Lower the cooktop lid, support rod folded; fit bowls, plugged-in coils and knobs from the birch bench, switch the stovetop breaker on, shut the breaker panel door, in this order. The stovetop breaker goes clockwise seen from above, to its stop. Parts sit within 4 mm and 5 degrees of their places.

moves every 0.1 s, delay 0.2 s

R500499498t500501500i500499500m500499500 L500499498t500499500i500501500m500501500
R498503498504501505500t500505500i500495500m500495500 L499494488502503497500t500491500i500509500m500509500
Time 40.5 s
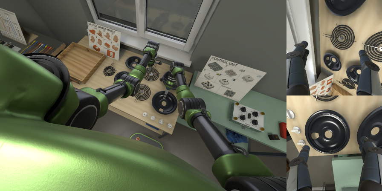C564 R551703358500600500541500591126t500425646i512574647m488574647e557622291 L522690415519588544464548420126t500575645i512426647m488426647e482627326 E524565

R495509497511504512500 L497487472505507493500t500488500i500512500m500512500
R493515495518506519500t500504500i500496500m500496500 L495480456508510489500t500489500i500511500m500511500
R491515493524508524500t500504500i500496500m500496500 L494473442511514486500t500489500i500511500m500511500
R492512493528511527500t500504500i500496500m500496500 L494468433513516485500t500489500i500511500m500511500
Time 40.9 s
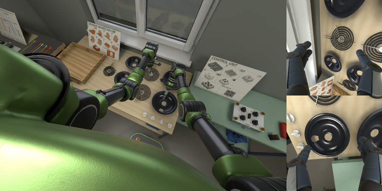C565 R549706358490599509544496590121t500430646i512568647m488568647e559628284 L521687408527585546463553424110t500564646i512437647m488437647e478635316 E524565

R494507493531513528500t500504500i500496500m500496500 L493467429515518484500t500489500i500511500m500511500
R498501493532516527500t500504500i500496500m500496500 L493466428516519484500t500489500i500511500m500511500
R503494492533518525500t500504500i500496500m500496500 L493467428517520485500t500489500i500511500m500511500
R508487491534520523500t500504500 L493467429518520486500t500489500i500511500m500511500
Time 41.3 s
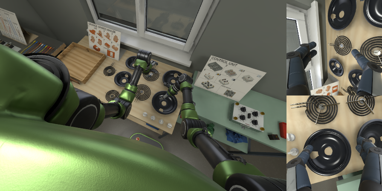C564 R547709358465584542558484580112t500435646i512564647m488564647e563642265 L520676388550570551461570441085t500552646i512449647m488449647e466648293 E524565

R515481487534523521500t500504500i500496500m500496500 L493467430518519487500t500489500i500511500m500511500
R521475483533525519500t500504500 L494468433518518488500t500497500i500503500m500503500
R528471478532528517500t500504500i500496500m500496500 L496474444516515490500t500485498i500511499m500511499
R533467474531531515500t500504500i500496500m500496500 L497481459512511493500t500497499i500502499m500502499
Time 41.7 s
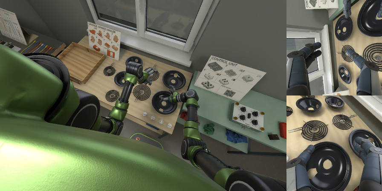C564 R550703356463552577580476555102t500440646i512559647m488559647e562650241 L518665366570551550462586465062t500540646i512461647m488461647e456652268 E524565

R539465468529534513500t500504500 L498488476507507496500t500484497i500513498m500513498
R545463462526536511500t500504500i500496500m500496500 Lt500504500i500499500m500499500
R549463455523538510500t500504500i500496500m500496500 Lt500504501
R551462449520539509500t500504500 L499500499501500499500i500495501m500495501
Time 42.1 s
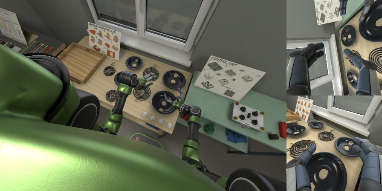C564 R563691348489519598596478515094t500444646i512555647m488555647e555652219 L518660356577542547464591478043t500529644i512469646m488469646e452651258 E524565

R551464443517540509500t500504500i500496500m500496500
R551466439514540508500t500504500i500496500m500496500 L499499498
R548469436510538508500t500504500i500496500m500496500 L499499498500500500500
R544473437506536507500t500504500i500496500m500496500 L500499499
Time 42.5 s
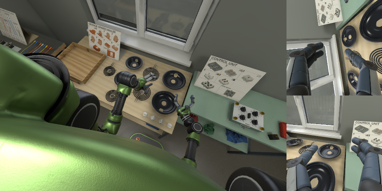C564 R580679330531501595595490470085t500449646i512551647m488551647e545647198 L518660355578541548465591479055t500537646i512464647m488464647e452651257 E524565

R535479447503530506500t500504500i500496500m500496500
R525485460502523505500t500504500i500496500m500496500
R515492476501514503500t500504500i500496500m500496500
R507496488t500504500i500496500m500496500
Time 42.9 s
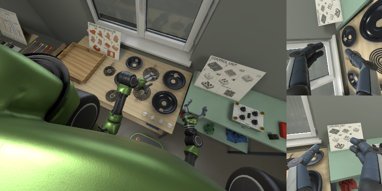C564 R594671313561500579579499439076t500453646i512547647m488547647e538641185 L518660356578541548465591479055t500537646i512464647m488464647e452651257 E524565

Rt500504500i500496500m500496500
Rt500504500i500495500m500495500
Rt500504500i500495500m500495500
Rt500505500i500495500m500495500
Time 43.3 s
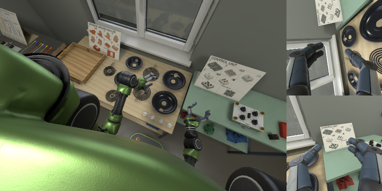C564 R596670309566500575575500434067t500458646i512542647m488542647e538640182 L518660356578541548465591479055t500537646i512464647m488464647e452651257 E524565

Rt500505500i500495500m500495500
Rt500505500i500495500m500495500
Rt500505500i500495500m500495500
Rt500505500i500495500m500495500 L499499499
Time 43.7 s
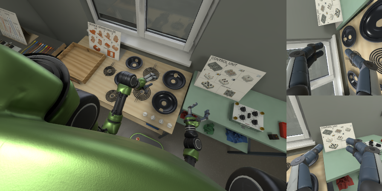C564 R596670309566500575575500434056t500463646i512537647m488537647e538640183 L518660356578541548465591479055t500537646i512464647m488464647e452651257 E524565

Rt500506500i500495500m500495500
Rt500506500i500494500m500494500
Rt500506500i500494500m500494500 L500500499
Rt500506500i500494500m500494500
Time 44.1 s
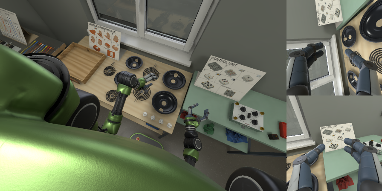C564 R596670309566500575575500434045t500469646i512531647m488531647e538640182 L518660356578541548465591479055t500537646i512464647m488464647e452651257 E524565

Rt500506500i500494500m500494500 L500500499
Rt500506500i500494500m500494500
Rt500506500i500494500m500494500
Rt500506500i500494500m500494500 E497499
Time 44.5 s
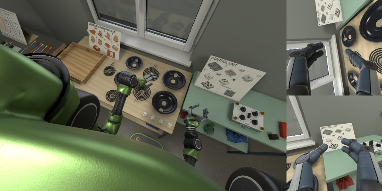C564 R596670309566500575575500434031t500476646i512525647m488525647e538640183 L518660355578541548465591479055t500537646i512464647m488464647e452651257 E524565

Rt500506500i500494500m500494500 E483495
Rt500506500i500494500m500494500 E459489
R500500499t500506500i500494500m500494500 E430481
Rt500506500i500494500m500494500 E401473
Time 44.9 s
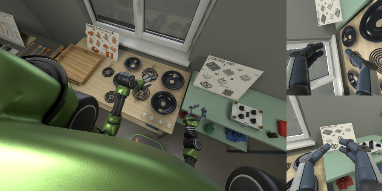C563 R591670315561500579579500439017t500483646i512518647m488518647e541640184 L510660356575541552466591476055t500537646i512464647m488464647e451651254 E521564

Rt500506500i500494500m500494500 E376466
Rt500506499i500494499m500494499 E355460
Rt500506499i500494499m500494499 E340456
Ri500494500m500494500 E331454
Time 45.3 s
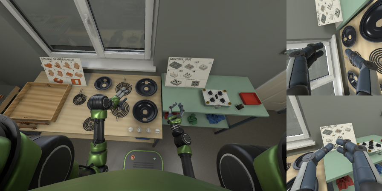C556 R544672344518500598598500482004t500490646i512511647m488511647e560642206 L453663343542541581481591464055t500537646i512464647m488464647e448653225 E493556

Rt500503500i500495500m500495500 E328453
Rt500501500i500499500m500499500 E333454
Rt500504499i500498499m500498499 E344457
Ri500498499m500498499 E361462
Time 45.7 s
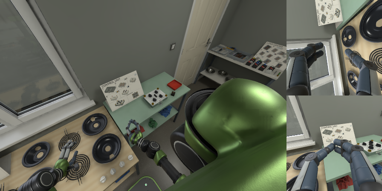C544 R458676341448500585585500552000t500494645i512506647m488506647e562646248 L391667279477541588510591460055t500537646i512464647m488464647e466657188 E451545

E383468
E411475
E442484
hold
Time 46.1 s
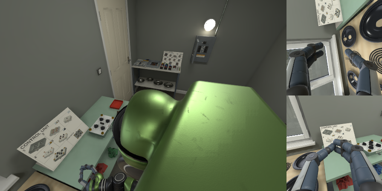C536 R407680300411500546546500589000t500496645i512506646m488506646e544650275 L381670213435541564529591471055t500537646i512464647m488464647e493660173 E420536

hold
hold
hold
hold
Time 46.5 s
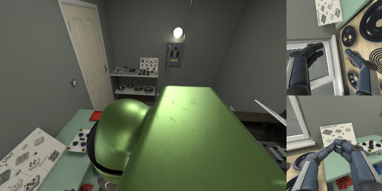C534 R400680289407500536536500593000t500496645i512506646m488506646e539650279 L383670200428541556532591475055t500537646i512464647m488464647e498661172 E414534

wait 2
B498500502
B494500508
B487499518
B479499528
B471498537
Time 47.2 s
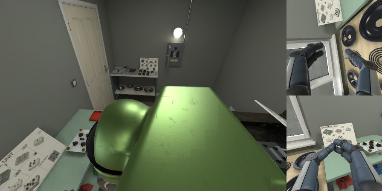C534 R400681289407500536536500593000t500496645i512506646m488506646e540650279 L384671200429541556533591475055t500537646i512464647m488464647e501661172 E414534

B465498545
B460497553
B455496561
B450495567
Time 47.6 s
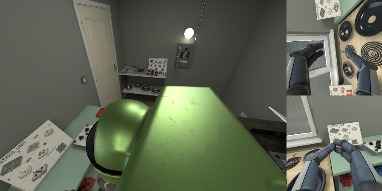C534 R400680289407500536536500593000t500496645i512506646m488506646e541650279 L384670200428541556532591475055t500537646i512464647m488464647e503661172 E414534

B446495572
B442494576
B440494579
B439494581
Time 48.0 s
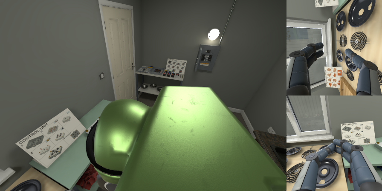C534 R400680289407500536536500593000t500496645i512506646m488506646e541650280 L384671200429541557532591475055t500537646i512464647m488464647e504661172 E414534

B438494583
B438493583
B439493581
B442494577
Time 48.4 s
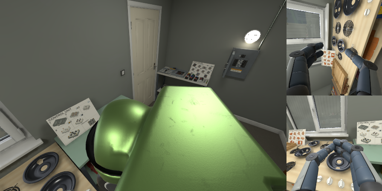C534 R399680290407500536536500593000t500496645i512506646m488506646e540650281 L383671200428541557532591475055t500537646i512464647m488464647e503661173 E414534

B445495574
B448495569
B452496563
B457497557
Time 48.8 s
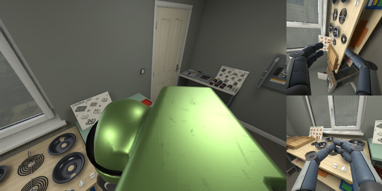C534 R399680289407500536536500593000t500496645i512506646m488506646e539650280 L383670200428541557532591475055t500537646i512464647m488464647e502661173 E414534

B463497549
B469498541
B476498532
B483499523
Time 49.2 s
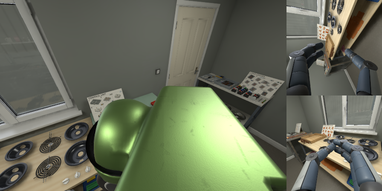C534 R399680290407500536536500593000t500496645i512506646m488506646e538650280 L383670200428541557532591475055t500537646i512464647m488464647e500661173 E414534

B491500513
B496500506
B497500507
B494500515
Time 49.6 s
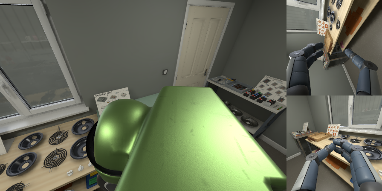C534 R399680289407500536536500593000t500496645i512506646m488506646e537650279 L383670200428541556532591475055t500537646i512464647m488464647e497661172 E414534

B490499526
B485499535
B481499544
B478498552
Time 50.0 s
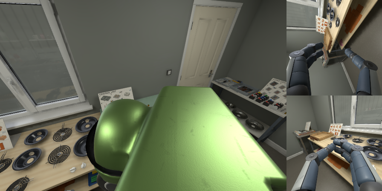C534 R400681289407500536536500593000t500496645i512506646m488506646e540650279 L384671200429541556533591475055t500537646i512464647m488464647e502661172 E414534

B476497559
B473497566
B471497571
B470496576
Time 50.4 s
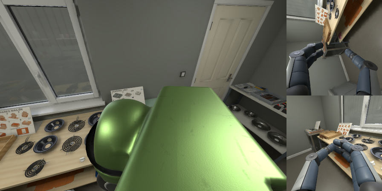C534 R399680289407500536536500593000t500496645i512506646m488506646e538650280 L383671200428541556532591475055t500537646i512464647m488464647e501661172 E414534

B468496579
B467496581
B466496582
B467496582
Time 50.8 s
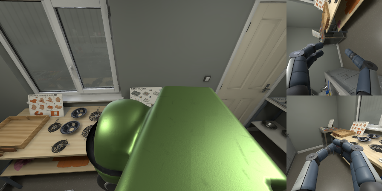C534 R400680289407500536536500593000t500496645i512506646m488506646e539650280 L384671200429541557532591475055t500537646i512464647m488464647e502661172 E414534

B467496581
B468496578
B470496575
B472497570
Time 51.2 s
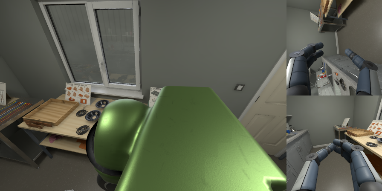C534 R399680289407500536536500593000t500496645i512506646m488506646e539650280 L383671200428541557532591475055t500537646i512464647m488464647e502661173 E414534

B474497564
B477498557
B480498549
B483499541
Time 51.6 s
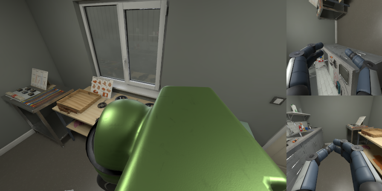C534 R399680289407500536536500593000t500496645i512506646m488506646e538650280 L383670200428541557532591475055t500537646i512464647m488464647e500661172 E414534

B487499532
B491500523
B495500513
B498500506
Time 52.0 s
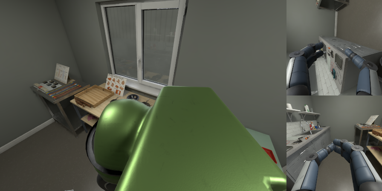C534 R399680289407500536536500593000t500496645i512506646m488506646e538650279 L383670200428541556532591475055t500537646i512464647m488464647e498661172 E414534

B499502507
B498506515
B497510525
B496514535
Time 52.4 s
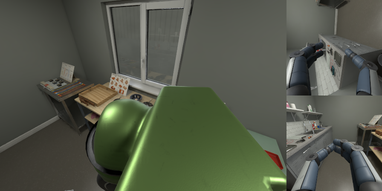C534 R400680289407500536536500593000t500496645i512506646m488506646e538650278 L383670200428541556532591474055t500537646i512464647m488464647e499661171 E414534

B494517544
B493520551
B492523558
B491525565
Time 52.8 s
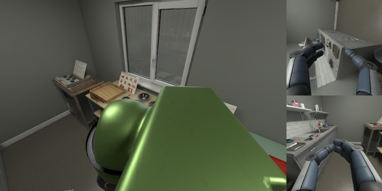C534 R400680289407500536536500593000t500496645i512506646m488506646e538650278 L383671200428541556532591475055t500537646i512464647m488464647e500661171 E414534

B490527571
B490529576
B489530579
B488531581
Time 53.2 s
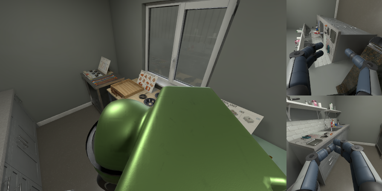C534 R400680289407500536536500593000t500496645i512506646m488506646e538650278 L384671200428541556532591474055t500537646i512464647m488464647e501661170 E414534

B488531582
B488531583
B488531582
B489530579
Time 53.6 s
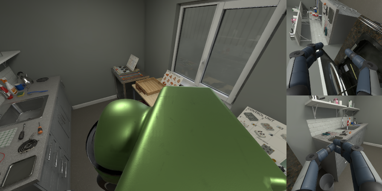C534 R400680289407500536536500593000t500496645i512506646m488506646e538650278 L384671200428541557532591475055t500537646i512464647m488464647e501661171 E414534

B489529575
B490527571
B491525566
B492522559
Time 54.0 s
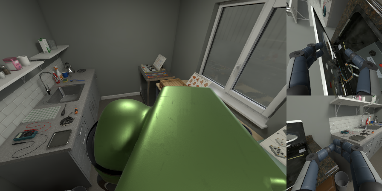C534 R400680289407500536536500593000t500496645i512506646m488506646e538650278 L384671200428541557532591475055t500537646i512464647m488464647e501661171 E414534

B493520552
B494517544
B496514536
B497510526
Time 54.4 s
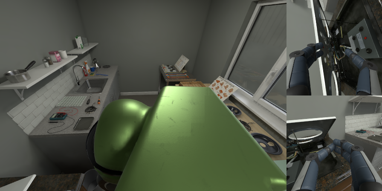C534 R399680290407500536536500593000t500496645i512506646m488506646e538650279 L383671200428541557532591475055t500537646i512464647m488464647e499661172 E414534

B498506517
hold
hold
hold
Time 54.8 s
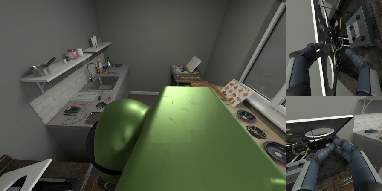C534 R399680290407500536536500593000t500496645i512506646m488506646e538650280 L383671200428541557532591475055t500537646i512464647m488464647e499661173 E414534

hold
hold
hold
hold
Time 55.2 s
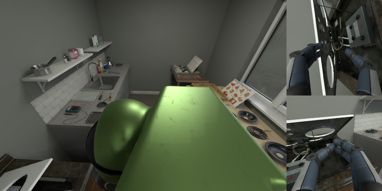C534 R400680289407500536536500593000t500496645i512506646m488506646e539650278 L383670200428541556532591474055t500537646i512464647m488464647e499661172 E414534

E512503
E535509
E566518
E597526
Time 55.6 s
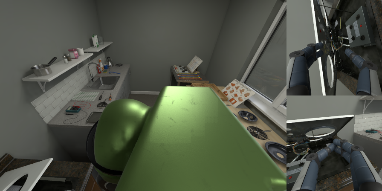C534 R401680292408500538538500592000t500496645i512506646m488506646e540650278 L383670203430541558532591474055t500537646i512464647m488464647e497661173 E415535

E624533
E645538
E657542
E660543
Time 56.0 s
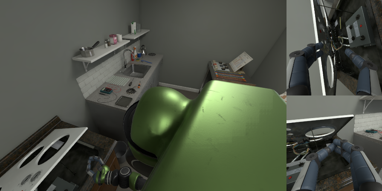C541 R436678328431500572572500569000t500496645i512506646m488506646e557648259 L383668254459541582518591463055t500537646i512464647m488464647e476659180 E439541

E654541
E639537
E616531
E586523
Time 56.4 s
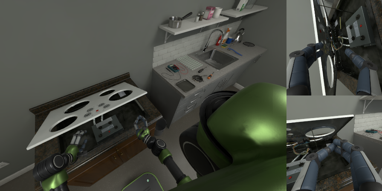C551 R513674350492500600600500508000t500496645i512506646m488506646e565644220 L426664325519541589491591460055t500537646i512464647m488464647e451655210 E478551

E552514
hold
hold
hold
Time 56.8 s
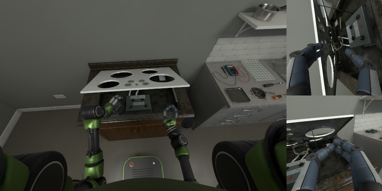C557 R555672340527500596596500473000t500496645i512506646m488506646e557642201 L464662348550541576478591466055t500537646i512464647m488464647e447653231 E499557

hold
hold
hold
R490521513500492499500 L499489500498490501500
R481541526501484499500 L498478501497479502500
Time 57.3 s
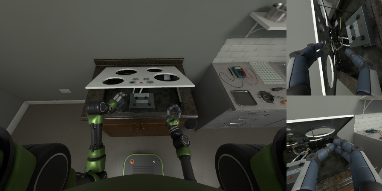C557 R557672339529500596596500471000t500496645i512506646m488506646e556642200 L466662349551541575477591466055t500537646i512464647m488464647e447653232 E500557

R474556537500479500500 L497470502497470502500
R474558538499478501500 L496468503499467502500
R478548532499481501500 L496469503501467500500
R484535523499485501500 L497472502503469499500
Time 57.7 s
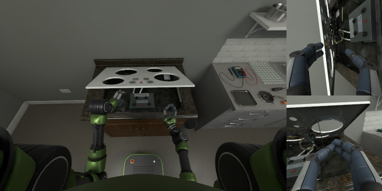C557 R549687349511499599599499489000t500496645i512506646m488506646e554649215 L465655350528544585485590458055t500537646i512464647m488464647e446653233 E500557

R490519512 L498477501503475499500
R495508504 L498483500503482499500
R498502500499498500500 L498489499502490499500
L499495498502495499500
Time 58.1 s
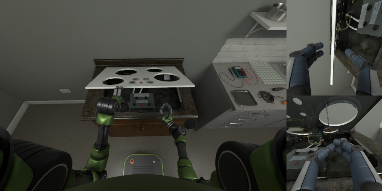C557 R545696355498500600600500502000t500496645i512506646m488506646e554652225 L463647350501542591499591458055t500537646i512464647m488464647e444653237 E500557

hold
hold
hold
hold
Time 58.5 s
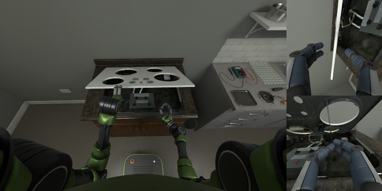C557 R545696355497500600600500503000t500496645i512506646m488506646e554652226 L463645351498541591501591459055t500537646i512464647m488464647e444653237 E500557

hold
hold
R500499498
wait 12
R498500506 L496505510t500495500i500505500m500505500
R497500513 L492511520
R495501519 L489516529t500495500i500505500m500505500
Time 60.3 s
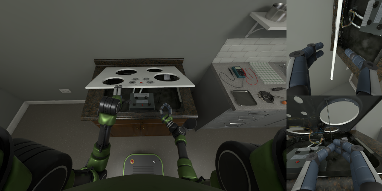C557 R545696355497500600600500503000t500496645i512506646m488506646e554652226 L463646351498541591501591459055t500537646i512464647m488464647e444653237 E500557

R495502521 L489517531499500500500t500495500i500505500m500505500
R495502522 L490517530t500495500i500505500m500505500
R495501522 L492515528t500494500i500505500m500505500
R495500521 L495513524t500494500i500505500m500505500
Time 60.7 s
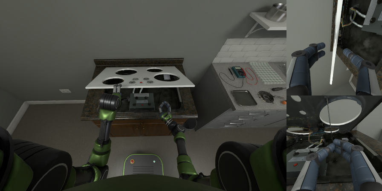C557 R543697361497500600600500503000t500496645i512506646m488506646e556653232 L460651360498541591501591459044t500531646i512470647m488470647e446654243 E500557

R495501520 L497510521t500494500i500505500m500505500
R495500521 L499507517t500494500i500505500m500505500
R495501521 L499506513t500494500i500505500m500505500
R495501521 L499504508t500494500i500505500m500505500
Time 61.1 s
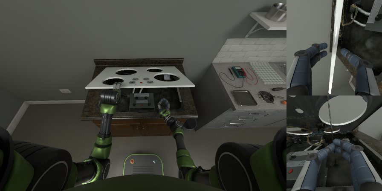C557 R542697368497500600600500503000t500496645i512506646m488506646e556654239 L458655368498541591501591459031t500524646i512476647m488476647e447654249 E500557

R496501519 Lt500494500i500505500m500505500
R497501515 Lt500494500i500505500m500505500
R498500511 L500499499t500494500i500505500m500505500
R498500506 Lt500494500i500505500m500505500
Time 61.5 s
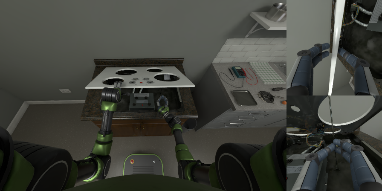C557 R540698375497500600600500503000t500496645i512506646m488506646e557654246 L458656371498541591501591459018t500517646i512481647m488481647e447654250 E500557

Lt500494500i500505500m500505500
Lt500494500i500505500m500505500
Lt500494500i500505500m500505500
Li500505500m500505500
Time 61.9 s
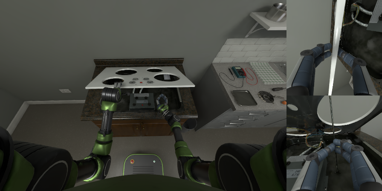C557 R540698378497500600600500503000t500496645i512506646m488506646e557654248 L458656371497541591501591459006t500510646i512487647m488487647e447654250 E500557

L500498500t500499500i500501500m500501500
L500490504501500501500t500487493i500510496m500510496
L500481510t500476484i500519490m500519490
L500473516502500500500t500467476i500524486m500524486
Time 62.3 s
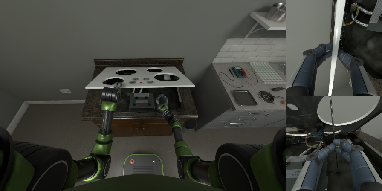C557 R539698378497500600600500503000t500496645i512506646m488506646e557654248 L458656371497541591501591459001t500508647i512490647m488489647e447654251 E500557

L500466521
L499462523i500519489m500519489
L499463524504500500500
L499464524
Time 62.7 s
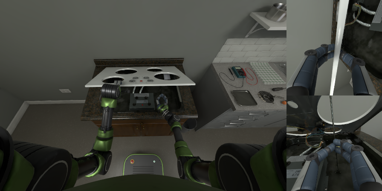C557 R540698378497500600600500503000t500496645i512506646m488506646e557654248 L458650375497542591501591458000t500510646i512495644m488495644e449653259 E500557

L499465525
L499466525
L500467525504499500500
L500473521
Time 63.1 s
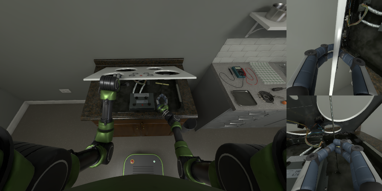C557 R539698378497500600600500503000t500496645i512506646m488506646e557654248 L458641382497541591501591459000t500509645i512495645m488495645e450650269 E500557

L500478516
L500485511
hold
hold
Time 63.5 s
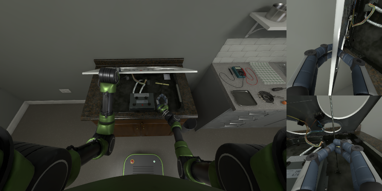C557 R540698378497500600600500503000t500496645i512506646m488506646e557654248 L458635387497540592501592460000t500509645i512494645m488494645e451648275 E500557

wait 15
Lt500467479i500521488m500521488
hold
hold
hold
hold
hold
hold
hold
hold
hold
hold
hold
hold
hold
hold
R500499500
R500499508
R500499516498500500500
R500500523497500500500
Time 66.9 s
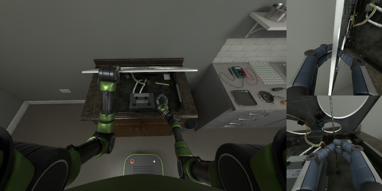C557 R540698378497500600600500503000t500496645i512506646m488506646e557654249 L458634388497540592501592460000t500509645i512494645m488494645e451648276 E500557

R500500526496500499500
R500501525495500499500
R500501525495500500500
R500503524494500500500
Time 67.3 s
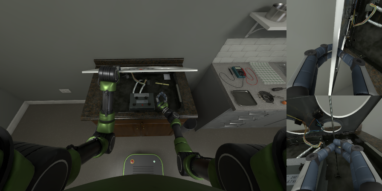C557 R539698385497503600600500503000t500496645i512506646m488506646e557653256 L458634388497540592501592460000t500509645i512494645m488494645e451648276 E500557

R500503524494500500500
R500504523493500500500
R500504523493500500500
R500506522492500500500
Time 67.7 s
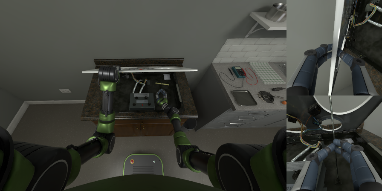C557 R539699393497510599600500503000t500496645i512506646m488506646e557652263 L458634388497540592501592460000t500509645i512494645m488494645e451648276 E500557

R500506522492500500500
R500507521492500500500
R499507520492500499500
R500506516494500499500
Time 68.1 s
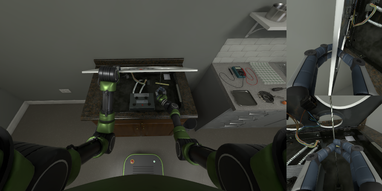C557 R539701401497518598600500503000t500496645i512506646m488506646e557650271 L458634388497540592501592460000t500509645i512494645m488494645e451648276 E500557

R500505511495500500500
hold
hold
R500500500
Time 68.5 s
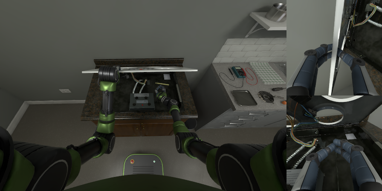C557 R539704406497525597600500503000t500496645i512506646m488506646e557648277 L458634387497540592501592460000t500509645i512494645m488494645e451648276 E500557

hold
hold
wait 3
R501494473504500500500t500501499i500499499m500499499 L500496502501500500500
R501489447509500500500t500493500i500506500m500506500 L500499500500500500500
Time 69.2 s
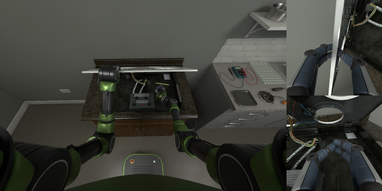C557 R539704406497526597600500503000t500496645i512506646m488506646e557648277 L458634387497540592501592460000t500509645i512494645m488494645e451648276 E500557

R502486425512500500500t500481501i500516501m500516501
R502484418513500500500t500477501i500521501m500521501 L500500499
R503486415512500500500t500481500i500518500m500518500 L500510491
R502488414511500500500 L500522481
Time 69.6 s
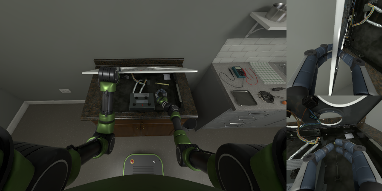C557 R539700387497516599600500503019t500482646i512517647m488517647e557653255 L458635386497541591501591459000t500509645i512494645m488494645e450648275 E500557

R502490412510500500500 L501533473
R502489413509499500500t500498500 L501538470
R502483421510497497500 L501540471501500500500
R502476434511493493500 L501541472500500500500
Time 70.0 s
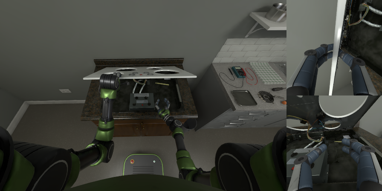C557 R540697359497506600600499504039t500471645i512528646m488528646e556652228 L458646378497541591501591459000t500509645i512495645m488495645e449652262 E500557

R501470454515488487500 L501542474498500500500t500466478i500520489
R501469473517482480500 L501543476497500500500
R501478487519478475500 L501543477497500499500
R501488495519476471500 L500543479497500499500
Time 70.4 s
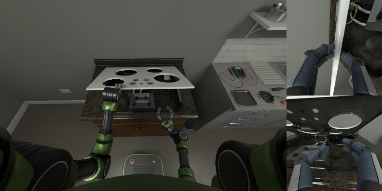C557 R541688342485492599598486514040t500471645i512528646m488528646e550649215 L458662369497545589501590455000t500510646i512496644m488496644e447654248 E500557

R501497498519475469500 L500544480496500499500
R501501499518475467500 L500541481496500500500
R501503499516475466500 L501543482495500500500
R500502499514476465500 L500544484493500500500
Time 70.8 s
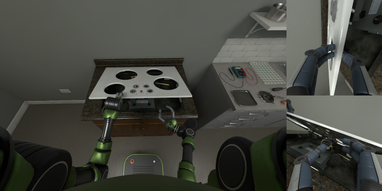C557 R540685340455482587581450532040t500471645i512528646m488528646e548651224 L458679362497548587502587452000t500511646i512496644m488496644e445654238 E500557

R500501499513477464500 L500546485491500500500
R499499499511478463500 L500545488490500500500
R499499500509479462500 L500540491490500500500t500461475m500519490
R498497500508481461500 L500534494490500499500
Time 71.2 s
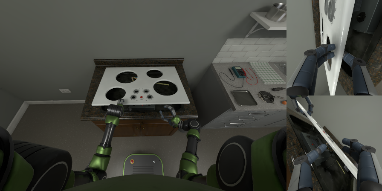C557 R539686340428494570544419538040t500471645i512528646m488528646e551653232 L458695357497552585501585448003t500514647i512495644m488495644e445653234 E500557

R498496500506483459500 L500528496490500499500
R497494499504485459500 L500523497489500500500
R497492499502488459500 L500520498489500500500
R496492499500491461500 L500517499489500500500
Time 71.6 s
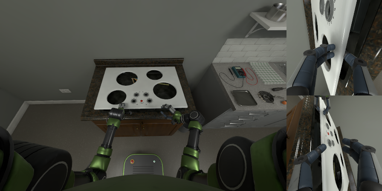C557 R538686339420524554496407536040t500471645i512528646m488528646e553653234 L458706356497555584502584445008t500519649i512494643m488494643e445653234 E500557

R497492499500495467500 L500513500489500500500
R498494499499497476500 L500506503
R499496500500499486500
L500498503
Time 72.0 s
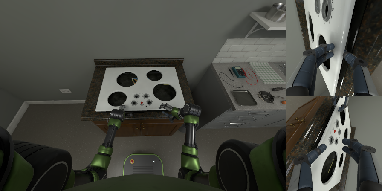C557 R537685340431554548458416534040t500471645i512528646m488528646e555653235 L459713355498559581501581441010t500520649i512492645m488492645e445653236 E500557

R500499500500500498500
hold
hold
hold
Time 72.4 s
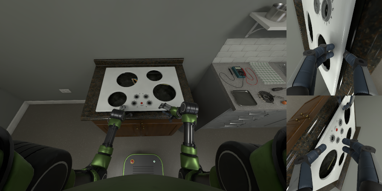C557 R537684340434558547453419534040t500471645i512528646m488528646e556653235 L458714355498559581501581441011t500520649i512492645m488492645e445653236 E500557

Lt500494498i500488499m500488499
R500500499 Lt500499500i500490498m500490498
Lt500499500i500490498m500490498
L500496503t500496499i500487499m500487499
L500498502i500483501m500483501
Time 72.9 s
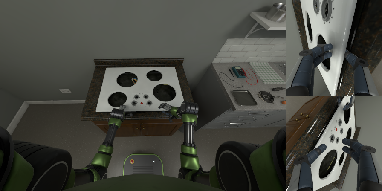C557 R537685339434558547453419534040t500471645i512528646m488528646e556653234 L458714355497561579502579439024t500525650i512484643m488485643e445653237 E500557

R500499498 Li500485502m500485502
Li500491502m500491502
hold
hold
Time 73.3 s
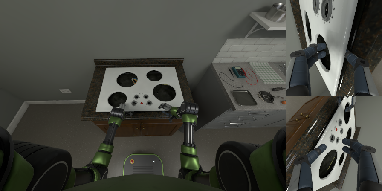C557 R537685340434558548453419534040t500471645i512528646m488528646e556653235 L458714355497563578502578437039t500525649i512469644m488469644e445654239 E500557

L500497496
L499498491
L500497486
L500496483
L501495482
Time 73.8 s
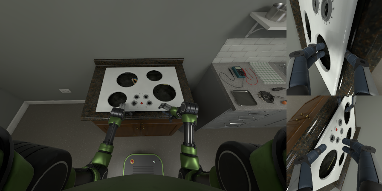C557 R537685339434558547453419534040t500471645i512528646m488528646e556653234 L458714354497562578502578438039t500524649i512468645m488468644e445653236 E500557

L501495483
L501493482t500495499
L501490482
L500486477i500500501m500500501
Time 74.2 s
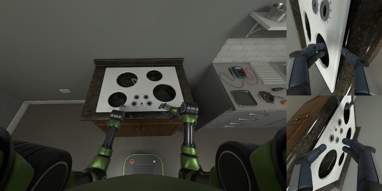C557 R537684339434558548453419534040t500471645i512528646m488528646e556653234 L459713349497563578502578437038t500524649i512468645m488468644e444653232 E500557

L500478475m500499501
L500464473i500499501m500499501
L499452474502500500500m500500501
L497442482506501500500i500500501m500500501
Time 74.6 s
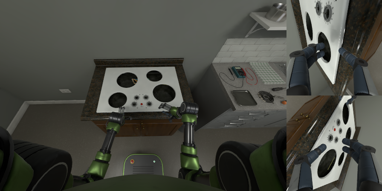C557 R537685339434558547453419534040t500471645i512528646m488528646e555653234 L459708342497563577502577437035t500520649i512468645m488468645e442652225 E500557

L494438492509502500500i500500501
L493446500509502500500
L493458503508501500500
L496475503
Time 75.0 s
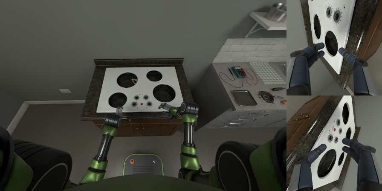C557 R537684340434558547453419534040t500471645i512528646m488528646e556653235 L458689338499558581501581442036t500520649i512467646m488467646e441650218 E500557

L498488502503500500500
L499496500
hold
hold
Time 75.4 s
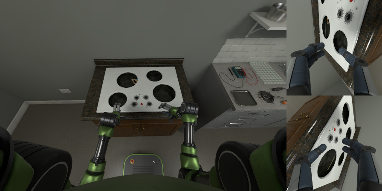C557 R537685339434558547453419534040t500471645i512528646m488528646e556653235 L456681338499554584500584446036t500520649i512467647m488467646e441650217 E500557

hold
B500499498
B501496492
B502492482
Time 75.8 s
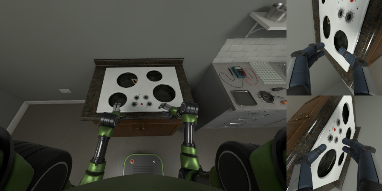C557 R537684340434558547453419534040t500471645i512528646m488528646e556653235 L456681339499554584500584446036t500520649i512467647m488467646e442650217 E500557

B503488472
B504484464
B505480455
B506476447
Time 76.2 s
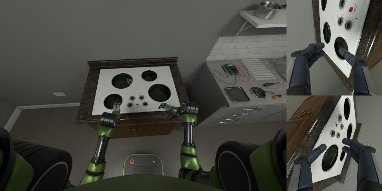C557 R537684340434558548453419534040t500471645i512528646m488528646e557653235 L457681339499554584501584446036t500520649i512467647m488467646e442650217 E500557

B507473440
B507471434
B507469428
B507466424
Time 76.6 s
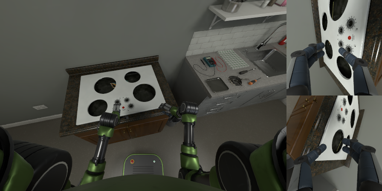C557 R537685339434558547453419534040t500471645i512528646m488528646e556653234 L456681338499554584500584446036t500520649i512467647m488467646e442650217 E500557

B507465421
B507464419
B508463417
B508463418
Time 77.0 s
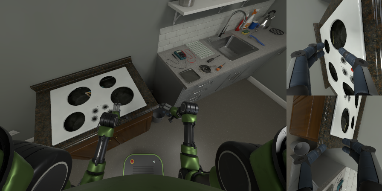C557 R537685339434558547453419534040t500471645i512528646m488528646e556653234 L456681338499554584500584446036t500520649i512467647m488467646e441650217 E500557

B507464419
B507465421
B507467425
B507469430
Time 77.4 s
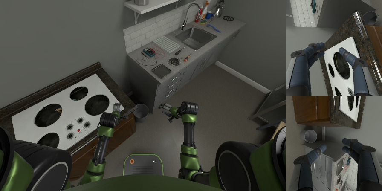C557 R537685339434558547453419534040t500471645i512528646m488528646e555653234 L456681338499554584500584446036t500520649i512467647m488467646e441650216 E500557

B506471435
B506474441
B506478449
B505482457
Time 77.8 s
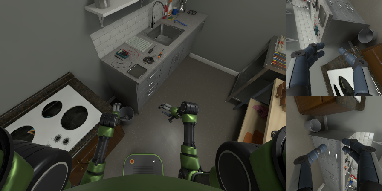C557 R537685339434558547453418534040t500471645i512528646m488528646e555653234 L456681338499554584500584446036t500520649i512467647m488467646e441650217 E500557

B504485466
B503489475
B502493484
B501497493
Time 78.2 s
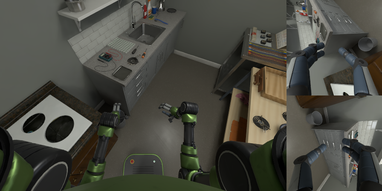C557 R537685339434558547453418534040t500471645i512528646m488528646e555653234 L456681338499554584500584446036t500520649i512467647m488467646e441650217 E500557

B502499494
B505500488
B509501478
B514501468
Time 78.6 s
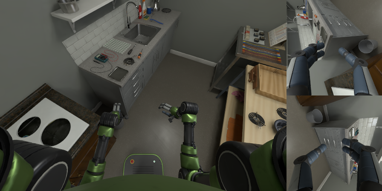C557 R537684340434558548453419534040t500471645i512528646m488528646e556653235 L456681339499554584500584446036t500520649i512467647m488467646e442650218 E500557

B518500459
B521499451
B524499444
B527499437
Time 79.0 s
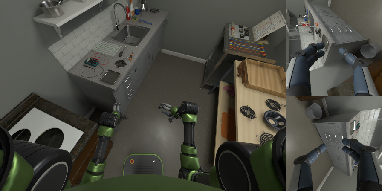C557 R537684340434558548453419534040t500471645i512528646m488528646e556653235 L456681339499554584500584446036t500520649i512467647m488467646e442650217 E500557

B529499431
B531499426
B533499422
B535499419
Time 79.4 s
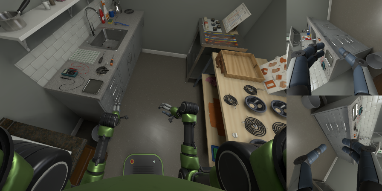C557 R537684340434558548453419534040t500471645i512528646m488528646e556653235 L456681339499554584500584446036t500520649i512467647m488467646e442650217 E500557

B535499418
B535498417
B535498418
B534498420
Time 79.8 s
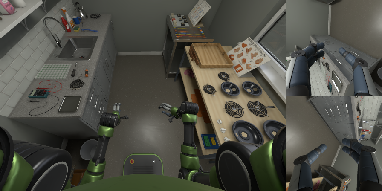C557 R537684339434558547453419534040t500471645i512528646m488528646e556653234 L457681338499554584501584446036t500520649i512467647m488467646e442650217 E500557

B532499423
B531499427
B529499432
B526499438
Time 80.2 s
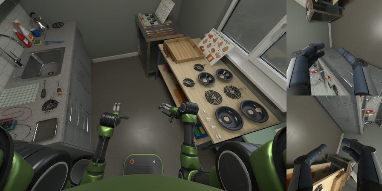C557 R537685339434558547453419534040t500471645i512528646m488528646e556653234 L456681338499554584500584446036t500520649i512467647m488467646e441650217 E500557

B523500445
B520500453
B516500461
B513500470
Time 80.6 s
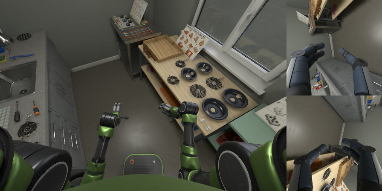C557 R537685339434558547453419534040t500471645i512528646m488528646e555653234 L456681338499554584500584446036t500520649i512467647m488467646e441650216 E500557

B509500480
B505500489
B503500494
B506500492
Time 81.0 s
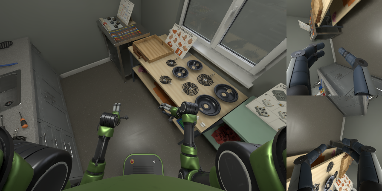C557 R537685339434558547453419534040t500471645i512528646m488528646e555653234 L456681338499554584500584446036t500520649i512467647m488467646e441650216 E500557

B513501483
B521502473
B529502463
B536501455
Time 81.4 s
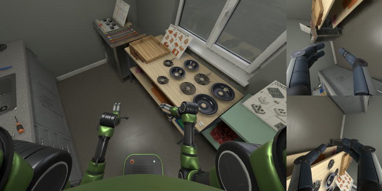C557 R537684341434558548453418533040t500471645i512528646m488528646e555653237 L456680339499553585500585447036t500520649i512467647m488467646e441650219 E500557

B542501447
B547501440
B552501433
B556500428
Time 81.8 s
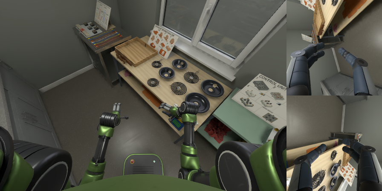C557 R537684340434558548453419534040t500471645i512528646m488528646e556653235 L456681339499554584500584446036t500520649i512467647m488467646e442650217 E500557

B559500424
B561500421
B563501419
B564500418
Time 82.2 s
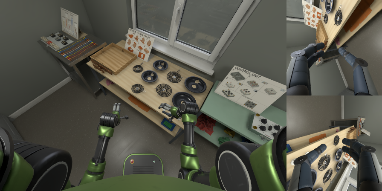C557 R537684340434558548453419534040t500471645i512528646m488528646e556653235 L457681339499554584500584446036t500520649i512467647m488467646e442650218 E500557

B564500418
B562500420
B560501422
B557500426
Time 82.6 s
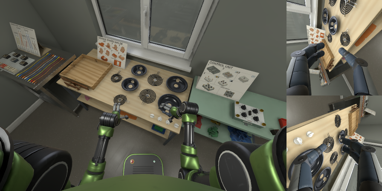C557 R537685339434558547453419534040t500471645i512528646m488528646e556653234 L457681338499554584501584446036t500520649i512467647m488467646e442650217 E500557

B553500431
B548501438
B543502444
B537501452
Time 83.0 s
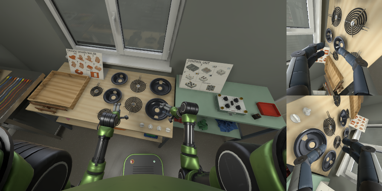C557 R537685339434558547453419534040t500471645i512528646m488528646e556653233 L456681338499554584500584446036t500520649i512467647m488467646e442649216 E500557

B531501460
B524501469
B517501478
B509501488
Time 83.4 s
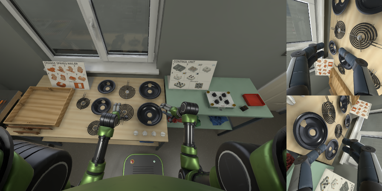C557 R537685339434558547453419534040t500471645i512528646m488528646e556653233 L456681338499554584500584446036t500520649i512467647m488467646e441649216 E500557

hold
hold
hold
hold
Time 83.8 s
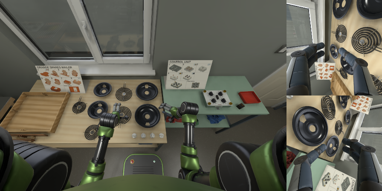C557 R537684339434558547453419534040t500471645i512528646m488528646e555653234 L456681338499554584500584446036t500520649i512467647m488467646e441649216 E500557

hold
hold
R500503500e500504500 L500503500e500503500
R500510498e500510500 L500510498e500510500
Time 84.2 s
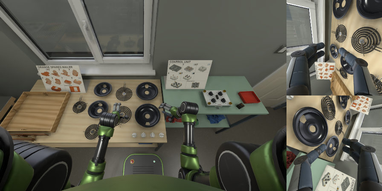C557 R537685340434558547453419534040t500471645i512528646m488528646e556653235 L456681339499554584500584446036t500520649i512467647m488467646e441650217 E500557

R500518498e500519499 L500519498e500519499
R500527498e500525499 L500527498e500524499
R500532499e500527499 L500532499e500527499
R500532499e500527499 L500531499e500527499
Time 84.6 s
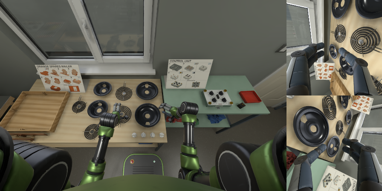C557 R537685340434558548453419534040t500471645i512528646m488528646e556653235 L456682339499554584500584446036t500520649i512467647m488467646e441650217 E500557

R500529499e500527499 L500529499e500527499
R500527499e500527500 L500527499e500527500
R500526499e500527500 L500527499e500527500
R500526499e500527500 L500526499e500527500
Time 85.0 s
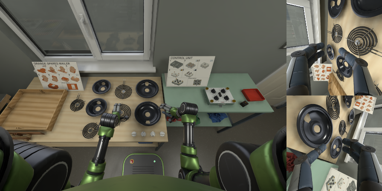C557 R537686339434558547453419534040t500471645i512528646m488528646e555653234 L456683338499554584500584446036t500520649i512467647m488467646e441649217 E500557

R500526499e500527500 L500526499e500527500
R500524499e500527500 L500524499e500527500
R500518499e500526501 L500518499e500526501
hold
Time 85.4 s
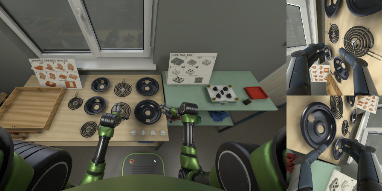C557 R537686339434558547453419534040t500471645i512528646m488528646e555653234 L456683338499554584500584446036t500520649i512467647m488467646e441650217 E500557

hold
hold
hold
R495504499500487498500 L478508512t500508497i500506500m500506501
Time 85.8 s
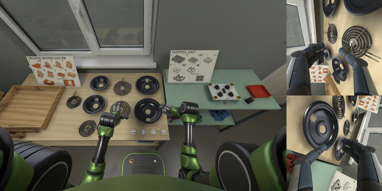C557 R537684339434558547453419534040t500471645i512528646m488528646e556653235 L456681338499554584500584446036t500520649i512467647m488467646e441650217 E500557

R490508500500474496500 L456515526499501500500t500509497i500505500m500505501
R486511501500463495500 L438519537t500508497i500504500m500504500
R485513502499460495500 L432520541
R484512502499458496500 L430518541
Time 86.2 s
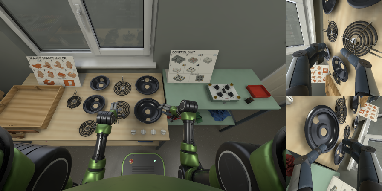C557 R534686339427560532444420522040t500471645i512528646m488528646e556654241 L446684345500554584500584446039t500528646i512472647m488472647e447651223 E500557

R483511500499458496500 L429515540
R483509500500458497500 L428511540
R483507499500458497500 L429509540
R483506500499459498500 L431510540
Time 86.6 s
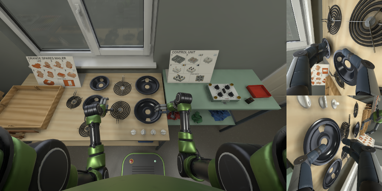C557 R529691338423564495436423494040t500471645i512528646m488528646e557653254 L423690358501554584500584446040t500529645i512472647m488472646e448654239 E500557

R483505500499459498500 L434515538501498500500
R482504500498459499500 L442526533
R482503500498458500500 L452536527501498501500
R482502500498458500500 L465537519501498501500
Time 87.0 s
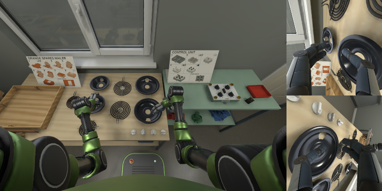C557 R523693338435565460444424466040t500471645i512528646m488528646e555651268 L401695371500554584501584446040t500529645i512472647m488472646e440653256 E500557

R482502499498458501500 L478531512
R482504499498459501500 L488519505
R482509499497459502500 L496510501
R482522499497460502500
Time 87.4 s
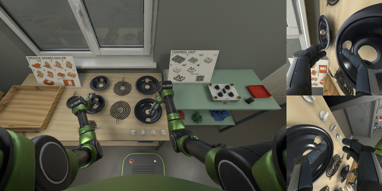C557 R518694337461563433466422447040t500471645i512528646m488528646e550646280 L392706376499553585501585447040t500529645i512472647m488472646e435651264 E500557

R483533498496462503500
R486537498497470502500
R490532498498478502500
R495520498
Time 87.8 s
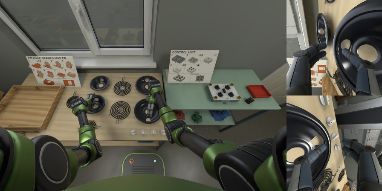C557 R513703337492559419493419442040t500471645i512528646m488528646e542641290 L391707377498553585501585447040t500529645i512472647m488472646e435651264 E500557

R499510498500494501500
hold
R501500499
hold
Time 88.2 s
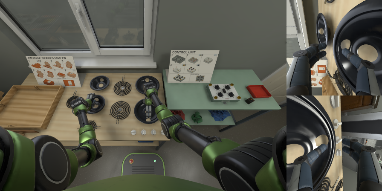C557 R512708336501558418500418442040t500471645i512528646m488528646e540638293 L391707376498553585501585447040t500529645i512472647m488472646e435651264 E500557

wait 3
L502498500
hold
hold
L501498499
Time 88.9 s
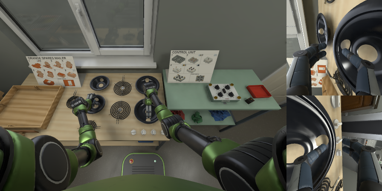C557 R512708336500558418500418442040t500471645i512528646m488528646e540638293 L391707377498553585501585447040t500529645i512472647m488472646e435651264 E500557

hold
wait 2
R501505493 L501505504500501500500
R502511487501500500500 L502510510
R502516482 L502514515
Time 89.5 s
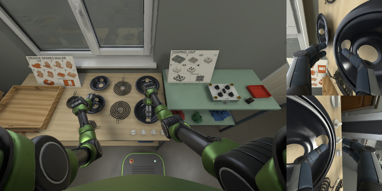C557 R512708336500558418500418442040t500471645i512528646m488528646e540639293 L391707377498553585501585447040t500529645i512472647m488472646e435651264 E500557

R502516481 L502514517
R501515483 L501513516
R501513485 L501511513
R501510489 L500508510
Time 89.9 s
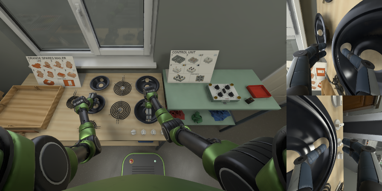C557 R512713331501558419500419442040t500471645i512528646m488528646e541642288 L392712382499553585501585447040t500529645i512472647m488472646e432649270 E500557

R501507491 L501506507
R501504495
hold
hold
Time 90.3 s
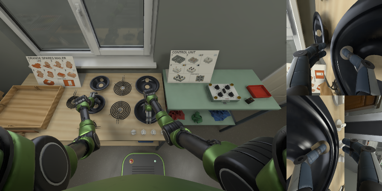C557 R512716328501558419500419442040t500471645i512528646m488528646e541643285 L392715385499553585501585447040t500529645i512472647m488472646e431648273 E500557

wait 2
Rt500503500i500496500m500496500 Lt500496500i500504500m500504500
R502499498499499500500t500504500i500495500m500495500 L500499500t500495500i500505500m500505500
Rt500504500 Lt500495500i500505500
Rt500504500i500495500m500495500 Lt500495500i500505500m500505500
Rt500504500i500495500m500495500 Lt500495500i500505500m500505500
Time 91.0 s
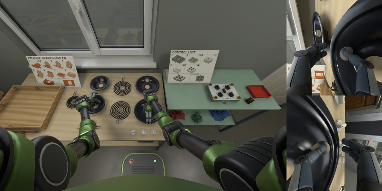C557 R512716327501558419501419442034t500474645i512525646m488525646e541643286 L392715386499553585501585447033t500526645i512475647m488475646e431647274 E500557

Rt500504500i500495500m500495500 Lt500495500i500505500m500505500
Rt500504500i500495500m500495500 L501499499t500495500i500505500m500505500
Rt500504500i500495500m500495500 Lt500495500i500505500m500505500
Rt500504500i500495500m500495500 Lt500495500i500505500m500505500
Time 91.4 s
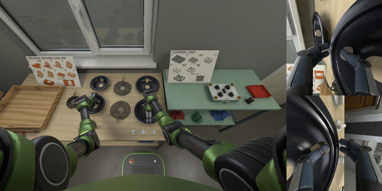C557 R512716327501558418501418442024t500479645i512520646m488520646e541643286 L391715386499553585501585447022t500520645i512481647m488481646e431647274 E500557

R501498499t500504500i500495500m500495500 L501497499t500495500i500505500m500505500
R501489499t500504500i500501500m500501500 L501489499500501500500t500495500i500500499m500499500
R501478499t500501499i500498499m500498499 L501478499t500497499i500503499m500503499
R500465499501502500500t500505498i500496498m500496498 L502464498t500492496i500506497m500505497
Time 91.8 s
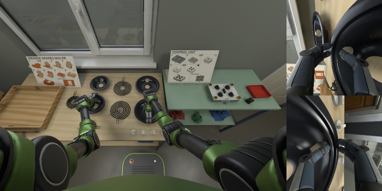C557 R512716327501558418501418442017t500482645i512516647m488516647e541643285 L391715386499553585501585447015t500516646i512484647m488484647e431647274 E500557

R500456499501504499500t500509496i500492497m500492497 L505452496t500489495i500510497m500510497
R498450501502511499500t500512496i500492498m500492498 L512443491i500508497m500508497
R497449503503518498500t500513495i500494498m500494498 L520438486500501500500i500508498m500508498
R496452506504525498500 L532440478500502501500
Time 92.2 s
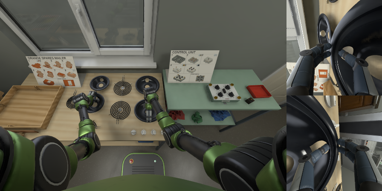C557 R512705327499559419499419441017t500481646i512515646m488515646e543645281 L392704385500553585500585447012t500514645i512486646m488485646e433649270 E500557

R495456508504529498500i500493498m500494498 L542445471501503501500
R496465510503531499500 L552454464501504500500t500490496
R496474511501532501500 L559461460501504500500
R497484513500532502500 L562463458501504500500
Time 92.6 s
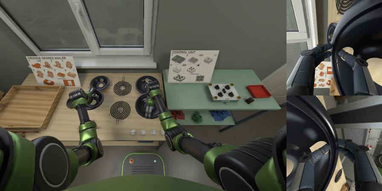C557 R510690330479562425480422441015t500483645i512515646m488515646e546646279 L402685378501553585499585447011t500514645i512486646m488486646e439652260 E500557

R498491514500533503500 L563463457501503500500
R500494515500533502500 L562460458501503500500
R501495516500533503500 L560459458501503499500
R503494517500533503500 L558458460
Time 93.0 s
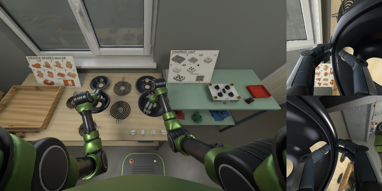C557 R508685335452562438462421451015t500483645i512515646m488515646e549648277 L422672365504552585497585448011t500514645i512486646m488486646e446654246 E500557

R504493518500533503500 L553459462501502499500
R506491518500533503500 L543466470
R508490518501532503500 L532474478
R510488518501532503500 L519485487
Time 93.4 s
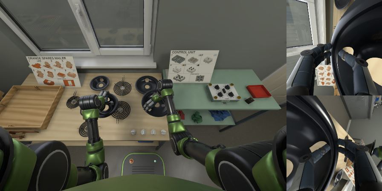C557 R508683341430559460449420469015t500483645i512515646m488515646e552649273 L440659353505551586496586449011t500514645i512486646m488486646e447653236 E500557

R512486519501533503500
R514484518501533503500
R516483517502533503500 L500499499500501499500
R518481515502533503500 L500499499
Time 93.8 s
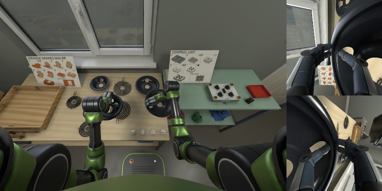C557 R511679349418557489444418488015t500483645i512515646m488515646e555651267 L447654349506551586496586449011t500514645i512486646m488486646e447653235 E500557

R520479514502533503500
R522477513502533503500
R524475512503532502500
R526473510503532502500
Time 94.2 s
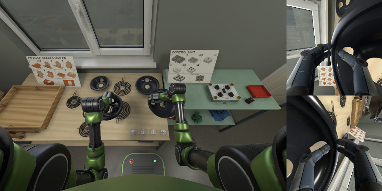C557 R517673355418553522447416508015t500483645i512515646m488515646e556652260 L447654349507551586496586450011t500514645i512486646m488486646e447653235 E500557

R528472509503532502500
R531471506503533502500
R532470504503533503500
R534469501503533503500
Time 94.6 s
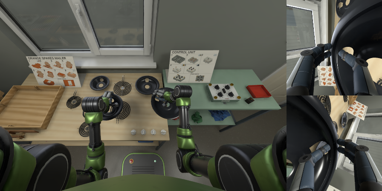C557 R526664360431550552455414523015t500483645i512515646m488515646e557653254 L447654349507551586496586450011t500514645i512486646m488486646e447653235 E500557

R535468499504532504500
R535469496503531506500
R533471495503528508500
R527476494503523508500
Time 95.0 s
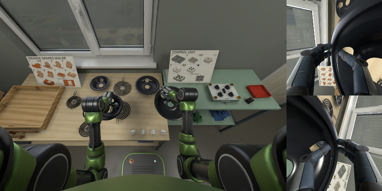C557 R537654361452545575469411534015t500483645i512515646m488515646e557654248 L447654349507551586496586450011t500514645i512486646m488486646e447653235 E500557

R519483495502517506500
R511490496
hold
hold
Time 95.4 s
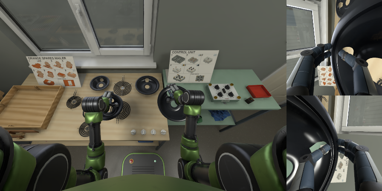C557 R546647360470540587486408537015t500483645i512515646m488515646e557654245 L447654349507551586496586450011t500514645i512486646m488486646e447653235 E500557

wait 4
L500499498
hold
hold
B498498497
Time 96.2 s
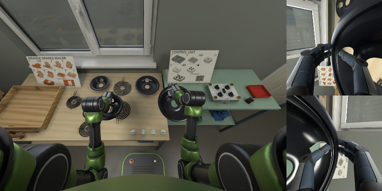C557 R547646360471539587488408537015t500483645i512515646m488515646e557654244 L447654349507551586496586450011t500514645i512486646m488486646e447653235 E500557

B491494489
L500499498 B482488478
L502498495500500501500 B472481467
R505497494 B464476457
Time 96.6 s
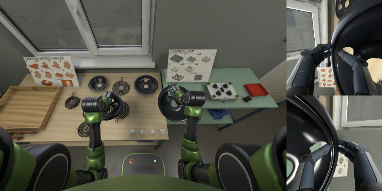C557 R547647359471540587487408538015t500483645i512515646m488515646e558654242 L447654348507551586496586449011t500514645i512486646m488486646e448653233 E500557

B456471447
B451468440
B447466436
B444465433
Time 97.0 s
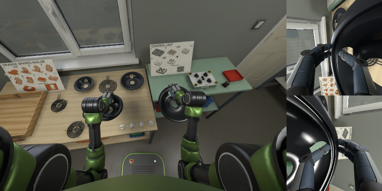C557 R547646359471539587488408537015t500483645i512515646m488515646e557654243 L447654348507551586496586449011t500514645i512486646m488486646e447653234 E500557

R498499499 B443465432
B445466434
B448467438
B453470443
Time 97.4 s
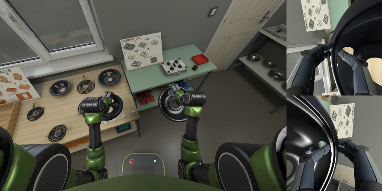C557 R547646360471539587488408537015t500483645i512515646m488515646e556654244 L446654348507551586495586449011t500514645i512486646m488486646e446653235 E500557

L498500501 B460474451
B468479460
B477484471
B486490482
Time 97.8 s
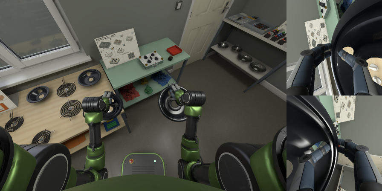C557 R546646360471539587488408537015t500483645i512515646m488515646e555654246 L446654349507551586495586450011t500514645i512486646m488486646e445653236 E500557

B495495492
B500496490
B503491479
B503484464
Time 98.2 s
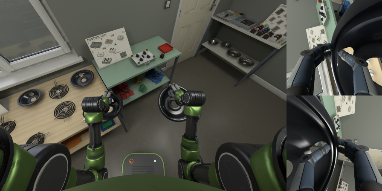C557 R547646360471539587487408537015t500483645i512515646m488515646e557654245 L446654349507551586496586450011t500514645i512486646m488486646e447653236 E500557

B503478451
B503474440
B503470432
B503468427
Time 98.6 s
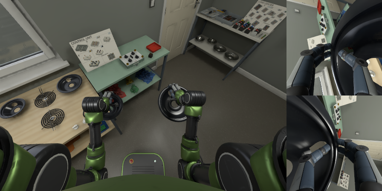C557 R548646360471539587488408537015t500483645i512515646m488515646e558654244 L447654349507551586496586449011t500514645i512486646m488486646e447653235 E500557

B503468425
B504469426
B504470430
B503472437
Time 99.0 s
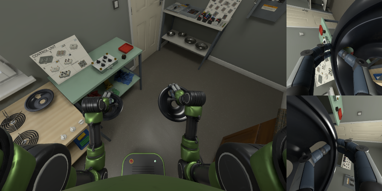C557 R547646360471539587488408537015t500483645i512515646m488515646e557654244 L446654349507551586496586449011t500514645i512486646m488486646e447653235 E500557

B503476446
Rt500512495i500494498m500495499 B503482457
B502488470
B501493484
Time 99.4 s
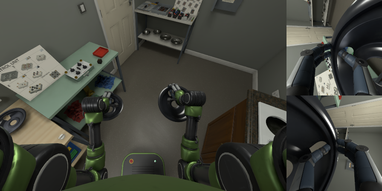C557 R546646359471539587488408537015t500483645i512515646m488515646e555654244 L446654349507551586495586449011t500514645i512486646m488486646e445653235 E500557

B501498491
B504500486
B509500473
B514499459
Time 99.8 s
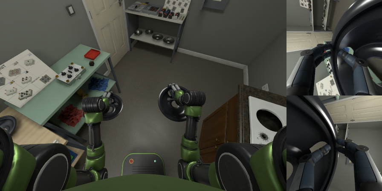C557 R547646360471539587487408537014t500484644i512515646m488516646e557654245 L446654349507551586496586449011t500514645i512486646m488486646e447653236 E500557

B518498447
B521497437
B523497430
B524497426
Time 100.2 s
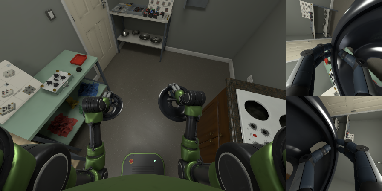C557 R547646360471539587488408537014t500484644i512515646m488516646e557654245 L447654349507551586496586449011t500514645i512486646m488486646e447653235 E500557

Rt500510496m500493498 B524497425
B524498426
B523498430
B520498437
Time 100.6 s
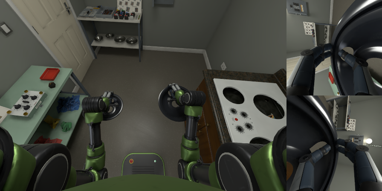C557 R547646360471539587488408537014t500484644i512515646m488515646e557654244 L447654349507551586496586449011t500514645i512486646m488486646e447653235 E500557

B517498447
B514499459
B509499472
B504499486
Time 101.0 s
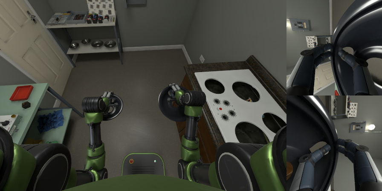C557 R547646359471539587488408537014t500484644i512515646m488515646e556654243 L447654348507551586496586449011t500514645i512486646m488486646e446653234 E500557

B502500491
B505502485
B509504471
B513506458
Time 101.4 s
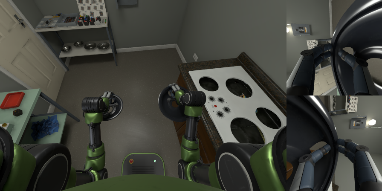C557 R547646360471539587488408537014t500484644i512515646m488515646e557654245 L447654349507551586496586450011t500514645i512486646m488486646e447653236 E500557

B517507446
B520507436
B522507429
B522508426
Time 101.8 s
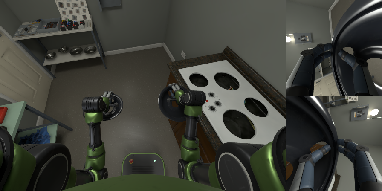C557 R547646360471539587487408537014t500484644i512515646m488515646e557654245 L447654349507551586496586449011t500514645i512486646m488486646e447653235 E500557

B523508425
B522508426
B521508431
B518507439
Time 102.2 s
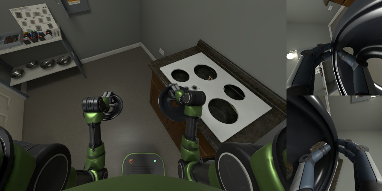C557 R547646360471539587488408537014t500484644i512515646m488515646e557654244 L447654349507551586496586449011t500514645i512486646m488486646e447653235 E500557

B515506449
B512505461
B508503475
B504501488
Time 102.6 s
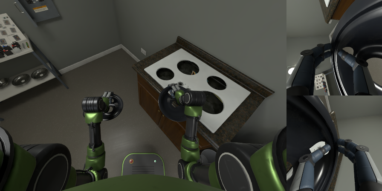C557 R547646359471539587488408537014t500484644i512515646m488515646e557654244 L447654348507551586496586449011t500514645i512486646m488486646e447653234 E500557

B503500491
B508501483
B516502469
B523503455
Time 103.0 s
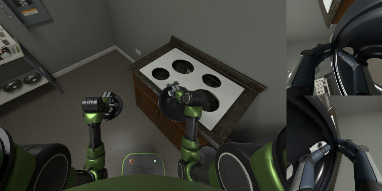C557 R547646360471539587488408537014t500484644i512515646m488515646e557654245 L447654349507551586496586450011t500514645i512486646m488486646e447653236 E500557

B528504444
B532504435
B535503429
B537503425
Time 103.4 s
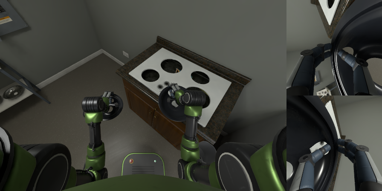C557 R547646360471539587487408537014t500484644i512515646m488515646e557654245 L447654349507551586496586449011t500514645i512486646m488486646e447653235 E500557

B537504425
B536504427
B533503432
B530503439
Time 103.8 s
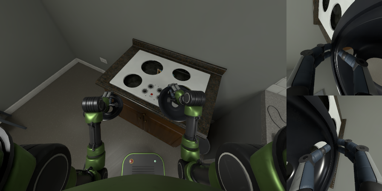C557 R547646360471539587488408537014t500484644i512515646m488515646e557654244 L447654349507551586496586449011t500514645i512486646m488486646e447653235 E500557

B525503449
B519502461
B512501475
B505501489
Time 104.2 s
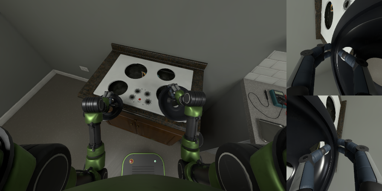C557 R547646359471539587488408537014t500484644i512515646m488515646e557654243 L447654348507551586496586449011t500514645i512486646m488486646e447653234 E500557

hold
hold
hold
hold
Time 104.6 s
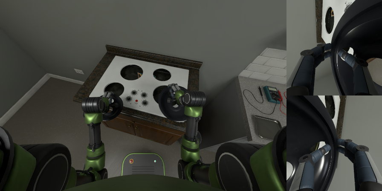C557 R547646359471539587488408537014t500484644i512515646m488515646e557654244 L447654349507551586496586449011t500514645i512486646m488486646e447653235 E500557

hold
hold
hold
hold
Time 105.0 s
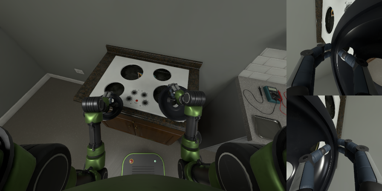C557 R547646360471539587488408537014t500484644i512515646m488515646e557654244 L447654349507551586496586449011t500514645i512486646m488486646e447653235 E500557

hold
hold
hold
R491514517496492497500 L502506515498509501500
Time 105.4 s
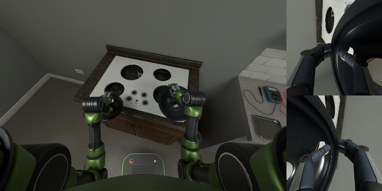C557 R547646360471539587488408537014t500484644i512515646m488515646e557654245 L447654349507551586496586449011t500514645i512486646m488486646e447653235 E500557

R483528534492484494500 L503512530497519501500
R476538548489477492500 L504518543497526501500
R474540553488474492500 L505520549497529501500
R473537553488474493500 L506520550497529501500
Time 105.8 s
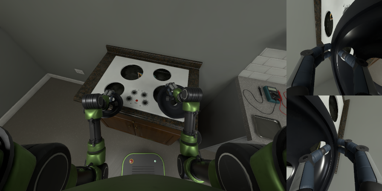C557 R542653369462546580478411540014t500484644i512515646m488515646e557653256 L448657357520553583487585449011t500514645i512486646m488486646e446654245 E500557

R473533551489474494500 L506518550498530500500
R476532544490477495500 L506515550499530499500
R480533537492480496500 L506514551500530498500
R486532526494486497500 L506512552501529498500
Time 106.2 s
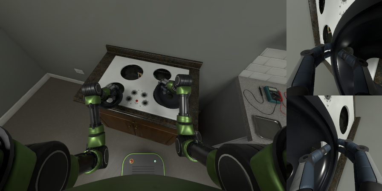C557 R533666385444558560460419542014t500484644i512515646m488515646e557648277 L451664373546555570470584454011t500514645i512486646m488486646e443652263 E500557

R491527516496491498500 L507513552502528498500
R496517508 L506516549503526497500
R499508502499498499500 L506521543503523497500
L504523532502517498500
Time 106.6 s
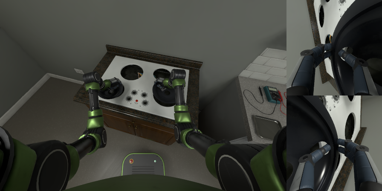C557 R529676391439562548452422540014t500484644i512515646m488515646e556644286 L453669390568552552460586467011t500514645i512486646m488486646e439644283 E500557

L503521521502511499500
L502515510
Rt500509497m500492497
hold
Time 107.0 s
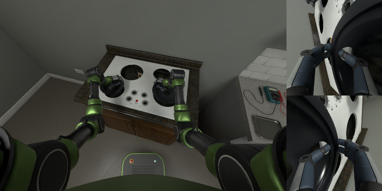C557 R529677392438563548452422540014t500484644i512515646m488515646e556644286 L455676398577549541457587476011t500514645i512486646m488486646e436638295 E500557

hold
hold
R502511499500501498500 L499511499499500502500
R504522499500502497500 L499522498499500503500
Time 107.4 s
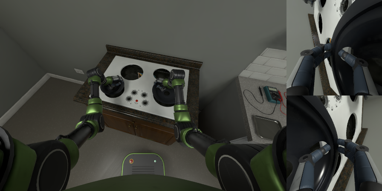C557 R529677392438563548452422540014t500483645i512515646m488515646e556644287 L455677399577549541457587477011t500514645i512486646m488486646e436638295 E500557

R504530498 L498529498499500504500
R504529498500502498500 L499529498
R502526498 L500526498
R501523499 L501522499
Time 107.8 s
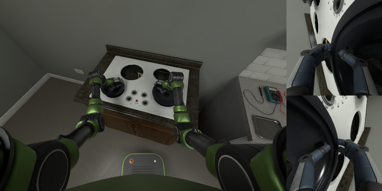C557 R530685392441564549451423541015t500483645i512515646m488515646e556644285 L454685399576552540455586476011t500514645i512486646m488486646e436637295 E500557

R498516501 L503516500500500500500
R497510502501500501500 L504509501501500499500
R497505502502500502500 L504505501502500497500
R499503500503500503500 L502503499502500496500
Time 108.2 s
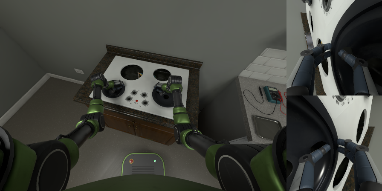C557 R530691392441564550451423541015t500483645i512515646m488515646e556644285 L455692399576551540455586476011t500514645i512486646m488486646e437637296 E500557

R501502498503500503500 L499502498
R502502497 L498501497501500498500
hold
L499500498
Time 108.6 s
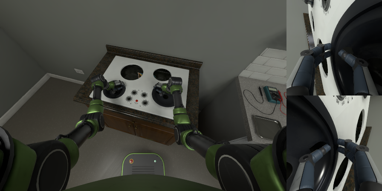C557 R530692393439560552454420538014t500484644i512515646m488515646e557645284 L455693399578547541458588478011t500514645i512486646m488486646e436637296 E500557

hold
hold
R500500499500500500500t500504498i500496499m500496498 L500500499500500500500t500495498i500503499m500503499
R500499499t500499500i500499500m500499500 Lt500501500i500501500m500501500
Rt500498500i500501500m500501500 Lt500502500i500499500m500499500
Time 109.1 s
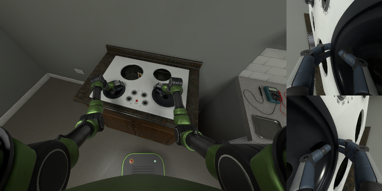C557 R530692393438559552454419538014t500485644i512516646m488516646e557645284 L455693399578547541459588478011t500514645i512485647m488486646e436637296 E500557

Rt500497500i500503500m500503500 Lt500503500i500498500m500498500
Rt500497500i500504500m500504500 Lt500504500i500496500m500496500
R501498499t500492500i500509500m500509500 L499498498t500508500i500492500m500492500
R506491495t500490500i500512500m500512500 L492491495t500512500i500487499m500486499
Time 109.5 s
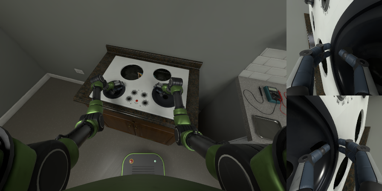C557 R530692393438559552454419538020t500481645i512518646m488518646e557645284 L455693399578547541459588478017t500517645i512483647m488483647e436637296 E500557

R512483489t500492501i500509500m500509500 L484482490i500490500m500490500
R516476485i500504500m500505500 L478474487i500494500m500494500
R516471483m500501500 L478466486
R514462485501500500500t500499500 L482455484501498500500
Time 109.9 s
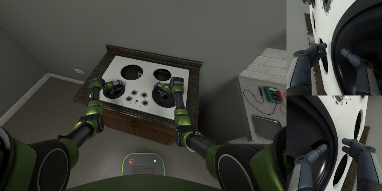C557 R533688390439559552454420538039t500472645i512528646m488528646e557646281 L451689397578547542458588478039t500528645i512472647m488472646e434638293 E500557

R510453485502501501500 L486444481502495500500
R505446479506502501500 L488439470504488500500
R502442469510504502500 L488440456507480500500
R500442456515506503500 L486444441510473499500
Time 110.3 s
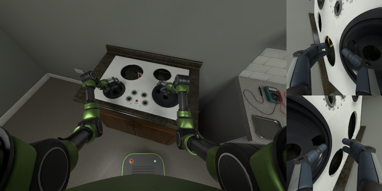C557 R536674385439558554455419536040t500471645i512528646m488529646e559648277 L445672391575547547459588477040t500529645i512472647m488472646e434642286 E500557

R500443446518507504500 L485446431512469498500
R499445442519507505500 L485448429513468496500
R499448446518506505500 L485449434513470496500
R499457458515505505500 L489458449511476496500
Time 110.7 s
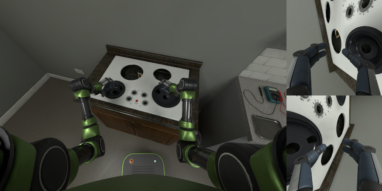C557 R537655371442545568460412524040t500471645i512528646m488529646e558653260 L440655372555539573468591476040t500529645i512472647m488472646e440652261 E500557

R499468471511503504500 L492468464508483497500
R500481484507502502500 L495482480505490498500
R500491492 L497491490
hold
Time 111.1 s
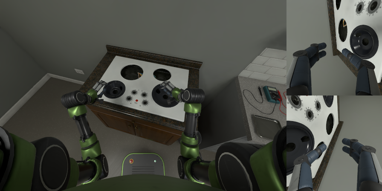C557 R536643360444533576465407513040t500471645i512528646m488529646e557654247 L436643360538529588476595479040t500529645i512472647m488472646e446654246 E500557

hold
hold
hold
hold
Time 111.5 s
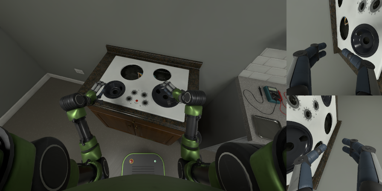C557 R536642359444532576465407512040t500471645i512528646m488529646e557654245 L436642358537529589477595479040t500529645i512472647m488472646e447654244 E500557

B498499503
B494497512
B487494526
L501498497 B479491540
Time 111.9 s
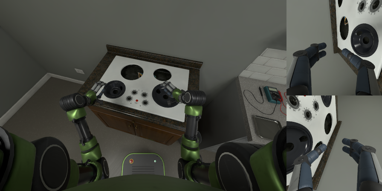C557 R536643359444532576465407513040t500471645i512528646m488529646e557654244 L436642358537529588477595479040t500529645i512472647m488472646e447654243 E500557

B473488551
B468485561
B465482568
B462481574
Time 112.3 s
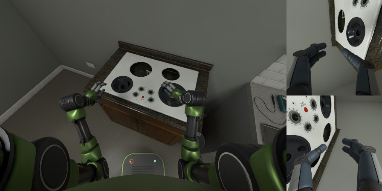C557 R537642358444532576465407512040t500471645i512528646m488529646e557654244 L436642358537528588477595479040t500529645i512472647m488472646e447654243 E500557

B462481576
B462481576
B463481572
B466483567
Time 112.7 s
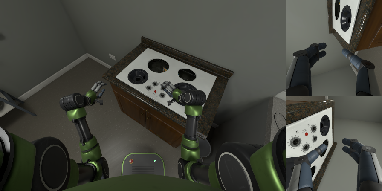C557 R536642359444532576465407512040t500471645i512528646m488529646e557654245 L436642358537528588477595479040t500529645i512472647m488472646e447654244 E500557

B470485559
B475488549
B481491537
B488495523
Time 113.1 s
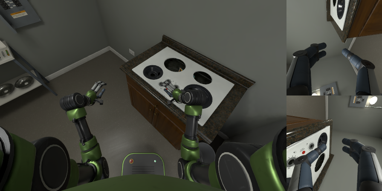C557 R536642360444531577465407512040t500471645i512528646m488529646e557654246 L436642359537528589477595480040t500529645i512472647m488472646e446654245 E500557

B495498511
B495501509
B490502518
B481504532
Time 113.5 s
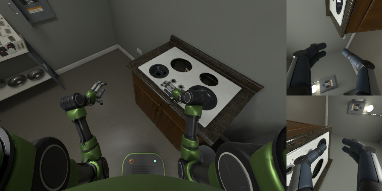C557 R536642359444531576465407512040t500471645i512528646m488529646e556654245 L435642358537529588476595479040t500529645i512472647m488472646e446654244 E500557

B473505545
B466505556
B462505565
B459506571
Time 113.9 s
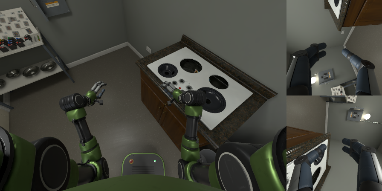C557 R536642358444532576465407512040t500471645i512528646m488529646e557654243 L436642357537529588476595479040t500529645i512472647m488472646e447654242 E500557

B457506575
B456506576
B457506574
R501499498 B460506569
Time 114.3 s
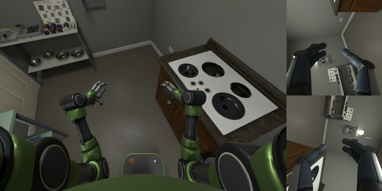C557 R537642359444532576465407512040t500471645i512528646m488529646e557654245 L436642358537529588477595479040t500529645i512472647m488472646e447654243 E500557

B465505562
B470504552
L502500502500500500500 B477504540
B484503527
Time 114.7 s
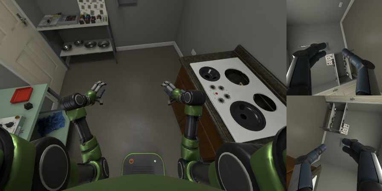C557 R537642360444531577465407512040t500471645i512528646m488529646e558654247 L436642359537528589477595480040t500529645i512472647m488472646e447654245 E500557

B492502514
B497503508
B496509515
B490517528
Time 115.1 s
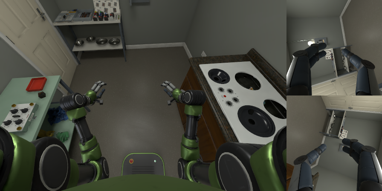C557 R536642359444531577465407512040t500471645i512528646m488529646e557654246 L435642359537528589477595480040t500529645i512472647m488472646e446654245 E500557

R496498497500500500500 B484526542
B479533553
B475538563
B473542569
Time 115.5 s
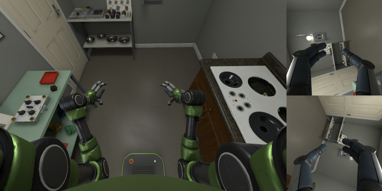C557 R535642358443531576465407513040t500471645i512528646m488529646e555654244 L434642357537529588476595479040t500529645i512472647m488472646e445654242 E500557

B472544574
B471544576
B471543575
B472542570
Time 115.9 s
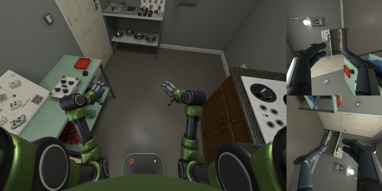C557 R536642359444532576465407513040t500471645i512528646m488529646e557654245 L436642358537528588477595479040t500529645i512472647m488472646e447654243 E500557

B475538564
B479533555
B484526544
R505501501 B489519532
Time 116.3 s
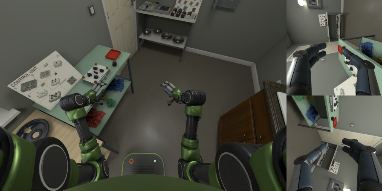C557 R537642359444532576465407512040t500471645i512528646m488529646e559654246 L436642358537528588477595480040t500529645i512472647m488472646e448654244 E500557

B494510518
hold
hold
hold
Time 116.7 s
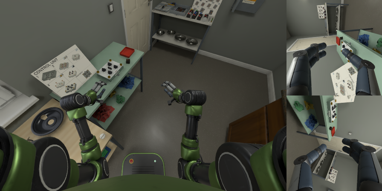C557 R537642359444532576465407513040t500471645i512528646m488529646e558654246 L436642359537528588477595480040t500529645i512472647m488472646e448654244 E500557

hold
hold
hold
hold
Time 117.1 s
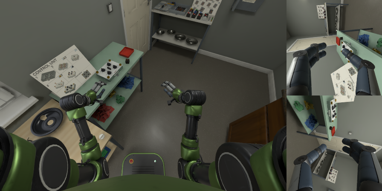C557 R536642359444532576465407513040t500471645i512528646m488529646e557654245 L435642358537528588477595479040t500529645i512472647m488472646e446654244 E500557

hold
hold
R501501499 L501500499
R500505499e500505500 L500505499e500505500
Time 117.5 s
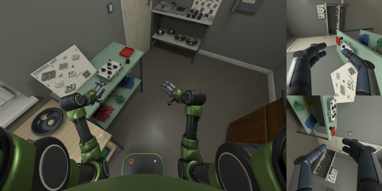C557 R536642359444532576465407513040t500471645i512528646m488529646e557654245 L436642358537528588477595479040t500529645i512472647m488472646e447654244 E500557

R500511498e500512500 L500511498e500512500
R500519498e500520501 L500519498e500520500
R500526499e500525499 L500526499e500525499
R500531499e500527498 L500531499e501527498
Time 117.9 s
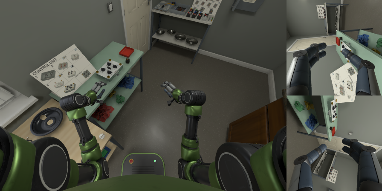C557 R536643359444532576465407513040t500471645i512528646m488529646e557654245 L436642358537528588477595479040t500529645i512472647m488472646e447654244 E500557

R500532499e500528498 L500532499e501528498
R500530499e500528499 L500530499e500528499
R500528499e500528500 L500528499e500528500
R500527499e500528501 L500527499e500528500
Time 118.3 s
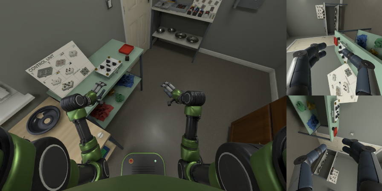C557 R536644359444532576465407513040t500471645i512528646m488529646e557654244 L435644358537528588477595479040t500529645i512472647m488472646e447654243 E500557

R500527499e500528501 L500527499e500528500
R500527499e500528501 L500527499e500528501
R500526499e500528501 L500527499e500528501
R500527499e500528501 L500527499e500528500
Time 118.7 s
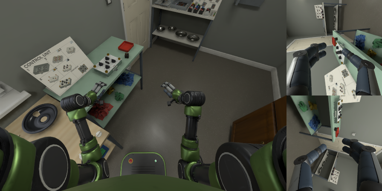C557 R536644359444532576465407513040t500471645i512528646m488529646e557654244 L435644358537528589477595479040t500529645i512472647m488472646e447654243 E500557

R500527499e500528501 L500527499e500528500
R501527499e500528500 L500527499e500528500
R501527499e500528501 L501527499e500528500
R501525499e500528502 L501525499e499528502
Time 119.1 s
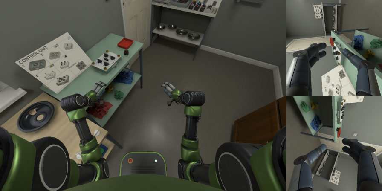C557 R536644359444532576465407513040t500471645i512528646m488529646e557654244 L435644358537528589477595479040t500529645i512472647m488472646e447654243 E500557

R500520499e500528504 L500520499e498528504
R500513499e500520504 L500513499e498520504
hold
hold
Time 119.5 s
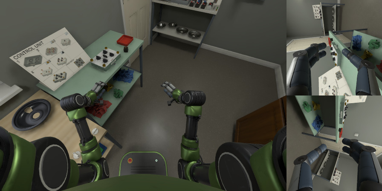C557 R536643359444532576465407513040t500471645i512528646m488529646e557654245 L435642358537528588477595479040t500529645i512472647m488472646e447654244 E500557

hold
hold
L475504495498492499500
L449507491496484497500
L429509487495478496500
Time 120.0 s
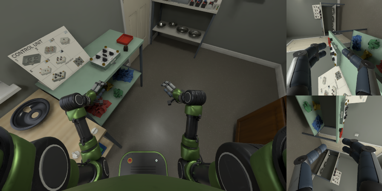C557 R536642359444531576465407513040t500471645i512528646m488529646e557654245 L435642358537528589477595479040t500529645i512472647m488472646e447654244 E500557

L422509486495476496500
L421508486495475496500
R500500499 L420508486495474496500
L420507486495474496500
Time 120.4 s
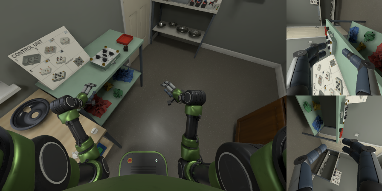C557 R536642359444532576465407513040t500471645i512528646m488529646e557654245 L413645355517532593487595470040t500529645i512472647m488472646e445654246 E500557

L420507486495474496500
L420506486495474496500
L420505486495474497500
L420504487496475497500
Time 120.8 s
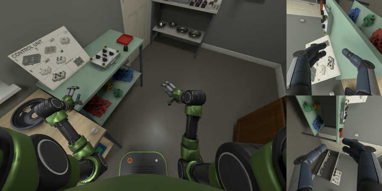C557 R536642359444532576465407513040t500471645i512528646m488529646e557654245 L386648350492537593501593463040t500529645i512472647m488472646e440653251 E500557

L420504487496475497500
L420503487496475497500
L420502487496474497500
L420502487496475497500
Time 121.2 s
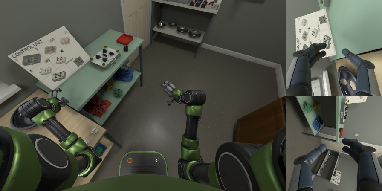C557 R536642359444532576465407513040t500471645i512528646m488529646e557654245 L359650346469542585516591461040t500529645i512472647m488472646e430651258 E500557

L420502487496475497500
L420502487496475498500
L421504488496475498500
L425513489497477498500
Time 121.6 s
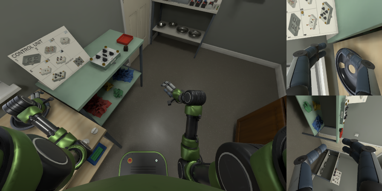C557 R536642359444532576465407513040t500471645i512528646m488529646e557654245 L332651342448547571530588463040t500529645i512472647m488472646e417647265 E500557

L429523489497478498500
L435533490497480499500
L442539491497482499500
L455535493498486500500
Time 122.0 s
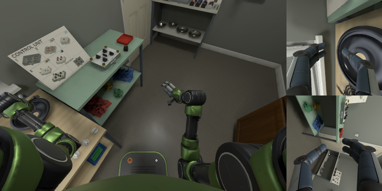C557 R536642359444532576465407513040t500471645i512528646m488529646e557654245 L307656338433551554541586469040t500529645i512472647m488472646e405640270 E500557

L469527495499490500500
L483516496
L493507498500497500500
hold
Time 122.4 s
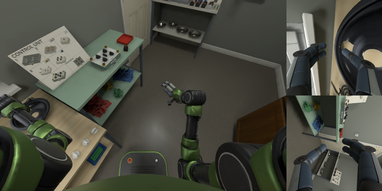C557 R537642359444532576465407513040t500471645i512528646m488529646e557654245 L292667335426553542546585474040t500529645i512472647m488472646e399635273 E500557

hold
hold
hold
hold
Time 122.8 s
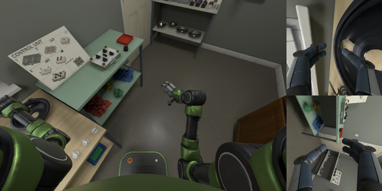C557 R537642359444532576465407513040t500471645i512528646m488529646e557654245 L291669335425553541546585475040t500529645i512472647m488472646e398635273 E500557

hold
L502498500
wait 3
L496504502
L491509505
L486513508
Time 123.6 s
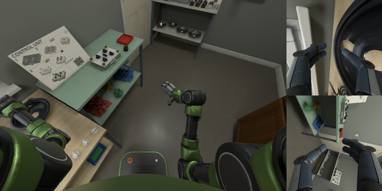C557 R537642359444532576465407513040t500471645i512528646m488529646e557654245 L291669335425553541546585475040t500529645i512472647m488472646e398635273 E500557

L485514509
L486513508
L488511506
L492508504
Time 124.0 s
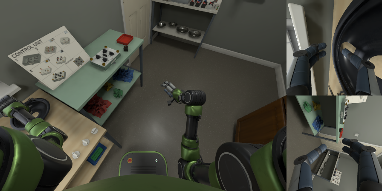C557 R537642359444532576465407513040t500471645i512528646m488529646e557654245 L286673338425553541546585475040t500529645i512472647m488472646e394630276 E500557

L495505502
L497502501
hold
hold
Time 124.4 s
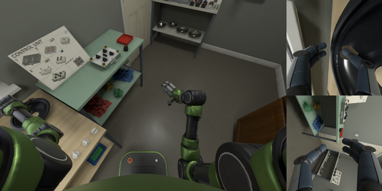C557 R537642359444532576465407513040t500471645i512528646m488529646e557654245 L283676340425553541546585475040t500529645i512472647m488472646e391628277 E500557

hold
L500500499t500497500i500504500m500504500
L499501499t500496500i500505500m500505500
Li500505500
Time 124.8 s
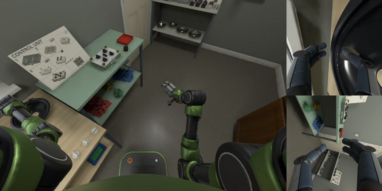C557 R537642359444532576465407513040t500471645i512528646m488529646e557654245 L283676340425553541546585475039t500528645i512472647m488472646e391627277 E500557

Lt500496500i500505500m500505500
Lt500496500i500505500m500505500
Lt500496500i500505500
Lt500496500i500505500m500505500
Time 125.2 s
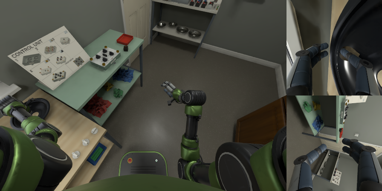C557 R537642359444532576465407513040t500471645i512528646m488529646e557654245 L283677340426553541547585475028t500523645i512478647m488478646e390627278 E500557

L501498499t500496500i500505500m500505500
Lt500496500i500505500
L501497499t500496501i500499500m500505500
L501489499t500496501i500499500m500499500
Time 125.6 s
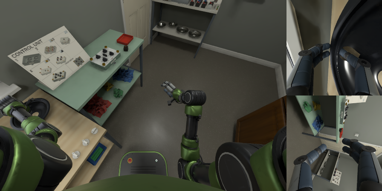C557 R537642359444532576465407513040t500471645i512528646m488529646e557654245 L282677340425553541546585475019t500518645i512483647m488483647e390627277 E500557

L502478499t500496501m500499500
L505463500500501500500t500498499i500503499m500502499
L510453501500502501500t500495497i500506498m500507498
L523447502501506501500t500491495i500509497m500510497
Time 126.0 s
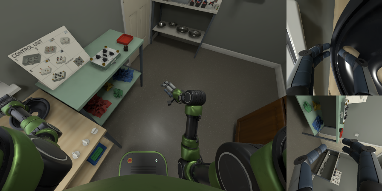C557 R537642359444532576465407513040t500471645i512528646m488529646e558654245 L283672340426553541546585475017t500516647i512482647m488482647e391628277 E500557

L537445504502509501500t500486494
L552445506503512500500m500507498
L562447508504514500500
L569453509504516500500t500490496i500507498m500507498
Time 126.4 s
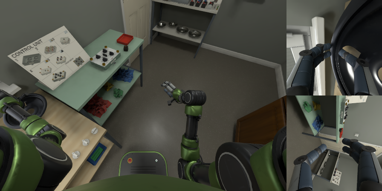C557 R537642359444532576465407513040t500471645i512528646m488529646e557654245 L293654341429551548543586473014t500516645i512484646m488485646e396632275 E500557

L573461510505517501500
L577471510505519501500
L581480511505520501500
L583486511505521501500
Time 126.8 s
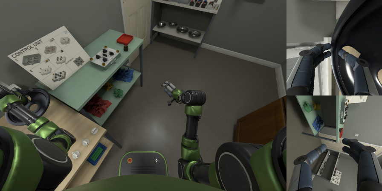C557 R537642359444532576465407513040t500471645i512528646m488529646e557654245 L316641345438548562537588470013t500515645i512484646m488485646e406640272 E500557

L584490512505521501500
L584491511505521501500
L585491511505522500500
L585490512505522500500
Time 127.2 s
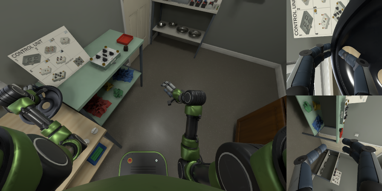C557 R536642359444532576465407513040t500471645i512528646m488529646e557654245 L343637349453543577528590467013t500515645i512484646m488485646e418646267 E500557

L585490512505523501500
L584489512506522501500
L584489512506523501500
L584488512506523501500
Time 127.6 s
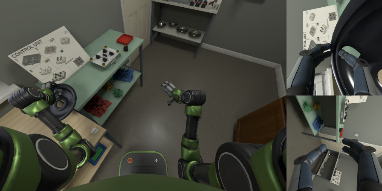C557 R536642359444532576465407513040t500471645i512528646m488529646e557654245 L370634354473538589519592467013t500515645i512484646m488485646e429650262 E500557

L584488512505523501500
L583487512505523501500
L583486512505523501500
L583485513506523501500
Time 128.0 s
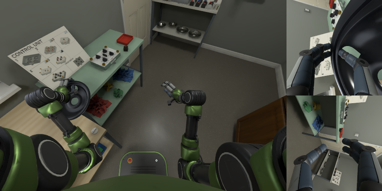C557 R536642359444532576465407513040t500471645i512528646m488529646e557654245 L398630358496532595510595469013t500515645i512484646m488486646e437652258 E500557

L583484513506523502500
L583484513506523502500
L582483512506523502500
L580484512506523502500
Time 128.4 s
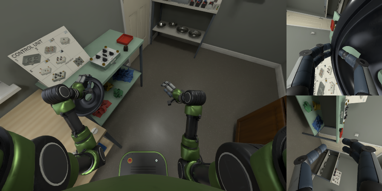C557 R536642359444532576465407513040t500471645i512528646m488529646e557654245 L425625363519526595500597474013t500515645i512484646m488486646e441653257 E500557

L575484511506522502500
L561487509504518501500
L545490507503513501500
L527494504502508500500
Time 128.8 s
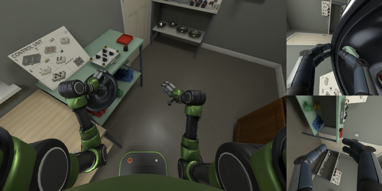C557 R536642359444532576465407513040t500471645i512528646m488529646e557654245 L450620367540520589493598481013t500515645i512484646m488486646e443652260 E500557

hold
L504498500500502500500
hold
L500499499
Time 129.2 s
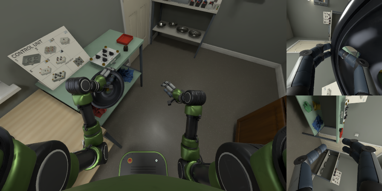C557 R536642359444532576465407513040t500471645i512528646m488529646e557654245 L457619368546519587491598483013t500515645i512484646m488486646e443652262 E500557

hold
hold
hold
L500500498
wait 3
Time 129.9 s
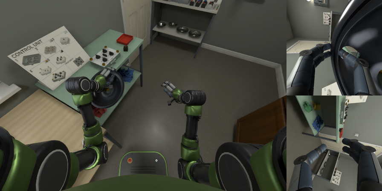C557 R536642359444532576465407513040t500471645i512528646m488529646e557654245 L457619368546519587491598483013t500515645i512484646m488486646e443652262 E500557

hold
B494497506
B483491516
B471485527
B462479537
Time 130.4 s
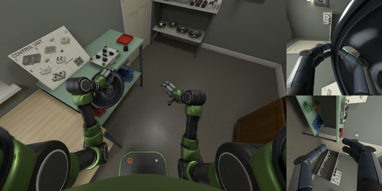C557 R537643358444532576465407513040t500471645i512528646m488529646e558654242 L457620367546519586491598483013t500515645i512484646m488486646e444652259 E500557

B454474545
B448471551
B445470554
B445469555
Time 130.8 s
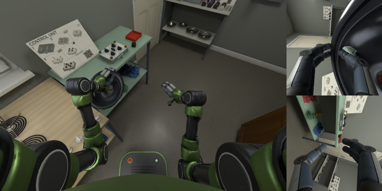C557 R537642358444532576465407512040t500471645i512528646m488529646e558654243 L457619367546519587491598483013t500515645i512484646m488486646e444652258 E500557

B447470552
B452473547
B459477540
B469483532
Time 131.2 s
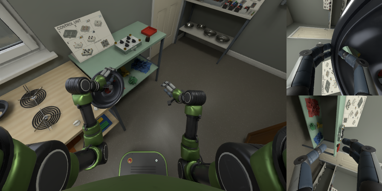C557 R536642359444531576465407512040t500471645i512528646m488529646e558654244 L457619368546519587491598483013t500515645i512484646m488486646e444652260 E500557

B479489521
L498501503 B490495510
B494501509
B490507521
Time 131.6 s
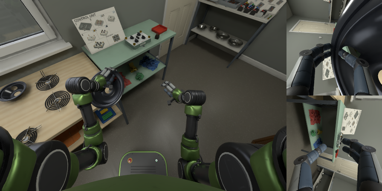C557 R536642360444531576465407512040t500471645i512528646m488529646e556654246 L456619368546519587491598483013t500515645i512485646m488486646e443652263 E500557

B481510539
B474513553
B468515563
B465517567
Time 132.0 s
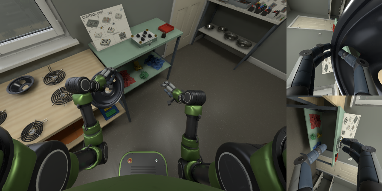C557 R536643358444532576465407513040t500471645i512528646m488529646e555654242 L456620367546519586491598483013t500515645i512485646m488486646e441652257 E500557

B466516567
B470514562
B475512552
B482509538
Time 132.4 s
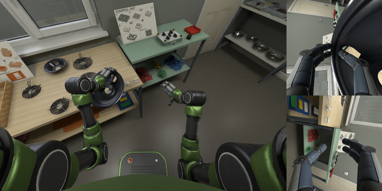C557 R537642359444532576465407512040t500471645i512528646m488529646e557654245 L457619368547519587492598483013t500515645i512485646m488486646e442652260 E500557

B490505521
B497504511
B503508516
B506516531
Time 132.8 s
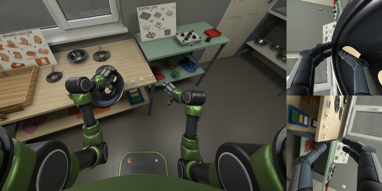C557 R537642359444532577465407512040t500471645i512528646m488529646e557654246 L457619369547519587491598483013t500515645i512485646m488486646e443652263 E500557

B508524547
B509531559
B510535566
B510535568
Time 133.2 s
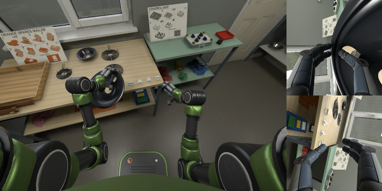C557 R535643359443531576465407513040t500471645i512528646m488529646e553654247 L456619368546519587491598483013t500515645i512485646m488486646e439652261 E500557

B509533565
B508528556
B507522543
B504514528
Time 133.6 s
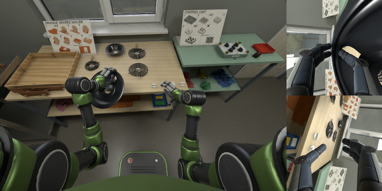C557 R537642359444532576465407513040t500471645i512528646m488529646e556654246 L457619368547519586491598483013t500515645i512485646m488486646e442652261 E500557

B503506514
B507504512
B517508525
B527515542
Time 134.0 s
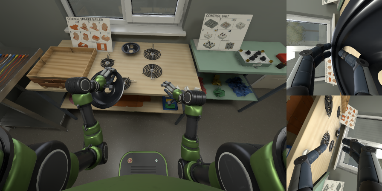C557 R537642359444532576465407513040t500471645i512528646m488529646e558654246 L457619368547519586491598483013t500515645i512485646m488486646e444652263 E500557

B536521555
Lm500508497 B541525563
B543526567
B541525566
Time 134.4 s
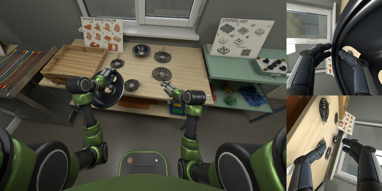C557 R536643359444531576465407512040t500471645i512528646m488529646e554654250 L456619368546519587491598483013t500515645i512485646m488486646e440652264 E500557

B537522559
B529518547
B520512531
B509505515
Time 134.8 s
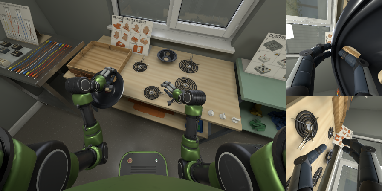C557 R536643358444532576465407513040t500471645i512528646m488529646e556654246 L457619367547519586491598483013t500515645i512485646m488486646e442652262 E500557

B508501511
B516501522
B529502538
B541504553
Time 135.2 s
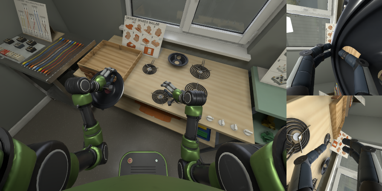C557 R536642359444531577465407512040t500471645i512528646m488529646e557654248 L457619368547518587491598484013t500515645i512485646m488486646e443652264 E500557

B549505563
B553506568
B552506568
B548506563
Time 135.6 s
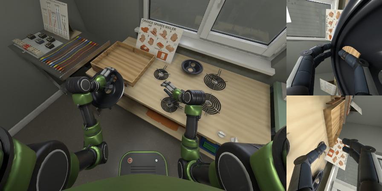C557 R536643359444532576465407513040t500471645i512528646m488529646e556654249 L456619368546519587491598483013t500515645i512485646m488486646e442652264 E500557

B539504553
B529503539
B517502523
hold
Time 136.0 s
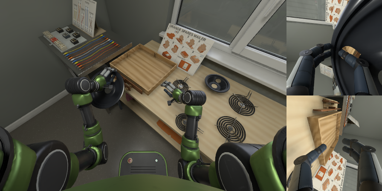C557 R536643358444532576465407513040t500471645i512528646m488529646e557654245 L456619367546519586491598483013t500515645i512485646m488486646e443652261 E500557

hold
hold
hold
hold
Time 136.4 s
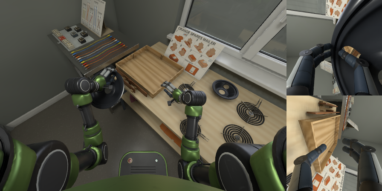C557 R536642358444531576465407512040t500471645i512528646m488529646e557654245 L456619367546519587491598483013t500515645i512485646m488486646e443652262 E500557

hold
hold
hold
hold
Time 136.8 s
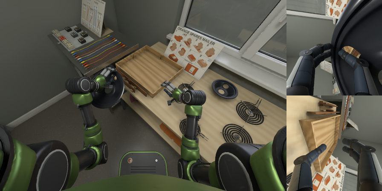C557 R536643359444532576465407513040t500471645i512528646m488529646e557654245 L456619368546519587491598483013t500515645i512485646m488486646e443652262 E500557

hold
hold
R526503505498509501500
R551506509496517503500
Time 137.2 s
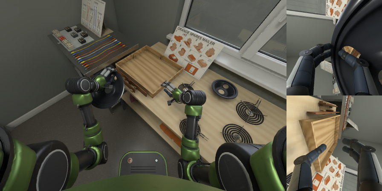C557 R536642359444532576465407513040t500471645i512528646m488529646e557654245 L456619368546519587491598483013t500515645i512485646m488486646e443652262 E500557

R572508513494524504500
R579509514494526505500
R580509515493527504500
R581508516494527504500
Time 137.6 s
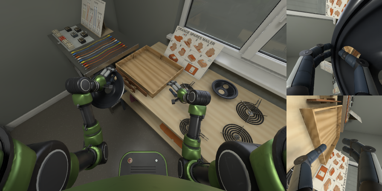C557 R552644362457534584471407523040t500471645i512528646m488529646e557654247 L456619368546519587491598483013t500515645i512485646m488486646e443652262 E500557

R580508516494528504500
R581507516494528504500
R581505516495528504500
R581504516495528503500
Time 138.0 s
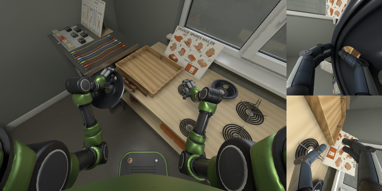C557 R579648368482538591485408536040t500471645i512528646m488529646e561653255 L456619368546519587491598483013t500515645i512485646m488486646e443652262 E500557

R580504517495527503500
R580503517495527503500
R580502517496527503500
R581502517496528503500
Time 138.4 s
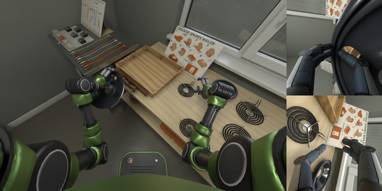C557 R606650374508543590501410543040t500471645i512528646m488529646e568651266 L456619368546519587491598483013t500515645i512485646m488486646e443652262 E500557

R580502517496527503500
R580504517496527502500
R577510517497526502500
R574518516497525502500
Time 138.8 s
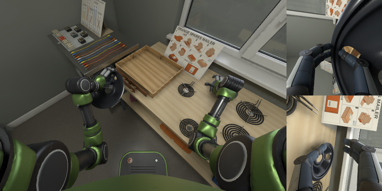C557 R633651380532548581518412545040t500471645i512528646m488529646e578645278 L456619368546519587491598483013t500515645i512485646m488486646e443652262 E500557

R567529514497523501500
R559536513498520501500
R545535510498515501500
R531527507499511500500
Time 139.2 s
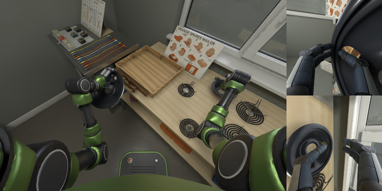C557 R658658385552552568532415541040t500471645i512528646m488529646e588637288 L456619368546519587491598483013t500515645i512485646m488486646e443652262 E500557

R517516503
hold
hold
hold
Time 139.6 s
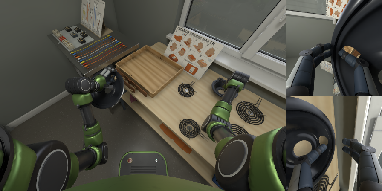C557 R669667387560553560537415538040t500471645i512528646m488529646e591634291 L456619368546519587491598483013t500515645i512485646m488486646e443652262 E500557

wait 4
R498498500
hold
hold
R499499499
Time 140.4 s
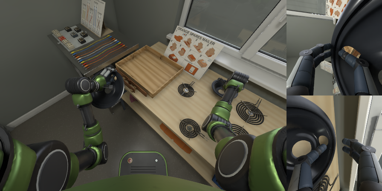C557 R669667388560553560537415538040t500471645i512528646m488529646e591634291 L456619368546519587491598483013t500515645i512485646m488486646e443652262 E500557

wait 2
R504504503
R509509507500501501500
R513513510
R514513511
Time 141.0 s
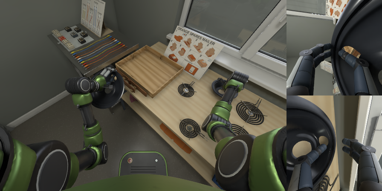C557 R669668388560553560537415538040t500471645i512528646m488529646e592632292 L456619368546519587491598483013t500515645i512485646m488486646e443652262 E500557

R513513510
R510511509
R507508507
R504506505
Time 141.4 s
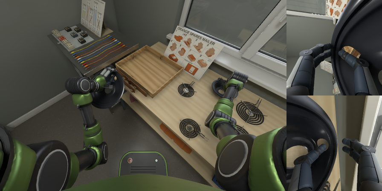C557 R674673392560553560538416537040t500471645i512528646m488529646e596628296 L456619368546519587491598483013t500515645i512485646m488486646e443652262 E500557

hold
hold
R500499499
hold
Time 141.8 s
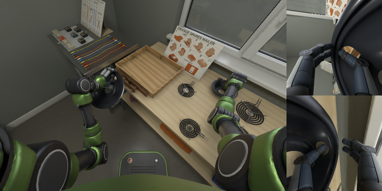C557 R676675394560553560538415537040t500471645i512528646m488529646e597625298 L456619368546519587491598483013t500515645i512485646m488486646e443652262 E500557

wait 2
R499498499501500499500t500505500i500496500m500495500
hold
Ri500496500
R499498499500500499500t500505500i500496500m500495500
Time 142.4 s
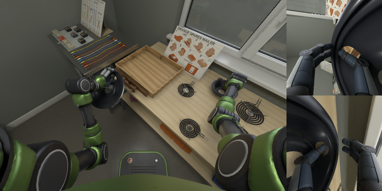C557 R676675394560553560538415537034t500474645i512526646m488526646e597626298 L456619368546519587491598483013t500515645i512485646m488486646e443652262 E500557

Rt500505500i500496500m500496500
Ri500496500m500496500
Rt500505500i500496500m500496500
Rt500505500i500496500m500496500
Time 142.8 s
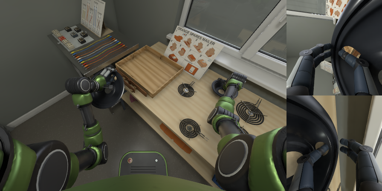C557 R676675394561552560537415537024t500480645i512522646m488521646e597626298 L456619368546519587491598483013t500515645i512485646m488486646e443652262 E500557

Ri500496500m500496500
R500497499t500505500i500496500m500496500
R500488499t500505500i500496500m500496500 Li500507498m500506498
R499477499t500499500i500496500m500500501
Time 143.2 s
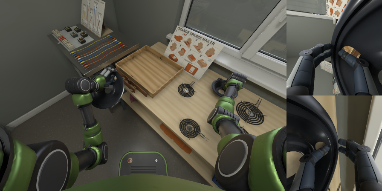C557 R676675394561552560537415537016t500484645i512517646m488517646e597626298 L456619368546519587491598483013t500515645i512485646m488486646e443652262 E500557

R496463498t500502499i500499500m500499500
R491453496500498500500t500506497i500498499m500496498
R479446493501495500500t500513495i500497499m500493498
R466443489502492500500t500515494i500494498m500492497
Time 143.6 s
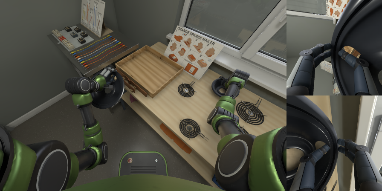C557 R675666394560552560537415537016t500482646i512516646m488516647e596627297 L456619368546519587491598483013t500515645i512485646m488486646e443652262 E500557

R451447486503490500500t500513495
R440453483503487500500t500510496i500492497m500492497
R431466480503485499500
R425477478504483499500
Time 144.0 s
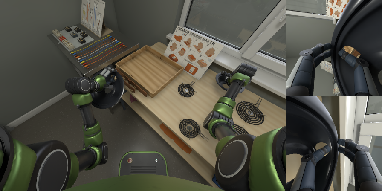C557 R662648390554551567533414538011t500487644i512516646m488515646e590633292 L456619368546519587491598483013t500515645i512485646m488486646e443652262 E500557

R421487477504482499500
R418492477504481499500
R417494477504480500500
R417494476504480500500
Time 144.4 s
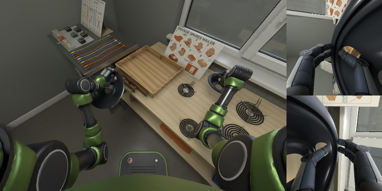C557 R637642383540547579524412540011t500487644i512516646m488515646e579643282 L456619368546519587491598483013t500515645i512485646m488486646e443652262 E500557

R417493477504480499500
R418493476504480499500
R418491477504479499500
R419490477504479499500
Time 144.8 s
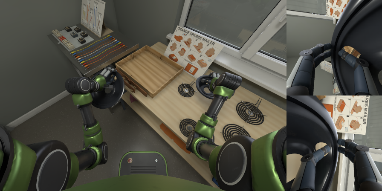C557 R610640376523543588514410540011t500487644i512515646m488515646e569649270 L456619368546519587491598483013t500515645i512485646m488486646e443652262 E500557

R418489477505479499500
R418488477505479499500
R419487477505479499500
R420486478504479499500
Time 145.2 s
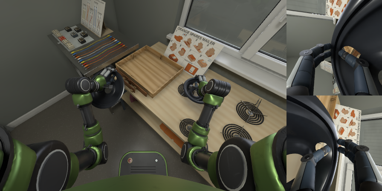C557 R583637369503538592504408538011t500487644i512515646m488515646e561653259 L456619368546519587491598483013t500515645i512485646m488486646e443652262 E500557

R422486478504479499500
R427486480504480499500
R440488483504484499500
R456491487503488499500
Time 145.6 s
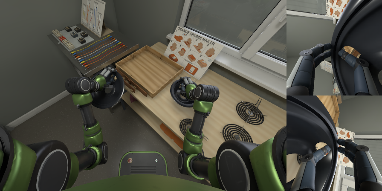C557 R557633362483534592494406533011t500487644i512515646m488515646e558654251 L456619368546519587491598483013t500515645i512485646m488486646e443652262 E500557

R474495492t500508497m500492497
hold
hold
hold
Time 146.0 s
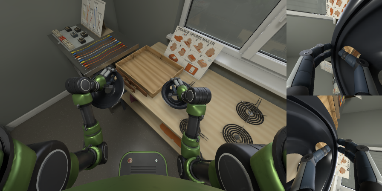C557 R546630359474532591490405530011t500487645i512515646m488515646e557654249 L456619368546519587491598483013t500515645i512485646m488486646e443652262 E500557

R499499499500499500500
hold
R500499499
hold
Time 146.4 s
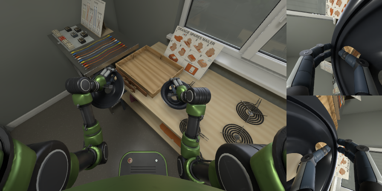C557 R545630359473531591490405530011t500487645i512515646m488515646e557654249 L456619368546519587491598483013t500515645i512485646m488486646e443652262 E500557

R501498499 L500497499
R500492499e500493501 L500492499e500493501
R500484499e500484501 L500484499e500484500
R500475499e500476502 L500475499e500476501
R500468498e500473505 L500468498e499472504
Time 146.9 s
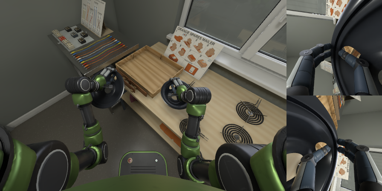C557 R546630359473531591490405530011t500487645i512515646m488515646e557654249 L456619368546519587491598483013t500515645i512485646m488486646e443652262 E500557

R500467498e500472506 L500466498e499472505
R500467499e500472506 L500467499e499472505
R500470499e500472503 L500470499e500472502
R500471499e500472502 L500471499e500472501
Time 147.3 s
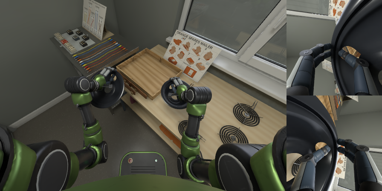C557 R546629359473531591490405530011t500487645i512515646m488515646e557654250 L456618368546519587491598483013t500515645i512485646m488486646e443652264 E500557

R500472499e500472500 L500472499e500472500
R500472499e500472501 L500471499e500472500
R500473499e500472500 L500472499e500472500
R500477499e500472496 L500476499e501473496
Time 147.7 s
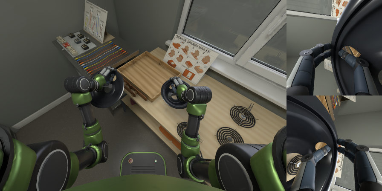C557 R546629359473531591490405530011t500487645i512515646m488515646e557654250 L456618368546519587491598483013t500515645i512485646m488486646e443652264 E500557

R500484498e500479495 L500484499e501480495
hold
hold
hold
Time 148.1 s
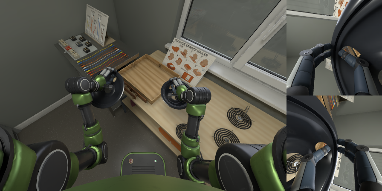C557 R545630359473531591490405530011t500487645i512515646m488515646e557654249 L456619368546519587491598483013t500515645i512485646m488486646e443652262 E500557

hold
B497499502
R501499499 B488498509
L501498497 B476495518
B464492526
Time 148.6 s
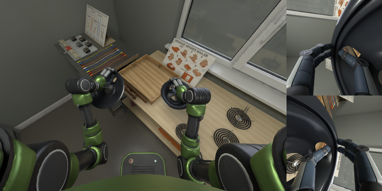C557 R546631358473532591490405530011t500487645i512515646m488515646e557654247 L456620368546519587491598483013t500515645i512485646m488486646e443652260 E500557

B454490533
B446488539
B441486544
B438485547
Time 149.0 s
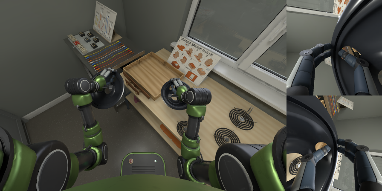C557 R546630358473531591490405530011t500487645i512515646m488515646e557654245 L457619367546519587491598483013t500515645i512485646m488486646e443652257 E500557

B437485547
B437486546
B441486544
B447488540
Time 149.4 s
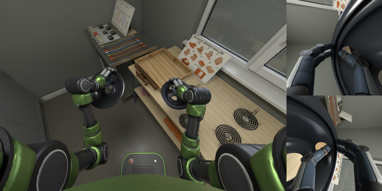C557 R546630359473531591490405530011t500487645i512515646m488515646e557654246 L457619368546519587491598483013t500515645i512485646m488486646e443652258 E500557

B454490534
B464492527
B475494518
B488497509
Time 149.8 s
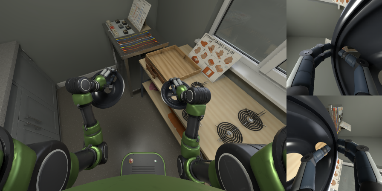C557 R546630360473531591490405529011t500487645i512515646m488515646e557654249 L456619369546519587491598483013t500515645i512485646m488486646e443652262 E500557

B493499505
R499501503499500500500 B488497510
B476494519
B464490529
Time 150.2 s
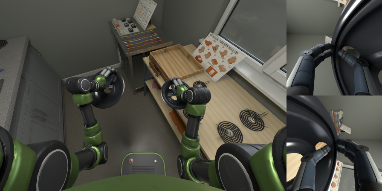C557 R546631359473531591490405530011t500487645i512515646m488515646e557654248 L456619368546519587491598483013t500515645i512485646m488486646e443652261 E500557

B453487536
B445484543
B441482547
B439481550
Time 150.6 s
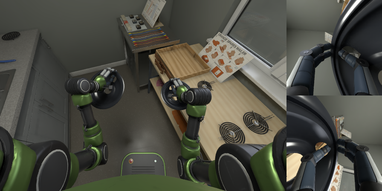C557 R546630357473532591490405530011t500487645i512515646m488515646e558654245 L457619367546519587491598483013t500515645i512485646m488486646e444652256 E500557

B439481550
B441482548
B446484543
B453487537
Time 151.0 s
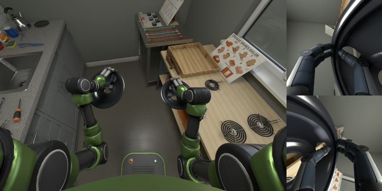C557 R546631359473532591490405530011t500487645i512515646m488515646e558654247 L456619368546519587491598483013t500515645i512485646m488486646e443652258 E500557

B462490530
B473493522
Rt500508497i500492497m500493498 B485496512
B493499506
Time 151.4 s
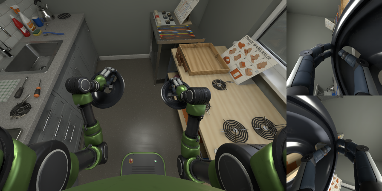C557 R546630360473531591490405530011t500487645i512515646m488515646e557654250 L456619369546519587491598484013t500515645i512485646m488486646e443652263 E500557

B489501509
B477501519
B463501529
B452502538
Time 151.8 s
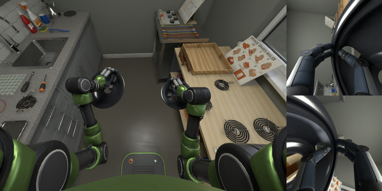C557 R545631358473532591490405531011t500487645i512515646m488515646e556653245 L456620367546520586491598482013t500515645i512485646m488486646e442652258 E500557

B443502544
B438502549
B435502551
B436502552
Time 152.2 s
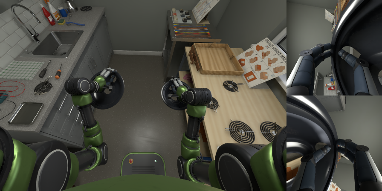C557 R546630358473531591490405530011t500486645i512515645m488514646e557654246 L457619367546519587491598483013t500515645i512485646m488486646e443652257 E500557

B439501550
B445501545
B452501538
B462502530
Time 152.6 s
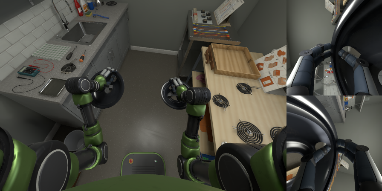C557 R546630359473532591490405530011t500486645i512514645m488514646e557654248 L457619368546519587491598483013t500515645i512485646m488486646e443652259 E500557

B475502521
B488501511
B494503506
B491509510
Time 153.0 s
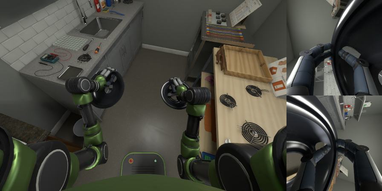C557 R546630360473531591490405530011t500486645i512514645m488514646e557654251 L456619369546518587491598484013t500515645i512485646m488486646e443652264 E500557

B482518519
B473527528
B464534535
B458539542
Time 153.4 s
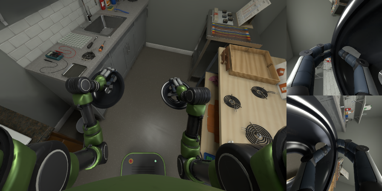C557 R545631358472532591491405531011t500486645i512514645m488514646e552653245 L456620367546520586491598483013t500515645i512485646m488486646e438652256 E500557

B454542546
B453544548
B452544549
B454543548
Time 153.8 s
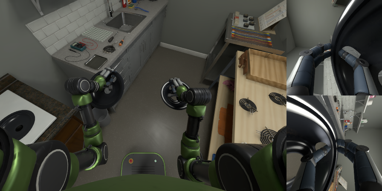C557 R546630358473532591490405530011t500486645i512514645m488514646e555654248 L457619368546519587491598483013t500515645i512485646m488486646e441652259 E500557

B457540544
B463535538
B470528531
B478521523
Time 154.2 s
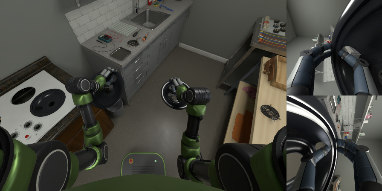C557 R546630359473532591490405530011t500486645i512514645m488514646e556654248 L457619368547519587492598483013t500515645i512485646m488486646e442652260 E500557

B487513514
B495506506
B500506504
B502514507
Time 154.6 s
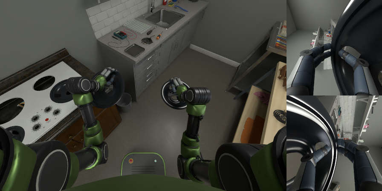C557 R546630359473531591490405530011t500486645i512514645m488514646e558654250 L457619369547519587491598483013t500515645i512485646m488486646e444652264 E500557

B503525512
B503534517
B503542522
B504550526
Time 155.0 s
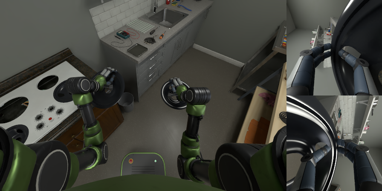C557 R544631359472532591491405530011t500486645i512514645m488514646e552654249 L455619368546519587491598483013t500515645i512485646m488486646e438652261 E500557

B505556528
Lt500491497i500508497m500506499 B505560530
B505563533
B505566535
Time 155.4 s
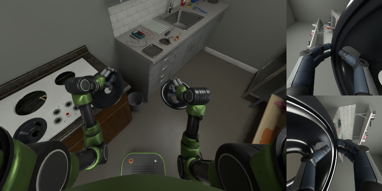C557 R545630359473532591490405530011t500486645i512514645m488514646e553654250 L456619368546519587491598483013t500515645i512485646m488486646e439652262 E500557

B505567535
B504567534
B504565533
B505562532
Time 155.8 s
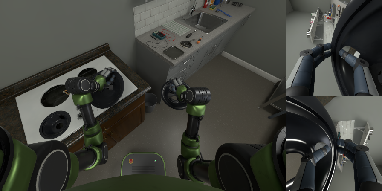C557 R546630359473532591490405530011t500486645i512514645m488514646e553654249 L456619368546519587491598483013t500516645i512486646m488486646e439652261 E500557

B505557530
B504551527
B503544523
B503536519
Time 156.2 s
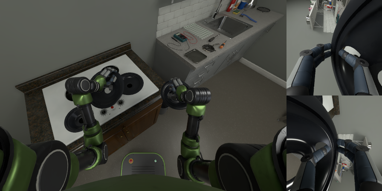C557 R546630359473532591490405530011t500486645i512514645m488514646e555654249 L457619368547519586492598483013t500516645i512486646m488486646e441652262 E500557

B503528514
B502518509
Lt500490496i500506498 B501509505
hold
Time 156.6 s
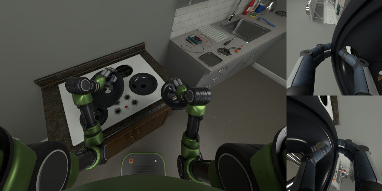C557 R546630359473532591490405530011t500486645i512514645m488514646e558654249 L457619368547519586492598483013t500516645i512486646m488486646e444652262 E500557

hold
hold
Ri500494498
hold
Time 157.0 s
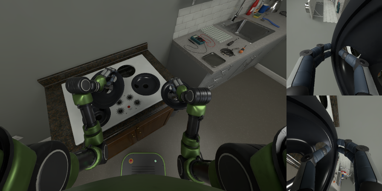C557 R546631359473532591490405530011t500486645i512514645m488514646e557654249 L457619368546519587491598483013t500516645i512486646m488486646e443652262 E500557

hold
hold
hold
L496514511498508506500
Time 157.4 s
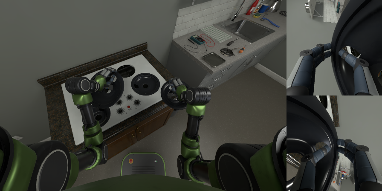C557 R546630359473532591490405530011t500486645i512514645m488514646e557654249 L457619368546519587491598483013t500516645i512486646m488486646e443652262 E500557

L490529523496516512500
L483541531494523515500
L480545532493526515500
L479545528493527513500
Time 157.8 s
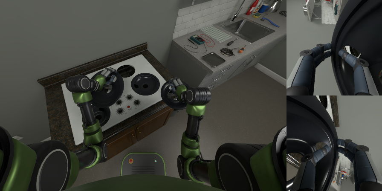C557 R545630359473532591490405530011t500486645i512514645m488514646e557654249 L455625373553525581482597482012t500516645i512486646m488486646e441650269 E500557

L479542524493528512500
L478538519493528511500
L477534515493529511500
L476530511494529511500
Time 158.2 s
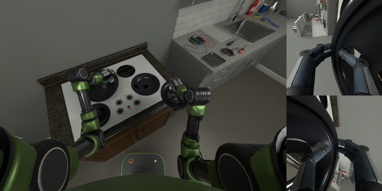C557 R546630359473532591490405530011t500486645i512514645m488514646e557654249 L449640381571539559463592484012t500516645i512486646m488486646e435645281 E500557

L476527508495529511500
L476523504496529510500
L475521501496529508500
L476523498496528506500
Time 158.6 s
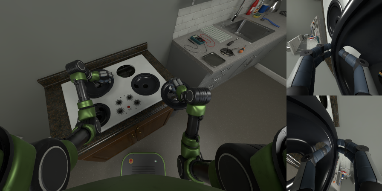C557 R546630359473532591490405530011t500486645i512514645m488514646e557654249 L441651385581550530449586493012t500516645i512486646m488486646e430637294 E500557

L477526497496526504500
L482527496496520503500
L487524496497514502500
L493516497499508501500i500505498m500507497
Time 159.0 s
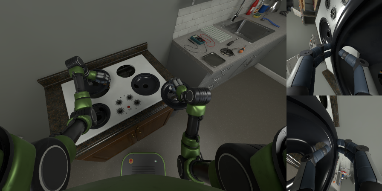C557 R546630358473532591490405530011t500486645i512514645m488514646e557654249 L433659384583555501445583506012t500516645i512486646m488486646e425629303 E500557

L497507498500504501500
hold
L501499498
hold
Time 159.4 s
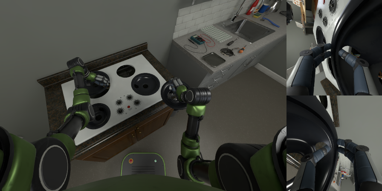C557 R546630358473532591490405530011t500486645i512514645m488514646e557654248 L430665383583555492445583510012t500516645i512486645m488487646e424627305 E500557

hold
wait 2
L501498499
hold
hold
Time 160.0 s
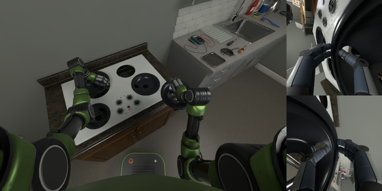C557 R546630358473532591490405530011t500486645i512514645m488514646e557654248 L431665383583556492445583510012t500516645i512486645m488487646e424628305 E500557

L499510500501500503500
L497522501501500506500
L496529501501500506500
L497529501500500505500
L499526500
L501522499
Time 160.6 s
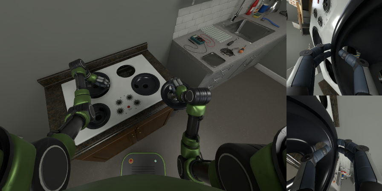C557 R546630358473532591490405530011t500486645i512514645m488514646e557654249 L430672384580559492442581510012t500516645i512486645m488487646e425628305 E500557

L503515498
L505509498501500499500
L505505498500500497500
L503503499500500495500i500504499
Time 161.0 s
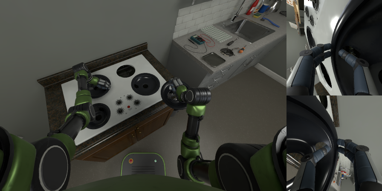C557 R546630358473532591490405530011t500486645i512514645m488514646e557654248 L430679384579560492441580510012t500516645i512486645m488487646e425628305 E500557

L499501499
L498501499
hold
hold
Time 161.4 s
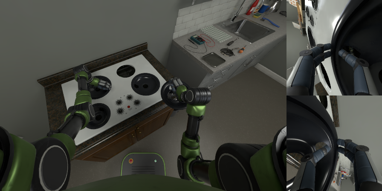C557 R546630358473532591490405530011t500486645i512514645m488514646e557654249 L431680384582556492445583510013t500515645i512485645m488486646e424627305 E500557

hold
hold
L500500499500500500500t500495499i500503500m500504499
Lt500501500i500501500m500501500
Lt500502500i500499500m500499500
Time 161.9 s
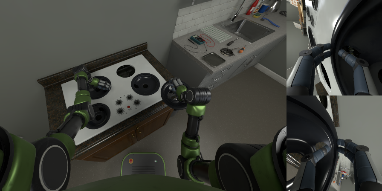C557 R546630359473532591490405530011t500486645i512514645m488514646e557654249 L430680384583556492445583510013t500515645i512485646m488486646e424627306 E500557

Lt500503500i500497500m500497500
Lt500504500i500496500m500496500
Lt500508500i500491500m500491500
Rt500509497i500495499m500492497 L501499499t500510500i500487500m500487500
Lt500509500i500490500m500490500
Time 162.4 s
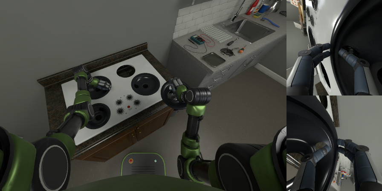C557 R546630359473532591490405530011t500486645i512514645m488514646e557654249 L430680384583556492445583510020t500519645i512481646m488482646e424627306 E500557

Li500496500m500495500
hold
hold
hold
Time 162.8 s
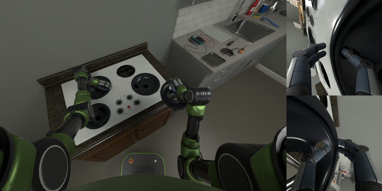C557 R546630358473532591490405530011t500486645i512515646m488514646e557654249 L430680384583556492445583510040t500529645i512471646m488472646e424627306 E500557

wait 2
L496495499
L488487500
L481479501
L478474501
L479467500
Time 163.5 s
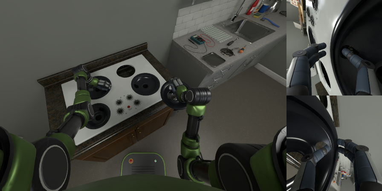C557 R546630358473532591490405530011t500486645i512515646m488514646e557654249 L428678384583556492445583510040t500529645i512472646m488472646e422626306 E500557

L483458498502499500500
L489452492506498501500
L495451482512495502500
L507458470518493502500
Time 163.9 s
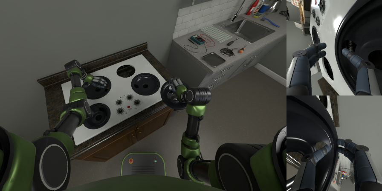C557 R546630358473532591490405530011t500486645i512515646m488514646e557654248 L421667384583556493445583511040t500529645i512472646m488472646e419625306 E500557

L523468457522492501500
L540478450524492500500
L555483448522493498500
L564485450520494497500
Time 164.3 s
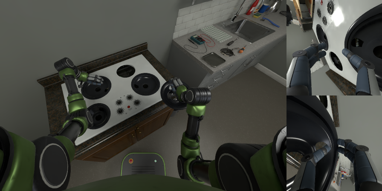C557 R546630358473532591490405530011t500486645i512515646m488514646e557654248 L424655376581558511441578522040t500529645i512472646m488472646e426640288 E500557

L569486454517495496500
L570487457515496495500
L569488460513498495500
Rt500510496m500494498 L560489466510499495500
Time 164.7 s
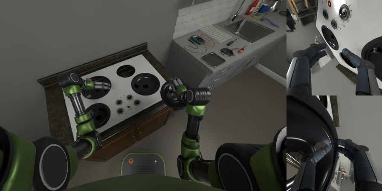C557 R546630359473532591490405530011t500486645i512515646m488514646e557654249 L444650361580552530440572535040t500529645i512472646m488472646e438651266 E500557

L547492474508499496500
L530494483
L516497490
hold
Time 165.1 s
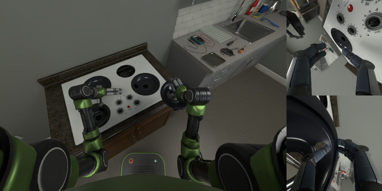C557 R546630359473532591490405530011t500486645i512515646m488514646e557654249 L462647351581545537442570541040t500529645i512472646m488472646e445654251 E500557

hold
hold
hold
B500500501
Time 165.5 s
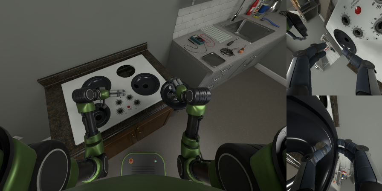C557 R546631359473532591490405530011t500487645i512515646m488514646e557654249 L465646350581544538443570542040t500529645i512472646m488472646e445654249 E500557

B496496507
B490490518
B483482532
B477474545
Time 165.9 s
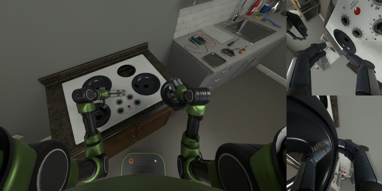C557 R546631358473532591490405530011t500487645i512515646m488514646e558654248 L466646349582544537443571542040t500529645i512472646m488472646e446654248 E500557

B472467555
B468462564
B465459571
B463457575
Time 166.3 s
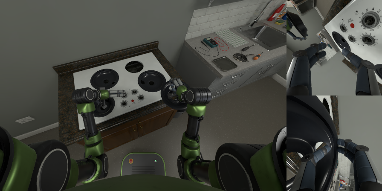C557 R546630358473532591490405530011t500487645i512515646m488514646e558654249 L466646349582544538443570542040t500529645i512472646m488472646e446654249 E500557

B462455576
B463456576
B464458572
B467462566
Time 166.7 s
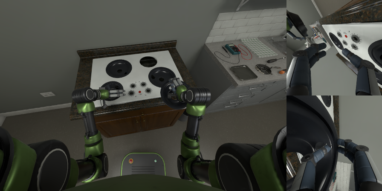C557 R546630359473532591490405530011t500487645i512515646m488514646e557654250 L465646350582544538443570542040t500529645i512472646m488472646e446654249 E500557

B471466558
B476473548
B482480536
B489487523
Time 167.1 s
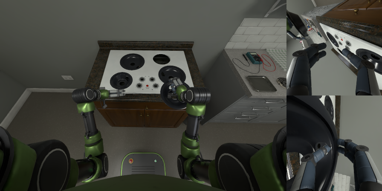C557 R545630359473531591490405530011t500487645i512515646m488514646e556654250 L465646350581544538443570542040t500529645i512472646m488472646e445654250 E500557

B495494510
B498497508
B498493518
B496487532
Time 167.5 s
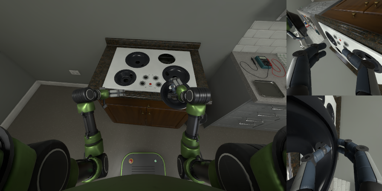C557 R545631359473532591490405530011t500487645i512515646m488514646e557654250 L465646350581544538443570542040t500529645i512472646m488472646e445654249 E500557

B494482544
B493477555
B492473564
B492470571
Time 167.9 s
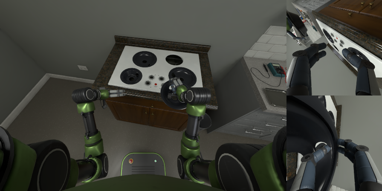C557 R546630359473532591490405530011t500487645i512515646m488514646e558654249 L465646349582544538443570542040t500529645i512472646m488472646e446654249 E500557

B492469575
B492468576
B491469575
B492470572
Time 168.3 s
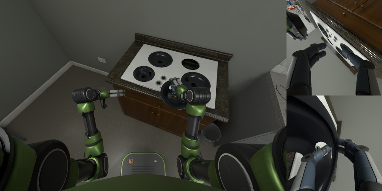C557 R546631359473532591490405530011t500487645i512515646m488514646e557654249 L465646350582544538443570542040t500529645i512472646m488472646e445654249 E500557

B493473566
B493476557
B494481546
B496486535
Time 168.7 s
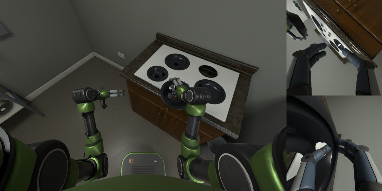C557 R545631359473532591490405530011t500487645i512515646m488514646e557654250 L465646350582544538443570542040t500529645i512472646m488472646e445654249 E500557

B498492522
B499496510
B500493508
B500484518
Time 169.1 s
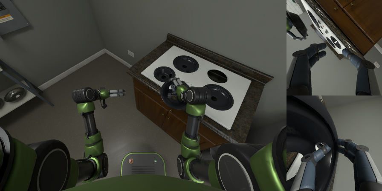C557 R545631359473532591490405530011t500487645i512515646m488514646e556654249 L465646350581544538443570542040t500529645i512472646m488472646e445654249 E500557

B501473533
Ri500494498 B502463545
B503454556
B503447564
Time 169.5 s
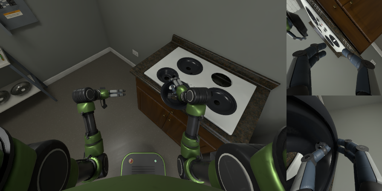C557 R547630359473532591490405530011t500487645i512515646m488514646e559654249 L466646350582544538443570542040t500529645i512472646m488472646e447654249 E500557

B504442571
B505439575
B505438577
B505439575
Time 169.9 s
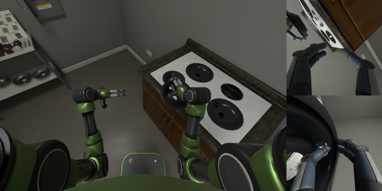C557 R546630359473532591490405530011t500487645i512515646m488514646e557654250 L465646350582544538443570542040t500529645i512472646m488472646e445654250 E500557

B505442572
B504446566
B503453557
B502462547
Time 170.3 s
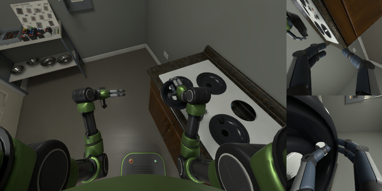C557 R545631359473532591490405530011t500487645i512515646m488514646e556654250 L465646350581544538443570542040t500529645i512472646m488472646e444654249 E500557

B502472536
L496500499 B501482523
B500492509
hold
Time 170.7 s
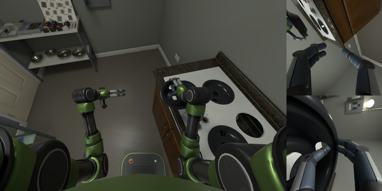C557 R545631359473532591490405530011t500487645i512515646m488514646e556654249 L464646350581544538442570542040t500529645i512472646m488472646e444654249 E500557

hold
hold
hold
hold
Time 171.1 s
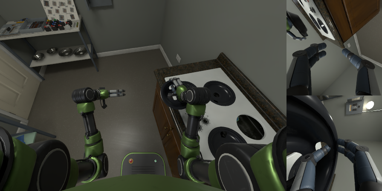C557 R546630359473532591490405530011t500487645i512515646m488514646e558654249 L465646350582544538443570542040t500529645i512472646m488472646e446654249 E500557

R526506508498498498500
R550512516497496495500
R570517521496494493500
R577519522495493493500
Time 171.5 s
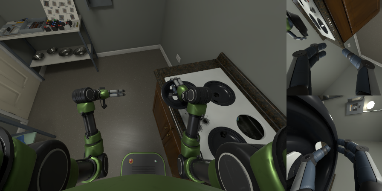C557 R552632361472533590488406531011t500487645i512515646m488514646e558653252 L465646350582544538443570542040t500529645i512472646m488472646e445654249 E500557

R579519521495493494500
R580519519495493496500
R581519516496493497500
R581520513497492498500
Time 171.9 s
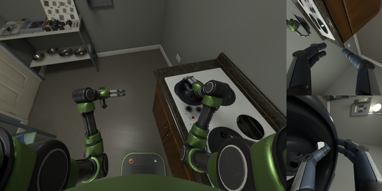C557 R577639369466540585479409534011t500487645i512515646m488514646e564652263 L465646350582544538443570542040t500529645i512472646m488472646e445654249 E500557

R581519511497492499500
R582519508497491499500
R582519504496491499500
R582518499496490499500
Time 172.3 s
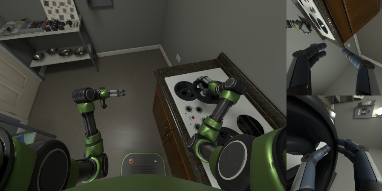C557 R603646373458543580474410535011t500487645i512515646m488514646e577647273 L465646350582544538443570542040t500529645i512472646m488472646e445654249 E500557

R582517493496489499500
R581516488496488499500
R579514480496487499500
R576512471495486498500
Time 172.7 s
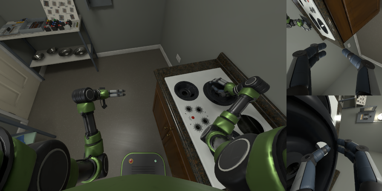C557 R630652372448546572469411535011t500487645i512515646m488514646e594638281 L465646349582544538443570542040t500529645i512472646m488472646e445654249 E500557

R570510460495485498500m500495499
R563508450495484498500
R552505440496484498500
R541502432496484498500
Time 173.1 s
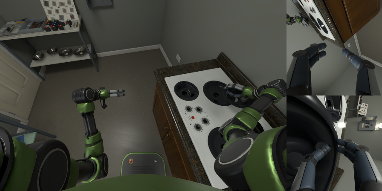C557 R654657361437550560463413533011t500487645i512515646m488515646e612625284 L465646349582544538443570542040t500529645i512472646m488472646e445654249 E500557

R527502425497485499500
R515503422498485500500
R503510424501487502500
R496517431502489503500
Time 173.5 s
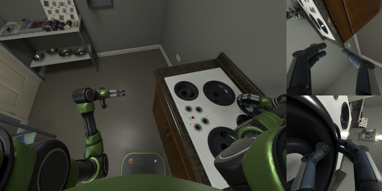C557 R665658338428552547457415529011t500487645i512515646m488515646e620620277 L465646350582544538443570542040t500529645i512472646m488472646e445654249 E500557

R492520445503492504500
R492518461503494503500
R494512478
hold
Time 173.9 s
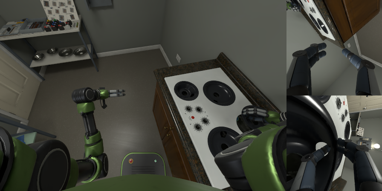C557 R664664319422548540457412521011t500487645i512515646m488515646e619625269 L465646350582544538443570542040t500529645i512472646m488472646e445654249 E500557

hold
hold
hold
R501510497499500498500
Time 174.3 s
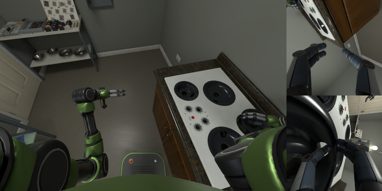C557 R663666316421547540458412520011t500487645i512515646m488515646e619626268 L465646350581544538443570542040t500529645i512472646m488472646e445654249 E500557

R502521496498500496500
R502528496
R501528497498500497500
R500525498
R499521499
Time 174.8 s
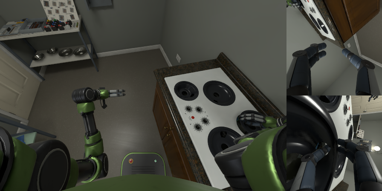C557 R664672315422549539456413521011t500487645i512515646m488515646e618626268 L465646350581544538443570542040t500529645i512472646m488472646e445654249 E500557

R496515500500500500500
R494509501501500501500
R495505501502500503500
R497503500502500504500
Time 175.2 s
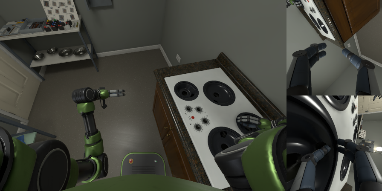C557 R664679315422550538455413522011t500487645i512515646m488515646e619626268 L465646350581544538443570542040t500529645i512472646m488472646e445654249 E500557

R500502499502500503500
R501501498m500493498
hold
R501500498t500508496i500492497m500492497
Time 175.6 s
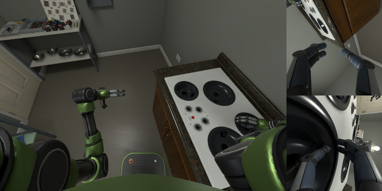C557 R663680316420546539459411520011t500488645i512515646m488516647e621624268 L465646350582544538443570542040t500529645i512472646m488472646e445654249 E500557

hold
hold
hold
R499500499500500500500t500506497i500494498m500494498
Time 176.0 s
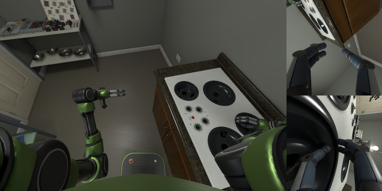C557 R664681316420545539459411519011t500488645i512515646m488516646e621624268 L465646350582544538443570542040t500529645i512472646m488472646e445654249 E500557

Rt500502499i500498499m500498499
Rt500499500i500501500m500501500
Rt500498500i500502500m500502500
Rt500497500i500503500m500503500
Rt500496500i500504500m500504500
Rt500486500i500513500m500512500
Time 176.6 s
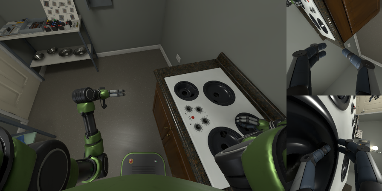C557 R664681316420545540459411519015t500486645i512518646m488518646e621624268 L465646350581544538443570542040t500529645i512472646m488472646e445654249 E500557

R499499499t500487501i500513501m500512500
Ri500508500m500507500
Rt500495500i500501500
Rt500496500
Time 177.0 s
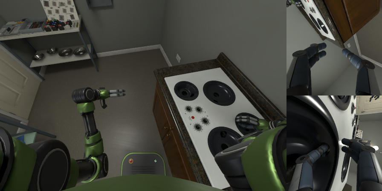C557 R664681316420545539459411520038t500474645i512529646m488529646e621624268 L465646350582544538443570542040t500529645i512472646m488472646e445654249 E500557

Rt500496500m500499500
Rt500495500
hold
R501499498
R508493494t500495501
R516485490
R521476488t500496501
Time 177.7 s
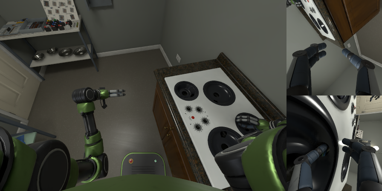C557 R664680315420546539459411520039t500472645i512528646m488528646e622623268 L465646350582544538443570542040t500529645i512472646m488472646e445654249 E500557

R522469490500501500500t500501500
R518461500498505500500t500503500
R514454513496511500500
R511451531494520500500
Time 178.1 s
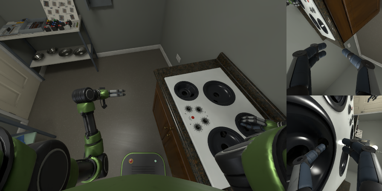C557 R671673312420545540459411520043t500468646i512528646m488528646e627617267 L465646350581544538443570542040t500529645i512472646m488472646e444654249 E500557

R509454546492529501500
R505465555491536502500
R502476559491540503500
R496488558493541504500
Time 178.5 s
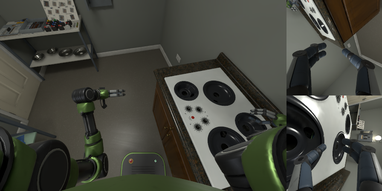C557 R675658323432549554466413536040t500471646i512528646m488528646e625618271 L465646350581544538443570542040t500529645i512472646m488472646e445654249 E500557

R490494556494542505500
R483498551495543507500
R477499547496543508500
R470499541497543510500
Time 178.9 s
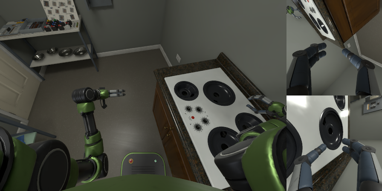C557 R675655343460553575491416554040t500471646i512528646m488528646e617625274 L465646350581544538443570542040t500529645i512472646m488472646e445654249 E500557

R464498536498542511500
R456497531499542514500
R450497526499541515500
R443497521499540517500
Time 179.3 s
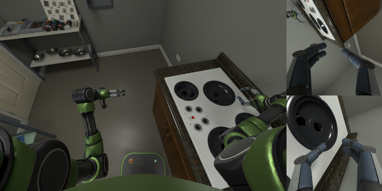C557 R666654357494554584526419553040t500471646i512528646m488528646e602636275 L465646350581544538443570542040t500529645i512472646m488472646e445654249 E500557

R438496516499539519500
R431496511499538521500
R425496506499537523500
R420496501498536524500
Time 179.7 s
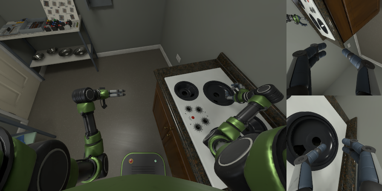C557 R648654365522557580561429534040t500471646i512528646m488528646e586644273 L465646350581544538443570542040t500529645i512472646m488472646e445654249 E500557

R416495497497534525500
R414495494496532526500
R414495491496529527500
R414495488495527526500
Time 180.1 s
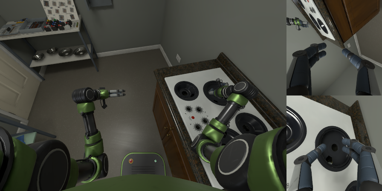C557 R623653365535566566586449505040t500471646i512528646m488528646e573649268 L465646350581544538443570542040t500529645i512472646m488472646e445654249 E500557

R414495485494525526500
R415495484493523526500
R415494483493521526500
R416494481492519525500
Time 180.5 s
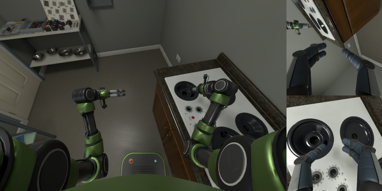C557 R595651361533580551594475479040t500471646i512528646m488528646e564652264 L465646350582544538443570542040t500529645i512472646m488472646e445654249 E500557

R417493480492518524500
R419494480491516523500
R425493481491515522500
R439495484493511518500
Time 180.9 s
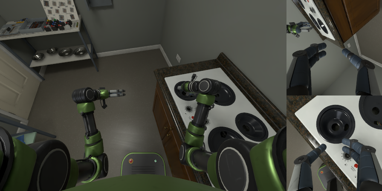C557 R567650355519591537591498459040t500471646i512528646m488528646e559652260 L465646350582544538443570542040t500529645i512472646m488472646e445654249 E500557

R456496487495508514500
R475498492497505508500
hold
R496499498499501502500
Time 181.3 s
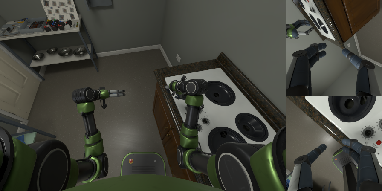C557 R547648350505596528584511447040t500471646i512528646m488528646e557653259 L465646350582544538443570542040t500529645i512472646m488472646e445654249 E500557

hold
hold
hold
B498502498
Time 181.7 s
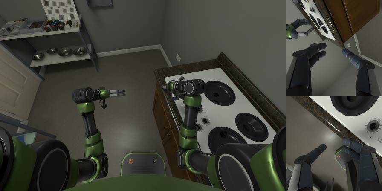C557 R545648349503596527583513446040t500471646i512528646m488528646e557653259 L465646350582544538443570542040t500529645i512472646m488472646e445654249 E500557

B490507490
B480515479
B470523469
B462529461
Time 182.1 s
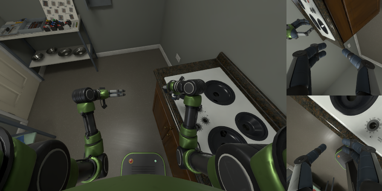C557 R545649349503596527583513446040t500471646i512528646m488528646e555653255 L465646349581544537442570542040t500529645i512472646m488472646e444653246 E500557

B455534454
B451538449
B450540447
B451539447
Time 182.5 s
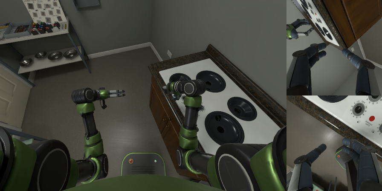C557 R545648349503596527583513446040t500471646i512528646m488528646e555653255 L465646349582544538443570542040t500529645i512472646m488472646e443654247 E500557

B454536450
B459532456
B466526464
B474519473
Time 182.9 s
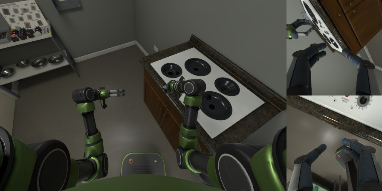C557 R545648350503596527583513446040t500471646i512528646m488528646e556653257 L465646350582544538443570542040t500529645i512472646m488472646e445654249 E500557

B484512483
B493504492
B497499491
B494496481
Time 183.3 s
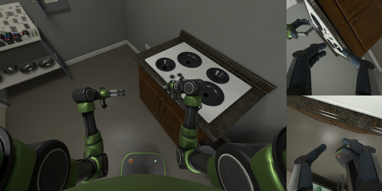C557 R545648350503596528583513446040t500471646i512528646m488528646e558653261 L465646351582544538443570542040t500529645i512472646m488472646e446654251 E500557

B489494467
B484493456
B481492445
B478490436
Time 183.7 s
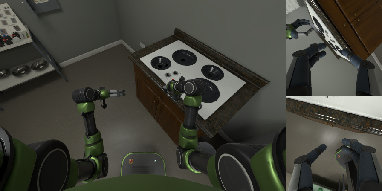C557 R545648349503596527583512446040t500471646i512528646m488528646e559653255 L465646349582544537443571542040t500529645i512472646m488472646e447653247 E500557

B475489430
B474489426
B474489423
B474489423
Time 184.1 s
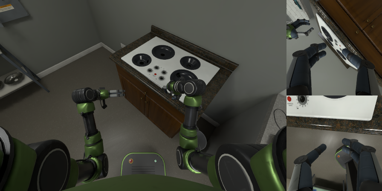C557 R545648349503596527583513446040t500471646i512528646m488528646e559653256 L465646349582544538443570542040t500529645i512472646m488472646e447654249 E500557

B474489425
B475489430
B478490436
B481492445
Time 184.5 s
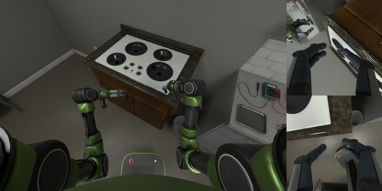C557 R545648349503596527583513446040t500471646i512528646m488528646e558653256 L465646350582544538443570542040t500529645i512472646m488472646e446654249 E500557

B485493455
B489495467
B493497480
B497499491
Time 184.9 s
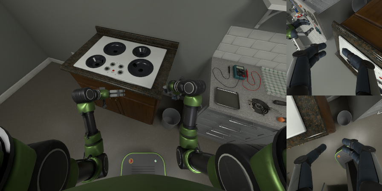C557 R545648350503596527583513446040t500471646i512528646m488528646e557653259 L465646350581544538443570542040t500529645i512472646m488472646e445654250 E500557

B500498492
B501495484
B500491472
B499488461
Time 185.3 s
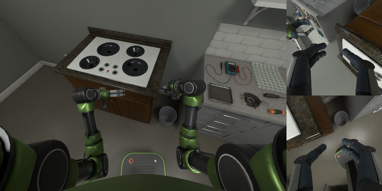C557 R545648350503596527583513446040t500471646i512528646m488528646e558653259 L465646350582544538443570542040t500529645i512472646m488472646e447654250 E500557

B499485451
B500483442
B499481435
B499479429
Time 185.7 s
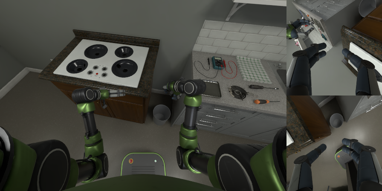C557 R545648349503596527583513446040t500471646i512528646m488528646e559653258 L465646350582544538443570542040t500529645i512472646m488472646e447654250 E500557

B499477424
B499477421
B498476421
B498476422
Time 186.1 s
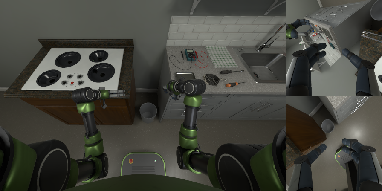C557 R545648349503596527583513446040t500471646i512528646m488528646e560653257 L465646350582544538443570542040t500529645i512472646m488472646e448654250 E500557

B499477424
B499479428
B499481434
B499483441
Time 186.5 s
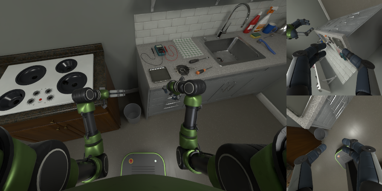C557 R545648349503596527583513446040t500471646i512528646m488528646e559653258 L465646350581544538443570542040t500529645i512472646m488472646e447654250 E500557

R499499499 B499486450
B500488460
B500491470
B500495482
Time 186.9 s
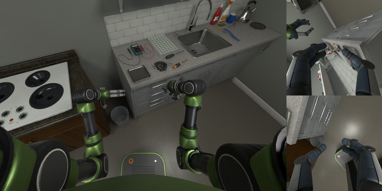C557 R545648349503596527583513446040t500471646i512528646m488528646e558653258 L465646350581544538443570542040t500529645i512472646m488472646e446654250 E500557

B500498492
B501497492
B503494482
B504490469
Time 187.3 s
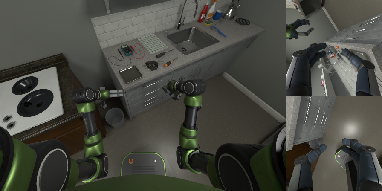C557 R545648350503596527583513446040t500471646i512528646m488528646e557653259 L465646350581544538443570542040t500529645i512472646m488472646e445654249 E500557

B506485457
B507481447
B508478438
B508476431
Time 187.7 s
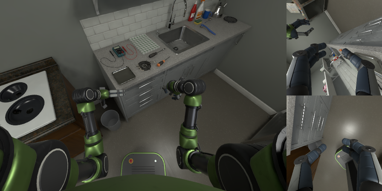C557 R546648350503596527583512446040t500471646i512528646m488528646e560653259 L466646350582544538443570542040t500529645i512472646m488472646e448654251 E500557

B509475426
B509474423
B509473422
B509473423
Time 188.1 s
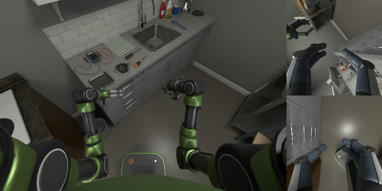C557 R545648349503596527583513446040t500471646i512528646m488528646e560653258 L465646350582544538443570542040t500529645i512472646m488472646e448654251 E500557

B509475427
B508477433
B507480440
B506483450
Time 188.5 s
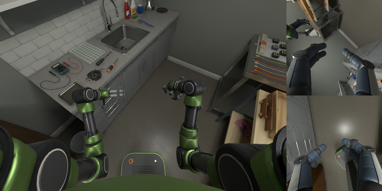C557 R545648349503596527583513446040t500471646i512528646m488528646e558653258 L465646349581544538443570542040t500529645i512472646m488472646e447654250 E500557

B505487461
B504491473
B503495485
B502495493
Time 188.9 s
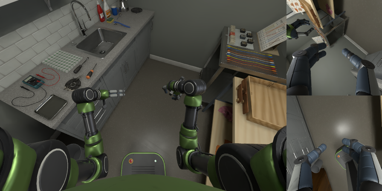C557 R545648349503596527583513446040t500471646i512528646m488528646e557653259 L465646349581544538442570542040t500529645i512472646m488472646e445654249 E500557

B504489490
B508477480
B512464469
B515453460
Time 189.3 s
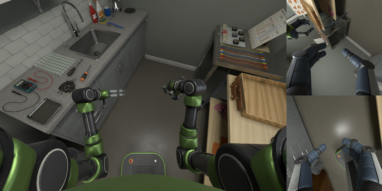C557 R546648350504596527583512446040t500471646i512528646m488528646e561653260 L466646350582543538443571542040t500529645i512472646m488472646e450654251 E500557

B518446453
B519441449
B519439448
B519440448
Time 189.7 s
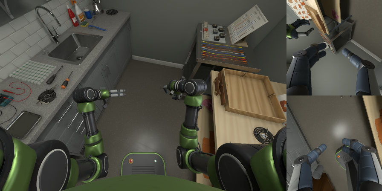C557 R546648350503596527583513446040t500471646i512528646m488528646e561653259 L466646350582544537443570542040t500529645i512472646m488472646e449654251 E500557

B518445451
B516451456
B513459464
B510470474
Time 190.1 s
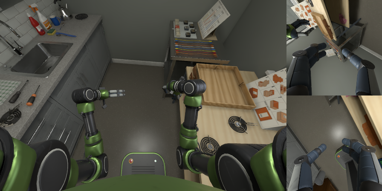C557 R545648349503596527583513446040t500471646i512528646m488528646e559653259 L465646349581544538442570542040t500529645i512472646m488472646e447654250 E500557

B506483485
hold
hold
hold
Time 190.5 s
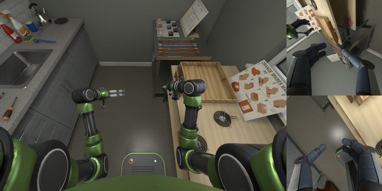C557 R544648349502596527583513446040t500471646i512528646m488528646e555653258 L464646349581544538442570542040t500529645i512472646m488472646e443654248 E500557

hold
hold
hold
hold
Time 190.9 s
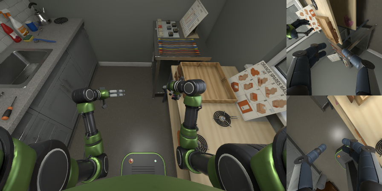C557 R546648350503596527583512446040t500471646i512528646m488528646e558653260 L466646350582544538443570542040t500529645i512472646m488472646e446654249 E500557

hold
hold
Lt500502501i500498501m500498501
Lt500518503i500482503m500483503
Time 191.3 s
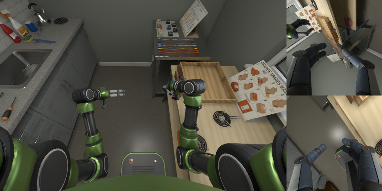C557 R545648350503596527583513446040t500471646i512528646m488528646e557653259 L465646350582544538443570542040t500529645i512472646m488472646e445654249 E500557

Lt500540499i500461500m500456499
Lt500560488i500442490m500442490
Lt500555481i500445482m500447483
Lt500537482i500462483m500462481
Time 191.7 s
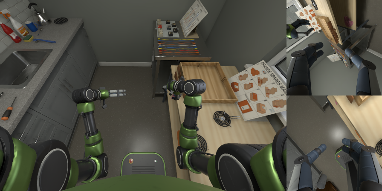C557 R545648350503596527583513446040t500471646i512528646m488528646e557653259 L465646350582544538443570542089t500554648i512448649m488446649e445654249 E500557

Lt500519487i500478486
Li500490493
hold
R510503498499504501500t500493500i500507501m500507500
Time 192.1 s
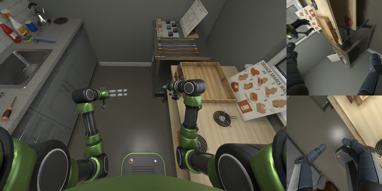C557 R545648350503596527583513446040t500471646i512528646m488528646e557653259 L465646350582544538443570542126t500601629i512401631m488400631e445654249 E500557

R533512497497512502500t500485500i500515501m500515500 Lm500499499
R557521495495521503500t500477500i500523500m500523500
R573526493494527504500t500475500i500525500m500525500
R579528492494530504500
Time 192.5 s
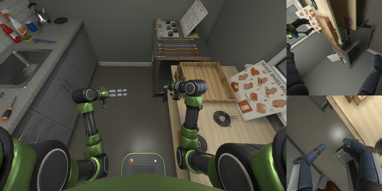C557 R551650349504597525579513440057t500462646i512536647m488536647e558653257 L465646350582544538443570542126t500601628i512398629m488398629e446654249 E500557

R581529492494530504500
R581529492494530504500
R581529492495530503500m500502500
R581528492495530503500
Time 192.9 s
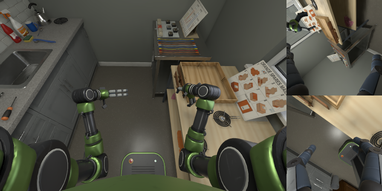C557 R576660347505599516555511417099t500441646i512557647m488557647e560653255 L465646350582544538443570542126t500601628i512398629m488397629e445654249 E500557

R582528493495530503500
R582527493495530503500
R582527492495530503500
R582525492496529502500
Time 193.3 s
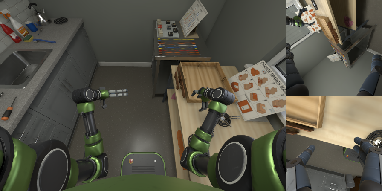C557 R603669345504600509524507403100t500441646i512558647m488559647e565653258 L465646350582544538443570542126t500601628i512398629m488397629e445654249 E500557

R583524492496529502500
R583524492496529502500
R583523492496529502500
R581524492497528502500
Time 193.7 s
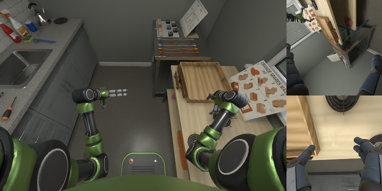C557 R629678343502600502491502400100t500441646i512558647m488559647e574650264 L465646350582544538443570542126t500601628i512398629m488397629e445654249 E500557

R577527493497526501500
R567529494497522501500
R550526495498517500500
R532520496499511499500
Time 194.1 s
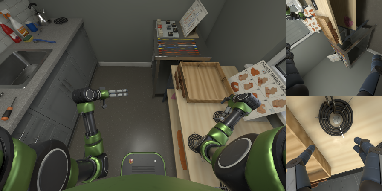C557 R655687341498600498461497408100t500441646i512558647m488559647e587645270 L465646350582544538443570542126t500601628i512398629m488397629e445654249 E500557

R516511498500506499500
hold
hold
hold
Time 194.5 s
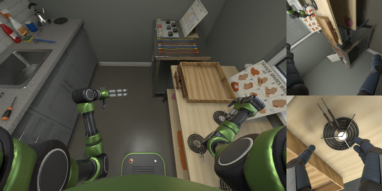C557 R666693340497600497449496414100t500441646i512558647m488559647e591643272 L465646350581544538443570542126t500601628i512398629m488397629e445654249 E500557

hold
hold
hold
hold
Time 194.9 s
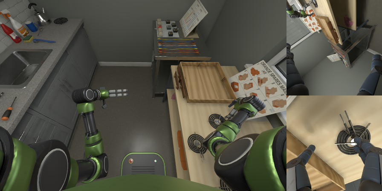C557 R667693340498600497449496414100t500441646i512558647m488559647e591643272 L465646350582544538443570542126t500601628i512398629m488397629e445654249 E500557

R490485493500501500500
R480475488500502499500
R470481482500503499500
R467498480500504500500
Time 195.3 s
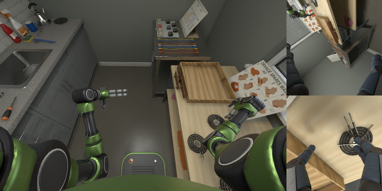C557 R665691339498600497449496414100t500441646i512558647m488559647e589644271 L465646350581544538443570542126t500601628i512398629m488397629e445654249 E500557

R473512483
R482517489
R491513494
hold
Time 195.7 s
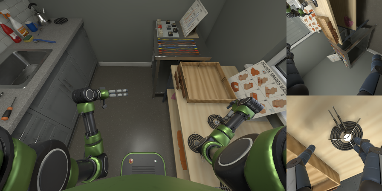C557 R656690334498600497445497416100t500441646i512558647m488559647e582648265 L465646350582544538443570542126t500601628i512398629m488397629e445654249 E500557

hold
hold
hold
hold
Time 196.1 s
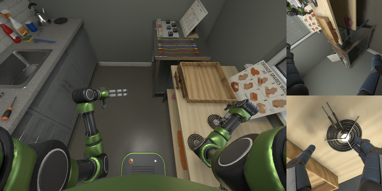C557 R655693333498600497445496416100t500441646i512558647m488559647e580648265 L465646350582544538443570542126t500601628i512398629m488397629e445654249 E500557

hold
hold
R500499499
hold
R500499499
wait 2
R496505498
R493512497500501499500
R491519496
R493521497
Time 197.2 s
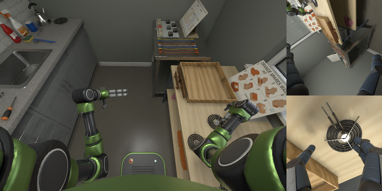C557 R654695332498600497445496416100t500441646i512558647m488559647e580649264 L465646350582544538443570542126t500601628i512398629m488397629e445654249 E500557

R495522497
R498521498500500500500
R499519499
R499516499
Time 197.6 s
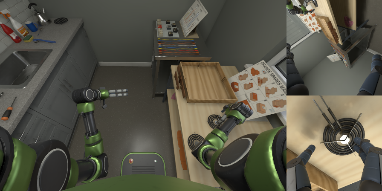C557 R653702332498600497445496417100t500441646i512558647m488559647e578650263 L465646350582544538443570542126t500601628i512398629m488397629e445654249 E500557

R499512499
R499508499
R499504499
hold
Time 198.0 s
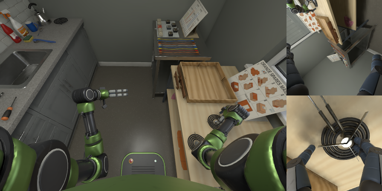C557 R652707332498600497445496417100t500441646i512558647m488559647e578650263 L465646350582544538443570542126t500601628i512398629m488397629e445654249 E500557

hold
hold
R500501499t500503500i500497500m500496500 L508504501502511493500t500495503i500505503m500505503
R499502499t500511500i500489500m500489500 L516508503505522485500t500487509i500513508m500514508
R499502499500500501500m500489500 L522512504508528477500t500487509i500513508m500513508
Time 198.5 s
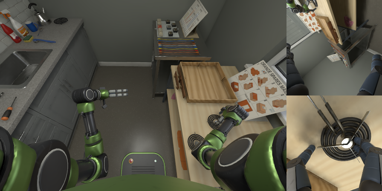C557 R652708332498600497445496417100t500441646i512558647m488559647e578650263 L465646350582544537443570542126t500601628i512398629m488398629e445654249 E500557

R499502500t500511500i500489500m500488500 L525513505511528473500t500488509i500512508m500512508
Rt500505500i500496500m500497500 L528514504513523469500t500494504i500510507m500510507
Rt500519499i500488500m500485500 L530515504514518466500t500495504i500505504m500505504
Rt500533495i500477499m500474498 L532515503514511465500t500498501i500501500m500501500
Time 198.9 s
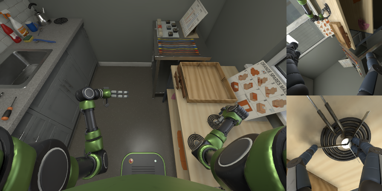C557 R653708332498600496445495417086t500448646i512551646m488551647e578649263 L473649351597519513477576561126t500587638i512412638m488412638e444653254 E500557

Rt500538493i500472498m500469497 L531515503513505465500t500491504i500505502m500505502
Rt500539492i500469497m500466496 L526513502510499471500t500499500i500502501m500502501
R499499498i500468497m500465496 L519510501506497479500
R499490498 L511506499503497488500t500503499
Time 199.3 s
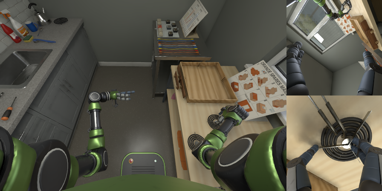C557 R653708332497600496445496417083t500451645i512551646m488551646e578649263 L484653352598480499514566573126t500581641i512417641m488417641e444653255 E500557

R498477498
R496461500501499500500
R489449501502497501500 L499500499500499499500
R476442504505494503500
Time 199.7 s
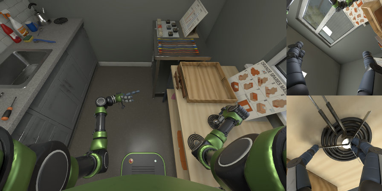C557 R652705331497600497445496417083t500451645i512551646m488551646e577650262 L487655352594466500521561577126t500584640i512417641m488417641e444653253 E500557

R462439506507490505500
R449440508509486507500
R439443509511484508500
R430452510513482510500
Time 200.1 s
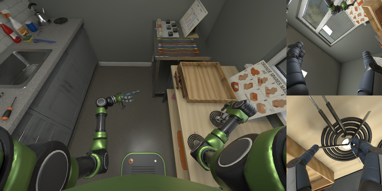C557 R644687333494600502451499413083t500451645i512551646m488551646e575651261 L487655352594466501521561577126t500584641i512417641m488417641e444653253 E500557

R424462511514480512500
R419472512514478513500
R416478513515477514500
R415482514515477515500
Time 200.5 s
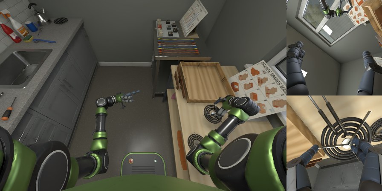C557 R622672337483597514469508405083t500451645i512551646m488551646e568652256 L487655352594466501521561577126t500584641i512417641m488417641e445653253 E500557

R414483514515478516500
R414484514514478516500
R414483514513478517500
R415483515513478517500
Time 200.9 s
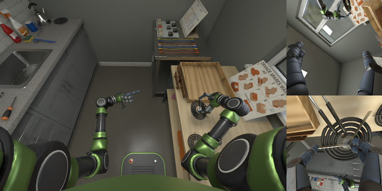C557 R594666342463590523491521403083t500451645i512551646m488551646e561653251 L487655352594466501521561577126t500584641i512417641m488417641e445653253 E500557

R415482515513478518500
R415481515512479518500
R415480515512479519500
R415479515511479519500
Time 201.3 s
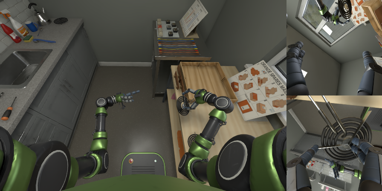C557 R566660347442578523510535407083t500451645i512551646m488551646e559654248 L488655352594466501521561577126t500584641i512417641m488417641e445653253 E500557

R416479515510480519500
R416478516509480519500
R417477516509480520500
R418477516508481520500
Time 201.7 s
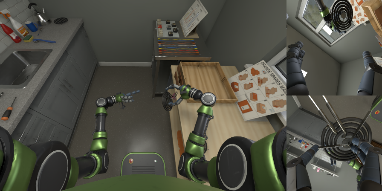C557 R538654352424563516523549416083t500451645i512551646m488551646e559653251 L488655352594466501521561577126t500583641i512417641m488417641e445653253 E500557

R423478514507483519500
R437481511505486516500
R454486508503490512500
R474491505502494507500
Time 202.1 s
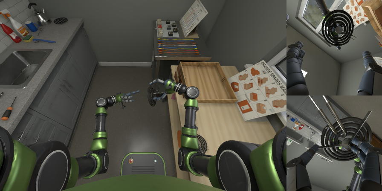C557 R511646357410544502528561426083t500451645i512551646m488551646e558653260 L488655352594466501521561577126t500584641i512417641m488417641e445653253 E500557

R488495502
R496498500
hold
hold
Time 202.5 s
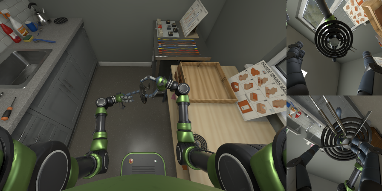C557 R503643358407537497529565430083t500451645i512551646m488551646e557652263 L488655352594466501521561577126t500583641i512417641m488417641e445653253 E500557

hold
L508498498
L516497497501501499500
L522495496
L523494496
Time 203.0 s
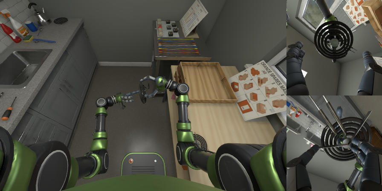C557 R502643358407537497528565430083t500451645i512551646m488551646e557652263 L489655352594466501521561577126t500584641i512417641m488417641e445653253 E500557

L522493497
L520493498
L517494498
L514495499
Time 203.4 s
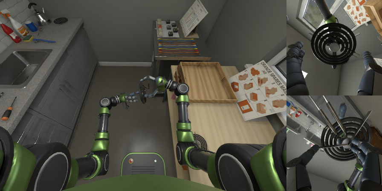C557 R502643358407537497528565430083t500451645i512551646m488551646e557652263 L496653351594465500523560577126t500583641i512417641m488417641e446653252 E500557

L511495499
L509496499
hold
hold
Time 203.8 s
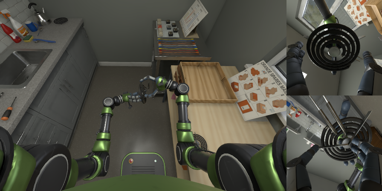C557 R502643358407537497528565430083t500451645i512551646m488551646e557652263 L501652351594465500523560577126t500583641i512417641m488417641e446653251 E500557

hold
hold
Lt500486504i500507504m500506504
Lt500484504i500516505m500516505
Lt500484504i500517506m500517506
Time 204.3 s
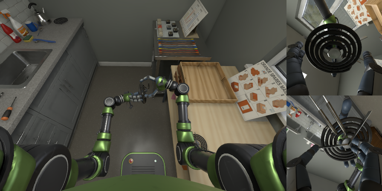C557 R502643358407537497528565430083t500451645i512551646m488551646e557652263 L502651351594465500522560577126t500582641i512418642m488418642e446653251 E500557

Lt500488502i500513503
L500499499t500483502i500515503m500517504
Lt500478503i500518504m500521505
Lt500473503
Lt500466503
Lt500464503
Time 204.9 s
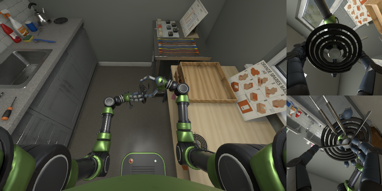C557 R502643358407537497528565430083t500451645i512551646m488551646e557652263 L502651351594465500522560577123t500568643i512428645m488426644e446653251 E500557

Lt500464503i500518504
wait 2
Rt500520499i500484500m500482500
Rt500499500i500500501m500500501 L500499498500500500500
Rt500498500i500501500m500501500
Rt500497500i500502500m500502500
Rt500497500i500503500m500503500
Rt500491500i500507500m500507500
Rt500484500i500517499m500516499
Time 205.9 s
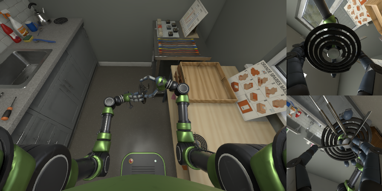C557 R502643358407537497528565429090t500448645i512555647m488555647e557652263 L502651351594465500522560577123t500567644i512427645m488425644e446653251 E500557

Rt500483500i500518499m500516499
Rt500487500i500511500m500510500
Ri500503500
hold
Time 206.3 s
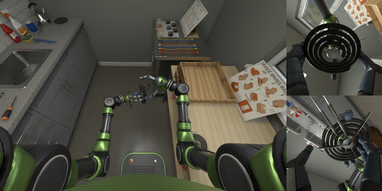C557 R502643358407537497528565429124t500431645i512573646m488571646e557652263 L502651351594465500522560577123t500566644i512427644m488425644e446653251 E500557

Ri500498500
Ri500499500
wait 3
R505498499
R513494499
R525490500
R536486501501501499500
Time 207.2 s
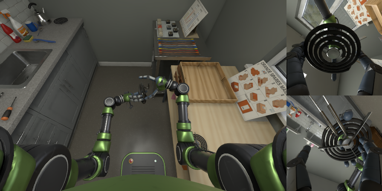C557 R503643358407537497528565429125t500428645i512570646m488571647e558652263 L502651351594465500522560577123t500566644i512427644m488425644e446653251 E500557

R546489503503503496500 L495499499503502506500
R552496506507506491500 L485499499509505518500
R556507510513509485500 L475498500514507529500
R559518514518513478500 L469498500517508536500
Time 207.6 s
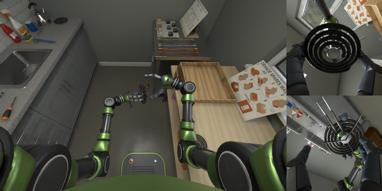C557 R515640359408539499528566430125t500428645i512570646m488571647e560652265 L501652351595468499521560577123t500566644i512427644m488425644e446653252 E500557

R563526515521515472500 L468499499517508538500
R567529514522515468500 L468499498517508539500
R571528512521515465500 L468499498517506540500
R575527509520514464500 L468499498517505540500
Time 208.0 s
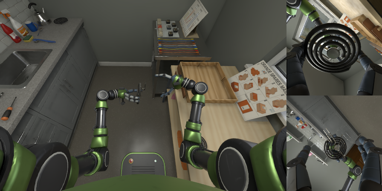C557 R535646365421558521536571439125t500428645i512570646m488571647e562652262 L492653351599507488507550586123t500566644i512427644m488424644e445653258 E500557

R578525506518512463500 L468499497516504541500
R580522502517510462500 L468499497516502541500
R581520498515509461500 L468499497515501541500
R581517494513508460500 L468500496515499541500
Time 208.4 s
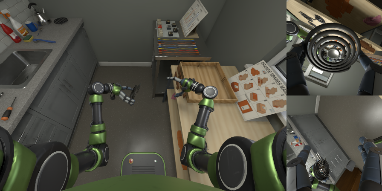C557 R560656369454576547555566448125t500428645i512570646m488571647e563653258 L481654350584552488492533594123t500566644i512427644m488424644e444652261 E500557

R581514490511506460500 L468501496514497541500
R581512487509505460500 L468502495514494541500
R581510483507503459500 L467502496513492540500
R581508479505502459500 L468502495512490539500
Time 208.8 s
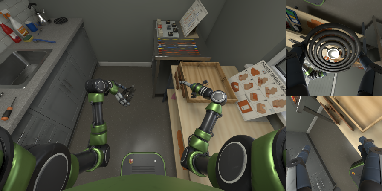C557 R588662368493579561576544452125t500428645i512570646m488571647e563653255 L470655350552585501480511597123t500566644i512427644m488424644e446653259 E500557

R581506475503500458500 L471501496511490534500
R580504472500499458500 L477501497509491526500
R578503469498497458500 L485500498506494517500
R577502465495495458500 L492500498
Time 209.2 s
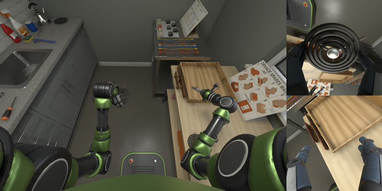C557 R616664362529569566587509452125t500428645i512570646m488571647e563653252 L458657349512598516470488595123t500565644i512426644m488424644e447653252 E500557

R575501462492494458500
R573501458489492458500
R570500456487491459500
R567500453484489461500
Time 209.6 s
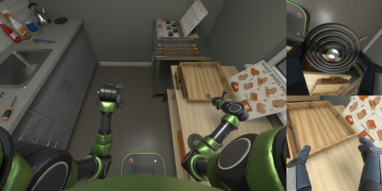C557 R642665351555552565584465458125t500428645i512570646m488571647e564653251 L455657349501598520468481593123t500565644i512426644m488424644e447653251 E500557

R564501450482488463500
R561502448479486464500
R558504446476485467500
R555505444474484469500
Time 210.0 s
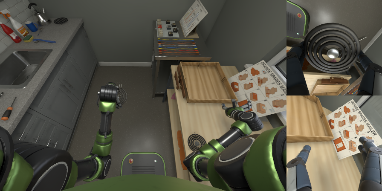C557 R664665336566536566563426478125t500428645i512570646m488571647e568653251 L455657349501598520468481593123t500565644i512426644m488424644e447653251 E500557

R551506441472483472500
R548508438470482475500
R545510435468481478500
R541512432467480481500
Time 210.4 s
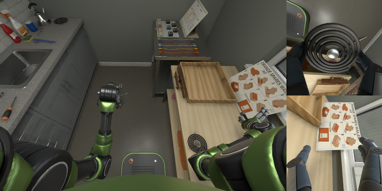C557 R682667318565532569534407512125t500428645i512570646m488571647e575652251 L455657349501598520468481593123t500565644i512426644m488424644e447653251 E500557

R538513429465479484500
R534513426464479488500
R531514424463479492500
R527515421463479495500
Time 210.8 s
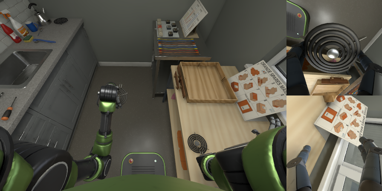C557 R696671296556545569506414551125t500428645i512570646m488571647e584649250 L455657349501598520468481593123t500565644i512426644m488424644e447654251 E500557

R523515419464478499500
R518514417464478502500
R514513416465479505500
R510513416465480508500
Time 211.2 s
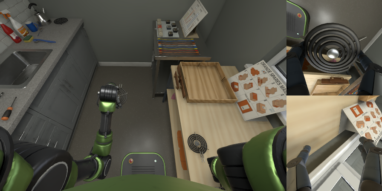C557 R705677270543568559485441580125t500428645i512570646m488571647e595646246 L455657349501598520468481593123t500565644i512426644m488424644e447654251 E500557

R507514416467481511500
R504517417468481513500
R501520419470482515500
R498524423472484516500
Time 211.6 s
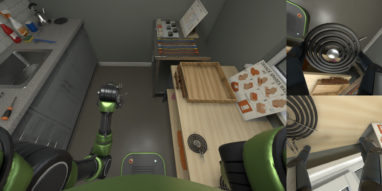C557 R708683243525590536469472591125t500428645i512570646m488571647e604640242 L455657349501598520468481593123t500565644i512426644m488424644e447654251 E500557

R496523434477487515500
R496519450482490512500
R497513467488493508500
R498507483
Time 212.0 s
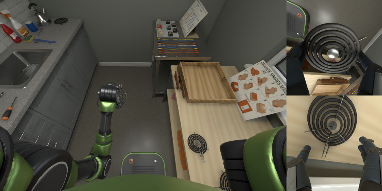C557 R707691218504599510455492589125t500428645i512570646m488571647e612635238 L455657350501598520468481593123t500565644i512426644m488424644e447654251 E500557

hold
hold
R499499499
hold
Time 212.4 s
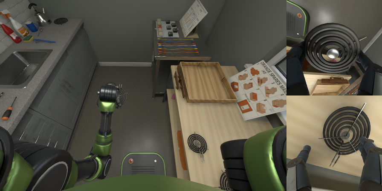C557 R706693212498600502452497587125t500428645i512570646m488571647e613634237 L455657349501598520468481593123t500565644i512426644m488424644e447654251 E500557

hold
hold
hold
L498499499
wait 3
R499509499
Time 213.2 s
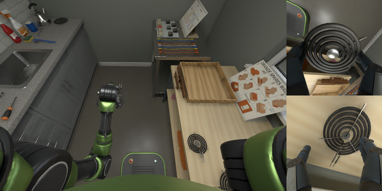C557 R706693212498600502452497587125t500428645i512570646m488571647e613634237 L455657349501598520468481593123t500565644i512426644m488424644e447654251 E500557

R498518498
R498526498501500500500
R498528498
R499526499
R499523499
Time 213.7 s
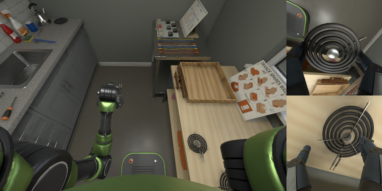C557 R706699211498600503452497587125t500428645i512570646m488571647e614634237 L455657349501598520468481593123t500565644i512426644m488424644e447654251 E500557

R499517500
R499512500
hold
hold
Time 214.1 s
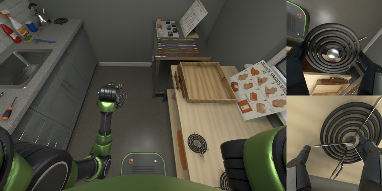C557 R706707211498600503452496587125t500428645i512570646m488571647e615633237 L455657349501598520468481593123t500565644i512426644m488424644e447654251 E500557

hold
hold
R499500498t500509500i500491500m500492500
R500501498500499499500t500512500i500488500m500488500
Rt500512500i500488500m500489500
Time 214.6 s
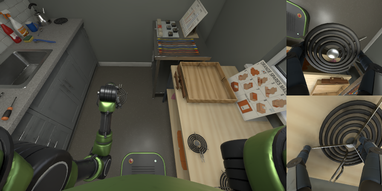C557 R706708212498600503452496587122t500430646i512569647m488569647e615633237 L455657349501598520468481593123t500565644i512426644m488424644e447654251 E500557

R499501499t500506500i500499500m500501500
Rt500513503i500490503m500490503
Rt500528503i500478503m500478504
Rt500540500i500467502m500466502
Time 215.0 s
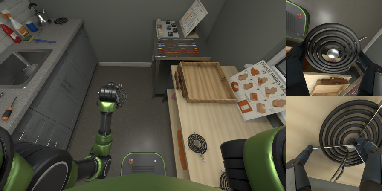C557 R706708211499600503451497587110t500437645i512564646m488565647e615633237 L455657349501598520468481593123t500565644i512426644m488424644e447654251 E500557

Rm500468502
Rt500540498i500466500m500466500
R499499500
R499489500
R498477501
R497461504499499500500
R493451511500497500500
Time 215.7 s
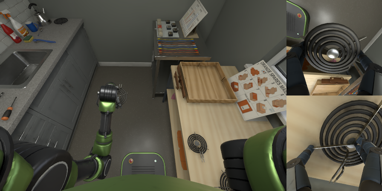C557 R706707211498600503451497587107t500439645i512562647m488563647e614634237 L455657349500598520468481593123t500565644i512426644m488424644e447654251 E500557

R486446526500492500500
R479446541501487500500
R471450555501482501500
R466454563501479501500
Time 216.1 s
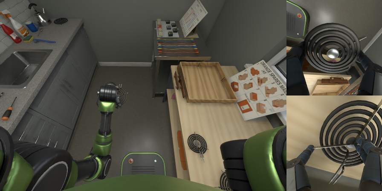C557 R704692216499600502447498585107t500439645i512562647m488563647e607638240 L455657350500598520468481593123t500565644i512426644m488424644e447654251 E500557

R460462568501477501500
R456471571501476501500
R452481572501476502500
R449488572501475502500
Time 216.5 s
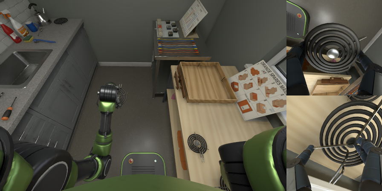C557 R693678237499600501429498570107t500439645i512562647m488563647e596645247 L455657349500598520468481593123t500565644i512426644m488424644e447654251 E500557

R446493571501475502500
R443495570502474501500
R440496568502474501500
R438496566501474501500
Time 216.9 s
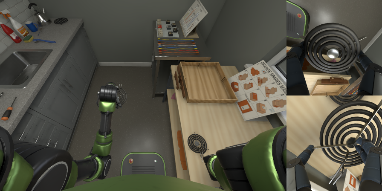C557 R676675260497600501412497548107t500439645i512562647m488563647e582650251 L455657349500598520468481593123t500565644i512426644m488424644e447653251 E500557

R436495564501474502500
R434494562501474502500
R432493560501474502500
R430493558501474502500
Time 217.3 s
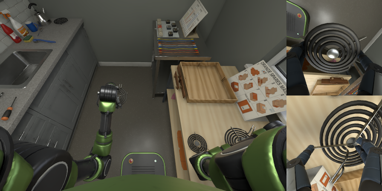C557 R657674282497600500402497520107t500439645i512562647m488563647e568653251 L455657349500598520468481593123t500565644i512426644m488424644e447653251 E500557

R428492556501473502500
R427492554501473502500
R425491551501472501500
R424490549501472501500
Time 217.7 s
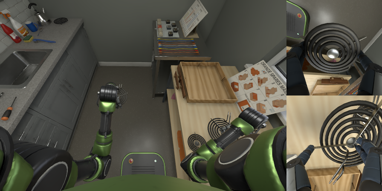C557 R634671301497600499400497491107t500439645i512562647m488563647e560654248 L455657349500598520468481593123t500565644i512426644m488424644e447653251 E500557

R422489546501472502500
R421487544501471502500
R419487541500470502500
R418486539500470502500
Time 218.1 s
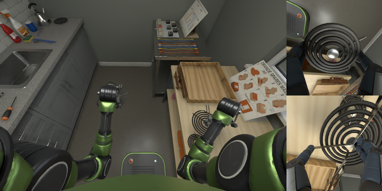C557 R610668317497600498408497460107t500439645i512562647m488563647e557654245 L455657349500598520468481593123t500565644i512426644m488424644e447653251 E500557

R417485537500469501500
R417484534500469501500
R418484531501468501500
R422484527500470501500
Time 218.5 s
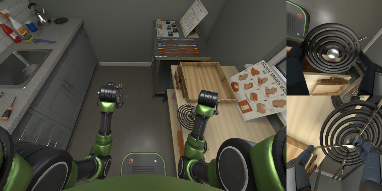C557 R583664330499600497427497432107t500439645i512562647m488563647e557654248 L455657349500598520468481593123t500565644i512426644m488424644e447653251 E500557

R436486521500475502500
R453489514500481502500
R472493508
R486496503500494501500
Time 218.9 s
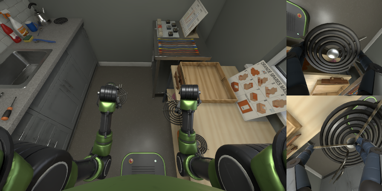C557 R560660338500600497452497412107t500439645i512562647m488563647e556653254 L455657349501598520468481593123t500565644i512426644m488424644e448653250 E500557

R495498501
L500498499
hold
hold
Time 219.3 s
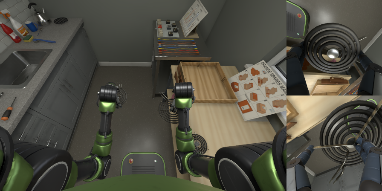C557 R555659340500600497458497409107t500439645i512562647m488563647e556653255 L455657349501598520468481593123t500565644i512426644m488424644e448653250 E500557

R500498499
R500497499
R500493499499500501500e500494503 L500493498e500495501
R500485499e500486503 L500485498e500486501
R500476499e500478503 L500476499e500478502
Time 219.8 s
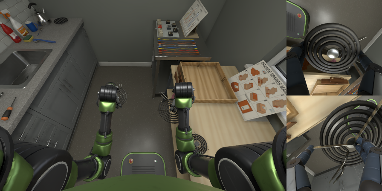C557 R555659340499600497459497409107t500439645i512562647m488563647e556653256 L455657349501598520468481593123t500565644i512426644m488424644e448653251 E500557

R500470498e500473503 L500471499e501474503
R500469498e500472502 L500470499e501472503
R500474498e500474500 L500475498e500474500
R500483499e500483499 L500483498e500482500
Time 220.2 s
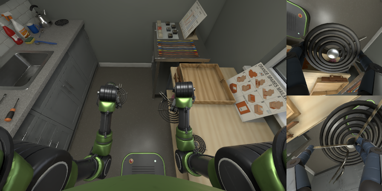C557 R555658340499600497459496409107t500439645i512562647m488563647e555653256 L455657349501598520468481593123t500565644i512426644m488424644e448653251 E500557

hold
L500496499
hold
hold
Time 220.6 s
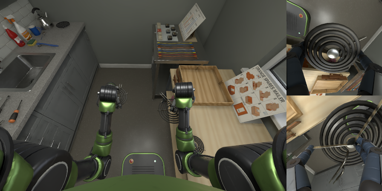C557 R555659340499600497459496409107t500439645i512562647m488563647e556653256 L455657349501598520468481593123t500565644i512426644m488424644e448653250 E500557

hold
hold
B498501500
B492504500
B483509500
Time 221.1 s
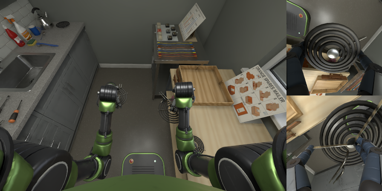C557 R555659340499600497459496409107t500439645i512562647m488563647e555653256 L455657349501598520468481593123t500565644i512426644m488424644e447653250 E500557

B473514500
B464519500
B456523500
B449526500
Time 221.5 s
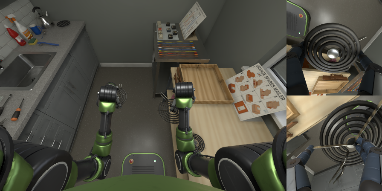C557 R555659338499600496459496409107t500439645i512562647m488563647e553653251 L455657348500598520468481593123t500565644i512426644m488424644e445653246 E500557

B444528500
B441530500
B440531500
B440531500
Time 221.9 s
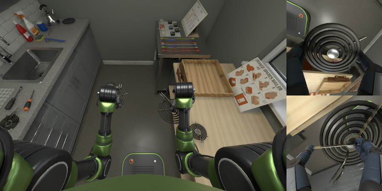C557 R555659339499600497459496409107t500439645i512562647m488563647e554653252 L455657349501598520468481593123t500565644i512426644m488424644e446653247 E500557

B442530500
B445529501
B450526501
B456523500
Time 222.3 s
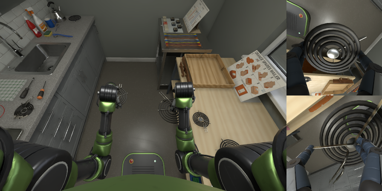C557 R555659340499600497459497409107t500439645i512562647m488563647e554653254 L455657349501598520468481593123t500565644i512426644m488424644e446654248 E500557

B463519500
B472514500
B482509500
B492504500
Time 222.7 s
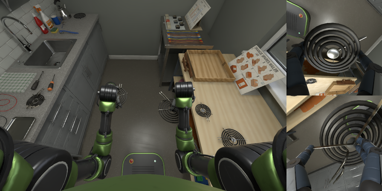C557 R555658340499600497459497409107t500439645i512562647m488563647e556653256 L455657350501598521468481593123t500565644i512426644m488424644e448654251 E500557

B494502500
B487502500
B475505500
B463507500
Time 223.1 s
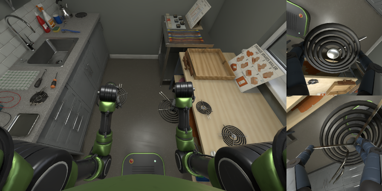C557 R555659340499600496459496409107t500439645i512562647m488563647e555653254 L455657349501598520468481593123t500565644i512426644m488424644e447653249 E500557

B453509500
B445511500
B439512500
B436512500
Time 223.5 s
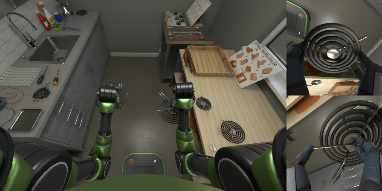C557 R555658338499600497459496409107t500439645i512562647m488563647e555653251 L455657348501598520468481593123t500565644i512426644m488424644e447653246 E500557

R500500502 B435512500
B436513500
B438512500
B443511500
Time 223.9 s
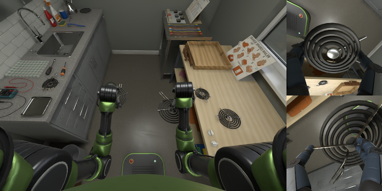C557 R555659340499600496459496409107t500439645i512562647m488563647e555653252 L455657349501598520468481593123t500565644i512426644m488424644e447653247 E500557

B450510500
B458508500
B468506500
B479504500
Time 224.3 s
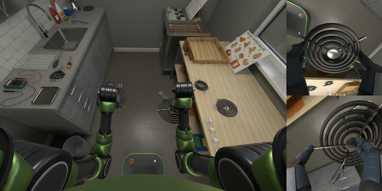C557 R555659341499600497459497409107t500439645i512562647m488563647e556653256 L455657350501598521468481593123t500565644i512426644m488424644e448654251 E500557

B491502500
B493501500
B486502500
B474503500
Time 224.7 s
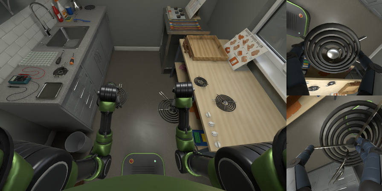C557 R555659340499600497459497409107t500439645i512562647m488563647e556653257 L455657350501598521468481593123t500565644i512426644m488424644e448654252 E500557

B462504500
B452506500
B444507499
B438507499
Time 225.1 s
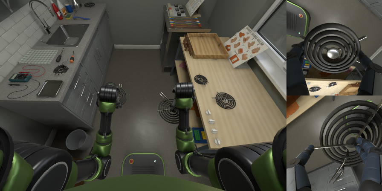C557 R555659338499600496459496409107t500439645i512562647m488563647e555653249 L455657347501598520468481593123t500565644i512426644m488424644e447653244 E500557

B435507500
B435508500
L500499500 B436508499
B439507499
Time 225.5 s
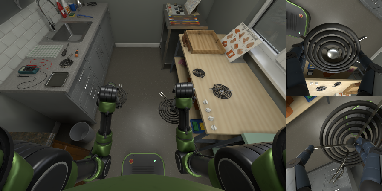C557 R555659340499600497459496409107t500439645i512562647m488563647e555653253 L455657349501598520468481593123t500565644i512426644m488424644e447653247 E500557

B443507500
B450506500
B460505499
B471503499
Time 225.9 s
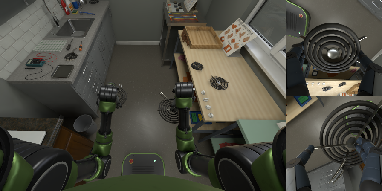C557 R555659340499600497459497409107t500439645i512562647m488563647e555653254 L455657350501598520468481593123t500565644i512426644m488424644e447654249 E500557

B482502500
B492501500
B493502500
B484505500
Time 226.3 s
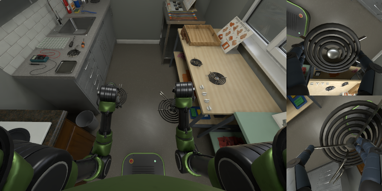C557 R555659340499600497459497409107t500439645i512562647m488563647e556653257 L455657350501598521468481593123t500565644i512426644m488424644e448654252 E500557

B472509500
B462512500
B453515500
B446517500
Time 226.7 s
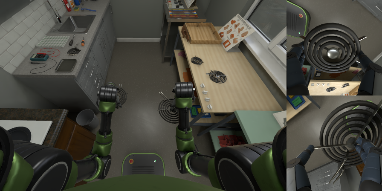C557 R555659338499600496459496409107t500439645i512562647m488563647e554653249 L455657347500598520468482593123t500565644i512426644m488424644e446653244 E500557

B441518500
B438519500
B436520500
B437520500
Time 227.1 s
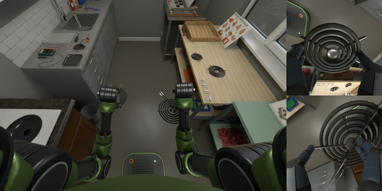C557 R555659339499600497459496409107t500439645i512562647m488563647e555653252 L455657349501598520468481593123t500565644i512426644m488424644e447654247 E500557

B440519500
B445517500
B451515500
B459513500
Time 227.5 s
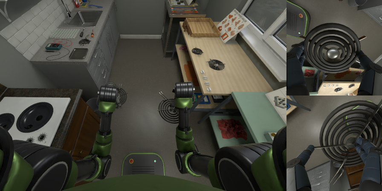C557 R555659340499600497459497409107t500439645i512562647m488563647e555653254 L455657349501598520468481593123t500565644i512426644m488424644e447654249 E500557

B469510500
B480506500
B490503500
B494503500
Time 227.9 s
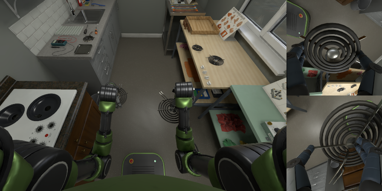C557 R555659341499600497459497409107t500439645i512562647m488563647e556653257 L455657350501598521468481593123t500565644i512426644m488424644e448654252 E500557

B491507500
B483513500
B474520500
B465525500
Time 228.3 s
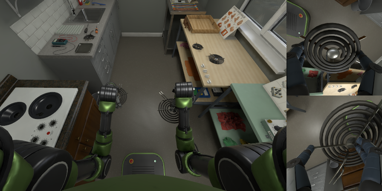C557 R554660339499600496459496409107t500439645i512562647m488563647e553653253 L455657349500598520468481593123t500565644i512426644m488424644e445653247 E500557

B459530500
B454534500
B450537500
B447539500
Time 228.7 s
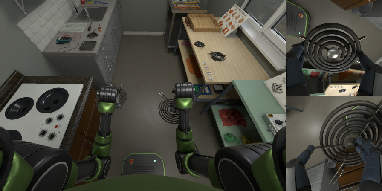C557 R555659339499600497459497409107t500439645i512562647m488563647e553653253 L455657348501598520468481593123t500565644i512426644m488424644e445654247 E500557

B445540500
B445541500
B445540500
B447539500
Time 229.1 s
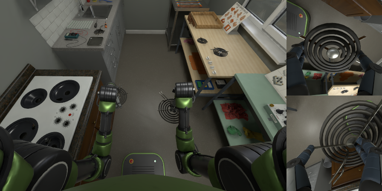C557 R555659339499600496459496409107t500439645i512562647m488563647e553653252 L455657349501598520468481593123t500565644i512426644m488424644e445653247 E500557

B451536500
B456533500
B462528500
B468523500
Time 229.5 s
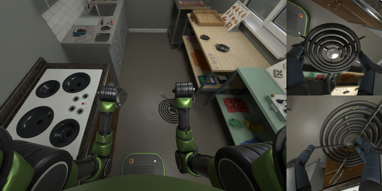C557 R555659340499600497459497409107t500439645i512562647m488563647e555653255 L455657350501598521468481593123t500565644i512426644m488424644e447654250 E500557

B476518500
B484512500
B492506499
hold
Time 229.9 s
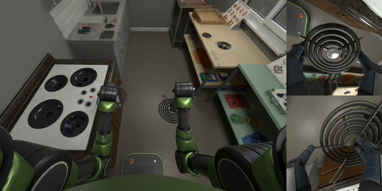C557 R555659340499600497459497409107t500439645i512562647m488563647e556653257 L455657350501598521468481593123t500565644i512426644m488424644e448654251 E500557

hold
hold
hold
hold
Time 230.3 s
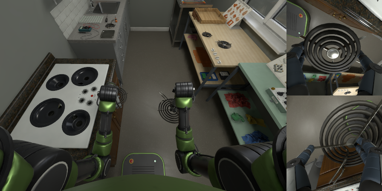C557 R555659340499600496459496409107t500439645i512562647m488563647e555653256 L455657349501598520468481593123t500565644i512426644m488424644e447653250 E500557

hold
hold
hold
hold
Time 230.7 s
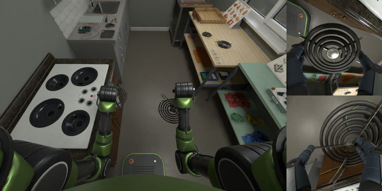C557 R555659340499600497459496409107t500439645i512562647m488563647e556653256 L455657349501598520468481593123t500565644i512426644m488424644e448654251 E500557

hold
hold
hold
L477505483498492499500
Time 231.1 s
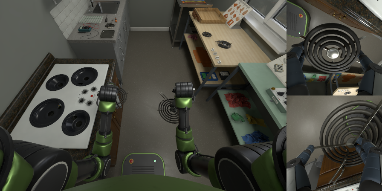C557 R555659340499600496459496409107t500439645i512562647m488563647e555653256 L455657349501598520468481593123t500565644i512426644m488424644e447653250 E500557

L454512468497483499500
L436517456495476498500
L430517452495474498500
L428517450494473498500
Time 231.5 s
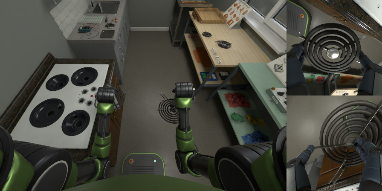C557 R555659339499600496459496409107t500439645i512562647m488563647e555653255 L447660343500598518458483589123t500565644i512426644m488424644e446654243 E500557

R500498499 L427516450494473498500
L427515450494472498500
L427514450495472498500
L428513450495473497500
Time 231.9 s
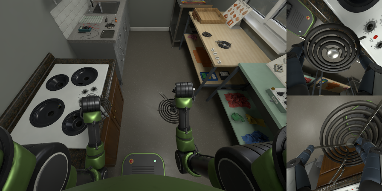C557 R555659340499600497459496409107t500439645i512562647m488563647e556653256 L423665328499599512433491574123t500565644i512426644m488424644e449653233 E500557

L430515452495474497500
L439521458494477496500
L451526466493482495500
L467526478493488495500
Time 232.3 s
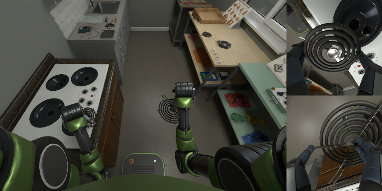C557 R555659340499600497459496409107t500439645i512562647m488563647e556653256 L400671312500600506414497551123t500565644i512426644m488424644e454653232 E500557

L481521488493493496500
L492512495495497497500
hold
hold
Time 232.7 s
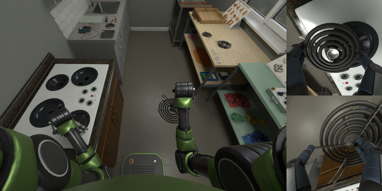C557 R555659340499600497459496409107t500439645i512562647m488563647e556653256 L390679305506600499408506538123t500565644i512426644m488424644e453653236 E500557

hold
L500499499
hold
Rt500541498i500468500m500467501 L499503500
L498510501499500500500
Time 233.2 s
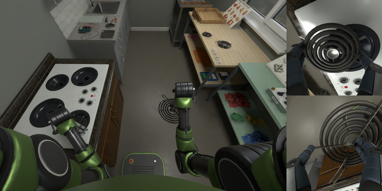C557 R555659340499600497459496409107t500439645i512562647m488563647e556653256 L390680305507600497408508538123t500565644i512426644m488424644e452653237 E500557

L497516503
L495518505499500500500
L493516507
L491512510
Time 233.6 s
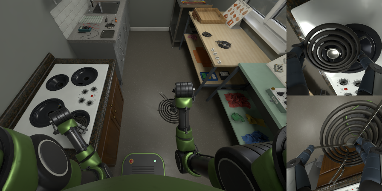C557 R555659340499600497459496409107t500439645i512562647m488563647e556653256 L389683306507600496408508538123t500565644i512426644m488424644e452653237 E500557

L489508512501499501500
L487506513502500502500
L487504513503500502500
L487503512503500502500
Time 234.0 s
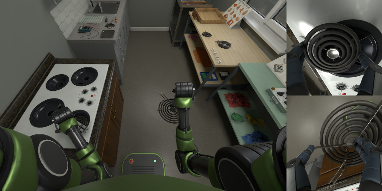C557 R555659340499600497459496409107t500439645i512562647m488563647e556653256 L386688309507600496408508537123t500565644i512426644m488424644e450654240 E500557

L488502512
L489501511502500502500
L490500510
L492499509
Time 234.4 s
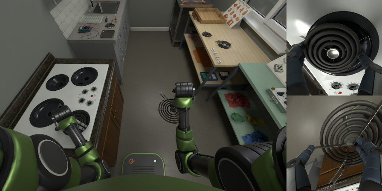C557 R555659340499600497459496409107t500439645i512562647m488563647e556653256 L381689314505600499407505538123t500565644i512426644m488424644e447654243 E500557

L493500507
L494499506
L495500504
hold
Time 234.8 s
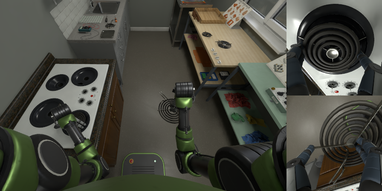C557 R555659340499600497459496409107t500439645i512562647m488563647e556653256 L378690317504600499408504538123t500564644i512425643m488422643e445654246 E500557

L499500500501500501500
L501501498502500502500
L502503497503500503500
L502503497503499503500
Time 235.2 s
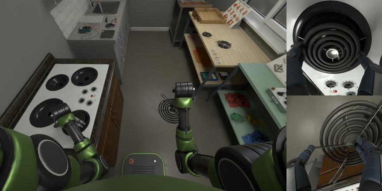C557 R555659340499600497459496409107t500439645i512562647m488563647e556653256 L378690318503600500408503538123t500564644i512425643m488422643e445654246 E500557

L502503497503499502500
hold
hold
Lt500496502
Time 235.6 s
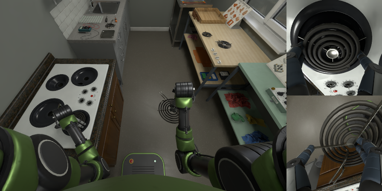C557 R555659340499600497459496409107t500439645i512562647m488563647e556653256 L378691317500600503407499538123t500564644i512425643m488422643e447654243 E500557

Lt500494503
Lt500491504
R497497500499500502500 L499502499t500489504i500515505m500516505
R483493503498501513500 Lt500494501i500503501m500503501
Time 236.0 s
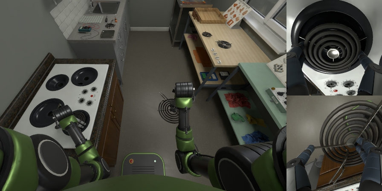C557 R555659340499600497459496409107t500439645i512562647m488563647e555653256 L378691317501600503407500538125t500569644i512428644m488426645e447654243 E500557

R468489506496501526500 L498501500t500498500i500497499m500497499
R457486508493503536500 Lt500500499i500496499m500496499
R454485509490504539500 L499499500t500502500i500496500m500496500
R454484508487506540500 L500492499t500504500i500496500m500496500
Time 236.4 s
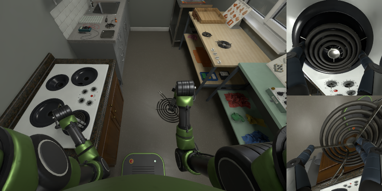C557 R549657341482598494459487410107t500439645i512562646m488563647e556652261 L378691317501600503407500538126t500569644i512426644m488423643e447654244 E500557

R454485508485507540500 L501483499t500512498i500493498m500494497
R455485508483508539500 L503470500501501499500t500514497i500497499
R455487508482509538500 L508459501502502497500t500511498i500501501m500497498
R456487508480509537500 L521452504506505494500t500501500i500504502m500503502
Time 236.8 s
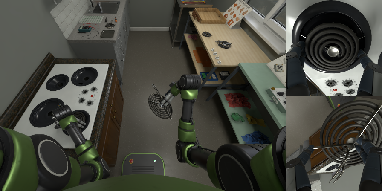C557 R532653344442580484465458416107t500439645i512562646m488563647e557651268 L378688317500600503407499537126t500575644i512419643m488419643e447654244 E500557

R457488507478510535500 L536449507510508490500m500506504
R457488507475510534500 L551451511514511485500t500496501m500506503
R458488507474510533500 L562454514517514481500m500504502
R458489507473510532500 L568457516517517479500
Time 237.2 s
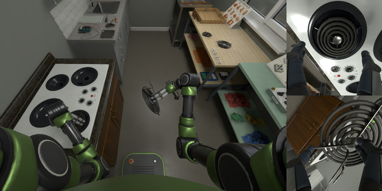C557 R517648346414546477480430432107t500439645i512562646m488563647e558650270 L386673319508599511410502543126t500579643i512422644m488420644e446654244 E500557

R458490507472510531500 L571458517517518478500
R457490506470509530500 L571458518516519477500
R457490505469509529500 L572458518515520476500
R459490505469508527500 L571457518514521476500
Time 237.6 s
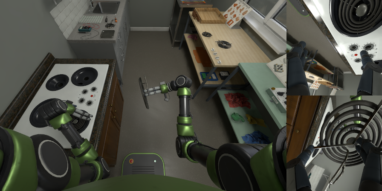C557 R502644349402506480503409458107t500439645i512562646m488563647e557650270 L408659326532591525420511560126t500578643i512422644m488423645e447654244 E500557

R462491504470507524500 L571457518512522477500
R469493503475505520500 L571457518511523477500
R477495502482504514500 L571456519510524478500
R487496501489502509500 L571457520508525478500
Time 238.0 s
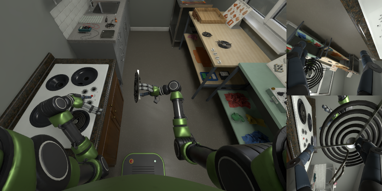C557 R489640351404472492528405489107t500439645i512562646m488563647e555651268 L432645332559576527441519578126t500578643i512422644m488423645e444654248 E500557

R494497500495501504500 L571456520507525478500
R499498499 L569457520506525479500
L565459518505524481500
L553466515504520485500
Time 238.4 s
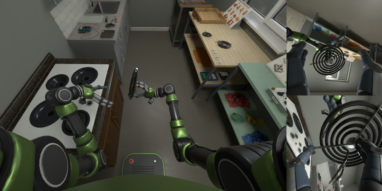C557 R485639352407462498538407500107t500439645i512562646m488563647e554651267 L455630339581557513469521593126t500578643i512422644m488423645e441652258 E500557

L540475510502515489500
L524485506501509493500
hold
hold
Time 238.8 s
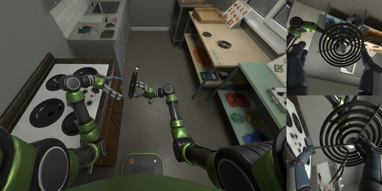C557 R485639352407462498538407501107t500439645i512562646m488563647e554651267 L472620343590544496494521598126t500578643i512422644m488423645e440650267 E500557

R500499498501500500500
hold
R500499499
hold
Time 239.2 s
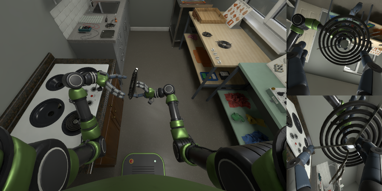C557 R485639352407462498538407500107t500439645i512562646m488563647e554651267 L474619344591542494497521598126t500578643i512422644m488423645e440650268 E500557

R500498499
hold
L501500498
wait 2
Lt500488502i500507502m500506502
hold
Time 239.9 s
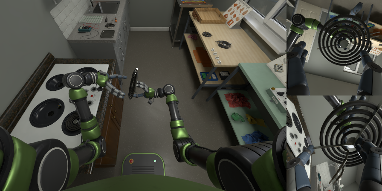C557 R485639352407462498538407500107t500439645i512562646m488563647e554651267 L474619344591542494497521598126t500578643i512422644m488423645e440650268 E500557

Lt500488502
Lt500487500
hold
Lt500493500m500501500
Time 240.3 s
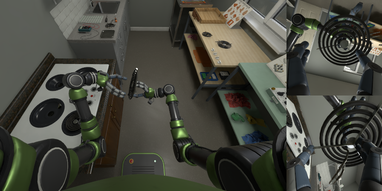C557 R485639352407462498538407500107t500439645i512562646m488563647e554651267 L474619344591542494497521598118t500564646i512429646m488428647e440650268 E500557

hold
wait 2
L508502498
L514505498501500501500
L520508498
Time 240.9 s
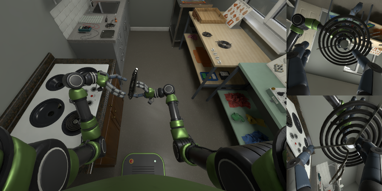C557 R485639352407462498538407500107t500439645i512562646m488563647e554651267 L474619344591542494496521598111t500557646i512429646m488429647e440650268 E500557

L521508498
L521508497
L519507497
L514506497
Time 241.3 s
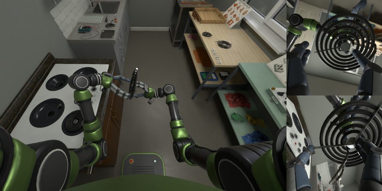C557 R485639352407462498538407500107t500439645i512562646m488563647e554651267 L481622344590542495496520598111t500557646i512429646m488429647e443651265 E500557

L510504498
L506502499
hold
Lt500500499
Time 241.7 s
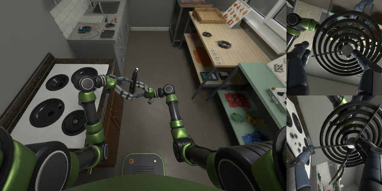C557 R485639352407462498538407500107t500439645i512562646m488563647e554651267 L484623343590542495496520598111t500557646i512429646m488429647e444652263 E500557

L501500498
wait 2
Lt500500501
Lt500499501
L502501498t500499502
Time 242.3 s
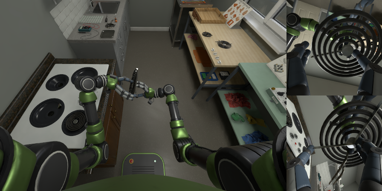C557 R485639352407462498538407500107t500439645i512562646m488563647e554651267 L485624343590542495496520598111t500557645i512429646m488429647e444652263 E500557

L504502498t500498502
L506502498
L506502498499500500500
Lt500498499
Lt500498498
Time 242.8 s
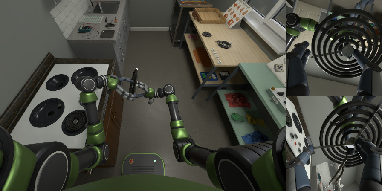C557 R485639352407462498538407500107t500438645i512562646m488563647e554651267 L486624343590542495496520598110t500557647i512429646m488429647e444652262 E500557

Lt500499497
Lt500500497
hold
Lt500501499
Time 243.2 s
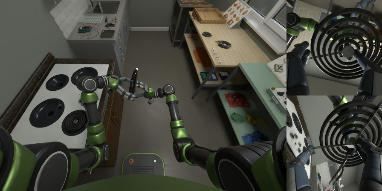C557 R485639352407462498538407500107t500438645i512561646m488563647e554651267 L487624343590542495496520598110t500556644i512429646m488429647e444652262 E500557

Lt500494501i500510501m500509501
Lt500478502i500512502m500511502
Lt500473501i500512501m500511501
Li500511500m500510500
Rt500535493i500467497m500467497 Li500514501m500510500
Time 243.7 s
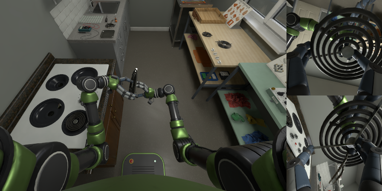C557 R485639352408462498538408499088t500450647i512555647m488557648e554651267 L486625343590543495496521598095t500549645i512436647m488438648e444652262 E500557

Rt500520492i500467494m500466494 Li500518501m500512500
Rt500508496i500473495m500472495 Li500523501m500516500
Rt500494502i500482497m500481497 Li500525501m500518500
Rt500485505i500489499m500489499 Li500525500m500521500
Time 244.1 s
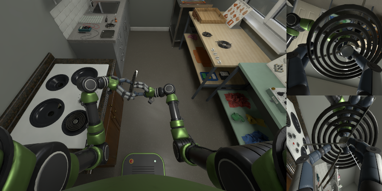C557 R485637352408461497539408498039t500485639i512541647m488542647e554651267 L486626343590543494495523597088t500549645i512444647m488445647e444652262 E500557

R499507498498500498500t500483505i500492499m500492499 Li500525499m500522499
Rt500486503i500493499m500493499
Rt500486502i500494499m500494499
Rt500490501i500494499m500493499 Li500500501m500499501
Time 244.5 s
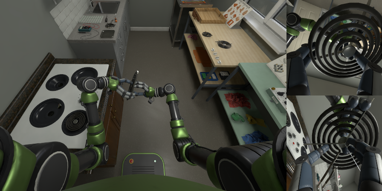C557 R485638352408462498538408499053t500473644i512542647m488544647e554651267 L486626343590543494495524597084t500554645i512453646m488453646e444652262 E500557

Ri500493500m500493500 Li500499500m500497501
Rt500493501i500494500m500493500 Li500499501m500497502
Rt500485503i500501502m500500502 Li500505501m500502502
Rt500473504i500513502m500515502 Li500511501m500509502
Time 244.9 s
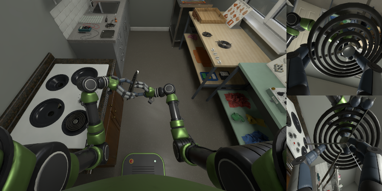C557 R485638352407462498538407499060t500469644i512544647m488547647e554651267 L486626343590543494495523597087t500550645i512447646m488446646e444652262 E500557

Rt500462501i500525500m500519501 Li500518501m500517501
R499503499t500467498m500516499
Rt500475495i500520497m500519497
Ri500508498m500519495 Li500516501m500515501
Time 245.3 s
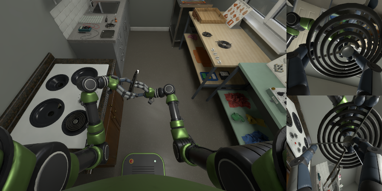C557 R485639352407463498537407499114t500433648i512566648m488561649e554651267 L486625343590542495496521598086t500550645i512447646m488446647e444652262 E500557

Rt500498499i500503499m500519494 Lt500479499m500513501
Rt500503501m500519493
Rm500519492
Rt500502501m500520491
Rm500520490
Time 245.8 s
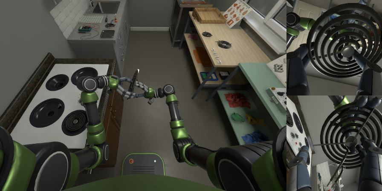C557 R485640352407463498537407500126t500424645i512573647m488567649e554651267 L487624343590542495496520598086t500550645i512448646m488447646e444652262 E500557

Rt500501500m500521490
Rm500522490
Rm500522490
Rm500523489
Rm500523489
Rm500524489
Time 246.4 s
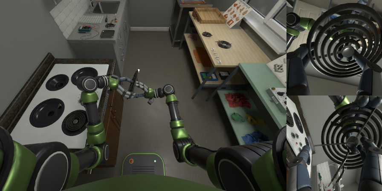C557 R484640351407464498537407500126t500426645i512573647m488569648e554651267 L487624343590542495497519598086t500550645i512448646m488447646e444652262 E500557

R502497500m500524488
R507498500m500524488
R513501500m500524487
R521504500m500525487
R527510499m500501499
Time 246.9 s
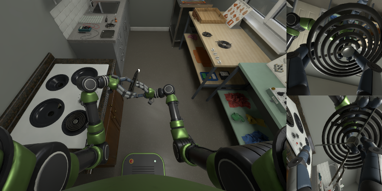C557 R486640352407463498537407499126t500426645i512573647m488583643e554651267 L487625343590543494497520598086t500550645i512448646m488448646e444652262 E500557

R531512499m500485508
R533513499m500482509
R528511499m500487506
R522508498m500493503
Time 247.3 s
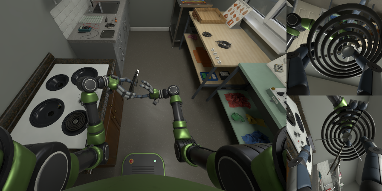C557 R495643352407463498537407500126t500426645i512573647m488580644e556651266 L487625343590542495496521598086t500550645i512448646m488448646e444652262 E500557

R513504498
hold
hold
hold
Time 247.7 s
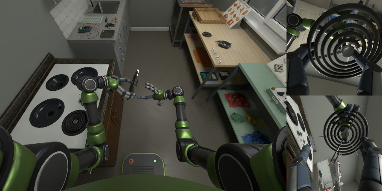C557 R501646352407463498537407500126t500426645i512573647m488573647e557651266 L487625343590542495496521598086t500550645i512448646m488448646e444652262 E500557

B500501500
B499507498
B498515495
B498517494
B499510497
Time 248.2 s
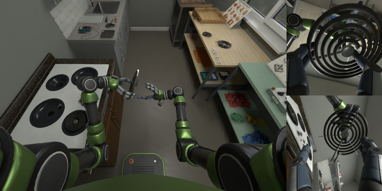C557 R500646352407463498537407500126t500426645i512573647m488573647e555651266 L486625343590543495496521598086t500550645i512448646m488448646e442652262 E500557

L497498499
R504500500500500501500
hold
hold
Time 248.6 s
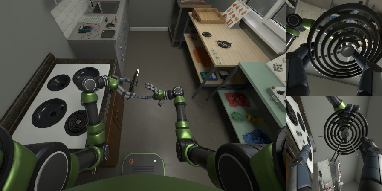C557 R502646352407463498537407500126t500426645i512573647m488573647e560651267 L487625343591542495496521598086t500550645i512448646m488448646e447652263 E500557

hold
L496499498501500500500
L497499498
hold
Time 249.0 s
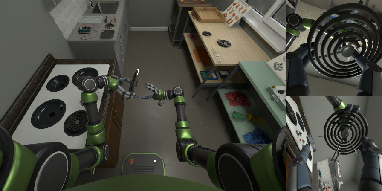C557 R501646352407462498538407500126t500426645i512573647m488573647e557651266 L486625343590542495496521598086t500550645i512448646m488448646e444652262 E500557

hold
hold
B500498500
B499494499
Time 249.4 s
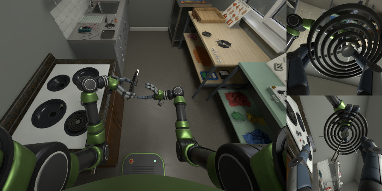C557 R501646352407462498538407500126t500426645i512573647m488573647e557651266 L487625343590542495496521598086t500550645i512448646m488448646e444652262 E500557

B498493498
hold
hold
hold
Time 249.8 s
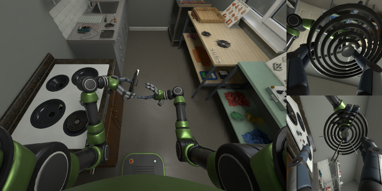C557 R501646352407462498538407500126t500426645i512573647m488573647e557651266 L487625343590542495496521598086t500550645i512448646m488448646e444652262 E500557

hold
hold
hold
hold
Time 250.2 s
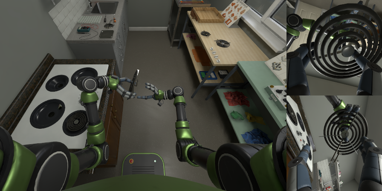C557 R501646352407463498538407500126t500426645i512573647m488573647e558651266 L487625343590542495496521598086t500550645i512448646m488448646e445652262 E500557

hold
hold
hold
R502499498501501498500 L497499502499499499500
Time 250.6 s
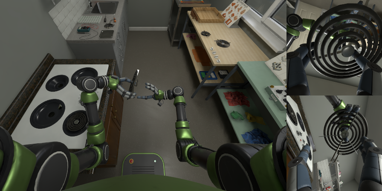C557 R501646352407462498538407500126t500426645i512573647m488573647e557651266 L486625343590543495496521598086t500550645i512448646m488448646e444652262 E500557

R517500494508503491500 L487500517490492495500
R534500489515507483500 L475502535481484489500
R546501485519510476500 L464503548474477485500
R551501484521511472500 L457503554471475483500
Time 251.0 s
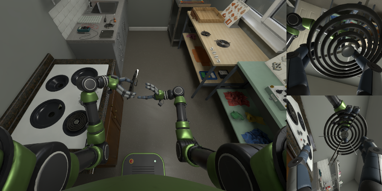C557 R504646351406467498533406495126t500426645i512573647m488573647e558652264 L485625346592539496493526596086t500550645i512448646m488448646e443651265 E500557

R552501483520512470500 L451503554470473482500
R552501482519512470500 L447504554470473482500
R552501482517513469500 L443505552471472481500
R551501482516514469500 L439506550472472481500
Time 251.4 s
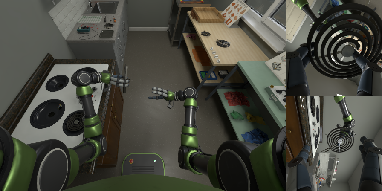C557 R520647347400497507501404471126t500426645i512573647m488573647e559653254 L471626364597522513477559577086t500550645i512448646m488448646e438649273 E500557

R550501482514515469500 L435507548472471481500
R547501483513514471500 L432507546473471481500
R538501486510512476500 L428508542473470481500
R528501490507509482500 L426510538474470481500
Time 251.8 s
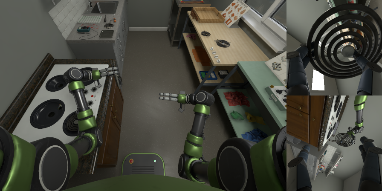C557 R537649342407528525463417458126t500426645i512573647m488573647e557654244 L450628382592509538473585545086t500550645i512448646m488448646e431645281 E500557

R516500493 L423512533474470481500
L421513529475470481500
R503500498500501498500 L419513524475470481500
L419514519475470481500
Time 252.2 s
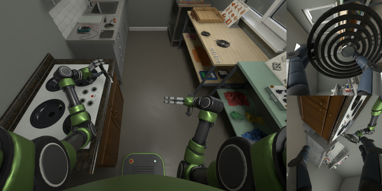C557 R546650339417543536444429456126t500426645i512573647m488573647e555654240 L425632395576505564485598510086t500551645i512448646m488448646e423640286 E500557

L418515513476470481500
L418516507476470481500
L417517501477469481500
L418518495477469481500
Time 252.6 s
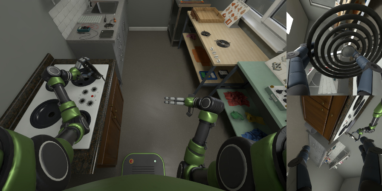C557 R546650339418544536443430457126t500426645i512573647m488573647e555654240 L398637402553511584510598481086t500551645i512448646m488448646e413635290 E500557

L418519489477469480500
L419519483477469480500
L421520477477469480500
L424520470477469480500
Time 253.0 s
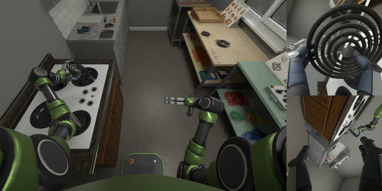C557 R546650339418544536443430457126t500426645i512573647m488573647e556654240 L370644401525526593540585465086t500551645i512448646m488448646e404628291 E500557

L427520464477469480500
L430519457477468479500
L433518451477468479500
L437518446477468479500
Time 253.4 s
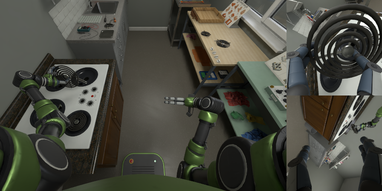C557 R546650339418544536443430457126t500426645i512573647m488573647e556654240 L344652392502547588570562466086t500551645i512448646m488448646e394622290 E500557

L443518441477468479500
L448519436477468479500
L455519431477468478500
L460518428477468478500
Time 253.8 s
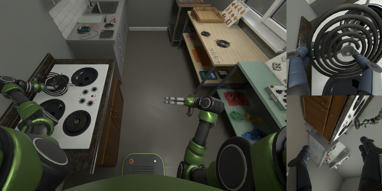C557 R546650339418544536443430457126t500426645i512573647m488573647e556654240 L323660374486569571592535483086t500550645i512448646m488448646e384615287 E500557

L467518424477469478500
L473517422477469478500
L480516420477469478500
L486516421478470479500
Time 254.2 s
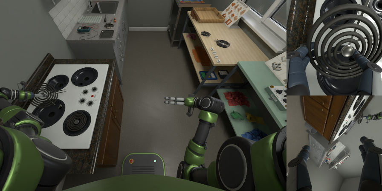C557 R546650339418544536443430457126t500426645i512573647m488573647e556654240 L309667350485588545599510512086t500550645i512448646m488448646e375608281 E500557

L493519429479473483500
L497520441481477488500
L501518460484484494500
L502513477489490498500
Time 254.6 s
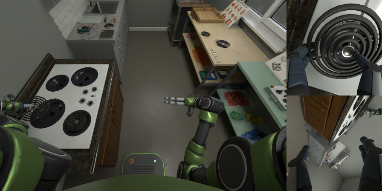C557 R547650339418544536443430457126t500426645i512573647m488573647e556654240 L305674325496598518590496543086t500550645i512448646m488448646e370603275 E500557

L502507490493496500500
hold
L502498498
hold
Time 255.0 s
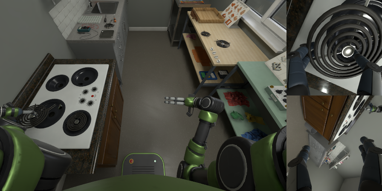C557 R547650340418544536443430457126t500426645i512573647m488573647e556654240 L304680317498600505584499554086t500550645i512448646m488448646e369603274 E500557

hold
hold
hold
hold
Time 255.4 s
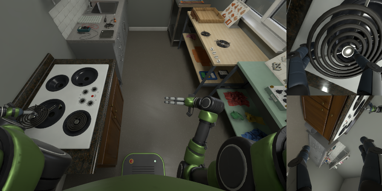C557 R547650339418544536443430457126t500426645i512573647m488573647e556654240 L304680317498600504584500554086t500550645i512448646m488448646e369603274 E500557

R503500499 L503497499
L504496499
hold
hold
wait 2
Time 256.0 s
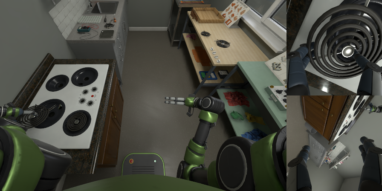C557 R547650339418544536443430457126t500426645i512573647m488573647e556654240 L305679317498600504584500554086t500550645i512448646m488448646e370605274 E500557

L504505500498500501500
L507511503496499502500
L511514507
L512512510
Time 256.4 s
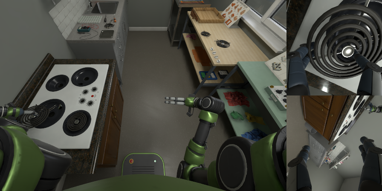C557 R547650339418544536443430457126t500426645i512573647m488573647e556654241 L306681317497600502584502554086t500550645i512448646m488448646e371605275 E500557

L514508513
L514507514502500499500
L514505514
L514503514503500498500
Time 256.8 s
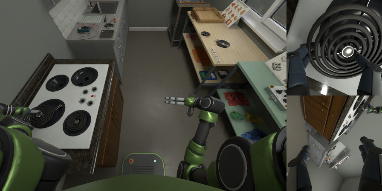C557 R547650339418544536443430457126t500426645i512573647m488573647e556654240 L309686321496600500584503554086t500550645i512448646m488448646e373608277 E500557

L514502514
L513500513502500498500
L512500511
L510499509
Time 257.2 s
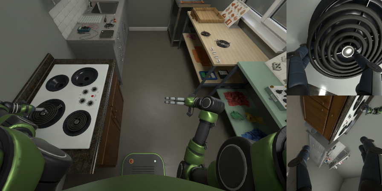C557 R547650339418544536443430457126t500426645i512573647m488573647e556654240 L313687326498600502584501554086t500550645i512448646m488448646e375609279 E500557

L508499507501501499500
L507498506
L506498504501500499500
hold
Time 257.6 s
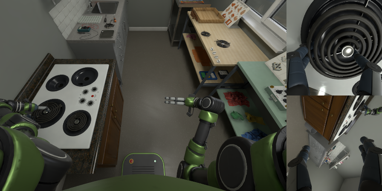C557 R547650339418544536443430457126t500426645i512573647m488573647e556654241 L315688330499600503584500554085t500550646i512447646m488447646e376610280 E500557

L503499499502500499500
L501501498504500500500
L500502497504499500500
L500503496504499499500
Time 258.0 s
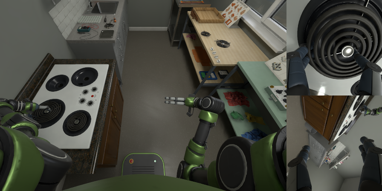C557 R547650339418544536443430457126t500426645i512573647m488573647e556654240 L316689330499600504584499554086t500550646i512447646m488447646e376610280 E500557

L500502497504499499500
L500502497504499500500
hold
hold
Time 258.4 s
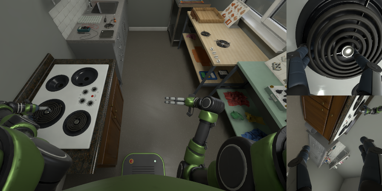C557 R547650339418544536443430457126t500426645i512573647m488573647e556654240 L316690329500600508584496554086t500550646i512448646m488447646e376610279 E500557

hold
hold
Lt500499500i500488500m500488500
Lt500499500i500486499m500486499
Lt500499500i500484498m500484498
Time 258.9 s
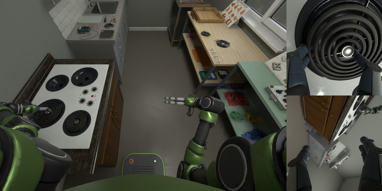C557 R547650339418544536443430457126t500426645i512573647m488573647e556654240 L316691329499600510584495554087t500550646i512446646m488446647e376611278 E500557

Lt500499500i500486497m500482496
Li500489498m500481495
Lm500480494
hold
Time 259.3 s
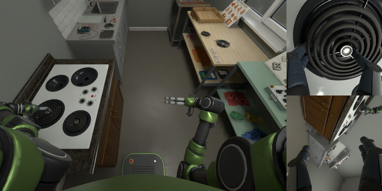C557 R547650339418544536443430457126t500426645i512573647m488573647e555654240 L315690330499599510584495555095t500550646i512436646m488439647e376611278 E500557

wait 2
L499498496
L499497496
L499495496
L499495496
L499497496499500500500i500508501m500501501
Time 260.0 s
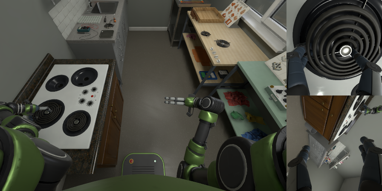C557 R546650339418544536443430457126t500426645i512573647m488573647e555654240 L315690330499599510584495555098t500550646i512433646m488437646e376612278 E500557

Li500510502m500502501
L500498496m500503501
Lm500501500
Li500501500m500498499
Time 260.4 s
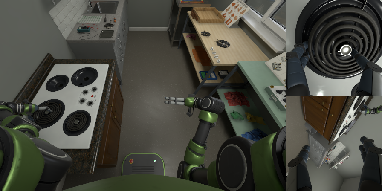C557 R547650339418544536443430457126t500426645i512573647m488573647e556654240 L315689330499600510584495555098t500553645i512436646m488439647e376612278 E500557

Lm500496498
Lt500501500i500496501m500497501
Lt500501500m500502503
Li500499502m500509505
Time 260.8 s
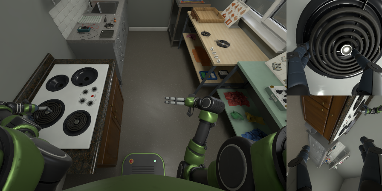C557 R547650339418544536443430457126t500426645i512573647m488573647e556654240 L315689329499600509584495555099t500553645i512437647m488437646e376612278 E500557

Lt500499500i500496501m500501503
Lt500499500i500494499m500499502
Li500492498m500495500
Li500494498m500489497
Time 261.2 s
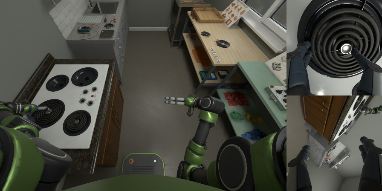C557 R547650340418544536443430457126t500426645i512573647m488573647e556654241 L315689329499600509584496555103t500554645i512431648m488437650e376612278 E500557

Li500496499m500484494
Li500495499m500480491
Li500493498m500486494
Li500492497m500483492
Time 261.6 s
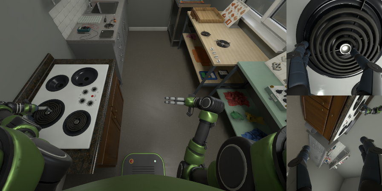C557 R547650339418544536443430457126t500426645i512573647m488573647e556654240 L315689330499600509584495555107t500551645i512427647m488429648e376612278 E500557

Li500492496m500482491
Li500492496m500481490
Li500492496m500481490
L499497497t500510500i500506500m500504499
L499487497i500514501m500512500
L500475499i500512501
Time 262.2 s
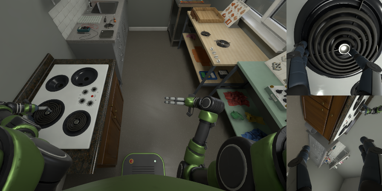C557 R547650339418544536443430457126t500426645i512573647m488573647e555654240 L316689329500600510584494555107t500550646i512425646m488427647e376612278 E500557

L507462505498499502500i500512500m500511499
L516454512496499502500t500493500i500503501m500502501
L532459523492497503500t500479501i500512503m500510503
L548468532489495505500t500499500i500501500m500501500
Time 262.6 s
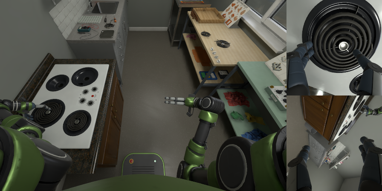C557 R547650340418544536443430457126t500426645i512573647m488573647e556654241 L317679331498600508583497556101t500558646i512440647m488440647e381617278 E500557

L563480537488494506500t500508500i500501499
L573488536489493506500t500514499m500498498
L580492530492492506500
L583494524494491505500
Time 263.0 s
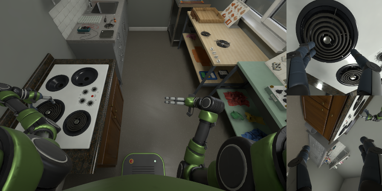C557 R547650339418544536443430457126t500426645i512573647m488573647e556654240 L334671342492600495579509560098t500557646i512442647m488442647e393626283 E500557

L585495516496491504500
L587495511498491503500
L587495506499492503500
R501500499 L588495503500492502500
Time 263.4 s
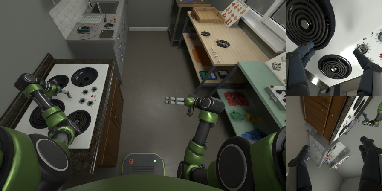C557 R547650339418544536443430457126t500426645i512573647m488573647e555654240 L361669349487598488572517567101t500560646i512441647m488442647e411638283 E500557

L587494499501492501500
L587494497502492500500
L586493493503493499500
L586493491503493498500
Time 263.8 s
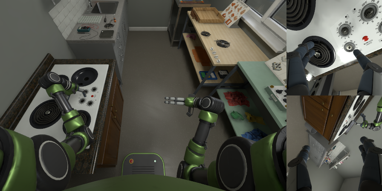C557 R546650339418544536443430457126t500426645i512573647m488573647e555654240 L389667350486598488565519573101t500560646i512441647m488442647e427646277 E500557

L586492488504493497500
L585492486504493496500
L585491484504493495500
L583490483504494495500
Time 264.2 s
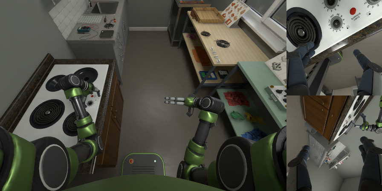C557 R546650339418544536443430457126t500426645i512573647m488573647e555654240 L417665347488599491559514579101t500560646i512441647m488442647e438650267 E500557

L581490482504495494500
L576491482504495494500
L561493485503496494500
L545494488502497496500
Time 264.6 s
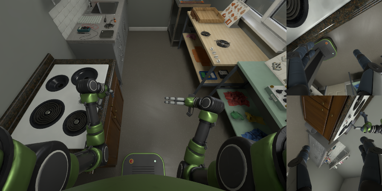C557 R546650340418544536443430457126t500426645i512573647m488573647e555654240 L444662342494600495555508583101t500560646i512441647m488442647e445653259 E500557

L525496493501498497500
L512498496
hold
hold
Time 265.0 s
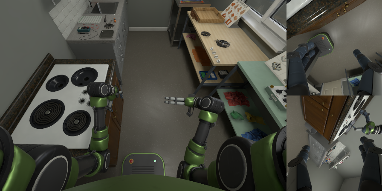C557 R546650340418544536443430457126t500426645i512573647m488573647e555654241 L456661339498600496552504585101t500560646i512441647m488442647e446653255 E500557

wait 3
L499500499
L497501500
hold
hold
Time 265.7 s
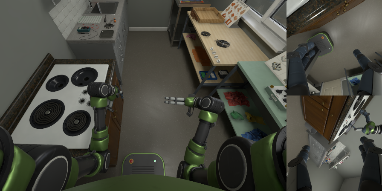C557 R546650340418544536443430457126t500426645i512573647m488573647e555654240 L456661339498600496552504585101t500560646i512441647m488442647e446653255 E500557

hold
hold
B501499499
B505495497
B511489493
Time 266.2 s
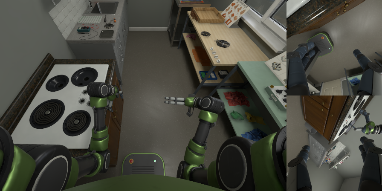C557 R546650340418544536443430457126t500426645i512573647m488573647e555654241 L456661340498600497552504585101t500560646i512441647m488442647e447653255 E500557

B519482488
B526475484
L504500502 B533468480
B538463476
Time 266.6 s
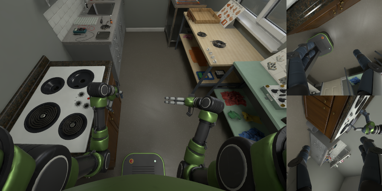C557 R547650340418544537443430457126t500426645i512573647m488573647e557654242 L456661340498600497552504585101t500560646i512441647m488442647e448653257 E500557

B542458473
B545455472
B547453470
B548452469
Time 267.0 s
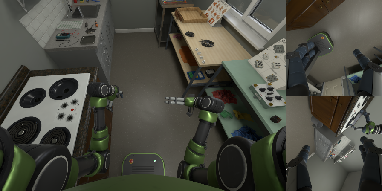C557 R547650340418544536443430457126t500426645i512573647m488573647e556654241 L456661340498600496552504585101t500560646i512441647m488442647e447653255 E500557

B548451469
B547452470
B545454471
B542458473
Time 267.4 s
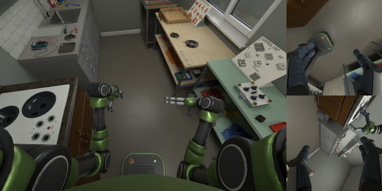C557 R546650339418544536443430457126t500426645i512573647m488573647e555654240 L456661339498600496552504585101t500560646i512441647m488442647e446653255 E500557

R499499497501500500500 B538463476
B533468479
R497498498 B527474483
R497498498 B520480487
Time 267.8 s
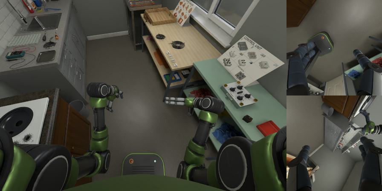C557 R546650339418544536444430457126t500426645i512573647m488573647e554654239 L455661339498600496552504585101t500560646i512441647m488442647e446653254 E500557

B513487492
B506495496
B506500495
B513502489
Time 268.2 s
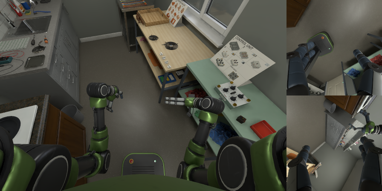C557 R546650339418544536444430456126t500426645i512573647m488573647e553654239 L455661339498600496552504585101t500560646i512441647m488442647e445653254 E500557

B523502480
B533502472
B543502464
B550502458
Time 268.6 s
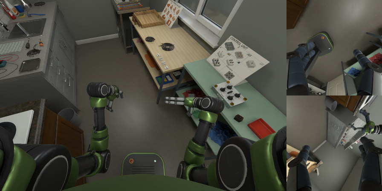C557 R547649341418544537443430456126t500426645i512573647m488573647e556654243 L456661341498600497552503585101t500560646i512441647m488442647e447653258 E500557

B554502454
B556503452
B557503451
B556503452
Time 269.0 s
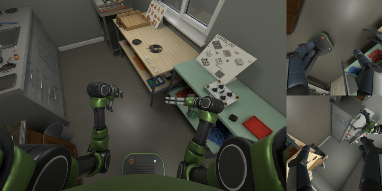C557 R546650340418544537443430456126t500426645i512573647m488573647e555654240 L456661339498600496552504585101t500560646i512441647m488442647e447653255 E500557

B553502454
B548502458
B541502464
B533502472
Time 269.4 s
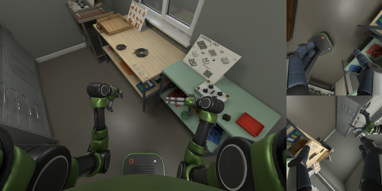C557 R547650339418544536443430457126t500426645i512573647m488573647e555654239 L456661339498600496552504585101t500560646i512441647m488442647e447653254 E500557

B524502480
B513501488
B505503493
B507509488
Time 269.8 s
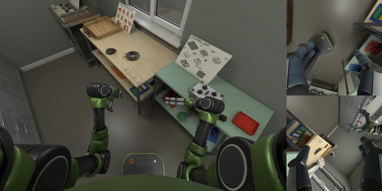C557 R546650338418544536443430456126t500426645i512573647m488573647e555653238 L456661338498600496552504585101t500560646i512441647m488442647e446653253 E500557

B515519476
B524529462
B531537450
B538543441
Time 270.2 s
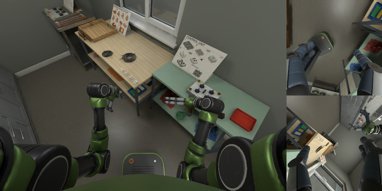C557 R545650341418543537444430456126t500426645i512573647m488573647e553654243 L455660341498600497552504585101t500560646i512441647m488442647e444653258 E500557

B541546435
B542548433
B541546435
B538543440
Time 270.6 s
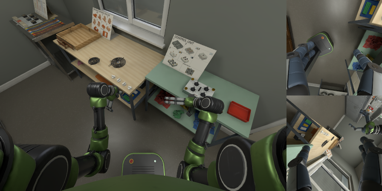C557 R547650340418544537443430456126t500426645i512573647m488573647e556654240 L456661340498600496552504585101t500560646i512441647m488442647e447653255 E500557

B532537448
B525530459
B517520472
B508510485
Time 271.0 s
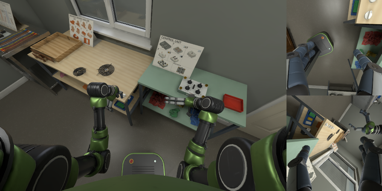C557 R547650339418544537443430457126t500426645i512573647m488573647e556654239 L456661339498600496552504585101t500560646i512441647m488442647e448653254 E500557

B503507491
B503514486
B506527473
B510540460
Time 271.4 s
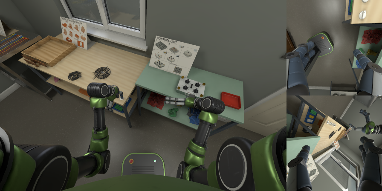C557 R546650339418543537444430456126t500426645i512573647m488573647e553654240 L455660339498600497552504585101t500560646i512441647m488442647e445653255 E500557

B513551450
B516558443
B517561439
B517560439
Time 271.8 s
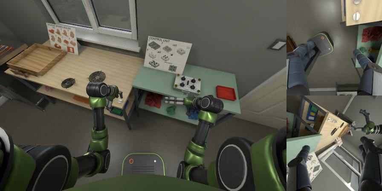C557 R546650340418544536443430456126t500426645i512573647m488573647e555654241 L455661340498600497552504585101t500560646i512441647m488442647e446653255 E500557

B516557441
B514552447
B511543455
B508532467
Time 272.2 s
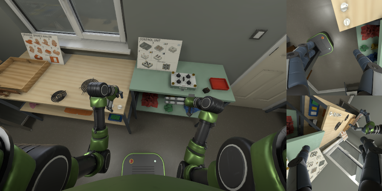C557 R547650340418544537443430456126t500426645i512573647m488573647e556654240 L456661340498600496552504585101t500560646i512441647m488442647e447653255 E500557

B505520480
B502509491
B502509493
B504519487
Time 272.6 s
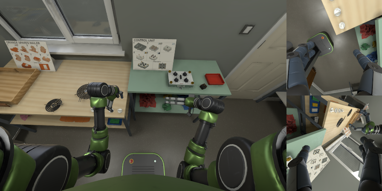C557 R547650339418544537443430456126t500426645i512573647m488573647e557654240 L457661339498600496552504585101t500560646i512441647m488442647e448653255 E500557

B508533477
B511544469
B513553463
B515559459
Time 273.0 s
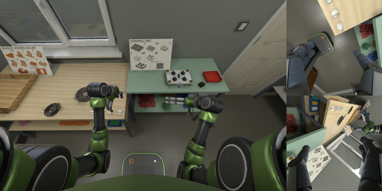C557 R545650340418543537444430456126t500426645i512573647m488573647e552654241 L454661340497600497552504585101t500560646i512441647m488442647e443653256 E500557

B516562457
B516561457
B515558458
B514553462
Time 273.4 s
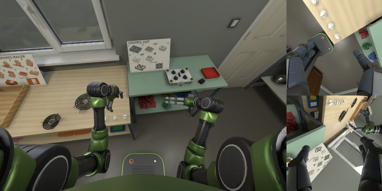C557 R547650340418544537443430456126t500426645i512573647m488573647e556654241 L456661340498600496552504585101t500560646i512441647m488442647e447653255 E500557

B512545468
B509535475
B505523484
B502510493
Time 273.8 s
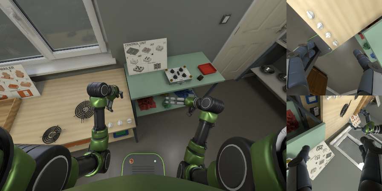C557 R547650339418544537443430456126t500426645i512573647m488573647e557654240 L456661339498600496552504585101t500560646i512441647m488442647e448653255 E500557

hold
hold
hold
hold
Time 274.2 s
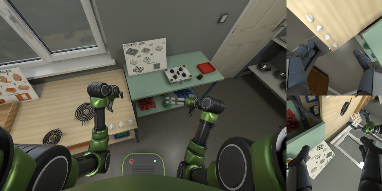C557 R547650339418544537443430456126t500426645i512573647m488573647e555654240 L456661339498600497552504585101t500560646i512441647m488442647e446653255 E500557

hold
hold
hold
hold
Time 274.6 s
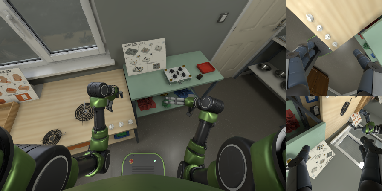C557 R546650340418544537443430456126t500426645i512573647m488573647e555654240 L456661339498600496552504585101t500560646i512441647m488442647e447653255 E500557

hold
Rt500499500i500501500m500501500
Rt500492496i500508496m500508496
Rt500481490i500519490m500519490
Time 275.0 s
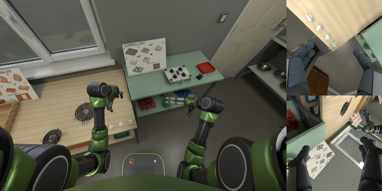C557 R546650340418544537443430456126t500426645i512573647m488573647e555654240 L455661339498600497552504585101t500560646i512441647m488442647e446653255 E500557

Rt500475484i500525484m500525484
Rt500478485i500523485m500523485
Rt500487489
hold
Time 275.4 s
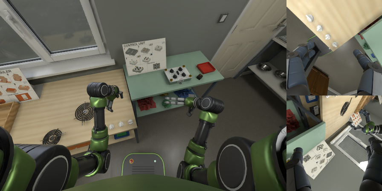C557 R546650340418544537443430456126t500403632i512596634m488595634e555654240 L456661339498600496552504585101t500560646i512441647m488442647e447653255 E500557

Ri500502498
hold
L488503496
L465511490499498502500
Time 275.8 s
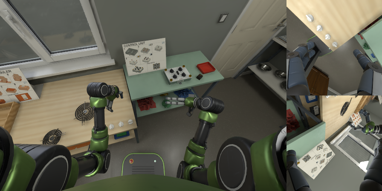C557 R546650340418544537443430456126t500399628i512602629m488602629e555654240 L456661339498600496552504585101t500560646i512441647m488442647e446653255 E500557

L442519484498497503500
L428524480497496503500
L423526478497497503500
L422526478497497503500
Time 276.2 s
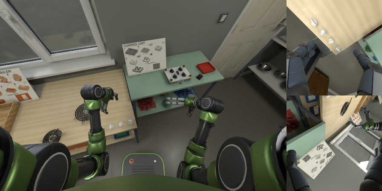C557 R546650340418544537443430456126t500399628i512602628m488602629e555654240 L441666336496600495550507586101t500560646i512441647m488442647e445654250 E500557

L422526478497496502500
L422526478498496502500
L422526478498496501500
L421525478498496501500
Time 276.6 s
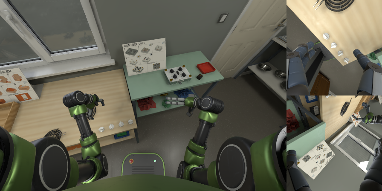C557 R546650340418544537443430456126t500399628i512602628m488602629e555654240 L415675329495599491546510588101t500560646i512441647m488442647e445654248 E500557

L421525477499495501500
L420524477499495501500
L421524477500495500500
L420522478500495500500
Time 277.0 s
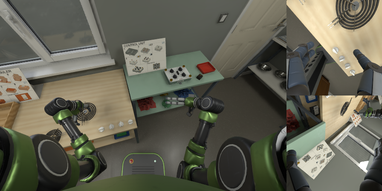C557 R546650340418544537443430456126t500399628i512602628m488602629e555654240 L390683322496599490542511590101t500560646i512441647m488442647e440653251 E500557

L420522478501494500500
L420521478502494500500
L419520477502494500500
L420520477503494500500
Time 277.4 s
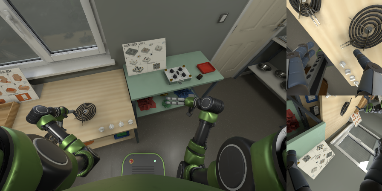C557 R546650340418544537443430456126t500399628i512602628m488602629e555654240 L364691314498600490536510593101t500560646i512441647m488442647e429651256 E500557

L422521478503493500500
L427525479503493500500
L437526482503494501500
L453524486503495501500
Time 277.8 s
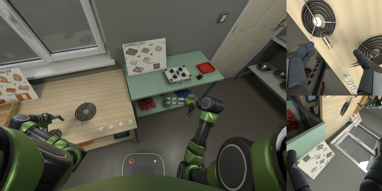C557 R547650340418544537443430456126t500399628i512602628m488602629e555654240 L338698307500600494529506595101t500560646i512441647m488442647e412646259 E500557

L470517491
L485509495
hold
hold
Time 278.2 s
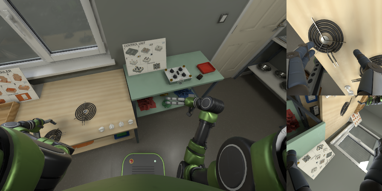C557 R547650340418544537443430456126t500399628i512602628m488602629e556654240 L326705304500600496525504597101t500560646i512441647m488442647e403641260 E500557

hold
hold
L501509500
L502518500
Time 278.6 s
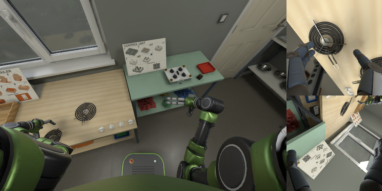C557 R547650340418544537443430456126t500399628i512602628m488602629e555654240 L325706304499600496525504597101t500560646i512441647m488442647e402641260 E500557

L502526500
L502527500
L501525499
L501522499
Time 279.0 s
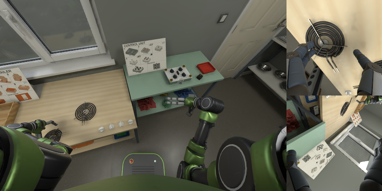C557 R547650340418544537443430456126t500399628i512602628m488602629e556654240 L326713304499600496525504597101t500560646i512441647m488442647e402641260 E500557

L501517499
L501512499
hold
hold
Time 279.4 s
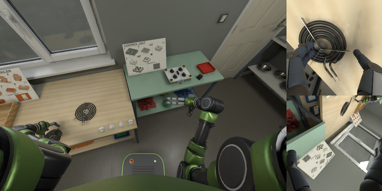C557 R547650340418544537443430456126t500399628i512602628m488602629e556654240 L326719304499600496525504597101t500560646i512441647m488442647e400640261 E500557

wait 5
L502498499
hold
hold
hold
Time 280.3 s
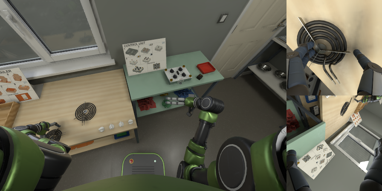C557 R547650340418544537443430456126t500399628i512602628m488602629e556654240 L326720304499600496525504597101t500560646i512441647m488442647e400640261 E500557

hold
R479506514502492505500t500509506i500490506m500490505 L501500499t500492500i500507500m500507500
R457513528505484511500t500513509i500486509m500487508 L501501499501500501500t500488500i500511500m500511500
R440519540506479516500t500513509i500487508 L501501499i500511500m500511500
R435521543506479518500t500511508i500488508m500489508 L501501499t500490500i500504500m500510500
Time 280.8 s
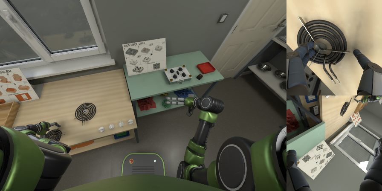C557 R543651342415541534447429453126t500402631i512598631m488598632e557654243 L326720304499600496525504597095t500556646i512444647m488444647e400640261 E500557

R433521544505481519500t500505503i500498501m500497501 L501501499500500500500t500488500i500509500
R433521544505483519500t500515507i500490504m500489505 Lt500474498i500521500m500519500
R433520542503486518500t500501500i500498501m500497501 L501500499t500463494i500531498m500529498
R437519539502489517500t500513506i500490505m500489506
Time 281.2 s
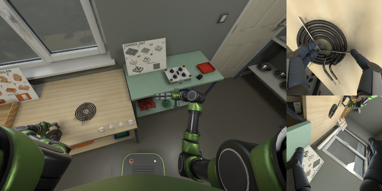C557 R521657355403522514475425439126t500415639i512587639m488587639e559653256 L326720304498600497525504597085t500551645i512447647m488449647e400640261 E500557

R449515532501493514500t500496499i500500502m500500502 Lt500461492i500533496m500532496
R463511523500496510500i500500501m500500501 L501498499
R479506513500498506500t500493497m500503499 L502489498t500466489i500531493m500533493
L504480499t500517504i500493501m500494501
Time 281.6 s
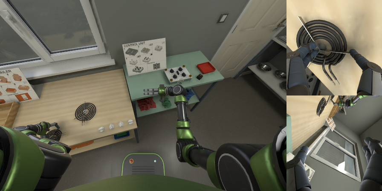C557 R502663367400503501497423436126t500422643i512581642m488580643e557650270 L325720304498600497525504597063t500537644i512457647m488456647e400640260 E500557

L505461501501501500500t500531507i500478503m500477503
L508459502501501499500t500532507i500476504m500475504
L507469501i500489501m500488501
Li500497500m500498500
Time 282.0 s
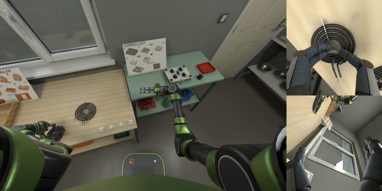C557 R498664370400500499501423436126t500416640i512582642m488582642e557650272 L327713304498600497525503597056t500536645i512463647m488463647e404642259 E500557

hold
hold
hold
L504497503500504500500t500506500i500494500m500494500
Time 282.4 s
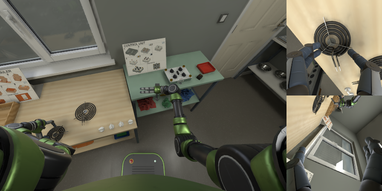C557 R498664370400500500501423436126t500416640i512582642m488582642e556650272 L328707304499600498526503597070t500544645i512457647m488457647e404642259 E500557

L506494508500508500500t500514500i500485500m500486500
L508493511499512501500t500515500i500485500m500485500
L508493512499512501500
L507494510499510500500m500495499
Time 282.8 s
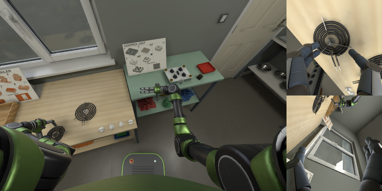C557 R498664370400500500501423436126t500416640i512582642m488582642e557650272 L329707306499600497531503595086t500552646i512449647m488449647e404642260 E500557

L505495507500507500500
hold
hold
L502499500500501500500
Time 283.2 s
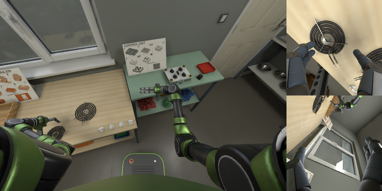C557 R498664370400500500500423436126t500416640i512582642m488582642e557650272 L331705309498600497541504591101t500560645i512442647m488442647e404641262 E500557

hold
L501499499
hold
L501496499
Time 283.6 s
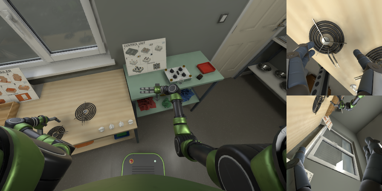C557 R498664370400500500501423436126t500416640i512582642m488582642e557650272 L331705309498600497542504591101t500560645i512442647m488441646e404641262 E500557

L501491499
L501492500
L501500500
L501506500
hold
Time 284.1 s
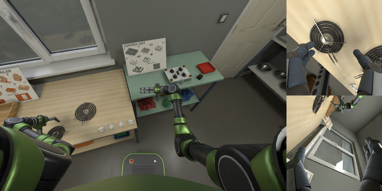C557 R498664370400500500501423436126t500416640i512582642m488582642e557650272 L331703310498600497542504591101t500560645i512442647m488441646e404641262 E500557

hold
L501500499
hold
hold
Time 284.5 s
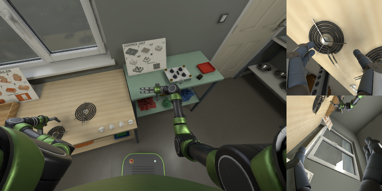C557 R498664370400500500500423436126t500416640i512582642m488582642e557650272 L331705310498600497542504591101t500560645i512442647m488441646e404641262 E500557

L501509499500499500500
L502518499
L502526499
L502528499
L501526499
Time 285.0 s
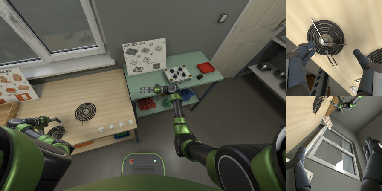C557 R498664370400500500500423436126t500416640i512582642m488582642e557650272 L331710310499600496541504591101t500560645i512442647m488441646e403641262 E500557

L501522499
L501517499
L501512499
hold
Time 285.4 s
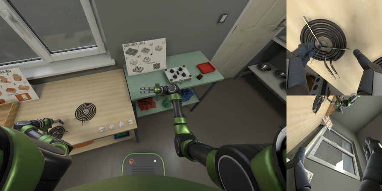C557 R498664370400500500500423436126t500416640i512582642m488582642e557650272 L331718310499600496541504591101t500560645i512442647m488441646e402640263 E500557

L501502499
hold
hold
L501500499t500491500i500508500m500509500
L501501500t500488500i500511500m500512500
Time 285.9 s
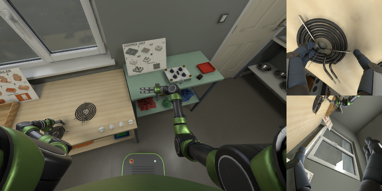C557 R498664370400500500501423436126t500416640i512582642m488582642e557650272 L331720310499600496541504591101t500560645i512442647m488441646e401640263 E500557

Lt500488500i500511500m500512500
L501501500t500499500i500504500m500504500
Lt500487500i500508500m500511501
Lt500473498i500520500m500523500
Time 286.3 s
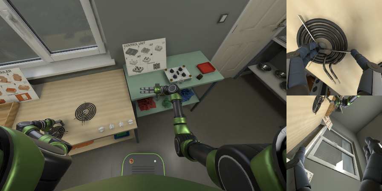C557 R498664370400500500501423436126t500416640i512582642m488582642e556650272 L331720310498600496541504591086t500551645i512449647m488448646e401639263 E500557

L501501499501501500500t500461493i500529498m500532498
hold
Lt500461491i500532496m500534496
L501499499t500462492
L501490499
L501478499
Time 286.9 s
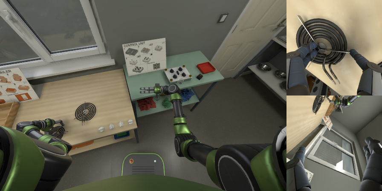C557 R498664370400500500501423436126t500416640i512582642m488582642e556650272 L331720310498600496542504591083t500549645i512449647m488448646e401639263 E500557

L504462500501500500500
L509451502502500499500
L522443507504501497500
L533439512507502494500
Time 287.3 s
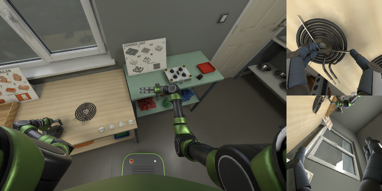C557 R498664370400500500500423436126t500416640i512582642m488582642e557650272 L332711310499600497542503591083t500549645i512449647m488448646e405642262 E500557

L545440517509503491500
L553442521510504489500
L561448524511505486500
L567456526512506484500
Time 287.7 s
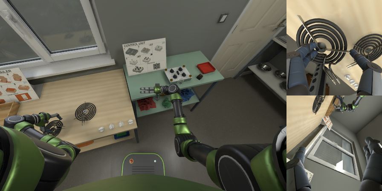C557 R498664370400500500501423436126t500416640i512582642m488582642e557650272 L344692316506600506544491590083t500549645i512449647m488448646e412645260 E500557

L572466528512506482500
L575474530512506481500
L576479532511506479500
L578482532510506478500
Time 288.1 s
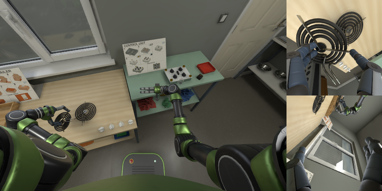C557 R498664370400500500501423436126t500416640i512582642m488582642e557650272 L367680325524595519546472584083t500549645i512449647m488448646e419648259 E500557

L578484532509507477500
L578485533508507477500
L578486533507507476500
L579486533506507475500
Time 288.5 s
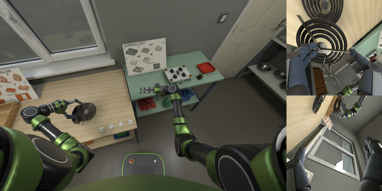C557 R498664370400500500501423436126t500416640i512582642m488582642e556650272 L392674336548584525543452577083t500549645i512449647m488448646e427650258 E500557

L579487533505508474500
L579486534504508474500
L579486534502509474500
L579486534501509474500
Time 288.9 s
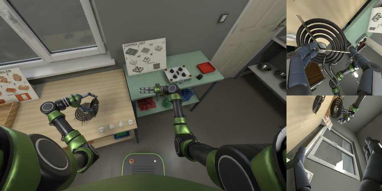C557 R498664370400500500501423436126t500416640i512582642m488582642e556650272 L418670348571566525534437570083t500549645i512449647m488448646e432651259 E500557

L578486534499509474500
L578486534498509473500
L579485534497510473500
L579485534496510474500
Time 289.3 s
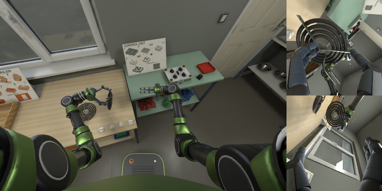C557 R498664370400500500500423436126t500416640i512582642m488582642e556650272 L444665359589543516522429567083t500549645i512449647m488448646e435651264 E500557

L577485534495510475500
L572486532495509476500
L559488526495507481500
L543491518496505486500
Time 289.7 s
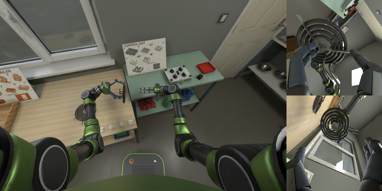C557 R498664369400500500500423436126t500416640i512582642m488582642e556650272 L469659370599516503510428568083t500549645i512449647m488448646e437648274 E500557

L525494510497503492500
L512497504
hold
hold
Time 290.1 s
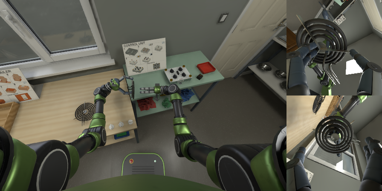C557 R498664369400500500501423436126t500416640i512582642m488582642e556650271 L480657374600504497504429570083t500549645i512449647m488448646e439646281 E500557

hold
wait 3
R499499499
hold
hold
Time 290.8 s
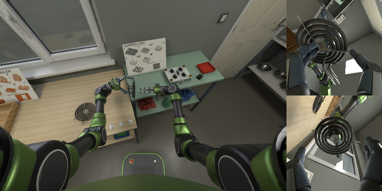C557 R498664369400500500501423436126t500416640i512582642m488582642e556650271 L480657375600503498504429571083t500549645i512449647m488448646e439646281 E500557

hold
hold
R492501499
R483503499501500501500
R476503499
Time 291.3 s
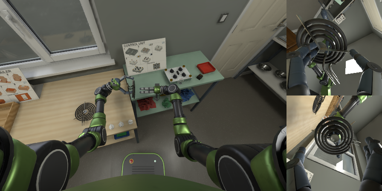C557 R497664369400500500501423436126t500416640i512582642m488582642e556650271 L480657375600503498504429571083t500549645i512449647m488448646e439646281 E500557

R474502499
R477501499
R480500499
R485499499 L501498499
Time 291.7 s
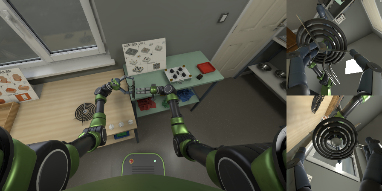C557 R489665369400499499501424435126t500416640i512582642m488582642e554649272 L480657375600503498504429571083t500549645i512449647m488448646e439646281 E500557

R489499499
R493499498
hold
hold
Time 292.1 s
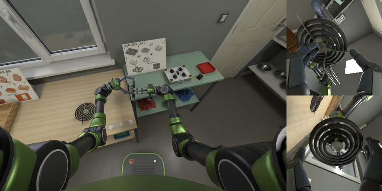C557 R485665369400499499501424435126t500416640i512582642m488582642e553649272 L480657375600503498504429571083t500549645i512449647m488448646e439646281 E500557

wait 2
Rt500516505i500485505m500486505
Ri500483506m500484506
Rt500516504i500484505m500484505
Rt500512502i500483504m500484504
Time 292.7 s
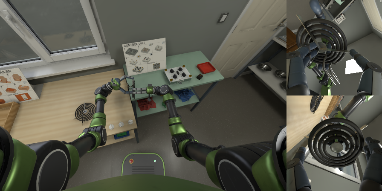C557 R484665369400499500501424435126t500423643i512576644m488577644e553649272 L480657375600503498504429571083t500549645i512449647m488448646e439646281 E500557

Rt500516501i500479504m500481504
Rt500520502i500479505m500477505
Rt500526503m500475505
Rt500534504m500475505
Rt500536504
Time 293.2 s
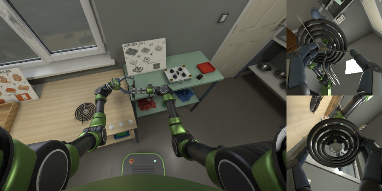C557 R484665369400499499501424435125t500430643i512572645m488572645e553649272 L480657375600503498504429570083t500549645i512449647m488448646e439646281 E500557

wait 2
Lt500480499i500516500m500517500
Lt500499500i500500501m500500501
Lt500502500i500499500m500499500
Lt500503500i500498500m500498500
Lt500503500i500497500m500497500
Lt500509500i500493500m500494500
Lt500517500i500485500m500484500
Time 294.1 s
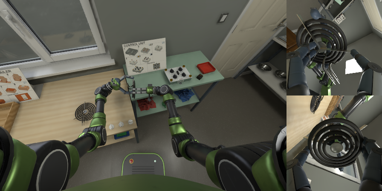C557 R484665369400499500501424435125t500431643i512573645m488573645e553649272 L480657375600503498504429571090t500552645i512446647m488444646e439646281 E500557

Lt500517501i500484500m500484500
Lt500513500i500489499m500490500
Lm500498500
Lt500502500
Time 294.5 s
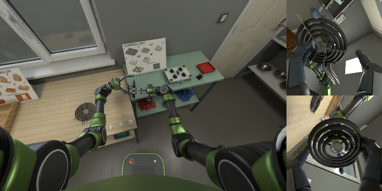C557 R484665369400499500501424435125t500431643i512573645m488573645e553649272 L480657375600503498504429571124t500570646i512430647m488428646e439646281 E500557

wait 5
L495499499
L485499499
L473499500
L462500500501500501500
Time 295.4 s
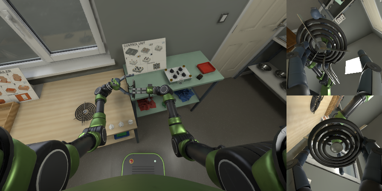C557 R484665369400499500501424435125t500431643i512573645m488573645e553649272 L479657375600503498504429571125t500572646i512429646m488429647e439645281 E500557

R512496495504498494500 L457504501504499506500
R533492489510495482500 L459511501508498513500
R554488482515492471500 L466520501513496521500
R566486477516491464500 L473528501518496528500
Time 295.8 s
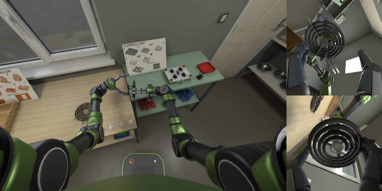C557 R486665369400502499499425434125t500431643i512573645m488573645e554650271 L468658375600507498506428569125t500572646i512429646m488429647e434644284 E500557

R571485475515492460500 L476533501521496534500
R573485474514493459500 L476535502523497537500
R574485473512496458500 L473535502524499538500
R575485472510498457500 L470533502525501538500
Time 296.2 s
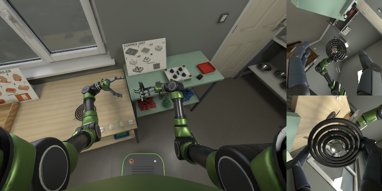C557 R507662362409541494479443421125t500431643i512573645m488573645e556651267 L458668376593537507527421555125t500572646i512429646m488429647e431644283 E500557

R576485472508501456500 L467531502525503537500
R578485471505504456500 L465528501525506537500
R579485470502507457500 L463524501525508537500
R580486470500511458500 L461521501524511537500
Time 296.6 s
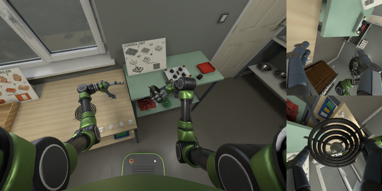C557 R532658354439579500458468415125t500431643i512573645m488573645e557652263 L447680378570568522560427533125t500572646i512429646m488429647e431645280 E500557

R578487470498514461500 L460518501523513537500
R576487471497517464500 L460515500522515536500
R567489474496516469500 L459511499522518535500
R553491479496514477500 L459508498521520535500
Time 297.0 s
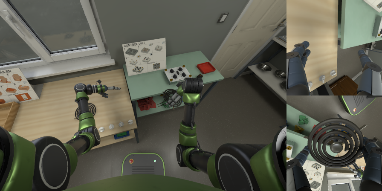C557 R558655345480598506439493421125t500431643i512573645m488573645e557652260 L434688379541584536588454506125t500572646i512429646m488429647e431646278 E500557

R535494486497510485500 L459505497519523534500
L460503496517524534500
R508498496499502496500 L461501495515527533500
L462500494513528532500
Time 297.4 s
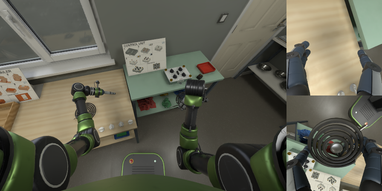C557 R575652339505600504428507431125t500431643i512573645m488573645e557653258 L419691379518585550597493478125t500572646i512429646m488429647e430646277 E500557

L462498492511530531500
R500499499 L463496490509532530500
L465495488506534530500
L466495486504535529500
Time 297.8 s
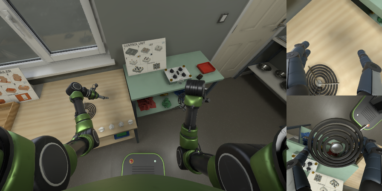C557 R577652339508600503427508432125t500431643i512573645m488573645e557653258 L406691377505581559581531450125t500572646i512429646m488429647e429646276 E500557

L466495484501536527500
L466496482498537525500
L467498480494537524500
L467501476491538523500
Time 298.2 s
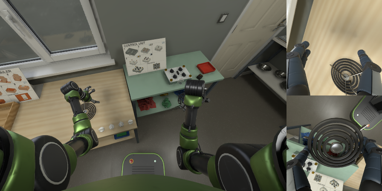C557 R577652339508600503427508432125t500431643i512573645m488573645e557653258 L395690373504579561542554427125t500572646i512429646m488429647e427646277 E500557

L466504473488538521500
L466506470485538520500
L465510468482537518500
L465514465479536516500
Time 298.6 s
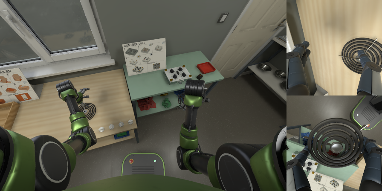C557 R577652339508600503427508432125t500431643i512573645m488573645e557653258 L384691365508586551493551414125t500572646i512429646m488429647e425644279 E500557

L465520463477535514500
L465528462475533512500
L470531465476528510500
L477529472480521508500
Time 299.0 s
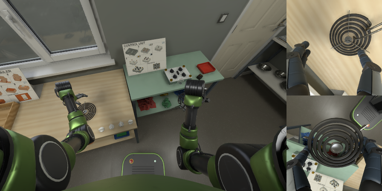C557 R577652339508600503427508432125t500431643i512573645m488573645e557653258 L372696353508596526451526417125t500572646i512429646m488429647e423643281 E500557

L485521482487513505500
L493512490493507503500
hold
hold
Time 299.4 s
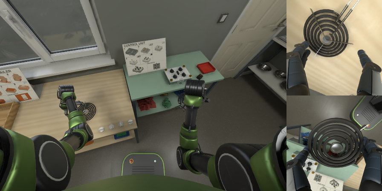C557 R577652339508600503427508432125t500431643i512573645m488573645e558653258 L364705344504600504431505428125t500572646i512429646m488429647e421642282 E500557

hold
hold
L500509499
L500518499500500501500
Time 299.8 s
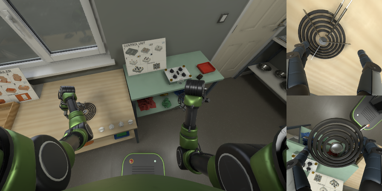C557 R577652339508600503427508432125t500431643i512573645m488573645e557653258 L364706343503600502430504429125t500572646i512429646m488429647e421642283 E500557

L500526499
L500527499
L500525499
L500521499
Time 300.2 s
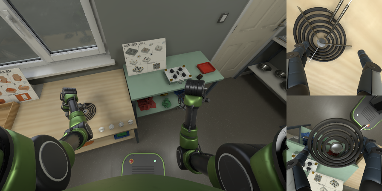C557 R577652339508600503427508432125t500431643i512573645m488573645e557653258 L364713343502600502430503429125t500572646i512429646m488429647e421641283 E500557

L500516499
L501511499
L501506499
hold
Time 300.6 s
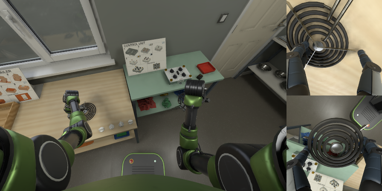C557 R577652339508600503427508432125t500431643i512573645m488573645e558653258 L363719343502600502430503429125t500572646i512429646m488429647e420640285 E500557

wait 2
L500500499501500500500t500496500i500505500m500504500
Lt500488500i500513500m500512500
L500501499i500513500m500512500
Lt500489500i500511500m500511500
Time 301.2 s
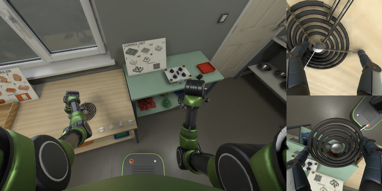C557 R577652339508600503427508432125t500431643i512573645m488573645e557653258 L364720343502600502430503429121t500570646i512432646m488431647e420640285 E500557

L501500499t500494502i500504501m500504501
Lt500478504i500515503m500515503
Lt500463502i500527503m500527503
Lt500459500i500530502m500531502
Lt500458498i500533500m500534501
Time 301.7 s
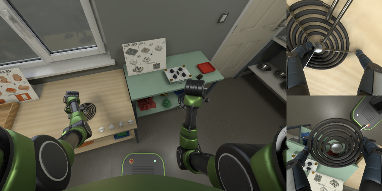C557 R577652339508600503427508432125t500431643i512573645m488573645e557653258 L363721344502600503430504429109t500564646i512439646m488437647e420640285 E500557

L501499498t500467494i500531497m500528498
L501494497t500474494i500529496m500526496
L501484497t500480496i500522497m500520497
L501470496501500499500t500486496i500521496m500519496
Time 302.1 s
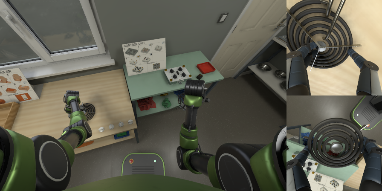C557 R576652339508600503427508432125t500431643i512573645m488573645e557653258 L363720344501600502430502429078t500544647i512449648m488450648e420640285 E500557

L504455497502502499500t500519503i500488501m500489501
L511445496502506498500t500528503i500478502m500479501
L512457496501507498500t500531503i500472502m500474502
Li500482500m500482500
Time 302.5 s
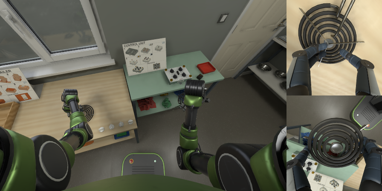C557 R577652339508600503427508432125t500431643i512573645m488573645e558653258 L364710343502600503429504430044t500530644i512469646m488468646e423643281 E500557

L504491498
hold
hold
hold
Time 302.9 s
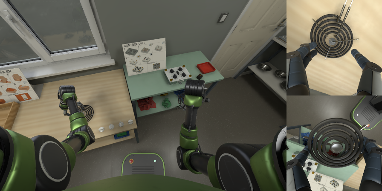C557 R577652339508600503427508432125t500431643i512573645m488573645e557653258 L367701343504600504425505434091t500555646i512447647m488446647e424644279 E500557

L497502495500496500500t500507500i500493500m500494500
L494506491500492501500t500515500i500485500m500485500
L492509488499489501500t500515500i500484500m500485500
L491510488499488501500
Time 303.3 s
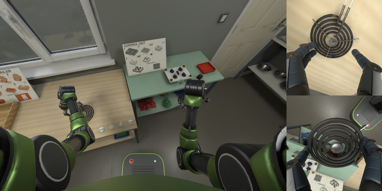C557 R577652339508600503427508432125t500431643i512573645m488573645e557653258 L366702342504600504427505432098t500558646i512443647m488443647e424644279 E500557

L491509488499488500500i500496500
L491509488499488500500
L493507490499490500500
L496505493500493501500
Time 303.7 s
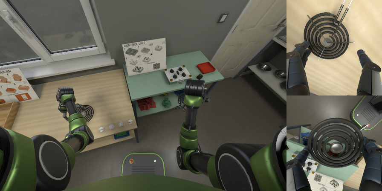C557 R577652339508600503427508432125t500431643i512573645m488573645e557653258 L363705338503600503436504423125t500571646i512429647m488430647e422643279 E500557

L498502496
L499502497
L500509498
L500517498
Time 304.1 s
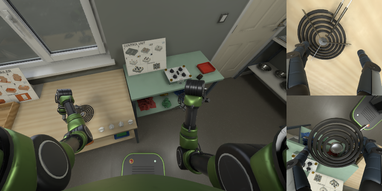C557 R577652339508600503427508432125t500431643i512573645m488573645e558653258 L362707336502600503443503418125t500571646i512429647m488430647e421643279 E500557

L501523499
L501524499
L501522499
L501518499500500500500
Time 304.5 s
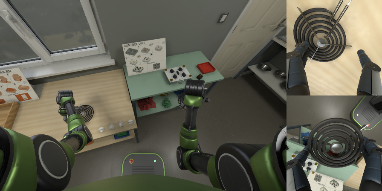C557 R577652339508600503427508432125t500431643i512573645m488573645e557653258 L361713336502600503443503418125t500571646i512429647m488430647e420642280 E500557

L501513499
L500509499
L500505499
hold
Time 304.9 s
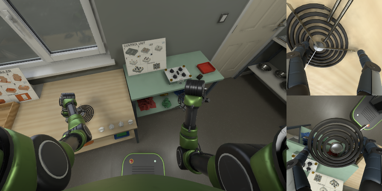C557 R577652339508600503427508432125t500431643i512573645m488573645e557653258 L362719336502600502443503418125t500571646i512429647m488430647e420642281 E500557

hold
L501499499
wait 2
L501500499t500493500i500508500m500508500
L501501499t500489500i500512500m500511500
Li500511500m500511500
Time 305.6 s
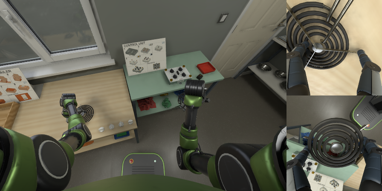C557 R577652339508600503427508432125t500431643i512573645m488573645e557653258 L361720336502600503443503418124t500571646i512430647m488430647e420642281 E500557

L501501499t500501500
Lt500487503i500509502m500507502
Lt500471503i500520503m500519503
Lt500457500i500529502m500528502
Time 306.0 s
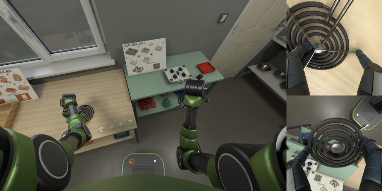C557 R577652339508600503427508432125t500431643i512573645m488573645e557653258 L362721336502600503443503418111t500566646i512438646m488439647e419642281 E500557

Li500530502m500529502
Lt500459499i500534501m500532501
L501498500
L501490500t500461499
L501479500
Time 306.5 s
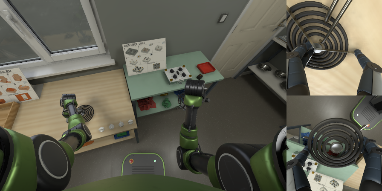C557 R577652339508600503427508432125t500431643i512573645m488573645e558653259 L362720336502600503443503418107t500562646i512437647m488438647e419642281 E500557

L502463500500501500500
L506451499501503500500
L514440500503508500500
L525435502504513500500
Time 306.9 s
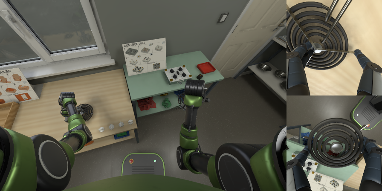C557 R577652339508600503427508432125t500431643i512573645m488573645e558653258 L362712336502600502442503419107t500562646i512437647m488438647e421643279 E500557

L537436504505520500500
L548441506506527500500
L558450507507533501500
L565457508508537502500
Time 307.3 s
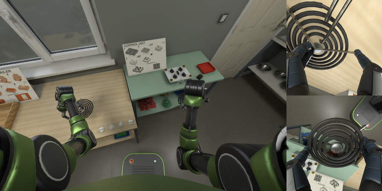C557 R577652339508600503427508432125t500431643i512573645m488573645e558653258 L372692338502600507427506432107t500562646i512437647m488438647e429647273 E500557

L569461508508539503500
L570462509508540504500
L571460509508540505500
L571458509508540505500
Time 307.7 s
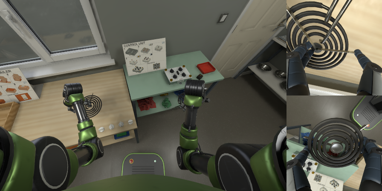C557 R577652339508600503427508432125t500431643i512573645m488573645e557653258 L394678341503599514405507469107t500562646i512437647m488438647e439651263 E500557

L570455509508539506500
L569454509507539507500
L567454509508537508500
L562455508507534508500
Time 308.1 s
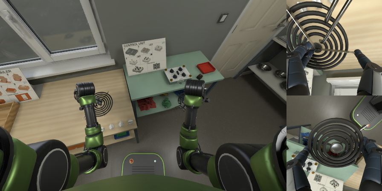C557 R577652339508600503427508432125t500431643i512573645m488573645e557653258 L416664345503598521401500514107t500562646i512437647m488438647e444653257 E500557

L550463506506527507500
L536472504505520505500
L521484502
hold
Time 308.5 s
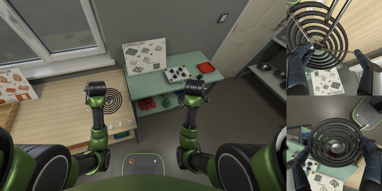C557 R577652339508600503427508432125t500431643i512573645m488573645e557653259 L434652348501596527412488546107t500562646i512437647m488438647e447653256 E500557

hold
hold
L500498499
L500498499500500499500
B498498496
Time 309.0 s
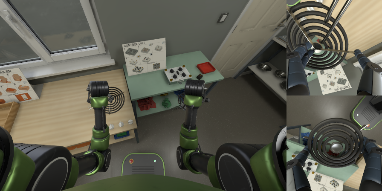C557 R577652339508600503427508432125t500431643i512573645m488573645e557653258 L437650348502596528414487549107t500562646i512437647m488438647e447653256 E500557

B491491485
B480482469
B470473454
B462466442
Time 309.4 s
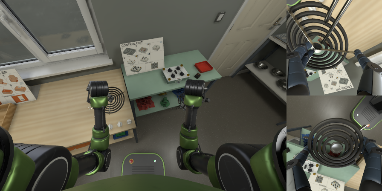C557 R578652338509600503427508432125t500431643i512573645m488573645e560653256 L438651347503596528414488550107t500562646i512437647m488438647e450653254 E500557

B456462434
L502497497 B453460430
B454460430
B457463434
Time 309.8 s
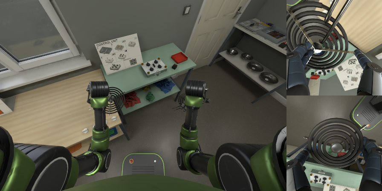C557 R576652338507600503427508432125t500431643i512573645m488573645e556653258 L436650348502596528414487550107t500562646i512437647m488438647e446653256 E500557

B463468442
B471475454
B481482468
B491491484
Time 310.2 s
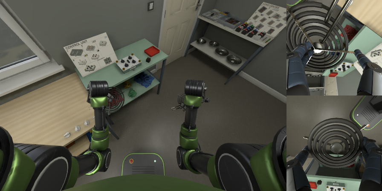C557 R576652340507600503427508432125t500431643i512573645m488573645e555653260 L436650349502596528414487549107t500562646i512437647m488438647e445653258 E500557

B498496490
B501494482
B501487466
B500481451
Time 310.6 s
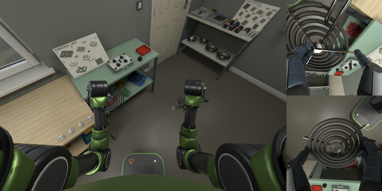C557 R577652339508600503427508432125t500431643i512573645m488573645e558653259 L437651349502596528414488549107t500562646i512437647m488438647e448653257 E500557

B499476440
B499473432
B499472430
B499474431
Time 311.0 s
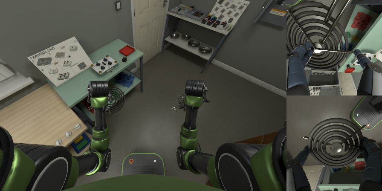C557 R577652339508600503427508432125t500431643i512573645m488573645e557653258 L437650348502596528414487550107t500562646i512437647m488438647e447653256 E500557

B499476437
B500480446
B500485459
B500490474
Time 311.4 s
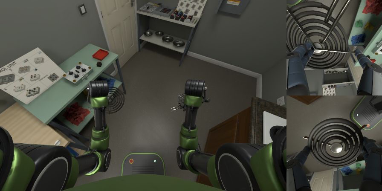C557 R576652339508600503427508432125t500431643i512573645m488573645e557653258 L436650348502596528414487549107t500562646i512437647m488438647e446653256 E500557

B500495488
B501494489
B502487477
B504477461
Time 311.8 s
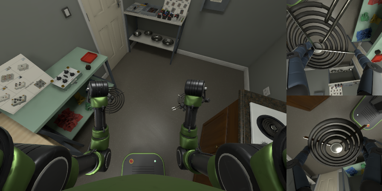C557 R576652339508600503427508432125t500431643i512573645m488573645e557653259 L436650348502596528414487549107t500562646i512437647m488438647e447653257 E500557

B505468447
B506462437
B506458431
B505457429
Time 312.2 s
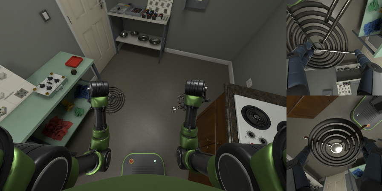C557 R578652339508600503427508432125t500431643i512573645m488573645e559653258 L438650349502596528414488550107t500562646i512437647m488438647e449653256 E500557

L497498496500500499500 B505459432
B504464438
B504470447
B503477460
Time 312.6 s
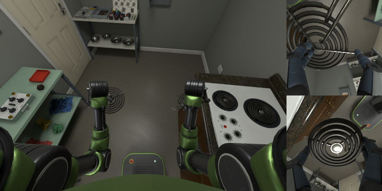C557 R576652339507600503427508432125t500431643i512573645m488573645e556653258 L436650348502596528414487550107t500562646i512437647m488438647e446653256 E500557

B503486476
hold
hold
hold
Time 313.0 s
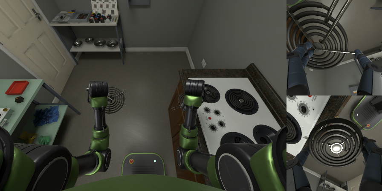C557 R575652339507600503427507432125t500431643i512573645m488573645e555653258 L435650348502596528414487550107t500562646i512437647m488438647e445653256 E500557

hold
hold
hold
hold
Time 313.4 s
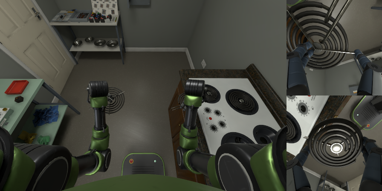C557 R577652339508600503427508432125t500431643i512573645m488573645e558653259 L437650348503596528414488550107t500562646i512437647m488438647e448653257 E500557

hold
hold
R524502488500505500500
R549506478499509500500
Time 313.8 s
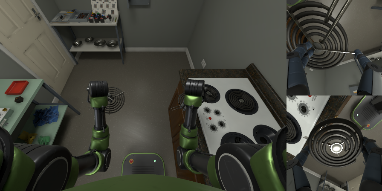C557 R576652339508600503427508432125t500431643i512573645m488573645e557653258 L437650348502596528414488550107t500562646i512437647m488438647e447653256 E500557

R571509470499513500500 Li500536501
R577510467499514499500
R579510467499514499500
R578510467499514499500
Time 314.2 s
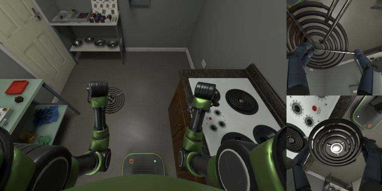C557 R595655332508600501420507441125t500431643i512573645m488573645e559653254 L437650348503596528414488550107t500562646i512437647m488438647e447653257 E500557

R578510466499515500500
R578510466499515500500
R578510466500515500500
R579509466500515500500
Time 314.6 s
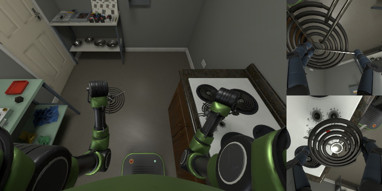C557 R621659321507600499411506455125t500431643i512573645m488573645e563653254 L437650348503596528414488550107t500562646i512437647m488438647e447653257 E500557

R579509466500515500500
R579508466500515500500
R579508466500515500500
R579507466500515500500
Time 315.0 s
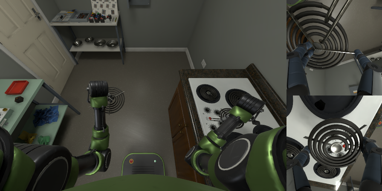C557 R646662311506600498405505470125t500431643i512573645m488573645e571652258 L436650348502596528414488550107t500562646i512437647m488438647e447653257 E500557

R579507466500515500500
R579506466500515501500
R579505467501515501500
R579505467501516501500
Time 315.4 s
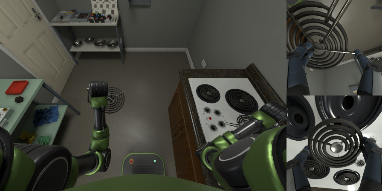C557 R672665300504600497401503487125t500431643i512573645m488573645e585648261 L436650348502596528414488550107t500562646i512437647m488438647e447653257 E500557

R579504466502516500500
R578504466502516500500
R577506467502516500500
R574509468502515500500
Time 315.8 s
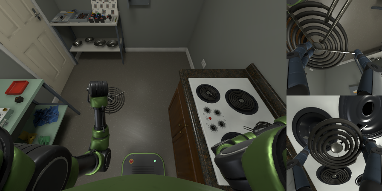C557 R698668290501600498400501505125t500431643i512573645m488573645e603639262 L436650348502596528414488550107t500562646i512437647m488438647e446653257 E500557

R564517473500513498500
R551522478499511496500
R532522486497507494500
R517517493497504493500
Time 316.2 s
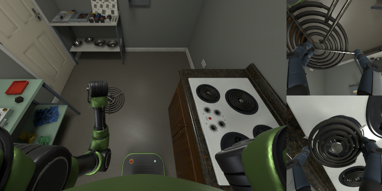C557 R720674281501600498402501521125t500431643i512573645m488573645e619627262 L436650349502596528414487550107t500562646i512437647m488438647e446653257 E500557

R506510497
hold
hold
hold
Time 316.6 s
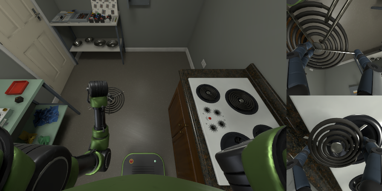C557 R725678279506600496403507524125t500431643i512573645m488573645e621625262 L436650349502596528414488550107t500562646i512437647m488438647e446653257 E500557

hold
hold
hold
R498497499
R497497499
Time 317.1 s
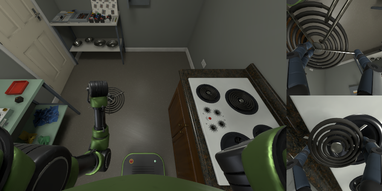C557 R725679279507600495403507524125t500431643i512573645m488573645e621625263 L436650349502596528414487550107t500562646i512437647m488438647e446653257 E500557

hold
hold
hold
R498507500499500499500
R497515501
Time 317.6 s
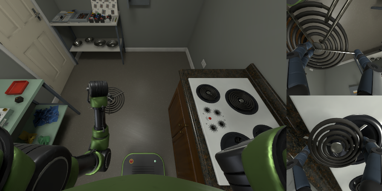C557 R725678279507600496403507524125t500431643i512573645m488573645e620626262 L436650349502596528414488550107t500562646i512437647m488438647e446653257 E500557

R494519504
R491517507
R487513510500500501500
R484509512501500501500
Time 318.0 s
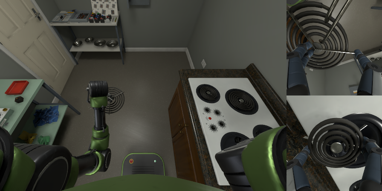C557 R724684280507600494403508524125t500431643i512573645m488573645e619627263 L436650349502596528414488550107t500562646i512437647m488438647e446653257 E500557

R483505512502500502500
R482504512502500502500
R483502512502500502500
R483501511501500502500
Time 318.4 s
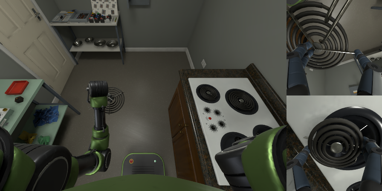C557 R719687285506600496403506524125t500431643i512573645m488573645e616629264 L436650349502596528414488550107t500562646i512437647m488438647e446653257 E500557

R485501510501500502500
R488499508
R490499506
R490499505501500501500
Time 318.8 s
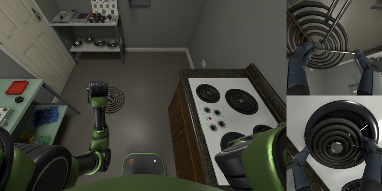C557 R714688288504600497403505524125t500431643i512573645m488573645e613632265 L436650349502596528414487550107t500562646i512437647m488438647e446653257 E500557

hold
hold
R499500499501500502500
R500501498502500503500
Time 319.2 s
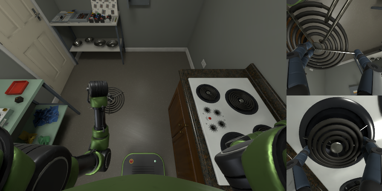C557 R712688290504600497403504525125t500431643i512573645m488573645e612633265 L436650349502596528414488550107t500562646i512437647m488438647e446653257 E500557

R501502497503500504500
R501502497503499503500
hold
hold
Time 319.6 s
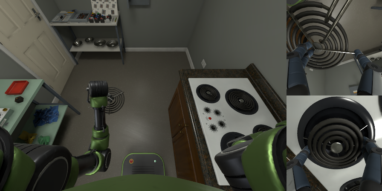C557 R713690289500600499403501525125t500431643i512573645m488573645e614631265 L436650349502596528414488550107t500562646i512437647m488438647e446653257 E500557

hold
hold
hold
R499498498t500506502i500484504m500480505 L522492509496511492500
Rt500502501i500495502m500493502 L545486519492523484500
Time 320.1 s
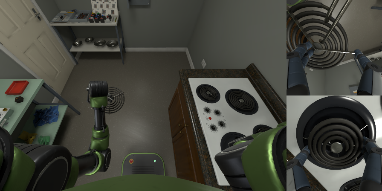C557 R713690289500600500403500524125t500431643i512573645m488573645e614631265 L436650348502596528414488550107t500562646i512437647m488438647e446653257 E500557

Rt500499500i500501500m500501500 L564481528489532477500
R500497499t500500501i500504500m500504500 L570480530488534474500
R500491499t500499501i500504500m500505500 L572479531489534472500
R499482500t500497500i500504500m500504500 L573478531489533470500
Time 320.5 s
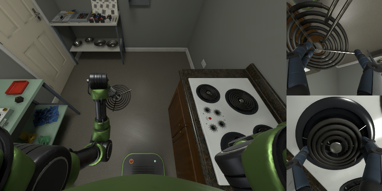C557 R713690289500600500403500524126t500429643i512574645m488575645e614631265 L454646356528595514431510572107t500562646i512438647m488438647e447650272 E500557

R495470501502500501500t500488498i500507497m500507497 L574478532490532468500
R488462503504501502500t500491499i500503498m500502498 L575479532490531467500
R473457508510501503500t500495500i500499500m500499500 L576479532491529465500
R457458514516502505500t500501501 L576479532491527464500
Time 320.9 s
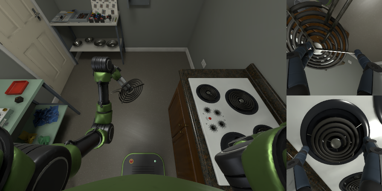C557 R712682290499600502403499524126t500419642i512580643m488581643e613632264 L479640366558581487470536588107t500562646i512438647m488438647e448642290 E500557

R442463520522502508500 L575480532491524463500
R431469524526502511500t500502501 L571481530491520464500
R425474527528502514500 L558484524493515470500
R422478529528502517500 L542488517495510478500
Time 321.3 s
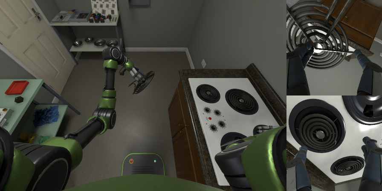C557 R696670296493597523404487525126t500420643i512578644m488578644e605639261 L505634376576551460513548586107t500562646i512438647m488438647e452631304 E500557

R421479529527502519500 L524492509497505487500
R421480530525502520500 L511495504
R421480530524501522500 L503497500499500497500
R421480530522500524500
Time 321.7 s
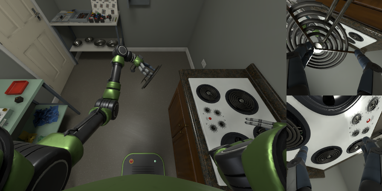C557 R670663306478583550409463521126t500421643i512578644m488578644e592646256 L516630381580534450531548582107t500562646i512438647m488438647e454625311 E500557

R421480530521500525500
R421480531519499526500
R422480531517499527500
R422480532515498529500
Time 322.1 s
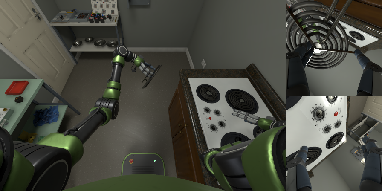C557 R645656317459561568422438509126t500421643i512578644m488578644e582650254 L517630381581533451531548582107t500562646i512438647m488438647e455625311 E500557

R422479531512497530500
R421479532511496530500
R421479532508495530500
R421479532507495531500
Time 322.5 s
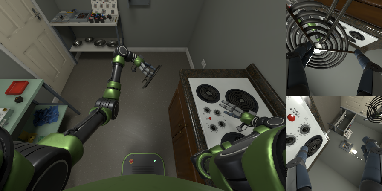C557 R619649328442535574446416497126t500421643i512578644m488578644e572652252 L517630381581533451531548582107t500562646i512438647m488438647e455625311 E500557

R422479531504494531500
R422479531502493531500
R422479532500491531500
R421478532499490530500
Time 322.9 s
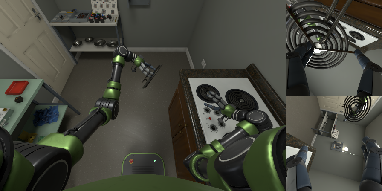C557 R594642339430509571477403490126t500421643i512578644m488578644e564653250 L517630381581533451531548582107t500562646i512438647m488438647e455625311 E500557

R421478532497489530500
R421478533495488529500
R421478533493487529500
R422479533491486528500
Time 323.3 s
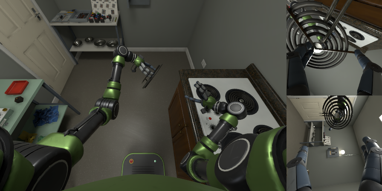C557 R568634349423486562511401492126t500421643i512578644m488578644e561653250 L517630381581533451531548582107t500562646i512438647m488438647e455625311 E500557

R424479532490485526500
R428480530489485523500
R441484524491487518500
R456488517493491513500
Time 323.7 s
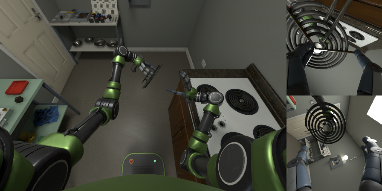C557 R543626360420469552540408506126t500421643i512578644m488578644e562653256 L517630381581533451531548582107t500562646i512438647m488438647e455625311 E500557

R474493509496494508500
hold
hold
hold
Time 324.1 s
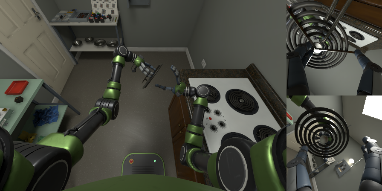C557 R532623364420462547549414515126t500421643i512578644m488578644e561652260 L517630381581533451531548582107t500562646i512438647m488438647e455625310 E500557

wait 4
R500500499 L498499499
hold
hold
hold
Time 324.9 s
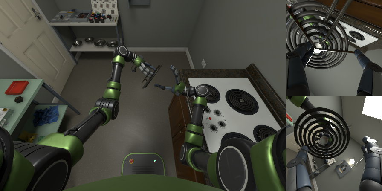C557 R532624364420462547550414515126t500421643i512578644m488578644e561652260 L517631381581533451531548582107t500562646i512438647m488438647e455625310 E500557

Rt500509502i500493502m500493502
Rt500511502
Rt500511502
Rt500512501m500497501
Rt500512500
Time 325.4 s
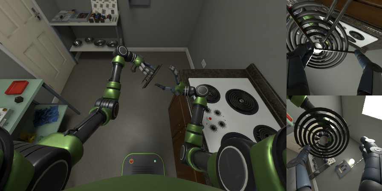C557 R532624364420462547550414515123t500431645i512572646m488572646e561652260 L517631381581533451531548582107t500562646i512438647m488438647e455625310 E500557

R499499499
hold
hold
hold
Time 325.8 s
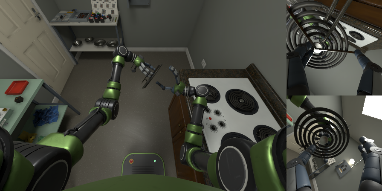C557 R532624364420462547550414515111t500443646i512571646m488571647e561652260 L517631381581533451531548582107t500562646i512438647m488438647e455625310 E500557

R493497502
R487495505500501500500
R481493508
R480492508501501501500
R481492508 L499498498
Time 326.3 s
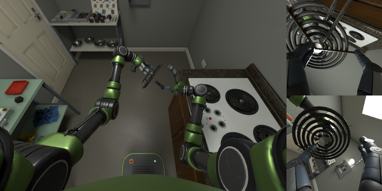C557 R529623366420462547550415515110t500443646i512571646m488571647e561652261 L517631381581533451531548582107t500562646i512438647m488438647e455625310 E500557

R483492507
R487493506500500500500
R491495504
R495497502
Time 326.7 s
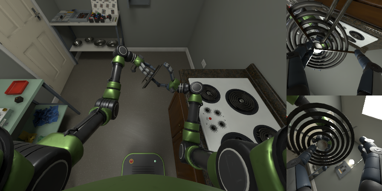C557 R523620369421461547550415514110t500443646i512571646m488571647e560652263 L517630381581533451531548582107t500562646i512438647m488438647e455625310 E500557

hold
hold
R498498499 Lm500531501
Rt500501500
Rt500502501
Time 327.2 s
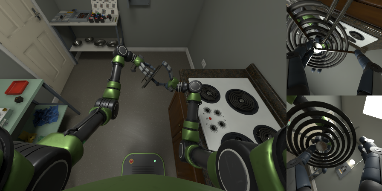C557 R522620370421462547550415515111t500443645i512571646m488571647e560651264 L516630381580533450531548582107t500562646i512438647m488438647e455625311 E500557

R497498499
R495497500
R494496501t500502501
R493496502
Rt500502500
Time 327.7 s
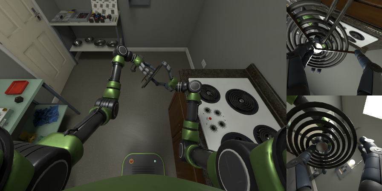C557 R521619370420462547550415515110t500443646i512571646m488571647e560651264 L516630381580533450531548582107t500562646i512438647m488438647e455625311 E500557

R497498501t500502499
Rt500501498
Rt500499498
Rt500498499
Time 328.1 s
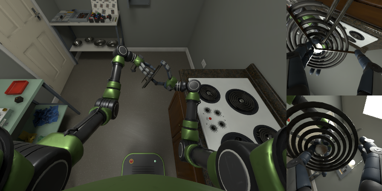C557 R520619370421462547550415515110t500444645i512571646m488571647e560651265 L516630381581533451531548582107t500562646i512438647m488439647e455625311 E500557

Rt500498500
Rt500503501i500493500m500493500
Rt500510501i500488502m500488502
Rt500526501i500488502m500488502
Rt500525500i500488501m500488501 L500499498499500501500
Ri500489500m500488501
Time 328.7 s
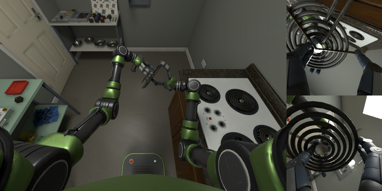C557 R520619370421462547550415515097t500448645i512562648m488563647e560651265 L517630381581533451531548582107t500563646i512438647m488439647e455625311 E500557

Rt500519499i500487500m500485501
hold
hold
Ri500489502
Rm500487502
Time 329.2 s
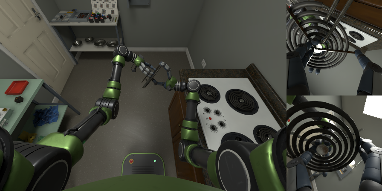C557 R520619370421462547550415515095t500450646i512561646m488563646e560651265 L517630381580533451530548582107t500563646i512438647m488439647e455625311 E500557

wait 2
L499500497500500500500t500480502i500518502m500515502
Lt500501500i500500501m500500501
Lt500501500i500498500m500498500
L499500498t500502500i500497500m500497500
Lt500502501i500496500m500496500
Lt500507501i500492500m500492500
Lt500508501i500492500m500492500
R499498498501500500500 Lt500507500
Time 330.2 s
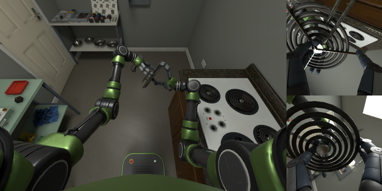C557 R520619370421461547550415515093t500451645i512560647m488563646e560651265 L517630381580533451530548582116t500568645i512434647m488435648e455625311 E500557

Lt500502500m500497500
hold
Lt500499500m500500499
hold
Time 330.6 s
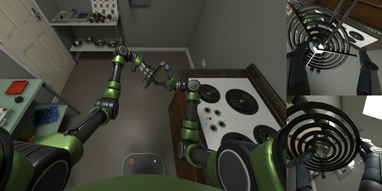C557 R520619370421461547550415514093t500451645i512560647m488563646e560651265 L517630381580533451530548582126t500574646i512427647m488428647e455625311 E500557

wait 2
L496497501m500499500
L489495505
L479491510
L470488515501500500500
R512503500494505501500 L462490512502500504500
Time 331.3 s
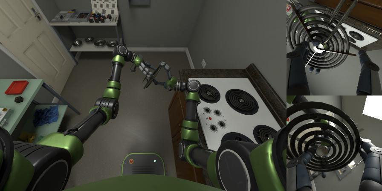C557 R520619370421461547550415514093t500451645i512560647m488563646e560651265 L515630382580533451530548582126t500574646i512427647m488427647e454624312 E500557

R535510502484514502500 L457495503504499509500
R558517502475523504500 L454506487507499517500
R572520499470529506500 L452518469511498525500
R577522495469531508500 L452526455513497531500
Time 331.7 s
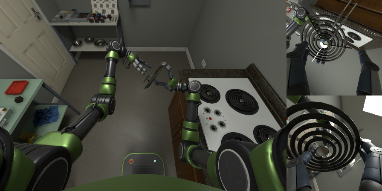C557 R527621371425466557552417518093t500451645i512560647m488563646e561652260 L503628385579539452527548583126t500574646i512427647m488427647e450622313 E500557

R579524491469532509500 L451532447514496534500
R579525486470532511500 L450535444514494535500
R579525482471533513500 L450536443513493535500
R579525476472534514500 L451537443513492535500
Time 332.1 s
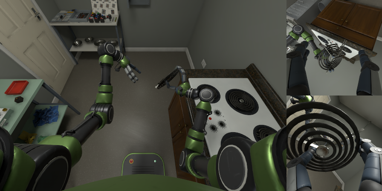C557 R552629371452486587566429525093t500451645i512560647m488563646e559653250 L487637373562569463508541591126t500574646i512427647m488427647e448635300 E500557

R578525471473535515500 L451537443512491535500
R576525465475535516500 L452537443512489533500
R574524460476535517500 L453536444511488532500
R571524456478536519500 L459531451509489527500
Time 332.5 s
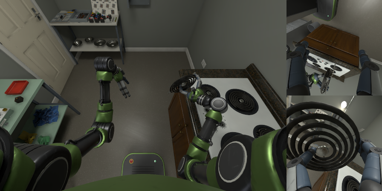C557 R579639364488512599584448516093t500451645i512560647m488563646e556654243 L470650355533592480485526595126t500574646i512427647m488427647e449647278 E500557

R568524452479537519500 L467524462507491521500
R564523448481537520500 L478516475505494514500
R561522444482537521500
R557521441484538521500 L495503494501499504500
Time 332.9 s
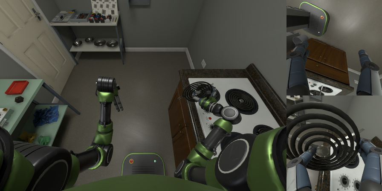C557 R603648351521537590594467491093t500451645i512560647m488563646e552654241 L457660341508599492468510594126t500574646i512427647m488427647e448653258 E500557

R553520438485539521500
R548519436486539522500
R543517433488539522500
R539516432490539522500
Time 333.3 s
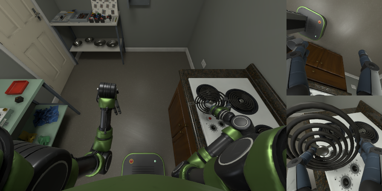C557 R623656331543560567589485456093t500451646i512560647m488563646e549653240 L455661339503600494466507594126t500574646i512427647m488427647e448653255 E500557

R534515431491540522500
R529514432492540522500
R525512432494540522500
R521511434495541522500
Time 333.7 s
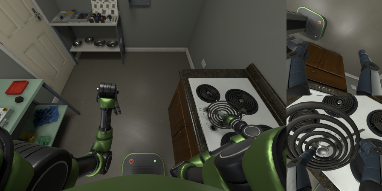C557 R636662309549579538564498423093t500451646i512560647m488563646e548653241 L455661339503600494466507594126t500574646i512427647m488427647e448653255 E500557

R517510434497541521500
R513509436498541521500
R510507438499541520500
R507506441500542520500
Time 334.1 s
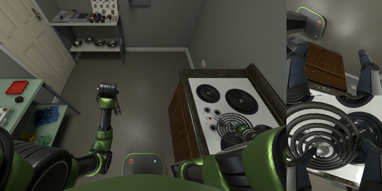C557 R642667287539591513523504403093t500451646i512560647m488563646e549653243 L455661339503600494466507594126t500574646i512427647m488427647e448653255 E500557

R505505443501542519500
R502507445503542518500
R501509448503542517500
R500513454502539516500
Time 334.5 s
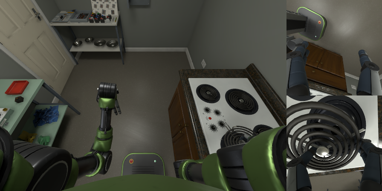C557 R645670268520598500476505403093t500451646i512560647m488563646e552654245 L455661339503600494466507594126t500574646i512427647m488427647e448653255 E500557

R499519461500535514500
R499521472498527511500
R499518483496518508500
R499511491495509504500
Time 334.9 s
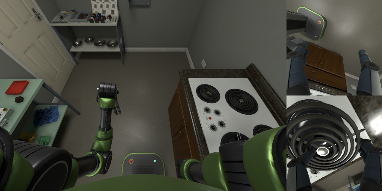C557 R644675253501600497437498422093t500451646i512560647m488563646e554654245 L455661339503600494466507594126t500574646i512427647m488427647e448653256 E500557

R499505496
L499500499
R499499499500500500500
hold
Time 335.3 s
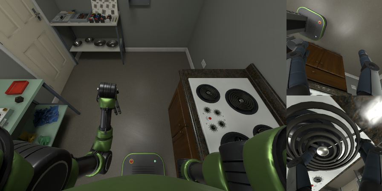C557 R644679250495600493429491430093t500451646i512560647m488563646e554654245 L455661339502600494466507594126t500574646i512427647m488427647e448653256 E500557

hold
R502505500501501503500
R505511502502502506500
R507514505502503508500
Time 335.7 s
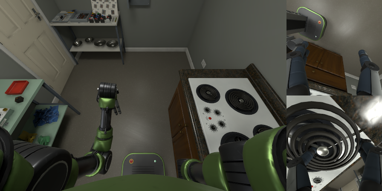C557 R644680250494600493429490430093t500451646i512560647m488563646e555654245 L455661339503600494466507594126t500574646i512427647m488427647e448653256 E500557

R508514509503502506500
R508511513
R508508516503501501500
R507506518503500499500
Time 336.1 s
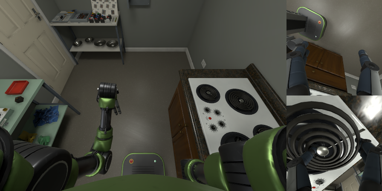C557 R647685253486599495428486432093t500451646i512560647m488563646e560654245 L455661339502600494466507594126t500574646i512427647m488427647e448653256 E500557

R506505518503500499500
R507504518503500498500
R507502517503500498500
R506501515
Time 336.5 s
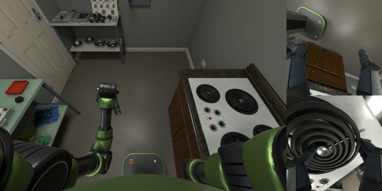C557 R649687259486599497428488432093t500451646i512560647m488563646e561654245 L455661339502600494466507594126t500574646i512427647m488427647e448653255 E500557

R504500512502500499500
R503499509
R503499508
hold
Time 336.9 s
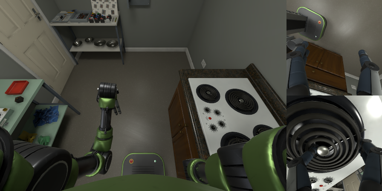C557 R651688264487599499428490432093t500453646i512561646m488564646e563654246 L455661339502600494466507594126t500574646i512427647m488427647e448653256 E500557

hold
R500500500502500499500
R499502498504500498500
R498503497504500498500
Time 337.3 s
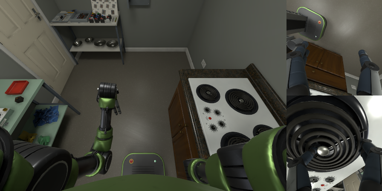C557 R652689265487599500428490432093t500453646i512561646m488564646e563654246 L455661339502600494466507594126t500574646i512427647m488427647e448653255 E500557

R498503496504500498500
hold
hold
R499499498
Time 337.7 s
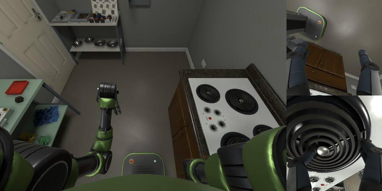C557 R652690265489599503428494431093t500452646i512561646m488564646e561654245 L455661339502600494466507594126t500574646i512427647m488427647e448653255 E500557

hold
hold
Rt500501500i500505501m500504501
Rt500501500i500501502m500501502
Rt500501500i500498503m500498503
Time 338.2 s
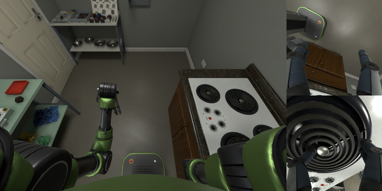C557 R652690265489599504428494431094t500452646i512562647m488565646e561654245 L455661339502600494466507594126t500574646i512427647m488427647e448653255 E500557

Rt500501500i500498503m500498503
Rm500501502
Ri500502501m500505500
Ri500509498m500508497
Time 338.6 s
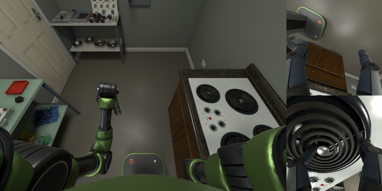C557 R652690265488599503428494431098t500451646i512564649m488568649e562654245 L455661339503600494466507594126t500574646i512427647m488427647e448653255 E500557

Ri500509497m500502498
Ri500512494
Ri500510493m500499498
Ri500510493m500500499
hold
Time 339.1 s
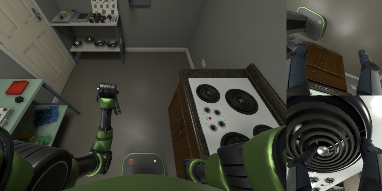C557 R652690265489599504428494431102t500451646i512571647m488571647e561654245 L455661339502600494466507594126t500574646i512427647m488427647e448653255 E500557

Ri500508497
Ri500502502
R499495499i500493506
R499492499i500491506
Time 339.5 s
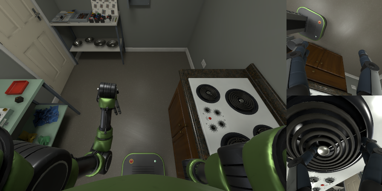C557 R652690265489599504428495431103t500452646i512573645m488571646e561654245 L455661339502600494466507594126t500574646i512427647m488427647e448653255 E500557

R499486499i500490506
R500479499i500499501
R499475499i500504497
R499475499i500509495
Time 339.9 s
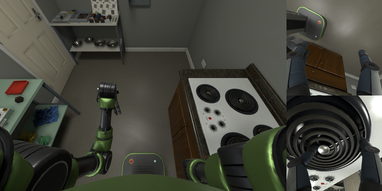C557 R652687265489599504428495431101t500451646i512566651m488571646e562654245 L455661339502600494466507594126t500574646i512427647m488427647e448653255 E500557

R498481499i500506496m500501501
R499488499
hold
hold
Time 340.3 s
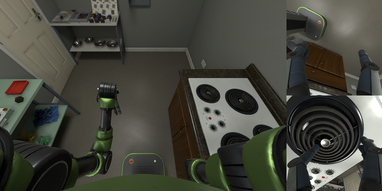C557 R652681265489599504428495431103t500452646i512572646m488572646e564653245 L455661339503600494466507594126t500574646i512427647m488427647e448653256 E500557

Ri500500501
hold
R498497501500499500500t500504500i500494501m500496500
R489484512500494500500t500511500i500488500m500489500
R477472525500487499500t500511500m500489500
R461471540500479499500t500512499i500490499m500490499
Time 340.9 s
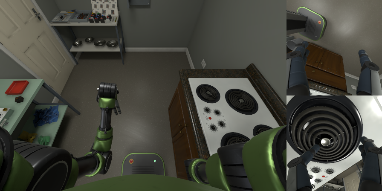C557 R652680265489599504428495431099t500454646i512570647m488570647e564653246 L455661339503600494466507594126t500574646i512427647m488427647e448653256 E500557

R449478550499473499500t500512500i500489500m500490500
R440487556499470499500t500510500i500489500m500489500
R435491557499468499500t500505500i500488500m500488500
R431494556500468499500t500503500i500489500m500489500
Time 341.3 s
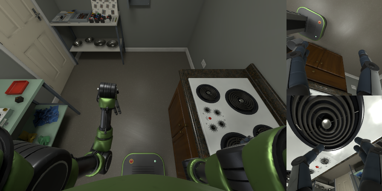C557 R639672278490600500446495416070t500469645i512555647m488556647e559654246 L455661339502600494466507594126t500574646i512427647m488427647e448653256 E500557

R429494553500467499500i500488500m500489500
R427494551500467499500i500488500m500488500
R425493548500467499500i500488500m500488500
R424492546501468499500i500488500m500488500
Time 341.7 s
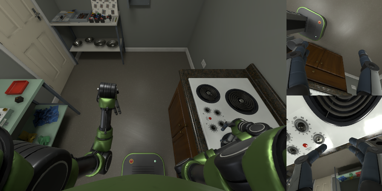C557 R618669297493600496479494402053t500473646i512542647m488543647e552654242 L455661339502600494466507594126t500574646i512427647m488427647e448653255 E500557

R423491543501468499500i500489500m500488500
R421490540501468499500t500509498i500495499m500495499
R419490538501467499500t500501500i500497500m500497500
R418490535501467499500t500506499i500494499m500494499
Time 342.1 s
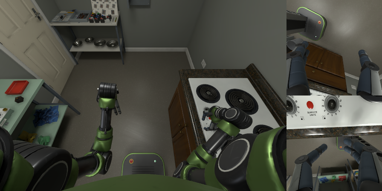C557 R593667312498600493516494401039t500473646i512529647m488529647e553653239 L455661339502600494466507594126t500574646i512427647m488427647e448653255 E500557

R418490532501466499500t500496501i500498500m500497500
R419490528501467500500
R422490524501469500500
R436491518501474500500
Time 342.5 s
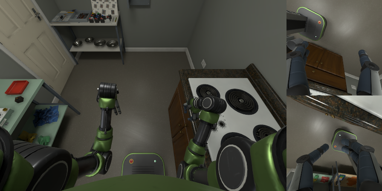C557 R567664323503600493551493414031t500477645i512525646m488525646e556654243 L455661339502600494466507594126t500574646i512427647m488427647e448653255 E500557

R453493512501481500500
R472496507501489501500
hold
R495499500500498501500
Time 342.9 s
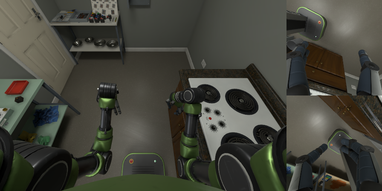C557 R547661329506600495572492431034t500474646i512526646m488525646e557654249 L455661339503600494466507594126t500574646i512427647m488427647e448653255 E500557

hold
hold
hold
B500501502
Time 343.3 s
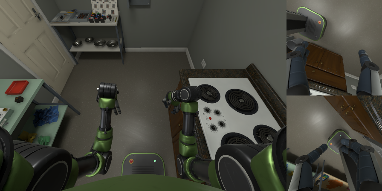C557 R545661330505600495574493434034t500474646i512526646m488525646e557654250 L455661339503600494466507594126t500574646i512427647m488427647e448653255 E500557

B499505507
B497510515
B495516523
B494521531
B493527538
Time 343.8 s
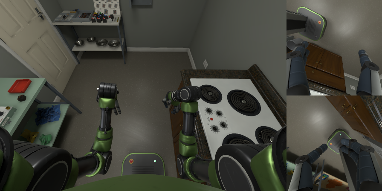C557 R544661330505600495574493434034t500474646i512526646m488525646e554654250 L454661339502600494466507594126t500574646i512427647m488427647e445653254 E500557

R498499499 B491531545
B490536552
B488539559
B487543564
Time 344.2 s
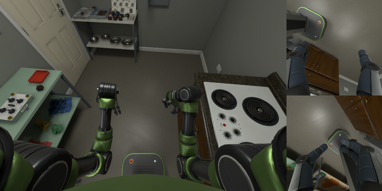C557 R545661330505600495574493434034t500474646i512526646m488525646e554654250 L455661339502600494466507594126t500574646i512427647m488427647e445653253 E500557

B485546569
B484550574
B483552577
B483554580
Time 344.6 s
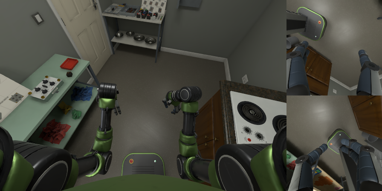C557 R545661330505600495574493434034t500474646i512526646m488525646e552654250 L455661338502600494466507594126t500574646i512427647m488427647e444653252 E500557

B482555582
B482556584
B482556584
B482556584
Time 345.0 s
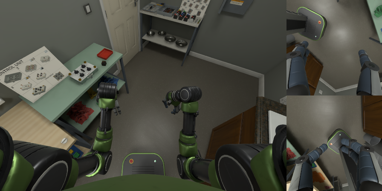C557 R545661329505600495574493434034t500474646i512526646m488525646e553654250 L455662338503600494466507594126t500574646i512427647m488427647e444653252 E500557

B481556583
B482555582
B483553579
B484551576
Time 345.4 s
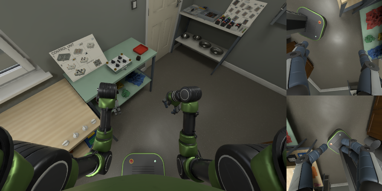C557 R545661329505600495574493434034t500474646i512526646m488525646e553654250 L455662338503600494466507594126t500574646i512427647m488427647e444653252 E500557

B485548572
B486545567
B487542561
B488538556
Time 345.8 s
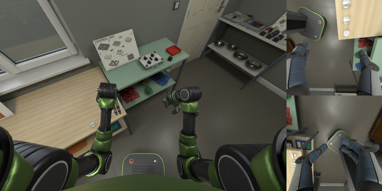C557 R545661330505600495574493434034t500474646i512526646m488525646e554654251 L455662339503600494467507594126t500574646i512427647m488427647e446653253 E500557

B490533550
B492528542
B494524535
B495519528
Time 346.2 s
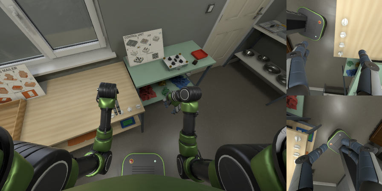C557 R546661330505600495574493434034t500474646i512526646m488525646e556654251 L455662339503600494467507594126t500574646i512427647m488427647e447653254 E500557

B496513520
B498508511
hold
hold
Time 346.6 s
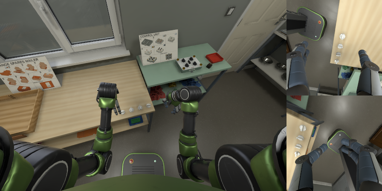C557 R546661330505600495574493434034t500474646i512526646m488525646e557654250 L455662339503600494467507594126t500574646i512427647m488427647e449653255 E500557

hold
hold
hold
hold
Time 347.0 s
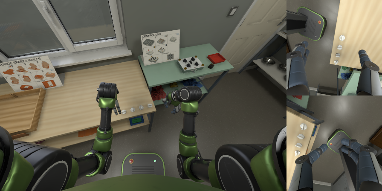C557 R545661330505600495574493434034t500474646i512526646m488525646e556654250 L455661339503600494466507594126t500574646i512427647m488427647e448653255 E500557

R481517511500488499500 L501527507t500495500i500505500m500506500
R463535524499477498500 L503555516500500501500t500489500i500511500m500512500
R448549534499468497500 L505578523t500489500m500512500
R442553537499465498500 L505585525t500490499i500510499m500511499
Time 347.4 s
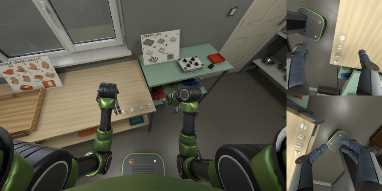C557 R543663332506600495578493438034t500474646i512526646m488525646e556654252 L455665340503600494466507594125t500572646i512430647m488430647e448653254 E500557

R440553538500464499500 L505584524501501500500t500490499i500510499m500511499
R439552538500464500500 L504579521501501499500t500489500i500510500m500511500
R438550538500464502500 L504564515501501499500t500488500i500511500m500513500
R438548538500465503500 L502547509501501499500t500488500i500512500m500513500
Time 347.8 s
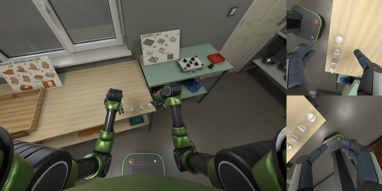C557 R524680344511599497596489473034t500474646i512526646m488525646e552652263 L457692348502600493467507594097t500558645i512443647m488445646e448653252 E500557

R442549536501468504500 L501528504t500489500i500511500m500512500
R449548532501472504500 Lt500488500i500512500m500512500
R462542524501479503500 Lt500488500i500512500m500512500
R475533516501485502500 Lt500488500i500512500m500512500
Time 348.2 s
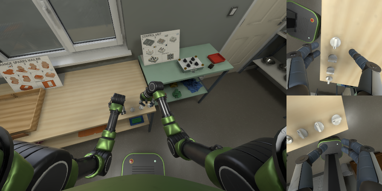C557 R505697356509600500599491511034t500474646i512526646m488525646e545646279 L457707352502600493468507594070t500544646i512456647m488459646e448653253 E500557

R487520508 Lt500488500i500512500m500510500
L501499499t500495500i500505500m500505500
Lt500495500i500506500m500504500
Lt500497499i500503499
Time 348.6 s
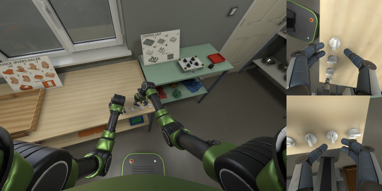C557 R497708362508600501596492527034t500474646i512526646m488525646e541643285 L457708352502600493468507594043t500531646i512470647m488472646e448653253 E500557

Lt500490497i500508498m500507498
R500500499 Lt500497499i500503499m500502499
Lt500491498i500507499m500507499
Lt500504501i500499501m500497501
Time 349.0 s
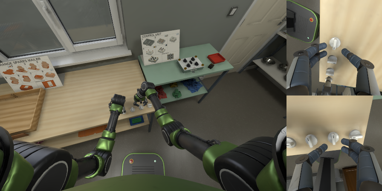C557 R496708362507600502596492527034t500474646i512526646m488525646e541643285 L457708352502600494468507594031t500524644i512475646m488476646e448653253 E500557

L501499500i500498501
Lt500505502m500496501
hold
hold
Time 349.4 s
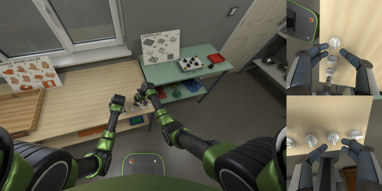C557 R496708362507600502596493527034t500474646i512526646m488525646e541643285 L458708352502600494468507594032t500525645i512476646m488476646e448653253 E500557

R501506500500500501500 L501509499500502500500
R502513500 L501518499500504500500
R502518500 L501525498
R502520500 L501525499
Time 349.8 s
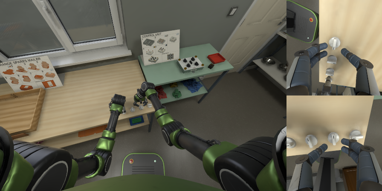C557 R496710362507600502596493527034t500474646i512526646m488525646e541643286 L458710352502600493470507595034t500526646i512475646m488475646e448653254 E500557

R501519500 L501520499
R501516500 L501514499
R501512499
R501509499 L500503499
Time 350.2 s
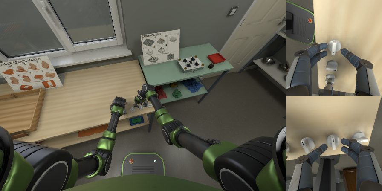C557 R497716362506600502596493527034t500474646i512526646m488525646e540642287 L458718352502600493471507596034t500526646i512475646m488475646e448653254 E500557

hold
R500502499
hold
hold
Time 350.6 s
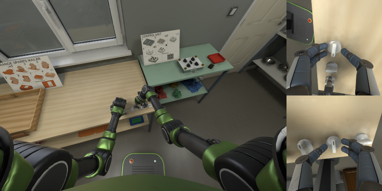C557 R497719362506600502596493527034t500474646i512526646m488525646e540642287 L458719352502600493471507596034t500526646i512475646m488475646e448653254 E500557

Rt500505500i500496500m500496500 L500500498500501500500t500495500i500505500m500505500
R500500499 L500500498500502500500
Rt500505500i500496500m500496500 Lt500494500
Rt500505500i500496500m500496500 Lt500494500i500505500m500505500
Rt500505500i500496500m500496500 L500499499500501500500t500494500i500505500m500504500
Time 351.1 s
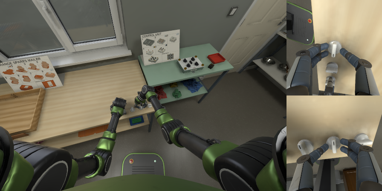C557 R497719362506600502596493527027t500478646i512522646m488522646e540642287 L458719352502600493473507596026t500522646i512479646m488479646e448653253 E500557

Rt500505500i500496500m500496500 Lt500494500m500505500
Rt500505500i500496500m500496500 Lt500494500i500505500m500505500
Rt500505500i500496500m500496500 Lt500494500i500505500m500505500
Rt500505500i500496500m500496500 Lt500494500i500505500m500505500
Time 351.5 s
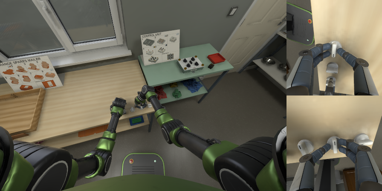C557 R496719362506600502596493527017t500484646i512518646m488518646e540642287 L458719352502600493474507596014t500515646i512484646m488484646e448653253 E500557

R501498499t500505500i500496500m500496500 L501498499t500494500i500505500m500505500
R501489499t500506500i500496500m500500501 L501491499t500495498i500503499m500503499
R501478499t500503500i500495500m500501500 L501482499t500488494i500509496m500509496
R502462498501501500500t500505498i500497499m500496499 L500469499t500481489i500515493m500515493
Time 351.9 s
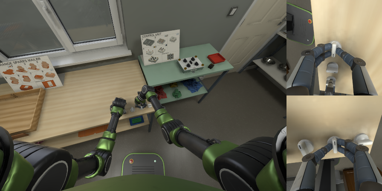C557 R497718362506600502596493527009t500489646i512515647m488515647e540642287 L458718352502600493474507596008t500512647i512486647m488486647e448653253 E500557

R505451497501503500500t500512493i500491496m500488495 L500458498t500480488i500516492m500516492
R512440495502506500500t500519489i500486493m500482492 L500447497t500480489i500517493m500517493
R521435493503510501500t500520489i500484493 L500439495500499501500
R534435490505515501500m500483493 L500432490
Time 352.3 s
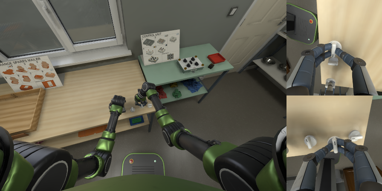C557 R498704362506600503597493524006t500491645i512514646m488514646e542644283 L458706351502600493474507596005t500510644i512487646m488487646e448653252 E500557

R547440486507521502500 L500429485500498501500i500517493
R558447482508527503500t500518490 L499428479500498501500
R566452480510531503500 L499428475500498501500
R569453479510532504500 L498429475499498500500
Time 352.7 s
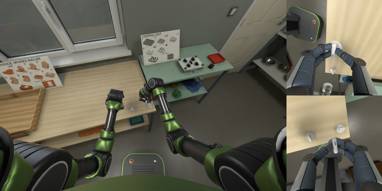C557 R511684359505599509600495503005t500491645i512514646m488514646e549649273 L458684348501600494472506596005t500509644i512487646m488487646e448653253 E500557

R568451479511532504500 L499433477499498500500
R565450481510530505500 L499446482499498499500
R559451483510528505500 L499460487
R547459486508522504500 L499477492
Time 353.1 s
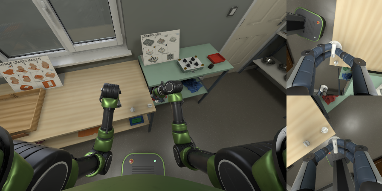C557 R533668353504598519595502468005t500491644i512514646m488514646e555653260 L457662341502600494469506595005t500509644i512487646m488487646e448653256 E500557

R534469489506516503500
R520482493503510501500 L500496498
hold
Lt500481491
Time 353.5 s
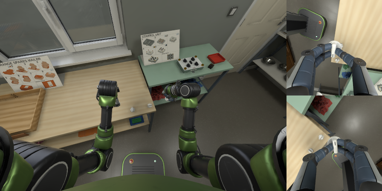C557 R546657349505597526586509449005t500491644i512514646m488514646e557653255 L457656339502600494469507595005t500509644i512487646m488487646e449653259 E500557

hold
hold
hold
B501499498
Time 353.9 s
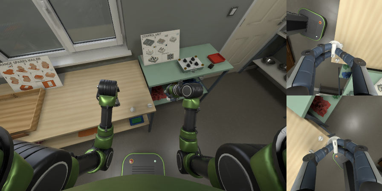C557 R547656349505596526585509448005t500491644i512514646m488514646e557653254 L457656339502600494469507595006t500510645i512487646m488487646e449653259 E500557

B502498493
B504496488
B506494483
B508492478
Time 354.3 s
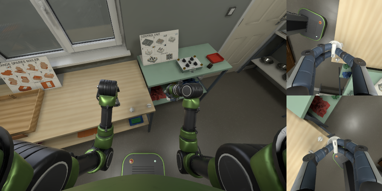C557 R547656349506596526585509448005t500491644i512514646m488514646e557653255 L457656339502600494469507595006t500510645i512487646m488487646e450653259 E500557

B510491473
B512489469
Rt500517492i500483493m500483493 B513488464
B514486459
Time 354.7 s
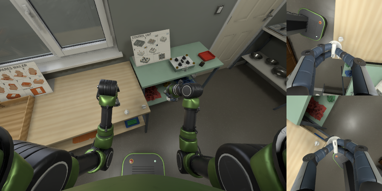C557 R547656349506596526585509448005t500491644i512514646m488514646e557653255 L457656339502600494469507595006t500510645i512487646m488487646e449653259 E500557

B515485455
B517483451
B519481447
Lt500482491i500517492m500518492 B520480443
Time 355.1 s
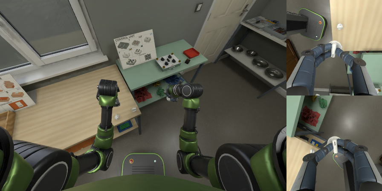C557 R547656349506596526585509448005t500491645i512513646m488513646e557653255 L457656339502600494469507595006t500510645i512487646m488487646e449653259 E500557

B521479439
B522477435
B523476432
B524475429
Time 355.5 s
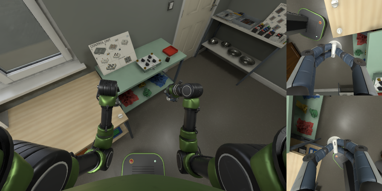C557 R547656349506596526585509448005t500491645i512513646m488513646e558653254 L457656339502600493469507595005t500510645i512487646m488487646e450653259 E500557

B525474426
B526473424
B527472421
B528471419
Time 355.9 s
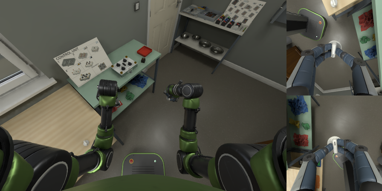C557 R547656349506596526585509448005t500491645i512513646m488513646e557653254 L457656339502600493469507595005t500510645i512487646m488487646e449653259 E500557

B528470417
B528470416
B529469414
B529469413
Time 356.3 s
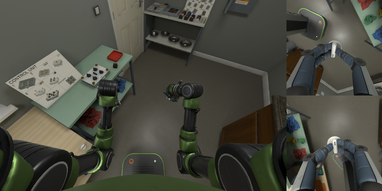C557 R547656349506597526585509448005t500491645i512513646m488513646e557653254 L457656338502600493469507595005t500510645i512487646m488487646e449653258 E500557

B529469413
B529469412
B530468412
B530468412
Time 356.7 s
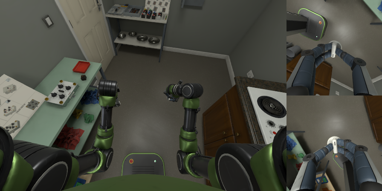C557 R547656349506596526585509448005t500491645i512513646m488513646e557653254 L457656338502600493469507595005t500510645i512487646m488487646e449653258 E500557

B529469412
B529469413
B529469414
B529470416
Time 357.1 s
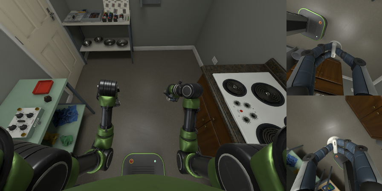C557 R547656349506597526585509448005t500491645i512513646m488513646e557653254 L457656338502600493469507595005t500510645i512487646m488487646e449653258 E500557

B528471417
B527471419
B526471421
B526473423
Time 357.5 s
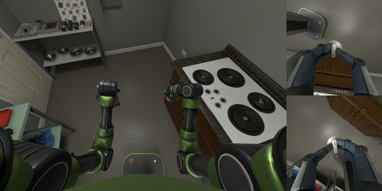C557 R547656349506597526585509448005t500491645i512513646m488513646e557653254 L457656338502600493469507595005t500510645i512487646m488487646e449653258 E500557

B525474425
B524475428
B524476432
B523477435
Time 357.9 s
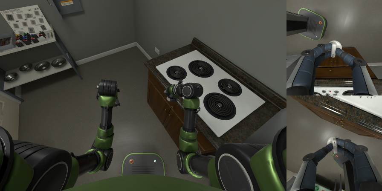C557 R547656349505597526585509448005t500491645i512513646m488513646e557653254 L457656338502600493469507595005t500510645i512487646m488487646e449653258 E500557

B521478439
B520480442
B519482446
B517483450
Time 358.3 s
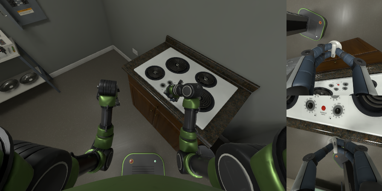C557 R547656349505597526585509448005t500491645i512513646m488513646e557653254 L457656338502600493469507595005t500510645i512487646m488487646e449653258 E500557

B515484454
B514486459
B513487463
B512489468
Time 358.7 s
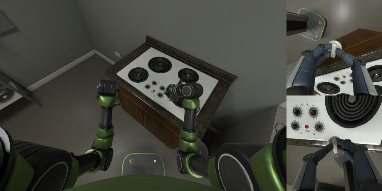C557 R547656349505596526585509448005t500491645i512513646m488513646e557653254 L457656338502600493469507595005t500510645i512487646m488487646e449653258 E500557

B510491473
B508493478
B506494482
B505495487
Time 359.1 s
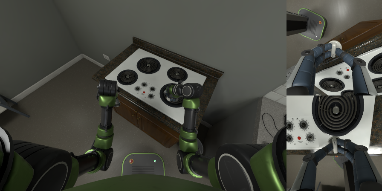C557 R547657349505597526585509448005t500491645i512513646m488513646e557653254 L457656338502600493469507595005t500510645i512487646m488487646e449653258 E500557

B503497492
hold
hold
hold
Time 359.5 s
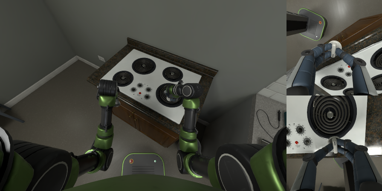C557 R547656349505596526585509448005t500491645i512513646m488513646e556653254 L457656338502600493469507595005t500510645i512487646m488487646e449653258 E500557

Lt500483492i500517492m500519491
hold
hold
L514507523498492498500
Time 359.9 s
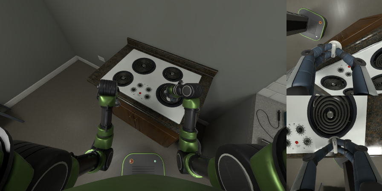C557 R547656349506596526585509448005t500491645i512513646m488513646e557653255 L457656339502600494469507595005t500510645i512488646m488488646e449653259 E500557

L527514547496483496500
L538519566495476495500
L542520573496474495500
Rt500517492i500483492 L544520575497474497500
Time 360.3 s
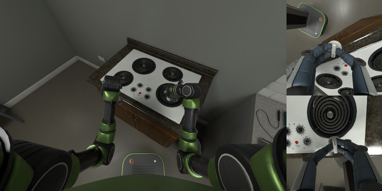C557 R547656349506596526585509448005t500491645i512513646m488513646e557653255 L463660351507599490456512589005t500510645i512488646m488488646e452650270 E500557

L544518574498475498500
L544516574500475499500
L544515573501476500500
L542517570502478501500
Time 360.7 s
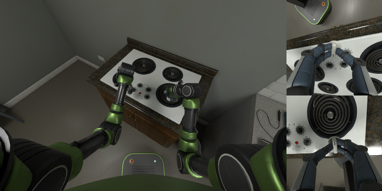C557 R547656349506596526585509448005t500490645i512513646m488513646e557653254 L478667375512599489433517572005t500510645i512488646m488488646e460640291 E500557

L538520564503481502500
L529525549503485502500
L520527532503490502500
L511524516502494501500
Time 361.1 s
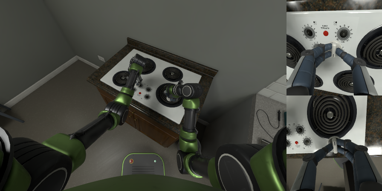C557 R547656349506596526585509448005t500490645i512513646m488513646e557653254 L490673397512599493418514556005t500510645i512488646m488488646e469623309 E500557

L504517506
L500509501
hold
hold
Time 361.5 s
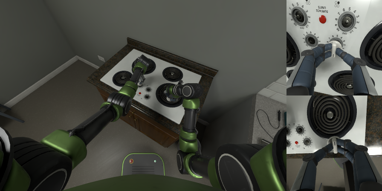C557 R547656349506596526585509448005t500490645i512513646m488513646e557653254 L493680401512599495415513551005t500510645i512488646m488488646e472617314 E500557

hold
hold
hold
hold
hold
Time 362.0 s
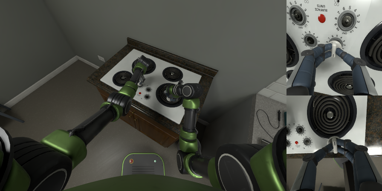C557 R547656349506596526585509448005t500490645i512513646m488513646e557653254 L493680401512599495415513551005t500510645i512488646m488488646e472617314 E500557

L499499498
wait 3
L499500498502501501500
L499501498504501502500
L499503498504501502500
L499504499503501502500
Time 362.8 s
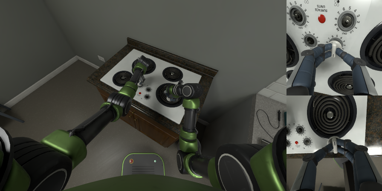C557 R547656349506596526585509448005t500490645i512513646m488513646e557653254 L493681401511599496415512552005t500510645i512488646m488488646e472619312 E500557

L500505499
L500505500
L500507499
L499508498
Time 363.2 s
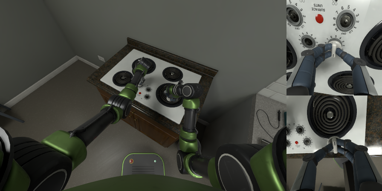C557 R547656349506596526585509448005t500490645i512513646m488513646e557653254 L493682401509600499416508553005t500510645i512488646m488488646e472619312 E500557

L499508497
hold
hold
L499508498
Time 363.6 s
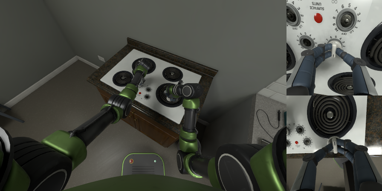C557 R547656349506596526585509448005t500490645i512513646m488513646e557653254 L493684402509600499416508553005t500510645i512488646m488488646e472619312 E500557

L498512498
L498516497
L499518497t500480490i500516494m500515494
L499518497
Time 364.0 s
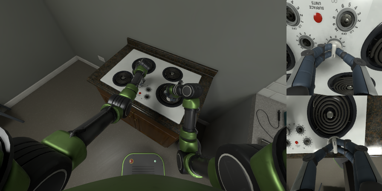C557 R547656349506596526585509448005t500490645i512513646m488513646e557653255 L493684402509600500416508553005t500510645i512488645m488488646e472619313 E500557

L499516497
L499511497
L499504497
L499498497
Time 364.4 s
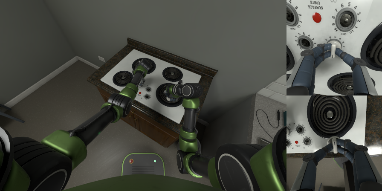C557 R547656350506596526585509448005t500490645i512513646m488513646e557653256 L493685403509600500416507553005t500509644i512487646m488487646e472618314 E500557

L499493497
L499492497
hold
hold
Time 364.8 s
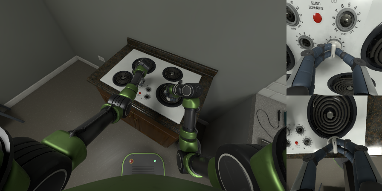C557 R547656349506597526585509448005t500490645i512513646m488513646e557653254 L492684401509600499416508553006t500510644i512487646m488487646e472620311 E500557

hold
hold
Lt500479489i500516493
hold
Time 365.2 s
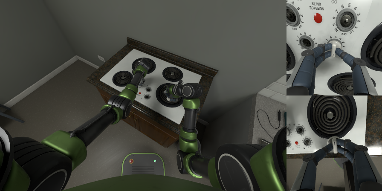C557 R547656348506597526585509448005t500490645i512513646m488513646e557653253 L493684400509600499416508553006t500510645i512487647m488487647e472620310 E500557

hold
L499496498t500489495i500508497m500508497
L499498498t500501500i500501500m500501500
L499499498t500502500i500499500m500499500
Lt500503500i500497500m500497500
Lt500503500i500496500m500496500
L499497499t500509500i500492500m500492500
Rt500516492m500483492 L499486499501499499500t500510500i500492500m500492500
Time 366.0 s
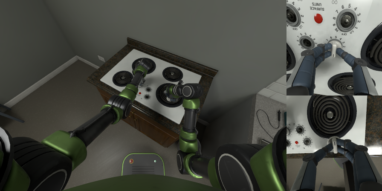C557 R547656349506596526585509448005t500490645i512513646m488513646e557653254 L493684401509600499416508553011t500513645i512485647m488485647e472620311 E500557

L498473498501497498500
L495466493504491493500
R497500501 L492467487507484488500
R482508518496500501500 L488476481510477483500
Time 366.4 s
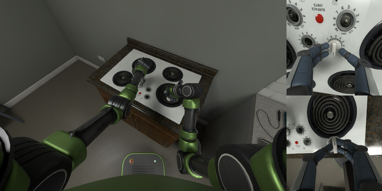C557 R547656349506596526585509448005t500490645i512513646m488513646e557653254 L492679401510599500415509551028t500523645i512478647m488478647e471622310 E500557

R466517538492500501500 L486484478512472480500
R453523554488501501500 L484491477512468478500
R447525561487501501500 L485495477512466477500
R445523562488501501500 L485497477511465477500
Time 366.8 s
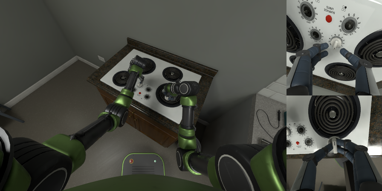C557 R540660356505598520585507447005t500490645i512513646m488513646e555652265 L489671396526595517407521530030t500524645i512477647m488477647e464634300 E500557

R445522561488500500500 L486497476510465477500
R448522557489500499500 L486496475510465477500
R453524552491500499500 L486496475509465477500
R465527539494500499500 L487497475508465477500
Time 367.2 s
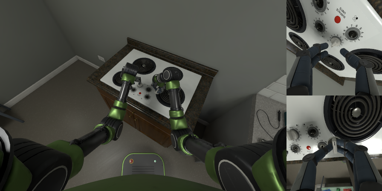C557 R523668376505600505584499446005t500490645i512513646m488513646e548643287 L485670389538582542410543497030t500524645i512477647m488477647e458643285 E500557

R477529525496500499500 L487497476507465477500
R488525512 L488497476506464477500
R495517505 L488496475505464476500
R499509501 L489496475504464476500
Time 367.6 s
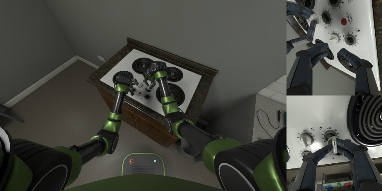C557 R512677388507600496584492447005t500490645i512513646m488513646e543635298 L481668382536567564431566470030t500524645i512477647m488477647e453649270 E500557

L489496476503464476500
L489496476502464476500
L488497477501464476500
L488497477500464476500
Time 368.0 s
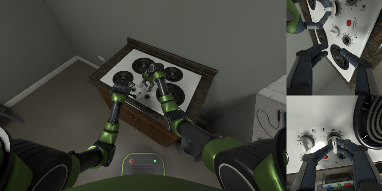C557 R511681390507600496584493447005t500490645i512513646m488513646e543635299 L477667375523556580468582452030t500524645i512477647m488477647e450652259 E500557

L488497477499464476500
L488496476498464476500
L488496476497464475500
L488496476496465475500
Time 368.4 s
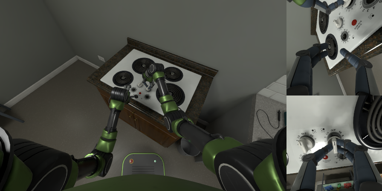C557 R511681390507600497584493447005t500490645i512513646m488513646e543635299 L473666368503552585512585448030t500524645i512477647m488477647e448653250 E500557

L488496477495465475500
L487496477494466474500
L487495477492466474500
L487494477491467474500
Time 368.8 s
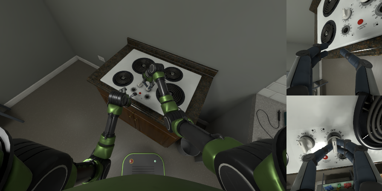C557 R511681390507600497584493447005t500490645i512513646m488513646e543635299 L468665360485558580554573458030t500524645i512477647m488477647e447654245 E500557

L486494477490467474500
L486494477489468474500
L486494477488468473500
L485494476486469473500
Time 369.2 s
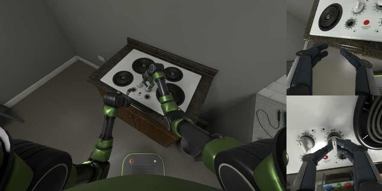C557 R511681390507600497584493447005t500490645i512513646m488513646e543635299 L464664353476571566585548479030t500524645i512477647m488477647e446654244 E500557

L485493476485470473500
L485493477484471474500
L486494478485473476500
L488495482487479480500
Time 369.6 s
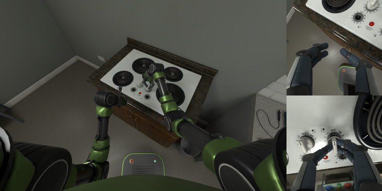C557 R511681390507600497584493447005t500490645i512513646m488513646e543635299 L459662345481587546598518506030t500524645i512477647m488477647e446654244 E500557

L491496486490485485500
L495497492494491491500
hold
hold
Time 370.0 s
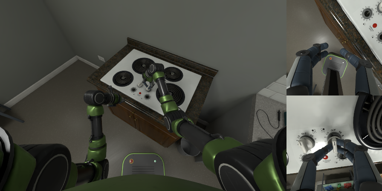C557 R511681390507600497584493447005t500490645i512513646m488513646e543635299 L455661339493595529596499528030t500524645i512477647m488477647e447654244 E500557

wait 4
R501499499 L501500499
hold
hold
R503500500501501502500 L501500499
R505502501501501504500
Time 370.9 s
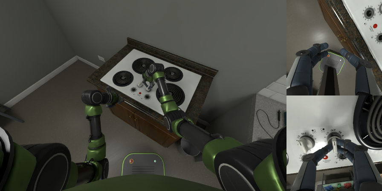C557 R511681390507600497584493447005t500490645i512513646m488513646e543635299 L455661338494596528595497531030t500524645i512477647m488477647e447654244 E500557

R505504501501501504500
R503505500
R501505500
R500505500
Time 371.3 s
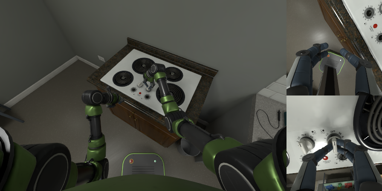C557 R512682390503600497584496446005t500490645i512513646m488513646e545636298 L455661338494596528595497531030t500524645i512477647m488477647e446654244 E500557

R501508499
R501510498
R501509498
hold
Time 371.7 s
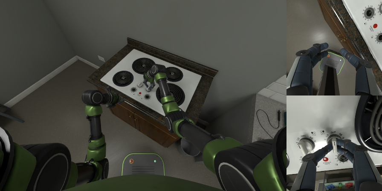C557 R512683391503600498584497446005t500490645i512512645m488512645e545636298 L455661339494596528595497531030t500524645i512477647m488477647e447654245 E500557

hold
R501505498
hold
hold
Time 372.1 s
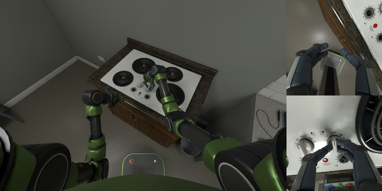C557 R512684391502600498584497446005t500490645i512512645m488513645e545636299 L455661339494596528595497531030t500524645i512477647m488477647e447654245 E500557

R501509498
R501514498
R501517498
R501519498t500520490i500486495m500485495
R501519498
R502518498
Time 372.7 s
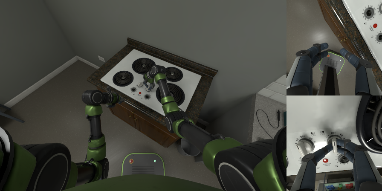C557 R512685392502600499584498446005t500490644i512513645m488513645e545636300 L455661339494596528595497531030t500524645i512477647m488477647e447654246 E500557

R502512498
R502506497
R502499497
R502495497
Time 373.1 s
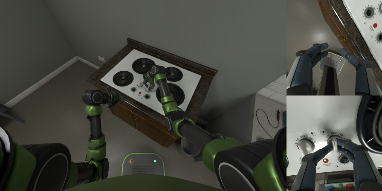C557 R512685392502600499584497446005t500491644i512513645m488513645e545636300 L455661339494596528595497531030t500524645i512477647m488477647e447654246 E500557

R501494498
R501494498
hold
hold
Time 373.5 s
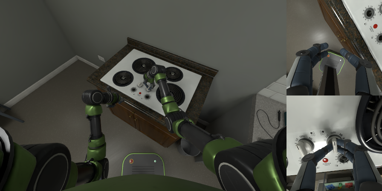C557 R512684390503600497584496446006t500490644i512513646m488513646e545636297 L455661338494596528595497531030t500524645i512477647m488477647e447654244 E500557

hold
R501498498t500516492i500490495m500489495
R501500498t500506498i500496499m500496499
Rt500499500i500501500m500501500
Rt500498500i500502500m500502500
Rt500497500i500504500m500504500
R500498499t500497499i500505500m500505500
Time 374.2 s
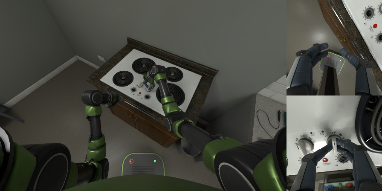C557 R512684390503600498584497446009t500488645i512513646m488513647e545636297 L455661338494596528595497531030t500524645i512477647m488477647e447654244 E500557

R500486499501499500500t500489499i500509500m500508500
R501472498502497499500t500489500i500507500
R503465495506491495500t500492500m500505500
R505466490511484490500
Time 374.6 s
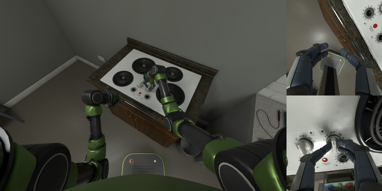C557 R512682390503600498584497446021t500481645i512519646m488519647e545636297 L455661338494596528595497531030t500524645i512477647m488477647e446654244 E500557

R506475486516476485500
R507483483520471482500
R508489482521468480500
R509493481521467479500
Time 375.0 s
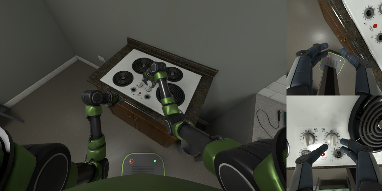C557 R514672388513598513592493462030t500476645i512523646m488523647e544640291 L455661338494596528595497531030t500524645i512477647m488477647e446654244 E500557

R509495481521467478500
R509496481520466478500t500500501
R510496482520466478500
R510496482519465477500
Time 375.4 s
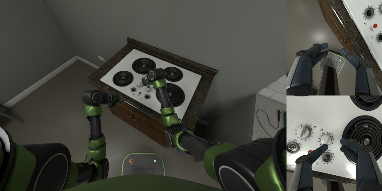C557 R517670383525587543597475495030t500476645i512523646m488523647e546647278 L455661339494596528595497531030t500524645i512477647m488477647e447654245 E500557

R511496482518465477500
R511496482518465477500
R511495482517465477500
R512495482516465476500
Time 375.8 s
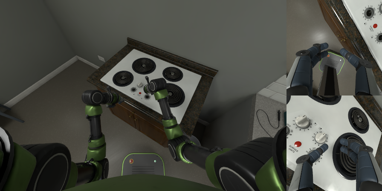C557 R520668378522568570583450523030t500476646i512523646m488523647e550651264 L455661339494596528595497531030t500524645i512477647m488477647e446654245 E500557

R512495482516465475500
R512496483515465475500
R512496483514465475500
R512495483513465475500
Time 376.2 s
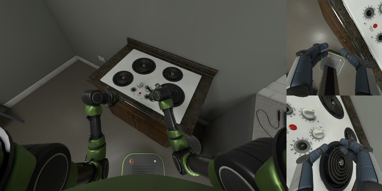C557 R524666373506549587553425539030t500476646i512523646m488523647e555653252 L455661339494596528595497531030t500524645i512477647m488477647e446654245 E500557

R512495483513465475500
R512496483512464474500
R512497484511464474500
R512497484510464473500
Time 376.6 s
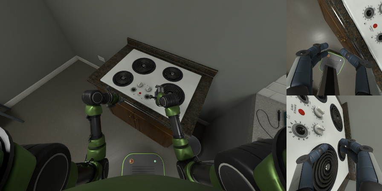C557 R527664368482537591514409540030t500476646i512523646m488523647e557654243 L455661339494596528595497531030t500524645i512477647m488477647e446654245 E500557

R512499485509465473500
R512499485509465473500
R512499484508465473500
R511499484507464472500
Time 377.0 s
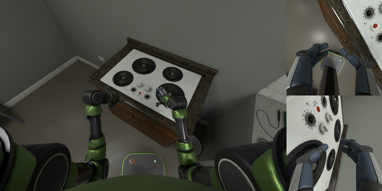C557 R531664363457536583472408526030t500476646i512523646m488523647e557654239 L455661339494596528595497531030t500524645i512477647m488477647e446654245 E500557

R511498484506464472500
R511497485505464472500
R511497486504465471500
R511497486503465471500
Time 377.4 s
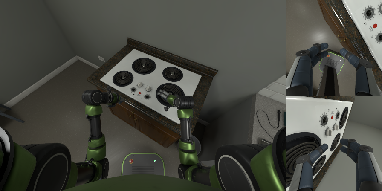C557 R534664358439547564439421500030t500476646i512523646m488523647e557654241 L455661339494596528595497531030t500524645i512477647m488477647e446654245 E500557

R510497485503465471500
R510496485502465471500
R510496485501465471500
R509496485500465470500
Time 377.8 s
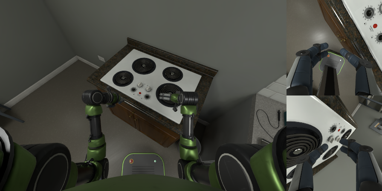C557 R537663353436565541423444469030t500476646i512523646m488523647e557654247 L455661339494596528595497531030t500524645i512477647m488477647e446654245 E500557

R509496485498465470500
R508495485498466470500
R508495485497466470500
R508496484496466470500
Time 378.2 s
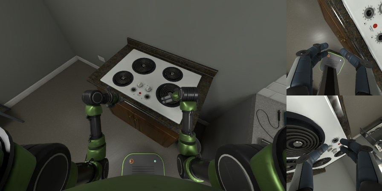C557 R541663348450585518427470438030t500476646i512523646m488523647e557653253 L455661339494596528595497531030t500524645i512477647m488477647e446654245 E500557

R508496484495467471500
R507496485494469473500
R506496488495475478500
R504497491497482484500
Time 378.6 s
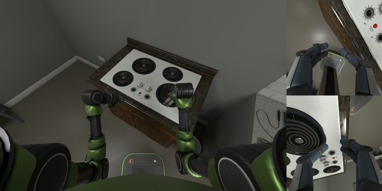C557 R544662342478598500449488415030t500476646i512523646m488523647e555653256 L455661339494596528595497531030t500524645i512477647m488477647e446654245 E500557

R503499494498490490500
hold
hold
R500499499500499500500
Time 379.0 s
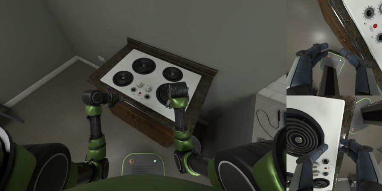C557 R546661340497600494465493407030t500476646i512523646m488523647e555653256 L455661339494596528595497531030t500524645i512477647m488477647e446654245 E500557

hold
hold
hold
B500500501
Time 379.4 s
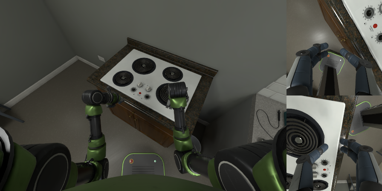C557 R546661339497600493466493406030t500476646i512523646m488523647e555653257 L455661339494596528595497531030t500524645i512477647m488477647e446654245 E500557

B499501504
B498503508
B498504513
B497505517
B496507522
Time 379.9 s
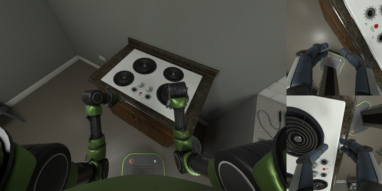C557 R546661339497600493466493406030t500476646i512523646m488523647e554653257 L455661339494596528595497531030t500524645i512477647m488477647e445654244 E500557

B495508526
B494509531
B493510535
B493512539
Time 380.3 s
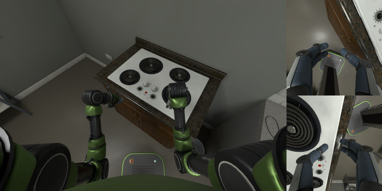C557 R546661339497600493466493406030t500476646i512523646m488523647e554653257 L455661339494596528595497531030t500524645i512477647m488477647e445654244 E500557

B492513542
B491514546
B490515551
B489516555
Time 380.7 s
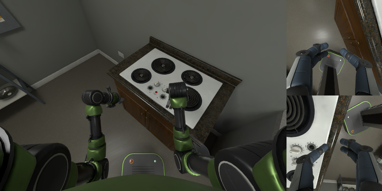C557 R546661339497600493466493406030t500476646i512523646m488523647e553653257 L455661339494596528595497531030t500524645i512477647m488477647e445654243 E500557

B488517558
B488518561
B488518564
B487519567
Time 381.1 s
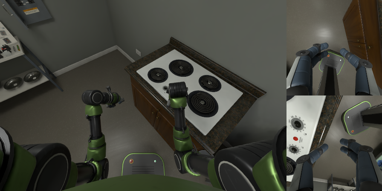C557 R546661339497600493466493406030t500476646i512523646m488523647e553653257 L455661339494596528595497531030t500524645i512477647m488477647e445654243 E500557

R500500499 B486520570
B485522573
B485522575
B484523577
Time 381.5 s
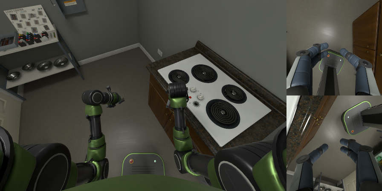C557 R546661339497600493466493406030t500476646i512523646m488523647e552653257 L455661338494596528595497531030t500524645i512477647m488477647e444654242 E500557

B484523580
B483524582
B483524583
B483524584
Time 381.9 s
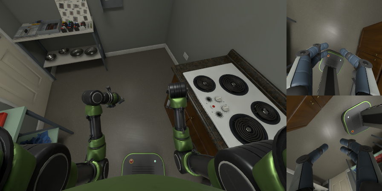C557 R546661339497600493466493406030t500476646i512523646m488523647e552653257 L455661339494596528595497531030t500524645i512477647m488477647e445654242 E500557

B482524586
B482525587
B482526588
B482526588
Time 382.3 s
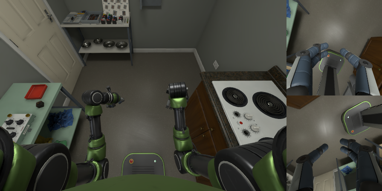C557 R546661339497600493466493406030t500476646i512523646m488523647e552653257 L455661338494596528595497531030t500524645i512477647m488477647e444654242 E500557

B482525589
B482525589
B482525589
B482526588
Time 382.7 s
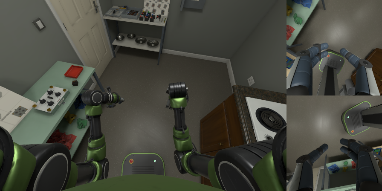C557 R546661339497600493466493406030t500476646i512523646m488523647e553653257 L456661338494596528595497531030t500524645i512477647m488477647e445654242 E500557

B482525587
B482525586
B482525586
B483525585
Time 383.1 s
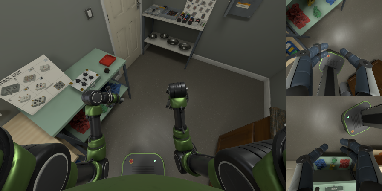C557 R546661339497600493466493406030t500476646i512523646m488523647e552653257 L455661338494596528595497531030t500524645i512477647m488477647e445654242 E500557

B483524583
B483523581
B484523579
B485522577
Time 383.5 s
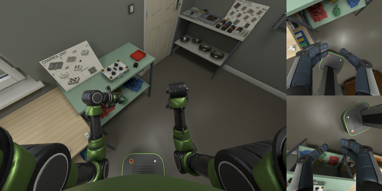C557 R546661339497600493466493406030t500476646i512523646m488523647e553653257 L456661339494596528595497531030t500524645i512477647m488477647e445654242 E500557

B485522575
B485521573
B486520570
B487519567
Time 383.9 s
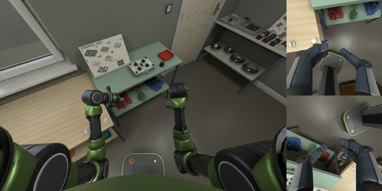C557 R546661339497600493466493406030t500476646i512523646m488523647e553653257 L455661339494596528595497531030t500524645i512477647m488477647e445654242 E500557

B487519564
B488518560
B489517557
B490516554
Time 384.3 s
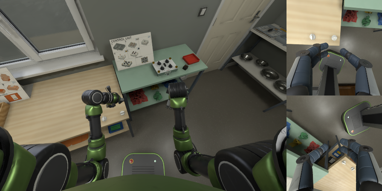C557 R546661339497600493466493406030t500476646i512523646m488523647e553653257 L455661339494596528595497531030t500524645i512477647m488477647e445654243 E500557

B490515550
B491513546
B492512542
B493511538
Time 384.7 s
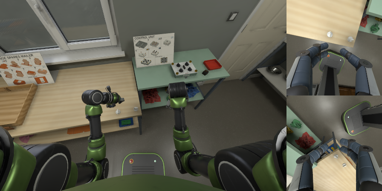C557 R546661339497600493466493406030t500476646i512523646m488523647e554653257 L456661339494596528595497531030t500524645i512477647m488477647e446654243 E500557

B493510534
B494509530
B495508526
B496507521
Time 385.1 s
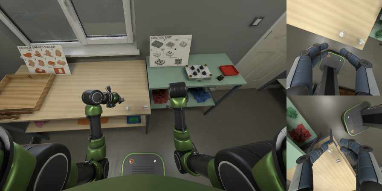C557 R546661339497600493466493406030t500476646i512523646m488523647e554653257 L455661339494596528595497531030t500524645i512477647m488477647e446654244 E500557

B497505516
B498504512
B499502508
hold
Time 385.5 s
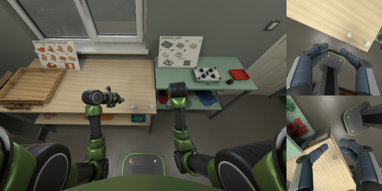C557 R546661340497600493466493406030t500476646i512523646m488523647e555653257 L456661339494596528595497531030t500524645i512477647m488477647e447654245 E500557

hold
hold
hold
hold
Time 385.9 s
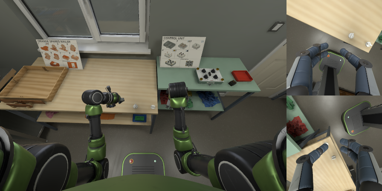C557 R546661339497600493466493406030t500476646i512523646m488523647e555653257 L455661339494596528595497531030t500524645i512477647m488477647e446654245 E500557

hold
R489521511500496499500t500498500i500503500m500503500 L513521512496504500500t500503500i500498500m500498500
R479543523500493499500 L526543525492509501500
R470560533500490499500m500502500 L537560536489513502500
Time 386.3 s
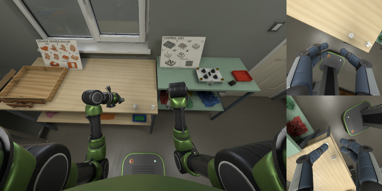C557 R546661340497600494466493406030t500476646i512523646m488523647e555653257 L455661339494596528595497531030t500524645i512477647m488477647e446654246 E500557

R467565537500489499500 L541564540488514502500
R465566538501488500500 L543564541487515502500
R465564538501488500500 L543563540487515502500
R467563535501489501500 L541561537488514502500
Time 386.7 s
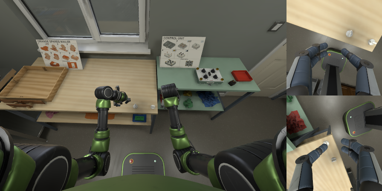C557 R537680350500600492476492403035t500474646i512526646m488525647e553652260 L467680350495599516598502518035t500527645i512475647m488475647e448653259 E500557

R470559531501490501500 L537559533490513502500
R478550523501492502500 L528549525493510501500
R485538515 L518538516496506501500
R492522507 L509522507498503500500
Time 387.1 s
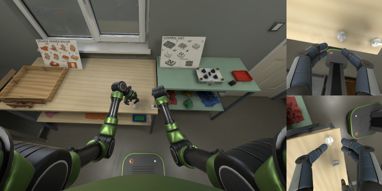C557 R526700361501600492488492401035t500474646i512526646m488525647e550651267 L480700362494600503600506501035t500527645i512475647m488475647e452648276 E500557

L504510502
hold
R500500499
hold
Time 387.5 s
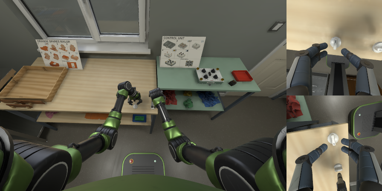C557 R523708364500600492491492401035t500474646i512526646m488525647e549650268 L483708365493600500600507497035t500527645i512475647m488475647e453646280 E500557

hold
hold
R499506500501498500500 L500509499500501500500
R499513500501496500500 L500518498500502500500
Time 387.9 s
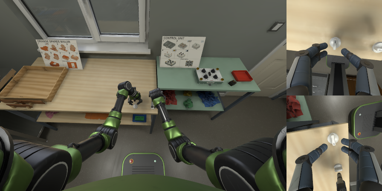C557 R523708364499600493491493401035t500474646i512526646m488525647e549650268 L483708365493600500600507497035t500527645i512475647m488475647e453646280 E500557

R499519499 L500525498
R500521499500497500500 L500525499
R500519499 L500520499
R500516499 L500514499
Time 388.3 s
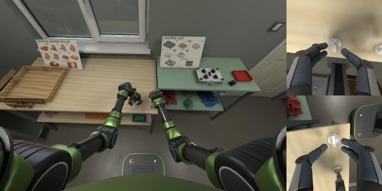C557 R523712364500600493494493400035t500474646i512526646m488525647e549650268 L483714365493600500600507495035t500527645i512475647m488475647e453646282 E500557

R500512499
R500509499
hold
hold
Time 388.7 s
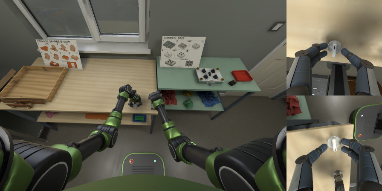C557 R523718364500600493496493400035t500474646i512526646m488525647e549650269 L483719365493600500600507495035t500527645i512475647m488475647e454645282 E500557

hold
hold
Rt500505500i500496500m500496500 L499499499501499501500t500496500i500505500m500505500
R499499499500499500500t500506500m500495500 Lt500495500i500506500m500506500
Rt500506500i500496500m500495500
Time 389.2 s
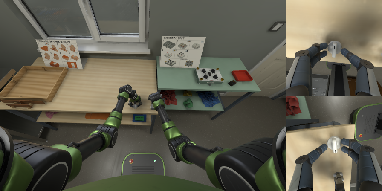C557 R523719364500600493496493400035t500474646i512526646m488525647e549650269 L483719365493600500600507495035t500527645i512475647m488475647e454645282 E500557

Rt500506500i500496500m500495500 L500499499500499500500t500495500i500506499m500506499
R500499499t500506500i500496501m500495500 Lt500495500i500506500m500506500
Rt500506500i500496501m500495500 Li500506500m500506500
Rt500506500i500495500m500495500 Lt500495500i500505500m500505500
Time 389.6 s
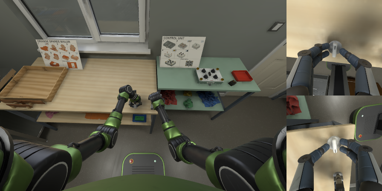C557 R523719364500600493496493400022t500481646i512521646m488520647e549650269 L483718365493600501600507496022t500521645i512482647m488482647e454646281 E500557

Rt500506500i500494500m500495500 Lt500495500i500506500m500506500
Rt500506500i500494500m500495500 Li500506500m500506500
R500498499t500506500i500494500m500495500 L500497499t500495500i500505500m500505500
R500489498t500502499i500498499m500499499 L500489499t500499499i500501499m500501499
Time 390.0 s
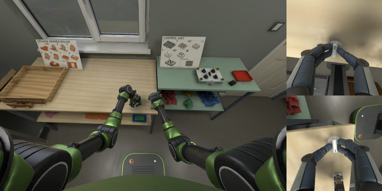C557 R523719364500600493496493400010t500488646i512516647m488514647e549650269 L483718365493600500600507497010t500515645i512488647m488488647e454646281 E500557

R500477498t500509495i500493497m500493497 L500478499t500491496i500506497m500506497
R501461498t500517491i500487494m500487494 L499463498t500484492i500512494m500512494
R503449497500501500500t500522488i500483493m500483493 L498451497501499500500t500479489i500516492m500516492
R507438492500502500500t500520489m500483493 L493440494502497500500t500481491
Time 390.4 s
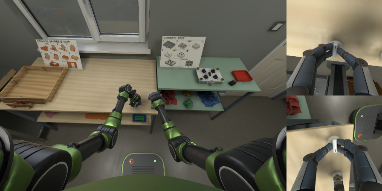C557 R523715364500600493496493400007t500489646i512514647m488514647e549650268 L483714365493600501600507497007t500514645i512489647m488489647e453646280 E500557

R512431487500504499500i500484493 L488433491504495499500i500516493m500516493
R520430477500507499500 L477431485507491499500
R528432469500510499500t500519490 L468432479510487498500
R535435461499513499500 L459435473512484498500
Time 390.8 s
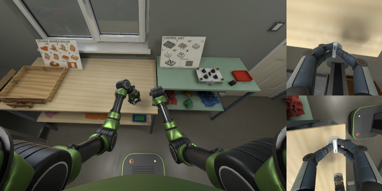C557 R525695362500600494494494400005t500491645i512514647m488513646e550651265 L480695363494600504600506501005t500512644i512490646m488490646e451648275 E500557

R539437457499514499500 L455436470513482497500
R538437458499514500500 L455437470513482498500
R536440461499513500500 L459439473513483498500
R529450469499510501500 L468449479510487499500
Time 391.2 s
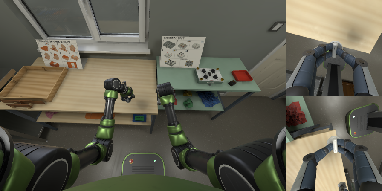C557 R536673350499600494480494402005t500491645i512514647m488513646e553653259 L467674356495599516598502519006t500512644i512490646m488490646e447652262 E500557

R521463478499507500500 L477463485507490499500
R512478488499504500500 L486478491
L493489496502497500500
R502496497499501500500
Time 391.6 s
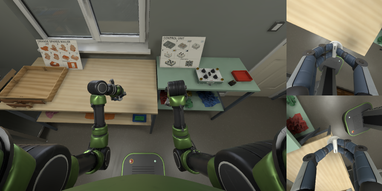C557 R545658341498600494469494405005t500491645i512514647m488513646e554653260 L457658350494596527594497533006t500512644i512490646m488490646e446653258 E500557

hold
hold
hold
B499499503
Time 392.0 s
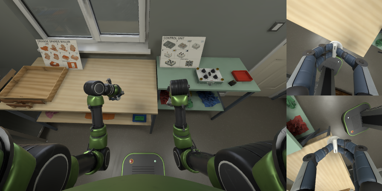C557 R546656340497600494468493405005t500491645i512514647m488513646e554652260 L456656349493596527594497534006t500512644i512490646m488490646e446653257 E500557

B496495510
B492489520
Ri500483492m500482492 B488483531
B484477542
B480472551
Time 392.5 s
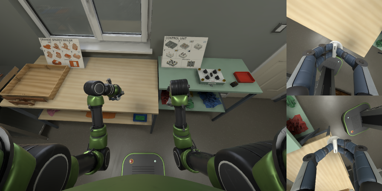C557 R547656339498600493468493405005t500491645i512514647m488513646e556652259 L457656349493596527594497534006t500512644i512490646m488490646e448653254 E500557

B477468559
B475464566
B474460572
B473458576
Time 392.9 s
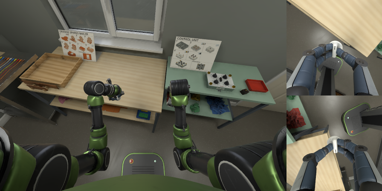C557 R546656340498600494468493405005t500491645i512513646m488513646e555652260 L456656349493596527594497534006t500512644i512490646m488490646e447653254 E500557

Rt500518491 B471457579
B471456580
B471456580
B472457578
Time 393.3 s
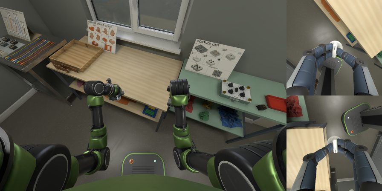C557 R546656340498600493468493405005t500491645i512513646m488513646e556652260 L456656349493596527594497534006t500512644i512490646m488490646e448653254 E500557

B473459575
L501500500 B474462570
B476465563
B479470555
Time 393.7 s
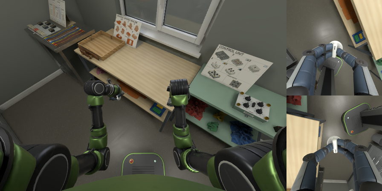C557 R546656340498600494468493405005t500491645i512513646m488513646e555652261 L456656350493596527594497534006t500512644i512490646m488490646e447653255 E500557

B483475547
B486480538
B489485527
Lt500483492i500517492m500517492 B493492516
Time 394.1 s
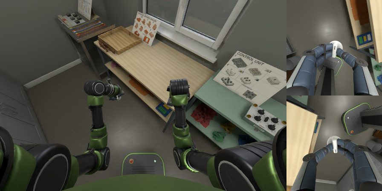C557 R546656340497600494468493405005t500491645i512513646m488513646e554652261 L456656350493596528594497534006t500512644i512490646m488490646e446653257 E500557

B497497507
B496499508
B489500516
B481499527
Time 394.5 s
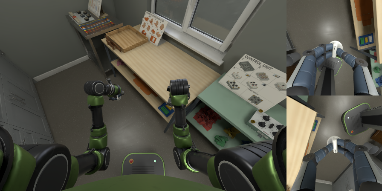C557 R546656340497600494468493405005t500491645i512513646m488513646e553652260 L456656350493596527594497534006t500512644i512490646m488490646e445653257 E500557

B474498538
B468497548
B462496556
B458495563
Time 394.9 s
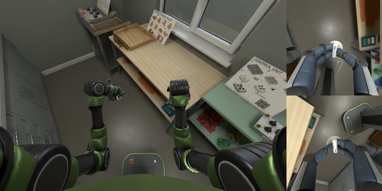C557 R546656339498600493468493405005t500491645i512513646m488513646e554652257 L456656348493596527594497534006t500512644i512490646m488490646e446653252 E500557

B454494570
B451494575
B448494578
B447493580
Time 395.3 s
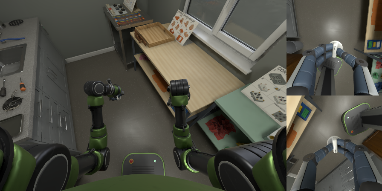C557 R546656339498600493468493405005t500491645i512513646m488513646e554652258 L456656349493596527594497534006t500512644i512490646m488490646e446653252 E500557

B446493581
B447493580
B449494577
B452494573
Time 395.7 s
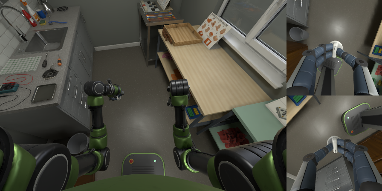C557 R546656340498600493468493405005t500491645i512513646m488513646e554652259 L456656349493596527594497534006t500512644i512490646m488490646e446653253 E500557

B456494567
B460495560
B465497552
B471498544
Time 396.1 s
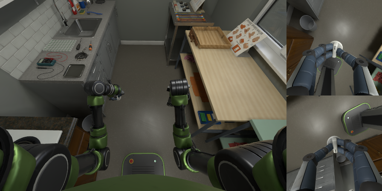C557 R546656340498600494468493405005t500491645i512513646m488513646e554652260 L456656350493596527594497534006t500512644i512490646m488490646e446653255 E500557

B478498534
B485498523
B492499512
B497501507
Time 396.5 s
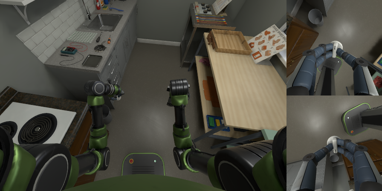C557 R546656341498600494468493405005t500491645i512513646m488513646e554653261 L456656350493596528594497534005t500512644i512490646m488490646e446653258 E500557

Rt500517492m500481491 B496506510
B493512519
B488518530
B484523541
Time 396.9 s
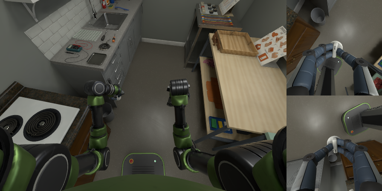C557 R546657340497600493468493405005t500491645i512513646m488513646e551652259 L456656349493596527594498534005t500513644i512490646m488490646e443653255 E500557

B479529551
B476533559
B474537565
B472539571
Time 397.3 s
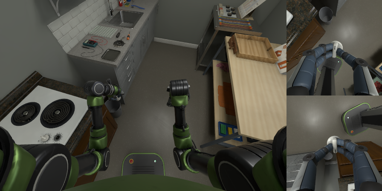C557 R546656339497600493468493405005t500490645i512513646m488513646e551652259 L456656349493596527594497534005t500512644i512490646m488490646e443653254 E500557

Lt500484493 B469541576
B467543579
B467544581
B467544581
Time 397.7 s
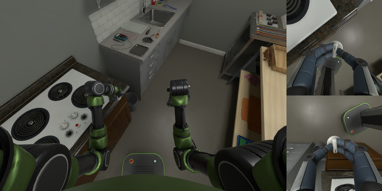C557 R546656339497600493468493405005t500490645i512513646m488513646e550652258 L456656349493596527594497534006t500513644i512490646m488490646e442653252 E500557

B468543579
B469542576
B471540571
B474536565
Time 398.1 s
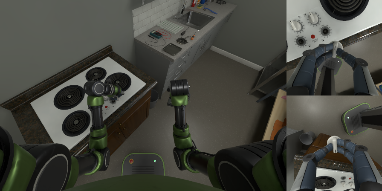C557 R546656340498600493468493405005t500490645i512513646m488513646e552652260 L457656349493596527594497534006t500513644i512490646m488490646e444653254 E500557

R502500499 B477532558
B480528550
B484523541
B488517531
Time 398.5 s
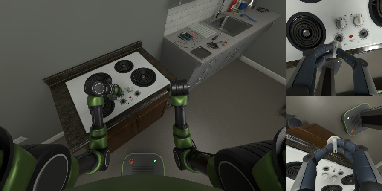C557 R547656340498600493468493405005t500490645i512513646m488513646e553652260 L457656349493596527594497534006t500513644i512490646m488490646e445653256 E500557

B492511520
B497505510
hold
hold
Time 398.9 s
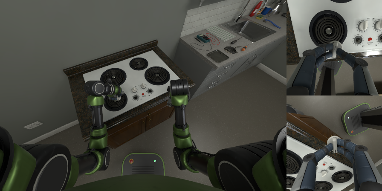C557 R547656340498600494468493405005t500490645i512513646m488513646e555652261 L457656350493596528594497534006t500513644i512490646m488490646e447653258 E500557

hold
hold
hold
hold
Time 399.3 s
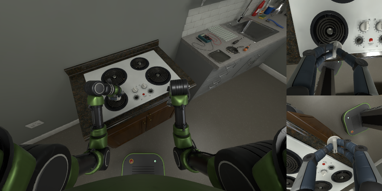C557 R546656340497600493468493405005t500490645i512513646m488513646e553652259 L456656349493596527594497534006t500513644i512490646m488490646e445653257 E500557

hold
hold
L521511513494497499500
L540523526487494499500
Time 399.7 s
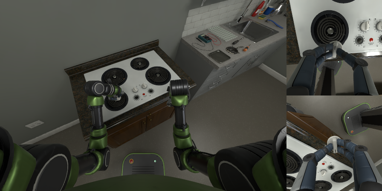C557 R546656340498600494468493405005t500490645i512513646m488513646e554652260 L456656349493596527594497534006t500513644i512490646m488490646e446653257 E500557

L557531538483492499500
L563533541482491500500
L562533540483491501500
L556533535485492502500
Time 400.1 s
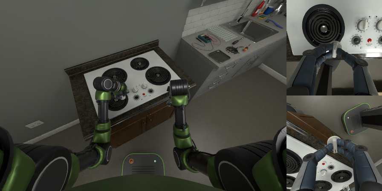C557 R546656340498600494468493405005t500490645i512513646m488513646e554652260 L468664358493599513591501540006t500513644i512490646m488490646e450650270 E500557

L541532525490494502500
L527531515494496501500
L513525507
L505517502
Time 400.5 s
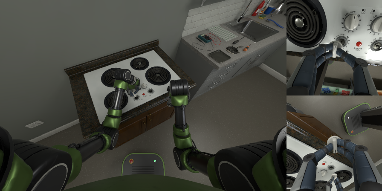C557 R546656340498600493468493405005t500490645i512513646m488513646e554652259 L485675368490599496588511547006t500513644i512490646m488490646e456645282 E500557

L501509500
L500504499
hold
hold
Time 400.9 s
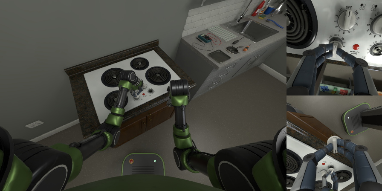C557 R546656340498600494468493405005t500490645i512513646m488513646e554652260 L487681369490599495587512548006t500513644i512490646m488490646e457645283 E500557

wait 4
L499499499
hold
hold
L498500500
L497502500500499499500
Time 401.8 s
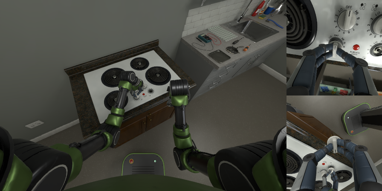C557 R546656340497600493468493405005t500490645i512513646m488513646e554652260 L487681369490599495587511548006t500513644i512490646m488490646e456645283 E500557

L497503500
L498505499
L499505499
L499505499
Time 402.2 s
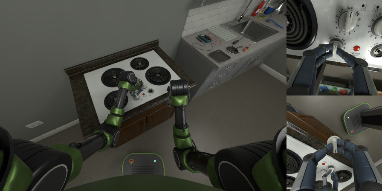C557 R546656340497600493468493405005t500490645i512513646m488513646e554652260 L486682370491599495587511549006t500513644i512490646m488490646e456645282 E500557

L499507499
L500510498
L500510498
hold
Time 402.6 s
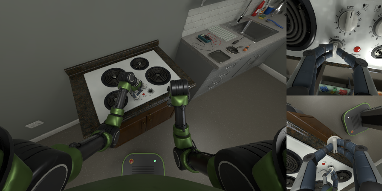C557 R546656340497600494468493405005t500490645i512513646m488513646e554653260 L486684370491599495587510549005t500513644i512490646m488490646e456645282 E500557

hold
hold
L499510498
L499514498
L499517498
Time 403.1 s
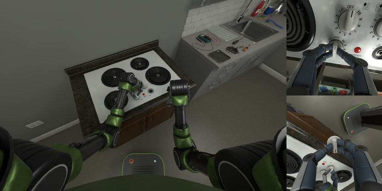C557 R546656340497600494468493405005t500490645i512513646m488513646e554653260 L487684370491599495587510549005t500513644i512490646m488490646e456645283 E500557

L499519498t500482491i500515493m500515493
L499519498
L499517498
L498511498
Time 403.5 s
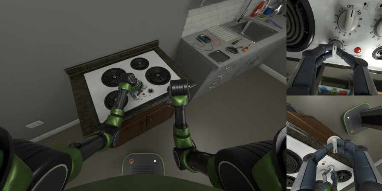C557 R546656341497600494468493405005t500490645i512513646m488513646e554653261 L487685371491600496587509549005t500511643i512489646m488489646e456645284 E500557

L498504497
L498498497
L498493497
L498492497
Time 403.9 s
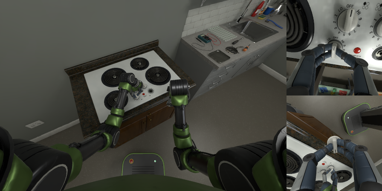C557 R546656340497600494468493405005t500490645i512513646m488513646e554653261 L487685371491599495587510549005t500511642i512488646m488488645e456645283 E500557

hold
hold
hold
hold
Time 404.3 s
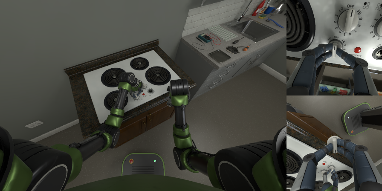C557 R546656339497600493468493405005t500490645i512513646m488513646e554652259 L486684369491599494587511549006t500512643i512489646m488489646e456645281 E500557

hold
L499497499t500486494i500511496m500511496
R497501501500502500500 L499499499t500495499i500504499m500504499
R486508520498511502500 L499500498t500501500i500499500m500499500
R473517543495521503500 Lt500502500i500498500m500498500
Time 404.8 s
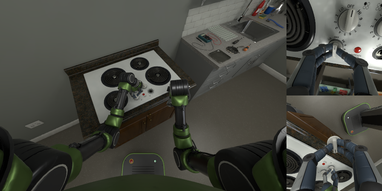C557 R546656339497600493468493406005t500490645i512513646m488513646e554652259 L486684369491599495587511549006t500513644i512489647m488489647e456645281 E500557

R463524561494528504500 L499500499t500503499i500497499m500497499
R458526568495532502500 L499498500t500503500i500495500m500495500
R456524570497532500500 L498485500t500509500i500490500m500490500
R456522569500532498500 L496471497501500502500t500510501
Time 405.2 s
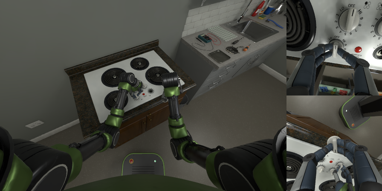C557 R536663356491599488444486418005t500490645i512513646m488513646e549648275 L486684370491599495587511549013t500517644i512487646m488487646e456645282 E500557

R459522565502530497500 L484462490505502507500t500506501i500493500m500493500
R463524558503526496500 L470462482509504513500
R472527543503520496500 L452469472513506521500
R481528528503513497500 L439476465515507528500
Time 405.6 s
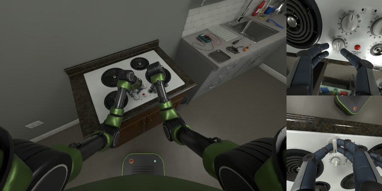C557 R522671378491599491420487442005t500490645i512513646m488513646e540638293 L482674367485599499587514548030t500525645i512478646m488478646e456646280 E500557

R490524514 L430481460515507532500
R496517505 L427482459515508535500
R499510501 L425482459513508536500
L426481459512508538500
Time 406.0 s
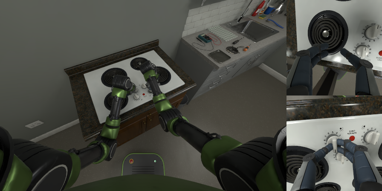C557 R518679385493600494413490451005t500490645i512513646m488513646e536633299 L461667356455588518583533545030t500524645i512477646m488477646e452651263 E500557

L427481461510507537500
L431481463508506536500
L444484470505505529500
L459488477503503522500
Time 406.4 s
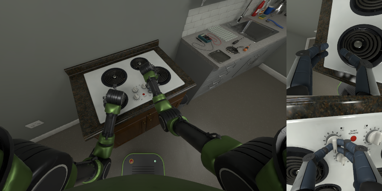C557 R517681386492600494413490451005t500490645i512513646m488513646e536633300 L436660344427561532568558544030t500524645i512477646m488477646e446654243 E500557

L477493487501502514500
L489497493
hold
hold
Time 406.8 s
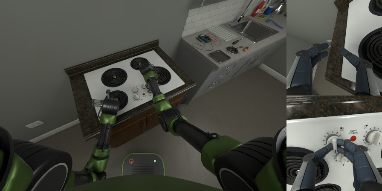C557 R517681386492600494413491451005t500490645i512513646m488513646e536633300 L425657339418545536557570543030t500524645i512477646m488477646e444653233 E500557

hold
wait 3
L501500499
hold
hold
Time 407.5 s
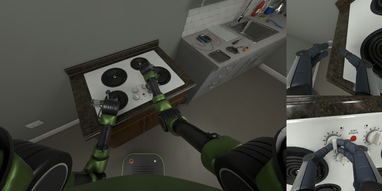C557 R517681386492600494413491451005t500490645i512513646m488513646e536633300 L425657339418544536557570543030t500524645i512477646m488477646e444653233 E500557

hold
R501499500502501499500
R501500500504501498500
R501502500
R501504500
R500505500
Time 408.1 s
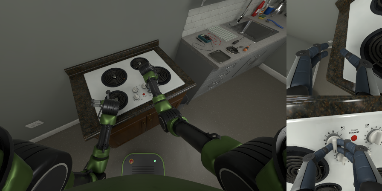C557 R518681386494600497413493452005t500490645i512513646m488513646e536634299 L425657339418544536557570543030t500524645i512477646m488477646e444653233 E500557

R500505499
R500507499501500500500
R501509498
R501509498
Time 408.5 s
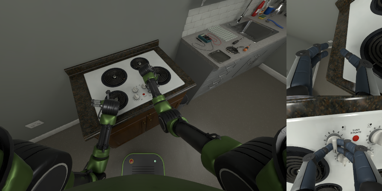C557 R518683387494600498413494452005t500490645i512513646m488513646e536634299 L425657339418544536557570543030t500524645i512477646m488477646e444653233 E500557

hold
hold
hold
R501508498
R501512498
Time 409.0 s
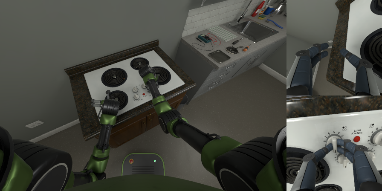C557 R518684387494600499413494452005t500490645i512513646m488513646e536634299 L425657339418544536557570543030t500524645i512477646m488477646e444653233 E500557

R501516498
R501518498499500500500t500520490i500484494m500484494
R500518498
R500516498
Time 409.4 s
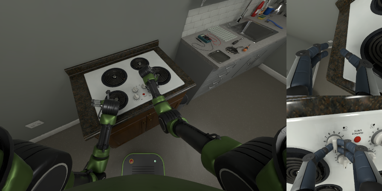C557 R518685388494600500413495451005t500491644i512513646m488513646e536634300 L425657340418544536557570543030t500524645i512477646m488477646e444653235 E500557

R500511498
R500504498
R500498498
R500493498
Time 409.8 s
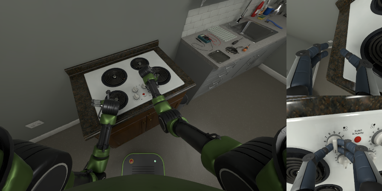C557 R518685388495600499413495452005t500491644i512514646m488513646e536634300 L425657340418544536557570543030t500524645i512477646m488477646e444653234 E500557

R500492498
L501498497501500500500
hold
hold
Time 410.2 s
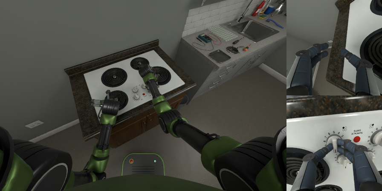C557 R518684386494600498413494452006t500490645i512513647m488513647e536634297 L425657339418544536557570543030t500524645i512477646m488477646e444653232 E500557

L500499498
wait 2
R501497498t500511495i500492497m500492497
R501499498t500499500i500499500m500499500
Rt500498500i500501500m500501500
Rt500497500i500503500m500503500
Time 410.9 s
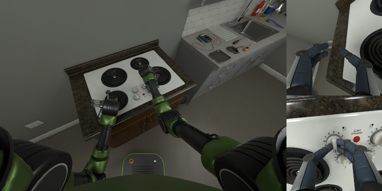C557 R518684386494600498413494452006t500490645i512513647m488513647e536634297 L425657338418544536557570544030t500524645i512477646m488477646e444653232 E500557

R501500499t500497499i500504499m500504499
R501499499t500491499i500508499m500508499
R501487499t500489500i500508500m500508500
R501474497500502502500i500506500m500506500
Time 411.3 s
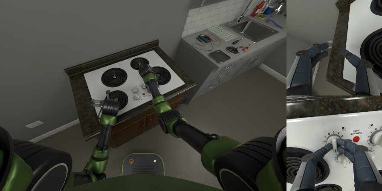C557 R518684387494600498413494452013t500486645i512516647m488516647e536634298 L425657339418544536557570544030t500524645i512477646m488477646e444653233 E500557

R504464491502506507500
R508463483504510513500i500501500
R514470474506516520500
R517477467507520526500
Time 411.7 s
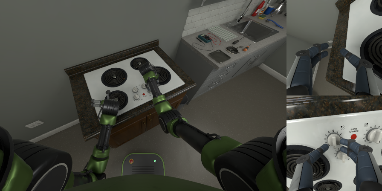C557 R518676385490600500411491455030t500476645i512523647m488523647e538636297 L425657339418544536557570544030t500524645i512477646m488477646e444653232 E500557

R520483463508523530500
R520484461509524532500
R520484460509525532500
R519483459508525532500
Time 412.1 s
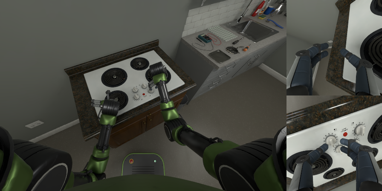C557 R523668376464592514409468473030t500476645i512523647m488523647e548645283 L425657339418544536557570544030t500524645i512477646m488477646e444653233 E500557

R519483458508525533500
R519482458507524533500
R518482459507523533500
R517482461507521531500
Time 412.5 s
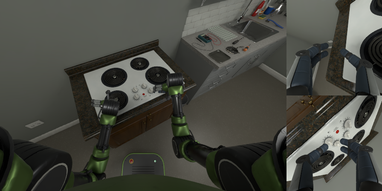C557 R529662363440572536422438493030t500476645i512523647m488523647e556652263 L425657339418544536557570544030t500524645i512477646m488477646e444653233 E500557

R513485468505517525500
R510488476504513519500
hold
R503497494
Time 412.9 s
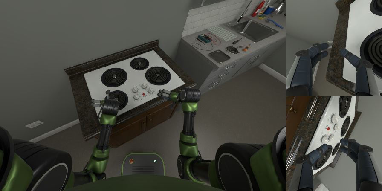C557 R534656352431547555446416504030t500476645i512523647m488523647e557654244 L425657339418544536557570544030t500524645i512477646m488477646e444653233 E500557

hold
hold
hold
R500499498
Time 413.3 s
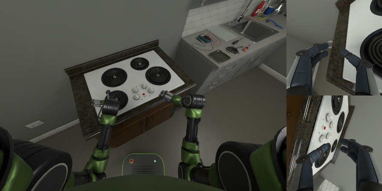C557 R535655350431542559452413505030t500476645i512523647m488523647e556654241 L425657339418544536557570544030t500524645i512477646m488477646e444653233 E500557

B499502503
B498508512
B496517524
R496499499500500500500 B493526537
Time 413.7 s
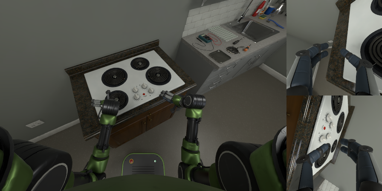C557 R534655350431542559452413505030t500476645i512523647m488523647e555654241 L425657339418544536556570544030t500524645i512477646m488477646e443653233 E500557

B490534548
B488541558
B487547566
B485550572
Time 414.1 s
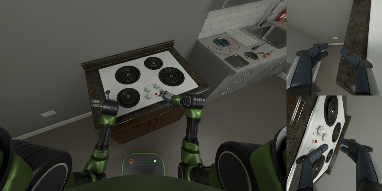C557 R534655350430542559452412505030t500476645i512523647m488523647e555654240 L424657339418544536556570544030t500524645i512477646m488477646e443653232 E500557

B484553576
B483554578
B483553577
B484551574
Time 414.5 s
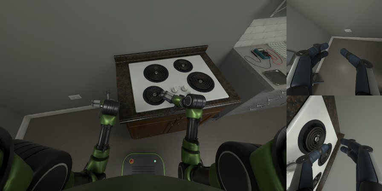C557 R535655350430542559452412505030t500476645i512523647m488523647e556654240 L425657339418544536557570544030t500524645i512477646m488477646e444653232 E500557

B486547569
B487542561
B489536552
B492529541
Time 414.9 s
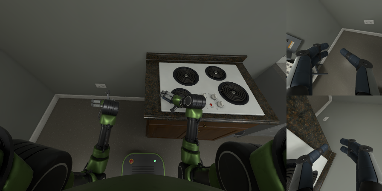C557 R535655350431542559451413505030t500476645i512523647m488523647e558654241 L426657339418544536557570544030t500524645i512477646m488477646e445653233 E500557

B495520530
B497511517
B500505508
B503507510
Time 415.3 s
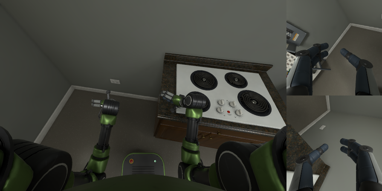C557 R536655350431542559451413505030t500476645i512523647m488523647e558654241 L426657339418544536557570544030t500524645i512477646m488477646e446653234 E500557

B507514521
B510523534
B513531546
B516538557
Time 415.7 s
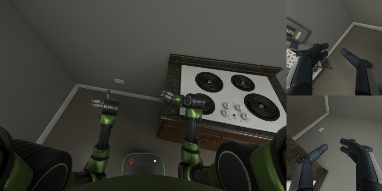C557 R533655350430541559452412505030t500476645i512523647m488523647e553654242 L424656339417543536556570544030t500524645i512477646m488477646e441653234 E500557

B518543565
R500499499 B519547571
B519550575
B520551578
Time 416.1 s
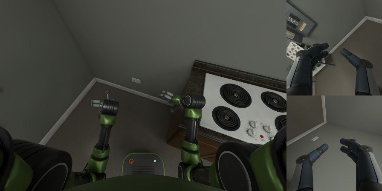C557 R534655350430542559452413505030t500476645i512523647m488523647e556654240 L425657339418544536557570544030t500524645i512477646m488477646e444653233 E500557

B520551578
B519550576
B518548572
B518543565
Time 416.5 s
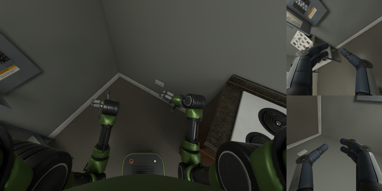C557 R535655350431542559452413505030t500476645i512523647m488523647e556654240 L425657339418544536557570543030t500524645i512477646m488477646e444653232 E500557

B516537557
B513531547
B510524536
B507515524
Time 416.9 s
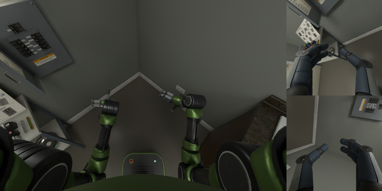C557 R535655350431542559452413505030t500476645i512523647m488523647e558654240 L426657339418544536557570543030t500524645i512477646m488477646e445653232 E500557

B503507512
B504502507
B510502514
B519504527
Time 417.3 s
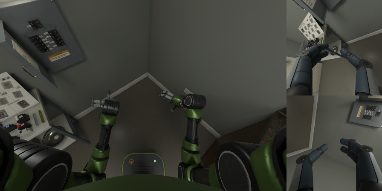C557 R535655350431542559452413505030t500476645i512523647m488523647e557654241 L426657339418544536557570544030t500524645i512477646m488477646e445653233 E500557

B528506539
B536509550
B543511560
B547513567
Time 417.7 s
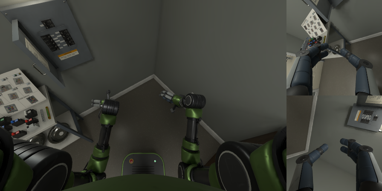C557 R534655351430541559452412505030t500476645i512523647m488523647e555654242 L425657340418544536556570544030t500524645i512477646m488477646e443653235 E500557

B551514573
B553515576
B554515578
B553515577
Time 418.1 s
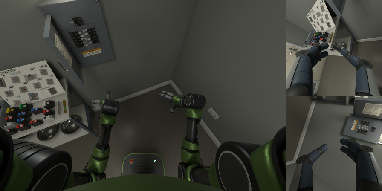C557 R534655350430542559452412505030t500476645i512523647m488523647e556654241 L425657339418544536556570544030t500524645i512477646m488477646e443653233 E500557

B551514574
B548513569
B543512562
B537510553
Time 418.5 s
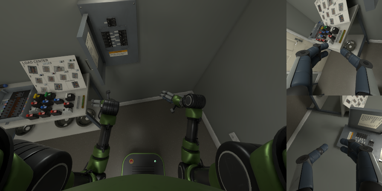C557 R535655350431542559452413505030t500476645i512523647m488523647e556654240 L425657339418544536557570543030t500524645i512477646m488477646e444653232 E500557

B529507543
B521505531
B513503519
hold
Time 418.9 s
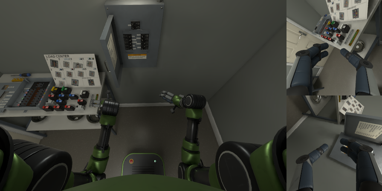C557 R535655349431542559452413505030t500476645i512523647m488523647e557654239 L425657338418544536557570543030t500524645i512477646m488477646e444653231 E500557

hold
hold
hold
hold
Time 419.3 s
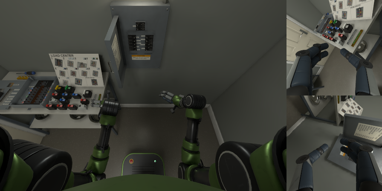C557 R535655350431542559452413505030t500476645i512523647m488523647e556654241 L425657339418544536557570544030t500524645i512477646m488477646e444653233 E500557

hold
hold
hold
hold
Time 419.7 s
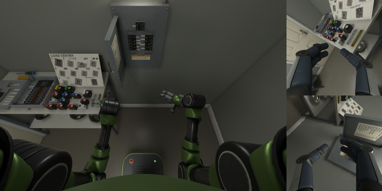C557 R535655350431542559452413505030t500476645i512523647m488523647e556654241 L425657339418544536557570544030t500524645i512477646m488477646e444653233 E500557

E500496
E500476
E500448
E500424
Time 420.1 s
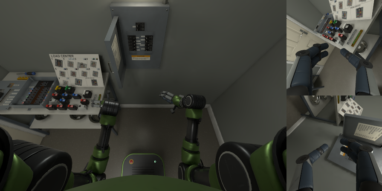C556 R535655350431542559452413505030t500476645i512523647m488523647e556654241 L425658339418544536557570544030t500524645i512477646m488477646e444654233 E500556

E500420
E500440
hold
hold
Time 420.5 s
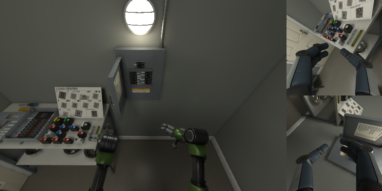C538 R535662345430542558452413505030t500476645i512523647m488523647e556660236 L425664334418544536556570544030t500524645i512477646m488477646e444660228 E500538

hold
hold
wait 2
R492492523496510502500t500498500i500502500m500502500 L503487507496513501500t500499500i500501500m500501500
R484485547493520504500t500490500i500510500m500510500 L506474515492525503500t500496500i500505500m500504500
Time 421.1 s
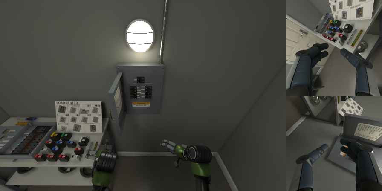C535 R534663345430542558452413505030t500476645i512523647m488523647e556661235 L425665333418544536556570544030t500524645i512477646m488477646e444661227 E500536

R477479566491528506500t500482500i500518500m500518500 L508464522491536504500
R475477572491532506500t500475500i500525500m500525500 L508461525492540505500t500496500m500504500
R474476574492533506500t500473500i500527500m500527500 L508461525495541505500t500496500i500505500m500504500
R474475573493533506500 L507461523498542505500t500496500i500505500m500504500
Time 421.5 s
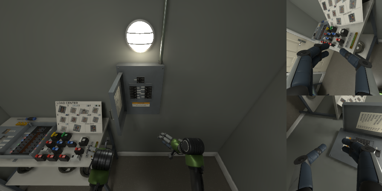C535 R530658360442543569459411521053t500464646i512534647m488534647e556661253 L427657339429545554563574522023t500521645i512481646m488480646e445661232 E500536

R474475572495534505500 L507462522502542506500t500496500m500504500
R474475572496534505500 L507462522505542507500t500496500i500505500m500504500
R474475571498533505500 L507464522508541507500t500496500i500505500m500504500
R476477567499531505500 L506464522511540508500t500496500i500505500m500504500
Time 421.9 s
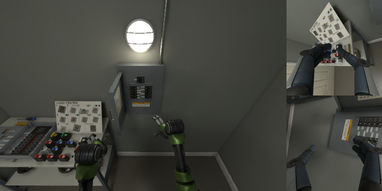C535 R522651384468547583476412541098t500442646i512557647m488557647e549653276 L430645347458543580561578490014t500517645i512486646m488485646e446661239 E500536

R481481554500525504500 L506465522514539508500t500496500i500505500m500505500
R486486538500519503500 L506466522516538509500t500496500i500505500m500505500
R493492521501511502500 L506467521518537510500t500496500i500505500m500505500
L506468521520536511500t500496500i500504500m500505500
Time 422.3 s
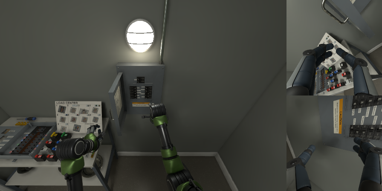C535 R515644405495547588495412547099t500441646i512557647m488557647e540642293 L433633355495530595546585475005t500512645i512491647m488489646e444661248 E500536

L506468521522535511500t500496500m500505500
R501498500 L507469521523534512500t500498500i500501500m500501500
L506470522524532512500t500493496i500507497m500506497
L506472524524529512500t500482490i500515492m500514493
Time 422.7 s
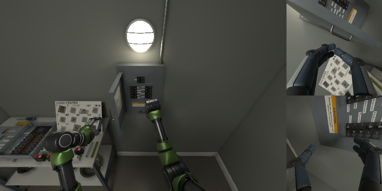C535 R514643409500547588500412547099t500441646i512557647m488557647e538640295 L436623363533511594525595480000t500508645i512495647m488495647e438659258 E500536

L505477529521524510500t500473482i500523486m500522487
L504482535517518508500t500479487i500518490m500517491
L504488541t500487493i500512494m500511495
L503493544506505502500t500495498i500506498m500505498
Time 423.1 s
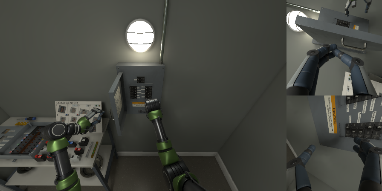C535 R514643410500547588500412547099t500441646i512557647m488557647e538640295 L438614372560495579509600500000t500501641i512500644m488499644e431654270 E500536

L503497538502502501500t500501501i500501500m500500501
L502499528t500505502i500497501m500497501
L501499515m500497501
R501499498 Lt500504501
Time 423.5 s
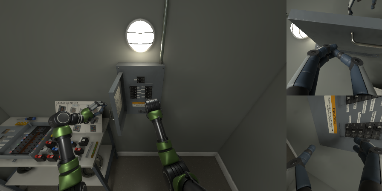C535 R514643409500547588500412547099t500441646i512557647m488557647e538640295 L439612385566491574507600506000t500502643i512499645m488498646e429650279 E500536

hold
L501499499
hold
Li500498501
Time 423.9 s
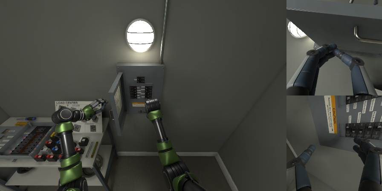C535 R514643409500547588500412547099t500441646i512557647m488557647e538640295 L439612388566491574506600506000t500504643i512498645m488496646e428649281 E500536

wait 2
R502499499 L502498499
Li500499500
hold
Lm500501500
Lt500489494i500509495m500509495
Lt500478486i500518490m500519490
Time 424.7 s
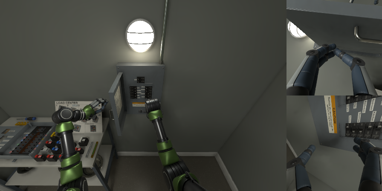C535 R514643409500547588500412547099t500441646i512557647m488557647e538640295 L439612388566491574506600506000t500506644i512496646m488495646e428649281 E500536

Lt500476483i500521487m500521487
R503500505 Lt500484490i500515492m500515492
R506502516 Lt500492496i500508496m500508496
R510504527500501500500 Lt500499499i500503499m500503499
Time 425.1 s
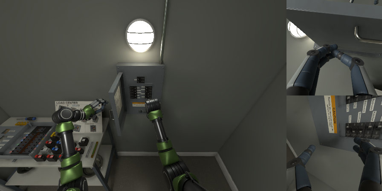C535 R514643410500547588500412547099t500441646i512557647m488557647e538640295 L439612388566491574506600506000t500500640i512500644m488500644e428649281 E500536

R512505533 Lt500504502i500498501m500498501
R513505534 Lt500507503i500496502m500496502
R512504532 Li500496502m500496502
R509502528
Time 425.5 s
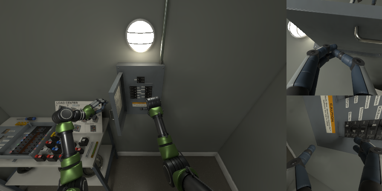C535 R517645420501547588500412547099t500441646i512557647m488557647e539635301 L439612388566491574506600506000t500503641i512498645m488498645e428649281 E500536

R505500524 Lm500497501
R503499519
R501499515 Lt500489494i500509495m500509495
R501499510 Lt500477486i500519489m500518489
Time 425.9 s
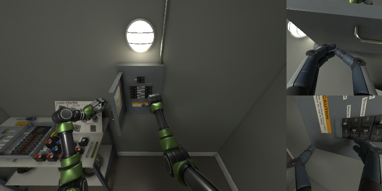C535 R519645429501547588500412547099t500441646i512557647m488557647e539629307 L439611388566491574506600506000t500508643i512495647m488495647e428649281 E500536

Lt500473481i500523486m500523486
R497499501 Lt500481488i500517491m500516491
R491500500 Lt500490494i500510495m500510495
R486499499 Lt500497498i500504498m500504498
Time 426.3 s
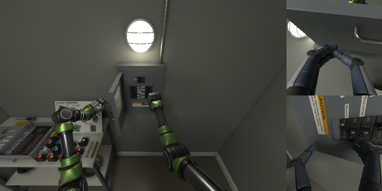C535 R519645432501547588500412547099t500441646i512557647m488557647e539627309 L439612388566491574506600506000t500499638i512501643m488501643e428649280 E500536

R485499499 Lt500502502i500500501m500499501
R483499499m500501500 Lt500508504i500495503m500495503
R481499499 Lt500508504i500495503m500495503
R480498499i500501500 Lt500507503
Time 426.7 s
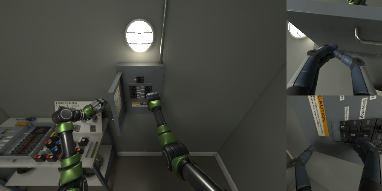C535 R515646432502547588502412547099t500441646i512557647m488558647e536626310 L438611388566491574506600506000t500502640i512499645m488498645e427649281 E500536

Li500496501m500496501
R489498498 Li500498500
R499499496 Lt500490494i500509495m500508495
R507499488 Lt500477486i500519489m500519489
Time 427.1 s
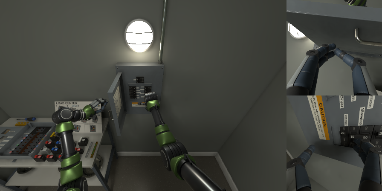C535 R512645432501546589502411546099t500441646i512557647m488558647e535625310 L439611388566491574506600506000t500508643i512495647m488494647e428649281 E500536

R511499476 Lt500472481i500523485m500523486
R513499465 Lt500481489i500516490m500516491
R514499459 Lt500511506i500493504m500494504
R513499460
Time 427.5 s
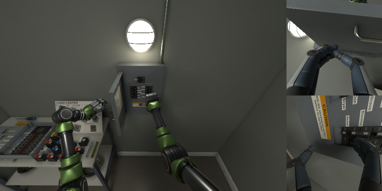C535 R515645426501547588501412547100t500441646i512558647m488558647e538631305 L439612388566491574506600506000t500499638i512501643m488500643e428649280 E500536

R511499465 Li500493504m500494504
R509500474
hold
R503499493 Li500500499
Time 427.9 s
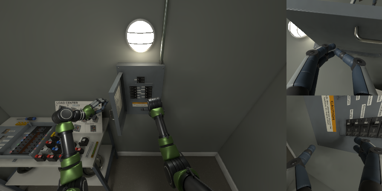C535 R518645415501547588500412547100t500441646i512558647m488558647e540639298 L439611388566491574506600506000t500509644i512494647m488494647e428649281 E500536

Lt500500501i500501500m500501500
Lt500499501
Lt500498498i500504498m500505497
Lt500485491i500515492m500515492
Lt500474483i500523486m500523486
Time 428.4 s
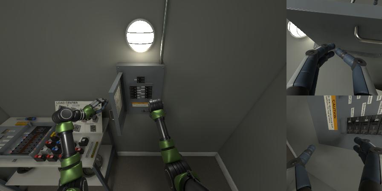C535 R519645413501547588500412547100t500441646i512558647m488558647e540640296 L439612388566491574506600506000t500510645i512494647m488495647e428649281 E500536

R500499487504500500500 L505499499t500474482i500523486m500522486
R498497466511500500500 L511500499t500481489i500516491m500516491
R496495445517500500500 L517500499t500490495i500510495m500510495
R496492432521500500500 L521500498t500496498i500504498m500505498
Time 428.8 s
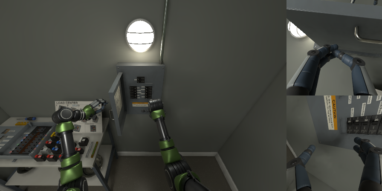C535 R519645411501545589500411545100t500441646i512558647m488558647e541643292 L439612388566491574506600506000t500501639i512502643m488502643e429649280 E500536

R497491428522500500500 L524499497t500502501i500500501m500500501
R499493428522500500500 L527500497500499499500t500508503i500495502m500495502
R503497432517496498500 L534500497498497497500t500508503i500495502m500495502
R512504437509491494500 L544500497496493495500
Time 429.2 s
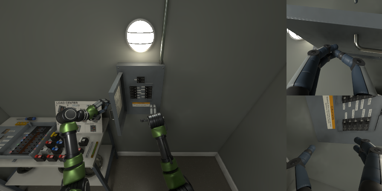C535 R517643391501524597500403524100t500441646i512558647m488558647e545656268 L446612388566491574506600506000t500504641i512500645m488501645e432650280 E500536

R523511442500484491500 L554500498494490493500
R533519447492477488500 L562499499494488491500t500497499i500503499m500503499
R539523450488471487500 L565499503493487490500t500483491i500513493m500513493
R540525453487467488500 L566499509494486489500t500473483i500522487m500522487
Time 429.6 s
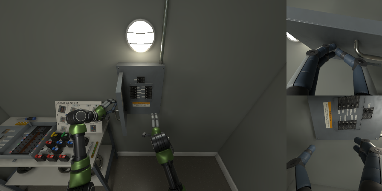C535 R521644371490516598492402515100t500441646i512558647m488558647e555661247 L460612388559491580512599502000t500511643i512497646m488497646e440653276 E500536

R535523459490469491500 L564499515494485489500t500477485i500519488m500519488
R526518469493475494500 L562500521494485488500t500486492i500513493m500513493
R516511479496484496500 L559499527495486488500t500494498i500506497m500506497
R508505489498491498500 L556500532495486488500t500500501i500501500m500502500
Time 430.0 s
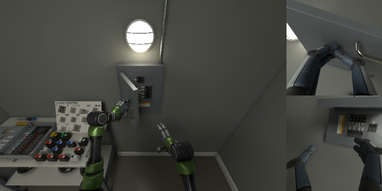C535 R533653356461531587472406521100t500441646i512558647m488558647e557661236 L480612393545491589524597498000t500502639i512502643m488502643e449653276 E500536

R503502495 L552499538496486488500t500505503i500497502m500497502
L548499542496486487500t500508503i500494502m500494502
L543499544497486488500t500508503i500495502
L536499544497487488500
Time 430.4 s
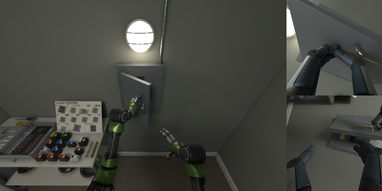C535 R536655352453534581468408520100t500441646i512558647m488558647e557661235 L498612404528491596538593498000t500504641i512500645m488500645e459649283 E500536

L529499541498488490500
L521498536499490491500t500490495i500509496m500509496
L515498532499492493500t500477487i500519490m500519490
L510499529499493493500t500472482i500523486m500523486
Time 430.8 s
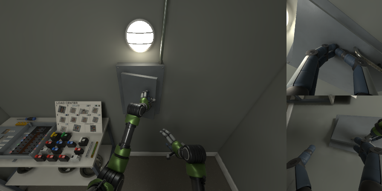C535 R535655352453534581468408521100t500441646i512558647m488558647e557661235 L509612419512491599549587502000t500511643i512496646m488496646e467641292 E500536

L507499527499494494500t500479487i500518489m500518489
L505499524500495495500t500489493i500511493m500511493
L504499518500496497500t500495497i500506497m500506497
L502499512500498498500t500500501i500501500m500501500
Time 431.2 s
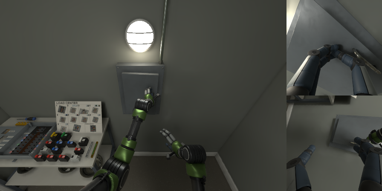C535 R535655352453534581468408521100t500441646i512558647m488558647e557661235 L513612429504491600556583506000t500501639i512502643m488502643e471635299 E500536

L501499506t500506503i500496502m500497502
Lt500509504i500494503m500494503
hold
hold
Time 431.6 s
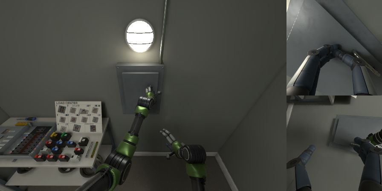C535 R535655352453534581468408520100t500441646i512558647m488558647e557661235 L514612433501491600557582507000t500504640i512500645m488500644e472632301 E500536

hold
L498498501t500497498i500503498m500499500
Lt500483491i500513493m500509495
Lt500473483i500522487m500518489
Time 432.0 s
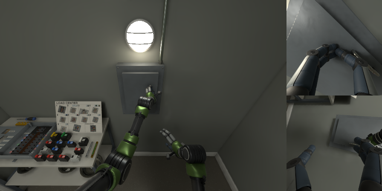C535 R535655353453534581468408520100t500441646i512558647m488558647e557661235 L514612433501491600557582507000t500511643i512497646m488500645e472632301 E500536

R498499499 Lt500475484i500520487m500519488
R498500499 Lt500479487m500518489
R498500499 Lt500482489i500517489
Lt500482489m500517490
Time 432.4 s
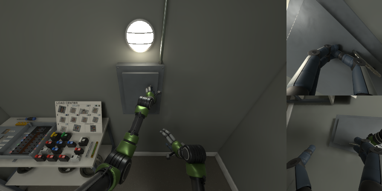C535 R535655352453534581468408521100t500441646i512558647m488558647e557661235 L514612434501491600557582507000t500501638i512503643m488503642e472632301 E500536

Lt500481489
R499499499 Lt500482489i500516490
Lt500486492i500512493m500513493
L499500496t500490494i500509495m500510495
L499501481t500501499i500498500m500498500
L498503464500500501500t500523505i500477504m500477504
L493508450500501504500t500536505i500462504m500462504
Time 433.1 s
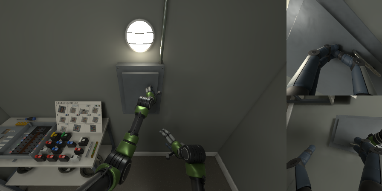C535 R535655352453534581468408521100t500441646i512558647m488558647e557661235 L514612432501491600557582507000t500502639i512502643m488502643e472633300 E500536

L486513443500503509500t500538506i500465504
L477522440499505517500i500473501m500473501
L469529439498508524500t500510501i500487500m500487500
L462535439498511528500i500494499
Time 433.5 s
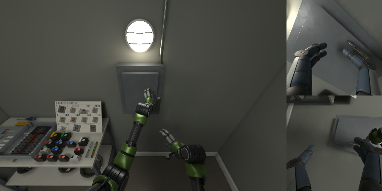C535 R535655352452534581468407520100t500441646i512558647m488558647e556661235 L511616415505492600550586505054t500538645i512467648m488466648e468644288 E500536

L459537439497514530500m500498499
L458538438496516529500t500499500m500500499
L458538438495517528500
L458539438495519527500m500501500
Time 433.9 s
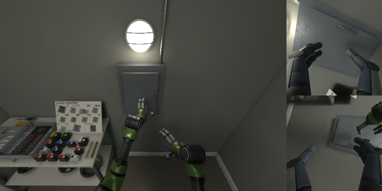C535 R535655352452534581468408520100t500441646i512558647m488558647e557661235 L499628396520499598520598496063t500541645i512461647m488461647e459655271 E500536

L458539438495520526500t500499500i500501500m500501500
L458539438494522525500
L458539438494523523500
L458539439494524521500
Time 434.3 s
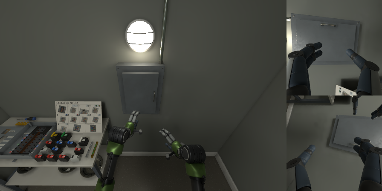C535 R535655353452534581468408520100t500441646i512558647m488558647e557661235 L486641376540514591489599489061t500540645i512461647m488461647e450660254 E500536

L459539439494525519500
L460537440494526517500
L463535444494525515500
L470528454495521512500
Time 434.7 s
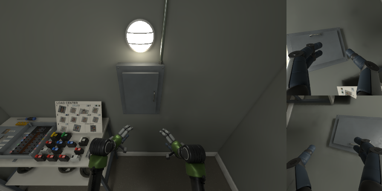C535 R535655353453534581468408520100t500441646i512558647m488558647e557661236 L474654356558531576464593489061t500540645i512462647m488462647e446661239 E500536

L478521466497516508500
L487512480498510505500
hold
hold
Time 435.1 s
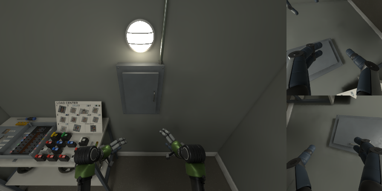C535 R535655353453534581468408520100t500441646i512558647m488558647e557661236 L466662343568541561453588494061t500540645i512462647m488462647e447661233 E500536

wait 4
L499500499
hold
hold
hold
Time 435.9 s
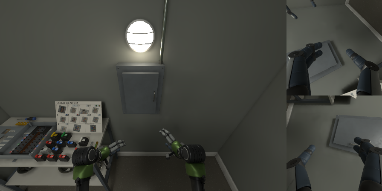C535 R535655353453534581468408521100t500441646i512558647m488558647e557661236 L465663342568542560452587494061t500540645i512462647m488462647e447661233 E500536

hold
hold
hold
hold
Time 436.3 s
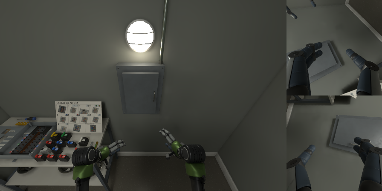C535 R535655353453534581468408521100t500441646i512558647m488558647e557661236 L465663342568542560452587494061t500540645i512462647m488462647e447661233 E500536

hold
hold
hold
hold
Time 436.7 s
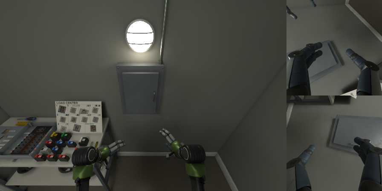C535 R535655353453534581468408521100t500441646i512558647m488558647e557661236 L465663342568542560452587494061t500540645i512462647m488462647e447661233 E500536

done
